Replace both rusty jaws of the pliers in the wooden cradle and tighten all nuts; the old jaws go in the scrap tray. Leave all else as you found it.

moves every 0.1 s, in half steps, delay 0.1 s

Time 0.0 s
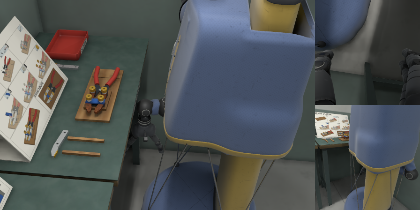C540 R483835564494600496401494492152t500408677i515590678m485590678e616768580

hold
B497500502
B490502506
R502498499 B481504511
B472505516
B463506522
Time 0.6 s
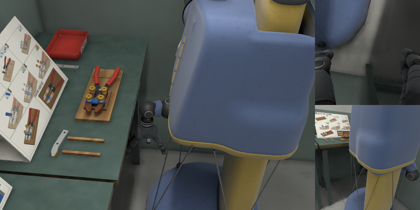C540 R487835560495600495401494490152t500408677i515590678m485590678e619768579

B454507527
B447508531
B441508534
B437509537
B434510539
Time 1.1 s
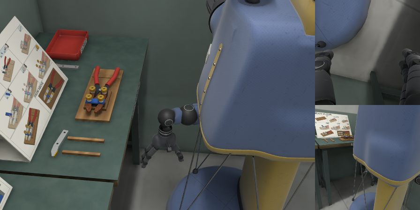C540 R510835546495600495403494478152t500408677i515590678m485590678e637768580

B432510540
B431510540
B432510539
B435509538
B439509536
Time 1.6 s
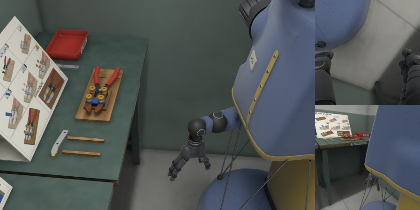C540 R539835533496600494406494466152t500408677i515590678m485590678e662768584

B444509532
B451508528
B459506524
B468505519
B477504513
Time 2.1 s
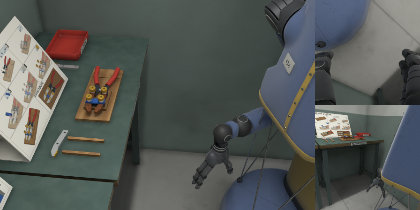C540 R566835524496600494411494454152t500408677i515590678m485590678e682768590

B487502508
hold
hold
hold
hold
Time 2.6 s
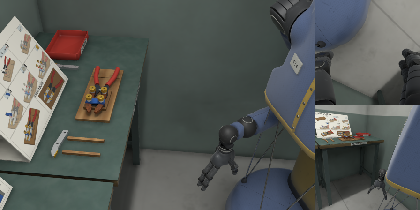C540 R571835523497600494412494453152t500408677i515590678m485590678e686768591

hold
R500496500
R500492500e503492495
R500484497e502484496
R500478497e502476496
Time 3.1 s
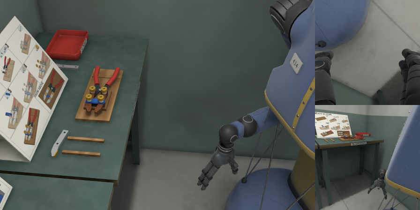C540 R571834523497600494412494453152t500408677i515590678m485590678e686767591

R500472500e503472495
R500466500e505464493
R502458499e503458495
R502454499e502456496
R500448500e503458495
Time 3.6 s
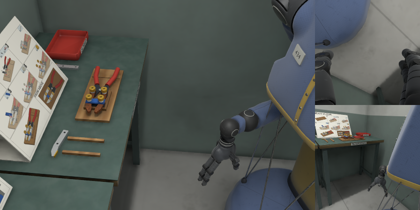C540 R571825523497600494412494453152t500408677i515590678m485590678e686759591

R499448498e505460493
R499452498e503460495
R502458499e502458496
R502460499e503458495
R502460499e503458495
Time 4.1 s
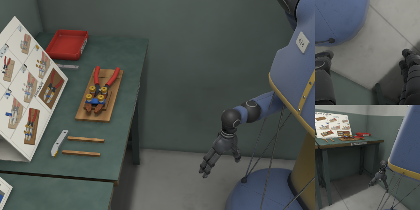C540 R571812523497600494412494453152t500408677i515590678m485590678e686748591

R500458500e503458495
R500456500e505458493
R500458497e505458493
R500458497e503458495
R500458500e502458496
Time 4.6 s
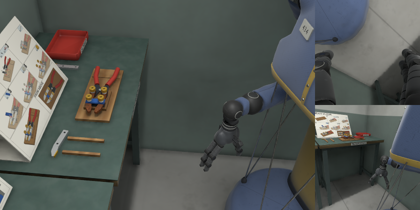C540 R571801523497600494412494453152t500408677i515590678m485590678e686737591

R500456500e503458495
R502458499e503458495
R500458497e503458495
R500460497e503458495
R500456500e503458495
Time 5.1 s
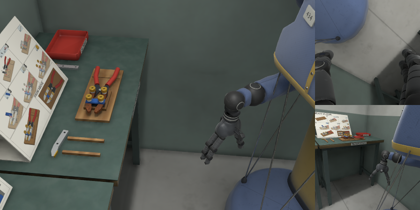C540 R571789523497600494412494453152t500408677i515590678m485590678e686725591

R500456500e505458493
R502458499e505458493
R500460497e503458495
R499460498e503458495
R500456500e505458493
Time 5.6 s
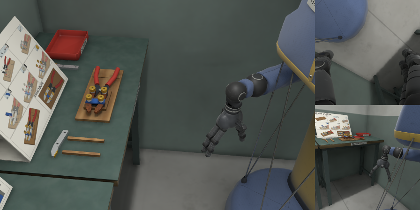C540 R570778523497600494412494453152t500408677i515590678m485590678e686714591

R502456499e506458495
R500458497e503458495
R500458497e503458495
R502458499e505458493
R502458499e505458493
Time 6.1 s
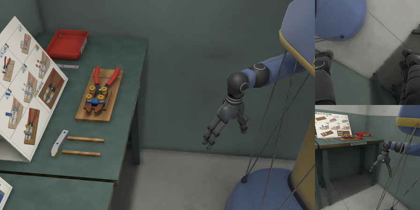C540 R571767523497600494412494453152t500408677i515590678m485590678e686703591

R500458500e505458493
R499456498e503458495
R500458497e503458495
R500456497e503458495
R502458499e505458493
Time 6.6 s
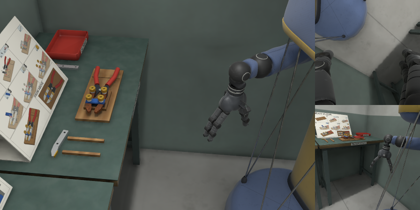C540 R571756523497600494412494453152t500408677i515590678m485590678e686692591

R502460499e505458493
R502458499e505458493
R499456498e503458495
R499458498e503458495
R500458497e505458493
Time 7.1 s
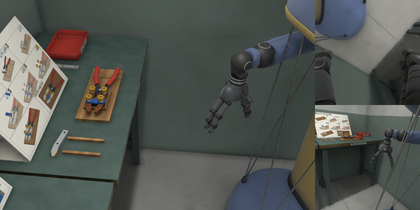C540 R570745523497600494412494453152t500408677i515590678m485590678e686680591

R502462499e505458493
R502468499e505458496
R500474497e505464493
R500478497e505474493
R499486498e505486493
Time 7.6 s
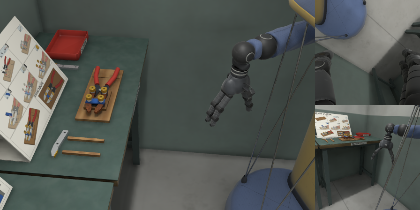C540 R571737523497600494412494453152t500408677i515590678m485590678e686670591

R500492500e505494493
Re505500493
hold
hold
R500498497
R500498497
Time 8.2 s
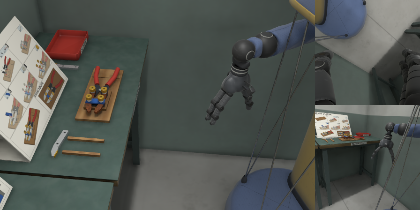C540 R571735523497600494412494453152t500408677i515590678m485590678e686668591

R500490497e505490493
R500474497e506474492
R500458497e506460492
R502448499e505456493
R502446499e505456493
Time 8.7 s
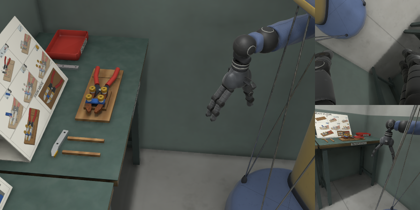C540 R571729523497600494412494453152t500408677i515590678m485590678e686663591

R502452499e506458492
R499464498e505458493
R499480498e505468493
R500494497e505486493
hold
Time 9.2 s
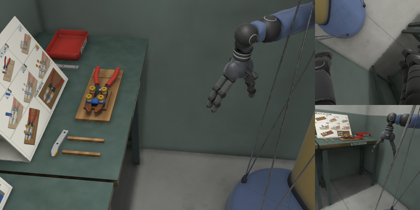C540 R570719523497600494412494453152t500408677i515590678m485590678e686653591

hold
hold
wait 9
R495496497500504500500t500501500i500499500m500499500
R487494498500510500500t500510500i500490500m500490500
R475492496500522497500t500512500i500488500m500488500
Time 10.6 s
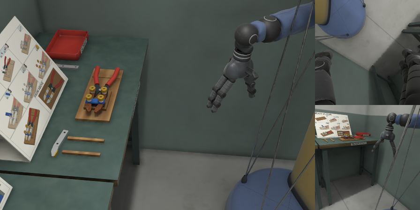C540 R570719523497600494412494454152t500408677i515590678m485590678e685653591

R464488492500532497500t500511499i500489499m500489499
R450484491500542497500t500508499i500490499m500490499
R437482492500550497500t500507500i500489500m500489500
R427480490499560496500t500506500i500488500m500488500
R423478488499566496500t500506500i500488500m500488500
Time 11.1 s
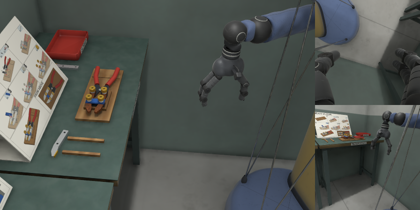C540 R559716522497600494401496485124t500425677i515571678m485571678e675659586

R421476489500566497500t500507500i500488500m500488500
R420476491500566497500t500508500i500488500m500488500
R420476491500566497500t500509500i500488500m500488500
R421474489500566497500t500509500i500488500m500488500
R421476489500566497500t500509500i500488500m500488500
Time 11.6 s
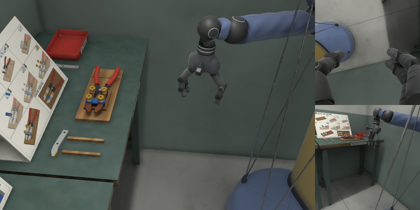C540 R537711519498600495411500546094t500436677i515553678m485553678e651668582

R421476489500566497500t500509500i500488500m500488500
R421478489500566497500t500509500i500488500m500488500
R421480489500566497500t500511500i500488500m500488500
R421480489502566499500t500512500i500488500m500488500
R423478491500566500500t500512500i500488500m500488500
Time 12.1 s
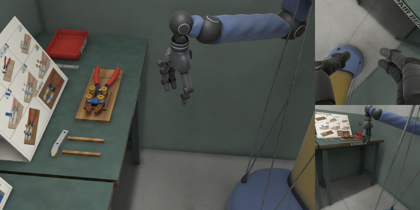C540 R515705517499600497455502589062t500450677i515535678m485535678e624672580

R424476489500566500500t500512500i500489500m500489500
R424474489500566500500t500512500i500495500m500495500
R421472489502568499500t500512500i500496500m500496500
R421472489499568498500t500513500
R423472491500566500500t500503499i500496499m500496499
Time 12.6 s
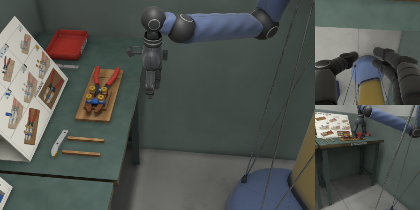C540 R493700514499600499517501599030t500469677i515522678m485522678e598671579

R425472491500564500500t500510496i500490497m500490497e422486475
R428472491500562500500t500503499i500498499m500498499e442490455
R437474489500556500500t500511497i500495498m500495498e460494442
R447478491501546502500t500498502i500505502m500505502e466494452
R459484493501536502500t500500501i500500501m500500501e472494466
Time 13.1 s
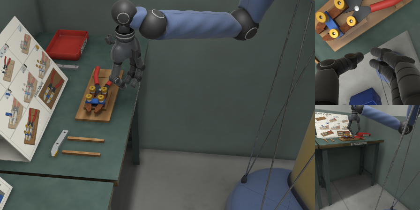C540 R473693512501600499569500572012t500481675i515515676m485515676e579668570

R473490497501524502500t500496503i500505502m500505502e480496480
R485492498500516503500t500498501e488496489
R496494498e495498494
R502496499
hold
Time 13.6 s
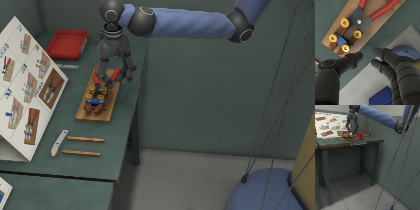C540 R466691512500600500583500556018t500479677i515520678m485520678e574667566

hold
hold
hold
R506496498e502502490
R506494498e504502489
Re501500492
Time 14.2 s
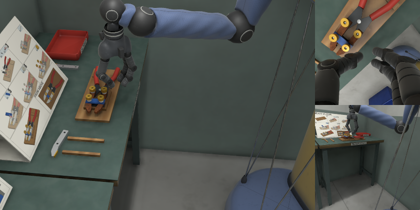C540 R466691511500600500583500556019t500478676i515520678m485520678e575667565

hold
hold
R491498492500506500500
R474498483500514500500
R452502470500524500500
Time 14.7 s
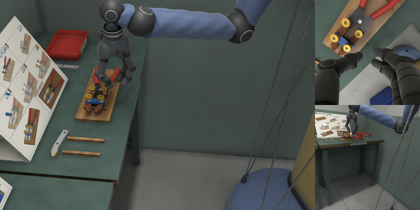C540 R465691511500600500584500555019t500478676i515520678m485520678e574667564

R439510463500530500500
R447514470500526500500
R464512481501518502500
R485504489500510503500
R499498496
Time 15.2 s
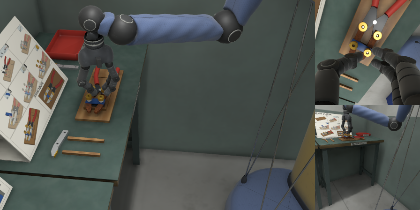C540 R452694504501600501593499536019t500478676i515520678m485520678e562662558

hold
hold
R502504499
R502512499
R502516499
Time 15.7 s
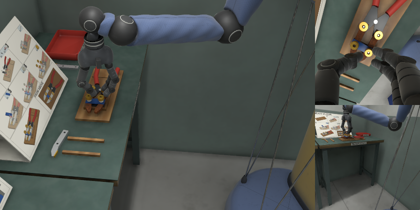C540 R451696503500600500594500534019t500478676i515520678m485520678e563663557

R502518499
R503516500
R503510500
hold
hold
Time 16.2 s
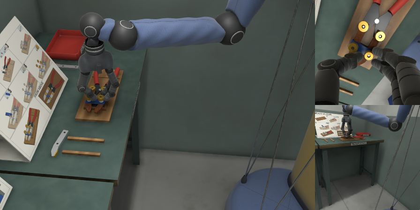C540 R451700503500600500594500534019t500478676i515520678m485520678e564663556

hold
Rt500505500i500495500m500495500
R502498499500498500500
Rt500505500i500494500m500494500
R503498497500498500500t500501500i500499500m500499500
R504498499500496500500t500503499i500497499m500497499
R502498499500492500500t500506498i500495498m500495498
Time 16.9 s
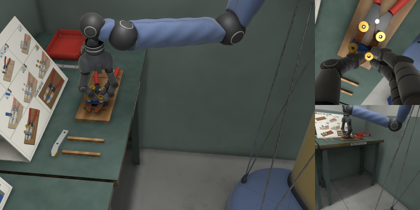C540 R451700503500600500594500535012t500482677i515517679m485516679e564663555

R502498499500480500500t500508496i500493497m500494497
R503498497500464500500t500507497
R505498496501438502500m500494498
R505496496501414502500t500505498i500495498m500496499
R505496496502402499500e521506463
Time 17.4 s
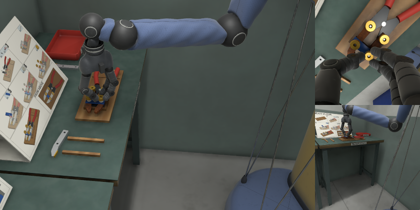C540 R451700503500600500579500561009t500483676i515516678m485515678e566664553

R506496498502400499500t500506498i500494498m500495499
R506496498500402500500t500508498i500493498
R504498499500402500500m500494498
R504498499500402500500
R506498500500402500500t500507497
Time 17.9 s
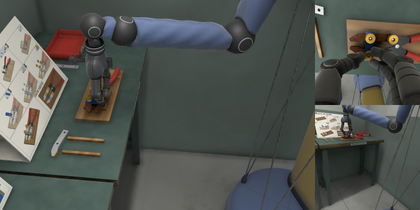C540 R452700503500600500508500600009t500484676i515516678m485515678e572665544

R504498499500402500500
R504498499501402502500e505496461
R504498499501400502500
R504498502502400499500
R503498500502402499500
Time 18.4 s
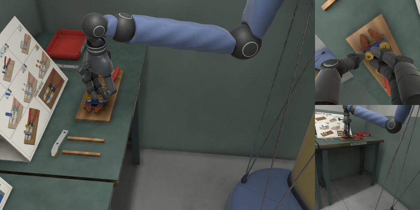C540 R453700503499600500419500558009t500484676i515516678m485515678e575665535

R503498500502402499500
R501498502500408500500
R501498502500416500500
R503498500502418499500e490492482
R500498500503418500500e490496498
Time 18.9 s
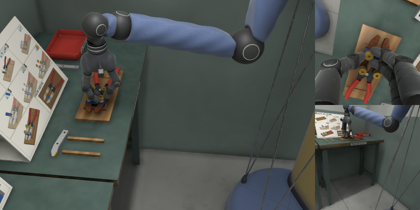C540 R453700504500600499402500482009t500484676i515516678m485515678e574663525

R500498500503418500500e492498499
R502498499502418499500e493498501
R502498499502418499500e494498502
R500498500500418500500e494498502
R502498499500416500500e494500502
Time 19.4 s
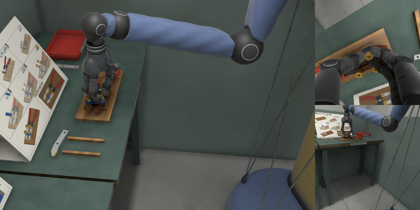C540 R453700504500600500442500418009t500483676i515515678m485515678e573662524

R502498499500418500500e493498501
R502498499502418499500e491498502
R500498497503418500500
R500498497501418502500e492498499
R500498497500418500500e494500505
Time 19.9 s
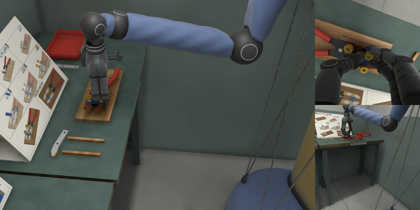C540 R452700504500600500524500403009t500483676i515515678m485515678e573662523

R500498497500418500500e493498504
R500498497500416500500e493498501
R500498497500428500500e495500507
R502498499501460502500
R502498499501488502500
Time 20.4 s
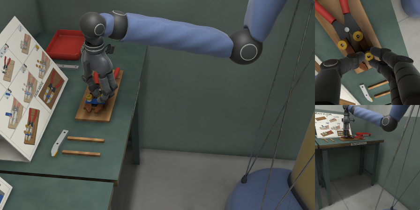C540 R451700504500600500581500441009t500483676i515515678m485514678e572662523

hold
hold
R503498500500504500500t500505499i500496499m500497499
R503498500500510500500t500501500i500499500m500499500
R503496500500522500500t500499500i500501500m500501500
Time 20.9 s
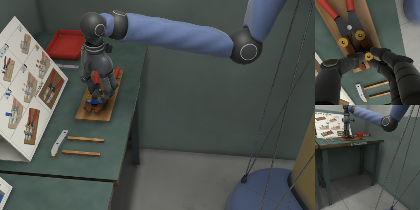C540 R451700504500600500586500449010t500483677i515515678m485515678e572662524

R503492500500538500500t500498500i500503500m500502500
R503490500500564500500t500497500i500504500m500503500
R504490502498588501500
R504494502498598501500i500503500m500503500
R506496500498598501500i500501500
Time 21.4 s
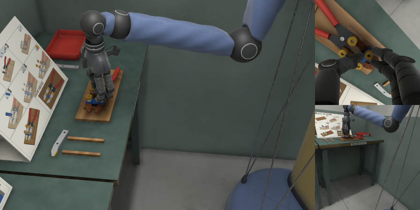C540 R452699504500600500546500411017t500479677i515519679m485518678e573664529

R504496499500600500500
R506498498500600500500
R504498499498598501500
R506498498498598501500
R506498498498598501500
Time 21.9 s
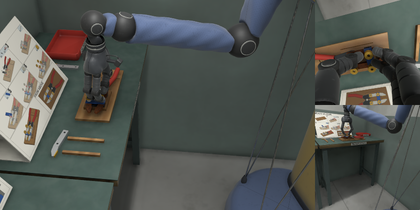C540 R452699504500600500456500410018t500479677i515520679m485520678e573666539

R505498496498600501500
R503496497500600500500
R502496496500598500500
R503496497498598501500
R505498496498598501500
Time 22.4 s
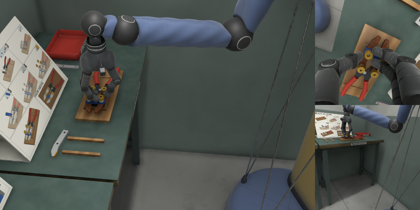C540 R453699504500600500401500483018t500479677i515520679m485520678e570665549

R502496496498598501500
R502496496500598500500
R500496497500598500500
R499498496498598501500
R500498497498598501500
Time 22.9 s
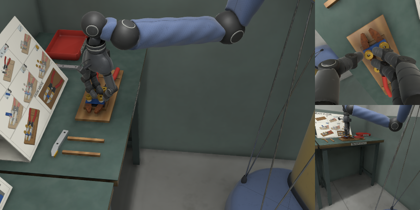C540 R453699503500600501428500569018t500479677i515519678m485520678e564663557

R500496497500598500500
R499496498500598500500i500501500
R499496498498598501500e462480520
R500496500498600501500
R499496498499600498500
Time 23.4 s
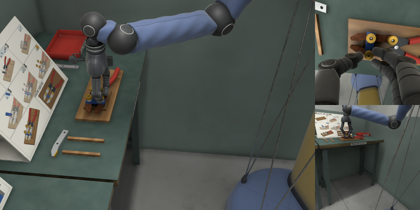C540 R452699503500600500503500600018t500479677i515520678m485520678e556659565

R500500500499598498500e474486507
R500502500500598500500e484492500
R501504502500598500500e493496498
R501502502498592501500e495498494
R501500502500558500500
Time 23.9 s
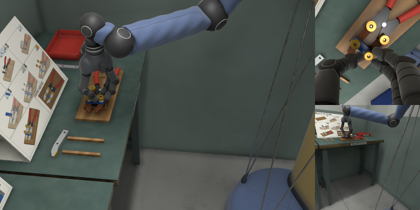C540 R451700503500600500587500550018t500479677i515520678m485520678e550656568

R502498499
R502498499500502500500
Rt500499500
Rt500505500i500495500m500495500
Ri500494500m500494500e508506488
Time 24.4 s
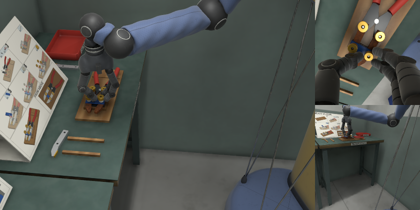C540 R451700503500600500594500534018t500479677i515520678m485520678e549655568

R503496497500498500500t500505500i500494500m500494500
R503496497500496500500t500500499i500494499m500499499e514508485
R502498499501492502500t500504498i500497498m500497498e515508484
R503498497501482502500t500507497i500496498m500495498e515508484
R503496497500466500500
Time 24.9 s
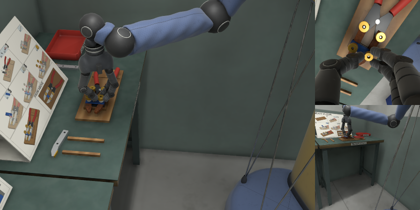C540 R451700503500600500592500539011t500482677i515515678m485516678e552657566

R503496497500438500500
R505496496500414500500t500507497i500495498m500495498
R506496498501402502500t500507498m500494498
R506496498501400502500t500508497i500494498m500493498
R506496498500400500500
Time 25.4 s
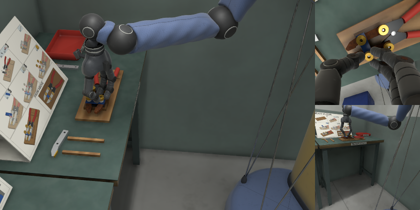C540 R452700503500600500545500589010t500483677i515515678m485516678e558661561

R506496498500402500500
R506496498501400502500
R506496500501400502500
R506496500500402500500
R506496500500402500500
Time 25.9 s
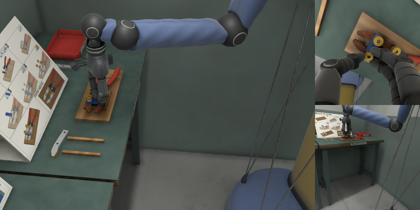C540 R452700503500600500463500593010t500483676i515515678m485516679e566664554

R504496502500400500500
R503496500501402502500
R503496500501408502500
R503496500502414499500
R503496500502414499500
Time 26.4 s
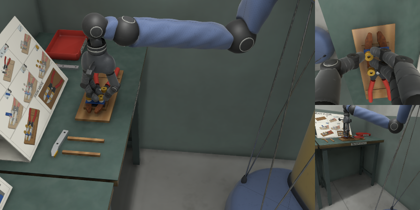C540 R453700503500600500402500520010t500483676i515515678m485516679e572666546

R501496502500406500500
R501496502500402500500
R501496502501402502500
R500496500503402500500
R500496500502402499500
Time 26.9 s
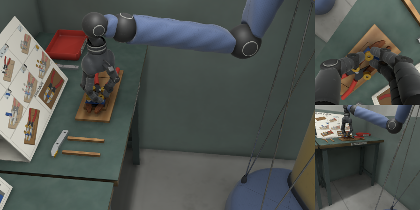C540 R453700504499600500423499436009t500483676i515515678m485515679e575666537

R500496500502402499500
R500496500502400499500
R499496498502400499500
R499496498500400500500
R500496497500406500500e489490475
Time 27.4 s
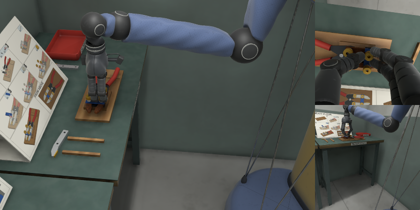C540 R452700504500600500497500400010t500483676i515515678m485515679e574663527

R500496497503412500500e491496492
R500496497503416500500e491498502
R500496497500418500500e493498501
R500496497500420500500e493498501
R503496497500446500500
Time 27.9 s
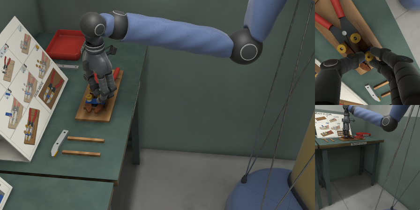C540 R451700504500600500577500436010t500483676i515515678m485515679e573662524

R503496497501478502500
hold
hold
R502496499500504500500t500505498i500497498m500496498
R502496499500510500500t500501500i500499500m500499500
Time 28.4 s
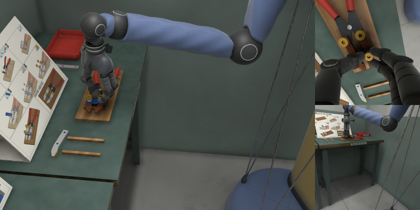C540 R451700504500600500587500450010t500483677i515515678m485515679e573662523

R503494500500522500500t500499500i500501500m500501500
R503492500500536500500t500497500i500503500m500502500
R503490500500562500500t500496500i500504500m500503500
R506490500500586500500
R506494500498598501500t500499500i500502500m500503500
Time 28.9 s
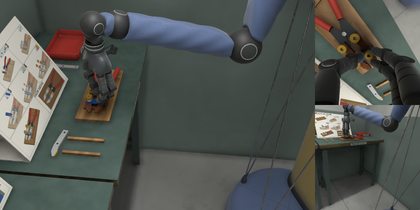C540 R452699504500600500562500421017t500479677i515518678m485518679e573663526

R506498500498600501500
R504498502498598501500m500501499
R504496499498598501500
R506498498498598501500
R506498498500598500500
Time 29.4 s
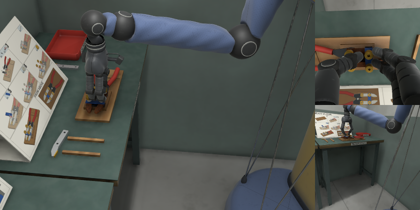C540 R452699504500600500473500404019t500479677i515520678m485520678e574665537

R506498498500598500500
R505496496498598501500
R503498497498600501500
R502496496498600501500
R502496496498598501500
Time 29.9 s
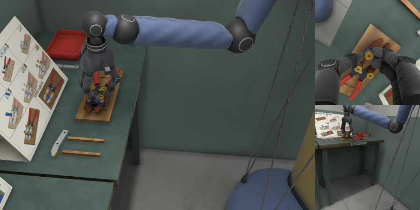C540 R453699504500600500406500465019t500479677i515520678m485520678e572666546

R503496495498598501500
R503498497500600500500
R502498496500598500500e468488531
R500496497498598501500
R500494497498598501500
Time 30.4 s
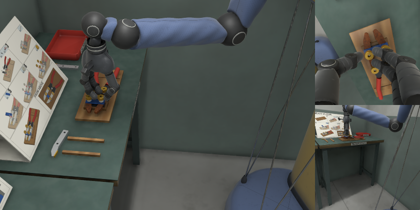C540 R453699503500600501411500546019t500479677i515520678m485520678e566664556

R500496497498598501500
R499496498500600500500
R499496498499598498500
R499496498498598501500
R500498497498598501500
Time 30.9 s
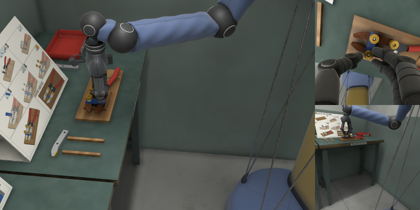C540 R452699503500600500494500600019t500479677i515519678m485520678e558660563

R499496498500598500500
R498500501499600498500
R500502500499600498500e481488503
R501502502500598500500e492496497
R501504502500592500500e496498495
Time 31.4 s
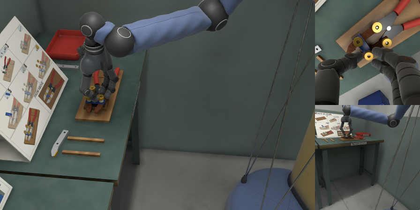C540 R451699503500600500576500564019t500479677i515520678m485520678e550656568

R501502502500558500500
hold
hold
R502496499500500500500
hold
Rt500504500i500496500m500496500
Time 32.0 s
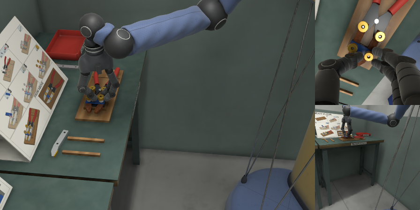C540 R451700503500600500594500534018t500479677i515520678m485520678e549656568

Rt500505500i500495500m500495500e508504488
R502496499501498502500t500505500i500495500
R503498497501496502500t500501500i500499500m500499500e514508485
R504498499500492500500t500503498i500497498m500498499e515510484
R504498499500482500500t500506497i500495498m500495498e515510484
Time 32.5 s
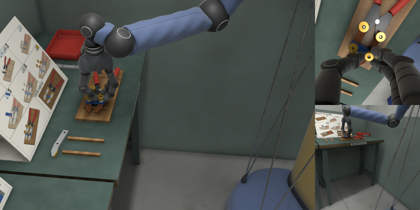C540 R451700503500600500593500536012t500482677i515517679m485517678e551656567

R503496497500466500500t500509497i500494498m500495498
R503496497500438500500t500508497
R505496496500414500500t500508497
R506496498501402502500m500495498
R506496498501400502500
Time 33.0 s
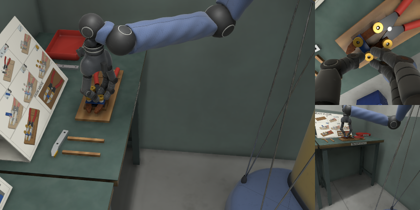C540 R452700503501600500562499579010t500483676i515515678m485516678e556660563

R506496498500400500500
R506496498500400500500
R506496498500400500500
R506496500500400500500
R506496500501402502500
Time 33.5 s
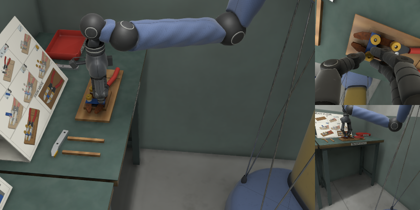C540 R452700503501600500472500596010t500484676i515516678m485517678e565664555

R506496500501402502500
R504496502500400500500
R504496502500402500500
R504496502500408500500
R503496500500414500500
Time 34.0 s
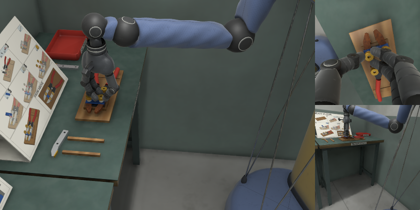C540 R453700503500600500407500536010t500484676i515515678m485516678e571666548

R501496502503412500500
R501496502503406500500
R501496502500402500500
R501496502500402500500
R500496500502402499500
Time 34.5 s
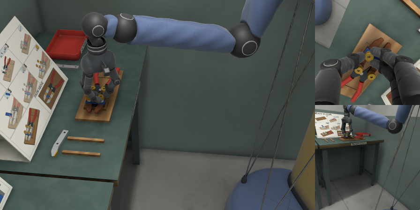C540 R453700504500600500408500460010t500484676i515515678m485516678e574666539

R500496500503402500500
R500496500501402502500
R500496500502400499500
R499496498502400499500
R499496498502400499500
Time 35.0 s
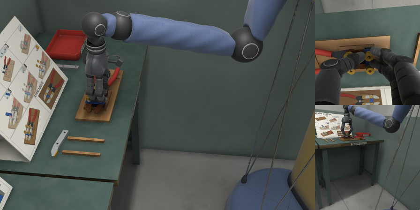C540 R452700504500600500478500402010t500484676i515515678m485516678e574664529

R500496497503406500500e489490475
R500496497503412500500e491494492
R500496497500416500500e491498502
R500496497500418500500e493498501
R502496496502420499500e494498502
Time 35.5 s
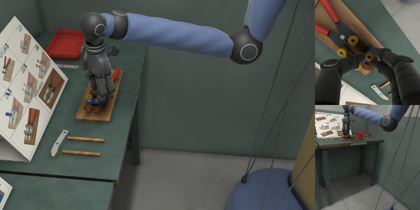C540 R452700504500600500561500420010t500484676i515515678m485516677e573662524

R503496497502446499500
R503496497500478500500
hold
hold
R504496499501506502500t500506498m500496499
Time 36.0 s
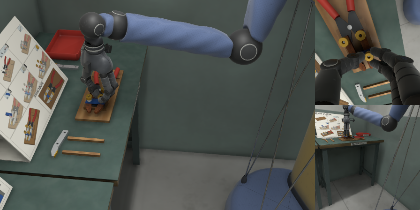C540 R451700504500600500587500451010t500483676i515515678m485516677e572662523

R504496499501512502500t500503499i500498499m500498499
R503494500500522500500t500499500i500501500m500501500
R503492500500536500500t500498500i500502500m500502500
R503490500498562501500t500497500i500504500m500503500
R503490500498588501500
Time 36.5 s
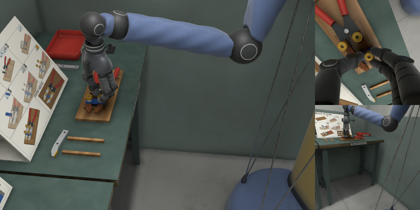C540 R452699504500600500574500433014t500481677i515517678m485518678e573663525

R504494502500598500500m500501500
R506496500500600500500i500502500
R506496500498600501500
R504496499498598501500
R504498499498598501500
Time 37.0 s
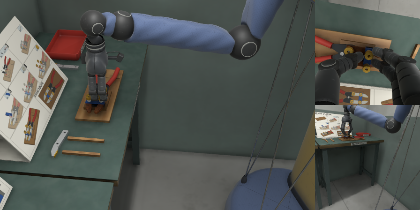C540 R452699504500600500500500400018t500479677i515520678m485519678e574665535

R506498498498598501500t500499500m500501500
R506498498498598501500
R505498496500598500500
R503496497500600500500
R502496496498600501500
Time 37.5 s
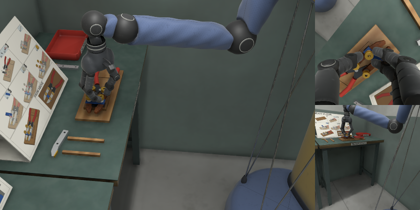C540 R453699504500600500420500440019t500478677i515520678m485520678e572666545

R503498497498598501500
R505498496498598501500
R502496496500598500500
R502496496500598500500
R500496497498600501500
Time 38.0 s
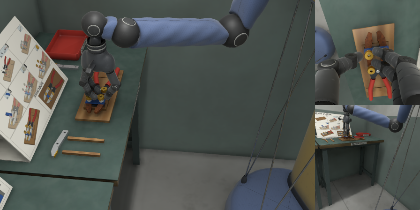C540 R453699503500600501407500537019t500478677i515520678m485520678e567665554

R499496496498600501500
R499496496498598501500
R500498497500598500500e463482525
R502496499499598498500
R499496498498598501500
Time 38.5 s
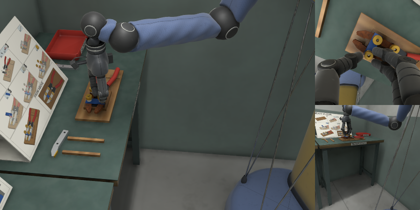C540 R452699503500600500476500597019t500478677i515520678m485520678e560661562

R499496498500598500500
R499496498500598500500
R498500501500598500500
R500502500497598500500e483492502
R501502502498600501500e495498494
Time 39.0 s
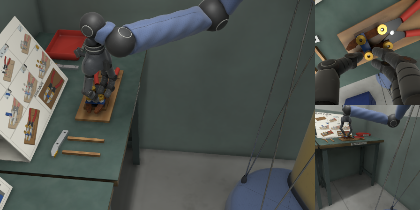C540 R451699503500600500563500578019t500478677i515520678m485520678e550656568

R503504500500592500500e499500493
R501500502500558500500
hold
hold
hold
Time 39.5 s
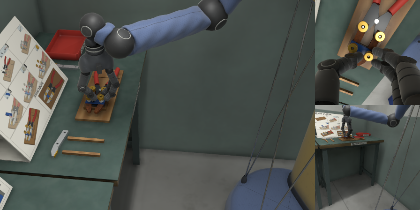C540 R451700503500600500594500534019t500479677i515520678m485520678e550656568

R502498499t500505500i500496500m500496500
R502498499500498500500
R502498499500496500500t500505500i500496500e506504489
R503496497500494500500t500501500i500499500m500501500e514508485
R504496499500482500500t500503498i500498499m500498499e521512479
R504498499500466500500t500506497i500496498m500496498
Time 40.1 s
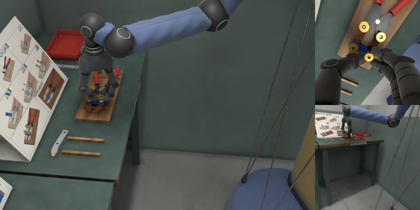C540 R451700503500600500593500537013t500482677i515517678m485518678e551657567

R505498496501438502500t500507497i500496498
R505496496501412502500m500496499
R506496498501402502500i500497499
R506496498500400500500
R506496498500400500500
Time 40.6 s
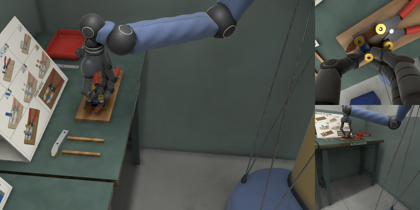C540 R452700503500600500554500584011t500483676i515516677m485517677e558660562

R506496498501398502500
R506496500501400502500
R506496500501400502500
R506496500500400500500
R506496500500398500500
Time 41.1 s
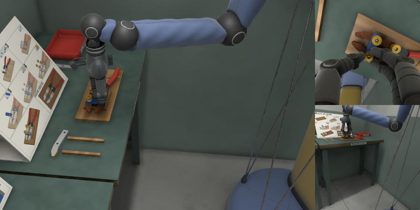C540 R452700503500600500464500593011t500483676i515515677m485517677e566664554

R504496502501400502500
R504496502501402502500
R503496503502406499500
R503496503502412499500
R501496502500412500500
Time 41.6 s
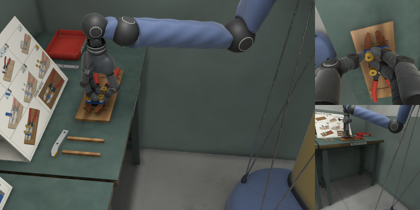C540 R453700503500600500404500528011t500483676i515516677m485517677e572666546

R501496502500408500500
R501496502501404502500
R500496503501402502500
R500496500502400499500
R500498500502400499500
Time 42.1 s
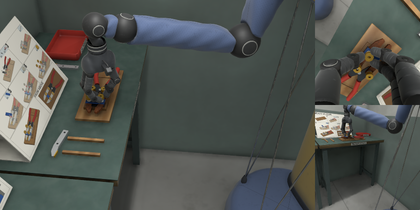C540 R453700504499600500417499444010t500483676i515516677m485517677e575666538

R500498500502402499500
R500496500503402500500
R499496498501400502500
R499496498500402500500
R500496497502406499500
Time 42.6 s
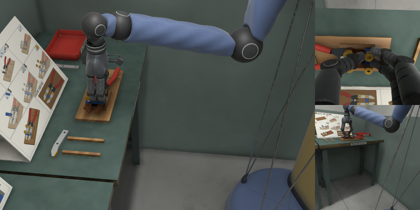C540 R452700505500600500487500401010t500483676i515515677m485517678e574664528

R500496497503412500500e487494488
R500496497502416499500e490498504
R500496497502418499500e493498504
R500496497500420500500e491498502
R502496496501446502500
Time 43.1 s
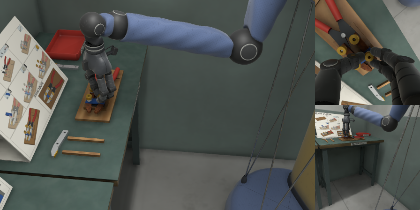C540 R452700504500600500566500425010t500483676i515515677m485517678e572662523

R503496497501478502500
hold
Rt500505499i500499500
Rt500504499m500497499
R502492499
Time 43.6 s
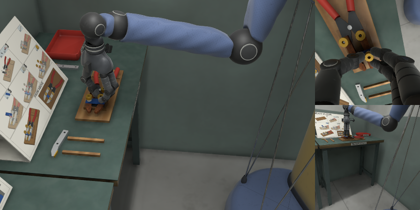C540 R451700504500600500587500450010t500483676i515516677m485517678e572662523

R502488499
R503486497e494498502
R503486497e495500507
R503490500e495500507
Re494500505
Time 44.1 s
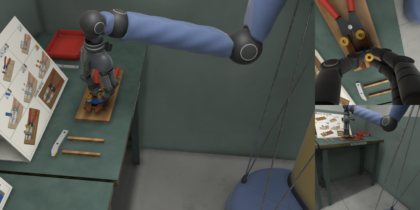C540 R451698504500600500587500450011t500483676i515516678m485517678e572662523

Rm500496498
hold
hold
R502490496500502500500t500505498i500498499
R502482493500504500500
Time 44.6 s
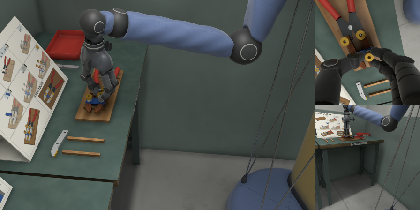C540 R451698504500600500587500450011t500483676i515516678m485517677e572662524

R497484473500520500500m500495499
R492490443500542500500
R486494411500556500500t500505498i500497499
R483496387498566501500
R481498375498570501500
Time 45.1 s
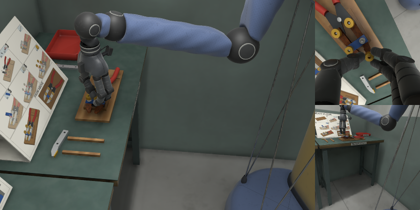C540 R450695495500600500574500432010t500484676i515516677m485517678e569661524

R480498371498570501500
R483504374498568501500
R484514381497568503500
R487530410497558503500
R493544440497542503500
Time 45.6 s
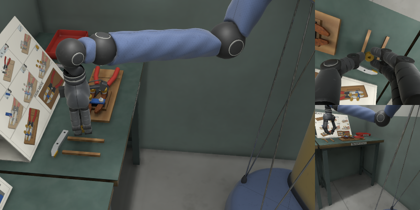C540 R444697459501600501512501401010t500484676i515516677m485517678e556654520

R498542470497524503500
R501526489
R502512499
hold
hold
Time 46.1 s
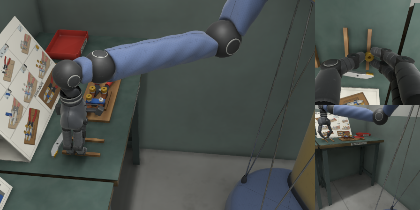C540 R442706451500600501491501400010t500484676i515516677m485517678e553652519

hold
R504502499
R504506502499500498500
R504512502
R503514500
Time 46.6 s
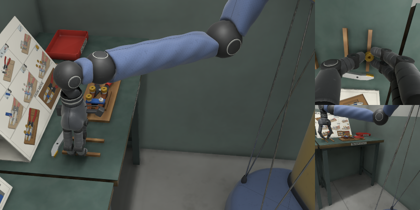C540 R442708452500600500491500400010t500484676i515516677m485517678e554652519

R503512500
R503506500
Rm500494497
hold
hold
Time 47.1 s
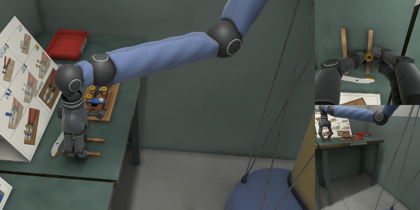C540 R442711452500600500491500400010t500484676i515516677m485517677e554653519

Rt500503499i500499500m500497499
R502498499500498500500t500501500i500501500m500500501
Rt500498500i500502500m500502501
R502496499501502502500t500497500i500503500m500503500
R502486499t500496500i500504500m500504500
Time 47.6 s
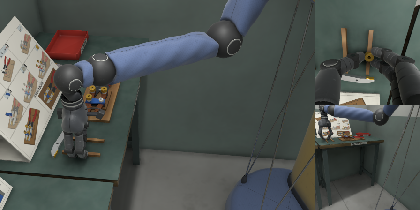C540 R442711452500600500492500400012t500483677i515517677m485518678e554652519

R503474500t500494500i500505500m500505500
R503454500500502500500m500503500
R504438502500510500500m500501500
R502438509500538500500i500501501
R502452520500568500500i500501501
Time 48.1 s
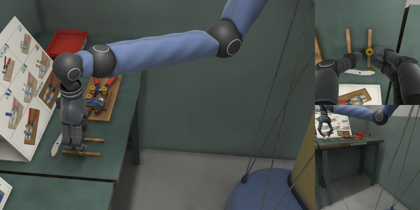C540 R442700452500600500485500401024t500476676i515522677m485523678e554652519

R501472534500588500500
R500488543500596500500
R501496544499600498500
R500496543500600500500
R500498543502598499500
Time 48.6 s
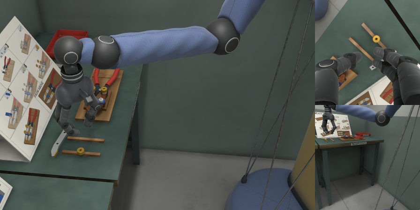C540 R442695463500600499415499448025t500476676i515523678m485523678e553654526

R502498541500598500500
R500496543500600500500
R501496544500600500500
R500496543500598500500e471490539
R501498544502598499500
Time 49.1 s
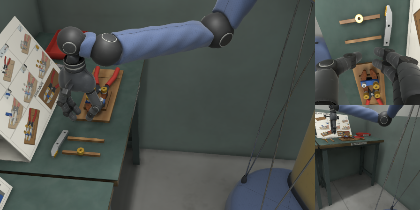C540 R442695474500600499407500538025t500476676i515523678m485523678e550655537

R500498543502600499500
R500498543500600500500
R499496544500598500500
R500496543499598498500
R502496541500598500500
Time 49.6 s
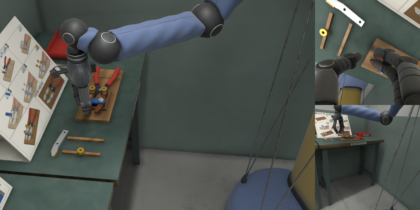C540 R441695487499600499476500597025t500476676i515523678m485523678e543652550

R502498541502596499500e482490534
R502496541500594497500e499498523
R502496541499594498500e507504517
R500496540500596500500e509506516
R500498537500594500500e510508515
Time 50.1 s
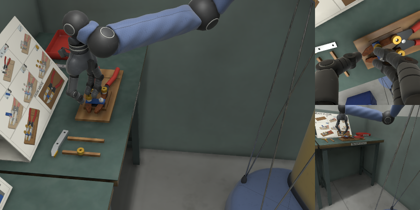C540 R441695498500600499561500579025t500476676i515523678m485523678e541651560

R501496528500582500500e508504509
R502496520500562500500e505502503
R502498511501538502500e502500499
R503498503e500500497
Re499500493
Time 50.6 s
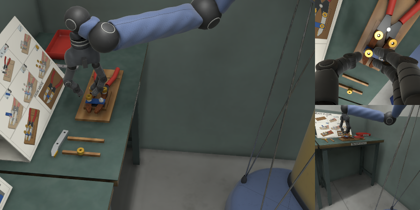C540 R441696504500600500595500532025t500476676i515523678m485523678e543652564

hold
hold
R503502500
R503508500
R503514497
R503518497
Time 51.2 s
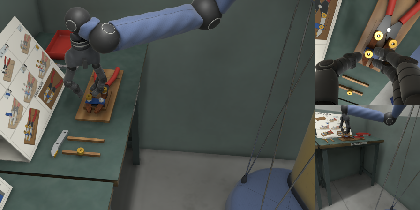C540 R441697504500600500595500533025t500476676i515523678m485523678e544652563

R502516499502500499500
R503510500
R502504499
hold
hold
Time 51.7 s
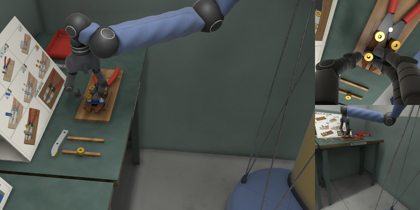C540 R441701504501600500595499533025t500476676i515523678m485523678e545653561

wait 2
Rt500505500i500495500m500496500
R503496500500498500500
R503496500500496500500t500505500i500494500m500496500
R502496499498494501500t500505500i500494500m500496500
R503496497498482501500t500505500i500494500m500496500
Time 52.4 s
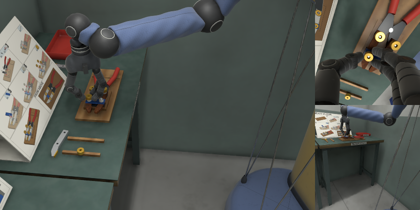C540 R441701504501600500594499534016t500480676i515519678m485519678e545653561

R503496497500466500500t500499500i500498500m500496500
R503496497501438502500t500501499i500498499m500501500
R505496496501416502500t500505498i500496498m500499499
R506496498500406500500t500508497i500493497m500497498
R506498498500404500500t500509497i500492497m500494498
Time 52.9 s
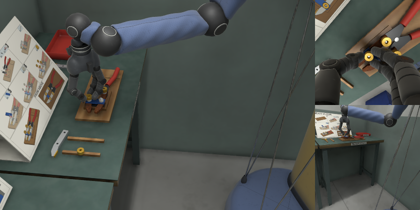C540 R441701504500600500576500565013t500482677i515517679m485517678e549656558

R506498498501402502500i500494498
R506496498501402502500
R504496499500404500500
R506496500500404500500
R506496500500404500500
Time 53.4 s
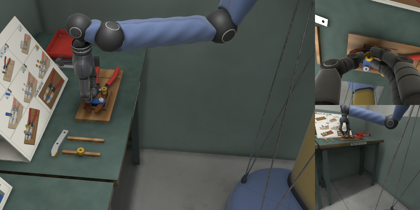C540 R442701504501600500487500599010t500483676i515515678m485516678e557660552

R506498500500404500500
R504496502500404500500
R504496502500404500500
R503496503500404500500
R503496503500404500500
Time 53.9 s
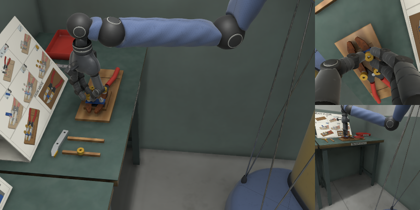C540 R442701504501600500414501550010t500483676i515515678m485516678e562662546

R503498503500404500500
R503496503501404502500
R501496502500404500500
R500498503500404500500
R501496502500404500500
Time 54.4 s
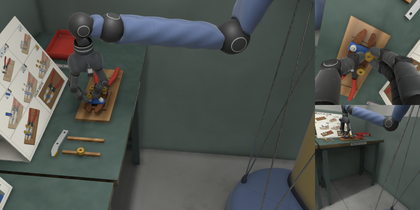C540 R442701505500600500407500463010t500483676i515515678m485516678e565662538

R500496500503404500500
R500498500503404500500
R500496500502404499500
R500496500502406499500
R499498498500406500500
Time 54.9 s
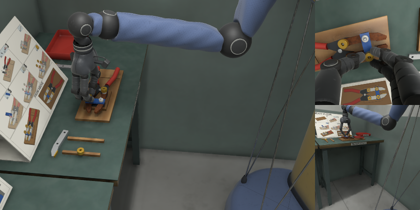C540 R442701505500600500464500407010t500484676i515515678m485516678e564660531

R499496498500404500500
R499496498502404499500
R500496497502404499500
R500496497502404499500e474478464
R500496497502404499500
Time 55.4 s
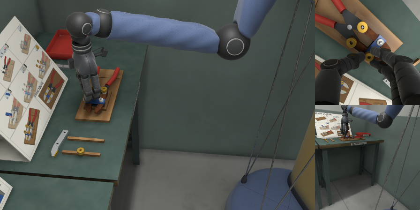C540 R441701505500600500551500414010t500483676i515515678m485516678e561657522

R502498496502410499500
R503496497500444500500
hold
R504498499501498502500
hold
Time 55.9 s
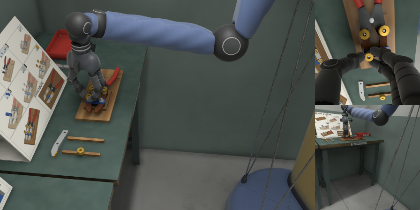C540 R441701505500600499595499468010t500483676i515515678m485516678e558653514

hold
R502496499500504500500t500506498i500497499m500496499
R502496499500510500500t500502500i500499500m500499500
R503494500500522500500t500499500i500501500m500501500
R503492500500536500500t500498500i500502500m500502500
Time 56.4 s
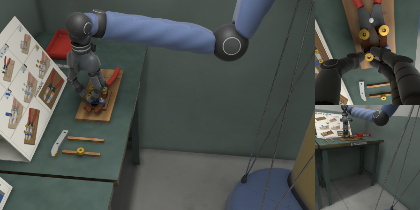C540 R441701505500600500594500465010t500483677i515515678m485517678e558653515

R503490500500562500500t500497500i500503500m500503500
R503488500500584500500
R503492500498594501500t500498500
R504496502498596501500i500502500m500499500
R506498500498596501500m500499500
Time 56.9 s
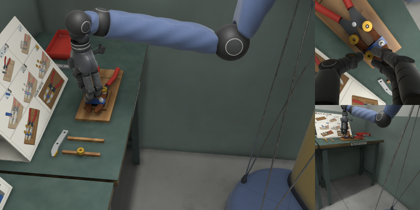C540 R441699505501600500556500417017t500479677i515518678m485520678e561656521

R504498499500596500500
R504498499500596500500m500501500
R506496498500596503500m500501500
R507498499500596503500
R506498498498594501500
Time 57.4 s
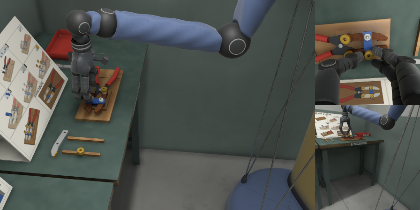C540 R441699505501600500477500403018t500479677i515520678m485519678e564660531

R503496497498596501500
R503496495498596501500
R505496496500596500500
R505498496500594500500
R503498497500596500500
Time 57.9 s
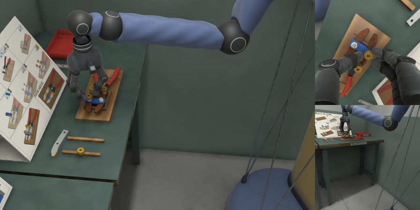C540 R442699505501600500406500466018t500479677i515520678m485520678e564662539

R503498497498596501500
R502496496500596503500
R502496496501596502500
R502496496500594500500
R500498497498594501500
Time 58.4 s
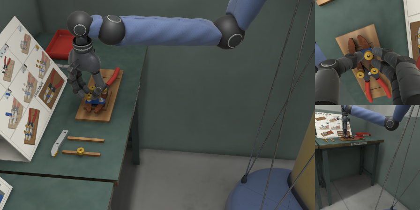C540 R442699504500600500416500554018t500479677i515520678m485520678e561662547

R499496496498596501500
R499496498500596500500
R499496498500596500500
R500498497500596500500
R500496500500594500500
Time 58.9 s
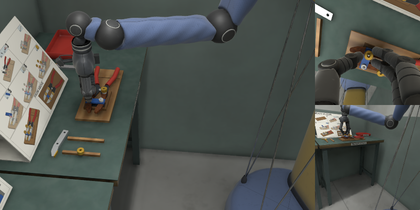C540 R442699504500600500481500598018t500479677i515520678m485520678e555659553

R500494500500594500500
R500498500500596500500
R500504500500596500500
R500504500500596500500
R501502502500590500500
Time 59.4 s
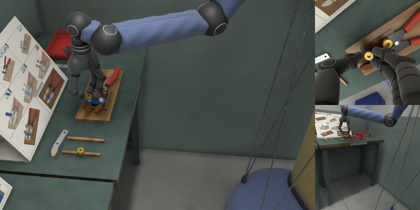C540 R441700504500600500566500575018t500479677i515520678m485520678e548655559

R503500500500556500500
hold
hold
hold
R502496499t500506500i500494500m500495500
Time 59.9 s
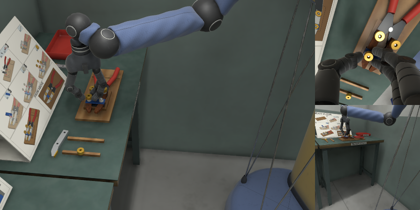C540 R441701504500600500595500533018t500479677i515520678m485520678e544653561

R502496499500498500500
R502496499500496500500t500506500i500494500m500495500
R503498500500492500500t500500499i500499499m500495500
R504498499500482500500t500504498i500496498m500498499
R503498497500466500500t500508497i500494497m500496498
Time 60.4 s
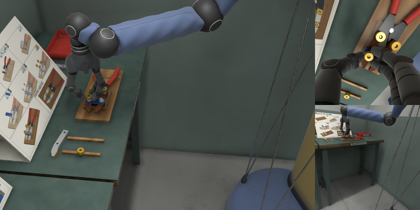C540 R441701504501600500593500537012t500482677i515517679m485515679e544653561

R503496497500440500500m500498498
R503496497500416500500i500494498m500497499
R505496496501404502500t500508497i500493498
R506496498501402502500t500508497m500495499
R504496499500404500500i500492497m500495498
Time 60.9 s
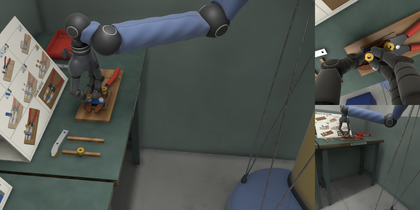C540 R441701504501600500548499588010t500483677i515516678m485515678e550656557

R504496499498404501500
R504496499498404501500t500509497
R504496499501404502500
R506496500501404502500
R506496500500404500500
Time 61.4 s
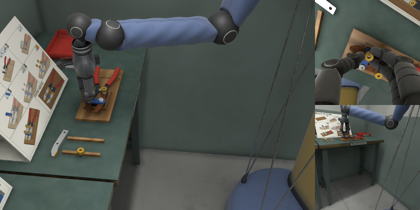C540 R442701504500600500460500592010t500483677i515516678m485515678e557660551

R504496502500404500500
R504496502500404500500
R503496500500404500500
R501496502500404500500
R501496502500404500500
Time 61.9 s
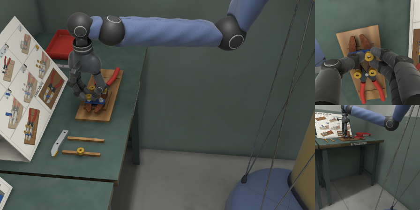C540 R442701504501600500403501525010t500483677i515516678m485515678e563662545

R501496502501404502500
R501496502501404502500
R501496502500404500500
R500496500502404499500
R500496500502404499500
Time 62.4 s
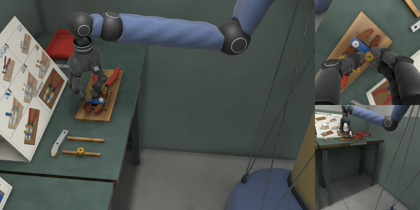C540 R442701505500600500421500439010t500484677i515516678m485515678e565662538

R500496500500404500500
R500496500500404500500
R500496500502404499500
R499496498502406499500
R500496497500404500500
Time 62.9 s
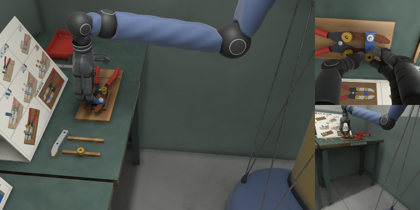C540 R442701506500600500490500400009t500484677i515516678m485515678e564660529

R500496497500404500500
R500496497503404500500e478480466
R500496497503404500500
R500496497500404500500
R502496496502412499500
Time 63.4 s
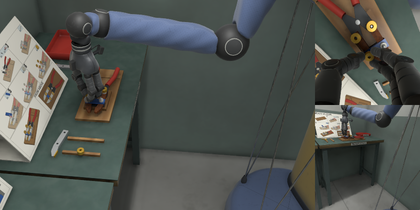C540 R441701505500600500573500431009t500484677i515516678m485515678e560656520

R503496497502444499500
hold
R503496500t500507497i500494498m500496499
Rm500497499
Rt500505498i500495499
R503496500500504500500t500502499i500498499m500499499
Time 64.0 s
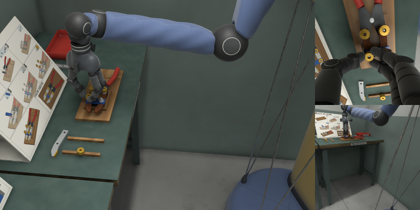C540 R441701505500600500595500467010t500484677i515516678m485515678e558653515

R503496500500510500500t500499500i500501500m500501500e499504517
R503494500500520500500t500498500i500502500m500502500
R503490500500534500500t500497500i500503500m500503500
R503490500500562500500t500497500i500504500m500503500
R503490500500584503500i500502500m500503500
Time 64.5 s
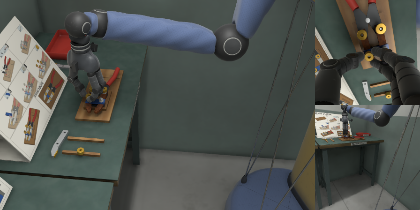C540 R441700505501600500588499453015t500481677i515518679m485518678e559654517

R506494500500594503500t500498500m500501500
R506496500498596501500
R504496499498596501500t500500499
R504498499500596500500
R504496499500596500500
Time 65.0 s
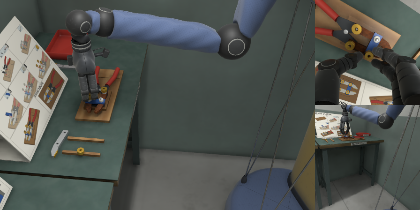C540 R441699506500600500522500403020t500478677i515520679m485520678e563659526

R504496499498594501500
R506498498498596501500
R506498498500596503500
R503496497500596503500
R505496496500596500500
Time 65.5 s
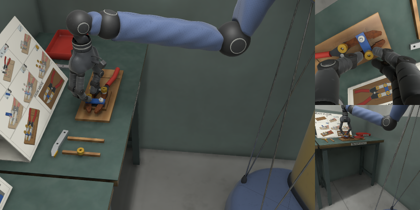C540 R442699505500600500437500423019t500479676i515520679m485520678e565662535

R505498496500596500500
R505498496498594501500
R503498497498594501500
R503496495498596501500
R502496496500596500500
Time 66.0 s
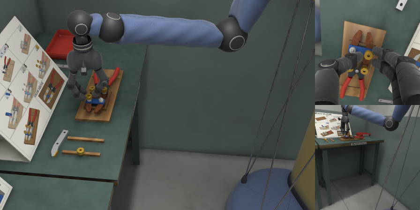C540 R442699505500600500400500502019t500479676i515520679m485520678e563662543

R502496496500596500500
R500496497500596500500
R500496497498594501500
R500496497498594501500
R499496498500596500500
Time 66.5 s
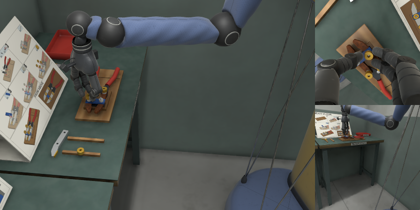C540 R442699504500600500440501580019t500479676i515520679m485520678e559661550

R499496498500596500500
R502498499500594500500
R502496499500596500500
R499496498500596500500
R498500501500596500500
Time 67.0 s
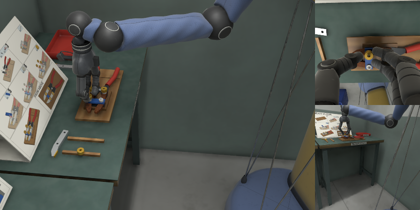C540 R442699504500600500526500597019t500479676i515520679m485520678e552657556

R500502500500594500500
R501502502500596500500
R501504502500590500500
R500500500500556500500
R502496499
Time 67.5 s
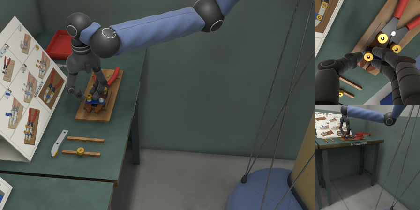C540 R441701504500600500592500540019t500479676i515520679m485520678e544653562

hold
hold
Rt500504500i500495499m500496500e507504486
R502496499500498500500i500494499m500495500
R502496499500496500500t500505500i500494500m500495500e510508484
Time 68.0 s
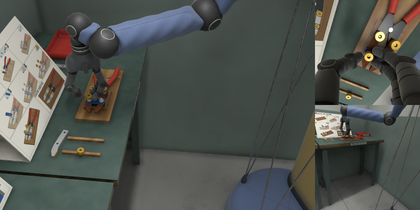C540 R441701504500600500594500533019t500479676i515520679m485520678e544653562

R503496500500494500500t500499500i500500499m500495500e512508484
R504496499500482500500t500501499i500498499m500498499e512508484
R502496499500466500500t500505498i500497498m500497498
R502498496500438500500t500508497i500495498m500497498
R505496496501416502500t500506498i500496499
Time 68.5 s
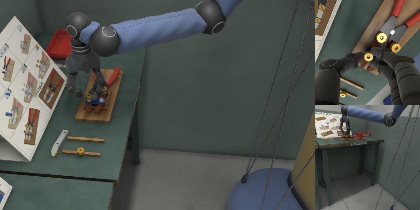C540 R441701504501600500589499546012t500482676i515516678m485516678e547655559

R506496498501406502500t500505498m500495498
R506496498500404500500t500506498i500495499
R504496499500402500500m500495498
R504496499500404500500
R504496499500404500500
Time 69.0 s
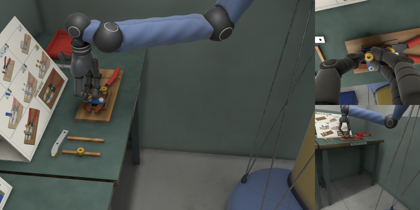C540 R441701504501600500523500597010t500483676i515515678m485516678e554659554

R504496499498404501500
R504496499498404501500
R504496499501404502500
R503496500501404502500
R503496500500404500500
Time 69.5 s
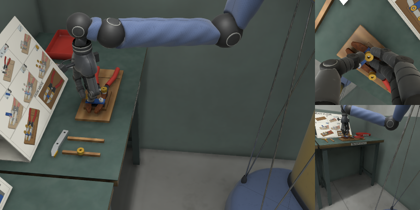C540 R442701504500600500437500578010t500483676i515515678m485516678e561661548

R504496502500412500500
R503496500500418500500
R501496502500416500500
R501496502500408500500
R501496502503404500500
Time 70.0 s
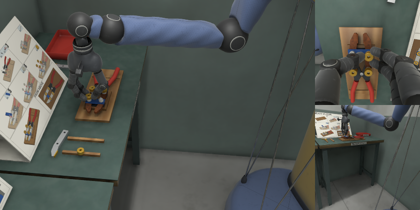C540 R442700505500600500400500505010t500483676i515515678m485516678e564662541

R501496502503404500500
R501496502500406500500
R500496500500404500500
R500496500502404499500
R500496500502404499500
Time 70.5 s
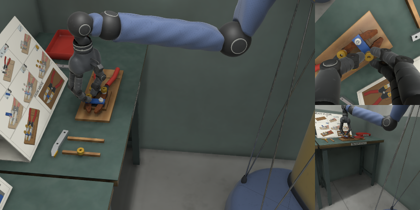C540 R442700505500600500434500424010t500483676i515515678m485516678e565661534

R498496501500406500500
R500496500500406500500
R499496498502404499500
R499496498503404500500
R500496497501404502500
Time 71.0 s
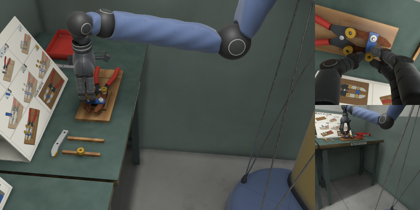C540 R441700505500600500519500402010t500483676i515515678m485516678e562658525

R500496497500404500500
R500496497502404499500
R500496497502406499500
R500496497502428499500
R502496499502468499500
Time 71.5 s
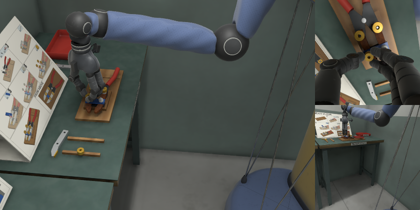C540 R441700505500600499589500455010t500483676i515515678m485516678e559654516

hold
hold
R503496500501504502500t500505498i500497499m500497499
R503496500501510502500t500501500i500499500m500499500
R503494500498522501500t500499500i500501500m500501500
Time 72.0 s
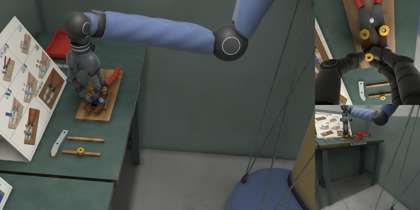C540 R441700505501600500594500467010t500483676i515515678m485516678e558653515

R503492500498536501500t500498500i500502500m500502500
R504490499500560500500t500497500i500503500m500502500
R504488499500582500500
R504492499500592500500t500499500
R506496500498594501500t500499500i500502500
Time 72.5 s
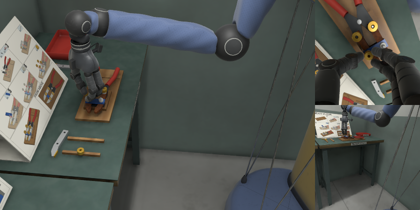C540 R441699505501600500570500429016t500480677i515518678m485519678e560655519

R504496499500594503500m500501500
R506498500500594500500
R506498500498594501500
R504496499498592501500
R504496499500592500500
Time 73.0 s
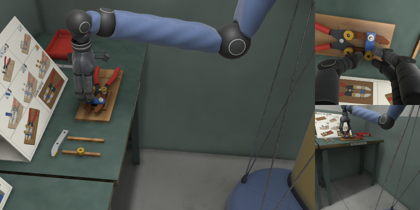C540 R442699505501600500489500401019t500479677i515520678m485520678e563660528

R505498496498592501500
R505498496500594503500
R505496496501594502500
R503496497500594500500
R503498497498592501500
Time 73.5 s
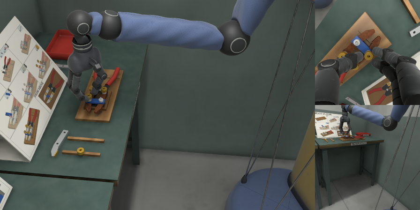C540 R442699505500600501416501446019t500479677i515520678m485520678e564662537

R505498496498592501500
R505496496498594501500
R502496496500594500500
R500498497500594500500
R500498497500594500500
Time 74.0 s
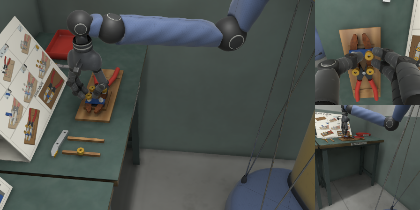C540 R442699504500600500405500530019t500479677i515520678m485520678e562662545

R502496496500592500500
R500494497500592503500
R500496497500592503500
R500496500500594500500
R500496497500594500500
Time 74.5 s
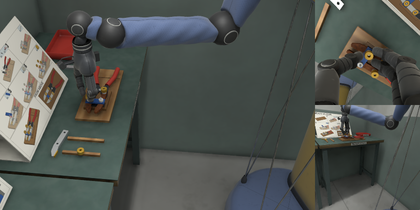C540 R442699504500600500463500593019t500479677i515520678m485520678e558660552

R499500498500592500500
R500504500500592500500
R500502500500594500500
R500502500500588500500
R502500499500554500500
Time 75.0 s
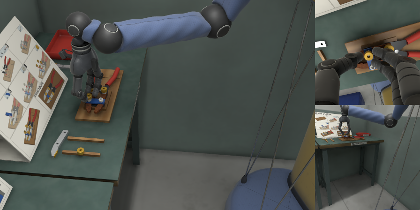C540 R441700504500600500549500587019t500479677i515520678m485520678e550657557

R502498499500518500500
hold
hold
R503496500500498500500t500504500i500495500m500496500
Rt500505500m500495500
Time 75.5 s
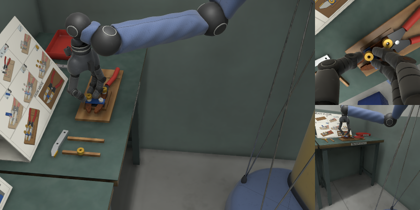C540 R441700504500600500568500573019t500479677i515520678m485520678e548656558

R503496500500496500500t500505500i500495500m500495500
R503496497500492500500t500499500i500498500m500495500
R503498497500482500500t500502499i500498499m500498499
R503498497500466500500t500506498i500496498m500497498
R503496497500440500500t500509497i500494498m500496498
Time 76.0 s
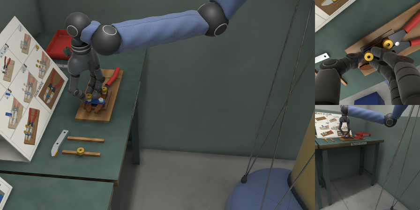C540 R441700504500600500563500578012t500481677i515517679m485515679e549656558

R503496497501418502500t500508497i500494498
R504496499501408502500
R506496500500406500500i500493498
R504496499500406500500
R504496499500406500500
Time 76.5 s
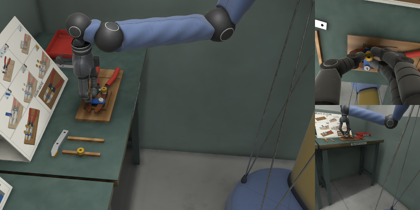C540 R442700504501600500494500600010t500483676i515516678m485515678e555659553

R504496499500406500500
R504496499500406500500
R504496502500406500500
R503496500500406500500
R503496500500408500500
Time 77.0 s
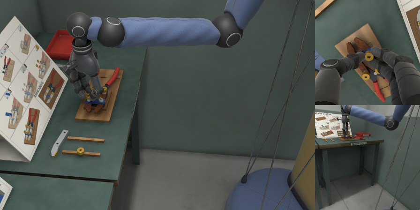C540 R442700504501600500419501558010t500483676i515516678m485515678e561662547

R503496500500408500500
R503496500500406500500
R501496502500406500500
R501496502500406500500
R501496502500408500500
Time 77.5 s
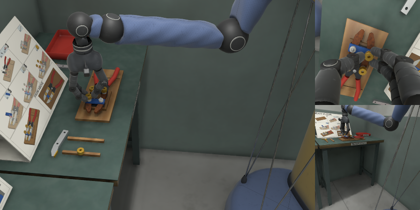C540 R442700505500600500404500474010t500483676i515516678m485515678e564662540

R500496500500408500500
R500496500500406500500
R500496500502406499500
R500496500503408500500
R500496500501408502500
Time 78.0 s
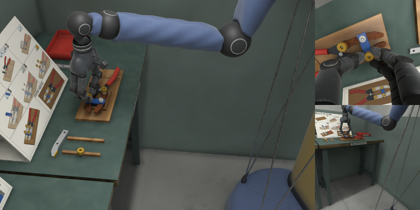C540 R442700505500600500459500409010t500483676i515516678m485515678e565661532

R500496500500406500500
R500496497502406499500e478482460
R499496498502406499500
R500496497502408499500
R500496497502408499500
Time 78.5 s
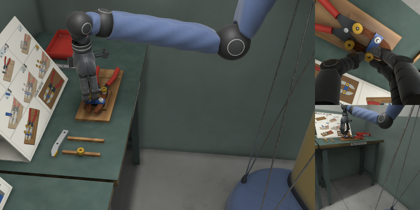C540 R441700505500600500537500407010t500483676i515516679m485515678e562658523

R500496497502406499500
R500496497500412500500
R503496497500446500500
hold
hold
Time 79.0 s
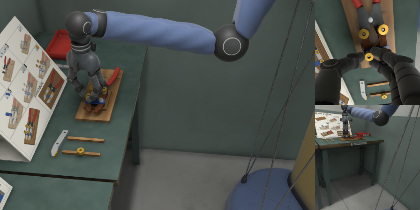C540 R441700505500600499594500467010t500483676i515516679m485515678e558653515

hold
R503494500
R503490500
R502486499e496500511
R502486499e498502515
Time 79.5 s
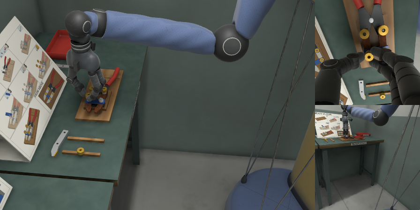C540 R441699505500600500594499467010t500483676i515516679m485515678e558653514

R503490500e496502511
hold
hold
hold
R503488497
R502482493500504500500e498502510
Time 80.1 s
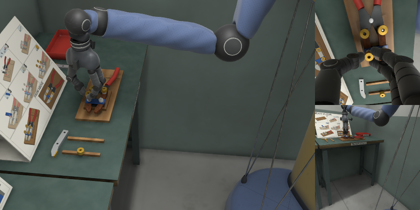C540 R441698505500600500594499467010t500483676i515516679m485515678e559654515

R501484477500524500500e504512531
R501490462501548502500e503516540
R501496435501570502500e497508530
R500498412498584501500e490502519
R498498398498588501500
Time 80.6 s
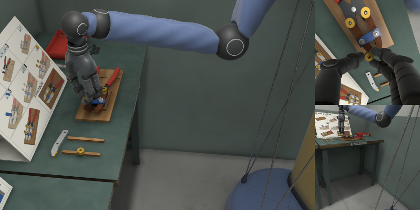C540 R440696494501600501573500432010t500483676i515516679m485515678e560656520

R500502397498588501500
R501512404498588501500
R500526418497582503500t500506498i500493497
R499536445497562503500
R502540469498538501500
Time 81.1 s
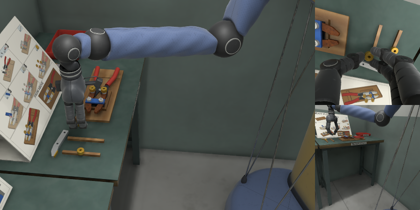C540 R439699471501600501509501400010t500483676i515516678m485515678e555654523

R504532486498518501500
R503518495
R502506499
hold
hold
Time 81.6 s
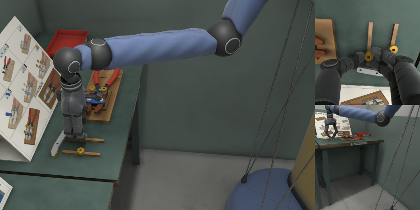C540 R439707467500600501491501400010t500483677i515515678m485515678e555655524

hold
R502502499498500501500
R502506499
R503510500
R503512500
R503512500
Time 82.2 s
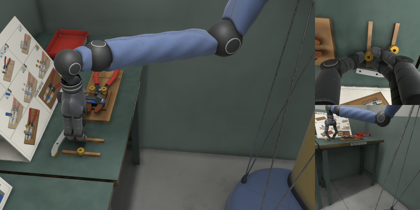C540 R439709467500600500491500400010t500483677i515515678m485515678e555655524

R502506499
R502502499
hold
hold
R503498500500498500500t500505498i500495498m500497499
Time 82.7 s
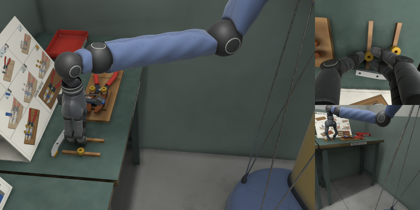C540 R439711467500600500491500400010t500483677i515515678m485515678e555655525

Rt500502500i500498500m500499500
Rt500499500i500501500m500501500
R503494497500502500500t500498500i500502500m500502500
R503486497t500497500i500503500m500504500
R502474499t500496500i500504500m500505500
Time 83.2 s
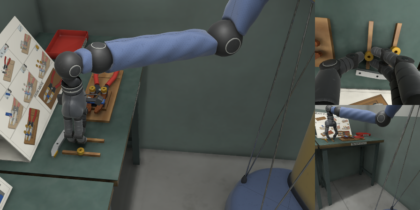C540 R439710467500600499491500400014t500481677i515518678m485517678e555655525

R503454500500502500500t500495500i500506500m500506500
R504438502500510500500i500504500
R505438509500538500500
R507452520502568499500
R509472532502586499500
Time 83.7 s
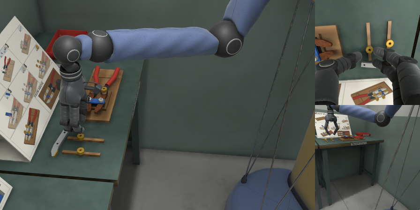C540 R440698468500600499472499404025t500476677i515523678m485523678e556655523

R512488538500596500500
R514496541500600500500
R513498542500600500500
R513498539500598500500
R514498541500598500500
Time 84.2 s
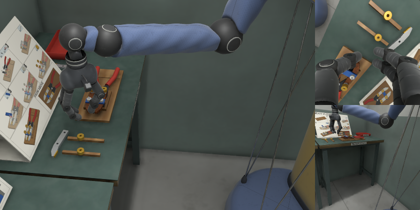C540 R442695479500600499407499463025t500475677i515523678m485523678e557658533

R514498541502600499500
R513498542500600500500
R512496540500598500500
R513496539500598500500
R513496539500600500500
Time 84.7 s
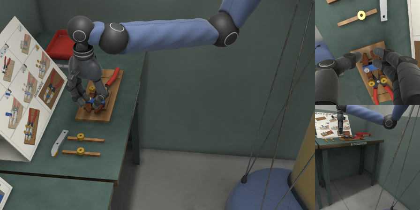C540 R446695490500600499415500553025t500475677i515523678m485523678e557660547

R513498542499600498500
R513498542499598498500
R513496539500598500500e474486555
R513496539502598499500e474484555
R512496540500596497500e489492539
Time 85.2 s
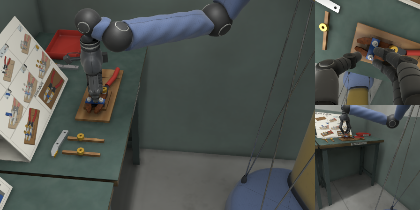C540 R449695502499600500493500600025t500475677i515523678m485523678e553658562

R510498539499594498500e508502525
R513498536500594500500e517508517
R513496536500594500500e520510514
R513498536500594500500e522510513
R509496529500582500500e515506508
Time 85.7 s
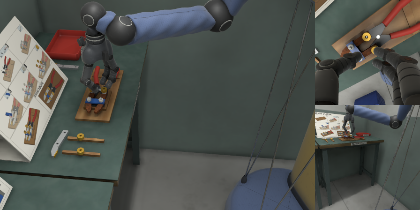C540 R452696512500600499573501568025t500475677i515523678m485523678e555659571

R507498517500562500500e508504503
R505498509500536500500e503502500
Re500500497
hold
R502496499500500500500
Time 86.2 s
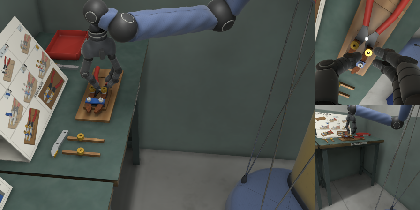C540 R453696516500600499594500535025t500475677i515523678m485523678e558660573

hold
R502502499
R502510499503500500500
R502518499
R502522499500500500500
R504518499
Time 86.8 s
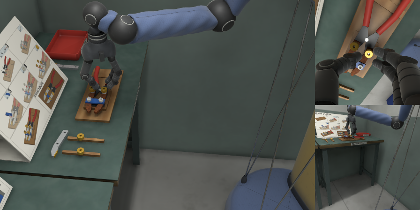C540 R452698516500600500594500534025t500475677i515523678m485523678e558660572

R503512500
hold
Rt500499500
R501502502
hold
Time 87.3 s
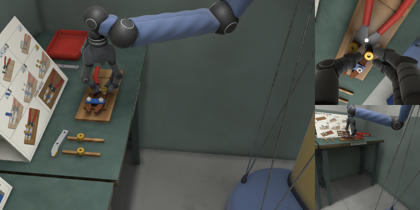C540 R452701516500600500594500534024t500476676i515523678m485523678e560661570

Rt500500501i500497500m500498500
Rt500503501i500494500m500495500
Rt500504501m500495500
R503500500500498500500t500505500i500494500m500495500
Rt500505500i500494500m500495500
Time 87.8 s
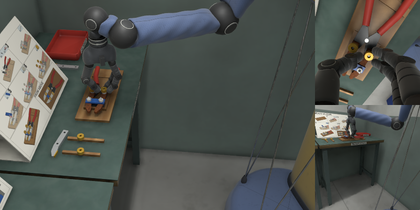C540 R452702516500600500594500534017t500480677i515518679m485519678e560661570

R502498499500496500500t500505500i500494500m500495500
R502496499502494499500t500502499i500498499m500499499
R503496497500484500500t500504498i500496498m500497498
R503498497500472500500t500507497i500494497m500495498
R503496497501446502500t500508497i500493497m500494498
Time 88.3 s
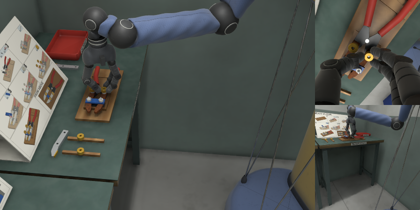C540 R452702516500600500591500541011t500482677i515515679m485517678e561661569

R505496496501420502500t500508497i500493497m500494498
R505496496500406500500
R505496496500402500500
R506496498501400502500
R506496498501400502500
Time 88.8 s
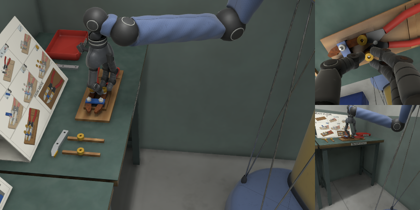C540 R453702516501600500541500591010t500483677i515515678m485516678e567664563

R504496499500400500500
R504496499500402500500
R506496500500402500500
R506496500501402502500
R504496502501402502500
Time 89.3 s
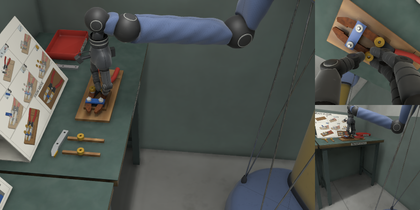C540 R453702516500600500451501587010t500483677i515515678m485516678e573667554

R503496500502402499500i500494498
R501498502502400499500t500506498i500496499m500496499
R501496502500400500500i500495498e506498455
R501496502500400500500t500507497i500495498m500495498
R501496502502402499500t500509497i500494498
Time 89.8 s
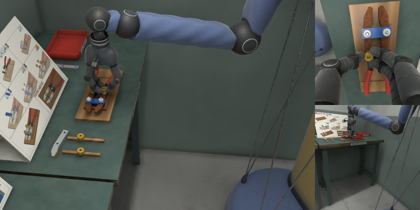C540 R454702517500600500401500512010t500482677i515515678m485516678e577667545

R500496503503402500500
R498496501500402500500
R498496501500402500500m500497499
R500498500502400499500
R497496500503402500500
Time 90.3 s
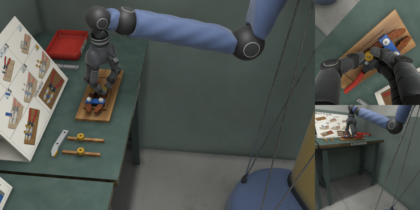C540 R454702517500600499431499428010t500482677i515515678m485515677e577666535

R497496500502402499500e480486456
R499496498502406499500
R497496497502412499500e486490481
R497496497500418500500e490494498
R499496498500418500500e490496498
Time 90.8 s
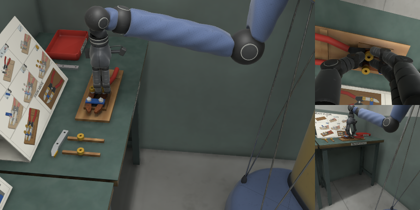C540 R453702517500600500513500401010t500483677i515515678m485516678e574663525

R500496497501418502500e490498501
R499496496503418500500e494500508
R499496496502418499500e491498505
R499496496500436500500
R500496497500470500500
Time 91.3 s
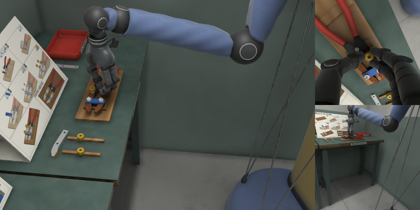C540 R452702517501600500579500439010t500483677i515515678m485516678e573663525

hold
hold
R502496499501506502500t500506497i500494498m500496499
R502496499500512503500t500502499i500498499m500499499
R502494499498522501500t500499500i500501500m500501500
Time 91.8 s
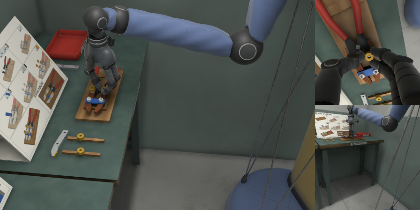C540 R452702517501600500587500450010t500483677i515515679m485516678e573662524

R503492497500536500500t500498500i500502500m500502500
R504490499500564500500t500497500i500504500m500503500
R503488500498588501500t500497500m500503500
R504492502498598501500i500503500m500501500
R506496500500600500500
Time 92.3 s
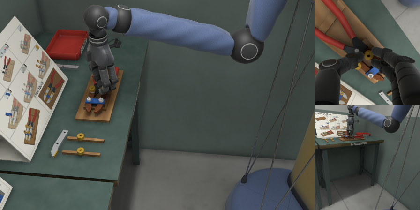C540 R452700517500600500554500416017t500480677i515519679m485520678e575664529

R506498500500598500500
R506496500498598501500
R504496499498600501500i500500499
R505496496498600501500i500499499
R506498498500598500500
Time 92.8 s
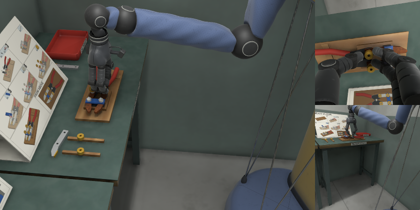C540 R453700517500600500464500407019t500479677i515521679m485520678e577667540

R506498498500598500500
R503498497498598501500
R502498499498598501500
R502498499500600500500
R502496496500600500500
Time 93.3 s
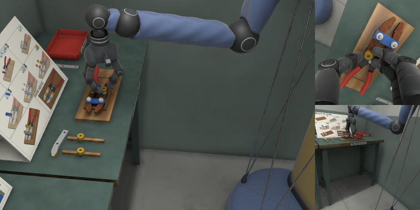C540 R454700517500600500404500473019t500479677i515520678m485520678e575667550

R502496496498598501500
R503496495498598501500
R502496496500598500500
R500496497500598500500
R500498497500598500500
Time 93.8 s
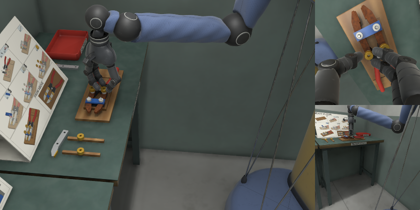C540 R454700516500600500422500562019t500479677i515520678m485520678e570666560

R500496497498600501500
R499496498498598501500
R499496498500598500500
R499496498500598500500
R500496500500600500500
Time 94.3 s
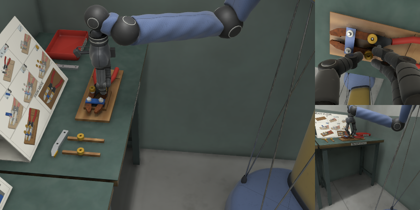C540 R453700516500600500503500600018t500479677i515519678m485520678e563663568

R500500500500600500500e461478526
R500502500500598500500
R500502500500598500500e474486510
R501504502500592500500e487494501
R502500499500558500500
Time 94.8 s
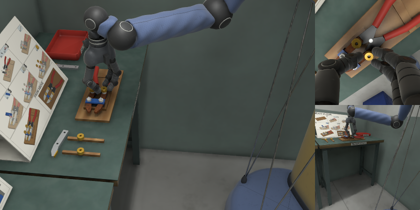C540 R452701516500600500582500557018t500479677i515519678m485520678e555658575

hold
R503496500500502500500
hold
Rt500505500i500497501m500496500
Rt500506500i500496500m500495500
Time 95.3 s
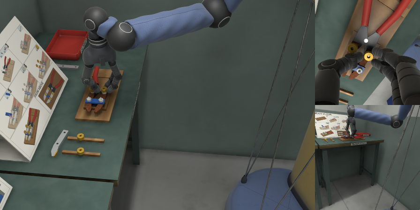C540 R452702516500600500594500534018t500479677i515519678m485520678e554657576

R502498499500498500500t500506500i500495500m500495500e511508482
R502498499500496500500t500500499i500494500m500498500e516510478
R503498497500494500500t500503499i500498500m500497499e514510482
R503498497500482500500t500506497i500497498m500495498
R503498497500464500500t500509496i500495497m500494497
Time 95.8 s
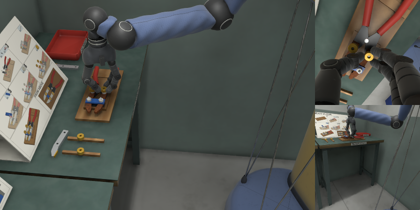C540 R452702516500600500593500537012t500482677i515516679m485517679e556659573

R503496497500438500500t500510496i500494497
R505496496501414502500t500508497i500495498
R506496498501402502500t500508497m500494498
R506496498500400500500
R504496499500402500500
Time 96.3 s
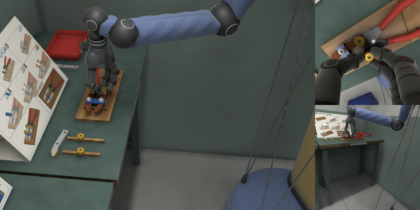C540 R453702516500600500553499585010t500484676i515516678m485516678e562662568

R504496499500400500500
R506496500500400500500
R506496500500402500500
R504496502501402502500
R503496500501402502500
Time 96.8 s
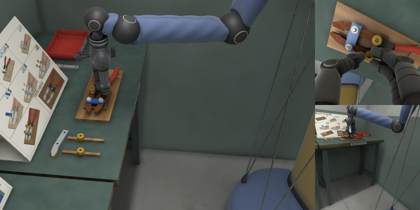C540 R453702516501600500472500596010t500483676i515516678m485516678e570666560

R504496502500400500500
R503496500500402500500
R501496502500408500500
R501496502500414500500
R501496502500412500500
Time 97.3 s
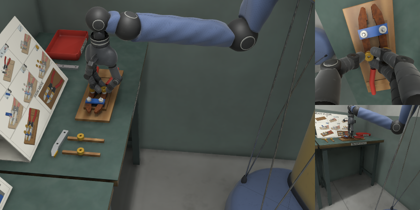C540 R454702516500600500404500528010t500483676i515515678m485516678e575667551

R501496502503406500500
R500496503503402500500
R498496501500402500500
R498496501500402500500
R500496500502400499500
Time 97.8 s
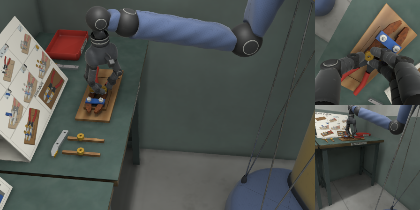C540 R454702517500600500417500444010t500483677i515516678m485515677e577667542

R500496500502402499500
R499496498502402499500
R499496498501400502500
R499496498500400500500
R499496498502406499500
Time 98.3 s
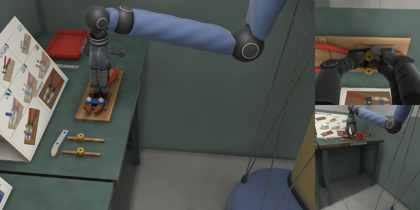C540 R453702518500600500497500400010t500483676i515516678m485515678e576665531

R500496497502412499500
R500496497503416500500e487490485
R500496497501418502500e493496501
R500496497500420500500e495500510
R502496499500446500500
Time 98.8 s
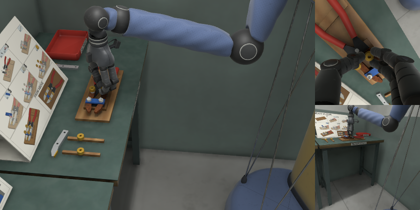C540 R452702517500600500572500430010t500484676i515516678m485516678e574663524

R502496499500478500500
hold
Rt500507498m500495498
Rt500505499i500497499m500496499
R503496497501504502500t500502500i500499500m500498500
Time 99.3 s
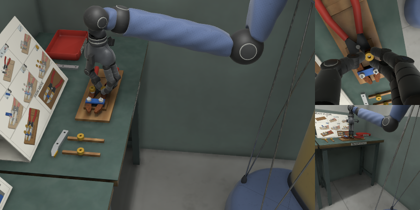C540 R452702517500600500587500450010t500484677i515516678m485516678e574663524

R503496497501508502500t500500499i500501500m500501500
R503496500500518500500t500498500i500502500m500502500
R503492500500532500500t500497499i500503499m500503499
R503490500500556500500i500503500
R504490502500582500500m500501500
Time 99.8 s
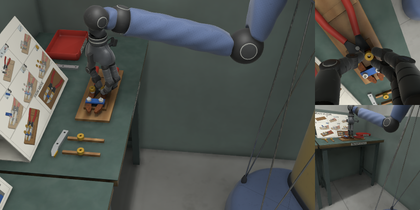C540 R452701517500600500575500434016t500481677i515519678m485519678e574663526

R506494500498596501500t500499500
R506496500498600501500t500499500
R506498500498600501500
R504496499498598501500
R503496497500598500500
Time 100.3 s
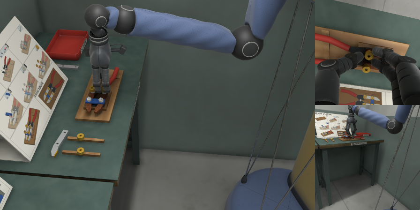C540 R453700518500600500495500400018t500479676i515520678m485520678e576666536

R505498496500598500500
R506498498498598501500
R506498498498598501500
R504496499498598501500
R502496499498598501500
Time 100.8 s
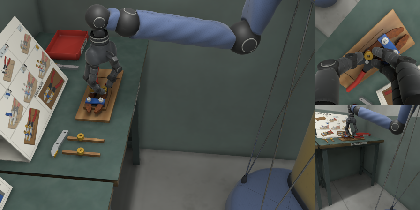C540 R454700517500600500417500445018t500479676i515520678m485519678e576667547

R502496496500598500500
R503498495500600500500
R502498496498600501500
R502496496498598501500
R502496496500598500500
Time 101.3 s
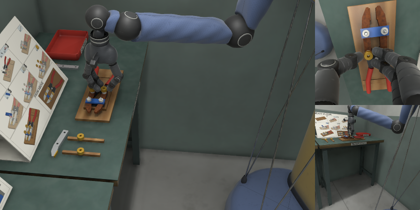C540 R454700517500600500403500526018t500479676i515520678m485519678e573667556

R502498496500598500500
R500496497498598501500e468486531
R499494498498600501500
R499496498500598500500
R499498498500598500500
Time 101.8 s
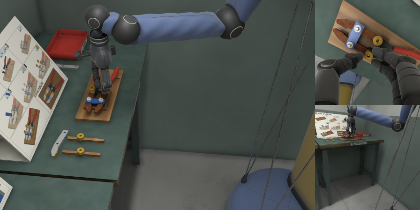C540 R453700516500600500463500593018t500479676i515520678m485519678e565663566

R499496498500598500500
R500496500498598501500
R500500500498598501500
R500502500500600500500
R500502500499600498500e477488507
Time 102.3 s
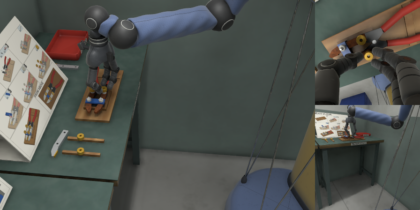C540 R453701516499600500560500580018t500479676i515520678m485520678e557659573

R501502502499596498500e490496498
R502500499500564500500
R502498499500526500500
R502498499500504500500
hold
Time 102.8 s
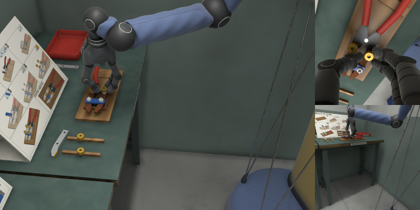C540 R452702516500600500594500533018t500479676i515520678m485520678e554657575

Rt500501501i500498500m500497500
Rt500504500i500496500m500495500e505504490
R503496500500498500500i500495500m500495500
Rt500505500i500499500m500499500e512508484
R502496499500496500500t500501500i500499500m500499500
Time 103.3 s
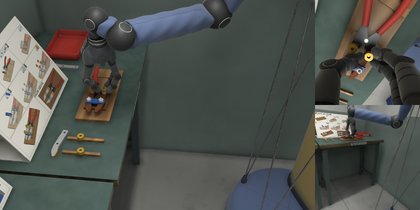C540 R452702516500600500594500535013t500482676i515517678m485517678e555658575

R503498497501484502500t500504498i500498498m500496498
R503498497501468502500t500506497i500494498m500493497
R503496497500444500500t500507497i500494498
R503496497500418500500
R505496496500404500500
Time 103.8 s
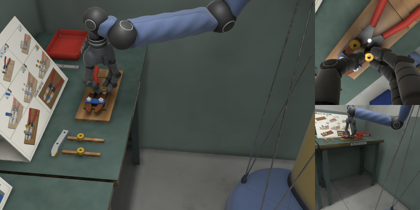C540 R452702516501600500577500563010t500483676i515516678m485516678e558660572

R506496498501400502500m500494498
R504496499501400502500
R504496499500400500500
R504496499500400500500
R504496499501400502500
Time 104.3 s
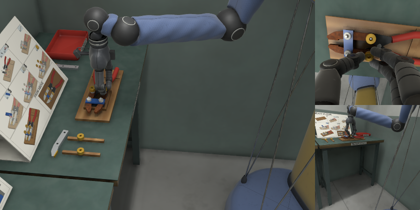C540 R453702516501600500495500600010t500483676i515516678m485516678e567664564

R506496500501402502500
R504496502500402500500
R504496502500400500500
R503496500500402500500
R503496500500406500500
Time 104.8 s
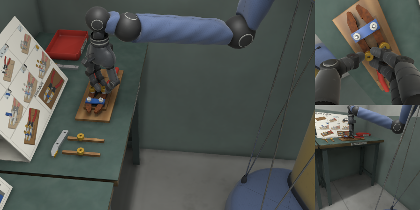C540 R454702516500600500422500563010t500483676i515515677m485515678e573667555

R503496500500412500500
R501496502503414500500
R501496502503408500500
R501496502500402500500
R501496502500402500500
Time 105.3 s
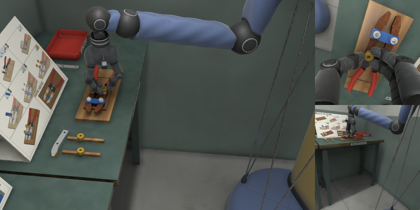C540 R454702517500600500404500472010t500483676i515515677m485515678e577667547

R501496502502402499500
R500496500502402499500
R500496500502402499500
R500496500500400500500
R500496500500400500500
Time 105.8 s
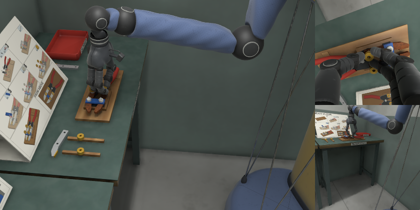C540 R453702517500600500465500406010t500483676i515515678m485515678e577666536

R499496498503402500500
R499496498503404500500
R500496500500410500500
R500496497500416500500
R500496497503418500500e489496494
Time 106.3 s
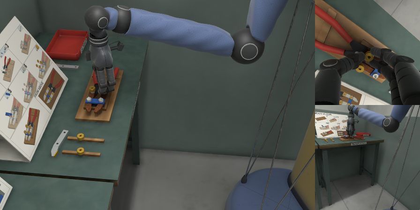C540 R453702517500600499544500410010t500483676i515516678m485515678e575663526

R500496497503420500500e494502511
R502496499502440499500e496502514
R502496499500472500500
hold
hold
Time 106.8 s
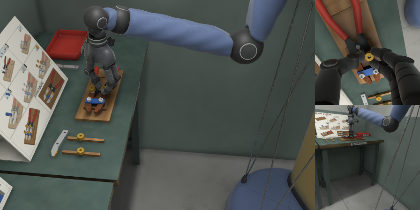C540 R452702517500600500587500450010t500483676i515516678m485515678e574663525

R503496500500504500500t500505498i500497499m500496499
R503496500500510500500t500501500i500499500m500499500
R503494500500522500500t500499500i500501500m500501500
R503492500500536500500t500498500i500502500m500502500
R503490500500562500500t500498500i500503500m500502500
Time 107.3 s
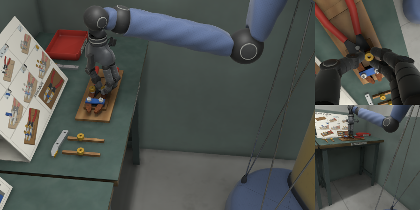C540 R452701517500600500580500440012t500482676i515517678m485517678e574663526

R504488499501586502500
R506492500501598502500
R506496500498600501500t500499500m500501500
R506498500498598501500i500501500
R504498499498598501500t500499500m500501500
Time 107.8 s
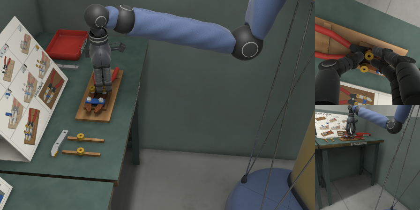C540 R453700518500600500510500400016t500480676i515519678m485519678e576666535

R503498497498598501500t500499500m500501500
R505498496498600501500
R506498498498600501500
R506496498500598500500
R505496496500598500500
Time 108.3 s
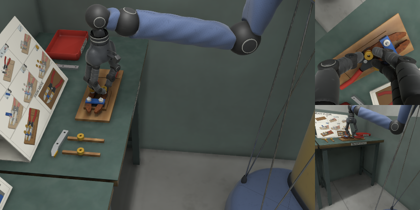C540 R454700517500600500426500433018t500479677i515520678m485520678e576667546

R502496499498600501500
R502498496498598501500
R502496496500598500500
R503496495500598500500
R502496496498598501500
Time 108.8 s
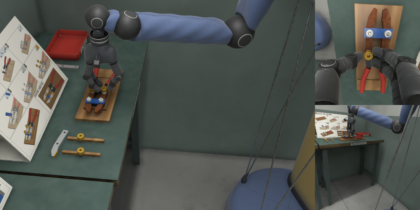C540 R454700517500600500402500520018t500479677i515520678m485520678e573667556

R502498496498598501500
R500496497500600500500
R500496497500598500500
R499496498498598501500
R500498497498600501500
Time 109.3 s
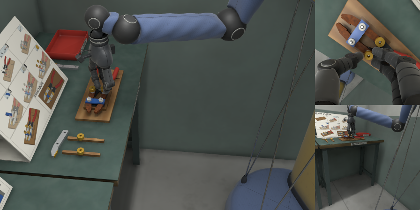C540 R453700516500600500457500591018t500479677i515520678m485520678e567664564

R499496498500600500500
R499496498500598500500
R498496501500598500500
R500500500500598500500
R498502501500598500500
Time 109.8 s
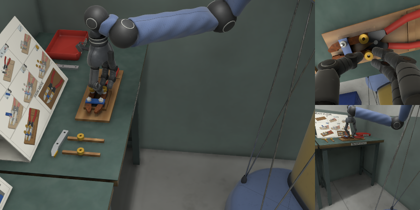C540 R453700516500600500548500588018t500479677i515520678m485520678e559660572

R500504500498600501500e481490506
R501502502498592501500e492496497
R503500497499558498500
hold
hold
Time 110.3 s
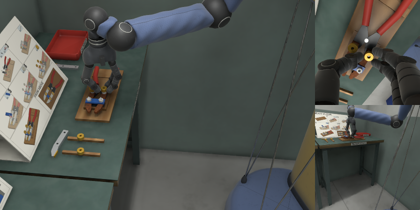C540 R452702516500600500594500535018t500479676i515520678m485520678e554657575

R501496502t500499500
hold
hold
Rt500504500i500495500m500494499e506506489
R502496499501498502500
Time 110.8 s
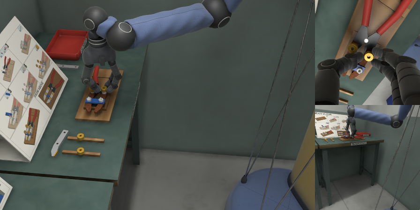C540 R452702516501600500594500534018t500479676i515520678m485520678e554657575

R503498497501496502500t500504500m500495500e512508484
R502496499500494500500t500500499i500499500m500499500e515508481
R503496497500482500500t500503499i500497499m500497499
R503498497500466500500t500506498i500495498m500495498
R503498497500438500500t500505498m500496498
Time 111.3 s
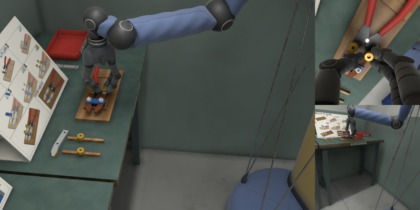C540 R452702516501600500590499544012t500482676i515517678m485516678e557659573

R505496496500414500500t500505498i500495498m500495498
R506496498501402502500t500505498i500494498
R506496498501400502500
R504496499500400500500
R504496499500400500500i500495498
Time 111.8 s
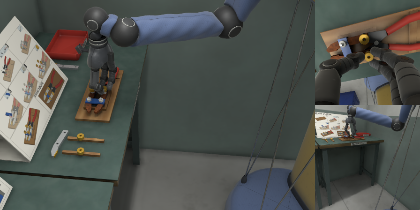C540 R453702516501600500528499596010t500483676i515516678m485515678e564663567

R504496499500402500500
R504496499501402502500
R506496500501400502500
R506496500500400500500
R503496500500402500500
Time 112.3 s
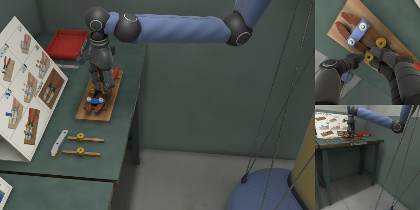C540 R454702516500600500439500579010t500483676i515516678m485515678e571666558

R503496500500402500500
R503498500500408500500
R503496500500414500500
R503496500501412502500
R501496502503408500500
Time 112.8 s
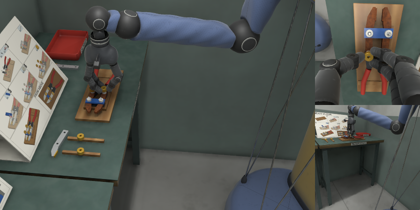C540 R454702517500600500400500504010t500483676i515515678m485515678e576667549

R501496502502402499500
R501496502500402500500
R501498502500400500500
R501498502502400499500
R500496500503402500500
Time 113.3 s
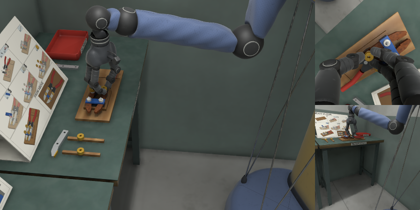C540 R454702517500600500437500423010t500483676i515515678m485515678e578667539

R499496498503402500500
R498496501502400499500
R499496498502402499500
R500496497500406500500
R500496497500412500500
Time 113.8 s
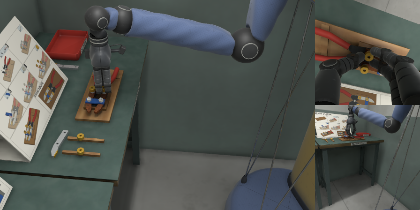C540 R453702517500600500524500403010t500483676i515515678m485515678e575664529

R499496498502416499500e488494489
R502496499503418500500e491498502
R502496499501420502500e494500505
R500496497500444500500e495500507
hold
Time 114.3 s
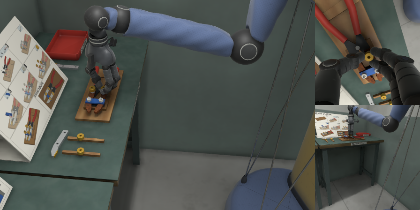C540 R452701517500600500584500446010t500483676i515515678m485515678e574663525

hold
Rt500504499i500497499m500497499
R504496499
R504492499
R502488499
R502486499
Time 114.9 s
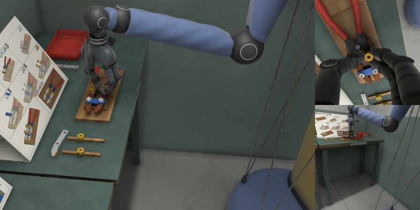C540 R453701517500600500586500450010t500482676i515515678m485515678e574663525

R502486499
hold
hold
hold
R503486497
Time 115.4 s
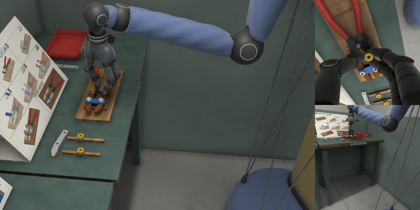C540 R452699517500600500586500450010t500482676i515515678m485515678e574663524

R502478490500506500500e495500507
R501478467500524500500e494502521
R498486443500544500500e492502521
R495492409500560500500e484496512
R493496386500568500500t500505498e474492507
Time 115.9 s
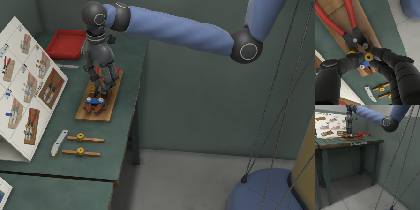C540 R452696510500600500576500435010t500482676i515515678m485515678e573663526

R491498375498570501500t500506498i500496499m500496499e469488501
R491500375498570501500e465486494
R492506379498570501500
R493518389497568503500i500495498m500495498
R494534417497554503500
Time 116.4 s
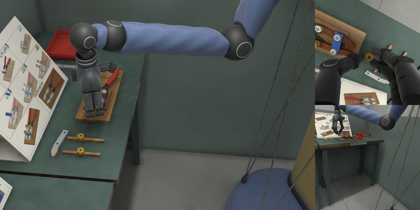C540 R449697479501600501522501402010t500483676i515516678m485516678e565660527

R498544449497536503500
R500536476497520503500
R501522492
R502510499
Rt500503499i500497499m500497499
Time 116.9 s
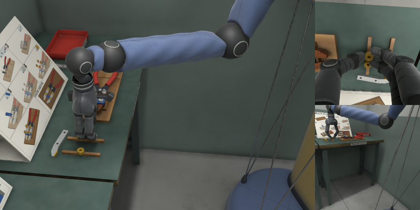C540 R448706466500600501491501400010t500483676i515516678m485515678e562658527

hold
hold
R503500500
R503506500
R502512499
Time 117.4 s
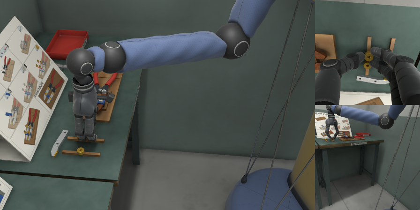C540 R448707466500600500491500400010t500483676i515516678m485515678e562659527

R502514499
R502510499
R502504499
R502500499
hold
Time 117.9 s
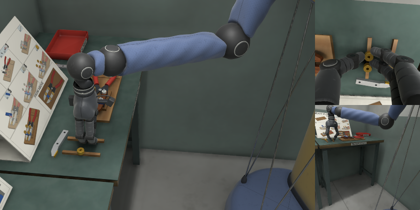C540 R448711466500600500491500400010t500483676i515516678m485515678e562659527

hold
R503498500500498500500t500502499i500499499m500499499
Rt500499500i500499500m500499500
Rt500498500i500501500m500501500
R502496499500502500500t500497500i500503500m500503500
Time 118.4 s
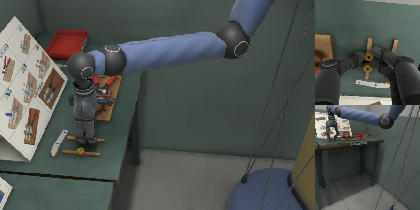C540 R448711466500600500492500400012t500482676i515516678m485516678e562659527

R502486499t500496500i500504500m500504500
R502474499t500495500i500506500m500506500
R503454500500502500500m500505500
R503438503500512500500
R501438510500538500500
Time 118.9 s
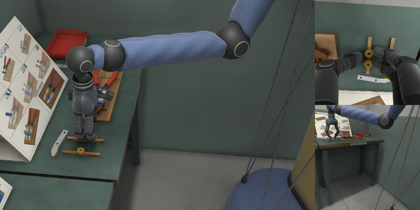C540 R448704467500600500489500401024t500476676i515522678m485522678e562659526

R500452518502566499500
R498472531502586499500
R496486541500598500500
R497498542500600500500
R497498542500600500500
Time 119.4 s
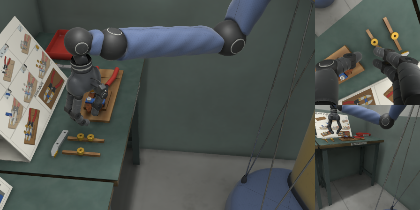C540 R447695473500600500433500425025t500476676i515523678m485523678e560659532

R496496541500600500500
R497496542500600500500
R499496541500598500500
R497498542500598500500
R497498542500600500500
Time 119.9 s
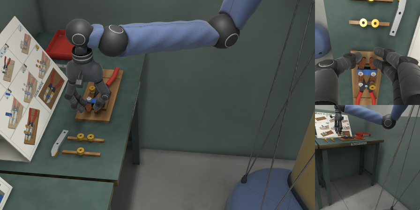C540 R446695486500600499402500519025t500476676i515523678m485523678e556659543

R497498542500600500500
R496496544500600500500
R496496541500600500500
R497496542502600499500e463480546
R497498542502598499500e463478546
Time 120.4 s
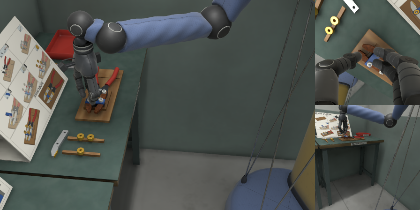C540 R444696498500600499458501591025t500476676i515523678m485523678e551657555

R494496542500598500500e469482541
R496496541500600500500e485490529
R499496541500600500500e499498520
R499496541500600500500e506502513
R499496541500600500500e505502512
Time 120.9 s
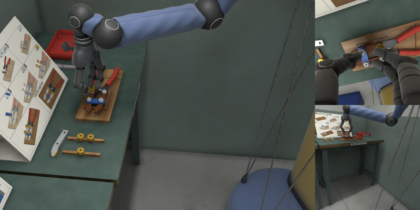C540 R443696509500600500549500587025t500476676i515523678m485523678e546654567

R498496537500596500500e504502510
R497498527500578500500e502502506
R499498517500556500500e500500500
R501496507500530500500e500500497
hold
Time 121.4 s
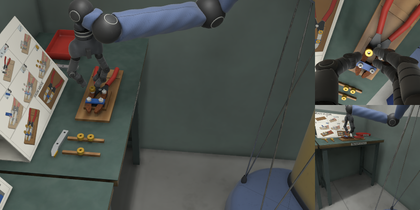C540 R442696517500600499594500534025t500476676i515523678m485523678e548654570

hold
hold
R502504499
R503514497503498500500
R503522497
R503524497
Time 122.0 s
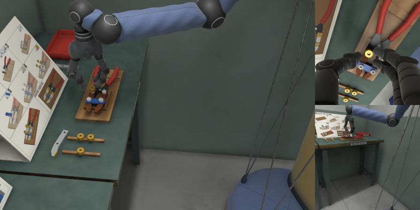C540 R442697517500600500594500533025t500476676i515523678m485523678e548655570

R503518497
R503512500
hold
hold
hold
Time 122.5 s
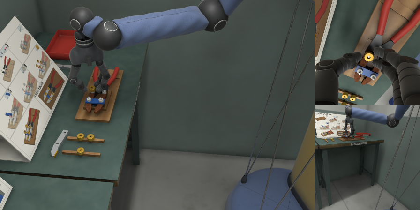C540 R442702517501600500594499533025t500476676i515523678m485523678e550656567

hold
Rt500504500i500496500m500496500
R502496499500498500500m500495500
Rt500504500i500496500
R503498497500494500500t500504500i500496500m500495500
R503498497500482500500t500504500i500496500m500495500
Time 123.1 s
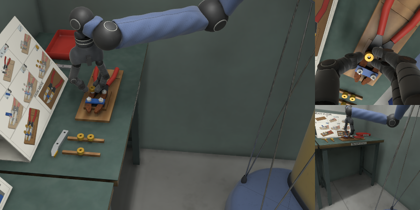C540 R442702517501600500594499534017t500479676i515519678m485519678e550656567

R503496497500464500500t500504500i500496500m500495500
R503496497500438500500t500499500i500499500m500501500
R503496497500416500500t500502499i500498499m500498499
R504496499501406502500t500505498i500496498m500496498
R506496498501404502500t500508497i500495498m500493498
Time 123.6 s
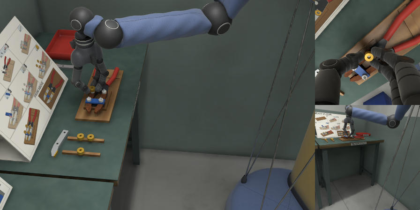C540 R442702517501600500576499565013t500482677i515517678m485517678e554658563

R506496498500404500500m500494498
R504496499500404500500
R504496499500404500500
R506496500500404500500m500494498
R506496500500404500500
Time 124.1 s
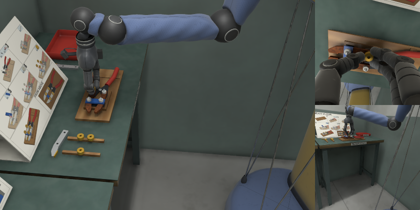C540 R443702517501600501486500599010t500483676i515515677m485516678e561662557

R504496502500404500500
R504496502500404500500
R504496502500404500500
R504496502500404500500
R504496502500404500500
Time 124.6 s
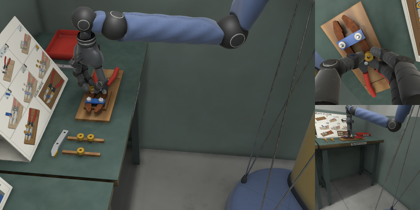C540 R443702517500600500413500550010t500483676i515515677m485515678e566664550

R501496502501404502500
R501496502503404500500
R501496502502404499500
R500496503502404499500
R500496503500404500500
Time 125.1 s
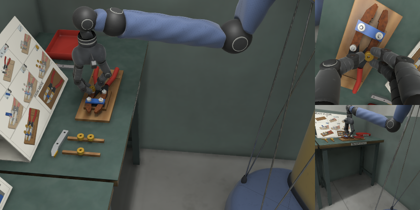C540 R443702518500600500407500462010t500483676i515515677m485515678e568664542

R501496502500404500500
R500496500502404499500
R498496501502404499500
R499496498502404499500
R499496498502404499500e477482464
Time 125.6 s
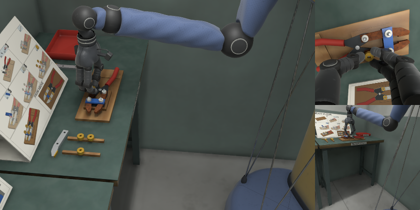C540 R443702518500600500473500404010t500483676i515516677m485516678e567662533

R499496498502404499500
R499496498502404499500
R500496497502406499500
R500496497500406500500
R500496497500404500500
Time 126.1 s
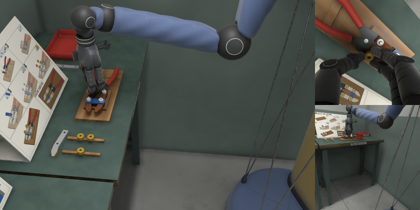C540 R442702518500600500559500419010t500483676i515516677m485516678e562658523

R502496496503410500500
R503496497503444500500e481486485
R502496499
R502496499500498500500t500506498i500497499m500495498
Rt500504499i500498500m500496499
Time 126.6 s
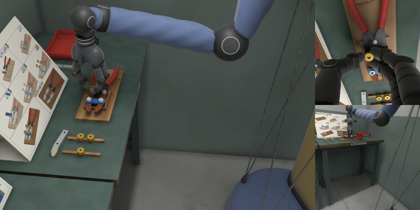C540 R442702518500600500595500468010t500483676i515516677m485516678e559654517

Rt500503499i500499500m500497499
R503496500500504500500t500501500i500499500m500499500
R503496500500510500500t500499500i500500499m500501500e499506517
R503494500500520500500t500498500i500502500m500502500
R503492500500536500500i500503500m500502500
R503490500500562500500t500499499
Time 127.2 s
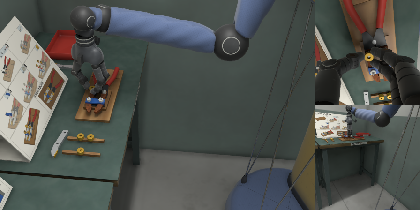C540 R442702518500600500592500460013t500481677i515517677m485518679e560655518

R506490500501584502500
R506494500501592502500
R504496499498596501500t500499500m500501499
R504498499498596501500t500499501
R504496499500596503500t500499501i500501500m500501500
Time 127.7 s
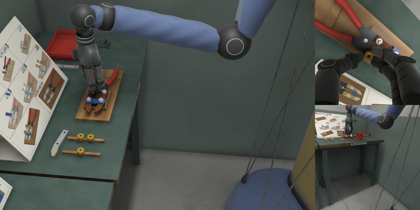C540 R442701518501600501540500408016t500480676i515519678m485519678e563659526

R504496499500596503500
R506498500498596501500
R506496498498596501500
R506496498498596501500
R505498496498596501500
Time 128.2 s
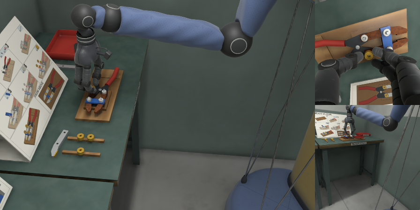C540 R443700518501600501452501412018t500479677i515520678m485520678e567663536

R503498497500594503500
R503496497500594503500
R503496497498596501500
R503498495498596501500
R503498495500596500500
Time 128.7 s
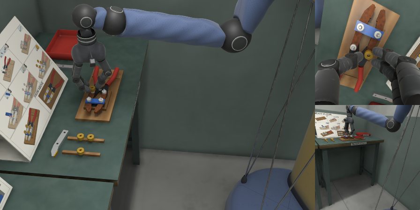C540 R443700518500600500401500483018t500479677i515520678m485520678e567664545

R503496497500596500500
R500496497498596501500e487496519
R500498497498594501500
R502496496498596501500
R500496497501596502500
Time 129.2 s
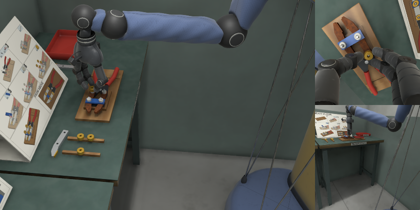C540 R443701517500600500426500568018t500479677i515520678m485520678e565663552

R499496498500596500500
R499496498500594500500
R499496498498596501500
R499496498498596501500
R500498500500594500500
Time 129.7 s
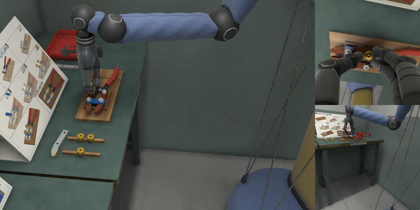C540 R442700517500600500508500600018t500479677i515520678m485520678e559661560

R500500500500594500500
R498502501500596500500
R500502500500596500500
R501502502500588500500
R501500502500556500500
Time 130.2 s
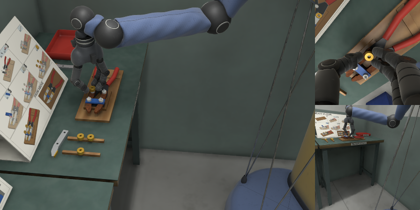C540 R442702517500600500578500562018t500479677i515520678m485520678e552657566

hold
hold
hold
Rt500505500i500496500m500495500
R502496499500498500500
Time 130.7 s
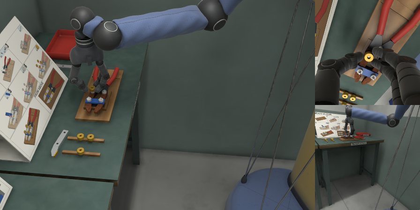C540 R442702517500600500594500533018t500479677i515520678m485520678e549656568

R503496497500496500500t500505500i500496500m500494500
R503496497500494500500t500500499i500495500m500500499
R503496497500482500500t500503499i500499500m500497499
R503496497500466500500t500506498i500497499m500495498
R503496497500438500500t500507498i500497498
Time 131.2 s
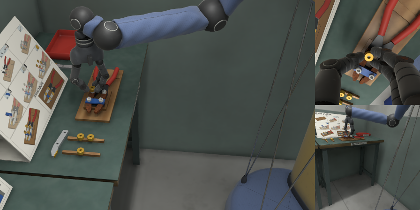C540 R442702517500600500590500543012t500482677i515517679m485517678e550656567

R503496497500416500500i500496498
R505496496501406502500m500495498
R506496498501404502500t500507497i500495498m500494498
R504496499500404500500t500508497
R504496499500404500500
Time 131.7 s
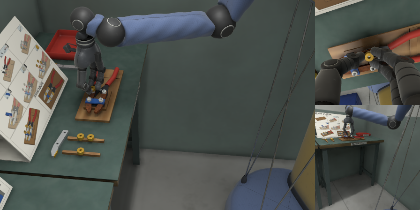C540 R442702517500600500531500595010t500483677i515516678m485516678e557660562

R504496499500404500500
R506496500501404502500
R506496500501404502500
R504496502500404500500
R504496502500404500500
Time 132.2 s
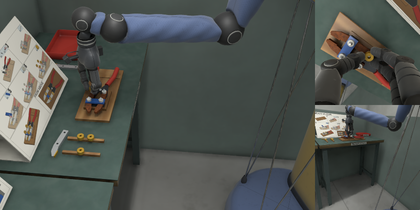C540 R443702517500600501444500583010t500484677i515516677m485516678e563663555

R504496502500404500500
R503496503500404500500
R501496502502404499500
R501496502503404500500
R501496502500404500500
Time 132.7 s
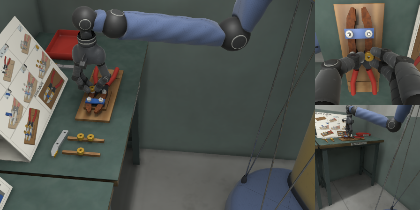C540 R444702517500600500401500516010t500484677i515516677m485516678e567664547

R501496502500404500500
R501496502500404500500
R500496500502404499500
R500496500502404499500
R500496500502404499500
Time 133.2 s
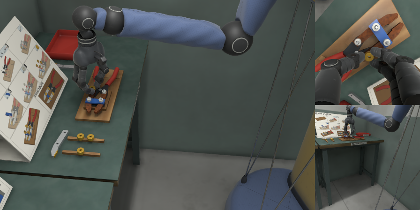C540 R443702518500600500433500426010t500484677i515516677m485516678e568664539

R500496500500404500500
R499496498500404500500e481486463
R499496498503404500500
R500496497503404500500
R500496497502404499500
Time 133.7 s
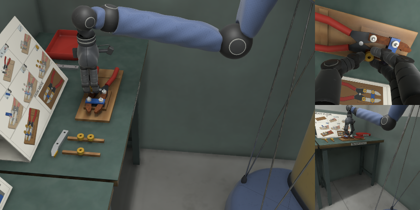C540 R443702518500600500518500402010t500484677i515516677m485516678e565661530

R500496497502406499500
R500496497502406499500
R500496497502404499500
R502496496502410499500e472476466
R503496497502444499500
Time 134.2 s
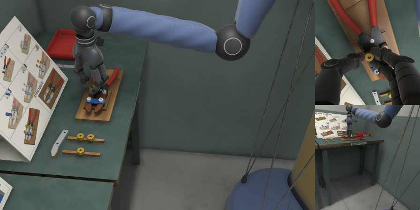C540 R442702518500600500588500453010t500484677i515516677m485516678e561657521

hold
hold
R503496500500502500500
Rt500506498i500497499m500496499
R503496500500506500500t500502499i500499499m500498499
R503496500500510500500t500499500i500501500m500501500e499506520
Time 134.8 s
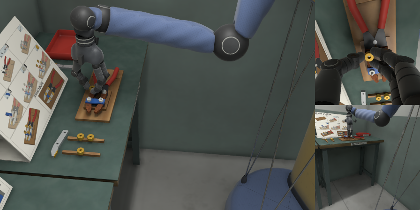C540 R442702518500600500595500468010t500484677i515516677m485516678e559654517

R503494500500522500500t500498500i500502500m500502500
R503490500500536500500t500497500i500503500m500503500
R503490500500562500500i500503500
R503490500500584503500m500502500
R504494502500594503500t500498500i500500501
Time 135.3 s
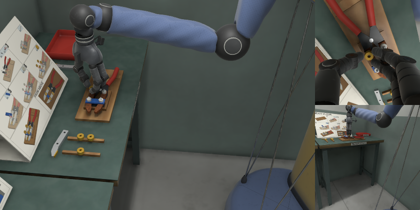C540 R442701518501600500576500435017t500480677i515519677m485519678e561656521

R504496499498596501500
R504498499498596501500i500500501
R504496499498596501500
R506496500498596501500i500501500
R504496499498596501500
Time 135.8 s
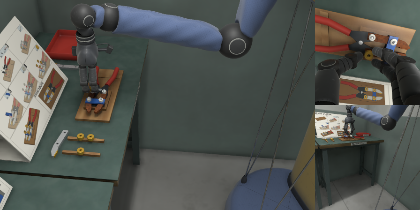C540 R442700518500600500496500400019t500478677i515520679m485520679e565661531

R506498498498596501500
R506498498500594500500
R505498496501596502500
R503496497500596503500
R503496497498594501500
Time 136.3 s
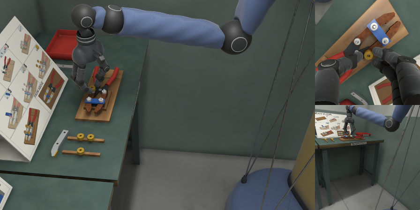C540 R443700518500600501418501442020t500478677i515520678m485520679e567663540

R503496497498594501500
R503498495498596501500
R505498496498596501500
R502496496500596500500
R502496496500596500500
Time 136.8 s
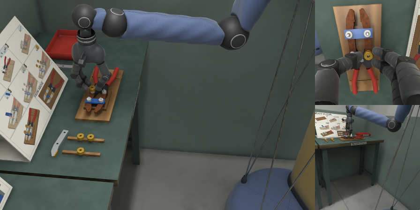C540 R443700517500600500404500529020t500478677i515520678m485520679e566664549

R500496497500594503500
R500498497500596503500e485494519
R499496498500596500500
R500496497500596500500
R499496498498596501500
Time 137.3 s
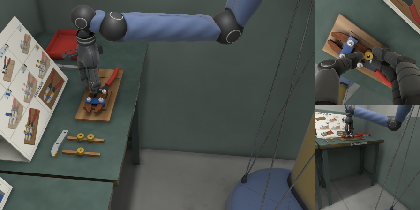C540 R443700517500600500463500593020t500478677i515520678m485520679e562662556

R499496498498596501500
R502496499500594500500
R500498500500596500500
R500500500500596500500
R498500501500596500500
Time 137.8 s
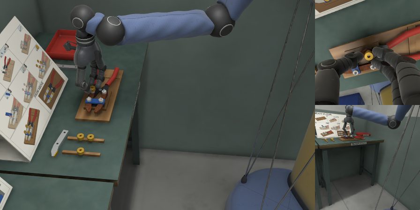C540 R442701517500600500551500586020t500478677i515520678m485520679e556659563

R501502502500596500500
R501502502500588500500
R500500500500554500500
R502498499500520500500
hold
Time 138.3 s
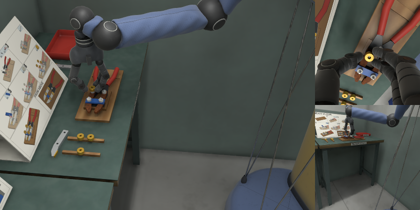C540 R442702517500600500594500533020t500478677i515520678m485520679e549655568

hold
R503498500500498500500t500505500i500495500m500495500
R503498500500496500500t500506500i500494500m500494500
R503496497500496500500t500506500i500494500m500494500
R503496497500494500500t500501499i500494499m500499499
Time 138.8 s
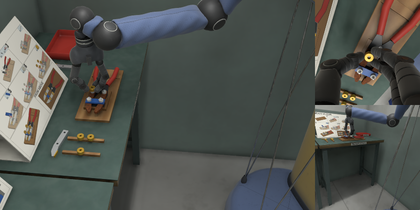C540 R442702517500600500594500534012t500482677i515516679m485518679e549655568

R502496499500482500500t500503498i500497498m500496498
R503496497500464500500t500506497i500496497m500494497
R503496497501438502500t500507498i500496498
R505496496501416502500t500507498m500494498
R505494496500406500500t500507497m500494498
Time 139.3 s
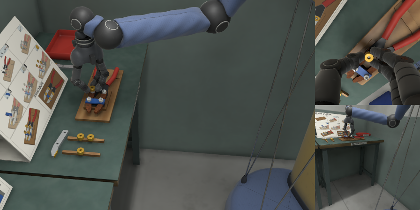C540 R442702517500600500576500565010t500483677i515515678m485517678e552657566

R506496498500404500500t500508497i500494498m500493498
R506496498500404500500
R504496499501404502500
R504496499501404502500
R506496500500404500500
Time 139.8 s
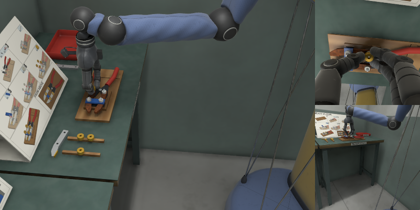C540 R443702516500600500496500600010t500483677i515515678m485516678e559661559

R506496500500404500500
R504496502500404500500
R504496502500404500500
R504496502501404502500
R503496503501404502500
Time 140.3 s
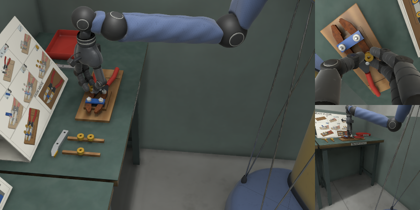C540 R443702517500600500418500558010t500483677i515514678m485516678e565663552

R503496503502404499500
R501496502502404499500
R501496502500404500500
R500496503500404500500
R500496503502404499500
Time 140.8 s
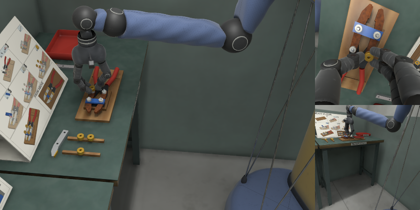C540 R444702518500600500404500471010t500483677i515514678m485516678e568664544

R498496501502404499500
R498496501500404500500
R498496501500404500500
R497494500503404500500
R497494500503404500500
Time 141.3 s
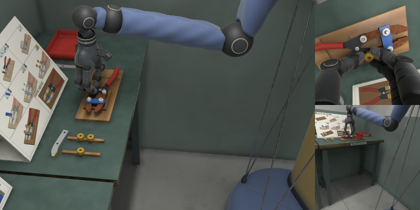C540 R443702518500600500455500410010t500483677i515514678m485516678e567663536

R497496500502404499500
R497496500502404499500
R497496497500404500500
R497496497500404500500
R499496496502404499500e471478464
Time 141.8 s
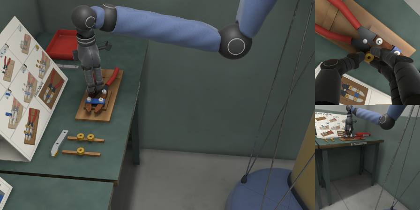C540 R442702518500600500551500414010t500483677i515515678m485516678e564660527

R499496496502404499500
R499496496502410499500
R500496497502444499500
hold
R502496499501498502500
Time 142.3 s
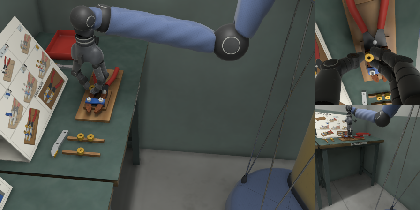C540 R442702518500600500595500468010t500483677i515515678m485516678e559655518

hold
hold
R502496499500504500500t500506497i500496499m500495498
R502496499500510500500t500502499i500499499m500498499
R502492499500520500500t500499500i500501500m500501500
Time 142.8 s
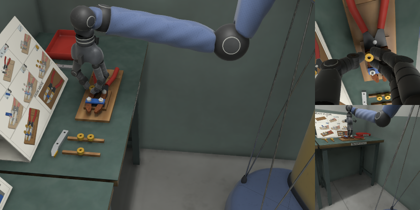C540 R442702518500600500594500466010t500483676i515515678m485517678e559655518

R502490499500536500500t500498500i500502500m500502500
R503488500500560500500t500497500i500503500m500503500
R506490500498582501500t500497500i500503500
R506492500500592503500
R506496500500594503500
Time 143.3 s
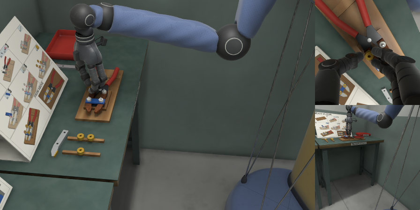C540 R442700518500600500564500423017t500480677i515519678m485520679e562657522

R504498502498594501500i500501500
R504496499498594501500
R504498499498594501500m500500499
R506498498498594501500
R506496498498592501500
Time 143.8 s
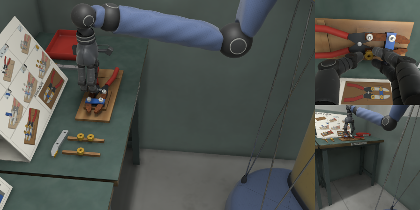C540 R443700518500600500480500402019t500479677i515520678m485520678e566661532

R504496499498592501500
R503498497498592501500
R503498497500592500500
R505496496500592500500
R505496496500594503500
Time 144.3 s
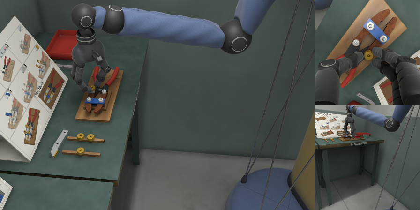C540 R443700518501600500412501453019t500479677i515520678m485520678e567663541

R505498496500594503500
R503498497498594501500
R502496496498592501500
R502496496498592501500
R500496497500592500500
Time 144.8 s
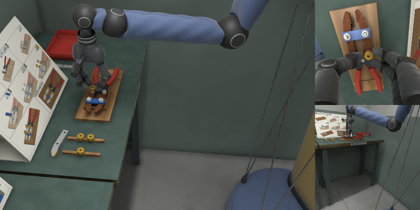C540 R443700517500600500408500538019t500479677i515520678m485520678e566664550

R500496497500594500500
R500498497498594501500
R500498497498594501500
R500496497500592500500
R499494498500592500500
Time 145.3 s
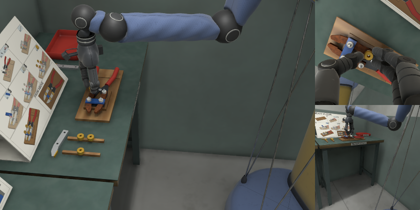C540 R443700517500600500472500596019t500479677i515520678m485520678e562662557

R499498498500592500500
R500502500500594500500
R500504500500594500500
R498502501501586502500
R502500499500554500500
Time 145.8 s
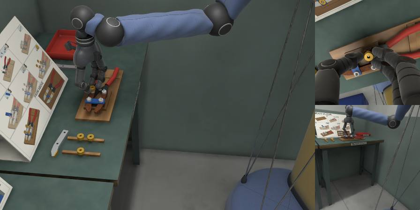C540 R442701517500600500556500583019t500479677i515520678m485520678e555659564

hold
R503496497500502500500
hold
Rt500504500i500496500m500497500
Rt500505500i500495500m500496500
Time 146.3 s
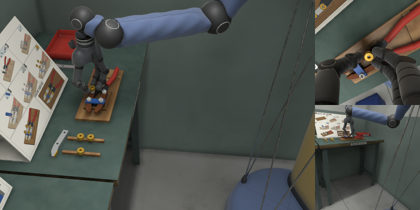C540 R442702517500600500568500573018t500479677i515520678m485520678e553658565

R502496499500498500500t500505500i500495500m500496500
R502496499500496500500t500500499i500498500m500496500
R503498500500492500500t500502499m500499500
R503498500500482500500t500505498i500496498m500498499
R503496497500466500500t500508498i500494498m500497499
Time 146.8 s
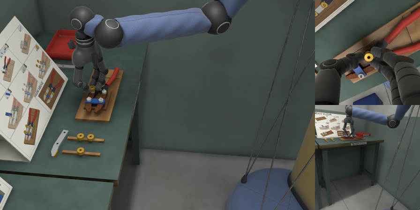C540 R442702517500600500564500577013t500482677i515517679m485517678e553658565

R504496499500440500500t500506498i500496498m500498499
R504496499501418502500i500496498m500497499
R506496498501408502500t500506498i500495499
R504496499500406500500t500507498i500495499m500496499
R504496499500406500500
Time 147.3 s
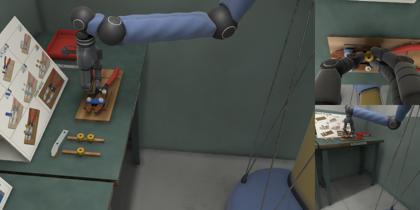C540 R442702517500600501511499599011t500483677i515516678m485516678e558660561

R506496500500406500500i500495498
R504498502500406500500t500507497m500496498
R504496502500406500500
R504496502501406502500
R504496502501406502500
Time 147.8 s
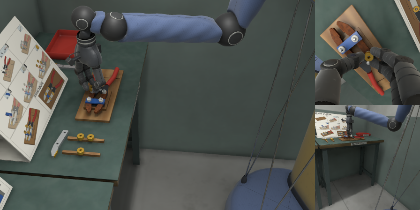C540 R443702517500600500424500565010t500483677i515515678m485516677e564663553

R503496503500406500500
R501496502502408499500
R501496502502408499500
R501496502500406500500
R501496502500406500500
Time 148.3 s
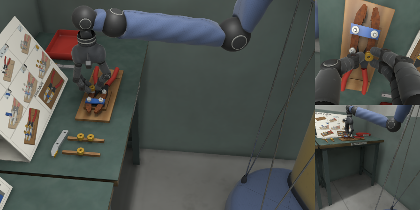C540 R443702517500600500402500483010t500483677i515515678m485516677e567664546

R501496502501406502500
R500496500503406500500
R498496501502408499500
R498498501502406499500
R500496500500406500500
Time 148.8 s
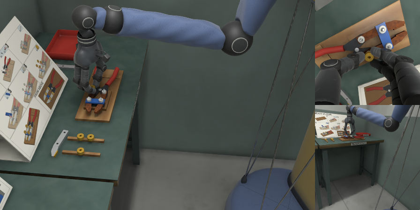C540 R443702518500600500452500413010t500483676i515516678m485516677e568663538

R499496498500408500500
R499496498502408499500
R499496498502406499500
R499496496502406499500e475482463
R500496497503406500500
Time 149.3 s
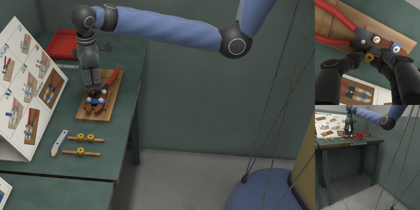C540 R442702518500600500537500407010t500484676i515516678m485516677e565660529

R500496497502406499500
R500494497502408499500
R500496497500414500500
R502496496500446500500
R502496499502480499500
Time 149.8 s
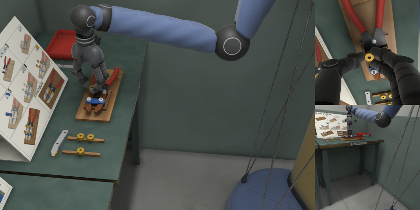C540 R442701518500600500594500465010t500484676i515516678m485516677e560656520

R503496500
hold
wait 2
R503494497
R503490497
R502486499e497500508
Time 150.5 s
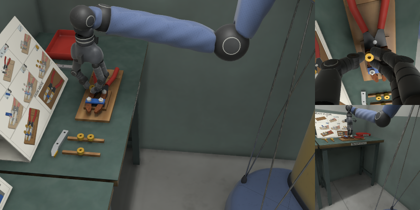C540 R442701518500600500595500468010t500484676i515516678m485516677e560655518

R503486500e499502511
R503490500e499502511
hold
hold
hold
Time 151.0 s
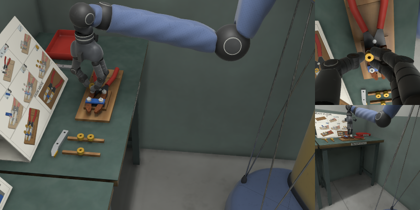C540 R442699518500600500595500468010t500484676i515516678m485516677e560656519

R503486497500502500500
R505476490500508500500e501502504
R512476465501530502500e517514522
R521488436501554502500e526522530
R529494405498570501500e526518520
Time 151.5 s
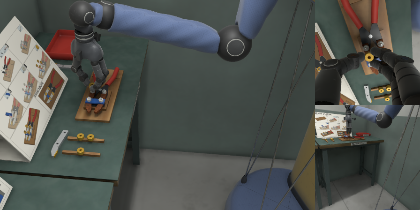C540 R443696513500600501589500454010t500484676i515516678m485516677e562657520

R534498385498576501500e525512507
R538498373498580501500
R538500373498582501500
R536506378498582501500
R534518387496578501500
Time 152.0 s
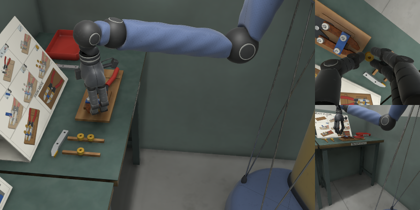C540 R451696485500600501542501409010t500484676i515516678m485516677e569660523

R525536417496564501500
R518546447497546500500
R509540474497524500500
R503526492
hold
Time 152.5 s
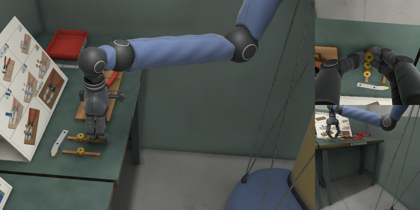C540 R456706465501600501492501400010t500484676i515516678m485516677e569661525

R503500500
hold
R502498499
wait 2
R502502499
R503506500
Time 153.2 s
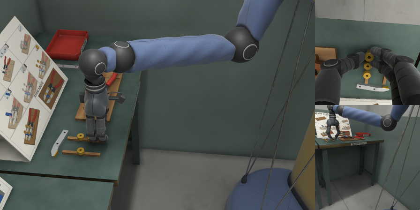C540 R456707465500600500492500400010t500484676i515516678m485516677e570661525

R501512502501502502500
R501514502
R502510499
R503506497
hold
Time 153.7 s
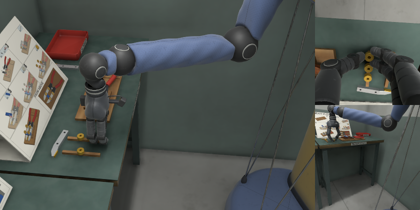C540 R456710466500600501491501400010t500484676i515516678m485516677e569662527

hold
R502500499500498500500t500504498m500497499
Rt500502500i500499500m500499500
Rt500499500i500501500m500501500
R503496500t500498500i500502500m500503500
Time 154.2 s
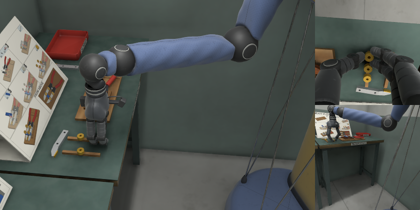C540 R456711466500600500492500400011t500483677i515516678m485516677e569662527

R503490500500502500500t500497500i500504500m500504500
R502480499t500496500i500505500m500505500
R502460499t500495500i500506500m500506500
R501446502i500504500m500502501
R495444518500508500500m500501501
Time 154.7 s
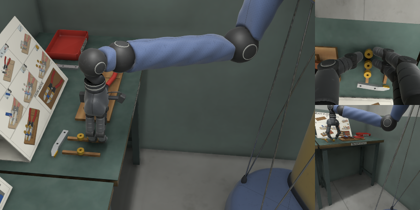C540 R456705466500600500491500400023t500477677i515522678m485523677e570661525

R488452537500516500500t500499500
R476466564500522500500
R466482586502526499500
R460492599502528499500
R458496601501528502500
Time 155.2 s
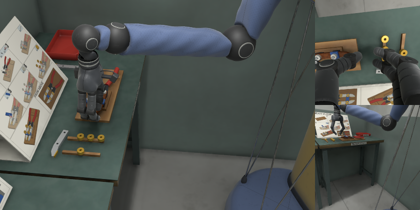C540 R450696482500600500473500404025t500476677i515523678m485523678e567661528

R461496595501530502500
R465494587501528502500
R476496561501522502500
R486500539501514502500
R496500517503508500500
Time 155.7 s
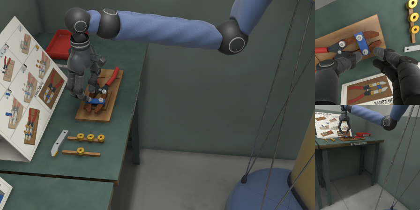C540 R441697504500600500451500413025t500476677i515523678m485523678e563661536

hold
R502496499
hold
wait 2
R503506497498500501500t500502500i500499500m500498500
R504514499t500505499i500497499m500496499
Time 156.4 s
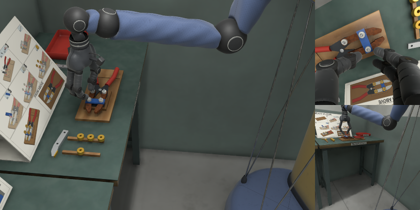C540 R440697506500600501449501414025t500476677i515523678m485523678e562661538

R504522499500498500500t500501500i500499500m500499500
R502524499t500503499i500497499m500497499
R502522499t500501500i500498500m500499500
R503514500t500502500i500499500m500498500
Rt500504499i500497499m500497499
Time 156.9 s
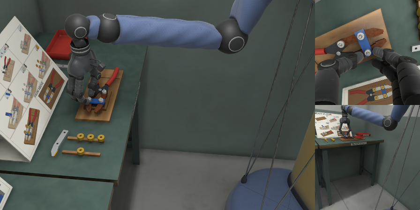C540 R440703506500600500450500414018t500480676i515520677m485520678e563662539

Rt500506498i500496499m500495499
Rt500498501i500499501m500500501
R502498499i500501501m500502501
hold
Rt500503501i500496501m500495500
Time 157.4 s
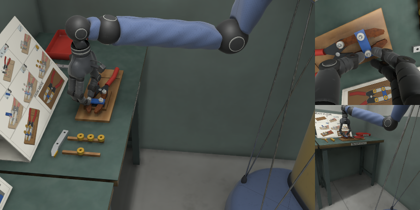C540 R440704506500600500450500414013t500482676i515518677m485517678e564662539

Rm500495500
Rt500504500i500495500m500495500
Ri500500499m500495500
Rt500500499m500495500
Rm500494500
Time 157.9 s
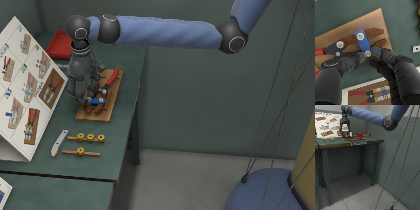C540 R440703506500600500450500414008t500484677i515516678m485513678e563662539

Rt500501500i500499500m500499500
Rt500504499i500496499m500499498
R503496500t500505499m500499498
R502492499i500496499
R503482497i500496499
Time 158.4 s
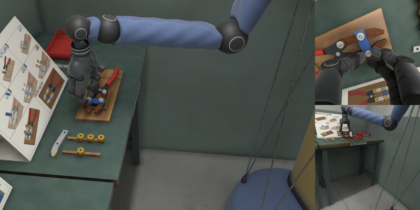C540 R440703506500600500450500414005t500485676i515516678m485508677e563662539

R503472497
R503468495
R501470483i500495499
R501478462
R499488432
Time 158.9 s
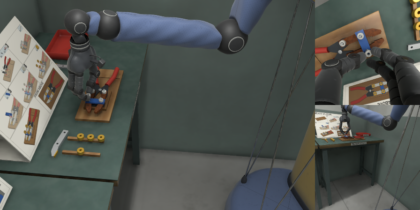C540 R440698504500600500450500414004t500486676i515516678m485508676e563661538

R499496408500498500500
R498498392
R497496391
R497498396498498501500
R498504416
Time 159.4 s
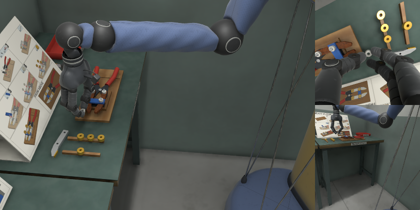C540 R439697480500600501451501413004t500486676i515516679m485508676e557657529

R502516445
R502522472
R502520490
R503512497
hold
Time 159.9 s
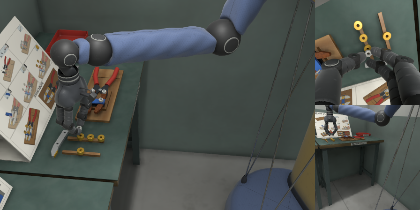C540 R438701467500600500451500413004t500486676i515516679m485508676e554654525

R503498500500498500500
hold
hold
R500504500
R501512502
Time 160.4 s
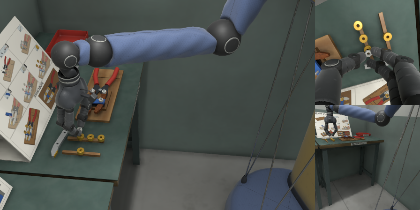C540 R438702467500600500452500412004t500486676i515516679m485508676e554654525

R503520503
R501524502
R502520499
R502510499
R503504500i500494497m500499500
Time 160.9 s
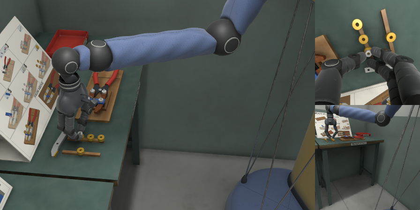C540 R438707468500600500452500412004t500486676i515516679m485508676e554655525

hold
hold
hold
Rt500501499i500497499
Rt500499500i500500501
Rt500498500i500501500m500502500
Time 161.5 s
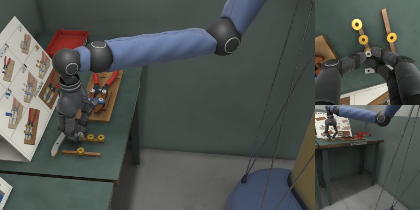C540 R438708468500600500452500412004t500486676i515516678m485507676e554655526

R502496499t500497500i500503500m500504500
R502488499t500496500i500504500m500505500
R503474500500502500500i500504500m500504500
R504456502500506500500i500501500m500507501
R506446510500514500500t500499500i500499500m500507501
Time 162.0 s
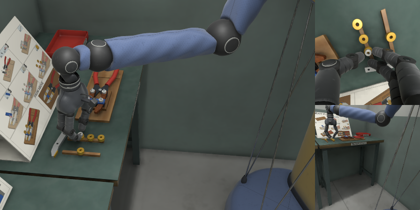C540 R438706468500600500452500413012t500481676i515520678m485512676e554655525

R515452535500540500500t500499500
R523466565500568500500m500503501
R531484593500584500500
R538496610500592500500
R541500619500596500500
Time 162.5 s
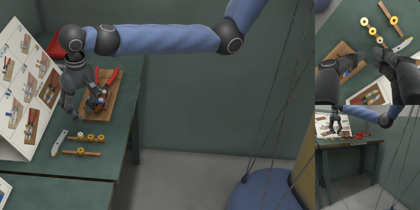C540 R442696481499600499418499443017t500480676i515519678m485519678e559659533

R541498616502596499500
R538498610502596499500
R535500603502592499500
R526502578500574497500
R518502548502552499500
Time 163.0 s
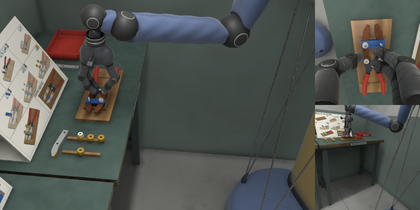C540 R452696511499600500404499528017t500480676i515519678m485519678e569665556

R510500520502528499500
hold
hold
hold
R503508500501500502500
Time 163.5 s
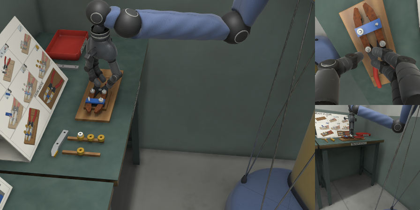C540 R454697518500600500414500551017t500480676i515519678m485519678e570666562

R503518500
R503528500
R502532499
R503526497
R503516497
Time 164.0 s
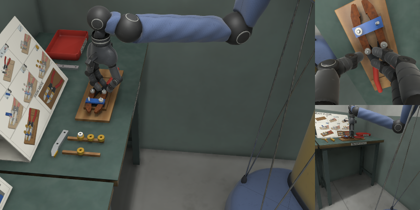C540 R454703518500600500414500551017t500480676i515519678m485519678e572666561

R502506499
hold
Ri500501500
hold
Ri500502501
Rt500504501i500497501m500495500
hold
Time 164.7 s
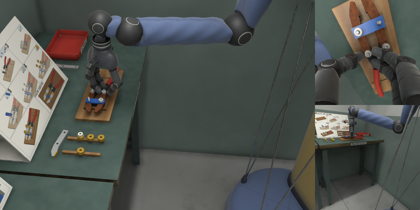C540 R454706518499600500414499551016t500480676i515518677m485519678e573667560

Rt500505500i500495500m500495500
Rt500506500i500499500m500495500
Rt500501500m500495500
Rm500495500
Rt500502499i500498499m500498500
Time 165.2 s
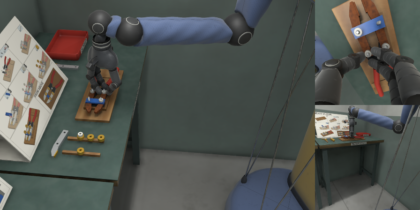C540 R454706518499600500414499551007t500484677i515517679m485512678e573667560

Rt500506498i500496499m500499499
Rt500508497i500495498m500498498
hold
R502496499t500506498
R502490499
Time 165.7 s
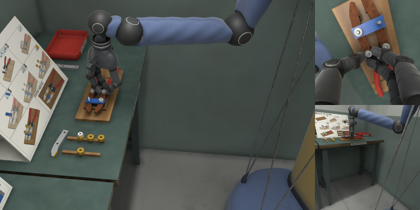C540 R454706518499600500414499551004t500486677i515517678m485508677e573667560

R502478499i500494498
R502466499t500504498
R501460489500506500500
R499464466500516500500
R497474436500528500500t500503499i500495498m500501500
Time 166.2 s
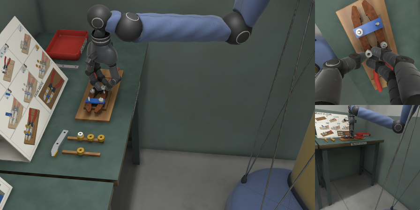C540 R454700517499600500415499552003t500487676i515517678m485508676e571666561

R495486403499536498500t500502500m500502501
R492494382499542498500m500501501
R490496370500544500500t500504499
R491496372498544501500t500505498m500499500
R494496375498544501500i500494498
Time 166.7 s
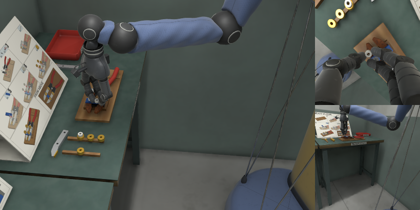C540 R452697491500600501437500578004t500486677i515517678m485509677e559661552

R496502389498540501500
R495514422498530501500
R499524453498520501500
R501524480498510501500
R502516496
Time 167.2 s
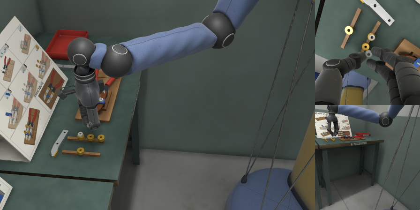C540 R450700467500600501465499594003t500487677i515517678m485508677e552656537

R503508503t500503499
R503500500t500502499i500495499m500501500
hold
hold
R503506497
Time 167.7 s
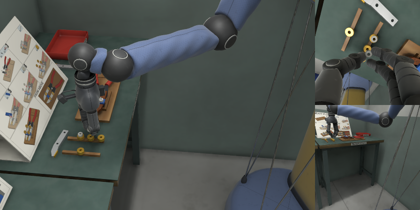C540 R450703466500600500466500594004t500486677i515517679m485509677e553656536

R503514495
R503520495
R503522497
R503518497
R503512497
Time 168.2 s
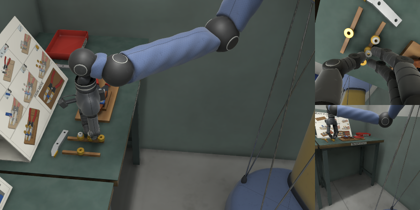C540 R450707466500600500466500594004t500486677i515517679m485509677e554657534

R503506500
hold
Rt500503499
Rt500504499m500499500
R502498499i500494499
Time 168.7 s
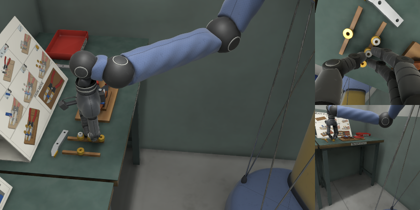C540 R450708466500600500466500594004t500486677i515516678m485509677e555657533

hold
Ri500494498
hold
hold
R502496499
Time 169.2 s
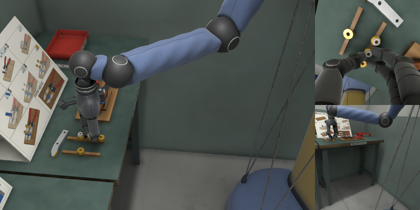C540 R450708465500600500466500594003t500486677i515516679m485508677e555657533

hold
hold
hold
R506502500t500503499i500495498
R506506500t500501500i500498500
R506504500t500499500i500501500m500501500
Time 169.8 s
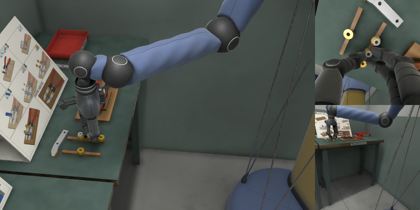C540 R450708465500600500466500594003t500486677i515516678m485508677e555657533

R506502500t500498500i500502500m500503500
R504492499t500496500i500503500m500504500
R503480500t500495500i500505500m500505500
R501458504500498500500t500494500i500505500m500508501
R502442511500494500500t500496500i500501500m500507501
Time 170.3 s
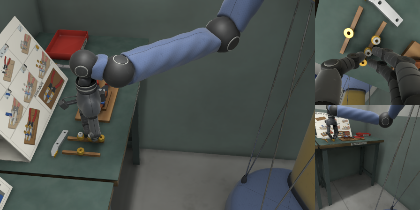C540 R450707466500600500465500594011t500482677i515520679m485512677e555657534

R499446538500484500500t500498500i500498500
R494464569500472500500
R490480597499462498500m500501500
R487492615502460499500m500501500
R488496623502460499500
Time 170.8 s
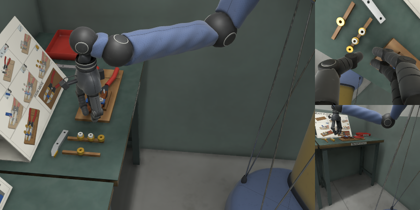C540 R449697477499600500451500587018t500479677i515520678m485518678e555658545

R488498623502460499500
R488498617503460500500
R489496606501460502500
R492498582501468502500
R495500549503478500500
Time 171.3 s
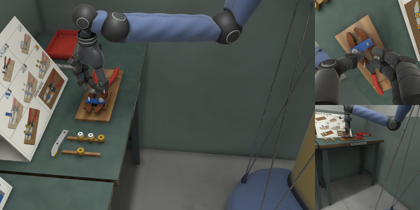C540 R445697512500600499420500560018t500479677i515520678m485519678e562662555

R500500521503488500500
hold
R502498499
hold
hold
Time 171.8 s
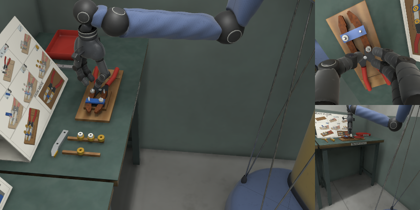C540 R444697519500600500414500551018t500479677i515520678m485519678e563663557

hold
R504506499
R504518499
R502528499
R502530499
R502526499500500500500
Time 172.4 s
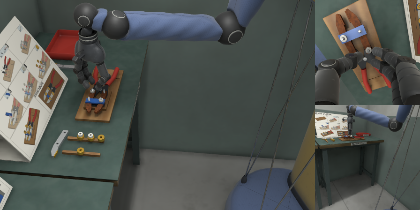C540 R444701519500600500414500551018t500479677i515520678m485519678e564663556

R503516500
R502506499
hold
Rt500499500
hold
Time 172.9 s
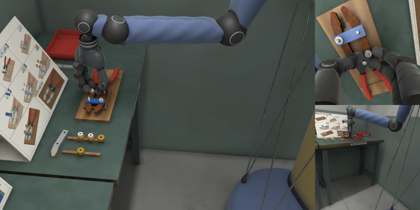C540 R444706519500600500414500551017t500480676i515520678m485519678e565664555

Rt500504500i500495500m500496500
Ri500494500m500495500
Rt500504500i500494500m500495500
Rt500505500i500499499m500495500
Rt500499500m500495500
Rt500499500m500495500
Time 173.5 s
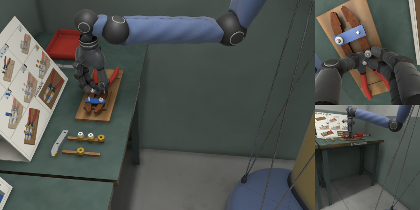C540 R444706519500600500414500551009t500484677i515517679m485514678e566664555

Rm500495500
Rt500504499i500498499m500499499
Rt500507498i500496499m500499499
Rm500499499
Ri500495499
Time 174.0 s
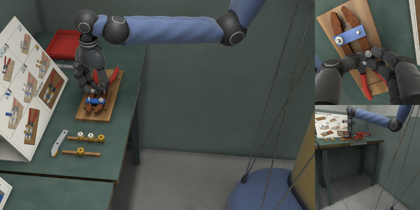C540 R444706519500600500414500551005t500485676i515517678m485509677e566664555

R502490499
R502484499i500494498m500499499
R502472499
R503464497
R508464485500508500500
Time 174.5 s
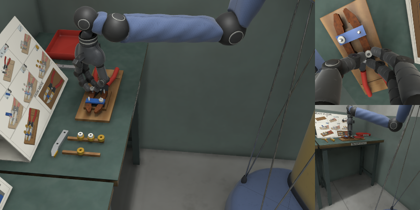C540 R444702519500600500414500551003t500486676i515516678m485507676e565664556

R512470465500518500500
R518478436500530500500
R526488408500540500500
R531494390500544500500
R532496384499544498500
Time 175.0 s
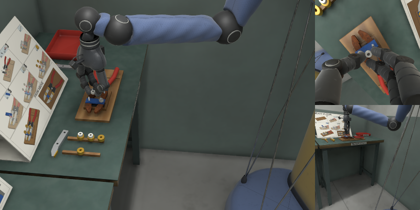C540 R448697503499600500429499571003t500486676i515516678m485507676e562662556

R532498384499542498500
R532498384498542501500
R531498390498544501500
R529502403497542500500
R521512431497532500500
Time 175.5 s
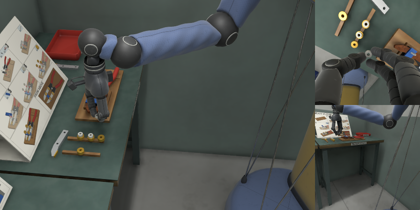C540 R456697473500600501464499593003t500486676i515516678m485507676e556659546

R514524458499520498500
R505524482500510500500
R503518495
R503508500498500501500
hold
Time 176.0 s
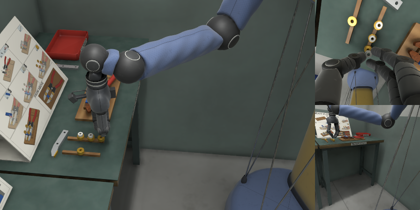C540 R458703465500600501477499597003t500486676i515516678m485507676e556658540

hold
hold
R503506497
R504514499
R504520499
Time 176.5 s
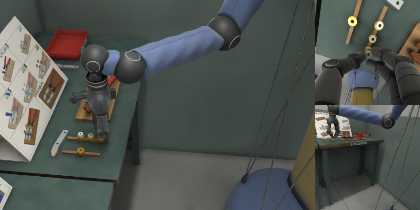C540 R458704465500600500476500597003t500486676i515516678m485507676e557659539

R503524500
R502520499
R502512499
hold
hold
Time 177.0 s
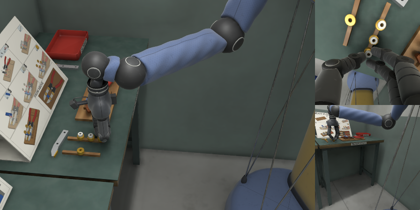C540 R458709465500600500476500597003t500486676i515516678m485507676e559659537

R502498499
hold
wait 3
R502496499
hold
R502498499
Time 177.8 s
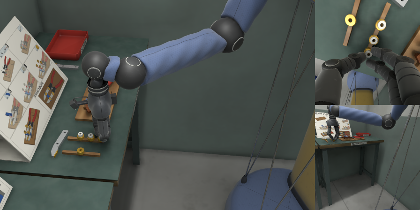C540 R458708465500600500476500597003t500486676i515516678m485507676e559659537

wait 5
R503500500t500503499i500495499
R504504499500498500500t500501500i500498500
Rt500499500i500501500
R503500500500500500500t500498500i500502500m500502500
R503492500t500496500i500503500m500504500
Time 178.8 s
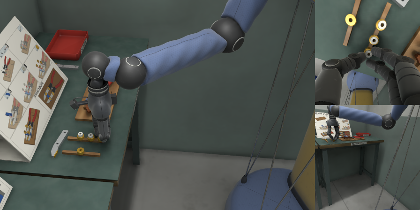C540 R458708465500600500476500597004t500486676i515517678m485507676e559660537

R503480500t500496500i500504500m500505500
R501460502500504500500t500496500i500504500m500505500
R501444510500508500500t500497500i500501500m500507501
R498448534500524500500i500498500m500507501
R495462563499542498500i500498500m500505501
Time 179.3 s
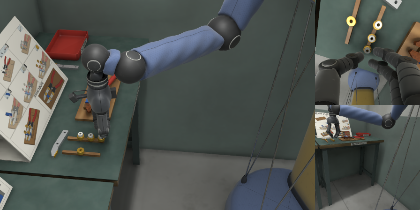C540 R458703465499600500478500598014t500481676i515521678m485512676e556659541

R490478591499554498500m500503501
R489490608500558497500
R488498614502560499500
R489498606502558499500
R492500579502546499500
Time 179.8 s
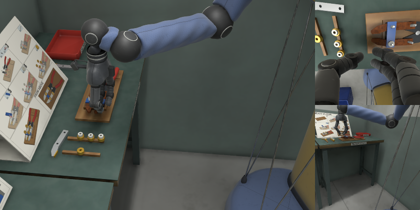C540 R455696490500600499526501596017t500480676i515520678m485519678e553658560

R496500546502532499500e501500523
R500500518503516500500
hold
R502496499500500500500
hold
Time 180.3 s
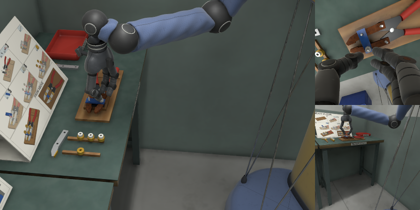C540 R454697502500600500550500586017t500480676i515520678m485519678e553658568

hold
R503506500
R501514502501502502500
R502522499
R503524497
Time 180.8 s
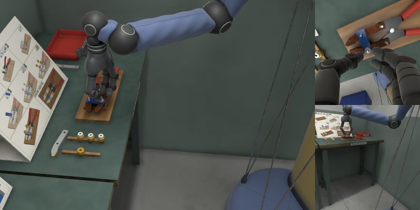C540 R454699503500600500551500586017t500480676i515520678m485519678e554659567

R503522497
R502512499
R502504499
hold
Rt500499501
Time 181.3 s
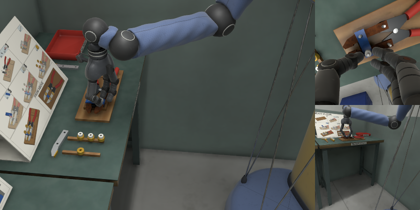C540 R454704502500600500551500586017t500480676i515520678m485519678e556660564

hold
Rt500503500i500496500m500496500
Rt500504500
Rt500504500i500496500m500496500
Rt500504500i500501500m500495500
Rt500504500i500501500
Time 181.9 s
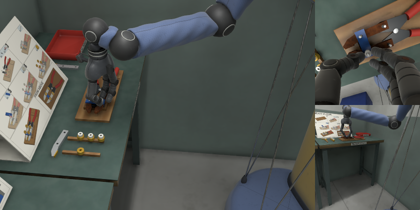C540 R454703502500600500551500586010t500483676i515517678m485515678e556660564

Rt500499500m500495500
Rm500495500
Rm500495500
Rt500502500i500499500m500500499
R503500500t500505499i500497500m500499499
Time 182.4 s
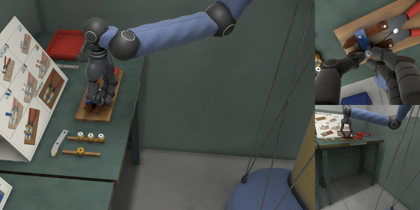C540 R454704502500600500551500586006t500484676i515517678m485508678e556660564

hold
R503494500i500497499
R503488500t500504499i500497499
R502476499
R503466497i500497499
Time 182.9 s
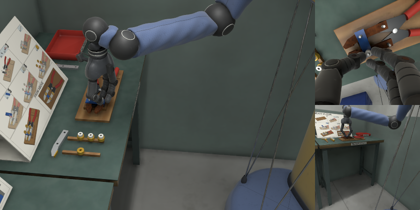C540 R454702502500600500551500586004t500486676i515517678m485508677e556660565

R501466486i500496499m500499500
R496474469
R491484438
R487494410500498500500i500495498
R483498390
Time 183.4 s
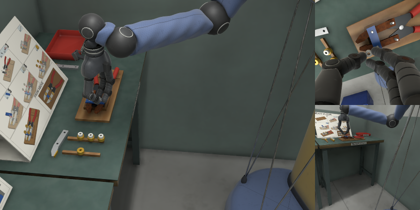C540 R452696493500600500551500586003t500487676i515517678m485507677e551657563

R481496384500498500500
R481496384
R482496385498498501500
R483496390
R485498401
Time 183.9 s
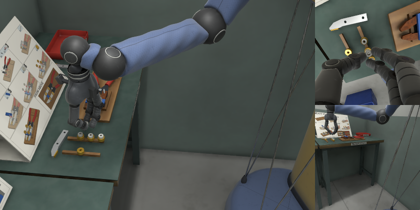C540 R446697462501600501549499587003t500487676i515517678m485507677e543651537

R492512430
R497522460
R500524484
R502516496
R503508500
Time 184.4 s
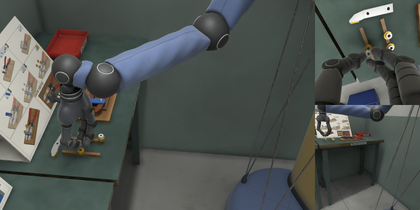C540 R444701449501600500549499587003t500487676i515517678m485507677e543646520

hold
hold
hold
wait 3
R500496500500498500500
hold
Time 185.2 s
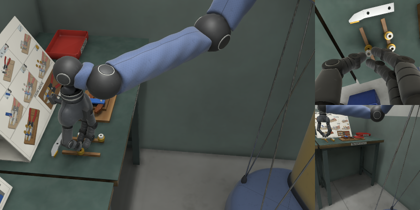C540 R444702449500600500549500587003t500487676i515517678m485507677e544647519

hold
hold
R503504500
R503514500
R504520499
R503522497
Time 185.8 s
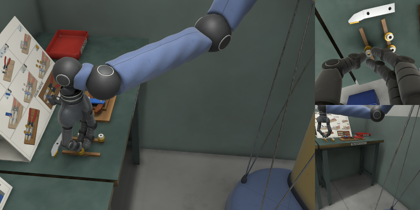C540 R443704449500600500548500588003t500487676i515517678m485507677e544647519

R502518499
R502510499
R503502500
R503500500
hold
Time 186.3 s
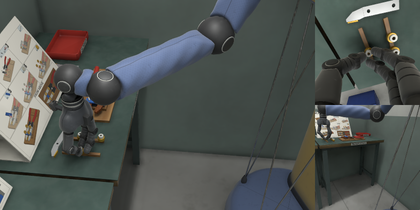C540 R443708449500600500548500588003t500487676i515517678m485507677e546647516

hold
Rt500502499i500496499
Rt500501500i500499500
Rt500499500i500501500m500501500
R503496500t500498500i500502500m500503500
R503486500t500496500i500504500m500504500
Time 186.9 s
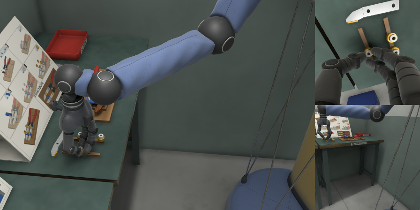C540 R443708449500600500548500588004t500486676i515518678m485507677e546647516

R503474500t500496500i500504500m500505500
R503454503m500505500
R503444513500496500500t500498500i500499500m500508501
R504452541500490500500t500498500i500497500
R507468574500482500500m500505501
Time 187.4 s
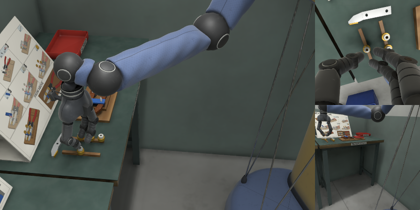C540 R444700451499600500547500588014t500481676i515522678m485514677e543647522

R509484604502478499500
R508492621500476497500
R509498628500474497500
R510498627502476499500
R509498622502476499500
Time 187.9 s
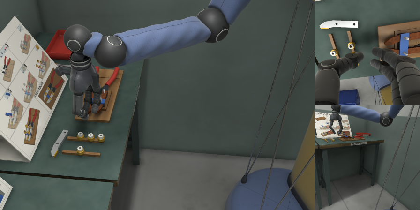C540 R445696482499600500526500596016t500480676i515519678m485518678e547654545

R510498611502476499500
R508500581502480499500
R505502551502486499500
R503500521
R501498507501498502500
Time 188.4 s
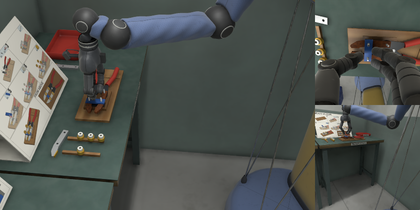C540 R447697504500600500509500600016t500480676i515519678m485518678e555659560

R503496500501500502500
hold
R503498500
R502506499
R502514499
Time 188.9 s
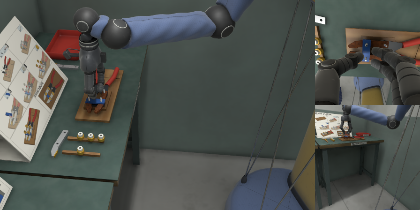C540 R447697505500600500509500600016t500480676i515519678m485518678e556659561

R503520497500498500500
R504522499
R504518499
R502512499
hold
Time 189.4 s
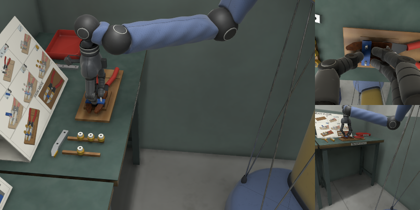C540 R447703505500600500508500600016t500480676i515519678m485518678e558661558

hold
hold
Rt500499500i500496500m500495500
hold
Ri500496500m500495500
Ri500496500m500495500
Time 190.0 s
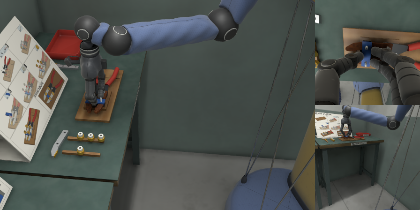C540 R447703505500600500508500600014t500479676i515516678m485515678e558661558

Ri500496500m500495500
Ri500496501m500500499
Rt500499500i500495500m500501499
Rt500502500i500498499m500496499
Rt500504499i500498498m500494499
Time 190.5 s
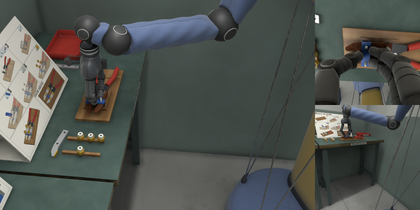C540 R447703505500600500508500600011t500479676i515512679m485512678e558661558

hold
Rt500504499i500497499m500495499
Rt500504499
Rt500504499i500497499m500495498
Rt500504499i500497499m500494498
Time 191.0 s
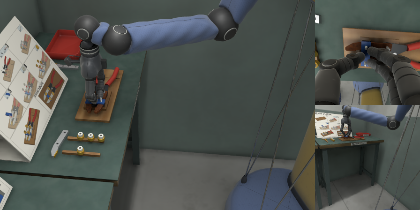C540 R447703505500600500508500600003t500484675i515509677m485509678e558661558

R503498497t500503499i500496499
Rt500504499m500494498
Rt500505498i500495498m500493497
hold
Rt500506497i500494497m500492497
Rt500507497
Rt500508497i500493497m500491497
R503496497t500508496m500490496
Rt500509496i500492496
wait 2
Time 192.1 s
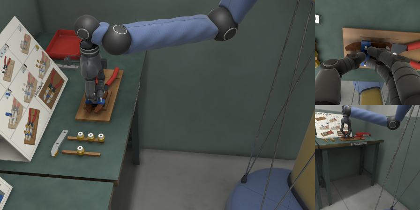C540 R447703505500600500508500600001t500485675i515508677m485508678e558661558

hold
R502494496
R502490496
R503482497
R503472497
R503464497
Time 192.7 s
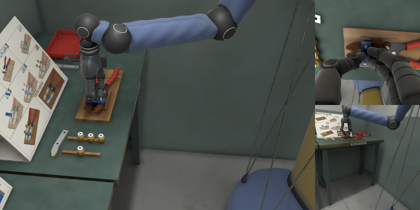C540 R447701505500600500508500600001t500485675i515508677m485508678e557660559

R502468499
R502474499500498500500
R506486498500488500500
R514494498500474500500
R529498496502446499500
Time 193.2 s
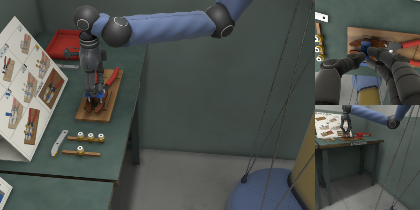C540 R448695505500600500502500600001t500485675i515508677m485508677e555659561

R540496494502422499500
R550496493500408500500
R556498494500404500500
R557498492502406499500e555520489
R554500492502406499500e553518488
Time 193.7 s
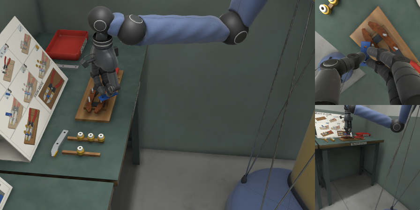C540 R459695504500600500431500573001t500485675i515508677m485508677e568665559

R550506493502408499500
R543516494502416499500
R527532495500442500500
R513548497500470500500
R507556499
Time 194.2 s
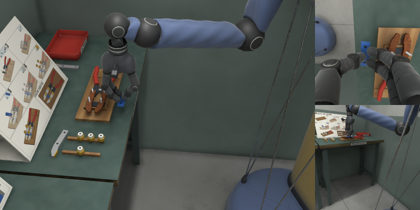C540 R470701502500600500401500511001t500485675i515508677m485507677e582670555

R503552500500498500500
R502538499
R503522500
R503508500
hold
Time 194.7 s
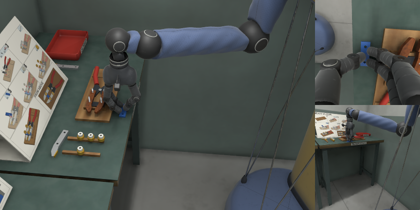C540 R470712502500600500400500508001t500485675i515508677m485507677e586670554

hold
hold
hold
R503498497
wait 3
R503500497500498500500t500508496i500494497m500492496
Rt500503498i500501499m500500498
R502498499t500497501i500508501m500508500
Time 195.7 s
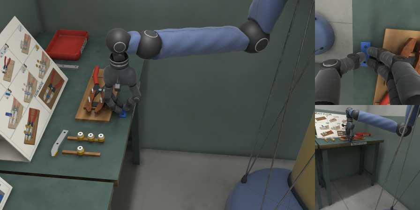C540 R470712502500600500400500508001t500485675i515508677m485508677e586671554

R502496499500502500500t500495502i500511502m500511501
R502488499t500494503m500511502
R503478500t500495502m500506501
R503458500t500498500i500502500m500502500
R500442500
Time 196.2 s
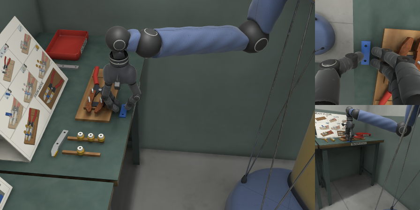C540 R470710502500600500400500508017t500479677i515518678m485519678e586670554

R484440506t500501500
R462446515t500501500
R439464524
R427482532
R439494527
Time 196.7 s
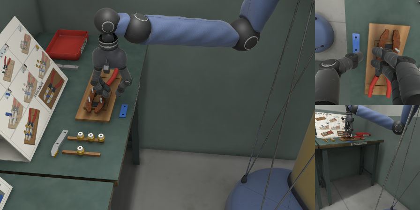C540 R460697507500600500400500508017t500480677i515519678m485519678e577668553

R461498519
R484498509
hold
hold
hold
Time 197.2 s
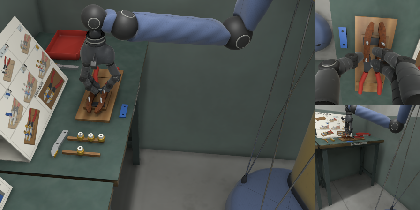C540 R452697510500600500400500508017t500480677i515519678m485519678e570666552

R502506499
R502516496
R503524497
R503528497
R503524500
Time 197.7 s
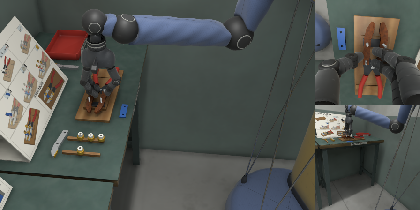C540 R452701510500600500400500508017t500480677i515519678m485519678e571666551

R502514499
R502504499
hold
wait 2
Rt500506500i500496500m500495500
hold
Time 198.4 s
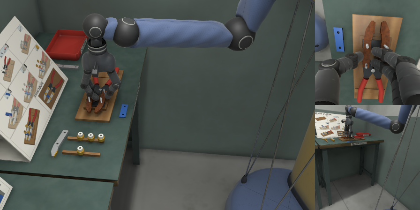C540 R452704510500600500400500509017t500480677i515518678m485519678e572666551

Rt500506500i500496500m500495500
Rt500499499i500496500m500495500
Ri500496500m500495500
Ri500500501m500500499
Rt500508498i500499499m500498498
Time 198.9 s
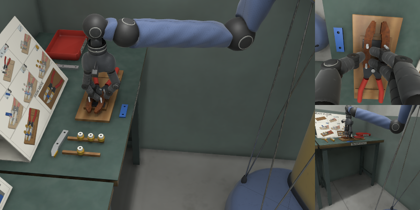C540 R452705510500600500400500509008t500483677i515513678m485513678e572666551

Ri500499499m500498499
hold
hold
Ri500498499m500497499
R503498500t500502499i500497499
Rt500503499m500496499
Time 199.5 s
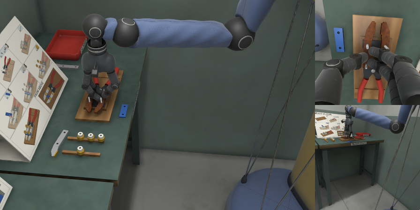C540 R452704510500600500400500508000t500490675i515511677m485511677e572666551

Rt500504499i500497499
Rt500505498
R502498499i500496499m500496498
Rt500506498m500495498
Rt500507497i500495498
R503496500m500494498
Rt500508496i500494497m500493497
Rt500509496
Rt500510495i500493497m500492496
hold
Rt500511494i500492496m500491496
Rt500512494
hold
R502494499
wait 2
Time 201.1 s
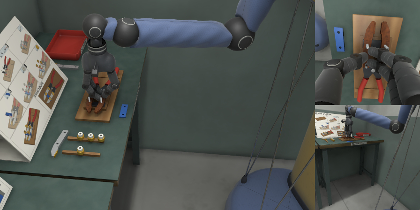C540 R452704510500600500400500508000t500490675i515510677m485510677e572666551

R503496497
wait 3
R502494499
R502492499
R502490499
R503486500
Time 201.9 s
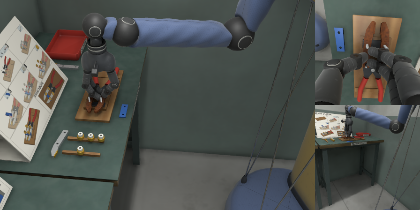C540 R452704510500600500400500508000t500490675i515510677m485510677e572666551

R503484500
R502484499
R503480497
R503468497t500513494i500491496m500490496
R502460499t500515492i500489495m500488494
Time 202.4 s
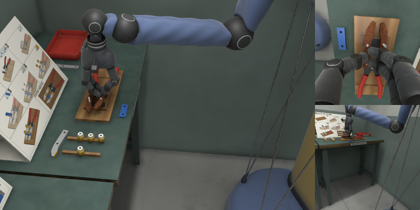C540 R452700510500600500400500508000t500490675i515510677m485510677e571666552

R502462499t500517491i500487494m500486494
R503470500t500518490m500485493
R505480509
R506490524
R507496560
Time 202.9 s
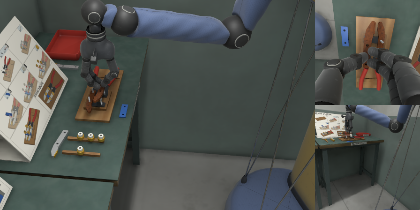C540 R452692511500600500400500508000t500490675i515510677m485510677e569665552

R511496597
R512494625
R509496641
R502496645
R493496647
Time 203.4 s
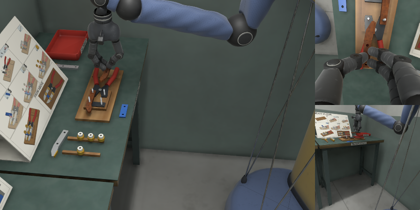C540 R454692542500600499400500508000t500490675i515510677m485510677e576668560

R482496646
R472494644
R457494639
R442494634
R424492623
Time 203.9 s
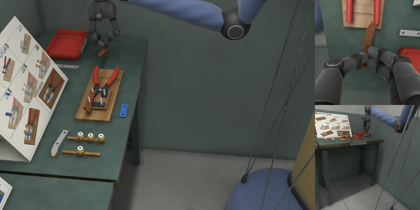C540 R447693581500600499400501508000t500490675i515510677m485510677e572666568

R405492610
R387492589
R375494570
R368504547
R373514529
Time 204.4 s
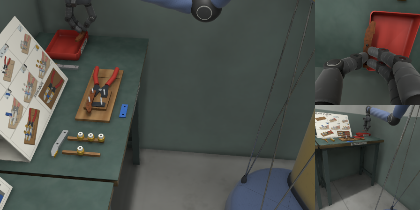C540 R418693606502600499400502508000t500490675i515510677m485510677e545652577

R403516514
R437512504
R472504498
R492496497501502504500
hold
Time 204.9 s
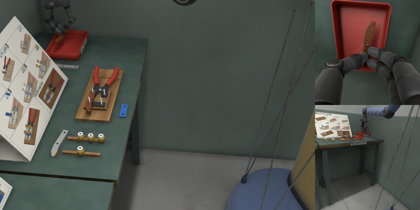C540 R399698610501600500400501508000t500490675i515510677m485510677e526637580

R503496497
hold
R503502495
R506508492500498503500
R508520493
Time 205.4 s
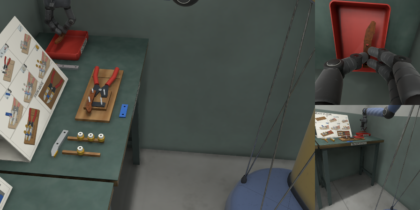C540 R399699609500600500400500509000t500490675i515510677m485510677e526638580

R505530496
R502536499
R502536499
R502524499
R504512499
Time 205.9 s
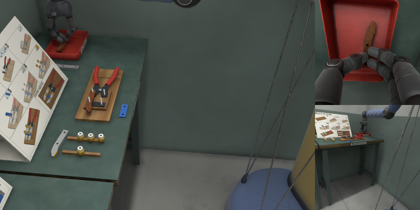C540 R399709608499600500400499508000t500490675i515510677m485510677e527639579

R504502499
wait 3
Rt500517491m500486494
Rt500511494i500492496m500491496
Rt500500499i500501499m500500499
R503492500t500491501i500507501m500507501
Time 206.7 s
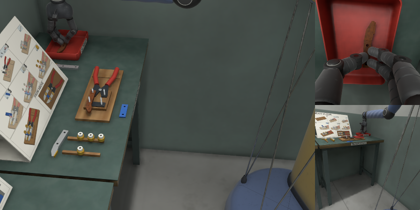C540 R399710608499600500400499508000t500490675i515510677m485510677e527639578

R503484500t500490502i500508502m500509501
R503474497t500491502
R503456497500502500500t500497501m500503501
R503442495502506499500i500501500
R508442479500526500500
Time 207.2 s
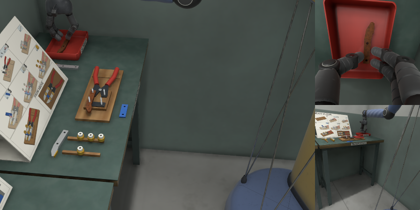C540 R399703608499600500400499510015t500481677i515518678m485518678e528639579

R515452460499552498500
R523472432499574498500
R528486411500590500500
R533498399500596500500
R533500399497596500500
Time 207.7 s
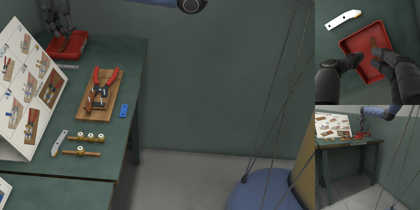C540 R404695592499600501424499565014t500481677i515518678m485518679e531643575

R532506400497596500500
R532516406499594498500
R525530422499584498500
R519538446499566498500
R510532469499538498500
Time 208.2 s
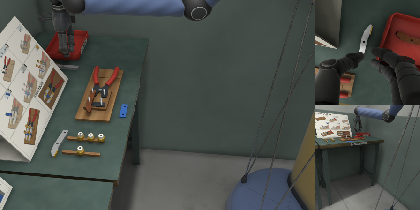C540 R411701569499600500498500600014t500481677i515518678m485518678e535646569

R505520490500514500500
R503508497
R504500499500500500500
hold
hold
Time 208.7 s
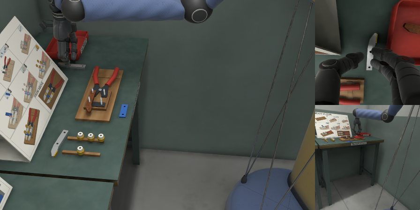C540 R412705566500600500510500600014t500481677i515518678m485518678e535647565

hold
R513496502
R528496505
R547496512
R559494515500498500500
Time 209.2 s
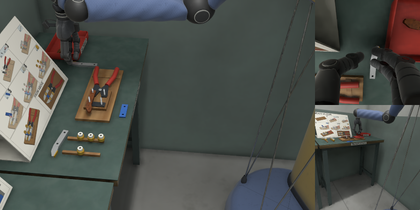C540 R414705567499600500510500600014t500481677i515518678m485518678e538648567

R553496515
R536496508
R518498503
hold
hold
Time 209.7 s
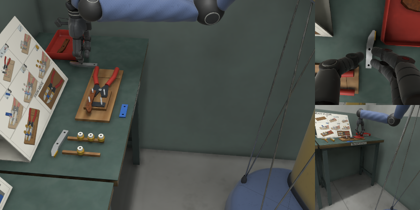C540 R425705569499600500509500600014t500481677i515518678m485518678e547654575

hold
hold
hold
hold
R501496502
hold
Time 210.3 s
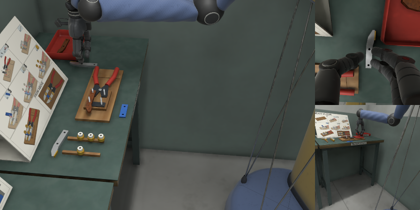C540 R425705570500600500509500600014t500481677i515518678m485518678e547654575

hold
hold
R514494501
R522494504500498500500
R527496506
R522498504500498500500
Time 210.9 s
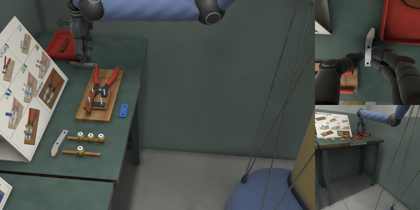C540 R427705570500600500509500600014t500481677i515518678m485518678e549654577

R514498501
R507498499
hold
hold
hold
R503500500
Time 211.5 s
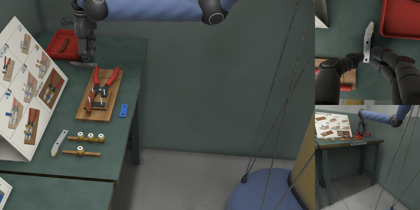C540 R430705571500600500507500600014t500481677i515518678m485518678e552656578

R503506500
R502508499
R502508499
R503508500500500500500
R503508500
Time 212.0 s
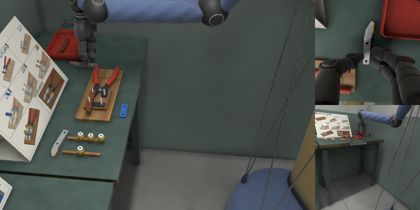C540 R430708571500600500507500600014t500481677i515518678m485518678e552656576

R502506499
R503506497
R504508499
R503508500
R502506499
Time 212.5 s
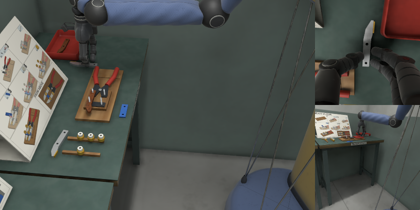C540 R430711571500600500507500600014t500481677i515518678m485518678e552657574

hold
hold
R503496500
hold
Rt500502500i500495500m500494500
Rt500501500
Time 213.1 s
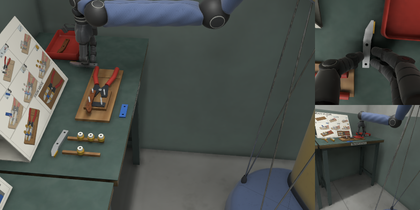C540 R430712571500600500507500600014t500481677i515518678m485518679e552657573

Ri500495500m500494500
Ri500495500m500494499
Ri500495500m500499499
Ri500498500
Rt500506498i500497498m500494498
hold
Ri500497498m500495499
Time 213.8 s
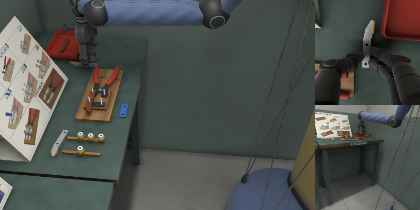C540 R430712571500600500507500600007t500482677i515511678m485512678e552657573

Rm500496499
R502498499t500502499i500498499m500496498
Rt500503499i500497499m500495498
Rt500503499m500495498
R503496497t500503499i500497499m500495499
Rt500503499i500497499
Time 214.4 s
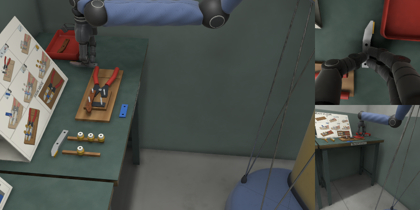C540 R430711571500600500507500600000t500488675i515508676m485508677e552657574

Rt500504498i500496499m500495498
Rt500505498m500494498
Rt500506497i500495498
Rt500507497m500493497
Ri500494498
Rt500508496i500494497m500492496
Rt500509496i500493497
Rt500510496m500491496
Rt500511495i500492496
Rm500490496
Rt500512494i500491496m500489495
hold
R502494499t500513493i500490495m500488494
R502492499
R502490499t500515493i500489495m500487494
R503488500
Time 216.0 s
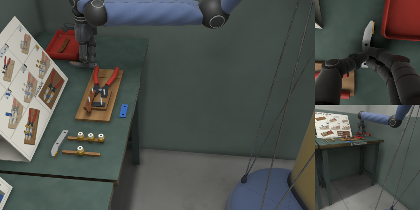C540 R430711571500600500507500600000t500488675i515507677m485507677e552657574

R503484500t500516492i500488494m500486493
R503480500
R503474497t500518491i500487494m500485493e485490513
R503458497500498500500e483486526
R504440499500496500500e485486534
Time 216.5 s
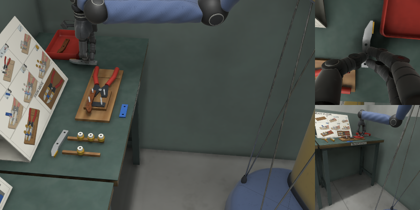C540 R430707571500600500507500600000t500488675i515507677m485507677e551656577

R524440494499482498500e505496536
R551450485499460498500
R578468458500440500500
R595484430500428500500
R587496399500422497500
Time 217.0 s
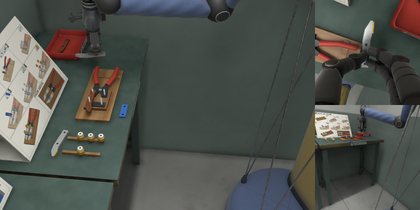C540 R440695567500600500480500598000t500488675i515507677m485507677e558657587

R566500375500420497500
R537500361499420498500
R519498355499420498500
R505496357499420498500
R496496368500422500500e481500415
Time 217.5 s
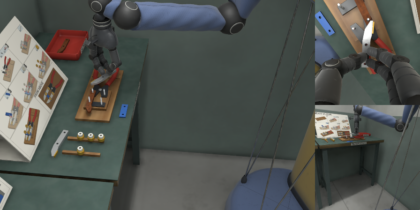C540 R454695531500600501415500553000t500488675i515507677m485507677e568664575

R493496395498432501500e483498427
R493494429497450500500
R498496464497472500500
R499496487498490501500
R502496499498498501500
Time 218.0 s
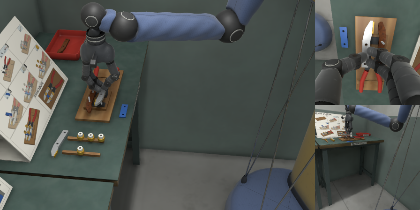C540 R452695510501600500400501509000t500488675i515507677m485507677e565664560

hold
hold
R500498497
R499500496
R500500497
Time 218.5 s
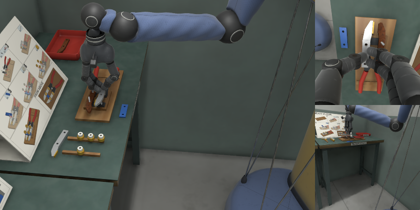C540 R452696510500600500400500508000t500488675i515507677m485507677e565664559

R502500499
R502500499
R502500499
hold
R504500499
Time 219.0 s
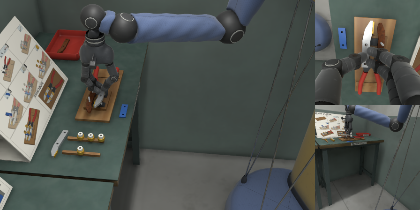C540 R452697510500600500400500509000t500488675i515507677m485507677e565664559

R504500499
R502500499
R502500499
R502500499
R504500499
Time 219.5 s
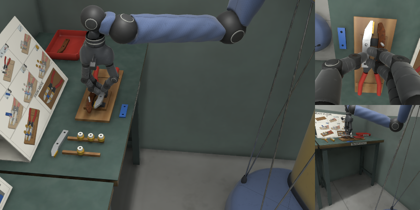C540 R452698510500600500400500509000t500488675i515507677m485507677e566664559

R504500499
R502500499
R502496499
hold
hold
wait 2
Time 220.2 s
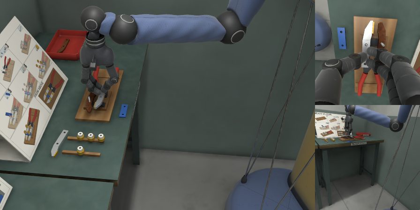C540 R452698510500600500400500509000t500488675i515507677m485507677e566664559

hold
hold
R503498497
R503502497
hold
R502496499
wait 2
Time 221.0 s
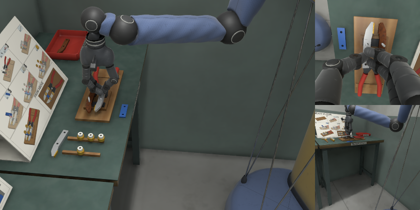C540 R452698510500600500400500508000t500490674i515501674m485509678e566664558

hold
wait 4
R504498499
hold
R502498499
R502498499
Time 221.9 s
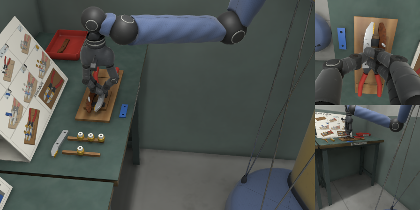C540 R452699510500600500400500509000t500490674i515501674m485509678e566664558

R502500499
Rt500515492
R502500499
R502498499
hold
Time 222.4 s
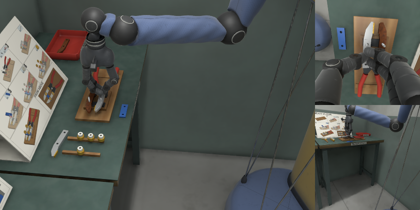C540 R452699510500600500400500508000t500490674i515501674m485509678e566664558

R502498499
hold
R504500499
hold
R502502499
hold
R502500499501502502500
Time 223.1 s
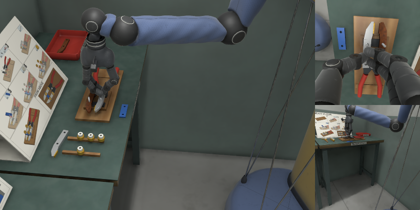C540 R452700510500600500400500508000t500490674i515501674m485509678e566664558

hold
hold
hold
R503498500500498500500
hold
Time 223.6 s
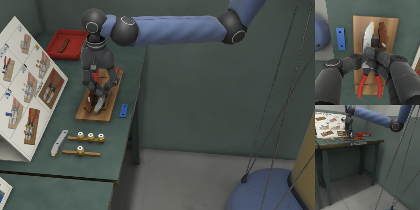C540 R452700510500600500400500509000t500490674i515501674m485509678e566664559

R502500499
R502500496
hold
R503500497
hold
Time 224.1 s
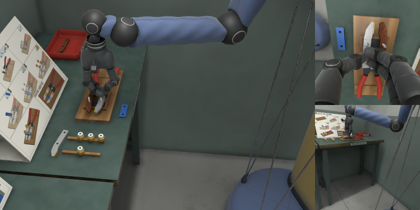C540 R452701510500600500400500508000t500490674i515501674m485509678e567664558

R502500499502500499500
hold
hold
R502496499
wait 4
R502492499
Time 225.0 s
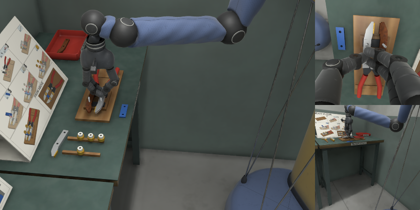C540 R452701510501600501400501508000t500490674i515501674m485509678e566664558

R503474497
R503456497
R503464500m500483491
Rt500514493i500491496m500487494
hold
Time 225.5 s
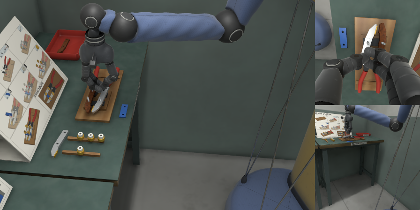C540 R452695510500600501400500508000t500492673i515502674m485502675e564663560

Rt500514493
Ri500490496
Rt500515493m500488494
R503496500500494500500t500514493i500491496m500489494
R504496499500478500500t500507497i500498499m500497498
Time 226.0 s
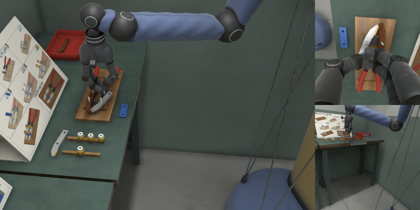C540 R452695510501600501400501508000t500493673i515502675m485502676e564663560

R504498499500458500500t500495501i500510502m500509501
R505498496500434500500t500488503i500515503m500515502
R506496495500414500500i500514503m500514502
R506496498500408500500m500509502
R507498499500406500500
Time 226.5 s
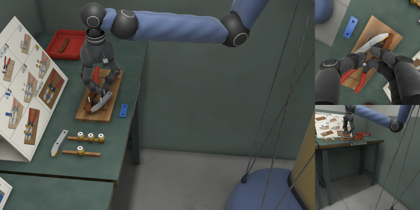C540 R452695510500600501412501453011t500482676i515516678m485516678e568665555

R507498499500406500500t500500501i500501500m500501500
R509498498502406499500
R507496499503408500500m500499500
R506496498500408500500
R506498498500406500500
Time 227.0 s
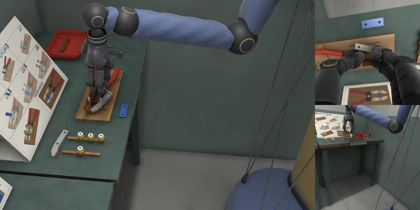C540 R454695510500600501472501404014t500481677i515518678m485518678e573666545

R507498496500406500500
R509496498500408500500e505496469
R507496499501408502500e502496472
R506498498503406500500
R506500498502412499500
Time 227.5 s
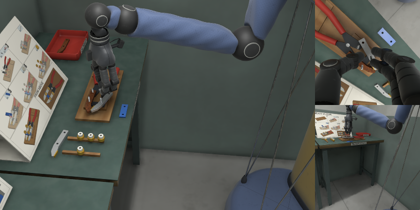C540 R455695509500600500563500422013t500482677i515518678m485517678e577666535

R506502498500432500500
R504506499500456500500
R503504500500480500500
hold
R502498499501500502500
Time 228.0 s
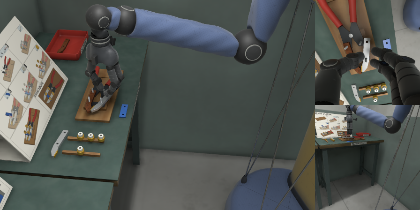C540 R455697509500600499591500458013t500482677i515518678m485517678e577665528

hold
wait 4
R503498497
hold
hold
R503506500
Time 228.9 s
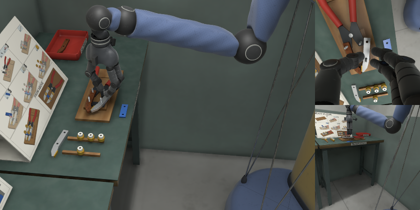C540 R455697509500600500591500458013t500482677i515518678m485517678e577665528

R503516500
R503526500
R503528497
R503522497500498500500
R502514499
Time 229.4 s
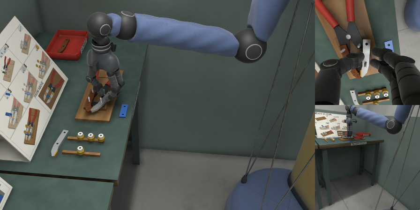C540 R456703509500600500591500458013t500482677i515518678m485517678e578666531

R502506499500500500500
hold
Rt500500499
hold
Rt500501500i500496500m500495500
Rt500499500i500495500
Rm500494500
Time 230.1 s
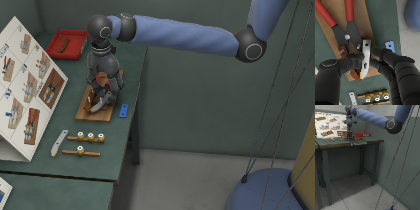C540 R456705509500600500591500458011t500482677i515516678m485515678e578666532

Ri500495500m500494500
Ri500495500m500499499
Ri500495500m500500499
Rt500503499i500498499m500495498
Rt500505498i500498498m500494498
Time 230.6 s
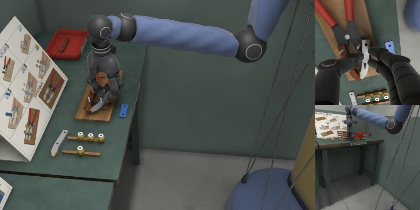C540 R456705509500600500591500458008t500480676i515510678m485511678e578666531

Rm500495499
hold
Rt500502500i500499500m500496499
Rt500502500i500499500
Rt500503500i500498500m500496499
R503498500t500504499i500497499m500495498
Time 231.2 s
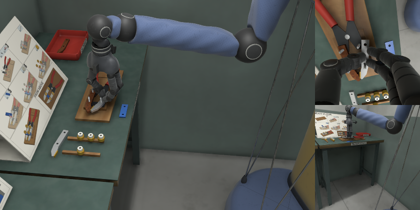C540 R456704509500600500591500458000t500486675i515508677m485507677e578666531

Ri500497499m500495498
R502498499t500505498i500497499m500494498
Ri500497499
Rt500506497i500496498m500493497
Rt500507497
R502496499i500495498m500492497
Rt500508496
Rt500509496i500494497m500491496
Rt500510496i500493497
Rt500511495m500490495
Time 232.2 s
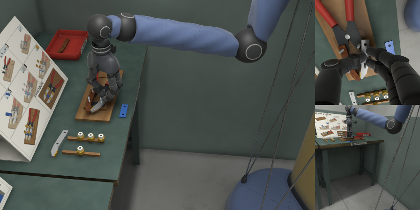C540 R456704509500600500591500459000t500486675i515506676m485506677e578666531

Ri500492496m500489495
Rt500512494
R503494500t500513494i500491496m500488495
R503492500m500488494
R502490499t500514493i500490495m500487494
R502488499
R502484499t500515492i500489494m500486493
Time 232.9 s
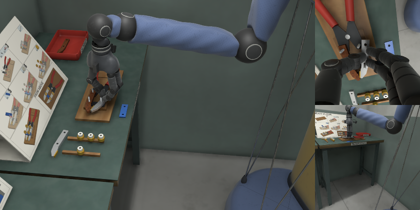C540 R456704509500600500591500459000t500487675i515506676m485506677e578666531

R502484499
R502482499t500517491i500488494m500485492
R502476499
R502472499
R503480500
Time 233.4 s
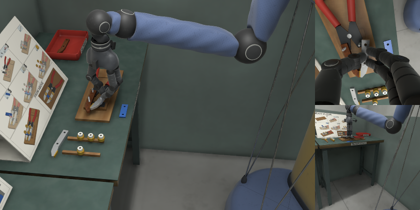C540 R456700509500600500591500459000t500487675i515506676m485506677e577665529

hold
hold
R502496499498496501500
R502496499498490501500
R501496502497484500500e499498498
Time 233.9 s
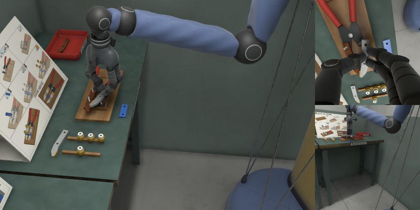C540 R456697509500600500591500460000t500487675i515506676m485506677e577665528

R501496502496478501500e500500503
R500496503494474502500e501502502
R497496503494474502500e500502503
R497496503495476504500
R498496501497480503500e498500507
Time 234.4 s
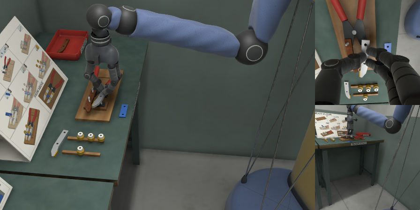C540 R455698510500600495598499479000t500487675i515506676m485506677e578665527

R500496500498486501500
R500496500498492501500
R502496499
hold
hold
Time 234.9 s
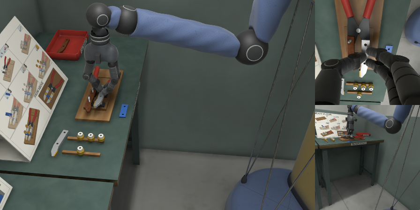C540 R454698510499600493600500490000t500487675i515506676m485506677e579665527

hold
R502498499
R502500499
R503500500
R503500500
R502500499
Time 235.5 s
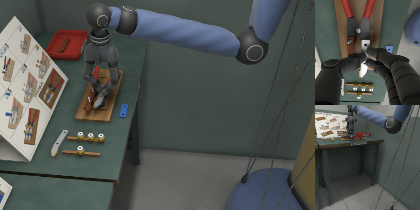C540 R454698510499600493600500490000t500487675i515506676m485506677e579665528

R502500499
hold
R503500500
R503504497
R503506497
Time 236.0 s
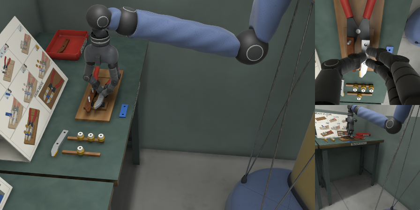C540 R454699510499600493600500490000t500487675i515506676m485506677e579665528

R502506499
R502508499
R502508499
R503506500
R503504500
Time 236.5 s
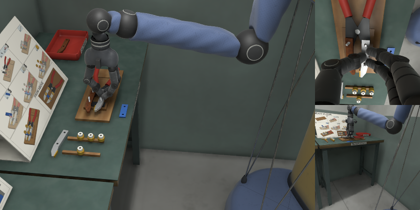C540 R454702510499600493600500490000t500487675i515506676m485506677e579666529

R503506497
R503506497
R502504499
R502500499
R502496499
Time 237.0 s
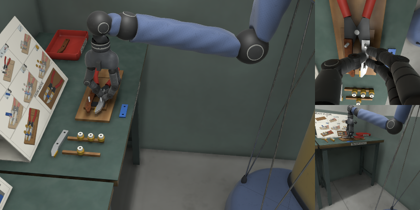C540 R454704510499600493600500490000t500487675i515506676m485506677e580666530

hold
hold
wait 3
R504496499500498500500
Rt500510495i500495497m500493496
Rt500500499i500505500m500505499
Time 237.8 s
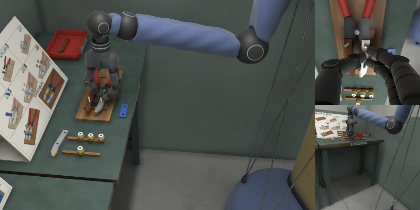C540 R454704510499600493600500491000t500487675i515506676m485506677e580666530

R502494499t500495502i500511502m500512501
R502486499t500493502i500512502m500513501
R502474499i500508502m500509501
R502464499t500498501m500503501
R502462499500506500500
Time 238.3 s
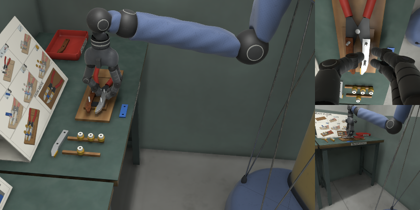C540 R454701510499600493600500491015t500481676i515517678m485518678e579665529

R500472500502528499500
R497486500500554497500m500499500
R493496501500578494500
R489498499500594494500
R487496501500602494500
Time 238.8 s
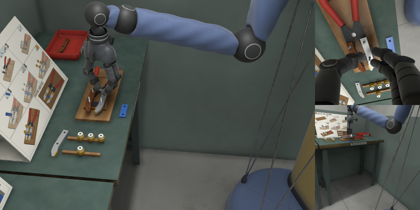C540 R453697510499600493589498455014t500481677i515518678m485518679e577665531

R489496499500602494500
R487496498500602494500
R487498498500602497500
R489496499500600497500e470494545
R489496502500600497500
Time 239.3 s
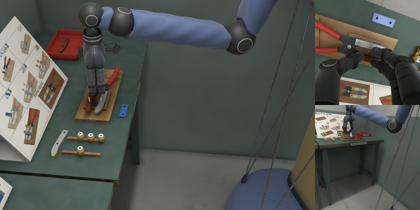C540 R449697510499600496514496401014t500481677i515518678m485518679e571665543

R487496501500602497500
R487498498500602497500
R487496498500602497500
R487496501502602499500
R487496501502602499500
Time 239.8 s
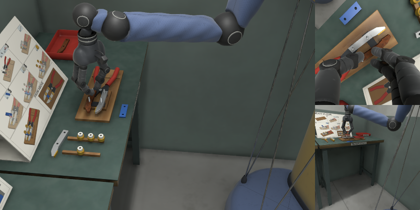C540 R445697511500600498427498431014t500481677i515518678m485518679e563663554

R489496499502598499500
R493498498500580500500
R494498500500558500500e474486512
R500500500500530500500
hold
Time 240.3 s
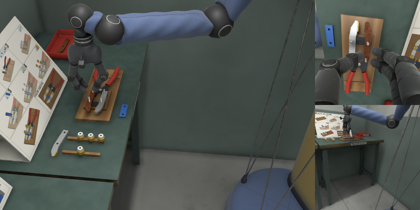C540 R442697511500600500400500507014t500481677i515518678m485518679e554659560

R503496497500500500500
hold
R502498499
R503506500
R503514500
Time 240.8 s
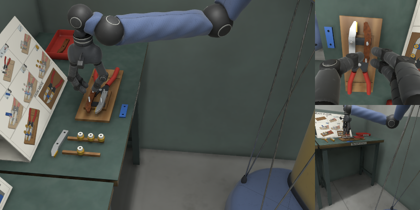C540 R442697511500600500400500508014t500481677i515518678m485518679e553658561

R502524499500502500500
R502528499
R502524499
R503514500
R503506500
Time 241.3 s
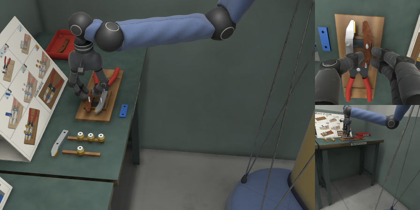C540 R442704511500600500400500509014t500481677i515518678m485518679e556659557

hold
hold
Rt500501500i500495500m500495500
Rm500494500
Ri500494500m500494500
Ri500494500m500494500
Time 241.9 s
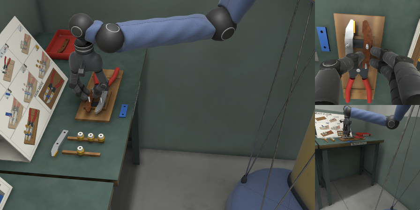C540 R442705511500600500400500509011t500481677i515515678m485514679e556660557

Rt500506498i500496498m500496498
Rm500496498
Rt500508497i500497498m500495497
Ri500497499
R502498499m500496499
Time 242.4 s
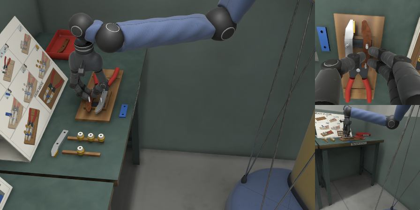C540 R442704511500600500400500509002t500486675i515510677m485510678e556660557

Ri500497499
R504496499t500503499m500497499
Ri500497499m500496499
Rt500504499
Rt500505498i500496499m500495498
Rm500494498
Rt500506497i500495498m500494497
Rt500507497i500494497m500493497
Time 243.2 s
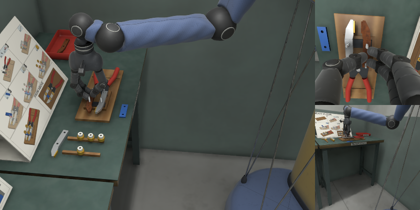C540 R442704511500600500400500509000t500489675i515509677m485508677e556660557

Rt500508497
Rt500508496i500493497m500492496
Rt500509496m500491496
Rt500510496i500492497
Rt500510495i500491496m500490496
Rt500511495
R502496499t500512494i500490495m500489495
Rm500488495
R502492499t500513493i500489495m500488494
R502490499
R502486499t500515493i500488495m500487494
R504484499
R504482499t500516492i500487494m500486494
R503480497t500517491i500486493m500485493
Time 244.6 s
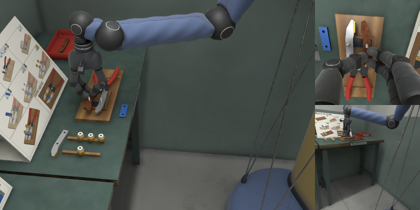C540 R442702511500600500400500509000t500489675i515508677m485508677e555659558

R502472499
R502462499
R503460500
R503466500
R503478503
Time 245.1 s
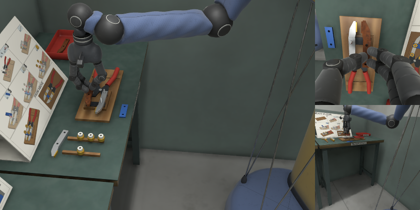C540 R442695511500600500400500509000t500489675i515508677m485508678e553658561

R505488512
R512494540
R519494574
R526496608e530510561
R526496629
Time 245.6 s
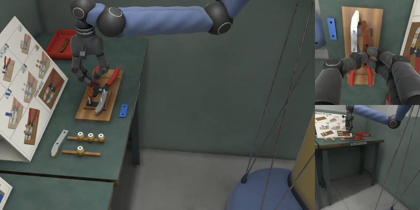C540 R444693520500600500400500509000t500489675i515508677m485508678e556659567

R522496637
R517496637
R508496637
R501496638
R491496638
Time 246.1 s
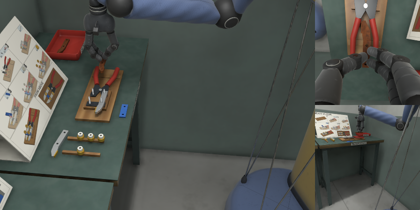C540 R448693557500600499400500509000t500489675i515508677m485508678e566662583

R477496637
R458496630e463480522
R440494622e441470515
R415494607
R395498584503500500500
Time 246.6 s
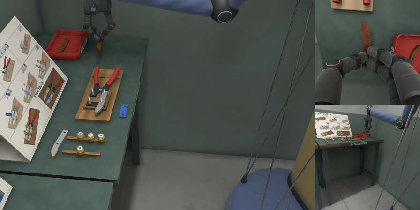C540 R440693593500600499400500509000t500489675i515508677m485508678e561658589

R384506556
R386516534
R411518514
R443512502
R476504497
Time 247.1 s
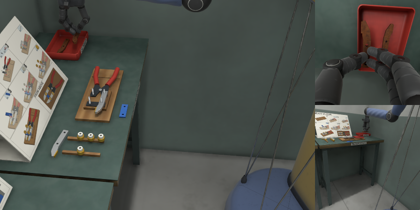C540 R412697608502600499400502509000t500489675i515508677m485508678e535644582

hold
R502496496
hold
R500496497501500502500
hold
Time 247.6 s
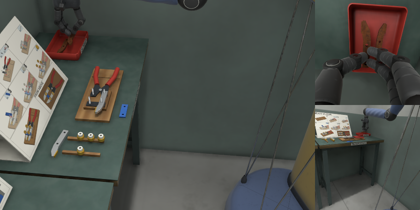C540 R408698608501600500400501509000t500489675i515508677m485508678e532642581

R502498499
R503504500
R503514500
R503526500
R502534499
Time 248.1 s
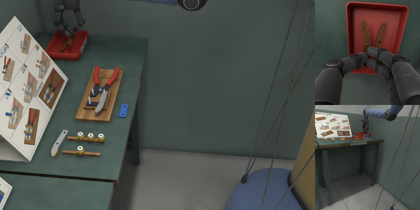C540 R408701608500600500400500509000t500489675i515508677m485508678e532642580

R502536499
R502528499
R503516500
R503506500
hold
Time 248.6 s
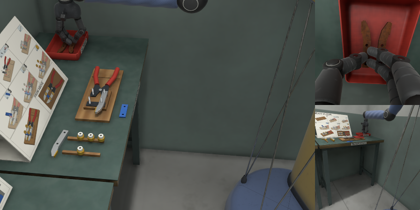C540 R408710608500600500400500509000t500489675i515508677m485508678e532643577

hold
R503496497
Rt500512494i500491495m500490495
Rt500501499i500501499m500501499
R503494500t500493501i500508501m500508500
R503486500t500492502i500509502m500509501
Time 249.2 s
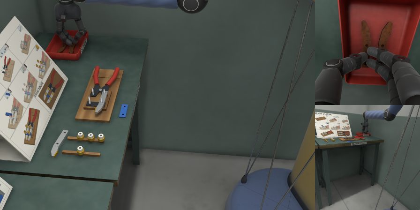C540 R408711608500600500400500509000t500489675i515509677m485508677e532643576

R502474499t500492502m500508501
R503456497t500497501
R506442495500502500500i500501500m500501500
R511440477
R520452450
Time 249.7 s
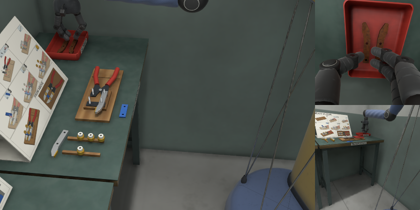C540 R408702607500600500400500509014t500481677i515517679m485517678e533643579

R533470413
R541486384
R547496366
R549498361e530524474
R550498360e526520475
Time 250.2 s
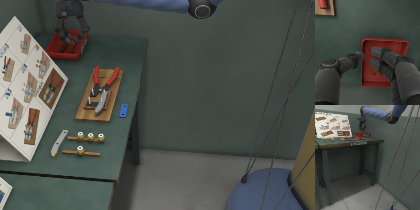C540 R416696583499600501400499510014t500481677i515517678m485517678e542650577

R550500360499498498500e523518469
R550500360e521516466
R550498360e516514464
R550498360e512512463
R549498361497500500500e508508458
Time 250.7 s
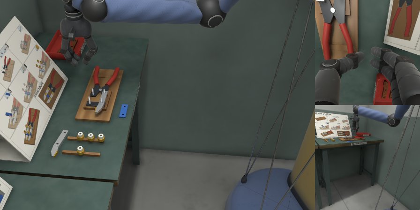C540 R429696546499600501400499509014t500481677i515517678m485517678e549655572

R547498368
R543498379
R531502408
R521502442
R510500472
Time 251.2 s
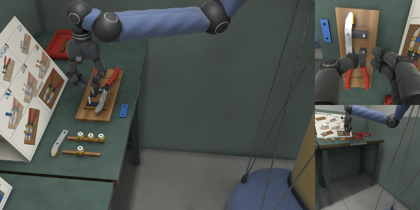C540 R440696514499600501400499509014t500481677i515517678m485517678e552657563

hold
hold
hold
R497496484500502500500
R489496467500504500500
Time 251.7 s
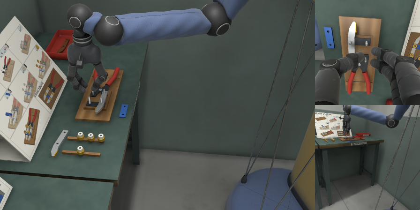C540 R441697510500600500400500509014t500481677i515517678m485517678e552657561

R476496439500506500500
R466498416500508500500
R460496397500510500500
R457496394498512501500
R456500392498510501500
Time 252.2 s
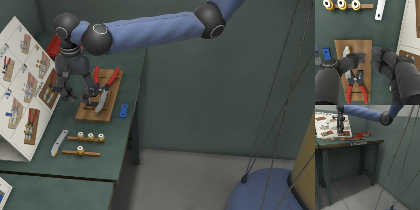C540 R434697493501600500401501515013t500481677i515517678m485517678e543652547

R459510395500510503500
R465524411500510503500
R476534433500508503500
R488530462
R497520484500502503500
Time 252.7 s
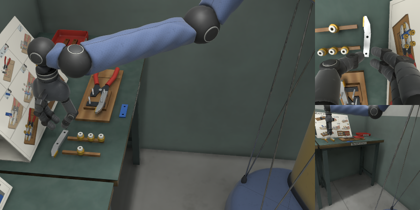C540 R423702468502600500403501524013t500481677i515517678m485517678e535641521

R502508499
hold
hold
hold
R504504499
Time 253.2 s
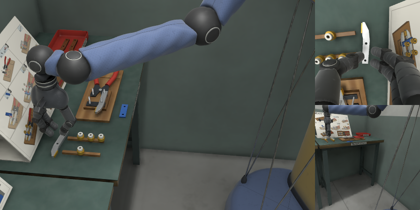C540 R422705466501600500403500525013t500481677i515517678m485517678e536640518

R504512499498502501500
R504520499
R504522499
R504518499501500502500
R503512500
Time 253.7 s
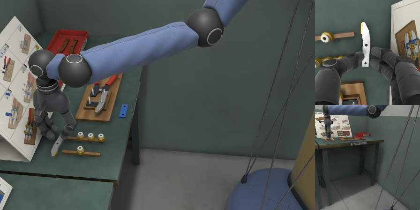C540 R423709466500600499403500526013t500481677i515517678m485517678e537641516

hold
hold
hold
Rt500504500i500494499m500495500
hold
Ri500495500m500495500
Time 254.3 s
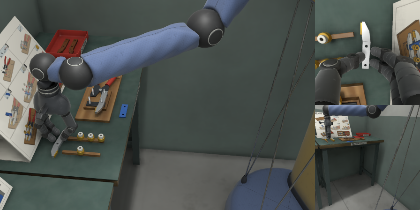C540 R422711466500600500403500526010t500483676i515516678m485516678e538641515

Rt500505500i500496500m500495500
Ri500496500m500495500
Rt500505500i500501500m500499500
Rt500504499i500499500m500499500
R501502502t500510496i500493498m500493497
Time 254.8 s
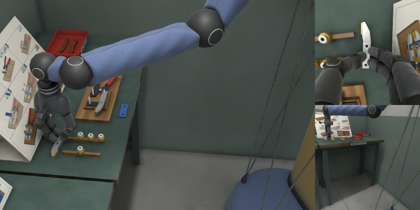C540 R423711466500600500403500526001t500487677i515511678m485511678e538641515

Rt500517492i500486494m500486494
Rt500521489i500483492m500482492
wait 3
R501500502
hold
hold
R503498500
hold
hold
R503496500
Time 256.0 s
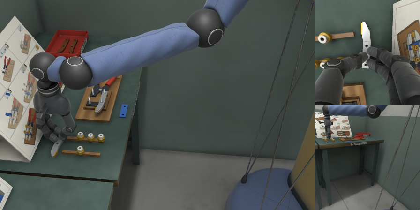C540 R423711466500600500403500525000t500489676i515508678m485508678e538641515

R503494500
R503492500
R503488500
R503486500
R503484500
R502480499
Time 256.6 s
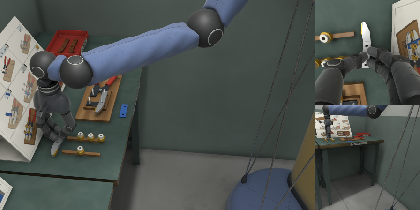C540 R423710466500600500403500526000t500489676i515508678m485508678e538641516

R502474499
R502458499
R504448502
R510448518500498500500
R517458538499494498500
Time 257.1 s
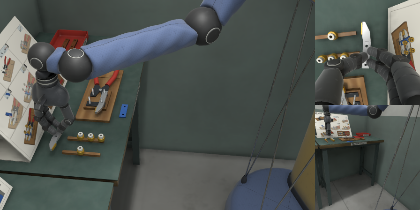C540 R423701466499600500403499526000t500489676i515508678m485508678e536641520

R531474569500492497500e506524567
R542486596502490499500e518536588
R549496614500488500500e535542600
R552496617499488498500e541540598
R551498612500488497500
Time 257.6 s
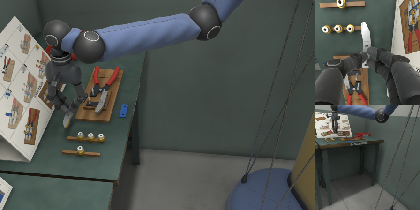C540 R430696483499600500402499519000t500489676i515508678m485508678e541650542

R544500602500488497500
R533498574502490499500
R521498545502494499500
R510498520
hold
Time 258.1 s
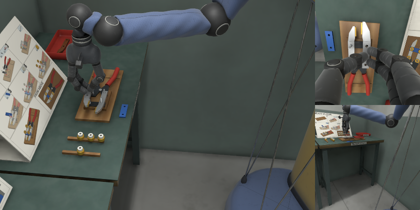C540 R441695509499600499400499508000t500489676i515508678m485508678e551657561

R502496499502500499500
hold
hold
R503496500
R504498502
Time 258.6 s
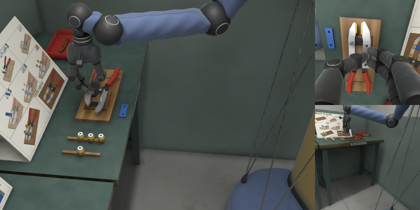C540 R441696510500600500400500508000t500489676i515508678m485508678e551657562

R503500500
hold
R502498499
R503500500
R504500499
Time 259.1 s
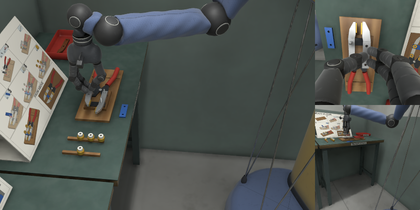C540 R441696510500600500400500508000t500489676i515508678m485508678e552657562

R503500497
R502500499
R502500499
R503500500
hold
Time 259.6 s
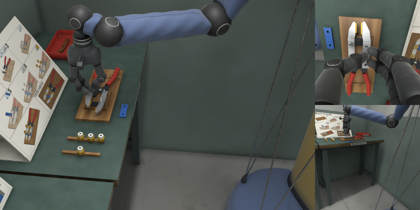C540 R441698510500600500400500508000t500489676i515508678m485508678e552658561

R503500500
R502500499
hold
R502498499
R502502499
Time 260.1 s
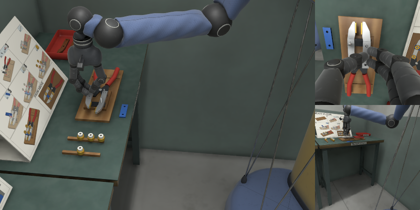C540 R442699510500600500400500508000t500489676i515508678m485508678e553658561

R503506500
R503506500
R502506499
R503506497
R503506497
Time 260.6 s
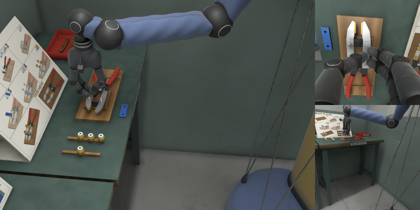C540 R441701510500600500400500508000t500489676i515508678m485508678e553658559

R503506497
R502506499
R503506500
R503506500
hold
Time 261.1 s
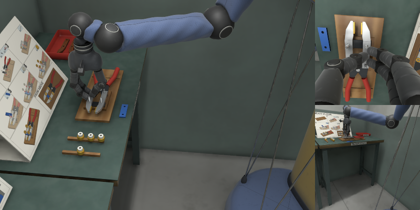C540 R441704510500600500400500508000t500489676i515508678m485508678e555659558

R502496499
hold
hold
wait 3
R504496499500498500500
Rt500516491i500488494m500488494
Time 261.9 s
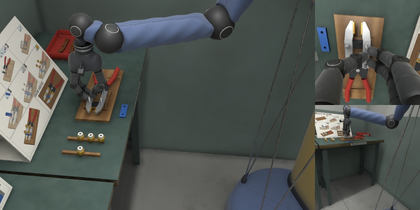C540 R441704510500600500400500508000t500489676i515508678m485508678e555659558

Rt500503497i500499498m500499498
R502494499t500492500i500509500m500509500
R502486499t500490501i500511501m500511501
R502476499t500490501i500511501m500511501
R502468499t500495501i500505501m500505501
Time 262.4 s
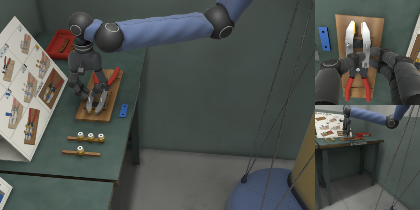C540 R441703510500600500400500508012t500482676i515516678m485516678e554659558

R506462498t500499500
R519470494
R536484490500502500500
R565494480
R589498475
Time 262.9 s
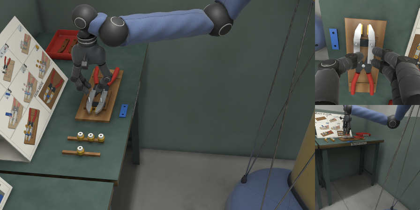C540 R447696509499600500400499508018t500479676i515520678m485520678e554659563

R601508472
R597522474e548518527
R571536480e540516510
R540542488
R520536493
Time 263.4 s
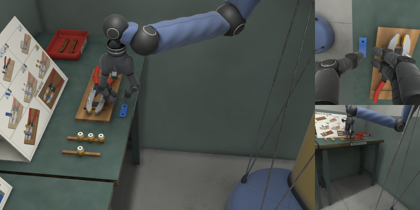C540 R468701503499600500400499508018t500479676i515519678m485519678e567664572

R507522496
R503510497
hold
hold
hold
hold
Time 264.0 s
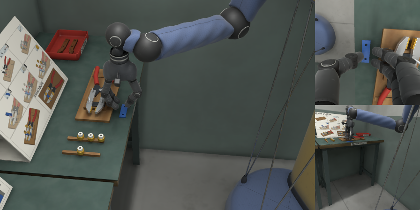C540 R470707502500600500400500508018t500479676i515519678m485519678e571665569

R503504500
R506510500
R506516500
R502518499
R502516499
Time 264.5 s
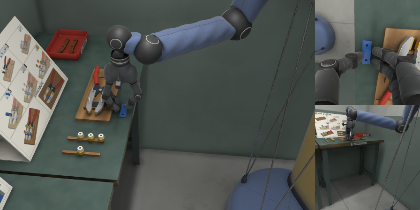C540 R471710502500600500400500508018t500479676i515519678m485519678e573666569

R503510497
hold
hold
hold
Rt500499501i500494500m500494500
hold
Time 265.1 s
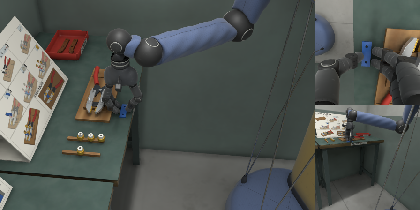C540 R471712502500600500400500508017t500480676i515519678m485519678e574667567

Rt500499500i500494499m500494499
Ri500494500m500494500
Ri500494500m500494500
Rt500503499i500499499m500498499
Rt500506498i500498498m500498498
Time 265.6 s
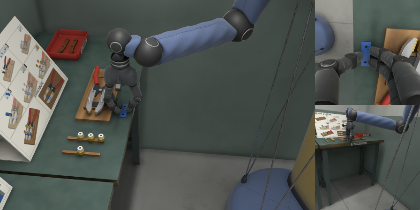C540 R470712502500600500400500508011t500478677i515512679m485512679e574667567

Rt500507498i500497498m500497498
hold
hold
Rt500503500i500498499m500497499
R503498500i500497499m500497499
Rt500503499i500497499m500496499
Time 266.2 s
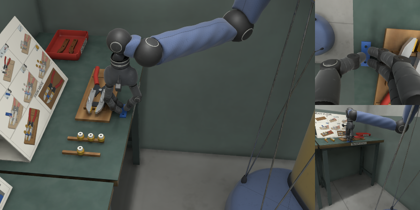C540 R471712502500600500400500508002t500486675i515509677m485510677e574667567

Rt500504499i500496499m500496499
Rt500504498m500496498
Rt500505498i500495498m500495498
Rt500506498
Rt500507497m500494497
R503498497i500494497
Rt500508496i500493497m500493497
Rt500509496m500492497
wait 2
R502496499
R502494499
R503486500
R503476500
R502458499
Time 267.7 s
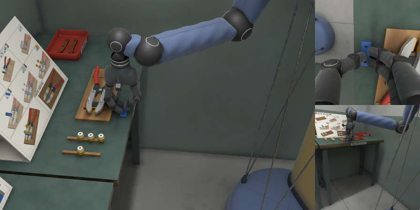C540 R471711502500600500400500508001t500486675i515509677m485509677e573666568

R502442499
R497440500500508500500
R494448500500520500500e476490503
R482466500500546497500e481494487
R469480501499570498500e476494479
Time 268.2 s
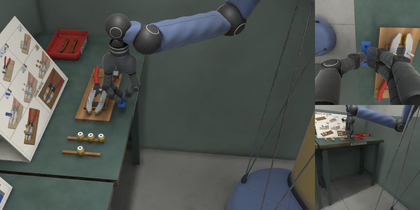C540 R470699502499600500401499515001t500486675i515509677m485509677e568664573

R457490503500584500500e466488482
R451496505500590500500e458482486
R447496507498592501500e453480486
R449496505500590503500e453478486
R451494505501592502500e454478484
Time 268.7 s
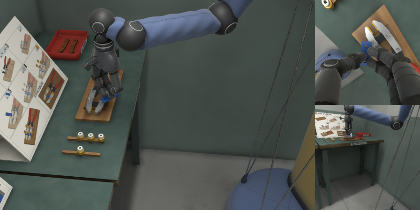C540 R458697504501600500440501580001t500486675i515509677m485509677e558660569

R459494504501588502500e460480485
R470496502500570503500
R480498502500548503500
R493498501500524500500
R500496500500508500500
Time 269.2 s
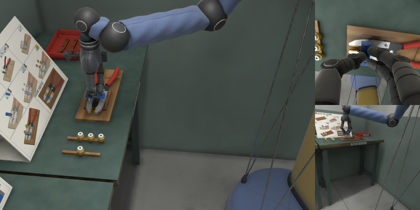C540 R447697505500600500505500600001t500486675i515509677m485509677e548655567

hold
hold
hold
R503500500500498503500e511506488
Re518510484
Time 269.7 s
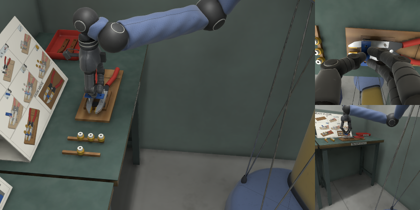C540 R447697505500600500509500600001t500486675i515509677m485509677e548655567

R506500500500498500500
R504502499e509506486
Re507506486
R502500499
R502500499
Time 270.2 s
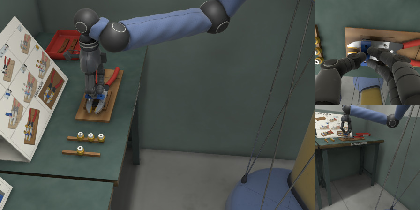C540 R447698505500600500508500600001t500486675i515509677m485509677e551657565

hold
R504500499
R503502500
R502506499
R502506499
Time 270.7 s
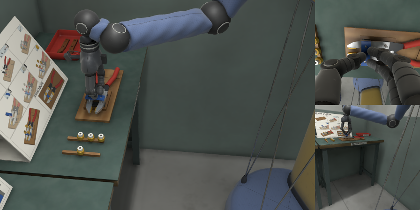C540 R447699505500600500508500600001t500486675i515509677m485509677e552657564

R502506499
R503506500
R503506500
R502508499
R502508499
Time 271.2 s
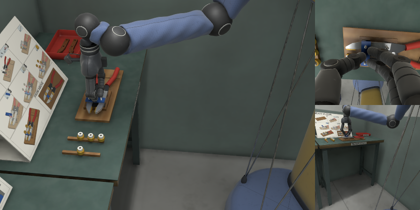C540 R447702505500600500508500600001t500486675i515509677m485509677e553658563

R503504497
R503500497
R502496499
hold
hold
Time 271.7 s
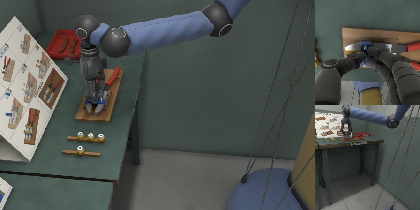C540 R447703505500600500508500600001t500486675i515509677m485509677e553658562

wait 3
R504498499t500509496m500493497
Rt500503499i500500499m500500499
Rt500497501i500507501m500507501
R502494499t500494501i500510501m500510501
R502484499t500492502i500510502m500510502
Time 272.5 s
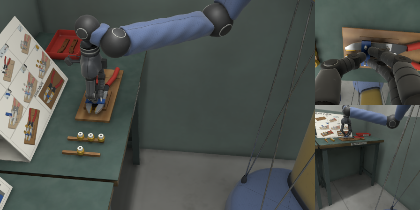C540 R447703505500600500508500600004t500485675i515512677m485512677e554658562

R503474497i500505501m500506501
R503468497t500498500m500502500
R502468490
R500478463t500501500
R497490433
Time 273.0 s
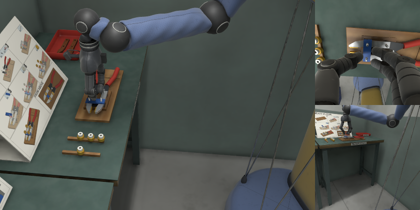C540 R447697504500600500508500600018t500479676i515519678m485519678e551657564

R498496401
R496496378
R496500368
R496502371
R495516374
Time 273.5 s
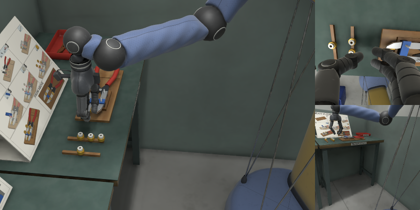C540 R445697474501600501508499600017t500479677i515519678m485519678e545653546

R496528384
R499528411
R501522443
R502510475
hold
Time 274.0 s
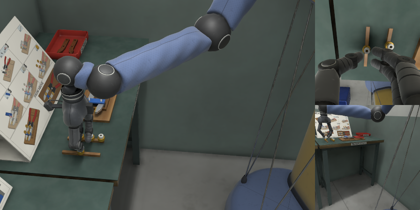C540 R444704450501600501508499600017t500479677i515519678m485519678e544647521

hold
R503498500
hold
R503500500
R501506502500502500500
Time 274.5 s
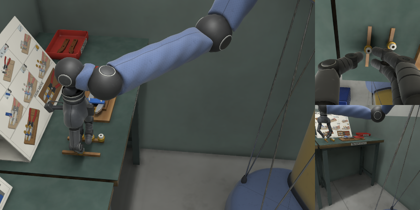C540 R444704450500600500507500600017t500479677i515519678m485519678e545647520

R501512502
R503516500
R504516499
R504512499
hold
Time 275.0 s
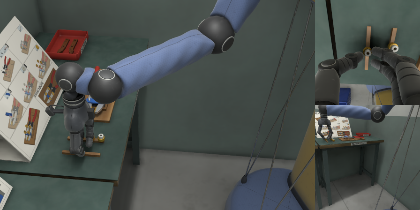C540 R444708451500600500508500600017t500479677i515519678m485519678e547648518

R502500499
hold
hold
hold
Rt500505500i500494500m500495500
hold
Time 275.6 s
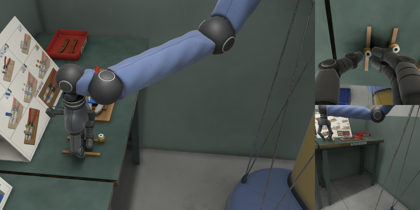C540 R444709451500600500508500600017t500479677i515519678m485519678e547648517

Rt500505500i500498500m500495500
Rt500500499i500500499m500495500
Rm500495500
Rm500495500
Rm500495500
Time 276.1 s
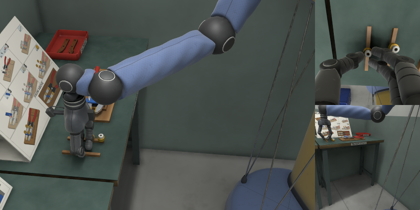C540 R444709451500600500508500600011t500481677i515518679m485512678e547648517

Rt500503499i500497499m500499499
Rt500506498i500495498m500499498
hold
R503490500
R503480500t500503499i500495499
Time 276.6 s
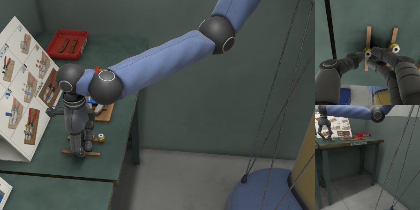C540 R444709451500600500508500600007t500483676i515517678m485508677e547648517

R503466500
R503450503500502500500
R506446522500508500500
R512456550500514500500
R518474580500520500500
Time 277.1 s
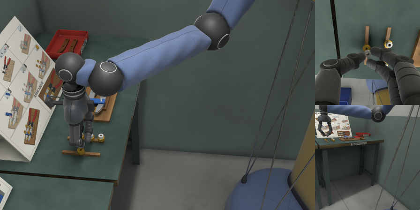C540 R445700452499600500511500599005t500484675i515516678m485508676e543648524

R522488606499526498500
R523496621500528497500
R525498625500528497500e525526598
R523500621502526499500e543530585
R524502615502526499500e542524578
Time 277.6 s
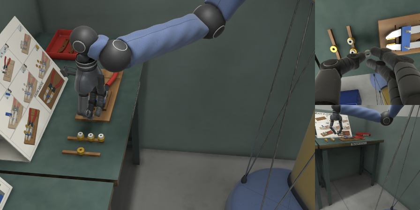C540 R450696480499600500533501594005t500484675i515516678m485508676e546654552

R521506596502524499500e528514566
R514512568500520500500e519508542
R508514536502512499500e510504518
R505506512e503502503
Re499500498
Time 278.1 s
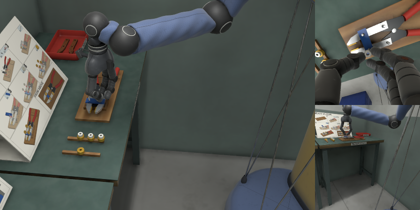C540 R454699502499600499550501587005t500484675i515516678m485508676e554658567

hold
hold
R503498500500502500500
Rm500499500
R503500500500502500500i500496498
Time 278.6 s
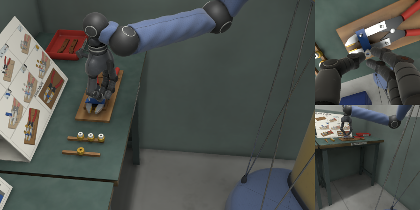C540 R454699503500600500551500586005t500484675i515516678m485508676e554658567

R503502500
hold
R503500497
R503500497i500497499
R502502499
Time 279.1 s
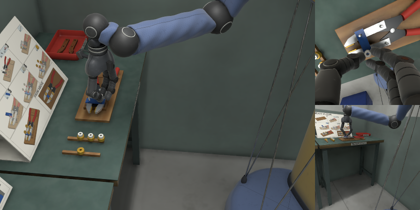C540 R454700503500600500551500586004t500484675i515515677m485507676e554659567

hold
R502500499
R503502500
R504506499
R503506497
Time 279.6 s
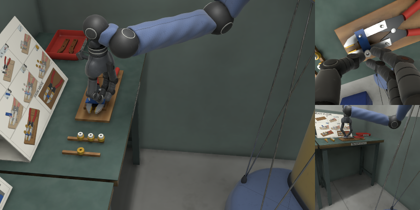C540 R454701503500600500551500586004t500484675i515515677m485507676e555659566

R502506499
R502506499
R502508499
hold
R503496500
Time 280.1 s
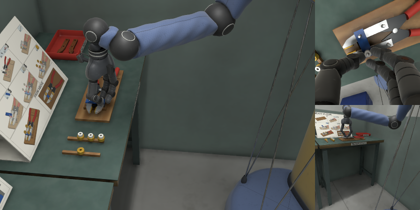C540 R454704503500600500551500586004t500484675i515515677m485507676e556660565

hold
Rt500502500
hold
hold
Ri500496499
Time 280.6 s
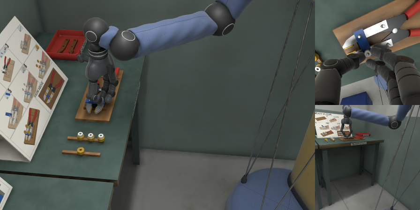C540 R454704503500600500551500586004t500484676i515515677m485507676e556660565

Rt500501499i500498499
R502498499500498500500t500500499i500501500
Rt500498500i500502500m500502500
R504496499500500500500t500497500i500503500m500503500
R504490499500502500500t500496500i500504500m500505500
R502480499t500493501i500506500m500512501
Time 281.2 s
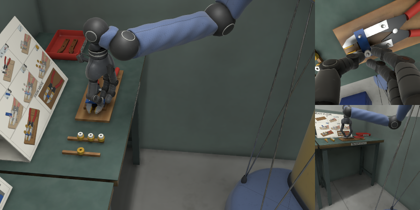C540 R454704503500600500551500586008t500483676i515517677m485508676e556660565

R502470499i500504500m500512501
R503464497
R504468480m500505501e489496494
R506482455i500501501e491498471
R511496424e488496450
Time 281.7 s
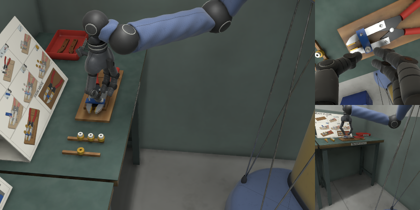C540 R454697501500600500551500586023t500476676i515522678m485521677e553658567

R513500393
R514508376m500501500
R516524376
R514530397
R512526428
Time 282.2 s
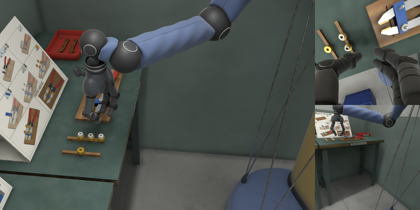C540 R456699477500600501551499586025t500476677i515523678m485523678e550656549

R505516461
hold
R503498497
hold
hold
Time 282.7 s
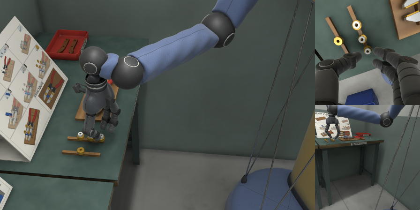C540 R458704464500600500551500586025t500476677i515523678m485523678e552656540

R503504497t500501500i500498500
R503510497t500504499i500496499m500497499
R503516497t500501500i500499500m500499500
R503516500t500503499i500497499m500497500
R503514500t500501501i500499500
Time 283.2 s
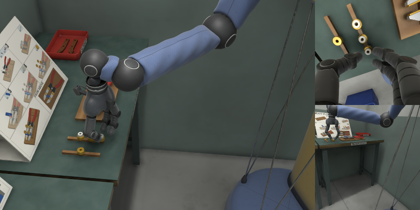C540 R458706463500600500551500586021t500478676i515521678m485522677e553657538

R503508497t500501500i500498500m500499500
R503502497t500504499i500496499m500498499
Rt500501500i500499500m500499500
hold
Rt500498501i500501501m500500501
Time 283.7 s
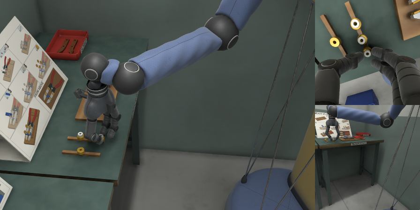C540 R458709463500600500551500586015t500481676i515518678m485519677e554657537

Rt500503500i500497500m500497500
Rt500505500i500495500m500496500
Ri500495500m500495500
Rt500499500i500500499m500496500
Ri500500499m500496500
Rm500495500
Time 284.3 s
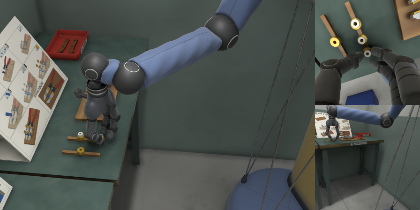C540 R458709463500600500551500586012t500481677i515517678m485514678e554657537

hold
Rm500495500
Rt500501500m500500499
Rt500504499i500497499m500499499
Rt500505498i500496499m500499499
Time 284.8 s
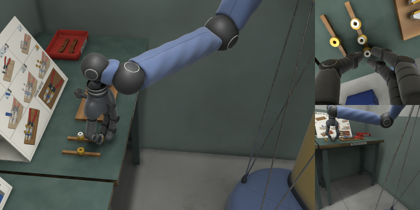C540 R458709463500600500551500586010t500481677i515518678m485509678e554657537

R502490499
R503478500t500502499i500497499
R503460500498498501500
R501448504500494500500
R496450522500474500500
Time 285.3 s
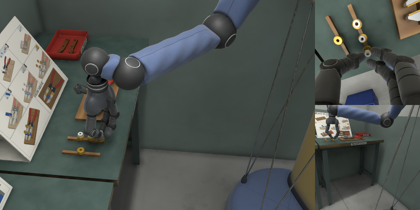C540 R458705463500600500551501586006t500484675i515516678m485508677e553657540

R490460546500452500500t500501500i500498499
R484474575502436499500t500502500i500497499m500499500
R478488596502426499500
R476496606500420500500
R473498609501418502500t500503499i500497499m500499500
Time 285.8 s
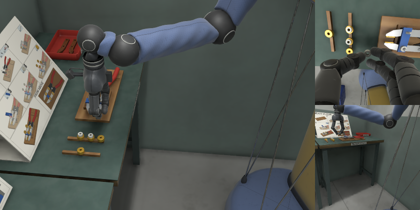C540 R454696482500600499499501600005t500484676i515516677m485508677e554659549

R473498609503420500500
R475498610503420500500i500496499
R476502603501420502500m500499500
R480510592501424502500
R484514567503440500500
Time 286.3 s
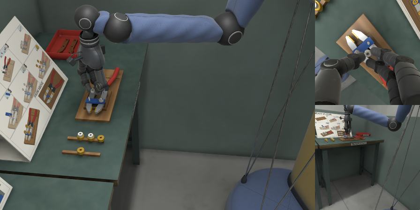C540 R446697511500600499431501572004t500485676i515516678m485507677e563663555

R490514540503458500500
R498508515501478502500
hold
R502496499
hold
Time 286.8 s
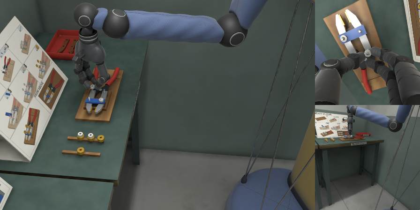C540 R444700519500600499414500551004t500485676i515515678m485506677e566664554

R502496499501500502500
hold
hold
R502500499
R502502499
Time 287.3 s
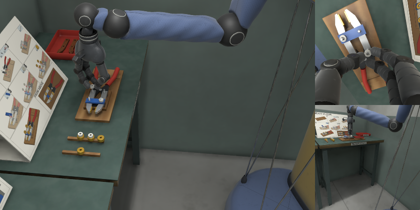C540 R444700519499600500414500551004t500485676i515515678m485506677e566664555

hold
R503500500
R503500500
R502500499
R502500499
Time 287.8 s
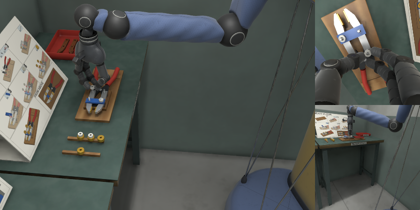C540 R444701519499600500414500551004t500485676i515515678m485506677e566664554

R502500499
R504502499
R504502499
R502504499
R502506499t500501500m500501500
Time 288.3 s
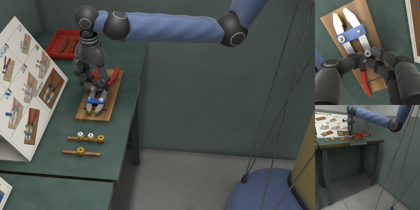C540 R444703519499600500414500551004t500485676i515516678m485506677e566664554

R502508499i500497499
R502508499
R503508500t500501500
R503504500
hold
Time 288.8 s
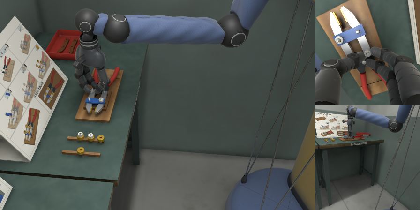C540 R444706519499600500414500551005t500484676i515515678m485507677e567665554

hold
R502498499502498499500i500498499
Rt500501500i500499500
R502498499500500500500t500499500i500501500m500501500
R504496499t500498500i500502500m500503500
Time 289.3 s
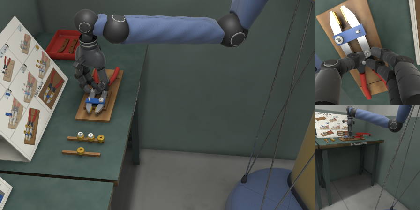C540 R444706519500600500414500550005t500484677i515516678m485507677e566664554

R504488499t500496500i500504500m500504500
R502476499t500495500i500504500m500505500
R502462499t500497500
R503454497500502500500t500499500i500501500m500507501
R504464489500506500500i500499500m500507501
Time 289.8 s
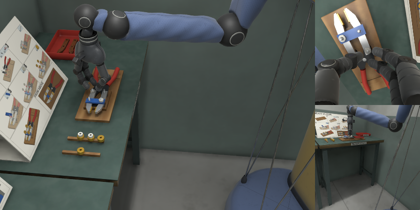C540 R444700519500600500414500551015t500479677i515520678m485512677e566664555

R503478476500510500500i500499500
R508490448500520500500
R511496419500532500500m500502500
R515498396500538500500
R516496385500538500500
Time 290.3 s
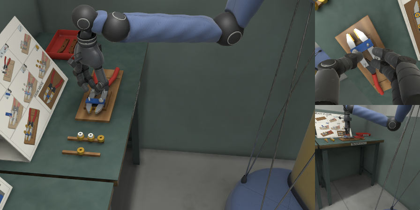C540 R446697506500600501425499567018t500479677i515519678m485519678e562663553

R515500380498538501500
R513506382497538500500
R514520389497538500500
R512530396498536501500
R511528424498530501500
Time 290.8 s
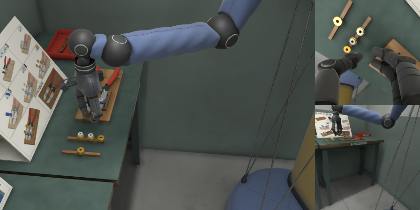C540 R449700475500600501454500589018t500479677i515519678m485520678e556659542

R507518451498520501500
R506508479498510501500
R505500493
hold
hold
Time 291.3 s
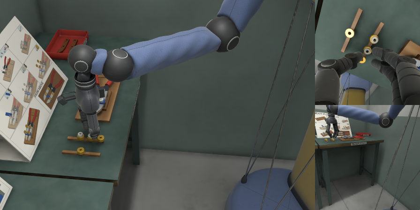C540 R450704466500600500465500594018t500479677i515519678m485520678e555657534

R503504497
R506510498
R504514499
R503516500
R503514500
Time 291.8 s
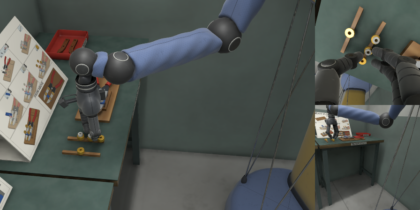C540 R450706466500600500465500594018t500479677i515519678m485520678e556658534

R503508500
R502502499
hold
Ri500501501
hold
Rt500504500m500497500
Rt500505500m500496500
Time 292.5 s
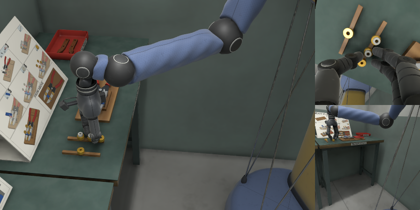C540 R450709466500600500465500594019t500479677i515520678m485520678e557658533

Rt500505500m500496500
Rt500505500m500496500
Rt500501500m500496501
Rm500496500
Rt500499499m500495500
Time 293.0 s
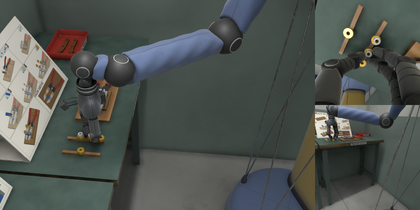C540 R450709466500600500465500594011t500484677i515521679m485514678e557658533

Rm500494500
Rm500495500
Rt500503499i500497499m500500499
R502496499t500504499i500496499m500500499
R502486499m500501499
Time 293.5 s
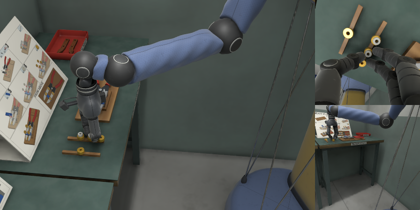C540 R450709466500600500465500594008t500484676i515520678m485508678e557658533

R503474500
R503456503
R504444510500496500500
R505448533500484500500
R509466564502472499500i500498499
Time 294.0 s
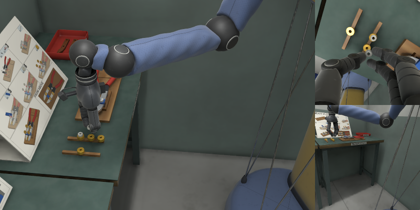C540 R450699468499600500463500593005t500486676i515518678m485509677e555657536

R511482594500464497500t500502500m500499500
R513492614500460497500i500497499
R512498623502458499500t500503499
R512500623503458500500t500503499i500496499m500498500
R511504618503458500500
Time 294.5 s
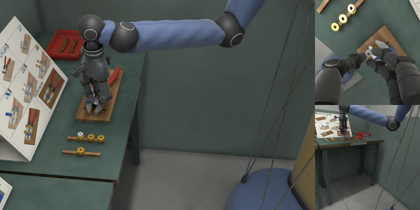C540 R452696492500600499436500577004t500487676i515518678m485508677e563663550

R512510607502460499500
R509514580502468499500t500503499
R507516550503478500500
R504510520
R504502505i500495499
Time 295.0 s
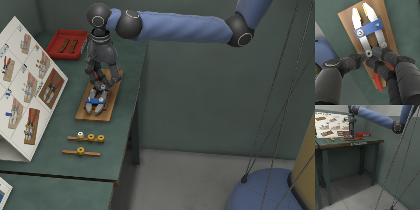C540 R455700518500600500414500551002t500488676i515518678m485506677e573667558

R502496499500500500500
hold
hold
hold
R504500499
R506502498
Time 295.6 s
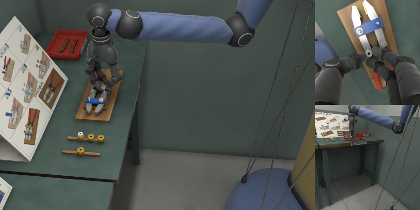C540 R455700518500600500414500551002t500487676i515518678m485506677e574667558

R506502498
R503500497
R502500499
R502500499
R503500500
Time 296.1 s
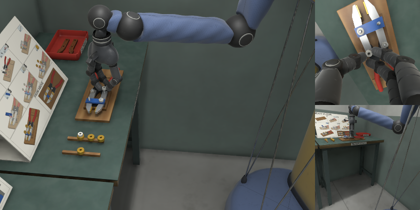C540 R455701518500600500414500551002t500487676i515518678m485506677e574667558

R504500499
R503502497
R503502497
R502504499
R503506500
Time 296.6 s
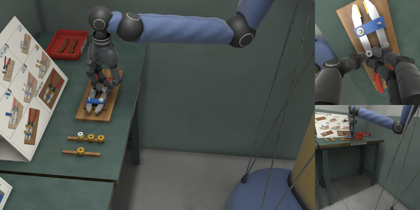C540 R455702518500600500414500551002t500488676i515518678m485506677e575667558

R503508500
R502508499
R503508497
R504506499
R503502500
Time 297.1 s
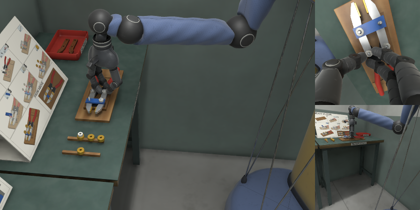C540 R455705518500600500414500551002t500488676i515518678m485506677e575668557

R502496499
hold
hold
hold
hold
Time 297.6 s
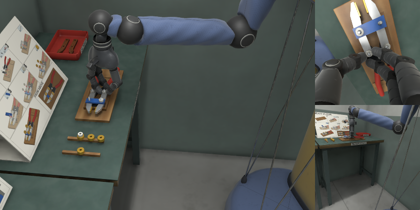C540 R455705518500600500414500551002t500488676i515518678m485506677e575668557

hold
hold
Rt500501500i500498499
Rt500499500i500501500
Rt500498500i500502500m500502500
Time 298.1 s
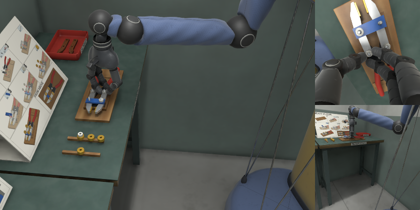C540 R455705518500600500414500551002t500487676i515518678m485506677e575668557

R503496500t500497500i500503500m500504500
R503488500t500496500i500504500m500505500
R504478499t500495500m500510501
R503464497i500499500m500509501
R500456497t500497501i500497500
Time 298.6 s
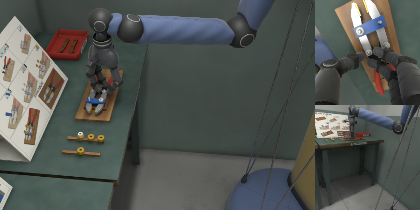C540 R455703518500600500414500551012t500483676i515523679m485512677e575667558

R499464490500496500500
R496480477502488499500m500502500
R488490450502472499500
R478496423500458500500
R472498402500450500500
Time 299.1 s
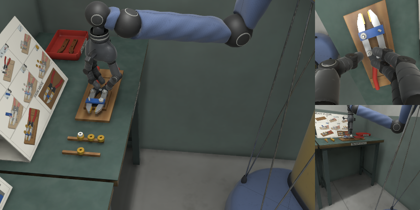C540 R454697513500600500409500542017t500480677i515520679m485519678e571666555

R467498393500450500500
R466500389500450500500
R469506389498450501500
R470518393498450501500
R474528403498452501500
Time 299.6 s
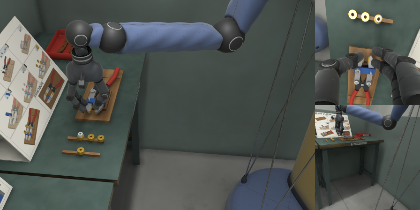C540 R444698485501600501400501496017t500480677i515520679m485519678e560660537

R480526429500460503500
R489518457497472503500
R497508481497486503500
hold
hold
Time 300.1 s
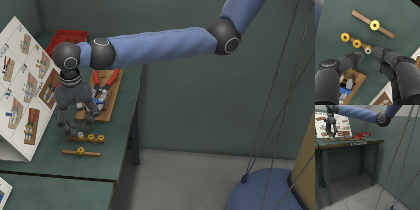C540 R439704468500600500406500465017t500480677i515520679m485519678e554655527

hold
R500504500
R500512500
R501516502
R503516500
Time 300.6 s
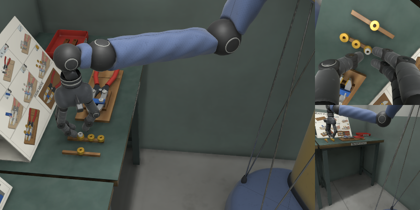C540 R439705468500600500406500465017t500480677i515520679m485519678e555655527

R503514500
R503510500
hold
R502498499
hold
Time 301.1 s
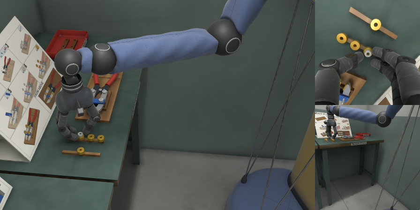C540 R439709469500600500406500465017t500480677i515520679m485519678e555656527

hold
Rt500506499i500494499m500495500
Rt500506500
Rt500505500i500498500
Rt500499500m500495500
Ri500500499m500495500
Rm500495500
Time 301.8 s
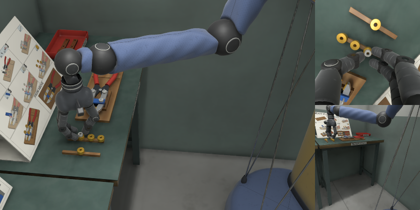C540 R439709469500600500406500465011t500483677i515518679m485515678e555656527

Rm500495500
Rt500502500i500498500m500500499
Rt500505498i500496499m500499499
Rt500506498i500495499m500499499
R502492499
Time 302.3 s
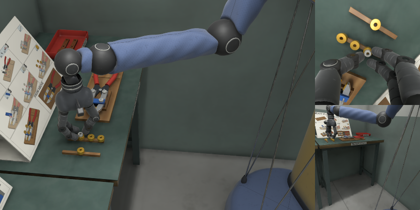C540 R439709468500600500406500465009t500482677i515518678m485509677e555656527

R502482499
R503466500i500495499m500499500
R504450502500498500500
R503446519500488500500i500496498
R503456546502472499500t500503499m500499499
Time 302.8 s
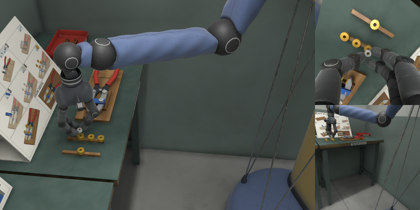C540 R439703469499600500406499465004t500485676i515516678m485508677e555656527

R504472577502458499500i500496498
R506486601502452499500m500499500
R507496614502448499500
R506500612502446499500
R504506592502454499500
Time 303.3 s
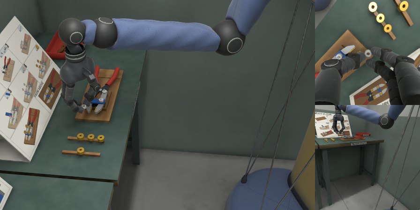C540 R440696491500600500426499433004t500486676i515516678m485507677e560659532

R503512564503464500500
R503512534503478500500
hold
R501496502
hold
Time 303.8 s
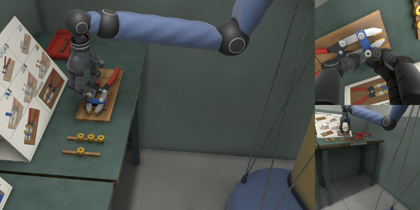C540 R440699506500600500448500415003t500486676i515516678m485507677e563661535

hold
hold
R502498499500498500500
R503500497
R503502497500498500500
hold
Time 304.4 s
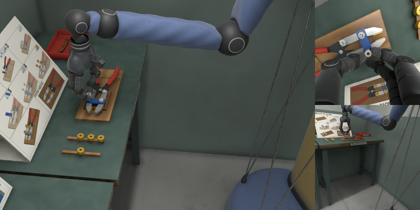C540 R440699506500600500448500414003t500486676i515516678m485507677e563661535

R502500499
R502500499
R503502500
hold
R502500499
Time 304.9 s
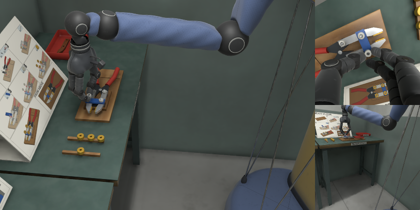C540 R440700506500600500449500414003t500486676i515516678m485507677e563661535

R502500499
R503502497
R504504499
R503506500t500501500
R502508499
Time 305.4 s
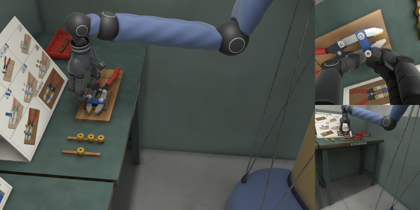C540 R440702506500600500449500414003t500486676i515516678m485507677e564661536

R503508497i500495499
R504508499t500501500i500496499m500501500
R503506500i500497499
R502496499
Ri500496499
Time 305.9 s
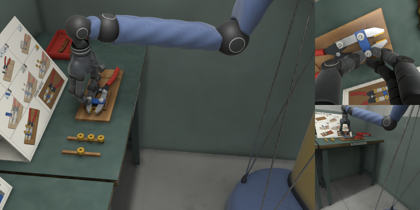C540 R440704506500600500449500414004t500485676i515516678m485507677e564661536

hold
hold
R504498499
hold
Ri500497499
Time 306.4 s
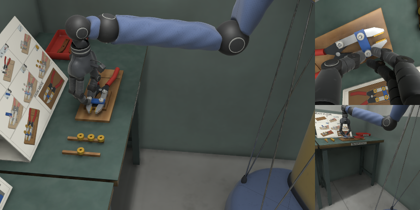C540 R440703506500600500449500414004t500485676i515516678m485507677e564661536

Rt500501500i500499500
R503496500500498500500t500499500i500501500m500501500
Rt500497500i500502500m500503500
R502494499500500500500t500496500i500503500m500504500
R502484499t500495500i500504500m500506500
R503474497i500503500m500509501
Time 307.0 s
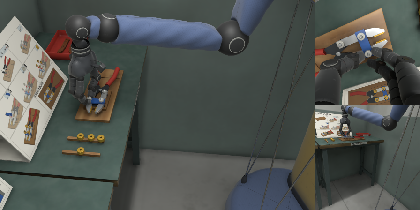C540 R440703506500600500449500414009t500482676i515518678m485510677e564661536

R503466497i500501500m500508501
R505464490501498502500i500499500
R515476468500488500500
R526490442500478500500
R538498410500472500500m500501500
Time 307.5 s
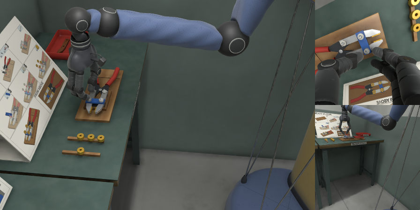C540 R441696503500600500453500412018t500479676i515520678m485519678e564661533

R547500390502468499500
R552504380502468499500
R550512384500468500500
R540528406498470501500
R530538431497476500500
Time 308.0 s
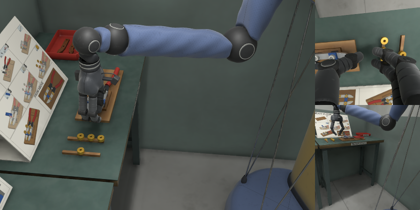C540 R453698475500600501479501402018t500479676i515520678m485520678e568661524

R518536463499486498500
R508524488
R503510500
hold
hold
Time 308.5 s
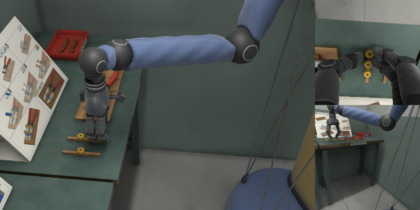C540 R457706466500600501491501400018t500479676i515520678m485520678e570661523

hold
R500504497500498500500
R499510496
R497516497
R499518498
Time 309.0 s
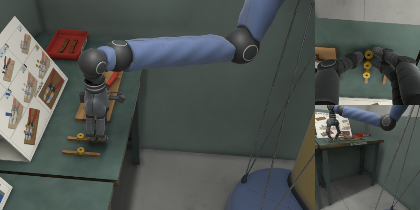C540 R456707465500600500492500400018t500479676i515520678m485520678e569661523

R503516500
R504508499
R503502497
hold
hold
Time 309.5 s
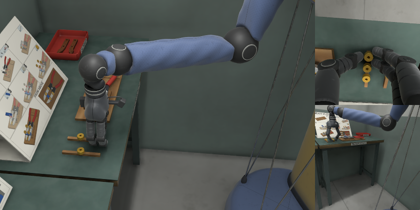C540 R456711465500600500492500400018t500479676i515520678m485520678e569661524

hold
Rt500505500i500495500m500496500
hold
Rt500505500i500495500m500496500
Rt500499500i500499500m500495500
Rt500503499i500497499m500499500
Rt500506498i500495498m500497499
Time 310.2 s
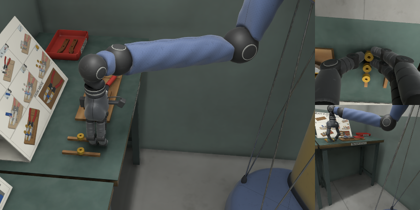C540 R456711465500600500492500400012t500482677i515517679m485517678e569661524

R503492500m500498498
R503482500
R501466502498498501500m500497499
R500446506500494500500
R496440525500476500500
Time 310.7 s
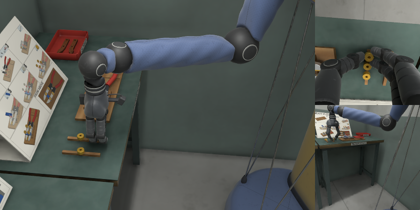C540 R456707465500600500492500400011t500483677i515516678m485516678e570661523

R487446554500452500500i500495498
R479464585503434500500t500506498m500496499e492496499
R473480606503426500500i500494498e487498509
R470492620503424500500
R470496617503422500500
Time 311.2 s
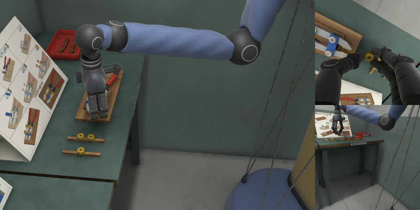C540 R451696483500600499538499407011t500483677i515516678m485516678e570660520

R468496616503422500500m500496498
R470498611503422500500
R478504594503432500500
R486510563503448500500e480500531
R492510534503468500500
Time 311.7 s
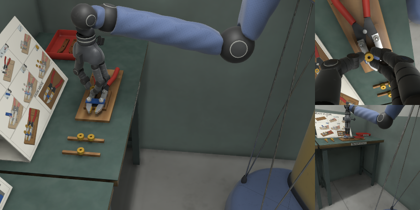C540 R444697511500600499586499449010t500483677i515516678m485516678e564658520

R498504515503486500500
hold
R503496497501500502500
hold
R502498499
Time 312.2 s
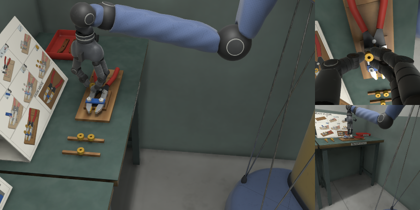C540 R442699518500600500595500468010t500483677i515516678m485516678e563658523

R498500501
hold
R503500500
R503500497
R502502499
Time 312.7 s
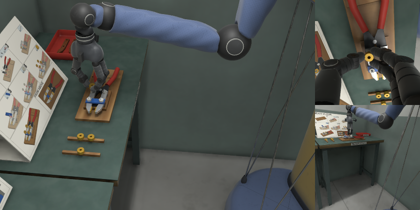C540 R442700518500600500595500468010t500483677i515516678m485516678e563658524

hold
R503500500
R504500499
R504502499
R502500499
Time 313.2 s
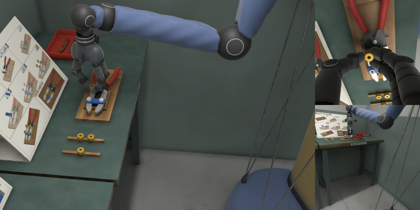C540 R442701518500600500595500468010t500483677i515516678m485516678e563659525

R502500499
hold
hold
hold
hold
R503496500500520500500t500508497
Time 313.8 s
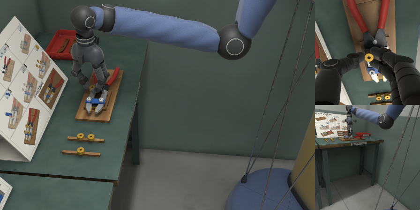C540 R442702518500600500595500468010t500483677i515515678m485516678e563659525

R503498500500542500500i500494498m500495499
R504498502498566501500
R504498502498584501500
R506498500500594500500m500494498
R506496500500594500500
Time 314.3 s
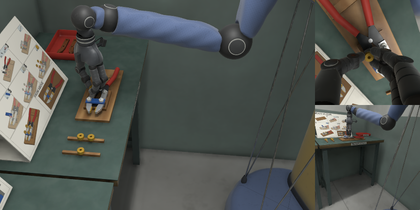C540 R442702518500600500576500435010t500484677i515515678m485516678e565661530

R506498500500594503500
R507498499500594503500
R506496498498594501500
R506498498498594501500
R506498498498596501500
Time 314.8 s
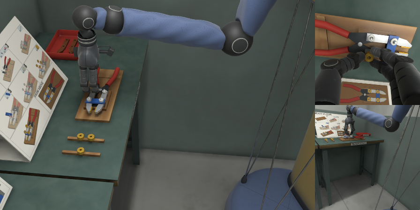C540 R443702518500600500489500401010t500484677i515515678m485516678e568664539

R505498496498594501500
R505498496500594500500
R505496496500594500500
R502496496498594501500
R503498495498594501500
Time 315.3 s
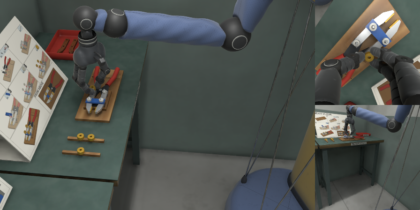C540 R444702518500600501415500447010t500484677i515515678m485516678e568664548

R503496495498594501500
R502496496498594501500
R502498496498594501500
R502496496500594500500
R500496497499594498500
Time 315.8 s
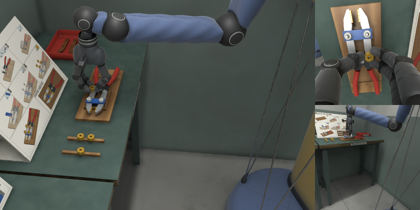C540 R444702517499600500405499532010t500484677i515515678m485516678e564664555

R500498497497592500500
R499496496498594501500
R499496498500594500500
R499498498500594500500
R499498498500594500500
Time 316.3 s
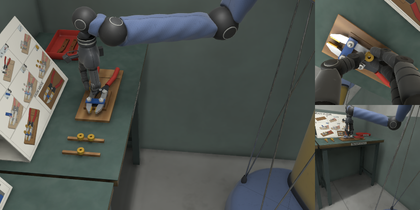C540 R443702517500600500465500594010t500484677i515515678m485516678e558661561

R500496500500594500500
R500496500500594500500
R500498500500594500500
R500496500498588501500
R501496502497554500500
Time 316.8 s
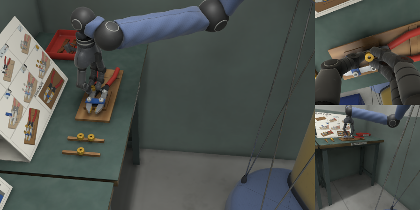C540 R442702517500600500551500586009t500484677i515515678m485516678e550656568

R502496499499518498500
hold
hold
R503498497501496502500t500506498i500496499m500496499
R503496497501492502500t500502499i500499499m500499499
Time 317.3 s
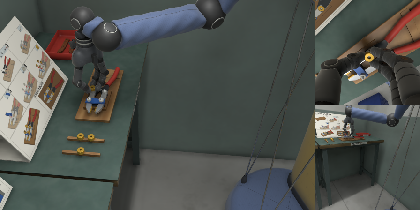C540 R442702517500600500570500571009t500484677i515515678m485516678e548655569

R503494497500480500500t500499500i500501500m500501500e514510482
R503492497500464500500t500498500i500502500m500502500
R506488498500440500500t500497500i500503500m500503500
R507488499500418500500t500497500m500503500
R506490498500406500500
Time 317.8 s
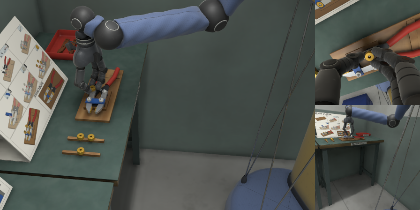C540 R442701516500600500554500584014t500482677i515519679m485518678e551657567

R504494499501404502500t500498500
R506498500501406502500
R506498500501406502500
R504496499501406502500
R506498500502406499500
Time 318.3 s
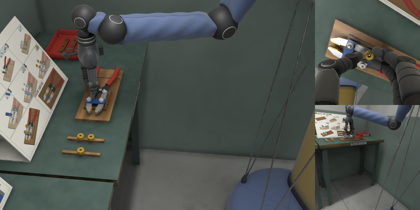C540 R443700517500600500461500592019t500479677i515520678m485520678e559661561

R504498502502406499500
R503496500500406500500
R503496500500408500500
R504498502501408502500
R504498502501406502500
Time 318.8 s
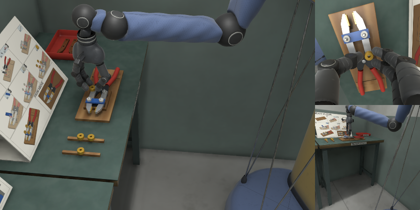C540 R444700517500600500404500528019t500478677i515520679m485520678e564664553

R503496503500406500500
R501496502500410500500
R500496500503416500500e500498482
R502496499503416500500
R500496503502410499500
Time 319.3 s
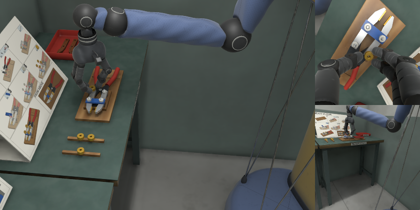C540 R444700518500600500416500446019t500478677i515520679m485520678e568664546

R501498502500406500500
R500498500500406500500
R500496500503406500500
R500496497503406500500
R499496498502408499500
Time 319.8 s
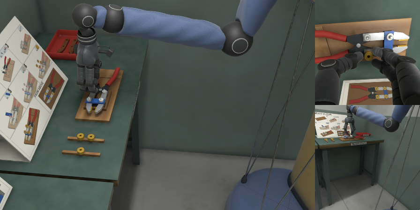C540 R443700518500600500488500401019t500478677i515520679m485520678e568663537

R499496498502408499500
R500500497500406500500
R500502497500406500500
R500502497502406499500
R500502497503408500500
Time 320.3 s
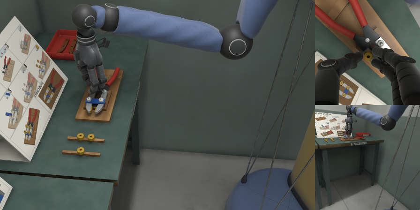C540 R442701518500600499569500428019t500478677i515520679m485520678e565661528

R502502496501434502500
R502498499500472500500
hold
R502496499
Rt500502500i500497500m500498500
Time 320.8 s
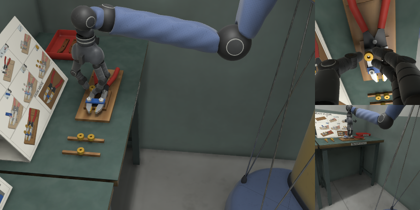C540 R442702518500600499595500468019t500478677i515520679m485520678e563658524

Rt500505500i500494500m500495500
R503498500500502500500t500505500
R503498500500504500500t500505500i500497500m500495500
R503498500500506500500t500500499i500499499m500495500
R504498499501514502500t500502499i500497499m500499500
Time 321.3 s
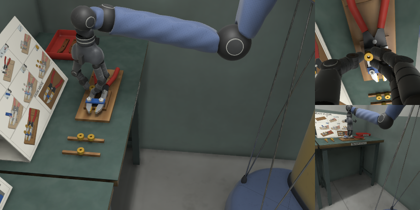C540 R442702518500600500594500467012t500482677i515517679m485516678e563659524

R504498499501528502500t500505498i500495498m500498499
R503496500500554500500t500509497i500493498m500497498
R503496500499580498500t500511496i500493497m500495497
R504496502498594501500m500494498
R506496500498598501500t500509497
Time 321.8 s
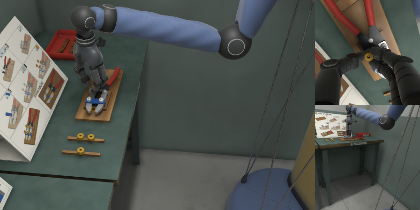C540 R442702518500600500574500432010t500482677i515515678m485515678e564660528

R507496499498598501500i500493498
R506496498498598501500
R506496498498598501500
R506496498498598501500
R506496498500598500500
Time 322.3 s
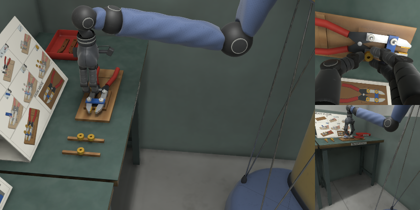C540 R443702518500600500490500400010t500482677i515515678m485515678e568663538

R507496496500598500500
R505496496498596501500
R505496496498598501500
R505496496498598501500
R503496495498596501500
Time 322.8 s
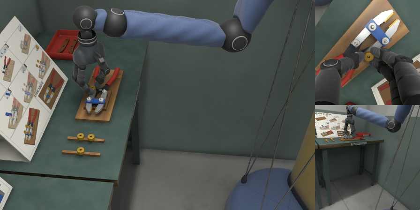C540 R444702518500600500415500448010t500483677i515515679m485515678e568665547

R503496495500598500500
R503496495500598500500
R502496496498596501500
R502496496498598501500
R500496494498598501500
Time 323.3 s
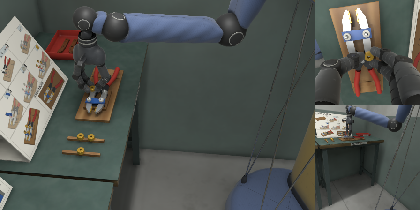C540 R444702517500600500407500536010t500483677i515515679m485515678e565664555

R499496496500598500500
R499496496500598500500
R500496497498598501500
R500496497498596501500
R499496498497596500500
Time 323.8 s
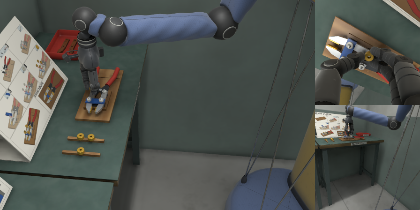C540 R443702517499600500473500596010t500483677i515516679m485515678e558661562

R499496498499598498500
R499498498500598500500
R500498500500598500500
R500496500498596501500e462476520
R501496502500568500500
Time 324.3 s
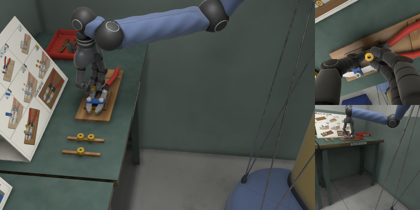C540 R442702516500600500560500580010t500483677i515516679m485515678e550656568

R503496500500530500500
hold
hold
R502496499500494500500t500507497
R502496499500490500500t500503499i500497499m500497499e511508479
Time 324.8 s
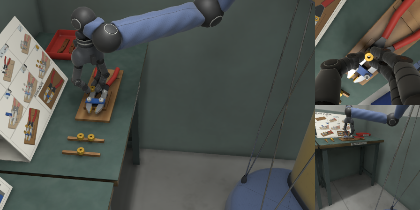C540 R442702517499600500582501557010t500483677i515516679m485515678e546654571

R503494497500480500500t500499500i500501500m500501500e520514474
R503490497500464500500t500498500i500502500m500502500
R503490497500438500500t500497500i500503500m500504500
R504490499500414500500t500496500i500503500m500504500
R506492498501404502500t500497500
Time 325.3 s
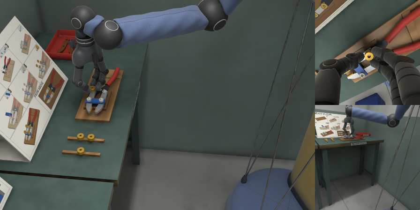C540 R442701517500600500561500579015t500481677i515519679m485517678e550656567

R505494496501402502500t500499500i500502500m500502500
R504498499503402500500i500500499
R504498499501404502500
R506496500500402500500
R506498500500402500500
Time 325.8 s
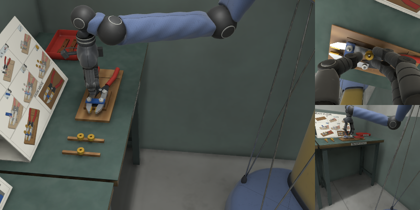C540 R443701516500600500475500597020t500478677i515520679m485520678e558661561

R506498500501404502500
R506496500501404502500
R504496502501402502500
R504498502502402499500
R503498500502402499500
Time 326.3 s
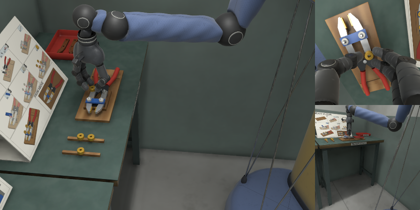C540 R444700517499600500408500538020t500478677i515520678m485520678e565664554

R501496502500404500500
R501496502500410500500
R501496502501416502500
R501496502501416502500
R501498502502408499500e497496479
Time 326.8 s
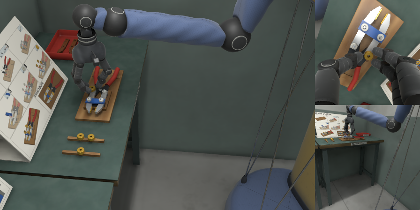C540 R444701517500600500411500454020t500478677i515520678m485520678e568664545

R500496500502404499500
R500496500503404500500
R500498500503404500500
R500498500502402499500
R499496498500402500500
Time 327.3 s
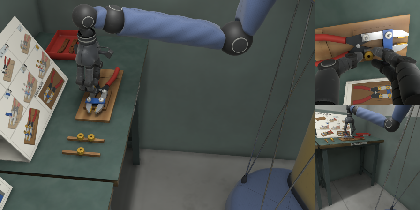C540 R443701518500600500481500402020t500478677i515520678m485520678e568663538

R499496498500404500500
R500498497502404499500
R500500497503402500500
R500502497503402500500
R500504497502404499500
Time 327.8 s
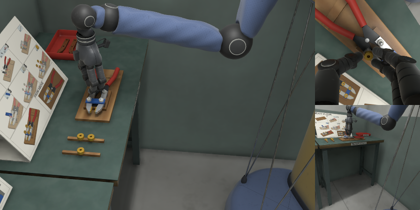C540 R442701518499600500567500426020t500478677i515520678m485520678e565661529

R502502496502430499500
R502498496500468500500
hold
hold
Rt500502500i500499500m500499500
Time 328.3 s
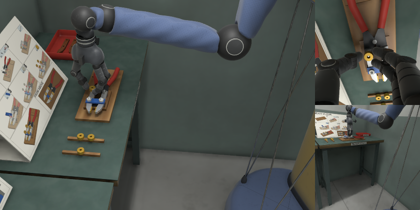C540 R442702517500600500595500468020t500478677i515520678m485520678e563658524

Rt500506500i500494500m500494500
R503498500500502500500
R503498500500504500500t500503500i500494500m500494500
R504498499500508500500t500503499i500499499m500499499
R503498500500518500500t500506498i500497499m500497499
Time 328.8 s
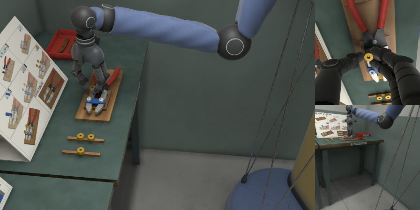C540 R442702518500600500594500466012t500482678i515516679m485516679e563658524

R503498500500534500500t500509497i500495498m500495498
R503496500500562500500t500510496i500494498m500494498
R504496499500586500500
R506498500498596501500
R506496500498598501500
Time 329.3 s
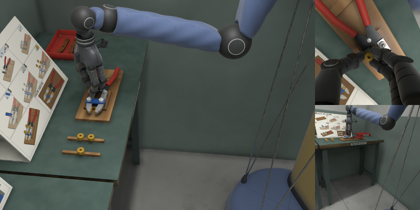C540 R442702518500600500563500423010t500483677i515516678m485515678e564660529

R507496499498600501500i500494498m500494498
R506498498500598503500
R506496498500598503500
R506496498498598501500
R506496498497598500500
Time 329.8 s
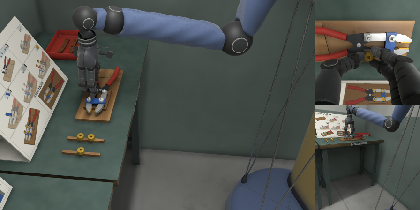C540 R443702518499600500476500403010t500483677i515515678m485515678e568664539

R505496496498598501500
R505496496500598500500
R505496496500598500500
R503496495498598501500
R503496495498598501500
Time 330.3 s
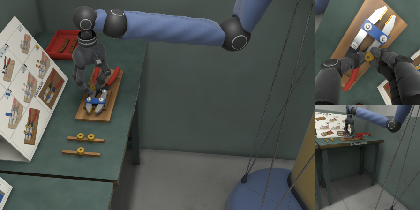C540 R444702518500600500408500461010t500483677i515515678m485515678e568664547

R503496495498598501500
R502496496498598501500
R502496496500596500500
R500496494500598500500
R499496496498598501500
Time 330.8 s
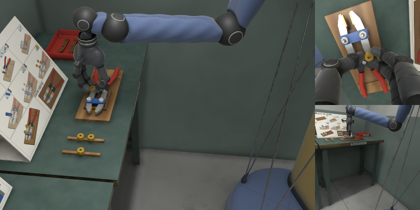C540 R444702517500600500413500550010t500483677i515515678m485515678e564663555

R500496497498598501500
R500496497498596501500
R499496498500596500500
R499496498499598498500
R499496498497598500500
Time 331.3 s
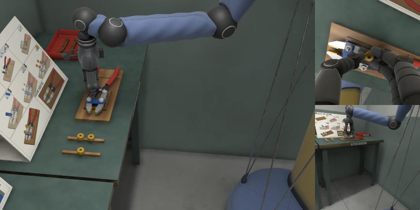C540 R443702516500600500487500599010t500483677i515516678m485516678e558661562

R499496498498598501500
R500496500500598500500t500508497i500493497m500493497
R500496500500596500500
R500496500500590500500
R501496502500556500500
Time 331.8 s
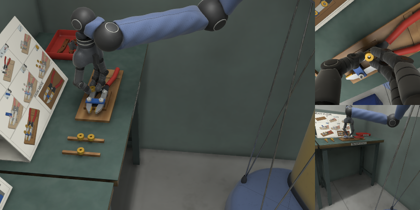C540 R442702517499600500571500570010t500483677i515516678m485515678e550656568

R502496499499520498500
hold
hold
R503496497501496502500t500504499i500497499m500497499
R503496497501490502500t500501500i500499500m500499500e509506486
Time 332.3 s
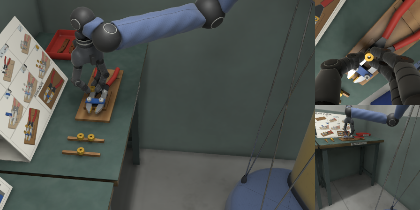C540 R442702517500600500582500557010t500483677i515516678m485515678e547654569

R503494497500478500500t500498500i500501500m500501500e518512479
R503492497500464500500t500497500i500503500m500503500
R504490499500438500500t500496499i500503499m500504499
R504490499500414500500t500497500m500503500
R506492498501404502500m500502500
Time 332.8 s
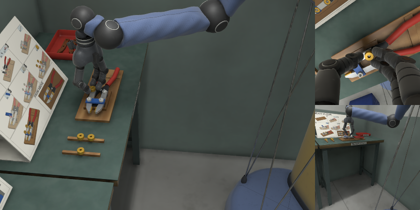C540 R442701517500600500554500584017t500479677i515519678m485519678e551657567

R506496498501404502500
R506498500503402500500
R504496499501402502500
R506496500500404500500
R507500499500402500500
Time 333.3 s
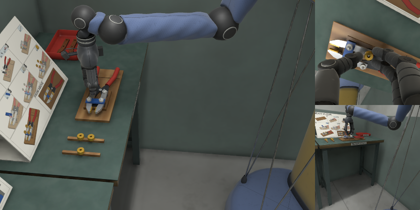C540 R443701517500600500475500597019t500478677i515520678m485520678e559661560

R504498502501402502500
R503496500501404502500
R504496502500404500500
R504498502502402499500
R504498502503402500500
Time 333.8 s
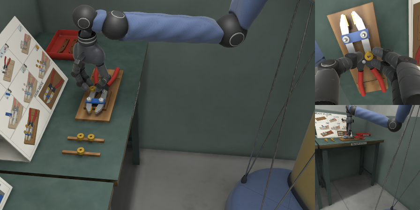C540 R444701517500600500404500530019t500478677i515520678m485520678e565664553

R501496502501404502500
R501496502500410500500
R501496502502416499500
R502496499502414499500
R501496502500408500500
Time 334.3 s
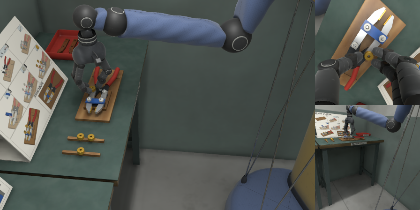C540 R444701518500600500415500447019t500478677i515520678m485520678e568664545

R501498502500404500500
R500498500503404500500
R499496498503404500500
R500496500502404499500
R499496498502402499500
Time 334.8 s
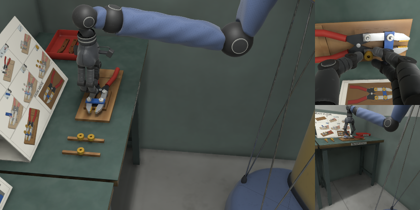C540 R443701518500600500490500401019t500478677i515520678m485520678e568663536

R499496498500402500500
R499498498500402500500
R500502497503402500500
R500504497503404500500
R502504496502404499500
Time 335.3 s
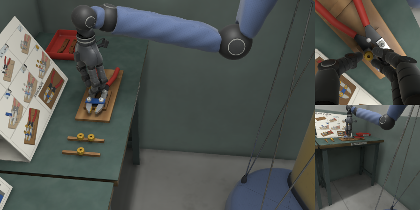C540 R442702518499600500573501432019t500478677i515520678m485520678e564660527

R502500496502428499500
R502498499500468500500
R503498500500494500500
hold
Rt500502499m500499500
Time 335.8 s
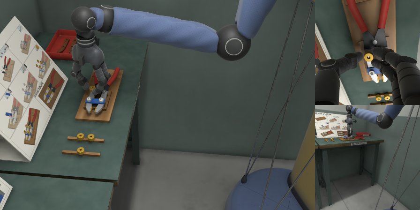C540 R442703518500600500595500468019t500478677i515520678m485520678e562658523

Rt500506499i500496500m500495500
R502496499500502500500t500506500
Ri500496500m500495500
R503496497500504500500t500499500i500496500m500499500
R504498499500514500500t500504498i500498499m500497499
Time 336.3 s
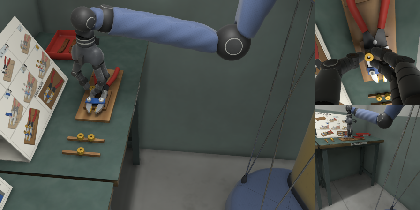C540 R442702518500600500594500467012t500482677i515517678m485516679e562658523

R503498500500526500500t500511496i500494498m500493497
R503498500500550500500t500513495i500494497m500492497
R504496502500576500500t500513495i500494498m500492497
R506496500498592501500t500513494i500492497m500491496
R506496500500596503500t500515494i500491497m500490496
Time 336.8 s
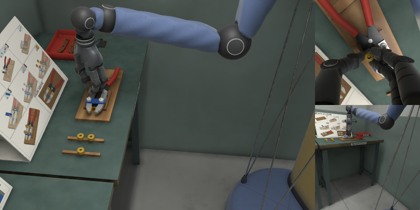C540 R442703518500600500569500428010t500483676i515516677m485515678e564659527

R507496499500598503500t500515493m500489496
R506496498498598501500i500491496
R506496498498598501500
R506496498498598501500
R505496496498596501500
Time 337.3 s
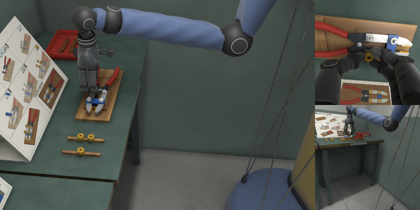C540 R443703518500600500485500401009t500484676i515515677m485515678e567663536

R505496496498596501500
R505496496498598501500
R505496496498598501500
R503496495498596501500
R503496495498596501500
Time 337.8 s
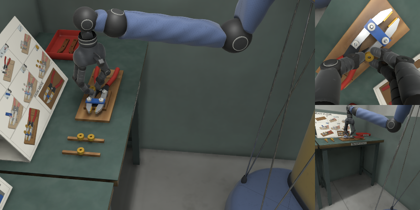C540 R444703518500600500413500451009t500484676i515515677m485515678e568664545

R502496496500596500500
R500496494500596500500
R500496494498596501500
R502494496498596501500
R500494497498596501500
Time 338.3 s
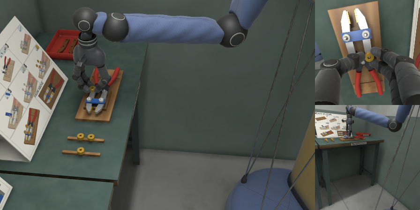C540 R444703517500600500408500539009t500484676i515516677m485515678e566664553

R499496496498596501500
R500496497500596500500
R500494497500596500500
R499496498498596501500
R499496498498596501500
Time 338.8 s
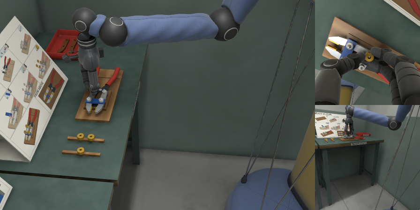C540 R443703516500600500474500596009t500484676i515516677m485515678e560662560

R500496500500596500500
R500496500500596500500
R500496500497596500500t500509497i500496499m500492497
R500496500497596500500m500491497
R503496500500598500500t500510496m500490496
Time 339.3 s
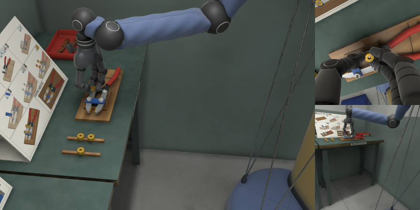C540 R442703517499600500559501580008t500484676i515514677m485516678e552658566

R503496500500598500500t500512495i500495498m500488495
R504496499500572500500t500513494m500485494
R505496496500532500500t500514494i500498499m500484494
hold
R503496497500496500500
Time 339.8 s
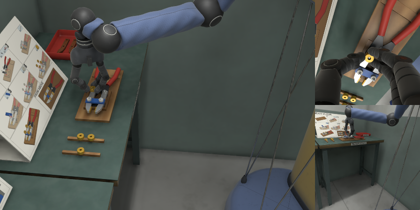C540 R442703518499600500595501532007t500484676i515511676m485517678e546654571

hold
hold
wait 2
Rt500508497i500499500m500491497
R504496499500498500500t500501500i500499500m500499500e508506488
Rt500499500i500501500m500501500e512508484
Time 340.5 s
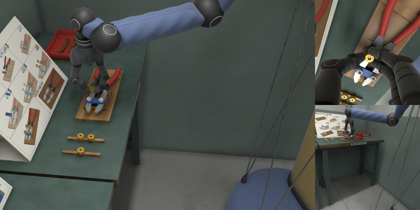C540 R442703518499600500594501534008t500484676i515511676m485518679e546654570

R503494497t500498500i500503500m500502500
R505486496t500497499i500505500m500503499e505504490
R505476496t500495500i500508501m500505500e505504496
R503466495t500494500i500510501m500504499e502502499
R502466493501496502500m500502500e496498498
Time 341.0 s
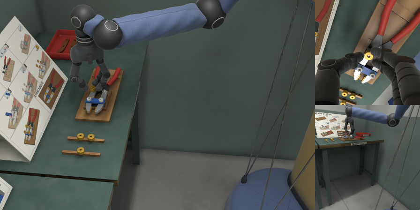C540 R442700517499600500594501535019t500479676i515517677m485523678e548655570

R506476473500480500500i500504501
R509490447500460500500
R513496414502446499500
R516496390502436499500
R518496378500432500500
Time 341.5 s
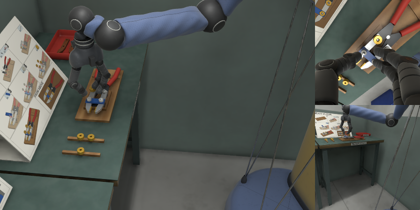C540 R444696503500600501578500563026t500475676i515523678m485524678e548655564

R519500379500434500500
R519504379500434500500
R517512383498434501500
R516526403497442500500
R511536431498452501500
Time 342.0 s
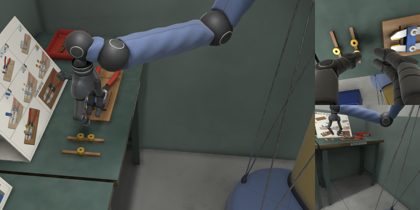C540 R448699471500600501526499596026t500475676i515523678m485524678e550655542

R507532462498470501500
R504522486
R502510499498498501500
hold
hold
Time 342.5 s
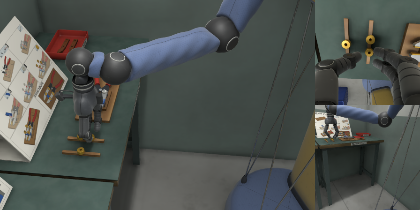C540 R449705464500600500508500600026t500475676i515523678m485524678e554656532

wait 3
R501498502
hold
hold
R503496500
hold
R503498500
R502504499
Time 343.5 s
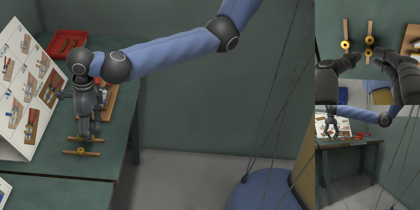C540 R448705465500600500508500600026t500475676i515523678m485524678e554656533

R502510499
R502514499
R503518500
R503516500
R503508497
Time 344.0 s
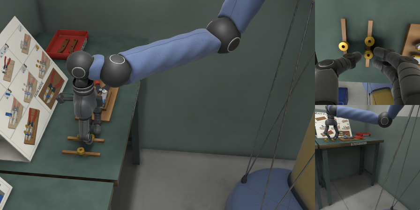C540 R448709465500600500508500600026t500475676i515523678m485524678e555657531

R503502497
hold
hold
hold
Rt500504500i500496500m500495500
hold
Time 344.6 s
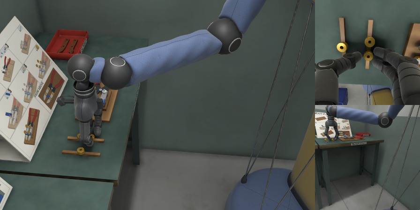C540 R448711465500600500508500600025t500475676i515523678m485524678e556657531

Rt500504500i500496500m500495500
Rt500504500i500495500m500495500
Rt500504500m500495500
Rt500504500i500495500m500495500
Rt500499500i500501500m500494500
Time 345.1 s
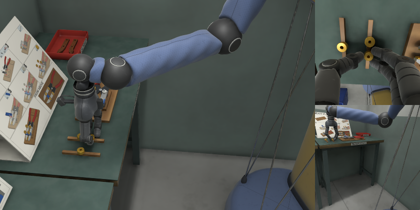C540 R448711465500600500508500600013t500481677i515517678m485516678e556657531

Rm500498500
Rt500504499i500497499m500498499
Rt500506498i500495498m500498498
R502492499t500504499i500496499
R502482499t500503499
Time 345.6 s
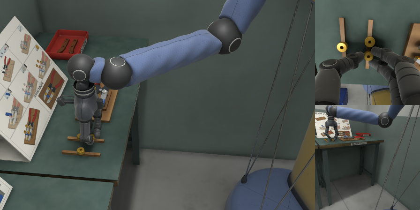C540 R448711465500600500508500600011t500482677i515517678m485514678e556657531

R503464500500498500500t500504499i500496499
R504446502500494500500
R502440509500472500500m500497499
R503448519500442500500t500505498i500495498
R504464529502420499500m500496499
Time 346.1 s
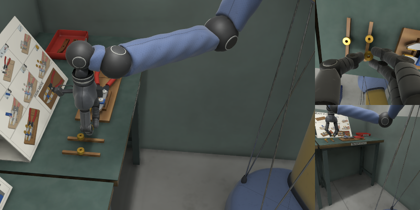C540 R448699466500600500493500600011t500482677i515517678m485513678e554656534

R506480537502408499500t500506498i500494498
R507492542502404499500
R506496543500404500500
R504498541500404500500
R504498541502404499500
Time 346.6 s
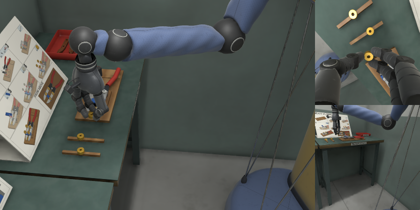C540 R449696476500600500425500566010t500482676i515517678m485513678e560660537

R506498543503404500500
R506496543501404502500
R507496542500404500500
R507498542502404499500
R504496541503404500500
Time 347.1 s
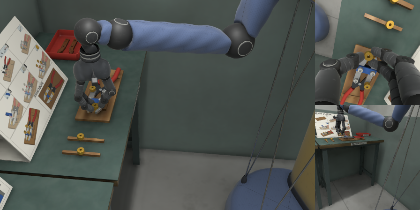C540 R451696489500600499404500472010t500482676i515517678m485513678e568663534

R504496541503404500500
R506498543503404500500
R509498543502404499500
R506496540502408499500
R505496536503416500500
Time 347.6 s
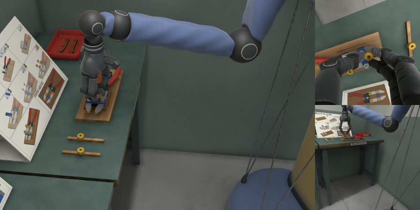C540 R452696501500600499463499407010t500482676i515517678m485513678e573663528

R505496533503422500500e496496490
R506496534503422500500e496498498
R505496533503422500500e497500505
R505498533503422500500e498504513
R505500533502424499500e498504513
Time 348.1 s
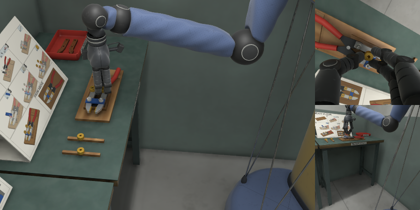C540 R452696510499600500536500407010t500482676i515517678m485513678e574663524

R505502530502426499500e498502510
R504506520503436500500
R503512513503452500500
R504508507500472500500
R503500503500490500500
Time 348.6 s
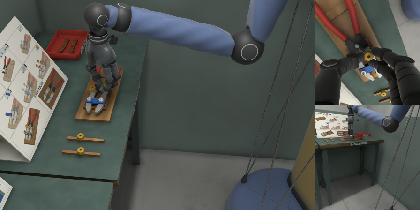C540 R453699517500600500581500441010t500482676i515517678m485513678e574663525

Rt500505498i500495498m500498499
R502496499t500504499i500496499m500499500
hold
hold
R503496497m500498499
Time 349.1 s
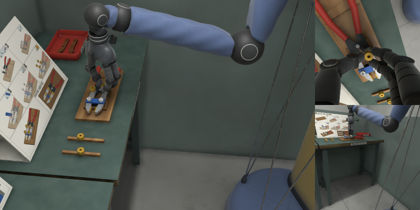C540 R453699517500600500582500443011t500482677i515517678m485514678e574663525

hold
hold
hold
R502498499
R501502502500504500500
R501504502
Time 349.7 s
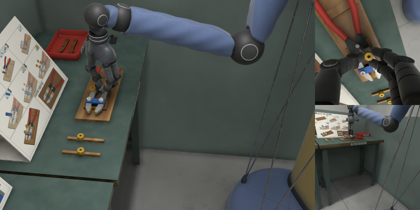C540 R453699517500600500582500443011t500482677i515517678m485514678e574663525

hold
R502500499
R502500499
R503502497
hold
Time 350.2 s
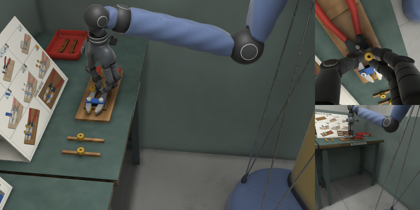C540 R453700517500600500581500441011t500482677i515517678m485514678e574663526

R502500499
R502500499
R503502500
R503502500
R502496499t500505498i500495498
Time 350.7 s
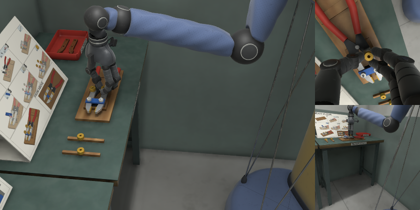C540 R453701517500600500581500441011t500482677i515517678m485514678e575664526

R503494500
hold
hold
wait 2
R504494502500520500500m500497499
R504494502498542501500t500508497i500493498m500496499
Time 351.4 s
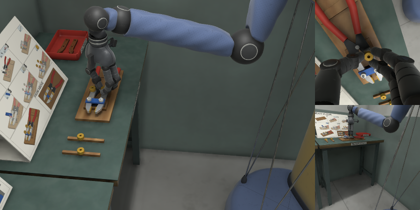C540 R453701517500600500580500440010t500482677i515516678m485514678e575664526

R504496502500566503500
R505496503500586500500m500495499
R507496502500594500500m500495498
R506496500498596501500
R507494499498596501500
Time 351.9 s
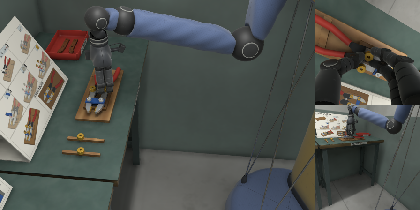C540 R453702517500600500530500405010t500483677i515516678m485514679e576666534

R507494499500596500500
R507496499500596500500
R507496499498594501500
R509496498498594501500
R507496496498596501500
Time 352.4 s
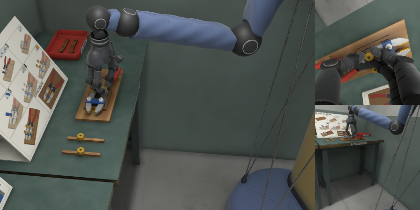C540 R454702517500600500438500422010t500483676i515516678m485514678e577668544

R505496496498596501500
R505496496500596500500
R505494496500594500500
R505494496498596501500
R503496495498596501500i500492497m500494498
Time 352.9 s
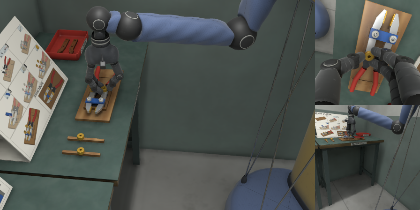C540 R454702517500600500400500499010t500484676i515517678m485514678e575667554

R502496496498596501500
R502496496497596500500
R502496496499594498500
R502496496500594500500
R500496497500594500500
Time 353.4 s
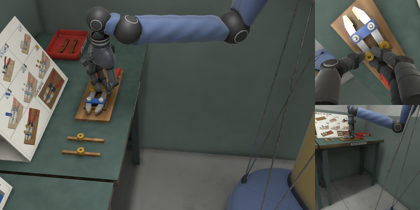C540 R454702516500600500437500577009t500484676i515516678m485514678e570666562

R500494497498594501500
R499494498498594501500
R499496498500594500500
R499496498499594498500
R500496500498594501500
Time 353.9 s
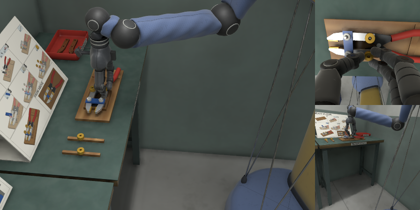C540 R453702516500600500520500598009t500483676i515516678m485514678e562662570

R500496500498594501500
R498494501500594500500
R498494501499586498500e477488507
R500496500499554498500
hold
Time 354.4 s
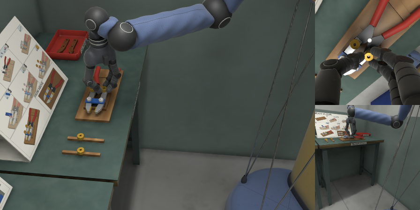C540 R453702516500600500586500551009t500483677i515516678m485513678e555658576

Rt500507497i500494498m500496499
Rt500506498i500495498m500497499
Rt500504498i500496498m500498499
R502496499501496502500t500501500i500499500m500499500e508504488
R502494499501490502500t500499500i500501500m500501500e515508484
R503492500500480500500t500498500i500502500m500502500e520512480
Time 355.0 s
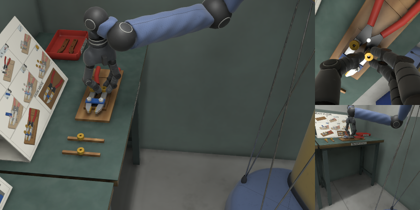C540 R453702516500600500587500549010t500482677i515516678m485514678e555658575

R504490499500466500500t500497500i500502500m500503500e518512481
R504488499500440500500t500497500i500502500
R506488498501416502500m500502500
R506492498501408502500m500503500
R506494498501406502500
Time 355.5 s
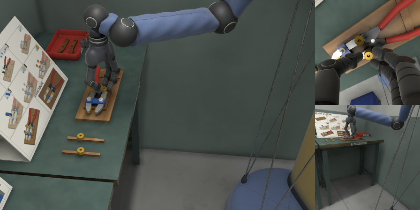C540 R453700516500600500557500582017t500478677i515519679m485517679e560661571

R506496498502406499500
R506496498502406499500
R504498499500406500500
R506498500501406502500
R506496500501406502500
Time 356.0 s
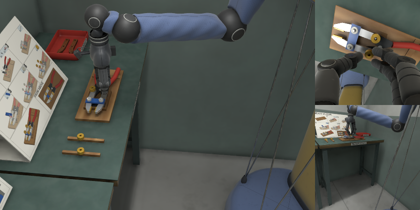C540 R454699516500600500472500596019t500478677i515520679m485520679e568665563

R504496502500406500500
R504498499500408500500
R503498500501408502500
R504498502501406502500
R504496502502406499500
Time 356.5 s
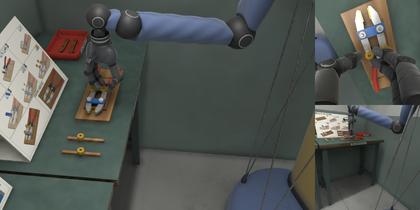C540 R454699516500600500408500539019t500478677i515520679m485520679e574667554

R503496500502412499500
R501496502500418500500e501500477
R501498502500414500500
R501496502503410500500
R502496499503406500500
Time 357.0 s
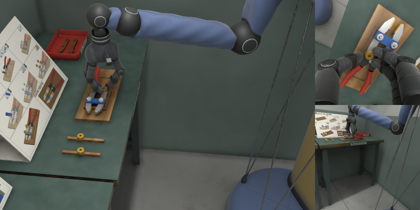C540 R454700517500600499410500457019t500478677i515520679m485520679e577668546

R500496500501406502500
R498498501500408500500
R500498500502406499500
R500498500503406500500
R500496500503406500500
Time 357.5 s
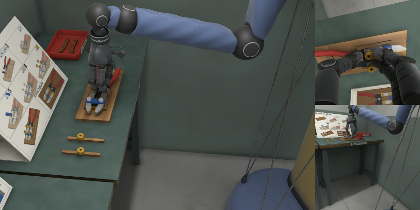C540 R454699517500600500467499406019t500478677i515520679m485520679e577667536

R499498498502406499500
R499502496502408499500
R500504497502410499500
R502502499500414500500e490492482
R502500499500434500500e494498502
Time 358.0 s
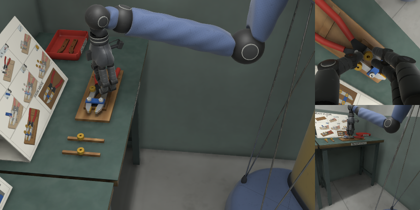C540 R453700517500600500559500419019t500478677i515520679m485520679e575664526

R503500497501468502500
R502498499501492502500
hold
R502496499
Rt500506500i500494500m500493500
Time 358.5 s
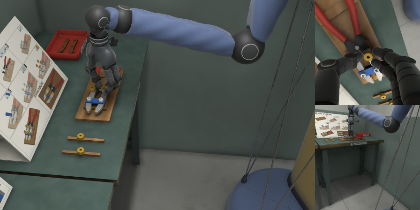C540 R453701517500600500581500441019t500478677i515520679m485520679e575664527

hold
R503498500500502500500t500506499i500494499m500493499
Rt500500499i500493499m500498499
R504498499500504500500t500504498i500497499m500496498
R503498497500506500500t500507498i500497499m500494498
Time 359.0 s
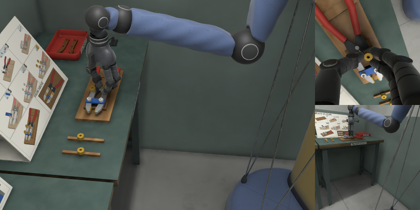C540 R453701517500600500580500440012t500481677i515514679m485516679e575664527

R502498499500512500500t500510497i500496498m500492498
R503496500500524500500t500509497i500497498m500494498
R503496500500546500500i500496498m500494498
R506498500500572500500
R506498500498590501500i500495498m500493497
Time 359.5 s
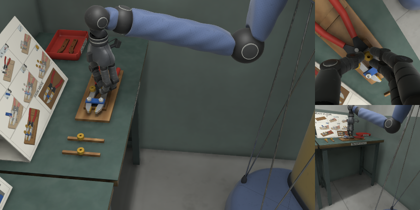C540 R453701517500600500561500420010t500482677i515514678m485515679e576665529

R506498500498596501500t500509497m500492497
R506496500498598501500i500494498
R507496499498598501500
R507498499498598501500m500491497
R506498498500598500500
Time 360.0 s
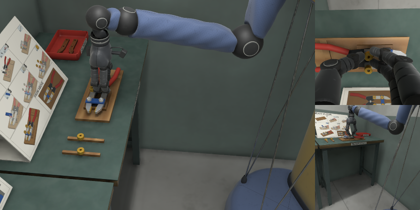C540 R454701517500600500475500403009t500483677i515514678m485515679e577667540

R506498498500598500500
R506498498498596501500
R506496498498598501500
R506496498498598501500
R505498496498596501500
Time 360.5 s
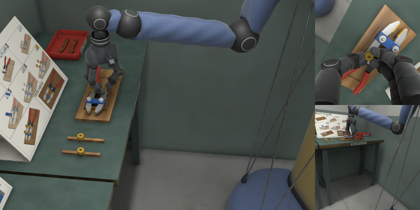C540 R454701517500600500408500461009t500483677i515514678m485516679e576668550

R503498497498598501500
R503498497497598500500
R503498497497598500500
R503498497500598500500
R503498497500598500500
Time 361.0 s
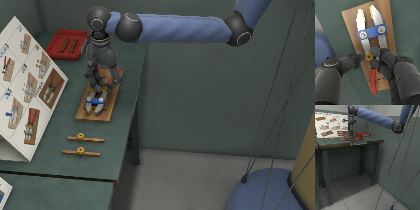C540 R454701516499600500413500550009t500484677i515515678m485516679e572667559

R503498497500598500500
R502496499499598498500
R502498499497598500500
R502498499498598501500
R502498499500598500500
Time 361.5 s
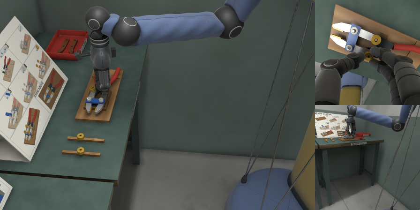C540 R453701516499600500487500599009t500483677i515515678m485515679e565663567

R502498499500598500500
R502498499499598498500
R503498500499598498500
R503498500500596500500e474486512
R503498500500596500500e487494503
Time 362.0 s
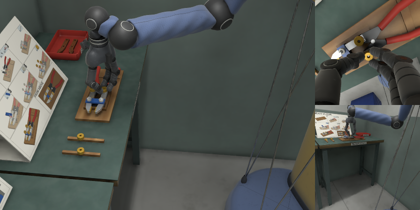C540 R453701516500600500571500571009t500482677i515514678m485514679e556659574

R503498500500580500500e496498495
R502498499500542500500
hold
hold
R503496497500496500500t500507497i500496498m500494497
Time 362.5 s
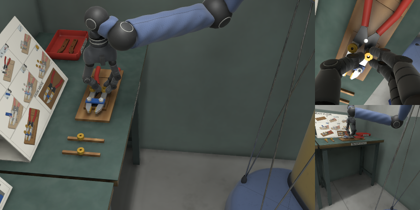C540 R453701516500600500595500532009t500482677i515514678m485514679e555658576

R503496497500490500500t500503499i500498499m500498499e514510482
R503494497500478500500t500499500i500501500m500501500e523516475
R503490497500464500500t500498500i500502500m500502500
R503488497500438500500t500497500i500503500m500503500
R505488496500414500500t500496500i500504500m500504500
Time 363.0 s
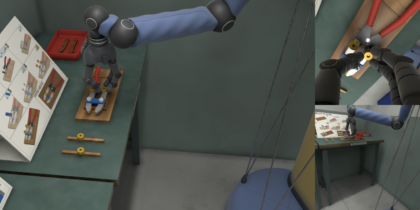C540 R453700516500600500585500552013t500480677i515516678m485516679e558660573

R505492496501404502500t500498500m500505500
R504496499501402502500
R506498498500404500500m500502500
R504496499500404500500
R506498498501404502500
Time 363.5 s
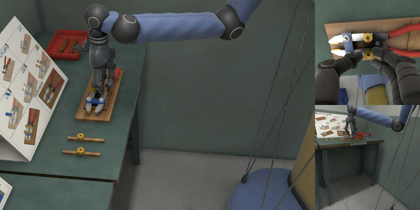C540 R453699516500600499512501599020t500478677i515520678m485521679e566664565

R506498500501404502500m500499499
R506496500501402502500
R504496499501402502500
R504498499503404500500
R504498502502406499500
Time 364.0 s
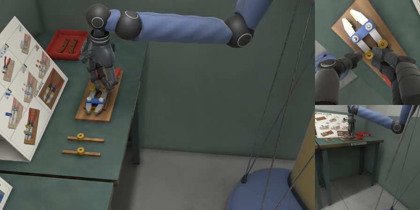C540 R454699516500600500435500576019t500478677i515520678m485520678e573667557

R504498502500410500500
R504496502500416500500
R503496500503414500500
R501496502503408500500
R501498502500404500500
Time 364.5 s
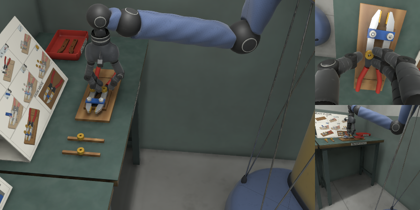C540 R455700516500600500400500492019t500478677i515520678m485520678e576668548

R501496502500404500500
R502496499502404499500
R500496500503404500500
R500498503503402500500
R501498502502402499500
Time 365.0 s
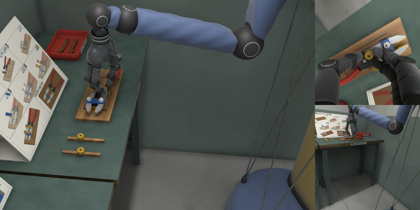C540 R454699517500600500438500422019t500478677i515520678m485520678e577667538

R500496500502402499500
R499496498500404500500
R499498498500408500500
R500502497503414500500
R500502497503418500500e490496498
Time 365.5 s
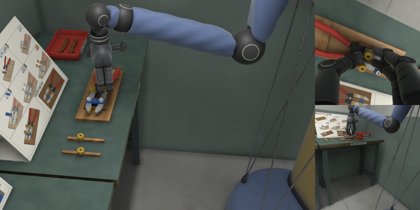C540 R454700517500600499531499405019t500478677i515520678m485520678e576664527

R500502497502420499500e493498504
R502502499500422500500
R500500497500448500500e493496498
R502498496501480502500
R503498500
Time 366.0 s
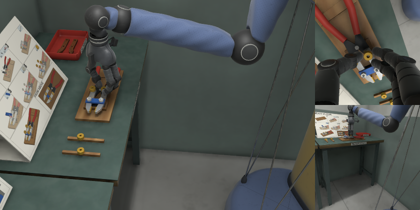C540 R453701517500600500581500441019t500478677i515520678m485520678e575663524

R503498500500500500500
hold
Rt500504499i500497499m500498500
R503498500500502500500t500506499i500494499m500496500
Rt500506500m500496500
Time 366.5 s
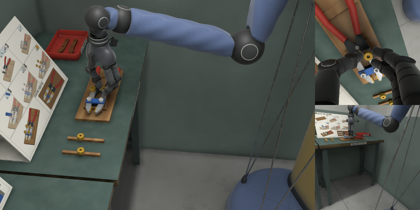C540 R453701517500600500581500441018t500479677i515519678m485519678e575663525

R503498500500502500500t500499500i500496500m500496500
R503498497500502500500t500499500i500499500m500501500
R503498497500504500500t500504498m500498499
R502498499500508500500t500508498i500498499m500496499
R503498500500518500500m500496499
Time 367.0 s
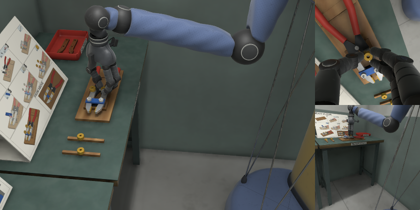C540 R453701517500600500579500439012t500481677i515515678m485517678e575663525

R504496499500530500500t500505498m500497499
R504496499501556502500t500505498i500497499m500497499
R506498500501582502500t500506498m500496499
R506498500498594501500t500507497i500496498m500496498
R506498500498596501500t500508497m500495498
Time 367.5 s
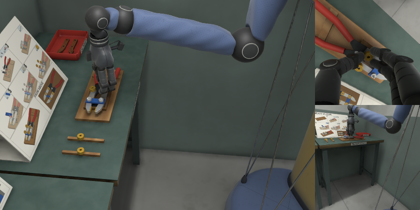C540 R453701517500600501547501412010t500482676i515514678m485516678e576665531

R507498499498598501500
R506496498498598501500
R506496498498598501500i500496499
R506498498498598501500
R506498498498598501500
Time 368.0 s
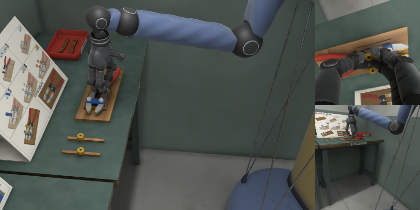C540 R454701517500600500451500413009t500483676i515514677m485516678e577667542

R506496498498598501500
R505496496498598501500
R503498497498596501500i500494498m500493498
R503498497498596501500
R503496497497598500500
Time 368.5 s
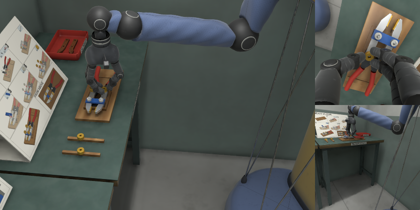C540 R455701516499600500401499486009t500484676i515515678m485517678e576668552

R503498497497598500500
R502498499500598500500
R502498499500598500500
R502498499500596500500
R502498499499598498500
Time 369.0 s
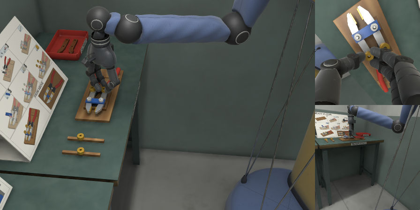C540 R454701516499600500429500570009t500484676i515515678m485516678e571666561

R502498499497598500500
R502498499498598501500
R503498500500598500500
R503498500499598498500
R501498502499596498500
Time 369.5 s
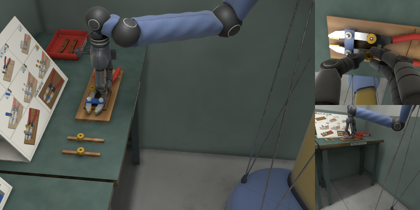C540 R453701516499600500504500600009t500484676i515515678m485515678e563663569

R503498500500596500500
R503498500500598500500
R501498502499598498500e471484512
R501498502499594498500e484492503
R503498500500564500500
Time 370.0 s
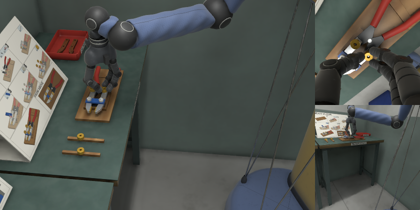C540 R453701516499600500586501551009t500483676i515513677m485514677e555658575

R504498499500526500500
hold
hold
R502496499500500500500
hold
hold
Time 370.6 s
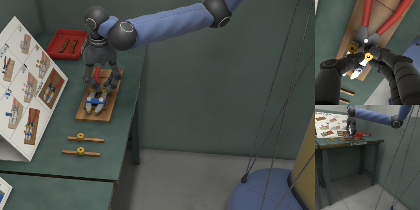C540 R453701516499600500595501532009t500483676i515513677m485514677e554658576

hold
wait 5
R503498497500496500500t500504499i500498499m500498499
R503498497500490500500t500501500i500499500m500499500
R503494497502478499500t500499500i500501500m500501500e515510481
R503492497502464499500t500497500i500502500m500503500e526516472
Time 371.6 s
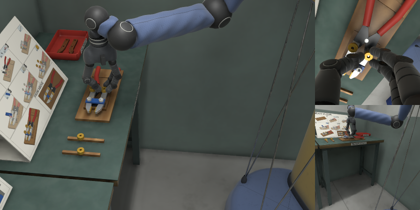C540 R453701516500600500593500537010t500482677i515514678m485515678e555658576

R505490496500438500500i500503500m500503500
R506490498501416502500
R505492496501404502500i500503500m500502500
R504494499500402500500m500502500
R506498498500404500500i500502500
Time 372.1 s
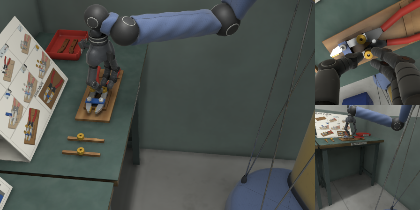C540 R453700516500600500547500588016t500479677i515518678m485518678e562662569

R504498499501404502500t500499500
R504496499501402502500i500501500
R506496500501402502500
R506498498500404500500
R504498499502404499500
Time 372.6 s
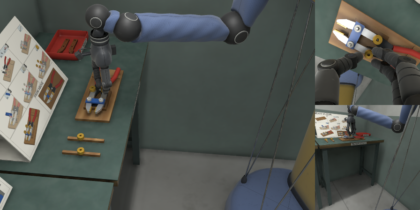C540 R454700516500600500467500594018t500479677i515519678m485519678e570666561

R504498499503402500500
R504496502501402502500
R504496502500402500500
R504496502500404500500
R503498500500410500500
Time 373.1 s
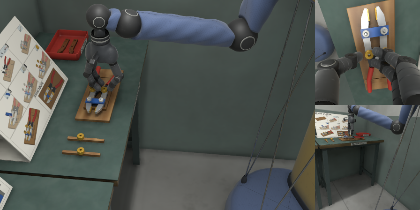C540 R454700516500600500402500522019t500478677i515520678m485520678e575667552

R501498502503418500500
R501496502503416500500
R501496502500408500500
R501496502500404500500
R501496502503404500500
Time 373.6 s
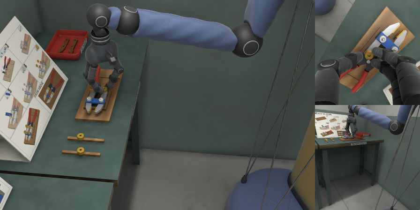C540 R454700517500600499419499442019t500478677i515520678m485520678e578667542

R500498500503404500500
R500498500502404499500
R500496500502402499500
R499496498502404499500
R500498497502408499500
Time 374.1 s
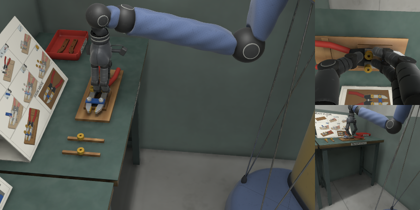C540 R454700517500600500497500400019t500478677i515520678m485520678e577666532

R500502497501414502500
R499502498501418502500e489494488
R500502497502420499500e491498502
R502502499502422499500e493498504
R502500499500446500500
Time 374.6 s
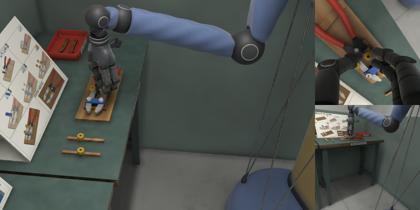C540 R453701517500600500570500428019t500478677i515520678m485520678e575664526

R502498499500478500500
hold
hold
R503498497501502502500t500503500i500498500m500498500
Rt500505500i500496500m500496500
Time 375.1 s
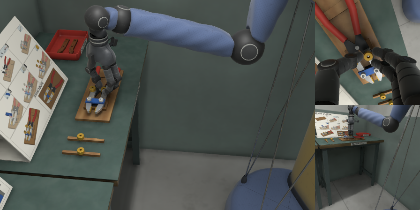C540 R453701517500600500581500441019t500478677i515520678m485520678e575663525

R503498500500504500500t500505500i500496500m500496500
Rt500499500i500496500m500496500
R502498499500504500500i500496500m500501500
R503498497500508500500i500496500
R503498500500520500500t500503499i500499500m500499500
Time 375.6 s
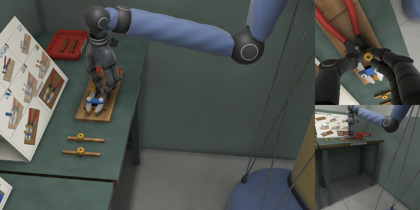C540 R453701517500600500579500439014t500480677i515515678m485517678e575664526

R503496500498536501500t500506498i500498499m500496499
R503496500498562501500t500507498m500495499
R504498499500584500500i500497498
R506498500500594500500t500506498m500496499
R506498500498596501500t500507498i500496499m500495498
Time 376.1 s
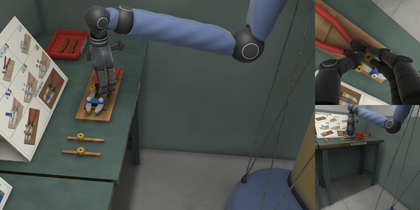C540 R453701517500600500536500407010t500482676i515513677m485516678e576665531

R506498500498598501500i500496499m500494498
R504496499498598501500
R506498498500596500500
R506498498500596500500i500496498
R506498498498596501500t500507497i500495498m500492497
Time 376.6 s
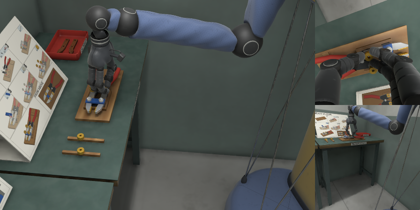C540 R454701517500600500448500415009t500483676i515513678m485516678e577667542

R504498499498596501500
R503498497498598501500
R503498497498598501500
R503496497498596501500
R503498497500596500500
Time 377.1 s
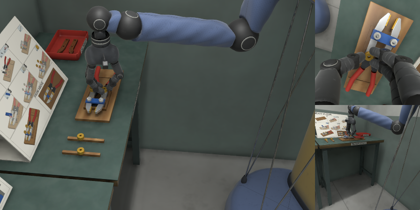C540 R454701516500600500401500489009t500484676i515513677m485516678e576668552

R503498497500598500500
R503496497498598501500
R503498497497596500500
R502498499499596498500
R502498499500598500500
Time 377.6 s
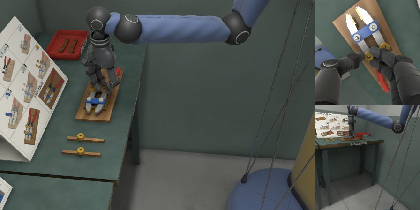C540 R454701516500600500430500572009t500484676i515513677m485516678e571666560

R502498499500590500500
R503498500500556500500
R504498499500520500500
hold
hold
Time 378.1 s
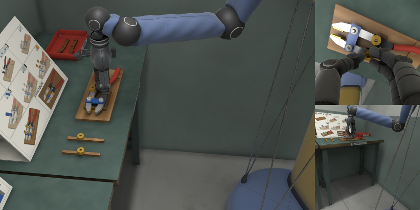C540 R453701516499600500477500597008t500483676i515512677m485515678e566664566

R502496499500500500500
hold
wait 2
R504498499500498500500t500506498i500497499m500494498
R506498498500496500500t500502499i500499499m500497499
R506500498t500499500i500501500m500501500
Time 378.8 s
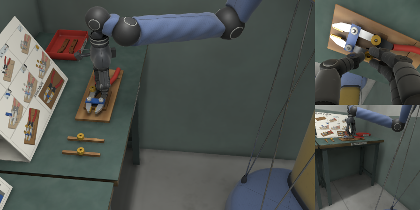C540 R453701516499600500476500597008t500483676i515512677m485515678e566664566

R504502499500500500500t500498500i500501500m500502500
R504502499t500497500i500503500m500503500
R504502499t500497500i500503500m500503500
R504502499i500503500
Ri500503500
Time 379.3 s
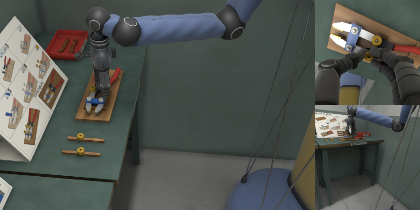C540 R453702516499600500476500597014t500480676i515514677m485518678e566664566

hold
hold
R503498500500502500500t500503500i500503501m500496500
Rt500504500m500495500
R502498499500504500500
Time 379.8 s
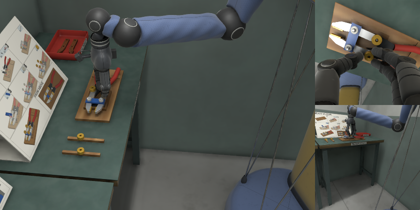C540 R454703516500600500476500597016t500480676i515519677m485518678e566664566

R502498499500508500500t500501500m500495500
R502498499500518500500t500501500i500499500m500498500
R502496499500532500500t500505498i500496499m500496498
R500496497500556500500t500507498i500495499m500495498
R499496498500578500500m500495498
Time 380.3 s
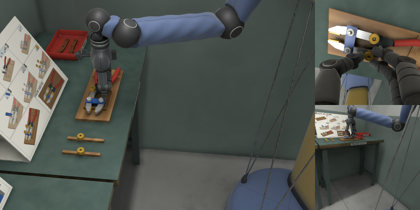C540 R454703516500600500496500600011t500482676i515518678m485514678e565664567

R497496500500586500500t500507497i500495498m500495498
R498496501498588501500t500509496i500494497m500494497
R500496503498588501500t500510496i500493498m500493497
R498496504500588500500t500512495i500493498m500492497
R498496504500588500500t500514494i500492497m500492497
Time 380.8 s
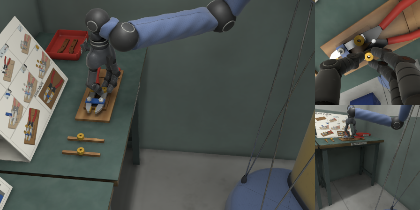C540 R453703516499600500563501578009t500483676i515517677m485513677e558660573

R500496503500582500500e480488510
R501496504500552500500i500493497
hold
hold
R503496500500500500500
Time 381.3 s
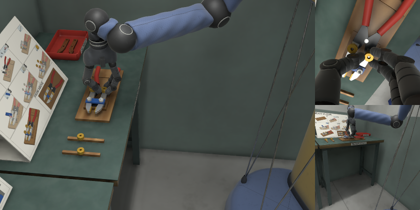C540 R453703516500600500595500533008t500484676i515515676m485514677e554657576

hold
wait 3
R503496500500496500500t500511495i500496499m500492497
R503494500500490500500t500505498i500498499m500497499e511508485
R503488500500480500500t500499500i500501500m500501500e518512481
R504484499500466500500t500498500i500502500m500502500e517510483
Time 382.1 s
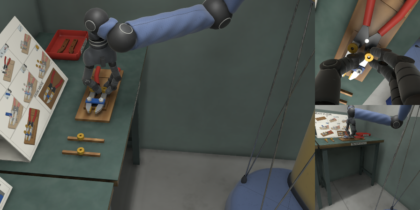C540 R453703516500600500593500537009t500483676i515515677m485514677e555658575

R504486499501442502500t500498500i500503500m500503500e518510481
R503490497501422502500t500497500i500503500m500503500e523514475
R505496496502414499500t500498500i500501500e526516469
R505496496502412499500t500498500i500501500m500504500
R504498499501414502500t500498500i500502501
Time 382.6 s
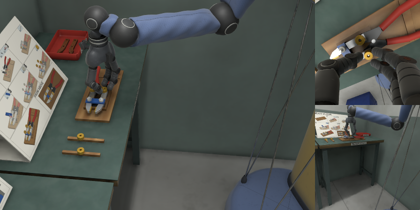C540 R453701516501600500553500585017t500479676i515519677m485518678e561661570

R506498498501414502500m500503500
R506502498501414502500i500502501
R506506498500420500500i500502500
R504506499500450500500t500499500i500502500
R502500499500482500500
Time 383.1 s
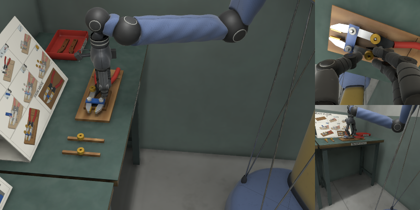C540 R454702516500600500479500598022t500477676i515521678m485522678e568665563

hold
hold
Rt500503500i500497500m500497500
R502498499500502503500t500504500i500496500m500496500
R502498499501504502500t500504500m500496500
R504498499500508500500t500504500i500496500m500496500
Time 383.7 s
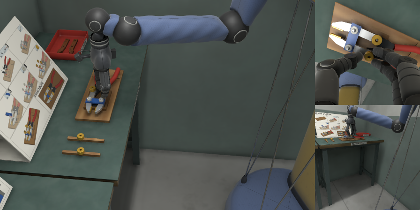C540 R454703516500600500476500597019t500479676i515520678m485520678e569666562

R502496499500518500500t500504500i500496500m500496500
R502498499500534500500t500504500i500496500m500496500
R500496500500558500500t500499500i500501500m500496500
R500496500498578501500t500505498i500497499m500497499
R500498500498586501500t500511495i500493497m500493496
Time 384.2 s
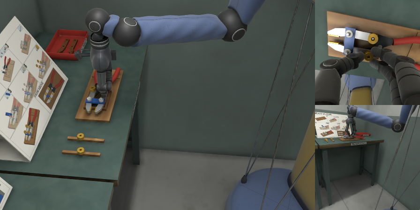C540 R454703516500600500496500600012t500482677i515517678m485516678e567664565

R500498500500586500500t500516493i500489496m500489495
R500496500500586500500
R498496501500588500500m500491497
R501496502497588500500i500493497
R501496502498582501500m500489496
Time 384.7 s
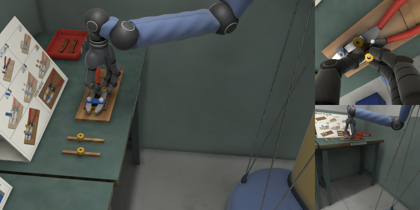C540 R453703516500600500575500566008t500484676i515513677m485515677e559661571

R503496500500552500500
hold
R503496497500492500500i500496499m500487495
hold
hold
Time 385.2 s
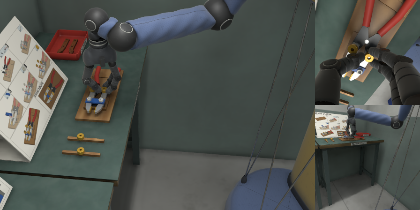C540 R452703516499600500594501535008t500484676i515512676m485516678e556659574

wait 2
Rt500508497i500498499m500492497
R503496497501498502500t500501500i500499500m500499500
Rt500499500i500501500m500501500
R504494499500500500500t500498500i500503500m500502500
R503486497t500497500i500504500m500503500
R503478497t500495500i500508500m500505500
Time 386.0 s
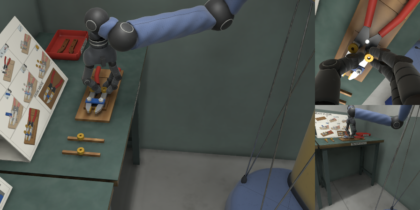C540 R452703516499600500593501537011t500482676i515513677m485518678e556659574

R503470497500498500500t500495500i500508500e497498500
R502468496500492500500m500503500e506506489
R501478489500466500500i500503501e513510472
R498490480500438500500
R495496470501418502500
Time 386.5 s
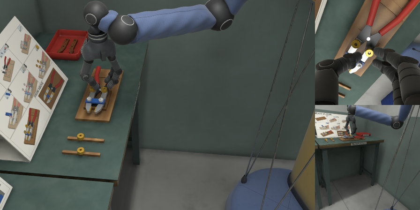C540 R452697515499600500588501547025t500476676i515523677m485523678e557659573

R493498461503408500500
R490496458503404500500
R490496458501402502500
R494498457500402500500
R494498457500404500500
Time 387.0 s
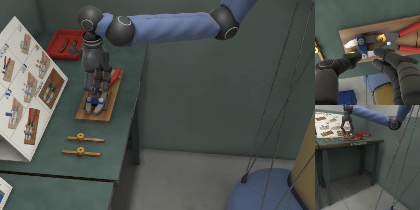C540 R449696506500600500522500597025t500476676i515523678m485523678e560662560

R493496458501404502500
R493496458501402502500
R491496457500404500500
R491498460500404500500
R493498458500404500500
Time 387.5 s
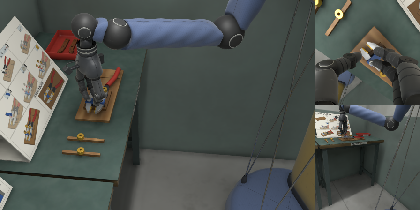C540 R447696495500600500436500577025t500476676i515523678m485523678e562662546

R491496457500402500500
R491496457501402502500
R493496458501402502500
R493496458500404500500
R491496457500404500500
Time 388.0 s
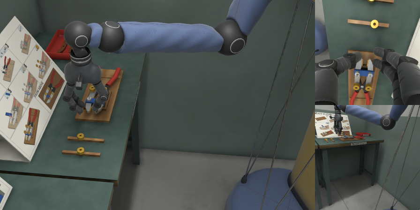C540 R444696484499600501400500495025t500476676i515523678m485523678e561660533

R491496457500404500500
R493498458500404500500
R493504458500402500500
R493512461502404499500
R495526470502416499500
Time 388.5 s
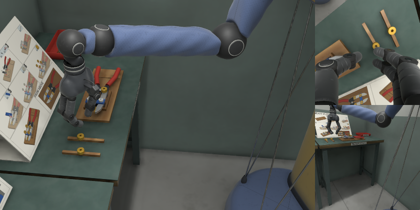C540 R441697472499600500443500418025t500476676i515523678m485523678e558656522

R496536477500432500500
R499532487498460501500
R502522496498484501500
hold
hold
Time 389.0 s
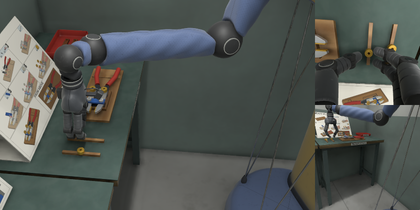C540 R440705467500600500492500400025t500476676i515523678m485523678e554653520

R504498499
hold
R502498499
hold
R502500499
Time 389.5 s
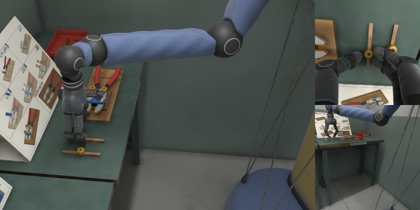C540 R440706467499600500492500400025t500476676i515523678m485523678e555653521

R502506499
R502512499502500499500
R502516499
R502516499
R502512499
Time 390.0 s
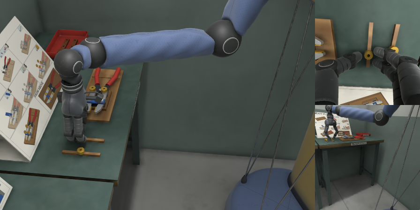C540 R440709467500600501492501400025t500476676i515523678m485523678e553653522

R502506499
hold
hold
hold
Rt500504500i500495500m500495500
hold
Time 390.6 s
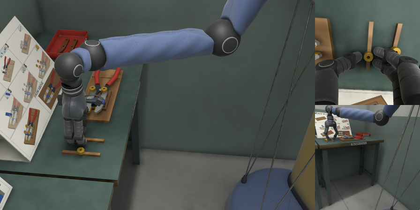C540 R439711467500600501492501400025t500476676i515523678m485523678e553653522

Rt500504500i500495500m500495500
Rt500504500i500495500m500495500
Rt500504500i500495500m500495500
Rt500504500i500495500m500495500
Rt500501500i500499500m500499500
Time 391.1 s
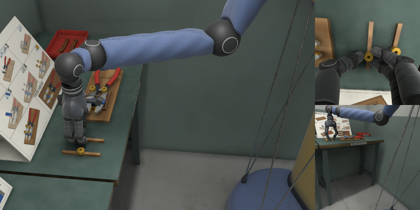C540 R439711467500600500492500400013t500481676i515516678m485516678e553653522

Rt500503498i500497498m500497498
Rt500506498i500495498m500495498
Rt500506498
R503492500
R503482500
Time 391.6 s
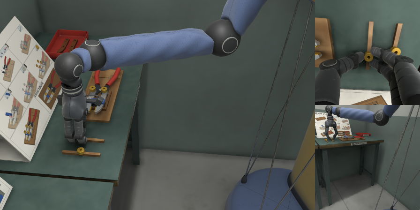C540 R439711467500600500492500400011t500482676i515515678m485515678e553653523

R503464500500498500500
R502444506500492500500
R503438524500470500500
R505448551500440500500
R505464573503422500500e502492472
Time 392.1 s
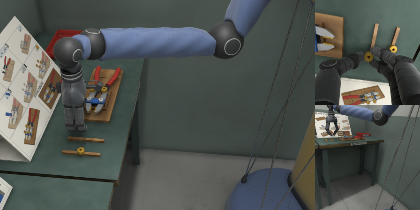C540 R440699471500600499508500400011t500482676i515515678m485515678e555653518

R505482581503422500500
R503492582503428497500
R506498580503430497500e500502506
R505496575503428500500e503508521
R505498575503430500500e500506518
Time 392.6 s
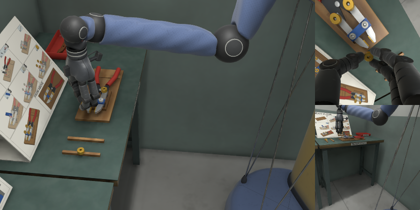C540 R441696493500600499570500429011t500482676i515515678m485515678e558653513

R503500561503438500500e497506518
R503506543503450500500e497510527
R503504521503470500500e497508524
R502500506
hold
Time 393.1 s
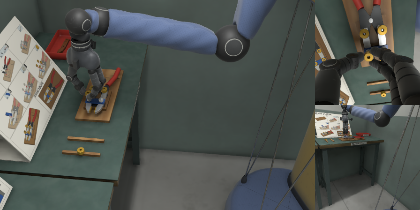C540 R441698505500600500594500465011t500482676i515515678m485515678e560655517

hold
hold
R503498500
R503502500e498502515
Re499504520
R502500499
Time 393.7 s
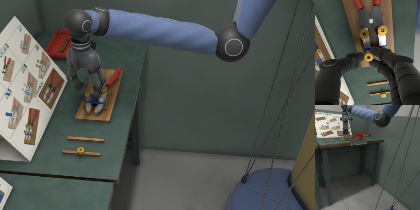C540 R441698505500600500594500465011t500482676i515515678m485515678e560655518

R502500499e496504514
R503500497e496502511
R502500499e497500508
R502500499e494500508
hold
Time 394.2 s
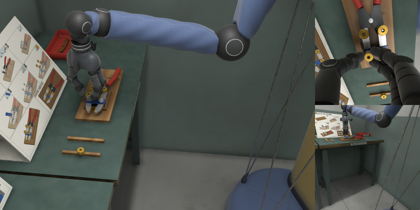C540 R441699505500600500594500465011t500482676i515515678m485515678e561656520

R503500497
R502502499
hold
R503498500
Rm500496498
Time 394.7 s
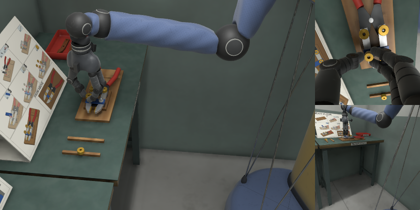C540 R441701505500600500594500465011t500482676i515515678m485515678e561657521

Rt500504498i500496498
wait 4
R503496500500518500500t500506498i500495498m500495498
R503496500500540500500t500507497m500494498
R503496500498566501500i500495498
R504496502498586501500
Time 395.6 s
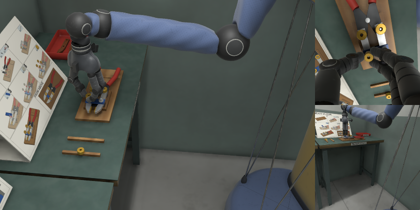C540 R441701505500600500588500452011t500482676i515515678m485515678e561657522

R506496500500594500500t500507498
R506496500500594500500
R506496500500594503500
R506496500500594503500
R506496498498594501500
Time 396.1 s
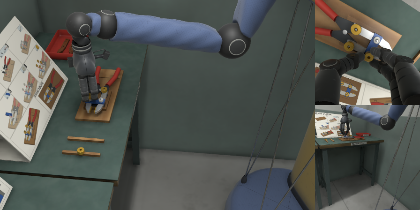C540 R441701505500600500530500405010t500483676i515515678m485515678e564661531

R506496498498594501500
R506496498498594501500
R506496498500594500500
R505496496500594500500
R505496496498594501500
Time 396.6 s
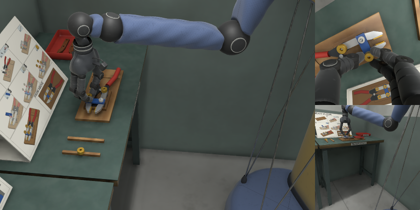C540 R442701505500600500438500422010t500483676i515515678m485515678e565663539

R505496496498594501500
R503496495498594501500
R502496496500594500500
R502496496500594500500
R502496496498594501500
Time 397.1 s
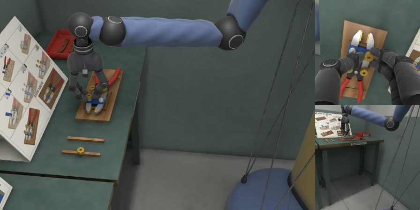C540 R442701505500600500400500499010t500483676i515515678m485516678e562662547

R502496496498594501500
R500496497500594500500
R499496496500594500500
R499496496498594501500
R499496498498592501500
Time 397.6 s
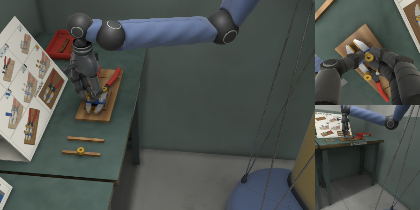C540 R442701504500600500437500578010t500483676i515515678m485516678e557660553

R499496498500592500500
R499496498500594500500
R497496500500594500500
R497496500500594500500
R498496501500596500500
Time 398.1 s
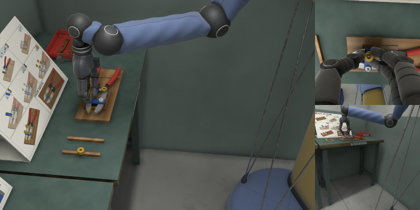C540 R441701504500600500520500598010t500483676i515515678m485516678e550657558

R498496501500588500500
R500496500500554500500
R500496500
hold
hold
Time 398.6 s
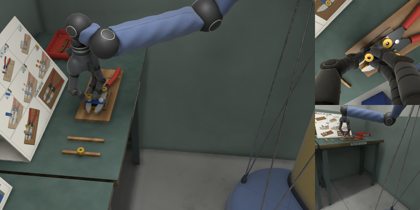C540 R441701504500600500572500569010t500483676i515515678m485516678e544653562

R500496500500496500500t500503499i500498500m500496499
R502496499500490500500t500501500i500499500m500499500
R502494499500478500500t500498500i500501500m500501500e517510483
R503490500501462502500t500497500i500502500m500503500
R504488499501438502500i500502499
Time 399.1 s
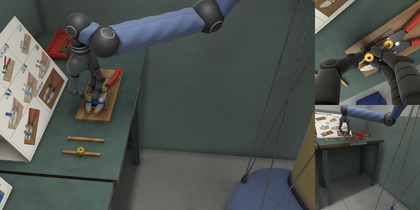C540 R441701504501600500564500577013t500481677i515517678m485517679e545654560

R506488498500416500500
R507492496500408500500
R506494498500406500500i500501500m500501499
R506496498500406500500t500499500i500501500
R506498498501406502500i500501501
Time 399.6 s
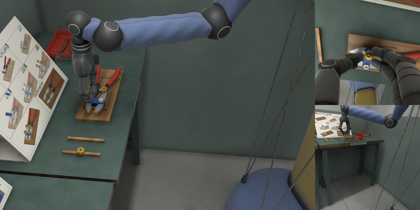C540 R442699504501600500490500599017t500480676i515518677m485519678e552658556

R506498500501406502500
R506496500500404500500i500501500
R504498502500406500500
R504498502500406500500
R503496500501406502500
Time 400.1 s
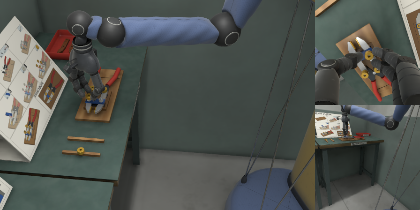C540 R442699504500600500416500554018t500479676i515520678m485520678e559661550

R503496500501406502500
R503498500500406500500
R503498503502408499500
R503496500502412499500
R501496502500416500500
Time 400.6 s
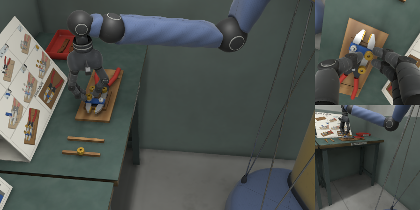C540 R443699505500600500405500470019t500479676i515520678m485520678e563663543

R501498502500414500500
R501498502500410500500
R500496500503408500500
R500496500503406500500
R498496501502406499500
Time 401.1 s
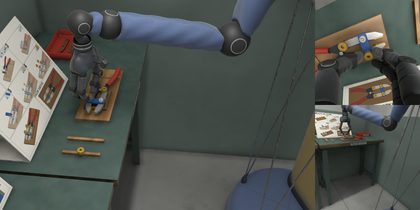C540 R442699505500600500460500409019t500479676i515520678m485520678e565662536

R499496498500406500500
R499496496500406500500
R500498497502406499500
R500498497502406499500
R500502500502406499500
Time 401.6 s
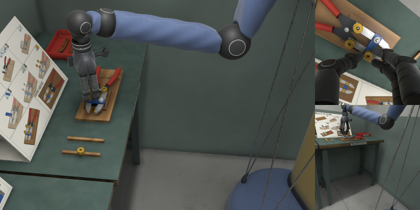C540 R441699505500600500546500411019t500479676i515520678m485520678e563660527

R500502497500406500500
R502504496500408500500
R503502497503434500500
hold
R502496499500496500500
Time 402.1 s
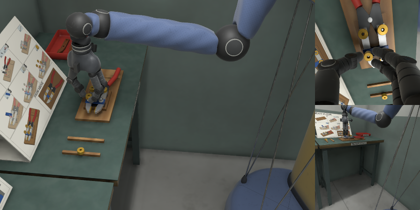C540 R441701505500600500594500466019t500479676i515520678m485520678e560656520

R502496499
R502496499500500500500t500501500i500499500m500499500
Rt500505500i500496500m500496500
R503498500500502500500
R503498500500504500500t500505500i500496500m500496500
R503498500500504500500t500499500i500501500m500496500
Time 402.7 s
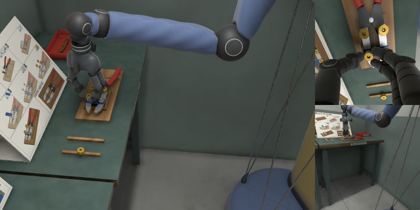C540 R441700505500600500594500465013t500482677i515518678m485517678e560656519

R504498499500514500500t500502499i500499500m500499500
R504498499500528500500t500505498i500497499m500498499
R503496500500554500500t500509497i500495498m500496498
R503496500500580500500i500495498
R506496500500596503500
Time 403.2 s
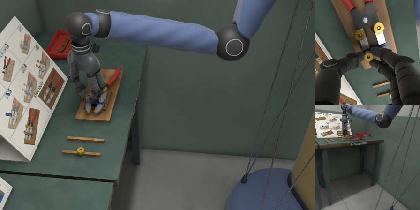C540 R441701505500600500583500444011t500482677i515516678m485515678e561657522

R506496500500598503500t500508497
R507496499498598501500
R507496499498600501500
R506496498498600501500
R506496498498598501500
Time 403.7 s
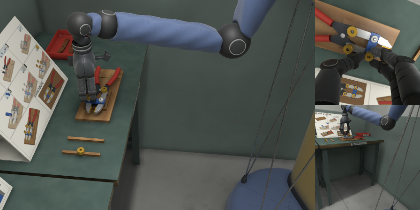C540 R441701505500600500517500401010t500483677i515516677m485515677e564661531

R506496498498598501500
R505496496498598501500
R505496496500598500500
R506496495500598500500
R503496495498598501500
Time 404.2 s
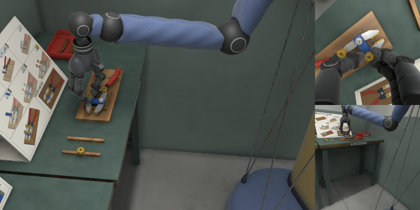C540 R442701505500600500425500434010t500483677i515516678m485515677e565663540

R503496495498598501500
R503496495498598501500
R500496494500598500500
R500496494500598500500
R500496494498598501500
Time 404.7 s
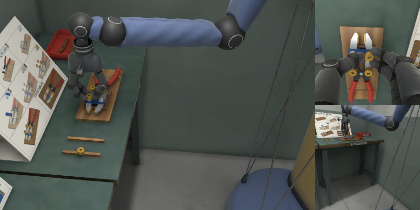C540 R443701504500600500402500521010t500483676i515516678m485515677e562662547

R499496496498598501500
R499496496500596500500
R497496497500598500500
R499496498500598500500
R497496500500598500500
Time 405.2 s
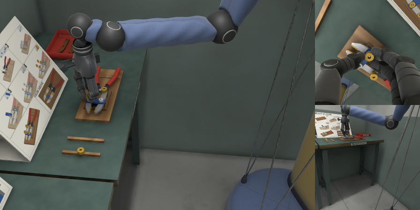C540 R442701504500600500457500590010t500484676i515517678m485516677e556660553

R497496500500598500500
R498496501500598500500
R498496501500596500500
R498496501500598500500
R500496503500598500500
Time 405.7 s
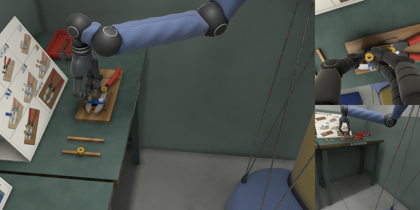C540 R441701504500600500546500589010t500484676i515517678m485516677e548656559

R501496502500568500500e470480511
R501496502500528500500
hold
hold
R503496500500494500500t500504498i500496499m500497499
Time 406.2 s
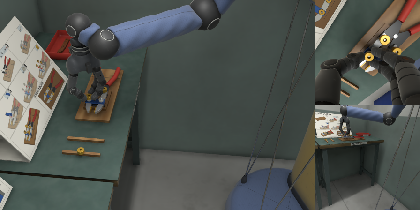C540 R441701504500600500583500555010t500484676i515517678m485515677e542652562

R503496500500488500500t500501500i500499500m500499500e511508485
R504494499502478499500t500499500i500501500m500501500e518512481
R503490497503464500500t500498500i500503500m500503500
R503488497501438502500
R503488497500414500500
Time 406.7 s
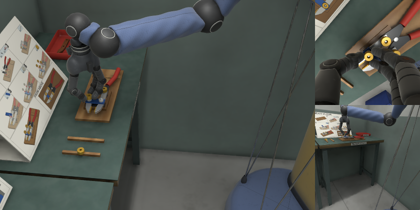C540 R441700504501600501574499568014t500481677i515518678m485517677e545654561

R506492498500404500500t500498500i500499500m500501500
R507496496500400500500i500499500
R506498498500402500500t500498500i500500501
R504498499500402500500i500501500m500501500
R506498500501402502500
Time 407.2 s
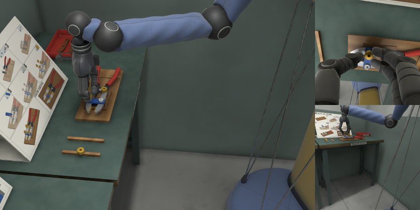C540 R442699504501600500495500600017t500479677i515519678m485519677e553658555

R504496499500404500500
R506496500500404500500
R504498502500402500500
R504498502500402500500
R501496502500404500500
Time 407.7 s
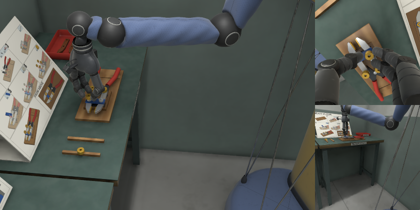C540 R443699504501600500417500556018t500479677i515520678m485519678e560662549

R503496500500404500500
R504498502501404502500
R504498502500408500500
R501496502500414500500
R500496500500414500500
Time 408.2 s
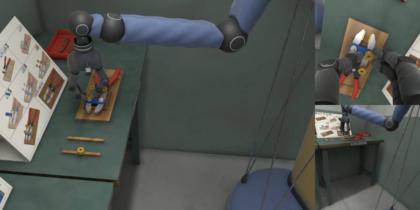C540 R443699505500600500405500470018t500479677i515520678m485519678e564663542

R501498502503408500500
R501498502503404500500
R500496500502404499500
R500496500502404499500
R499496498500404500500
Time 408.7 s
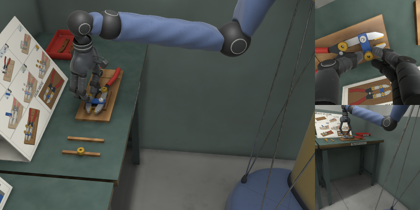C540 R442699505500600500461500408019t500479677i515520678m485519678e565662534

R499496498500404500500
R499496498502402499500
R500498497502402499500
R500502497502402499500
R500502497500404500500
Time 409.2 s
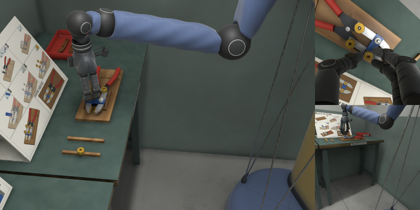C540 R441699505500600500550500414019t500479677i515520678m485519678e563659525

R500504497500404500500
R502502496503428500500
R500498497503466500500
hold
R503496500
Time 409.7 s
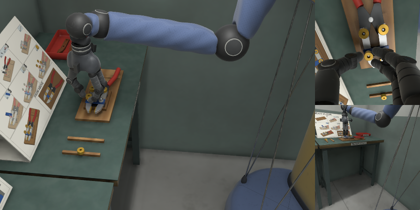C540 R441701505500600500594500466019t500479677i515520678m485519678e560656519

hold
hold
R503498500500502500500t500505500i500495500m500496500
hold
R502498499500504500500t500505500
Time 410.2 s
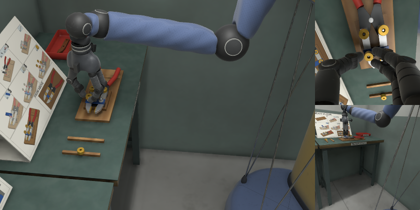C540 R441701505500600500594500465017t500480677i515519678m485519678e560656519

R503498497500508500500t500501500i500499500m500501500
R504498499500518500500t500504498i500498499m500499499
R503498500498534501500t500506497i500496498m500497499
R503498500498562501500t500507497i500496498m500496499
R504496499500586500500i500495499m500496499
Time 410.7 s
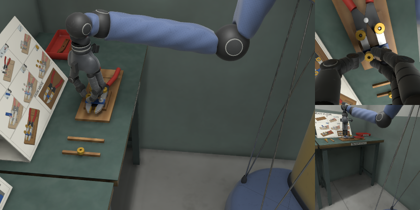C540 R441701505500600500585500447011t500483676i515516678m485517677e560657520

R506496500500596500500t500507498i500495499m500496499
R506496500500598503500t500507497i500495498
R506496498500598503500i500494498
R504496499498598501500t500508497i500495498
R506496498498598501500
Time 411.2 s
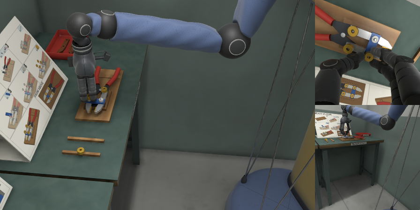C540 R442701505500600501510500401010t500483676i515516678m485516677e564660530

R506496498498596501500
R505496496498596501500
R505496496498598501500
R505496496500598500500
R505496496500598500500
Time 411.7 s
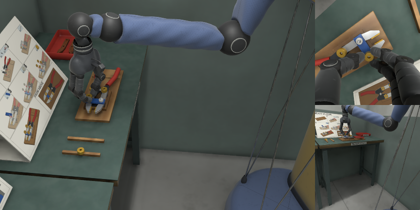C540 R442701505500600500427500432010t500483676i515516678m485516677e565663538

R503496495500596503500
R503496495500598503500
R502496496498598501500
R500496494498596501500
R500496494500596500500
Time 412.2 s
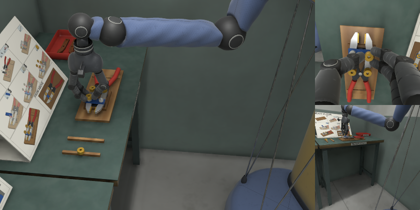C540 R443701505500600500400500508010t500483676i515516678m485516677e563663546

R500496497500598500500
R499496496498598501500
R499496496498596501500
R500496497500598500500
R499496498500598500500
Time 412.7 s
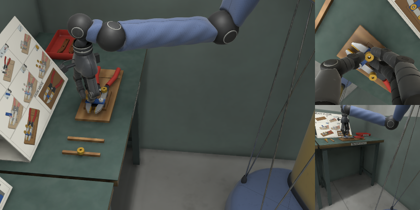C540 R442701504500600500454500589010t500484676i515516678m485516678e558661552

R499496498500598500500
R499496498498598501500
R498496501498598501500t500506498i500494498m500495498
R500496500500596500500
R500496500500598500500
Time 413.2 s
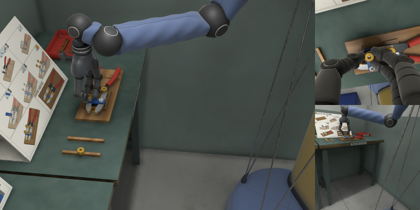C540 R441701504500600500544500590010t500484676i515516678m485516677e550657558

R501496502500590500500
R501496502500556500500
R502496499499520498500
hold
hold
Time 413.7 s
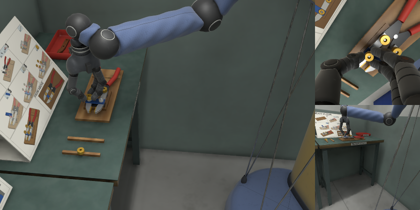C540 R441701504500600500583500555010t500484676i515516678m485516677e544653562

hold
R503496500501496502500t500503498i500497499m500498499
R504496499501490502500t500499500i500499500m500499500
R503494497500478500500t500499500i500502500m500502500e514510482
R503490497500464500500t500498500i500503500m500503500
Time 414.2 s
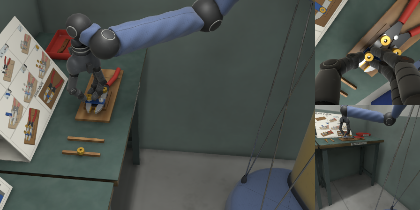C540 R441701504500600500580500560012t500482677i515517678m485516677e544653562

R503488497500438500500t500498500m500503500
R503490497500416500500
R506494498502404499500
R507496499501402502500t500498500
R504496499501402502500
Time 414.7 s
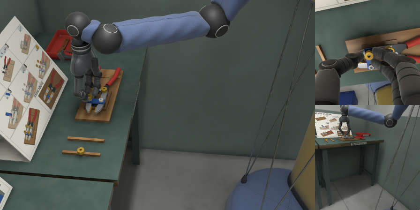C540 R441699504501600500523499597017t500480677i515519678m485519677e550657557

R504498499500402500500t500499500i500501500
R504496499500404500500m500501501
R507498499500404500500
R505498503501402502500
R504498502500402500500
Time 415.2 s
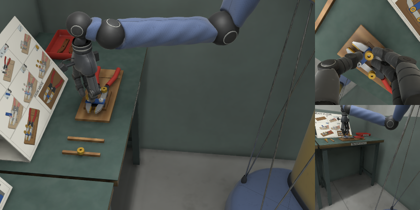C540 R442700504501600500436500577019t500479677i515520678m485520678e558661551

R503496500500402500500
R503496500500404500500
R504496502500410500500
R504498502500416500500
R503498500500414500500
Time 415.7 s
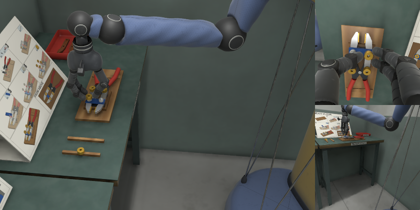C540 R443699505500600500400500498019t500479677i515520678m485520678e563663544

R501496502501410502500
R501496502503406500500
R501498502502404499500
R498498501502402499500
R500498500500402500500
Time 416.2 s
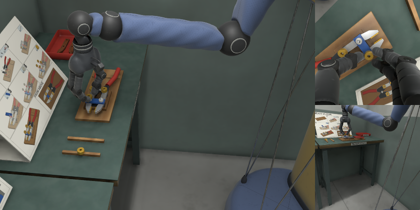C540 R442700505500600500437500422019t500479677i515520678m485520678e565662537

R500496500500404500500
R499496498500404500500
R499494498503402500500
R499496498503402500500
R500500497502404499500
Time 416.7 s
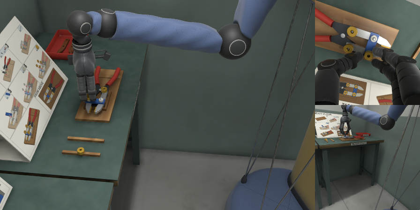C540 R442699505500600500525500403019t500479677i515520678m485520678e564660528

R500502497502404499500
R500502497500402500500
R500504497502404499500
R502502496502428499500
R502496499500468500500
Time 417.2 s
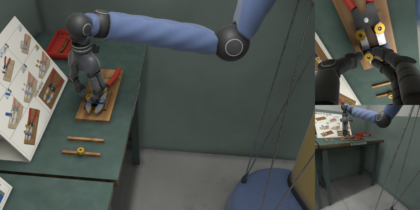C540 R441701505500600500591500459019t500479677i515520678m485520678e560656520

R503496500
hold
Rt500501500m500499500
Rt500505500i500495500m500494500
R502498499t500505500e496504517
R503498500500502500500t500505500i500495500m500494500e499506523
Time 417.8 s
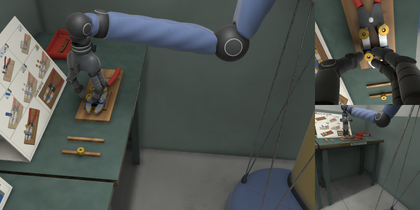C540 R441701505500600500594500466016t500480677i515519678m485519678e560656518

R503498500500506500500t500500499i500500499m500494500
R504498499501514502500t500505498i500497498m500496498
R503500500501526502500t500511495i500492497m500493496
R503498500500550500500t500517493i500488496m500490495
R504496502498576501500m500489495
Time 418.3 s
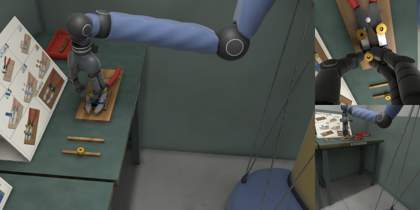C540 R441701505500600500591500458011t500482677i515517677m485514678e561657522

R504496502498592501500
R506496500498596501500
R507496499500598500500
R506496498500598500500
R506496498500598503500
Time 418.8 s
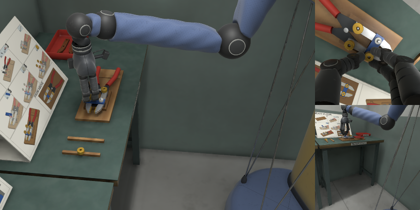C540 R441701505501600500529500404008t500484676i515515677m485514677e564660530

R506496498500598503500
R506496498498598501500
R505496496498596501500
R505496496498592501500
R505496496498586501500
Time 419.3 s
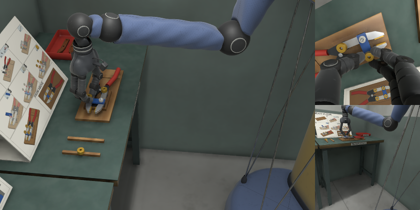C540 R442701505500600500442500419008t500484676i515515677m485513677e565663539

R505496496500584500500
R503496495500588500500
R503496495498594501500
R503496495500596503500
R500496494500596500500
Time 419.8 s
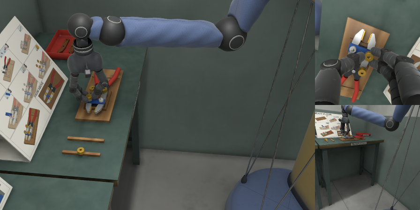C540 R443701505500600500401500489008t500484676i515515677m485514677e563663545

R500496494500596500500
R500496494498596501500
R499496496498598501500
R499496496500596500500
R497496497500596500500
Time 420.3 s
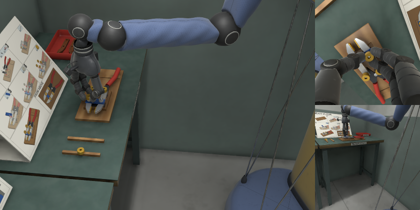C540 R442702504500600500430500572008t500484676i515516677m485514677e558661552

R499496498500596500500
R499496498500596500500
R499496498500596500500
R498496501500596500500
R498496501498598501500
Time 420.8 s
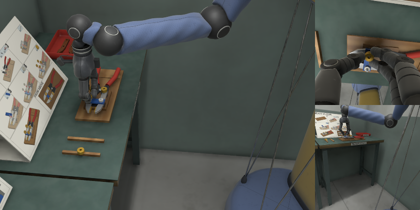C540 R442702504500600500513500599008t500484676i515516678m485514677e551657557

R498496501500598500500t500512495i500491497m500490497
R498496501500596500500t500514494i500490496m500489496
R500496503500596500500
R503496500500586500500t500512495i500494498
R504496499500550500500t500514494i500495498m500486494
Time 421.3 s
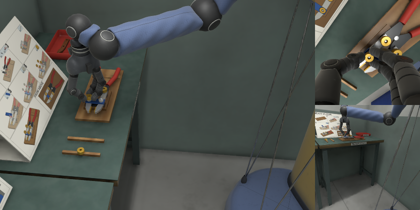C540 R441702504500600500581500558008t500484676i515513677m485516678e542652562

Rm500484494
R503496497500496500500i500498499
hold
hold
hold
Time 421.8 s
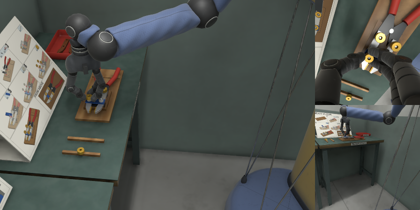C540 R441702505500600500595500533007t500484676i515510676m485517678e540651564

hold
R503496500500500500500
hold
hold
R503496497
R503496500
Rt500514494i500499500m500483493
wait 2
R503496497501498502500t500512495m500485494
Rt500505498i500500499m500494498e508506488
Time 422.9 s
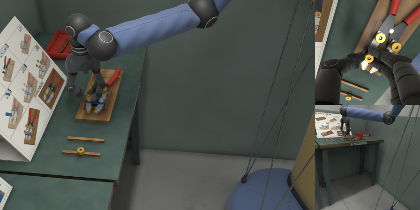C540 R441702505500600500594500533007t500484676i515510677m485517678e540651564

Rt500499500i500501500m500501500
R503494497t500498500i500502500m500502500e509506486
R503486497t500497500i500504500m500503500e508504491
R505476496t500496500i500505500m500503500e505502496
R503468492500498500500t500494500i500509500m500505499e503502495
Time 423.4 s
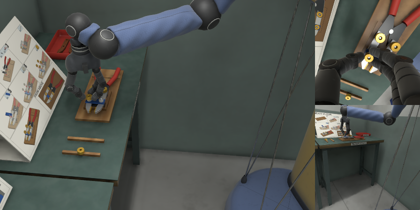C540 R441700505500600501594500534014t500481676i515514677m485520679e543652563

R502470485500490500500i500509501m500503499e507506483
R504480459500470500500e513508460
R507492430500452500500i500503501e511506437
R508496403500442500500e507502420
R506498386501438502500m500499500e504498411
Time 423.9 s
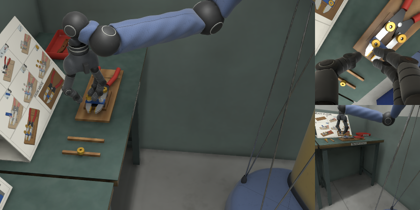C540 R441696494500600500582500557025t500476676i515523678m485524678e544653557

R508498379501436502500
R506498380500436500500
R508504381498436501500
R507516387498438501500
R506530407498444501500
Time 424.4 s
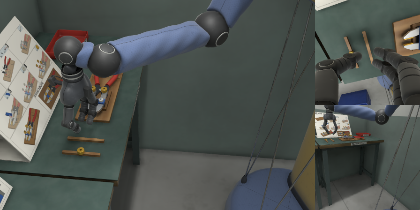C540 R442697462500600501536499593025t500476676i515523678m485523678e545651533

R504538432498454501500
R505534466498474501500
R504522489497490503500
hold
R503500500
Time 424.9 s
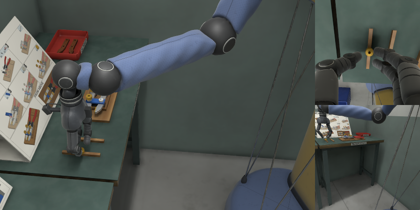C540 R443705450501600500508499600025t500476676i515523678m485523678e549650519

hold
hold
R500504500
R500510503501502502500
R500516503
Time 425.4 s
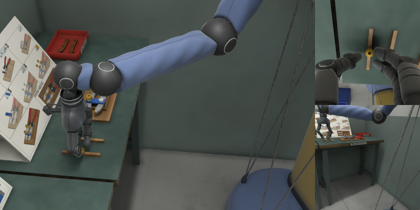C540 R443707450500600500508500600025t500476676i515523678m485523678e549650519

R501518502
R502514499
R503508500
R503502500
hold
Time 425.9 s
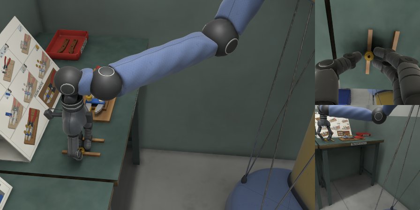C540 R442710450500600500509500600025t500476676i515523678m485523678e550650518

hold
Rt500503500i500496500m500497500
Rt500504500m500496500
Rt500504500i500496500m500496500
Rt500504500i500496500m500496500
Rt500504500i500496500m500496500
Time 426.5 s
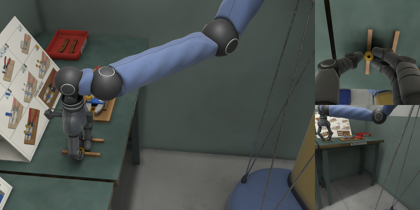C540 R443711450499600500509500600017t500480676i515519678m485519678e550651518

Rt500504500i500495500m500496500
R502498499t500499500i500501500m500496500
Ri500501500m500496500
Rm500495500
Rt500504499i500496499m500500499
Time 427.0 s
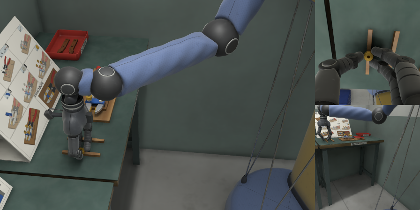C540 R442711450499600500509500600014t500480677i515518678m485514678e550650518

R502496499t500505499m500499499
R502486499t500504499m500500499
R503474500500498500500m500498499
R503456500500494500500t500503499i500496499
R504442505502486499500
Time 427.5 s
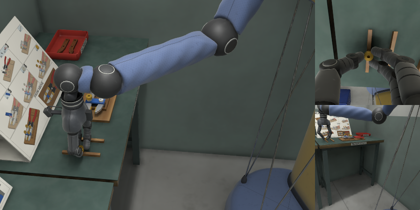C540 R442708450499600500508500600011t500482676i515517678m485514678e550650519

R505442512502458499500t500504499
R506454524502430499500i500495498m500497499
R508472536502414499500t500505498
R510486542500406497500
R511496543500404497500
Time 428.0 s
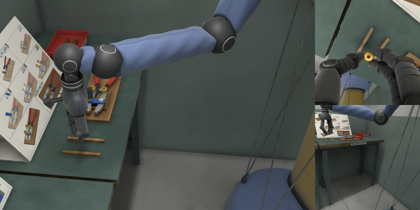C540 R443696455499600501462499592011t500482676i515517678m485514677e550652525

R510498542502404499500t500505498i500495498
R511498543502404499500
R509496543500404500500
R510498545500404500500
R510498545502404499500
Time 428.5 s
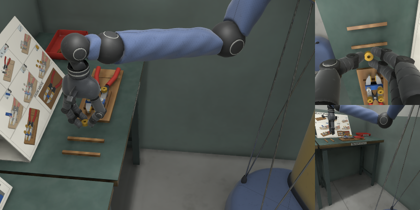C540 R445696467500600500404500527010t500482676i515517678m485514677e558657528

R510498545502404499500
R509498543503404500500e515502481
R509496543503404500500e513500478
R509496543503406497500
R509498543503406497500
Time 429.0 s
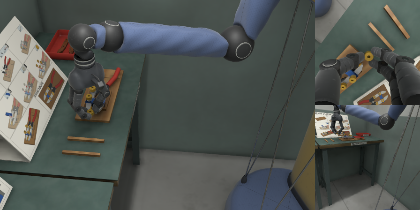C540 R448696481499600500426499433010t500483676i515517678m485514677e565660524

R510498542502406499500
R509496540503412500500e505498490
R508496536503420500500e504504507
R508496536503422500500e502504511
R508496536502422499500e502504509
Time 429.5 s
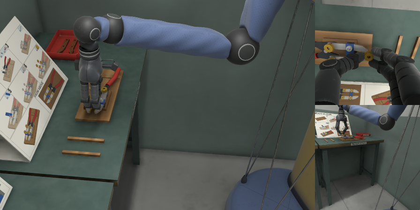C540 R449696492499600500499500400010t500483676i515517678m485514677e569660520

R508496533502424499500e502504511
R509498532503424500500e503506516
R508496530503424500500e503504513
R505500527503430500500e501504510
R504506520502442499500e498502510
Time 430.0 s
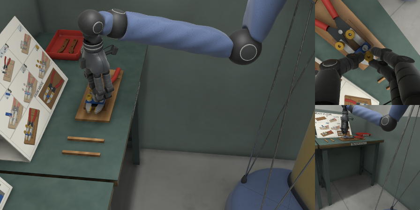C540 R451696501500600500565500424010t500483676i515517678m485514677e571662522

R504506510502462499500e498502510
R503500503e497500508
R504498499501496502500
R503496497
R502496499500500500500
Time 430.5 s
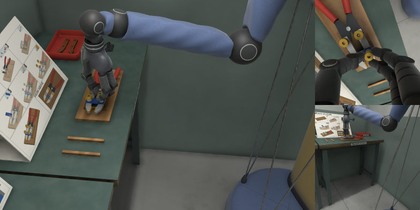C540 R451698504500600501581501441010t500483676i515517678m485514677e572662524

R502496499
hold
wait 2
R503500500
R503502500
R503502500
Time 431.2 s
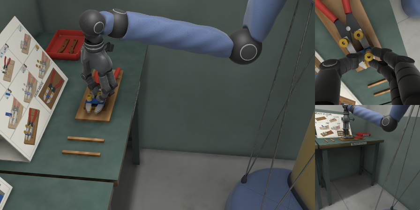C540 R451698504500600501581501441010t500483676i515517678m485514677e572662524

R503500500
R503500500
R502500499
R502500499
R502500499
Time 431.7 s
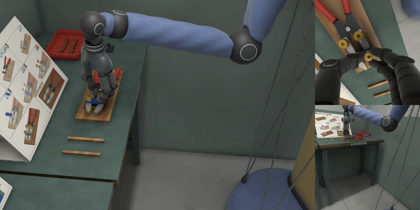C540 R451699504500600501581501441010t500483676i515517678m485514677e572662524

R503502500
hold
R503500500
R503500497
hold
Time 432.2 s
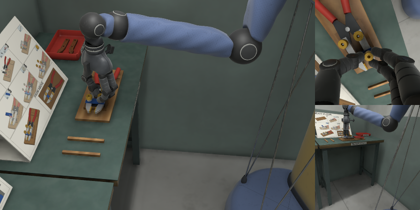C540 R451700504500600501581501441010t500483676i515517678m485514677e572663525

hold
hold
R503498500498518501500t500507498i500493498
R503498500498542501500m500497499
R503498500500566500500
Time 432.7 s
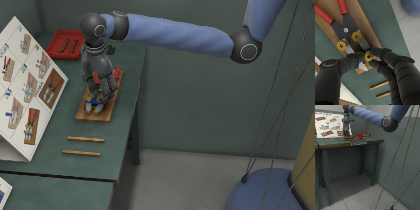C540 R451701504500600500575500434010t500482676i515516678m485514677e573663526

R506496500500584500500
R506496500498594501500t500507497
R506498500498594501500
R506496498498594501500
R506496498498594501500
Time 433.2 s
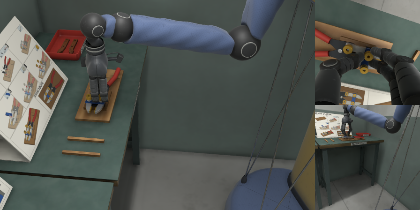C540 R452701504500600500504500400010t500482676i515516678m485513677e574665534

R507498496498594501500
R507498496498594501500
R507496496498594501500
R506496495498594501500
R505496493500594500500
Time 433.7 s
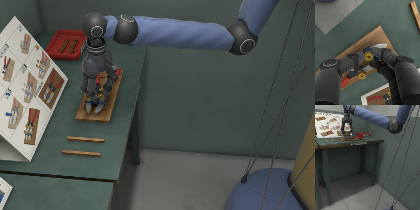C540 R453701504499600500425500434010t500483676i515516678m485513677e573666544

R505498493499594498500
R505498493497594500500
R503496495498594501500
R502496493500594500500
R502496493500594500500
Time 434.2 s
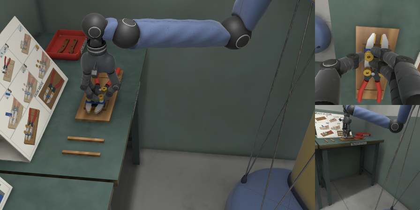C540 R453701504500600500401500517010t500483676i515516678m485514677e569665552

R500496494498594501500
R499496493498594501500
R499498496498594501500
R499498496499594498500m500494498
R499496498499594498500m500492498
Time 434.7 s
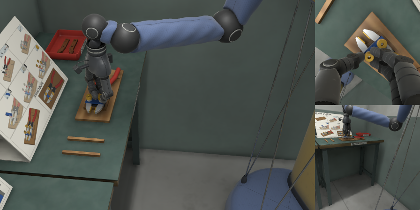C540 R453701503499600500450499587010t500483676i515515678m485516678e563663559

R499496498498596501500
R499498498498594501500e462482520
R499498498500594500500
R499496498500594500500
R499498498498594501500
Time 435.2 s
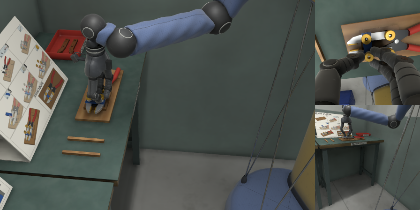C540 R452701503499600500537500593010t500483676i515515678m485516678e553658566

R500498500497594500500e484490500
R500496500499588498500m500494498e496498493
R500498500500554500500m500493497
hold
hold
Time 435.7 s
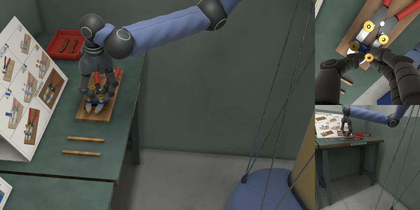C540 R451701503500600500588500548010t500483676i515515678m485516678e549656568

hold
R502496499500496500500t500503499i500497499m500496499e507504486
R502496499500490500500t500499500i500499500m500500501e514508482
R503494497500480500500t500498500i500501500m500501500e520512480
R503490497501464502500t500497500i500502500m500503500
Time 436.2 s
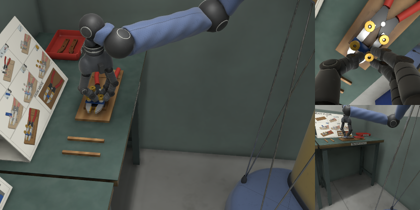C540 R451701503500600500585500553012t500482676i515516678m485517679e551657567

R505488496501440502500
R505486496500418500500t500499500
R506490498500408500500i500501499
R507494499501406502500
R506494498501406502500i500502500
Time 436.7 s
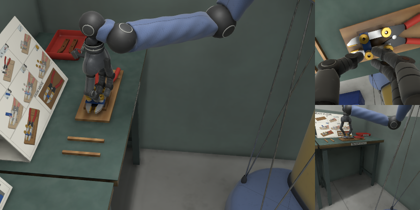C540 R452699503500600500533500594016t500480676i515518678m485519679e557660563

R504496499500406500500t500499500
R504498499500406500500
R506498498501406502500
R506498500501406502500
R504498502503406500500
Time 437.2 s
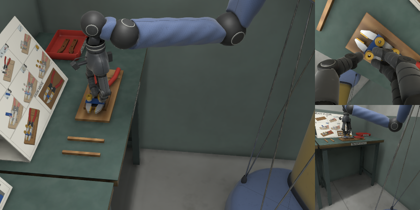C540 R453698503500600500447500585018t500479676i515520678m485519679e565664556

R504496502502406499500
R504496499500406500500
R503498500500406500500
R503498500501408502500
R503498503501412502500
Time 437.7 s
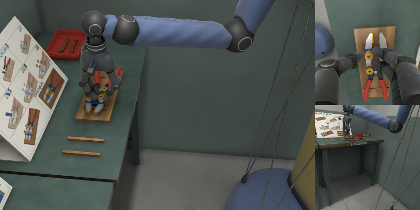C540 R453698503500600500401500512018t500479676i515520678m485519679e571666547

R504496502502416499500
R501496502502416499500
R500496500502412499500
R500498500503408500500
R502496499500406500500
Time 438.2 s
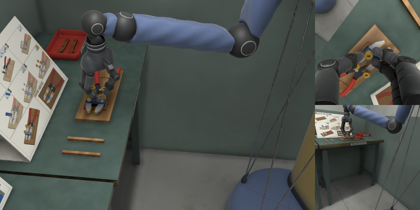C540 R453698504500600500424500435018t500479676i515520678m485519679e574666539

R501498502500406500500
R500498500502406499500
R499498498503406500500
R499496498501406502500
R499498498500406500500
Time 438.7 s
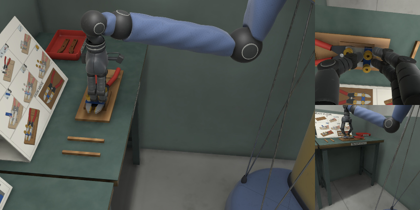C540 R452699504500600500503500400018t500479676i515520678m485519679e574664529

R500500497502406499500
R500502497503412500500e488494489
R500504497503416500500e491498505
R502502499502434499500
R502498499500466500500
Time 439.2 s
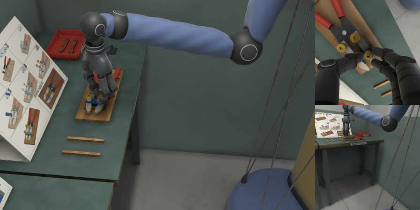C540 R452700504500600500576500435018t500479676i515520678m485519679e573662523

hold
hold
Rt500502500i500497500m500496499
R503498500500502500500t500504500i500495500m500494499
Rm500494500
R502496499500504500500t500499500i500495500m500495500
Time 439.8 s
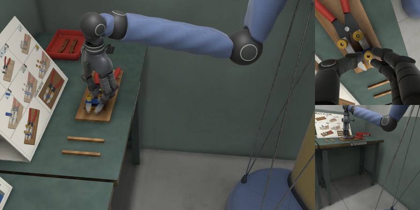C540 R452700504500600500581500441014t500480676i515518678m485517678e572662522

R502496499500506500500t500501500i500499500m500500499
R503498500500508500500t500504499i500497499m500498499
R503498500500520500500t500508497i500495497m500497498
R503498500500534500500t500505498i500496498
R504496499500560500500t500505498i500496498m500496498
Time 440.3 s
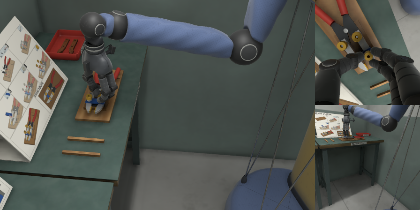C540 R452700504500600500577500436012t500481676i515516678m485515678e572662523

R504496499498586501500i500495499m500496499
R506496500500596503500t500506498m500496499
R507496499498596501500t500507498i500494498m500496499
R506498498498596501500
R506498498500598500500
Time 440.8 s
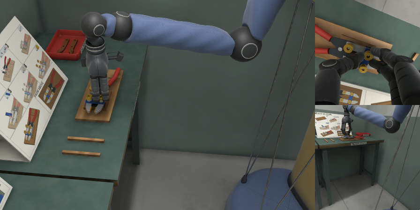C540 R452700504500600500510500400010t500482676i515515678m485513677e574665532

R506498498500598500500t500508497
R507498496498596501500
R507498496498596501500
R506498495498598501500
R506498495498598501500
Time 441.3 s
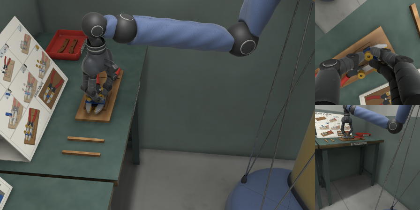C540 R453700504500600501427500432009t500482676i515515678m485514678e573666542

R505496493498596501500
R503496495497596500500
R503498495497596500500
R502498493498596501500
R502498493500598500500
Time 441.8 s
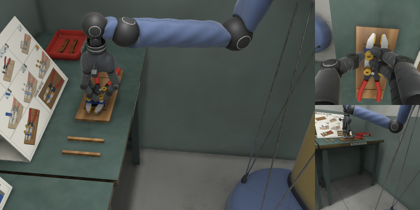C540 R453700504500600500401500517009t500483676i515515678m485514678e570666551

R500496494500598500500
R500496494498598501500
R499498496498596501500t500505498i500493498m500494498
R499498496498596501500e463484522
R499496498498596501500
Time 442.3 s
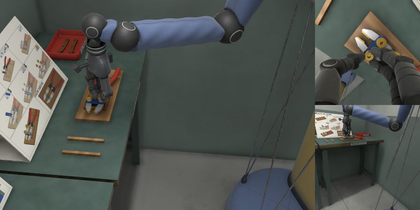C540 R453700503500600500454500589009t500484676i515516678m485515678e563663559

R499496498498596501500
R499498498499598498500
R499496498499598498500
R499496498500598500500
R500498500498598501500e472484511
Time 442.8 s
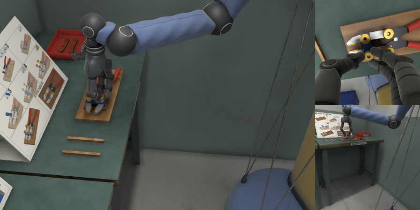C540 R452700503500600500542500591009t500483676i515515678m485514678e553658566

R498496501498596501500e487494501
R498496501500590500500e496500493
R500498500500556500500
R502498499500520500500
hold
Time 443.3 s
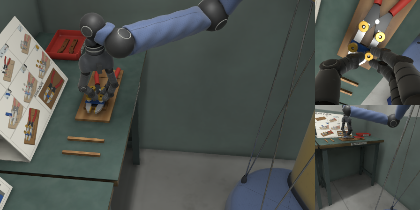C540 R451700503500600500594500534009t500483676i515515678m485514678e550656568

hold
R503496500500494500500t500504499i500495498m500496499
R502496499500490500500t500501500i500498500m500499500
R502494499500480500500t500499500i500501500m500501500e514508482
R502492499500464500500t500498500i500502500m500502500e527516476
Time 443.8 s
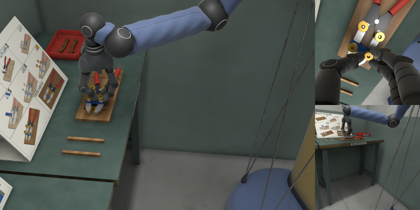C540 R451700503500600500593500536010t500482676i515516678m485514678e550656568

R503490497501438502500t500497500i500502500m500503500e530518474
R505488496501414502500
R506492498500404500500t500500499
R506496498500404500500t500501500i500502500m500502500
R505496496501404502500t500499500i500502499m500502500
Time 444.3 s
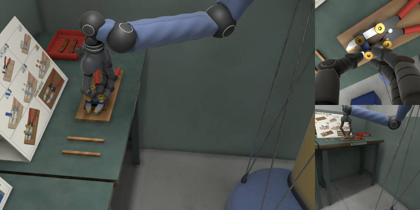C540 R452699503500600500562500578016t500479676i515518679m485517678e558661562

R504498499501402502500m500502500
R506498498501402502500
R506496498501404502500m500501500
R507496499502402499500
R504498502502402499500
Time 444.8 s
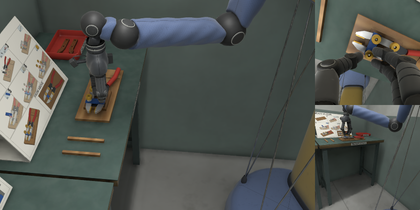C540 R453698503500600500467500594019t500479676i515520678m485519678e566664555

R503498500500404500500
R503498500500404500500
R506496500501410502500
R504496502501416502500
R503498500500416500500
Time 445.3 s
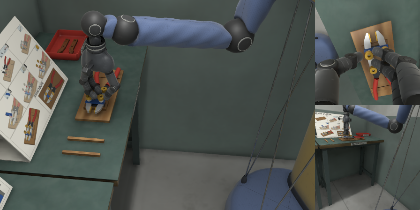C540 R453698503500600500408500540019t500479676i515520678m485520678e571666547

R501498502502410499500
R501498502502404499500
R501496502503402500500
R502496499501402502500
R501496502500404500500
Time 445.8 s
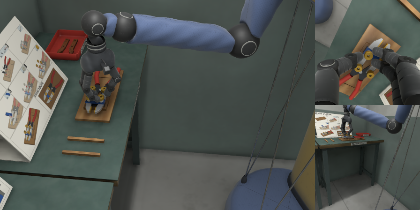C540 R453699504500600500410500457019t500479676i515520678m485520678e574666538

R500496500502404499500
R498498501503402500500
R499498498502402499500
R499496498502404499500
R499496498503408500500
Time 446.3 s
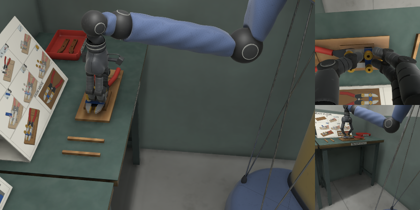C540 R452699504500600500489500401019t500479676i515520678m485520678e574664528

R500500500503414500500e491492487
R500502497502418499500e492496499
R500504497500420500500e493498504
R502504499500422500500e493498501
R502500499500446500500
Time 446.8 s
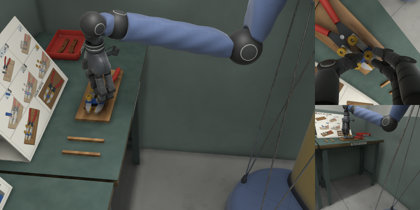C540 R452700504500600500565500424019t500479676i515520678m485520678e573662523

hold
R503496497501496502500
hold
Rt500501500i500498500m500497500
R502496499500502500500t500504500i500496500m500495500
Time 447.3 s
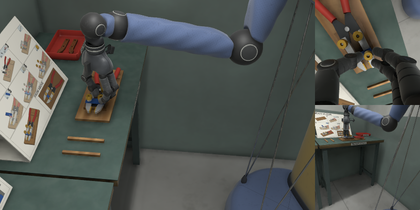C540 R452700504499600500581501442019t500479676i515520678m485520678e573662523

Ri500496500m500495500
R502498499500502500500t500504500i500495500m500495500
R502498499500504500500t500499500i500500501m500495500
R502498499500504500500t500501500i500499500m500499500
R503498500500506500500t500503499i500497499m500498499
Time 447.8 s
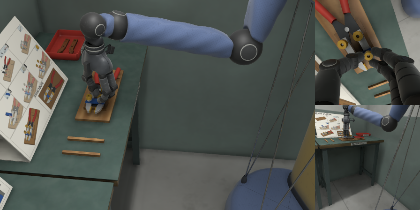C540 R451700504500600500580500440012t500481677i515517679m485514679e572662523

R503498500500518500500t500507498i500494498m500497498
R504498499500532500500t500506498i500495498
R504496499500556500500m500496498
R506496500498580501500t500506498
R506498500498594501500t500507498i500495498m500496499
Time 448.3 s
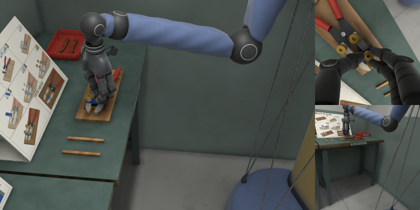C540 R452700504500600500567500426010t500482676i515516678m485513678e573663526

R507498499498598501500t500508497i500494498
R507498499498598501500m500496499
R506498498498598501500
R506498498500598500500
R507498496500598500500
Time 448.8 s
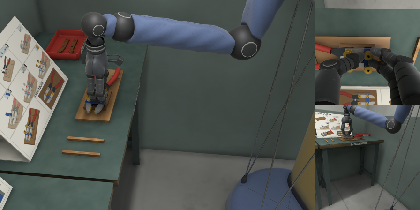C540 R452700504500600500486500401009t500482676i515515678m485513678e574666536

R507498496498598501500
R506498495498598501500
R506498495497598500500
R505498493497596500500
R505498493498596501500
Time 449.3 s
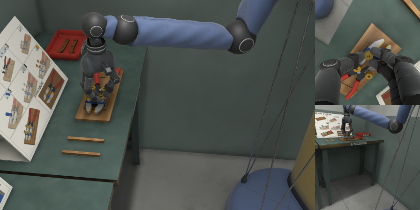C540 R453700504500600501413500451009t500483676i515515678m485513678e572666546

R505498493498598501500
R503498495498598501500
R502498493500596500500
R500498494500598500500
R500498494497598500500
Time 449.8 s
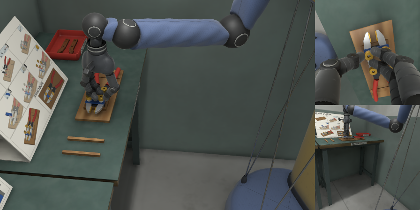C540 R453700503500600501412499547009t500483676i515516678m485514678e567665555

R500498494498598501500
R499498496498598501500
R497498497498598501500
R497498497497598500500
R499496498500596500500
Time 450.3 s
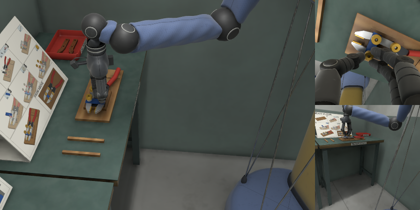C540 R452700503499600500485500599009t500484676i515516678m485514678e560662561

R499498498500598500500
R497498500498598501500
R498496501498598501500
R500496503500598500500e477488507
R500498503499594498500t500506498i500492497m500494498e490496498
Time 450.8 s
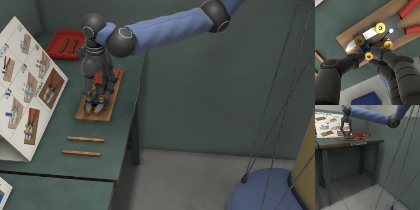C540 R452700503499600500569500572009t500483676i515516678m485514678e551657568

R501498502499564498500
R503498500500526500500
hold
hold
R502498499500494500500t500504498i500496498m500497499
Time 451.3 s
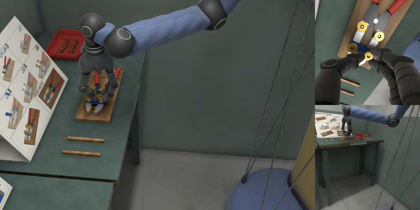C540 R452700503500600500595500532009t500483676i515515678m485513678e549656569

R502496499500490500500t500501500i500499500m500499500e509506486
R502494499500478500500t500499500i500501500m500501500e520512480
R502492499501464502500t500497500i500502500m500503500e527516476
R503490497501438502500t500496500i500503500m500504500e529516475
R505488496501416502500t500497500e529516472
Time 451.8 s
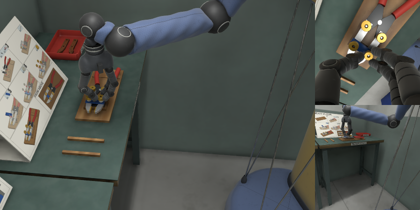C540 R452700503500600500588500547012t500481677i515518678m485514678e553658566

R505492496500404500500t500499500
R506496498500402500500m500503500
R505496496501402502500
R506498498501402502500
R506496498500404500500
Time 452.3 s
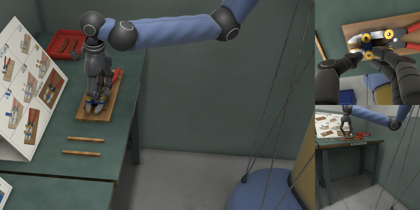C540 R452699503500600500521500598018t500478677i515520678m485519678e561662559

R506496500500404500500
R506498500501402502500
R506498500501402502500
R504496499501404502500
R503498500502404499500
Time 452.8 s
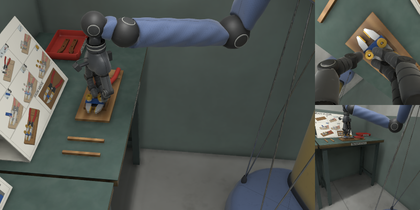C540 R453699503500600500442500581019t500478677i515520678m485520678e568665551

R503498500502410499500
R504498502500416500500
R504498502500416500500
R501496502501410502500
R500496500501404502500
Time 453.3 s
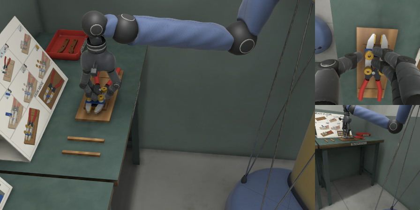C540 R453699503500600500400500509019t500478677i515520678m485520678e573666543

R501496502503402500500
R501496502502404499500
R501498502502404499500
R500498500502402499500
R500496500503402500500
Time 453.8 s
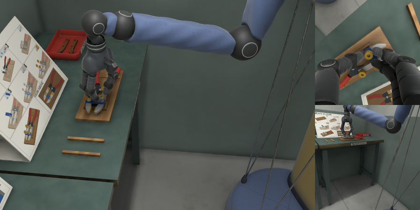C540 R453699504500600500438500422019t500478677i515520678m485520678e574665534

R499496498500404500500
R499496498502404499500
R500498497503408500500
R500502500503414500500e491494489
R500502497502418499500e492498499
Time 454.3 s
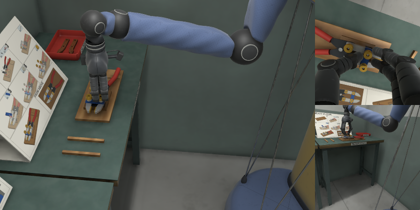C540 R452698504500600500515500401019t500478677i515520678m485520678e573663524

R499502498500418500500e493498504
R500502497500420500500e493496501
R502500499500446500500
R503498497
hold
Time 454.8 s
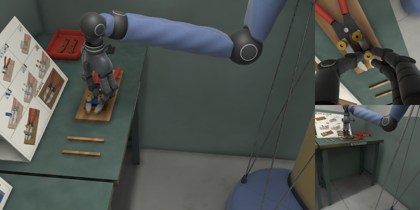C540 R452700504500600500580500440019t500478677i515520678m485520678e572662523

R502496499501500502500
hold
Rt500502500i500496500m500497500
R503498500500502500500t500505500i500494500m500495500
Ri500494500m500495500
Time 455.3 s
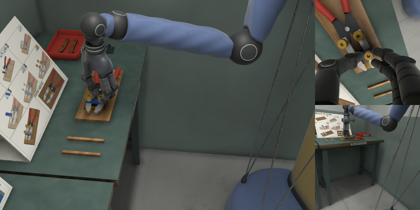C540 R451700504500600500581500442018t500479677i515519679m485519678e572662523

R503496497500502500500t500505500i500498499m500495500
R503496497500502500500t500499500m500494500
R502498499500504500500t500503498i500496498m500498499
R502498499500506500500t500507497i500493498m500498498
R503498500500518500500
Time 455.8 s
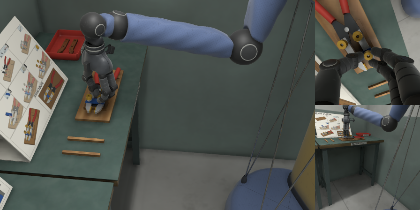C540 R452700504500600500580500440011t500481677i515516678m485513679e572662523

R504496499500532500500
R504496499500556500500m500497499
R506498500498580501500
R506498500498594501500t500508497i500494498
R506498500498596501500m500497499
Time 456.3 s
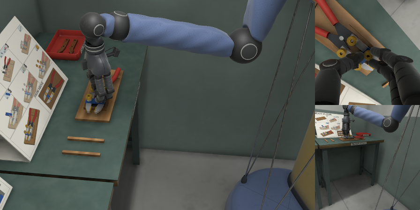C540 R452700504500600500548500412010t500482677i515515678m485513677e573664528

R506498500500596500500t500509497i500493498
R506498498500598500500
R506498498498598501500
R507498496498598501500
R507498496498596501500
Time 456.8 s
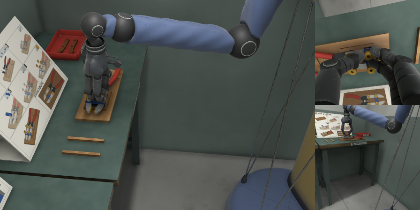C540 R452700504500600500460500408009t500482677i515515679m485513677e574666538

R506498495498596501500
R506498495498598501500
R505498493498598501500
R503498495498596501500
R503498495497596500500
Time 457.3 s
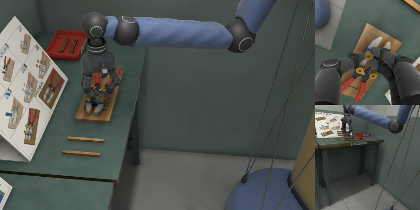C540 R453700504499600500403500476009t500483676i515515679m485514678e572666548

R502498493497596500500
R502498493500598500500
R500498494500598500500
R500498494498596501500
R499498496498596501500
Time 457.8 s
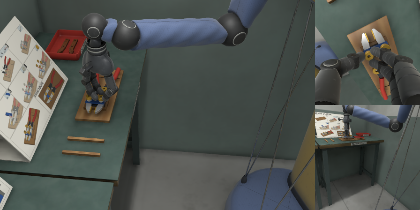C540 R453700503500600501422499563009t500484676i515515679m485515678e566664556

R499498496497594500500
R500498497499564498500
R500498497500526500500
hold
hold
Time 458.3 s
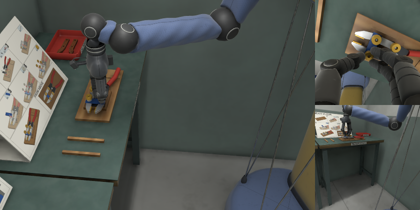C540 R452700503500600500476500597009t500484676i515516679m485515678e560662561

R502496499500500500500
Rt500506497i500491496m500495498
R502498499
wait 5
R503496497500498500500t500506498i500494498m500497499
R503496497500496500500t500502499i500498499m500499499
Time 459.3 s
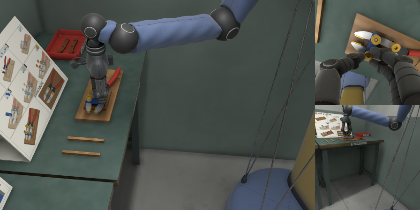C540 R452700503500600500476500597009t500483676i515515678m485514677e560662561

R502500496500498500500t500499500i500501500m500501500
Rt500498500i500501500m500502500
R502502499500502500500t500496500i500502500m500503500
R502504499t500496500i500502500m500503500
Rt500498500i500502499
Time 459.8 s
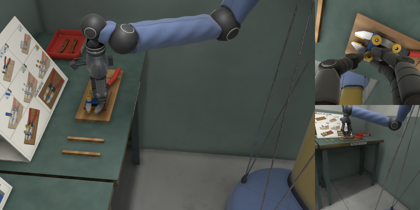C540 R452701503500600500476500597014t500481676i515518679m485516677e560662560

Rm500502500
Ri500501500
hold
Rt500503501i500496500m500497501
Rt500504501i500494500
R502498499500502500500t500504500m500496500
R502498499500504500500t500506500i500500499m500499500
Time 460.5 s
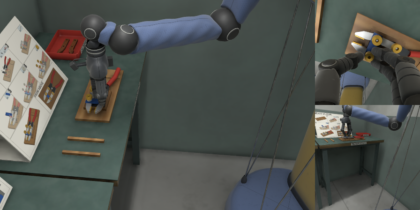C540 R452701503500600500476500597014t500481677i515518679m485518678e561662560

R503498497500506500500t500503499i500497499m500497499
R503498497501518502500t500508496i500492497m500493497
R502498499501534502500t500513494i500487496m500488496
R500498500498558501500
R501496502498578501500m500489496
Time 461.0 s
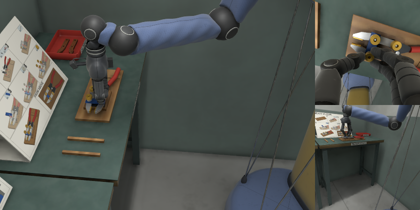C540 R452701503500600501490499600010t500484676i515516678m485517678e559661561

R500496500500586500500t500513495i500489496m500489496
R500496500500586500500t500515494m500489496
R501496502498588501500
R501496502498586501500
R503496500499586498500e478488506
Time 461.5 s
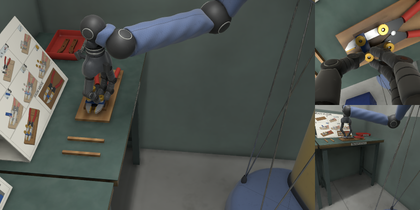C540 R452701503499600500563500578009t500484676i515514678m485516678e552657567

R503498500499582498500e489494499
R503496500500552500500
R504496499500518500500
hold
R503496497
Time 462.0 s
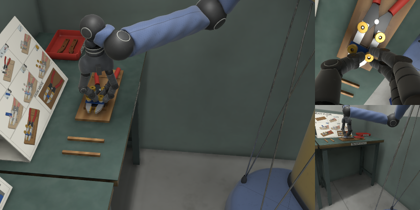C540 R451701504500600500595500532008t500484676i515512677m485516678e549656569

hold
hold
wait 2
R504496499501498502500t500508496i500496498m500493497
Rt500501500i500499500m500499500
R503496497500498500500t500499500i500501500m500501500
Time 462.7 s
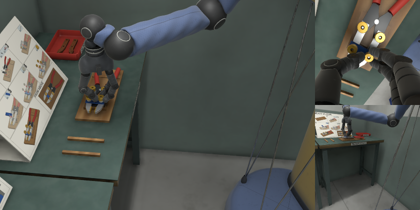C540 R451701504500600500594500533008t500484676i515512677m485516678e549655569

R502494499t500498500i500503500m500503500
R502486499500500500500t500497500i500504500m500504500e508506488
R503474497t500493500i500509500m500507500e515510487
R505454496t500483500i500519500m500515500e524514482
R503440495500494500500t500478500i500525500m500521500e536520468
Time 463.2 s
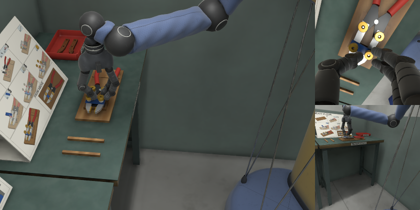C540 R451698503500600500594500533021t500477677i515519678m485522678e550657568

R505442488500478500500t500475500i500526500m500525500e537522454
R510454478501462502500t500482500i500519500e538520443
R513462470501452502500e541520429
R517470450500434500500m500504500e536514420
R524482431500414500500e526508424
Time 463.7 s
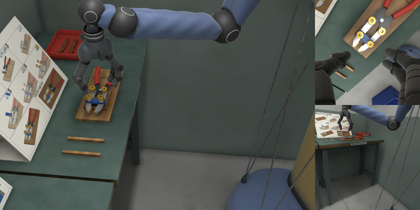C540 R453685498500600500579500561078t500449677i515549678m485549678e560662556

R526490421501404502500e521504431
R529496418501402502500
R528498420500404500500
R526496427500406500500
R521496445500422500500
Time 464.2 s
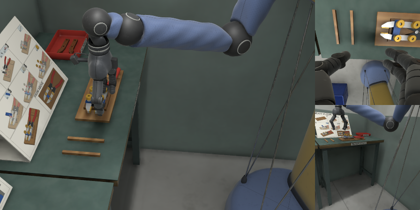C540 R459684479500600501511500599079t500448677i515550678m485550678e567663538

R514498464500444500500
R507498483500470500500
hold
hold
hold
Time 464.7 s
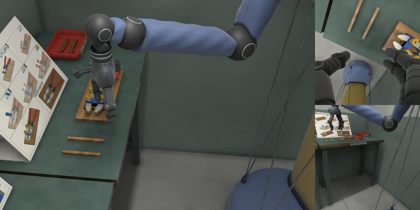C540 R462684471499600501466499594079t500448677i515550678m485550678e569663530

hold
hold
hold
hold
hold
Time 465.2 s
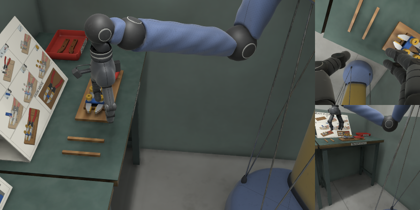C540 R462684471499600500467499594079t500448677i515550678m485550678e569663530

hold
hold
hold
hold
hold
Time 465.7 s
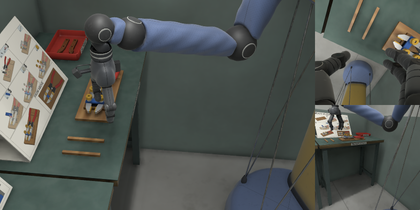C540 R462684471499600500467500594079t500448677i515550678m485550678e569663530

done
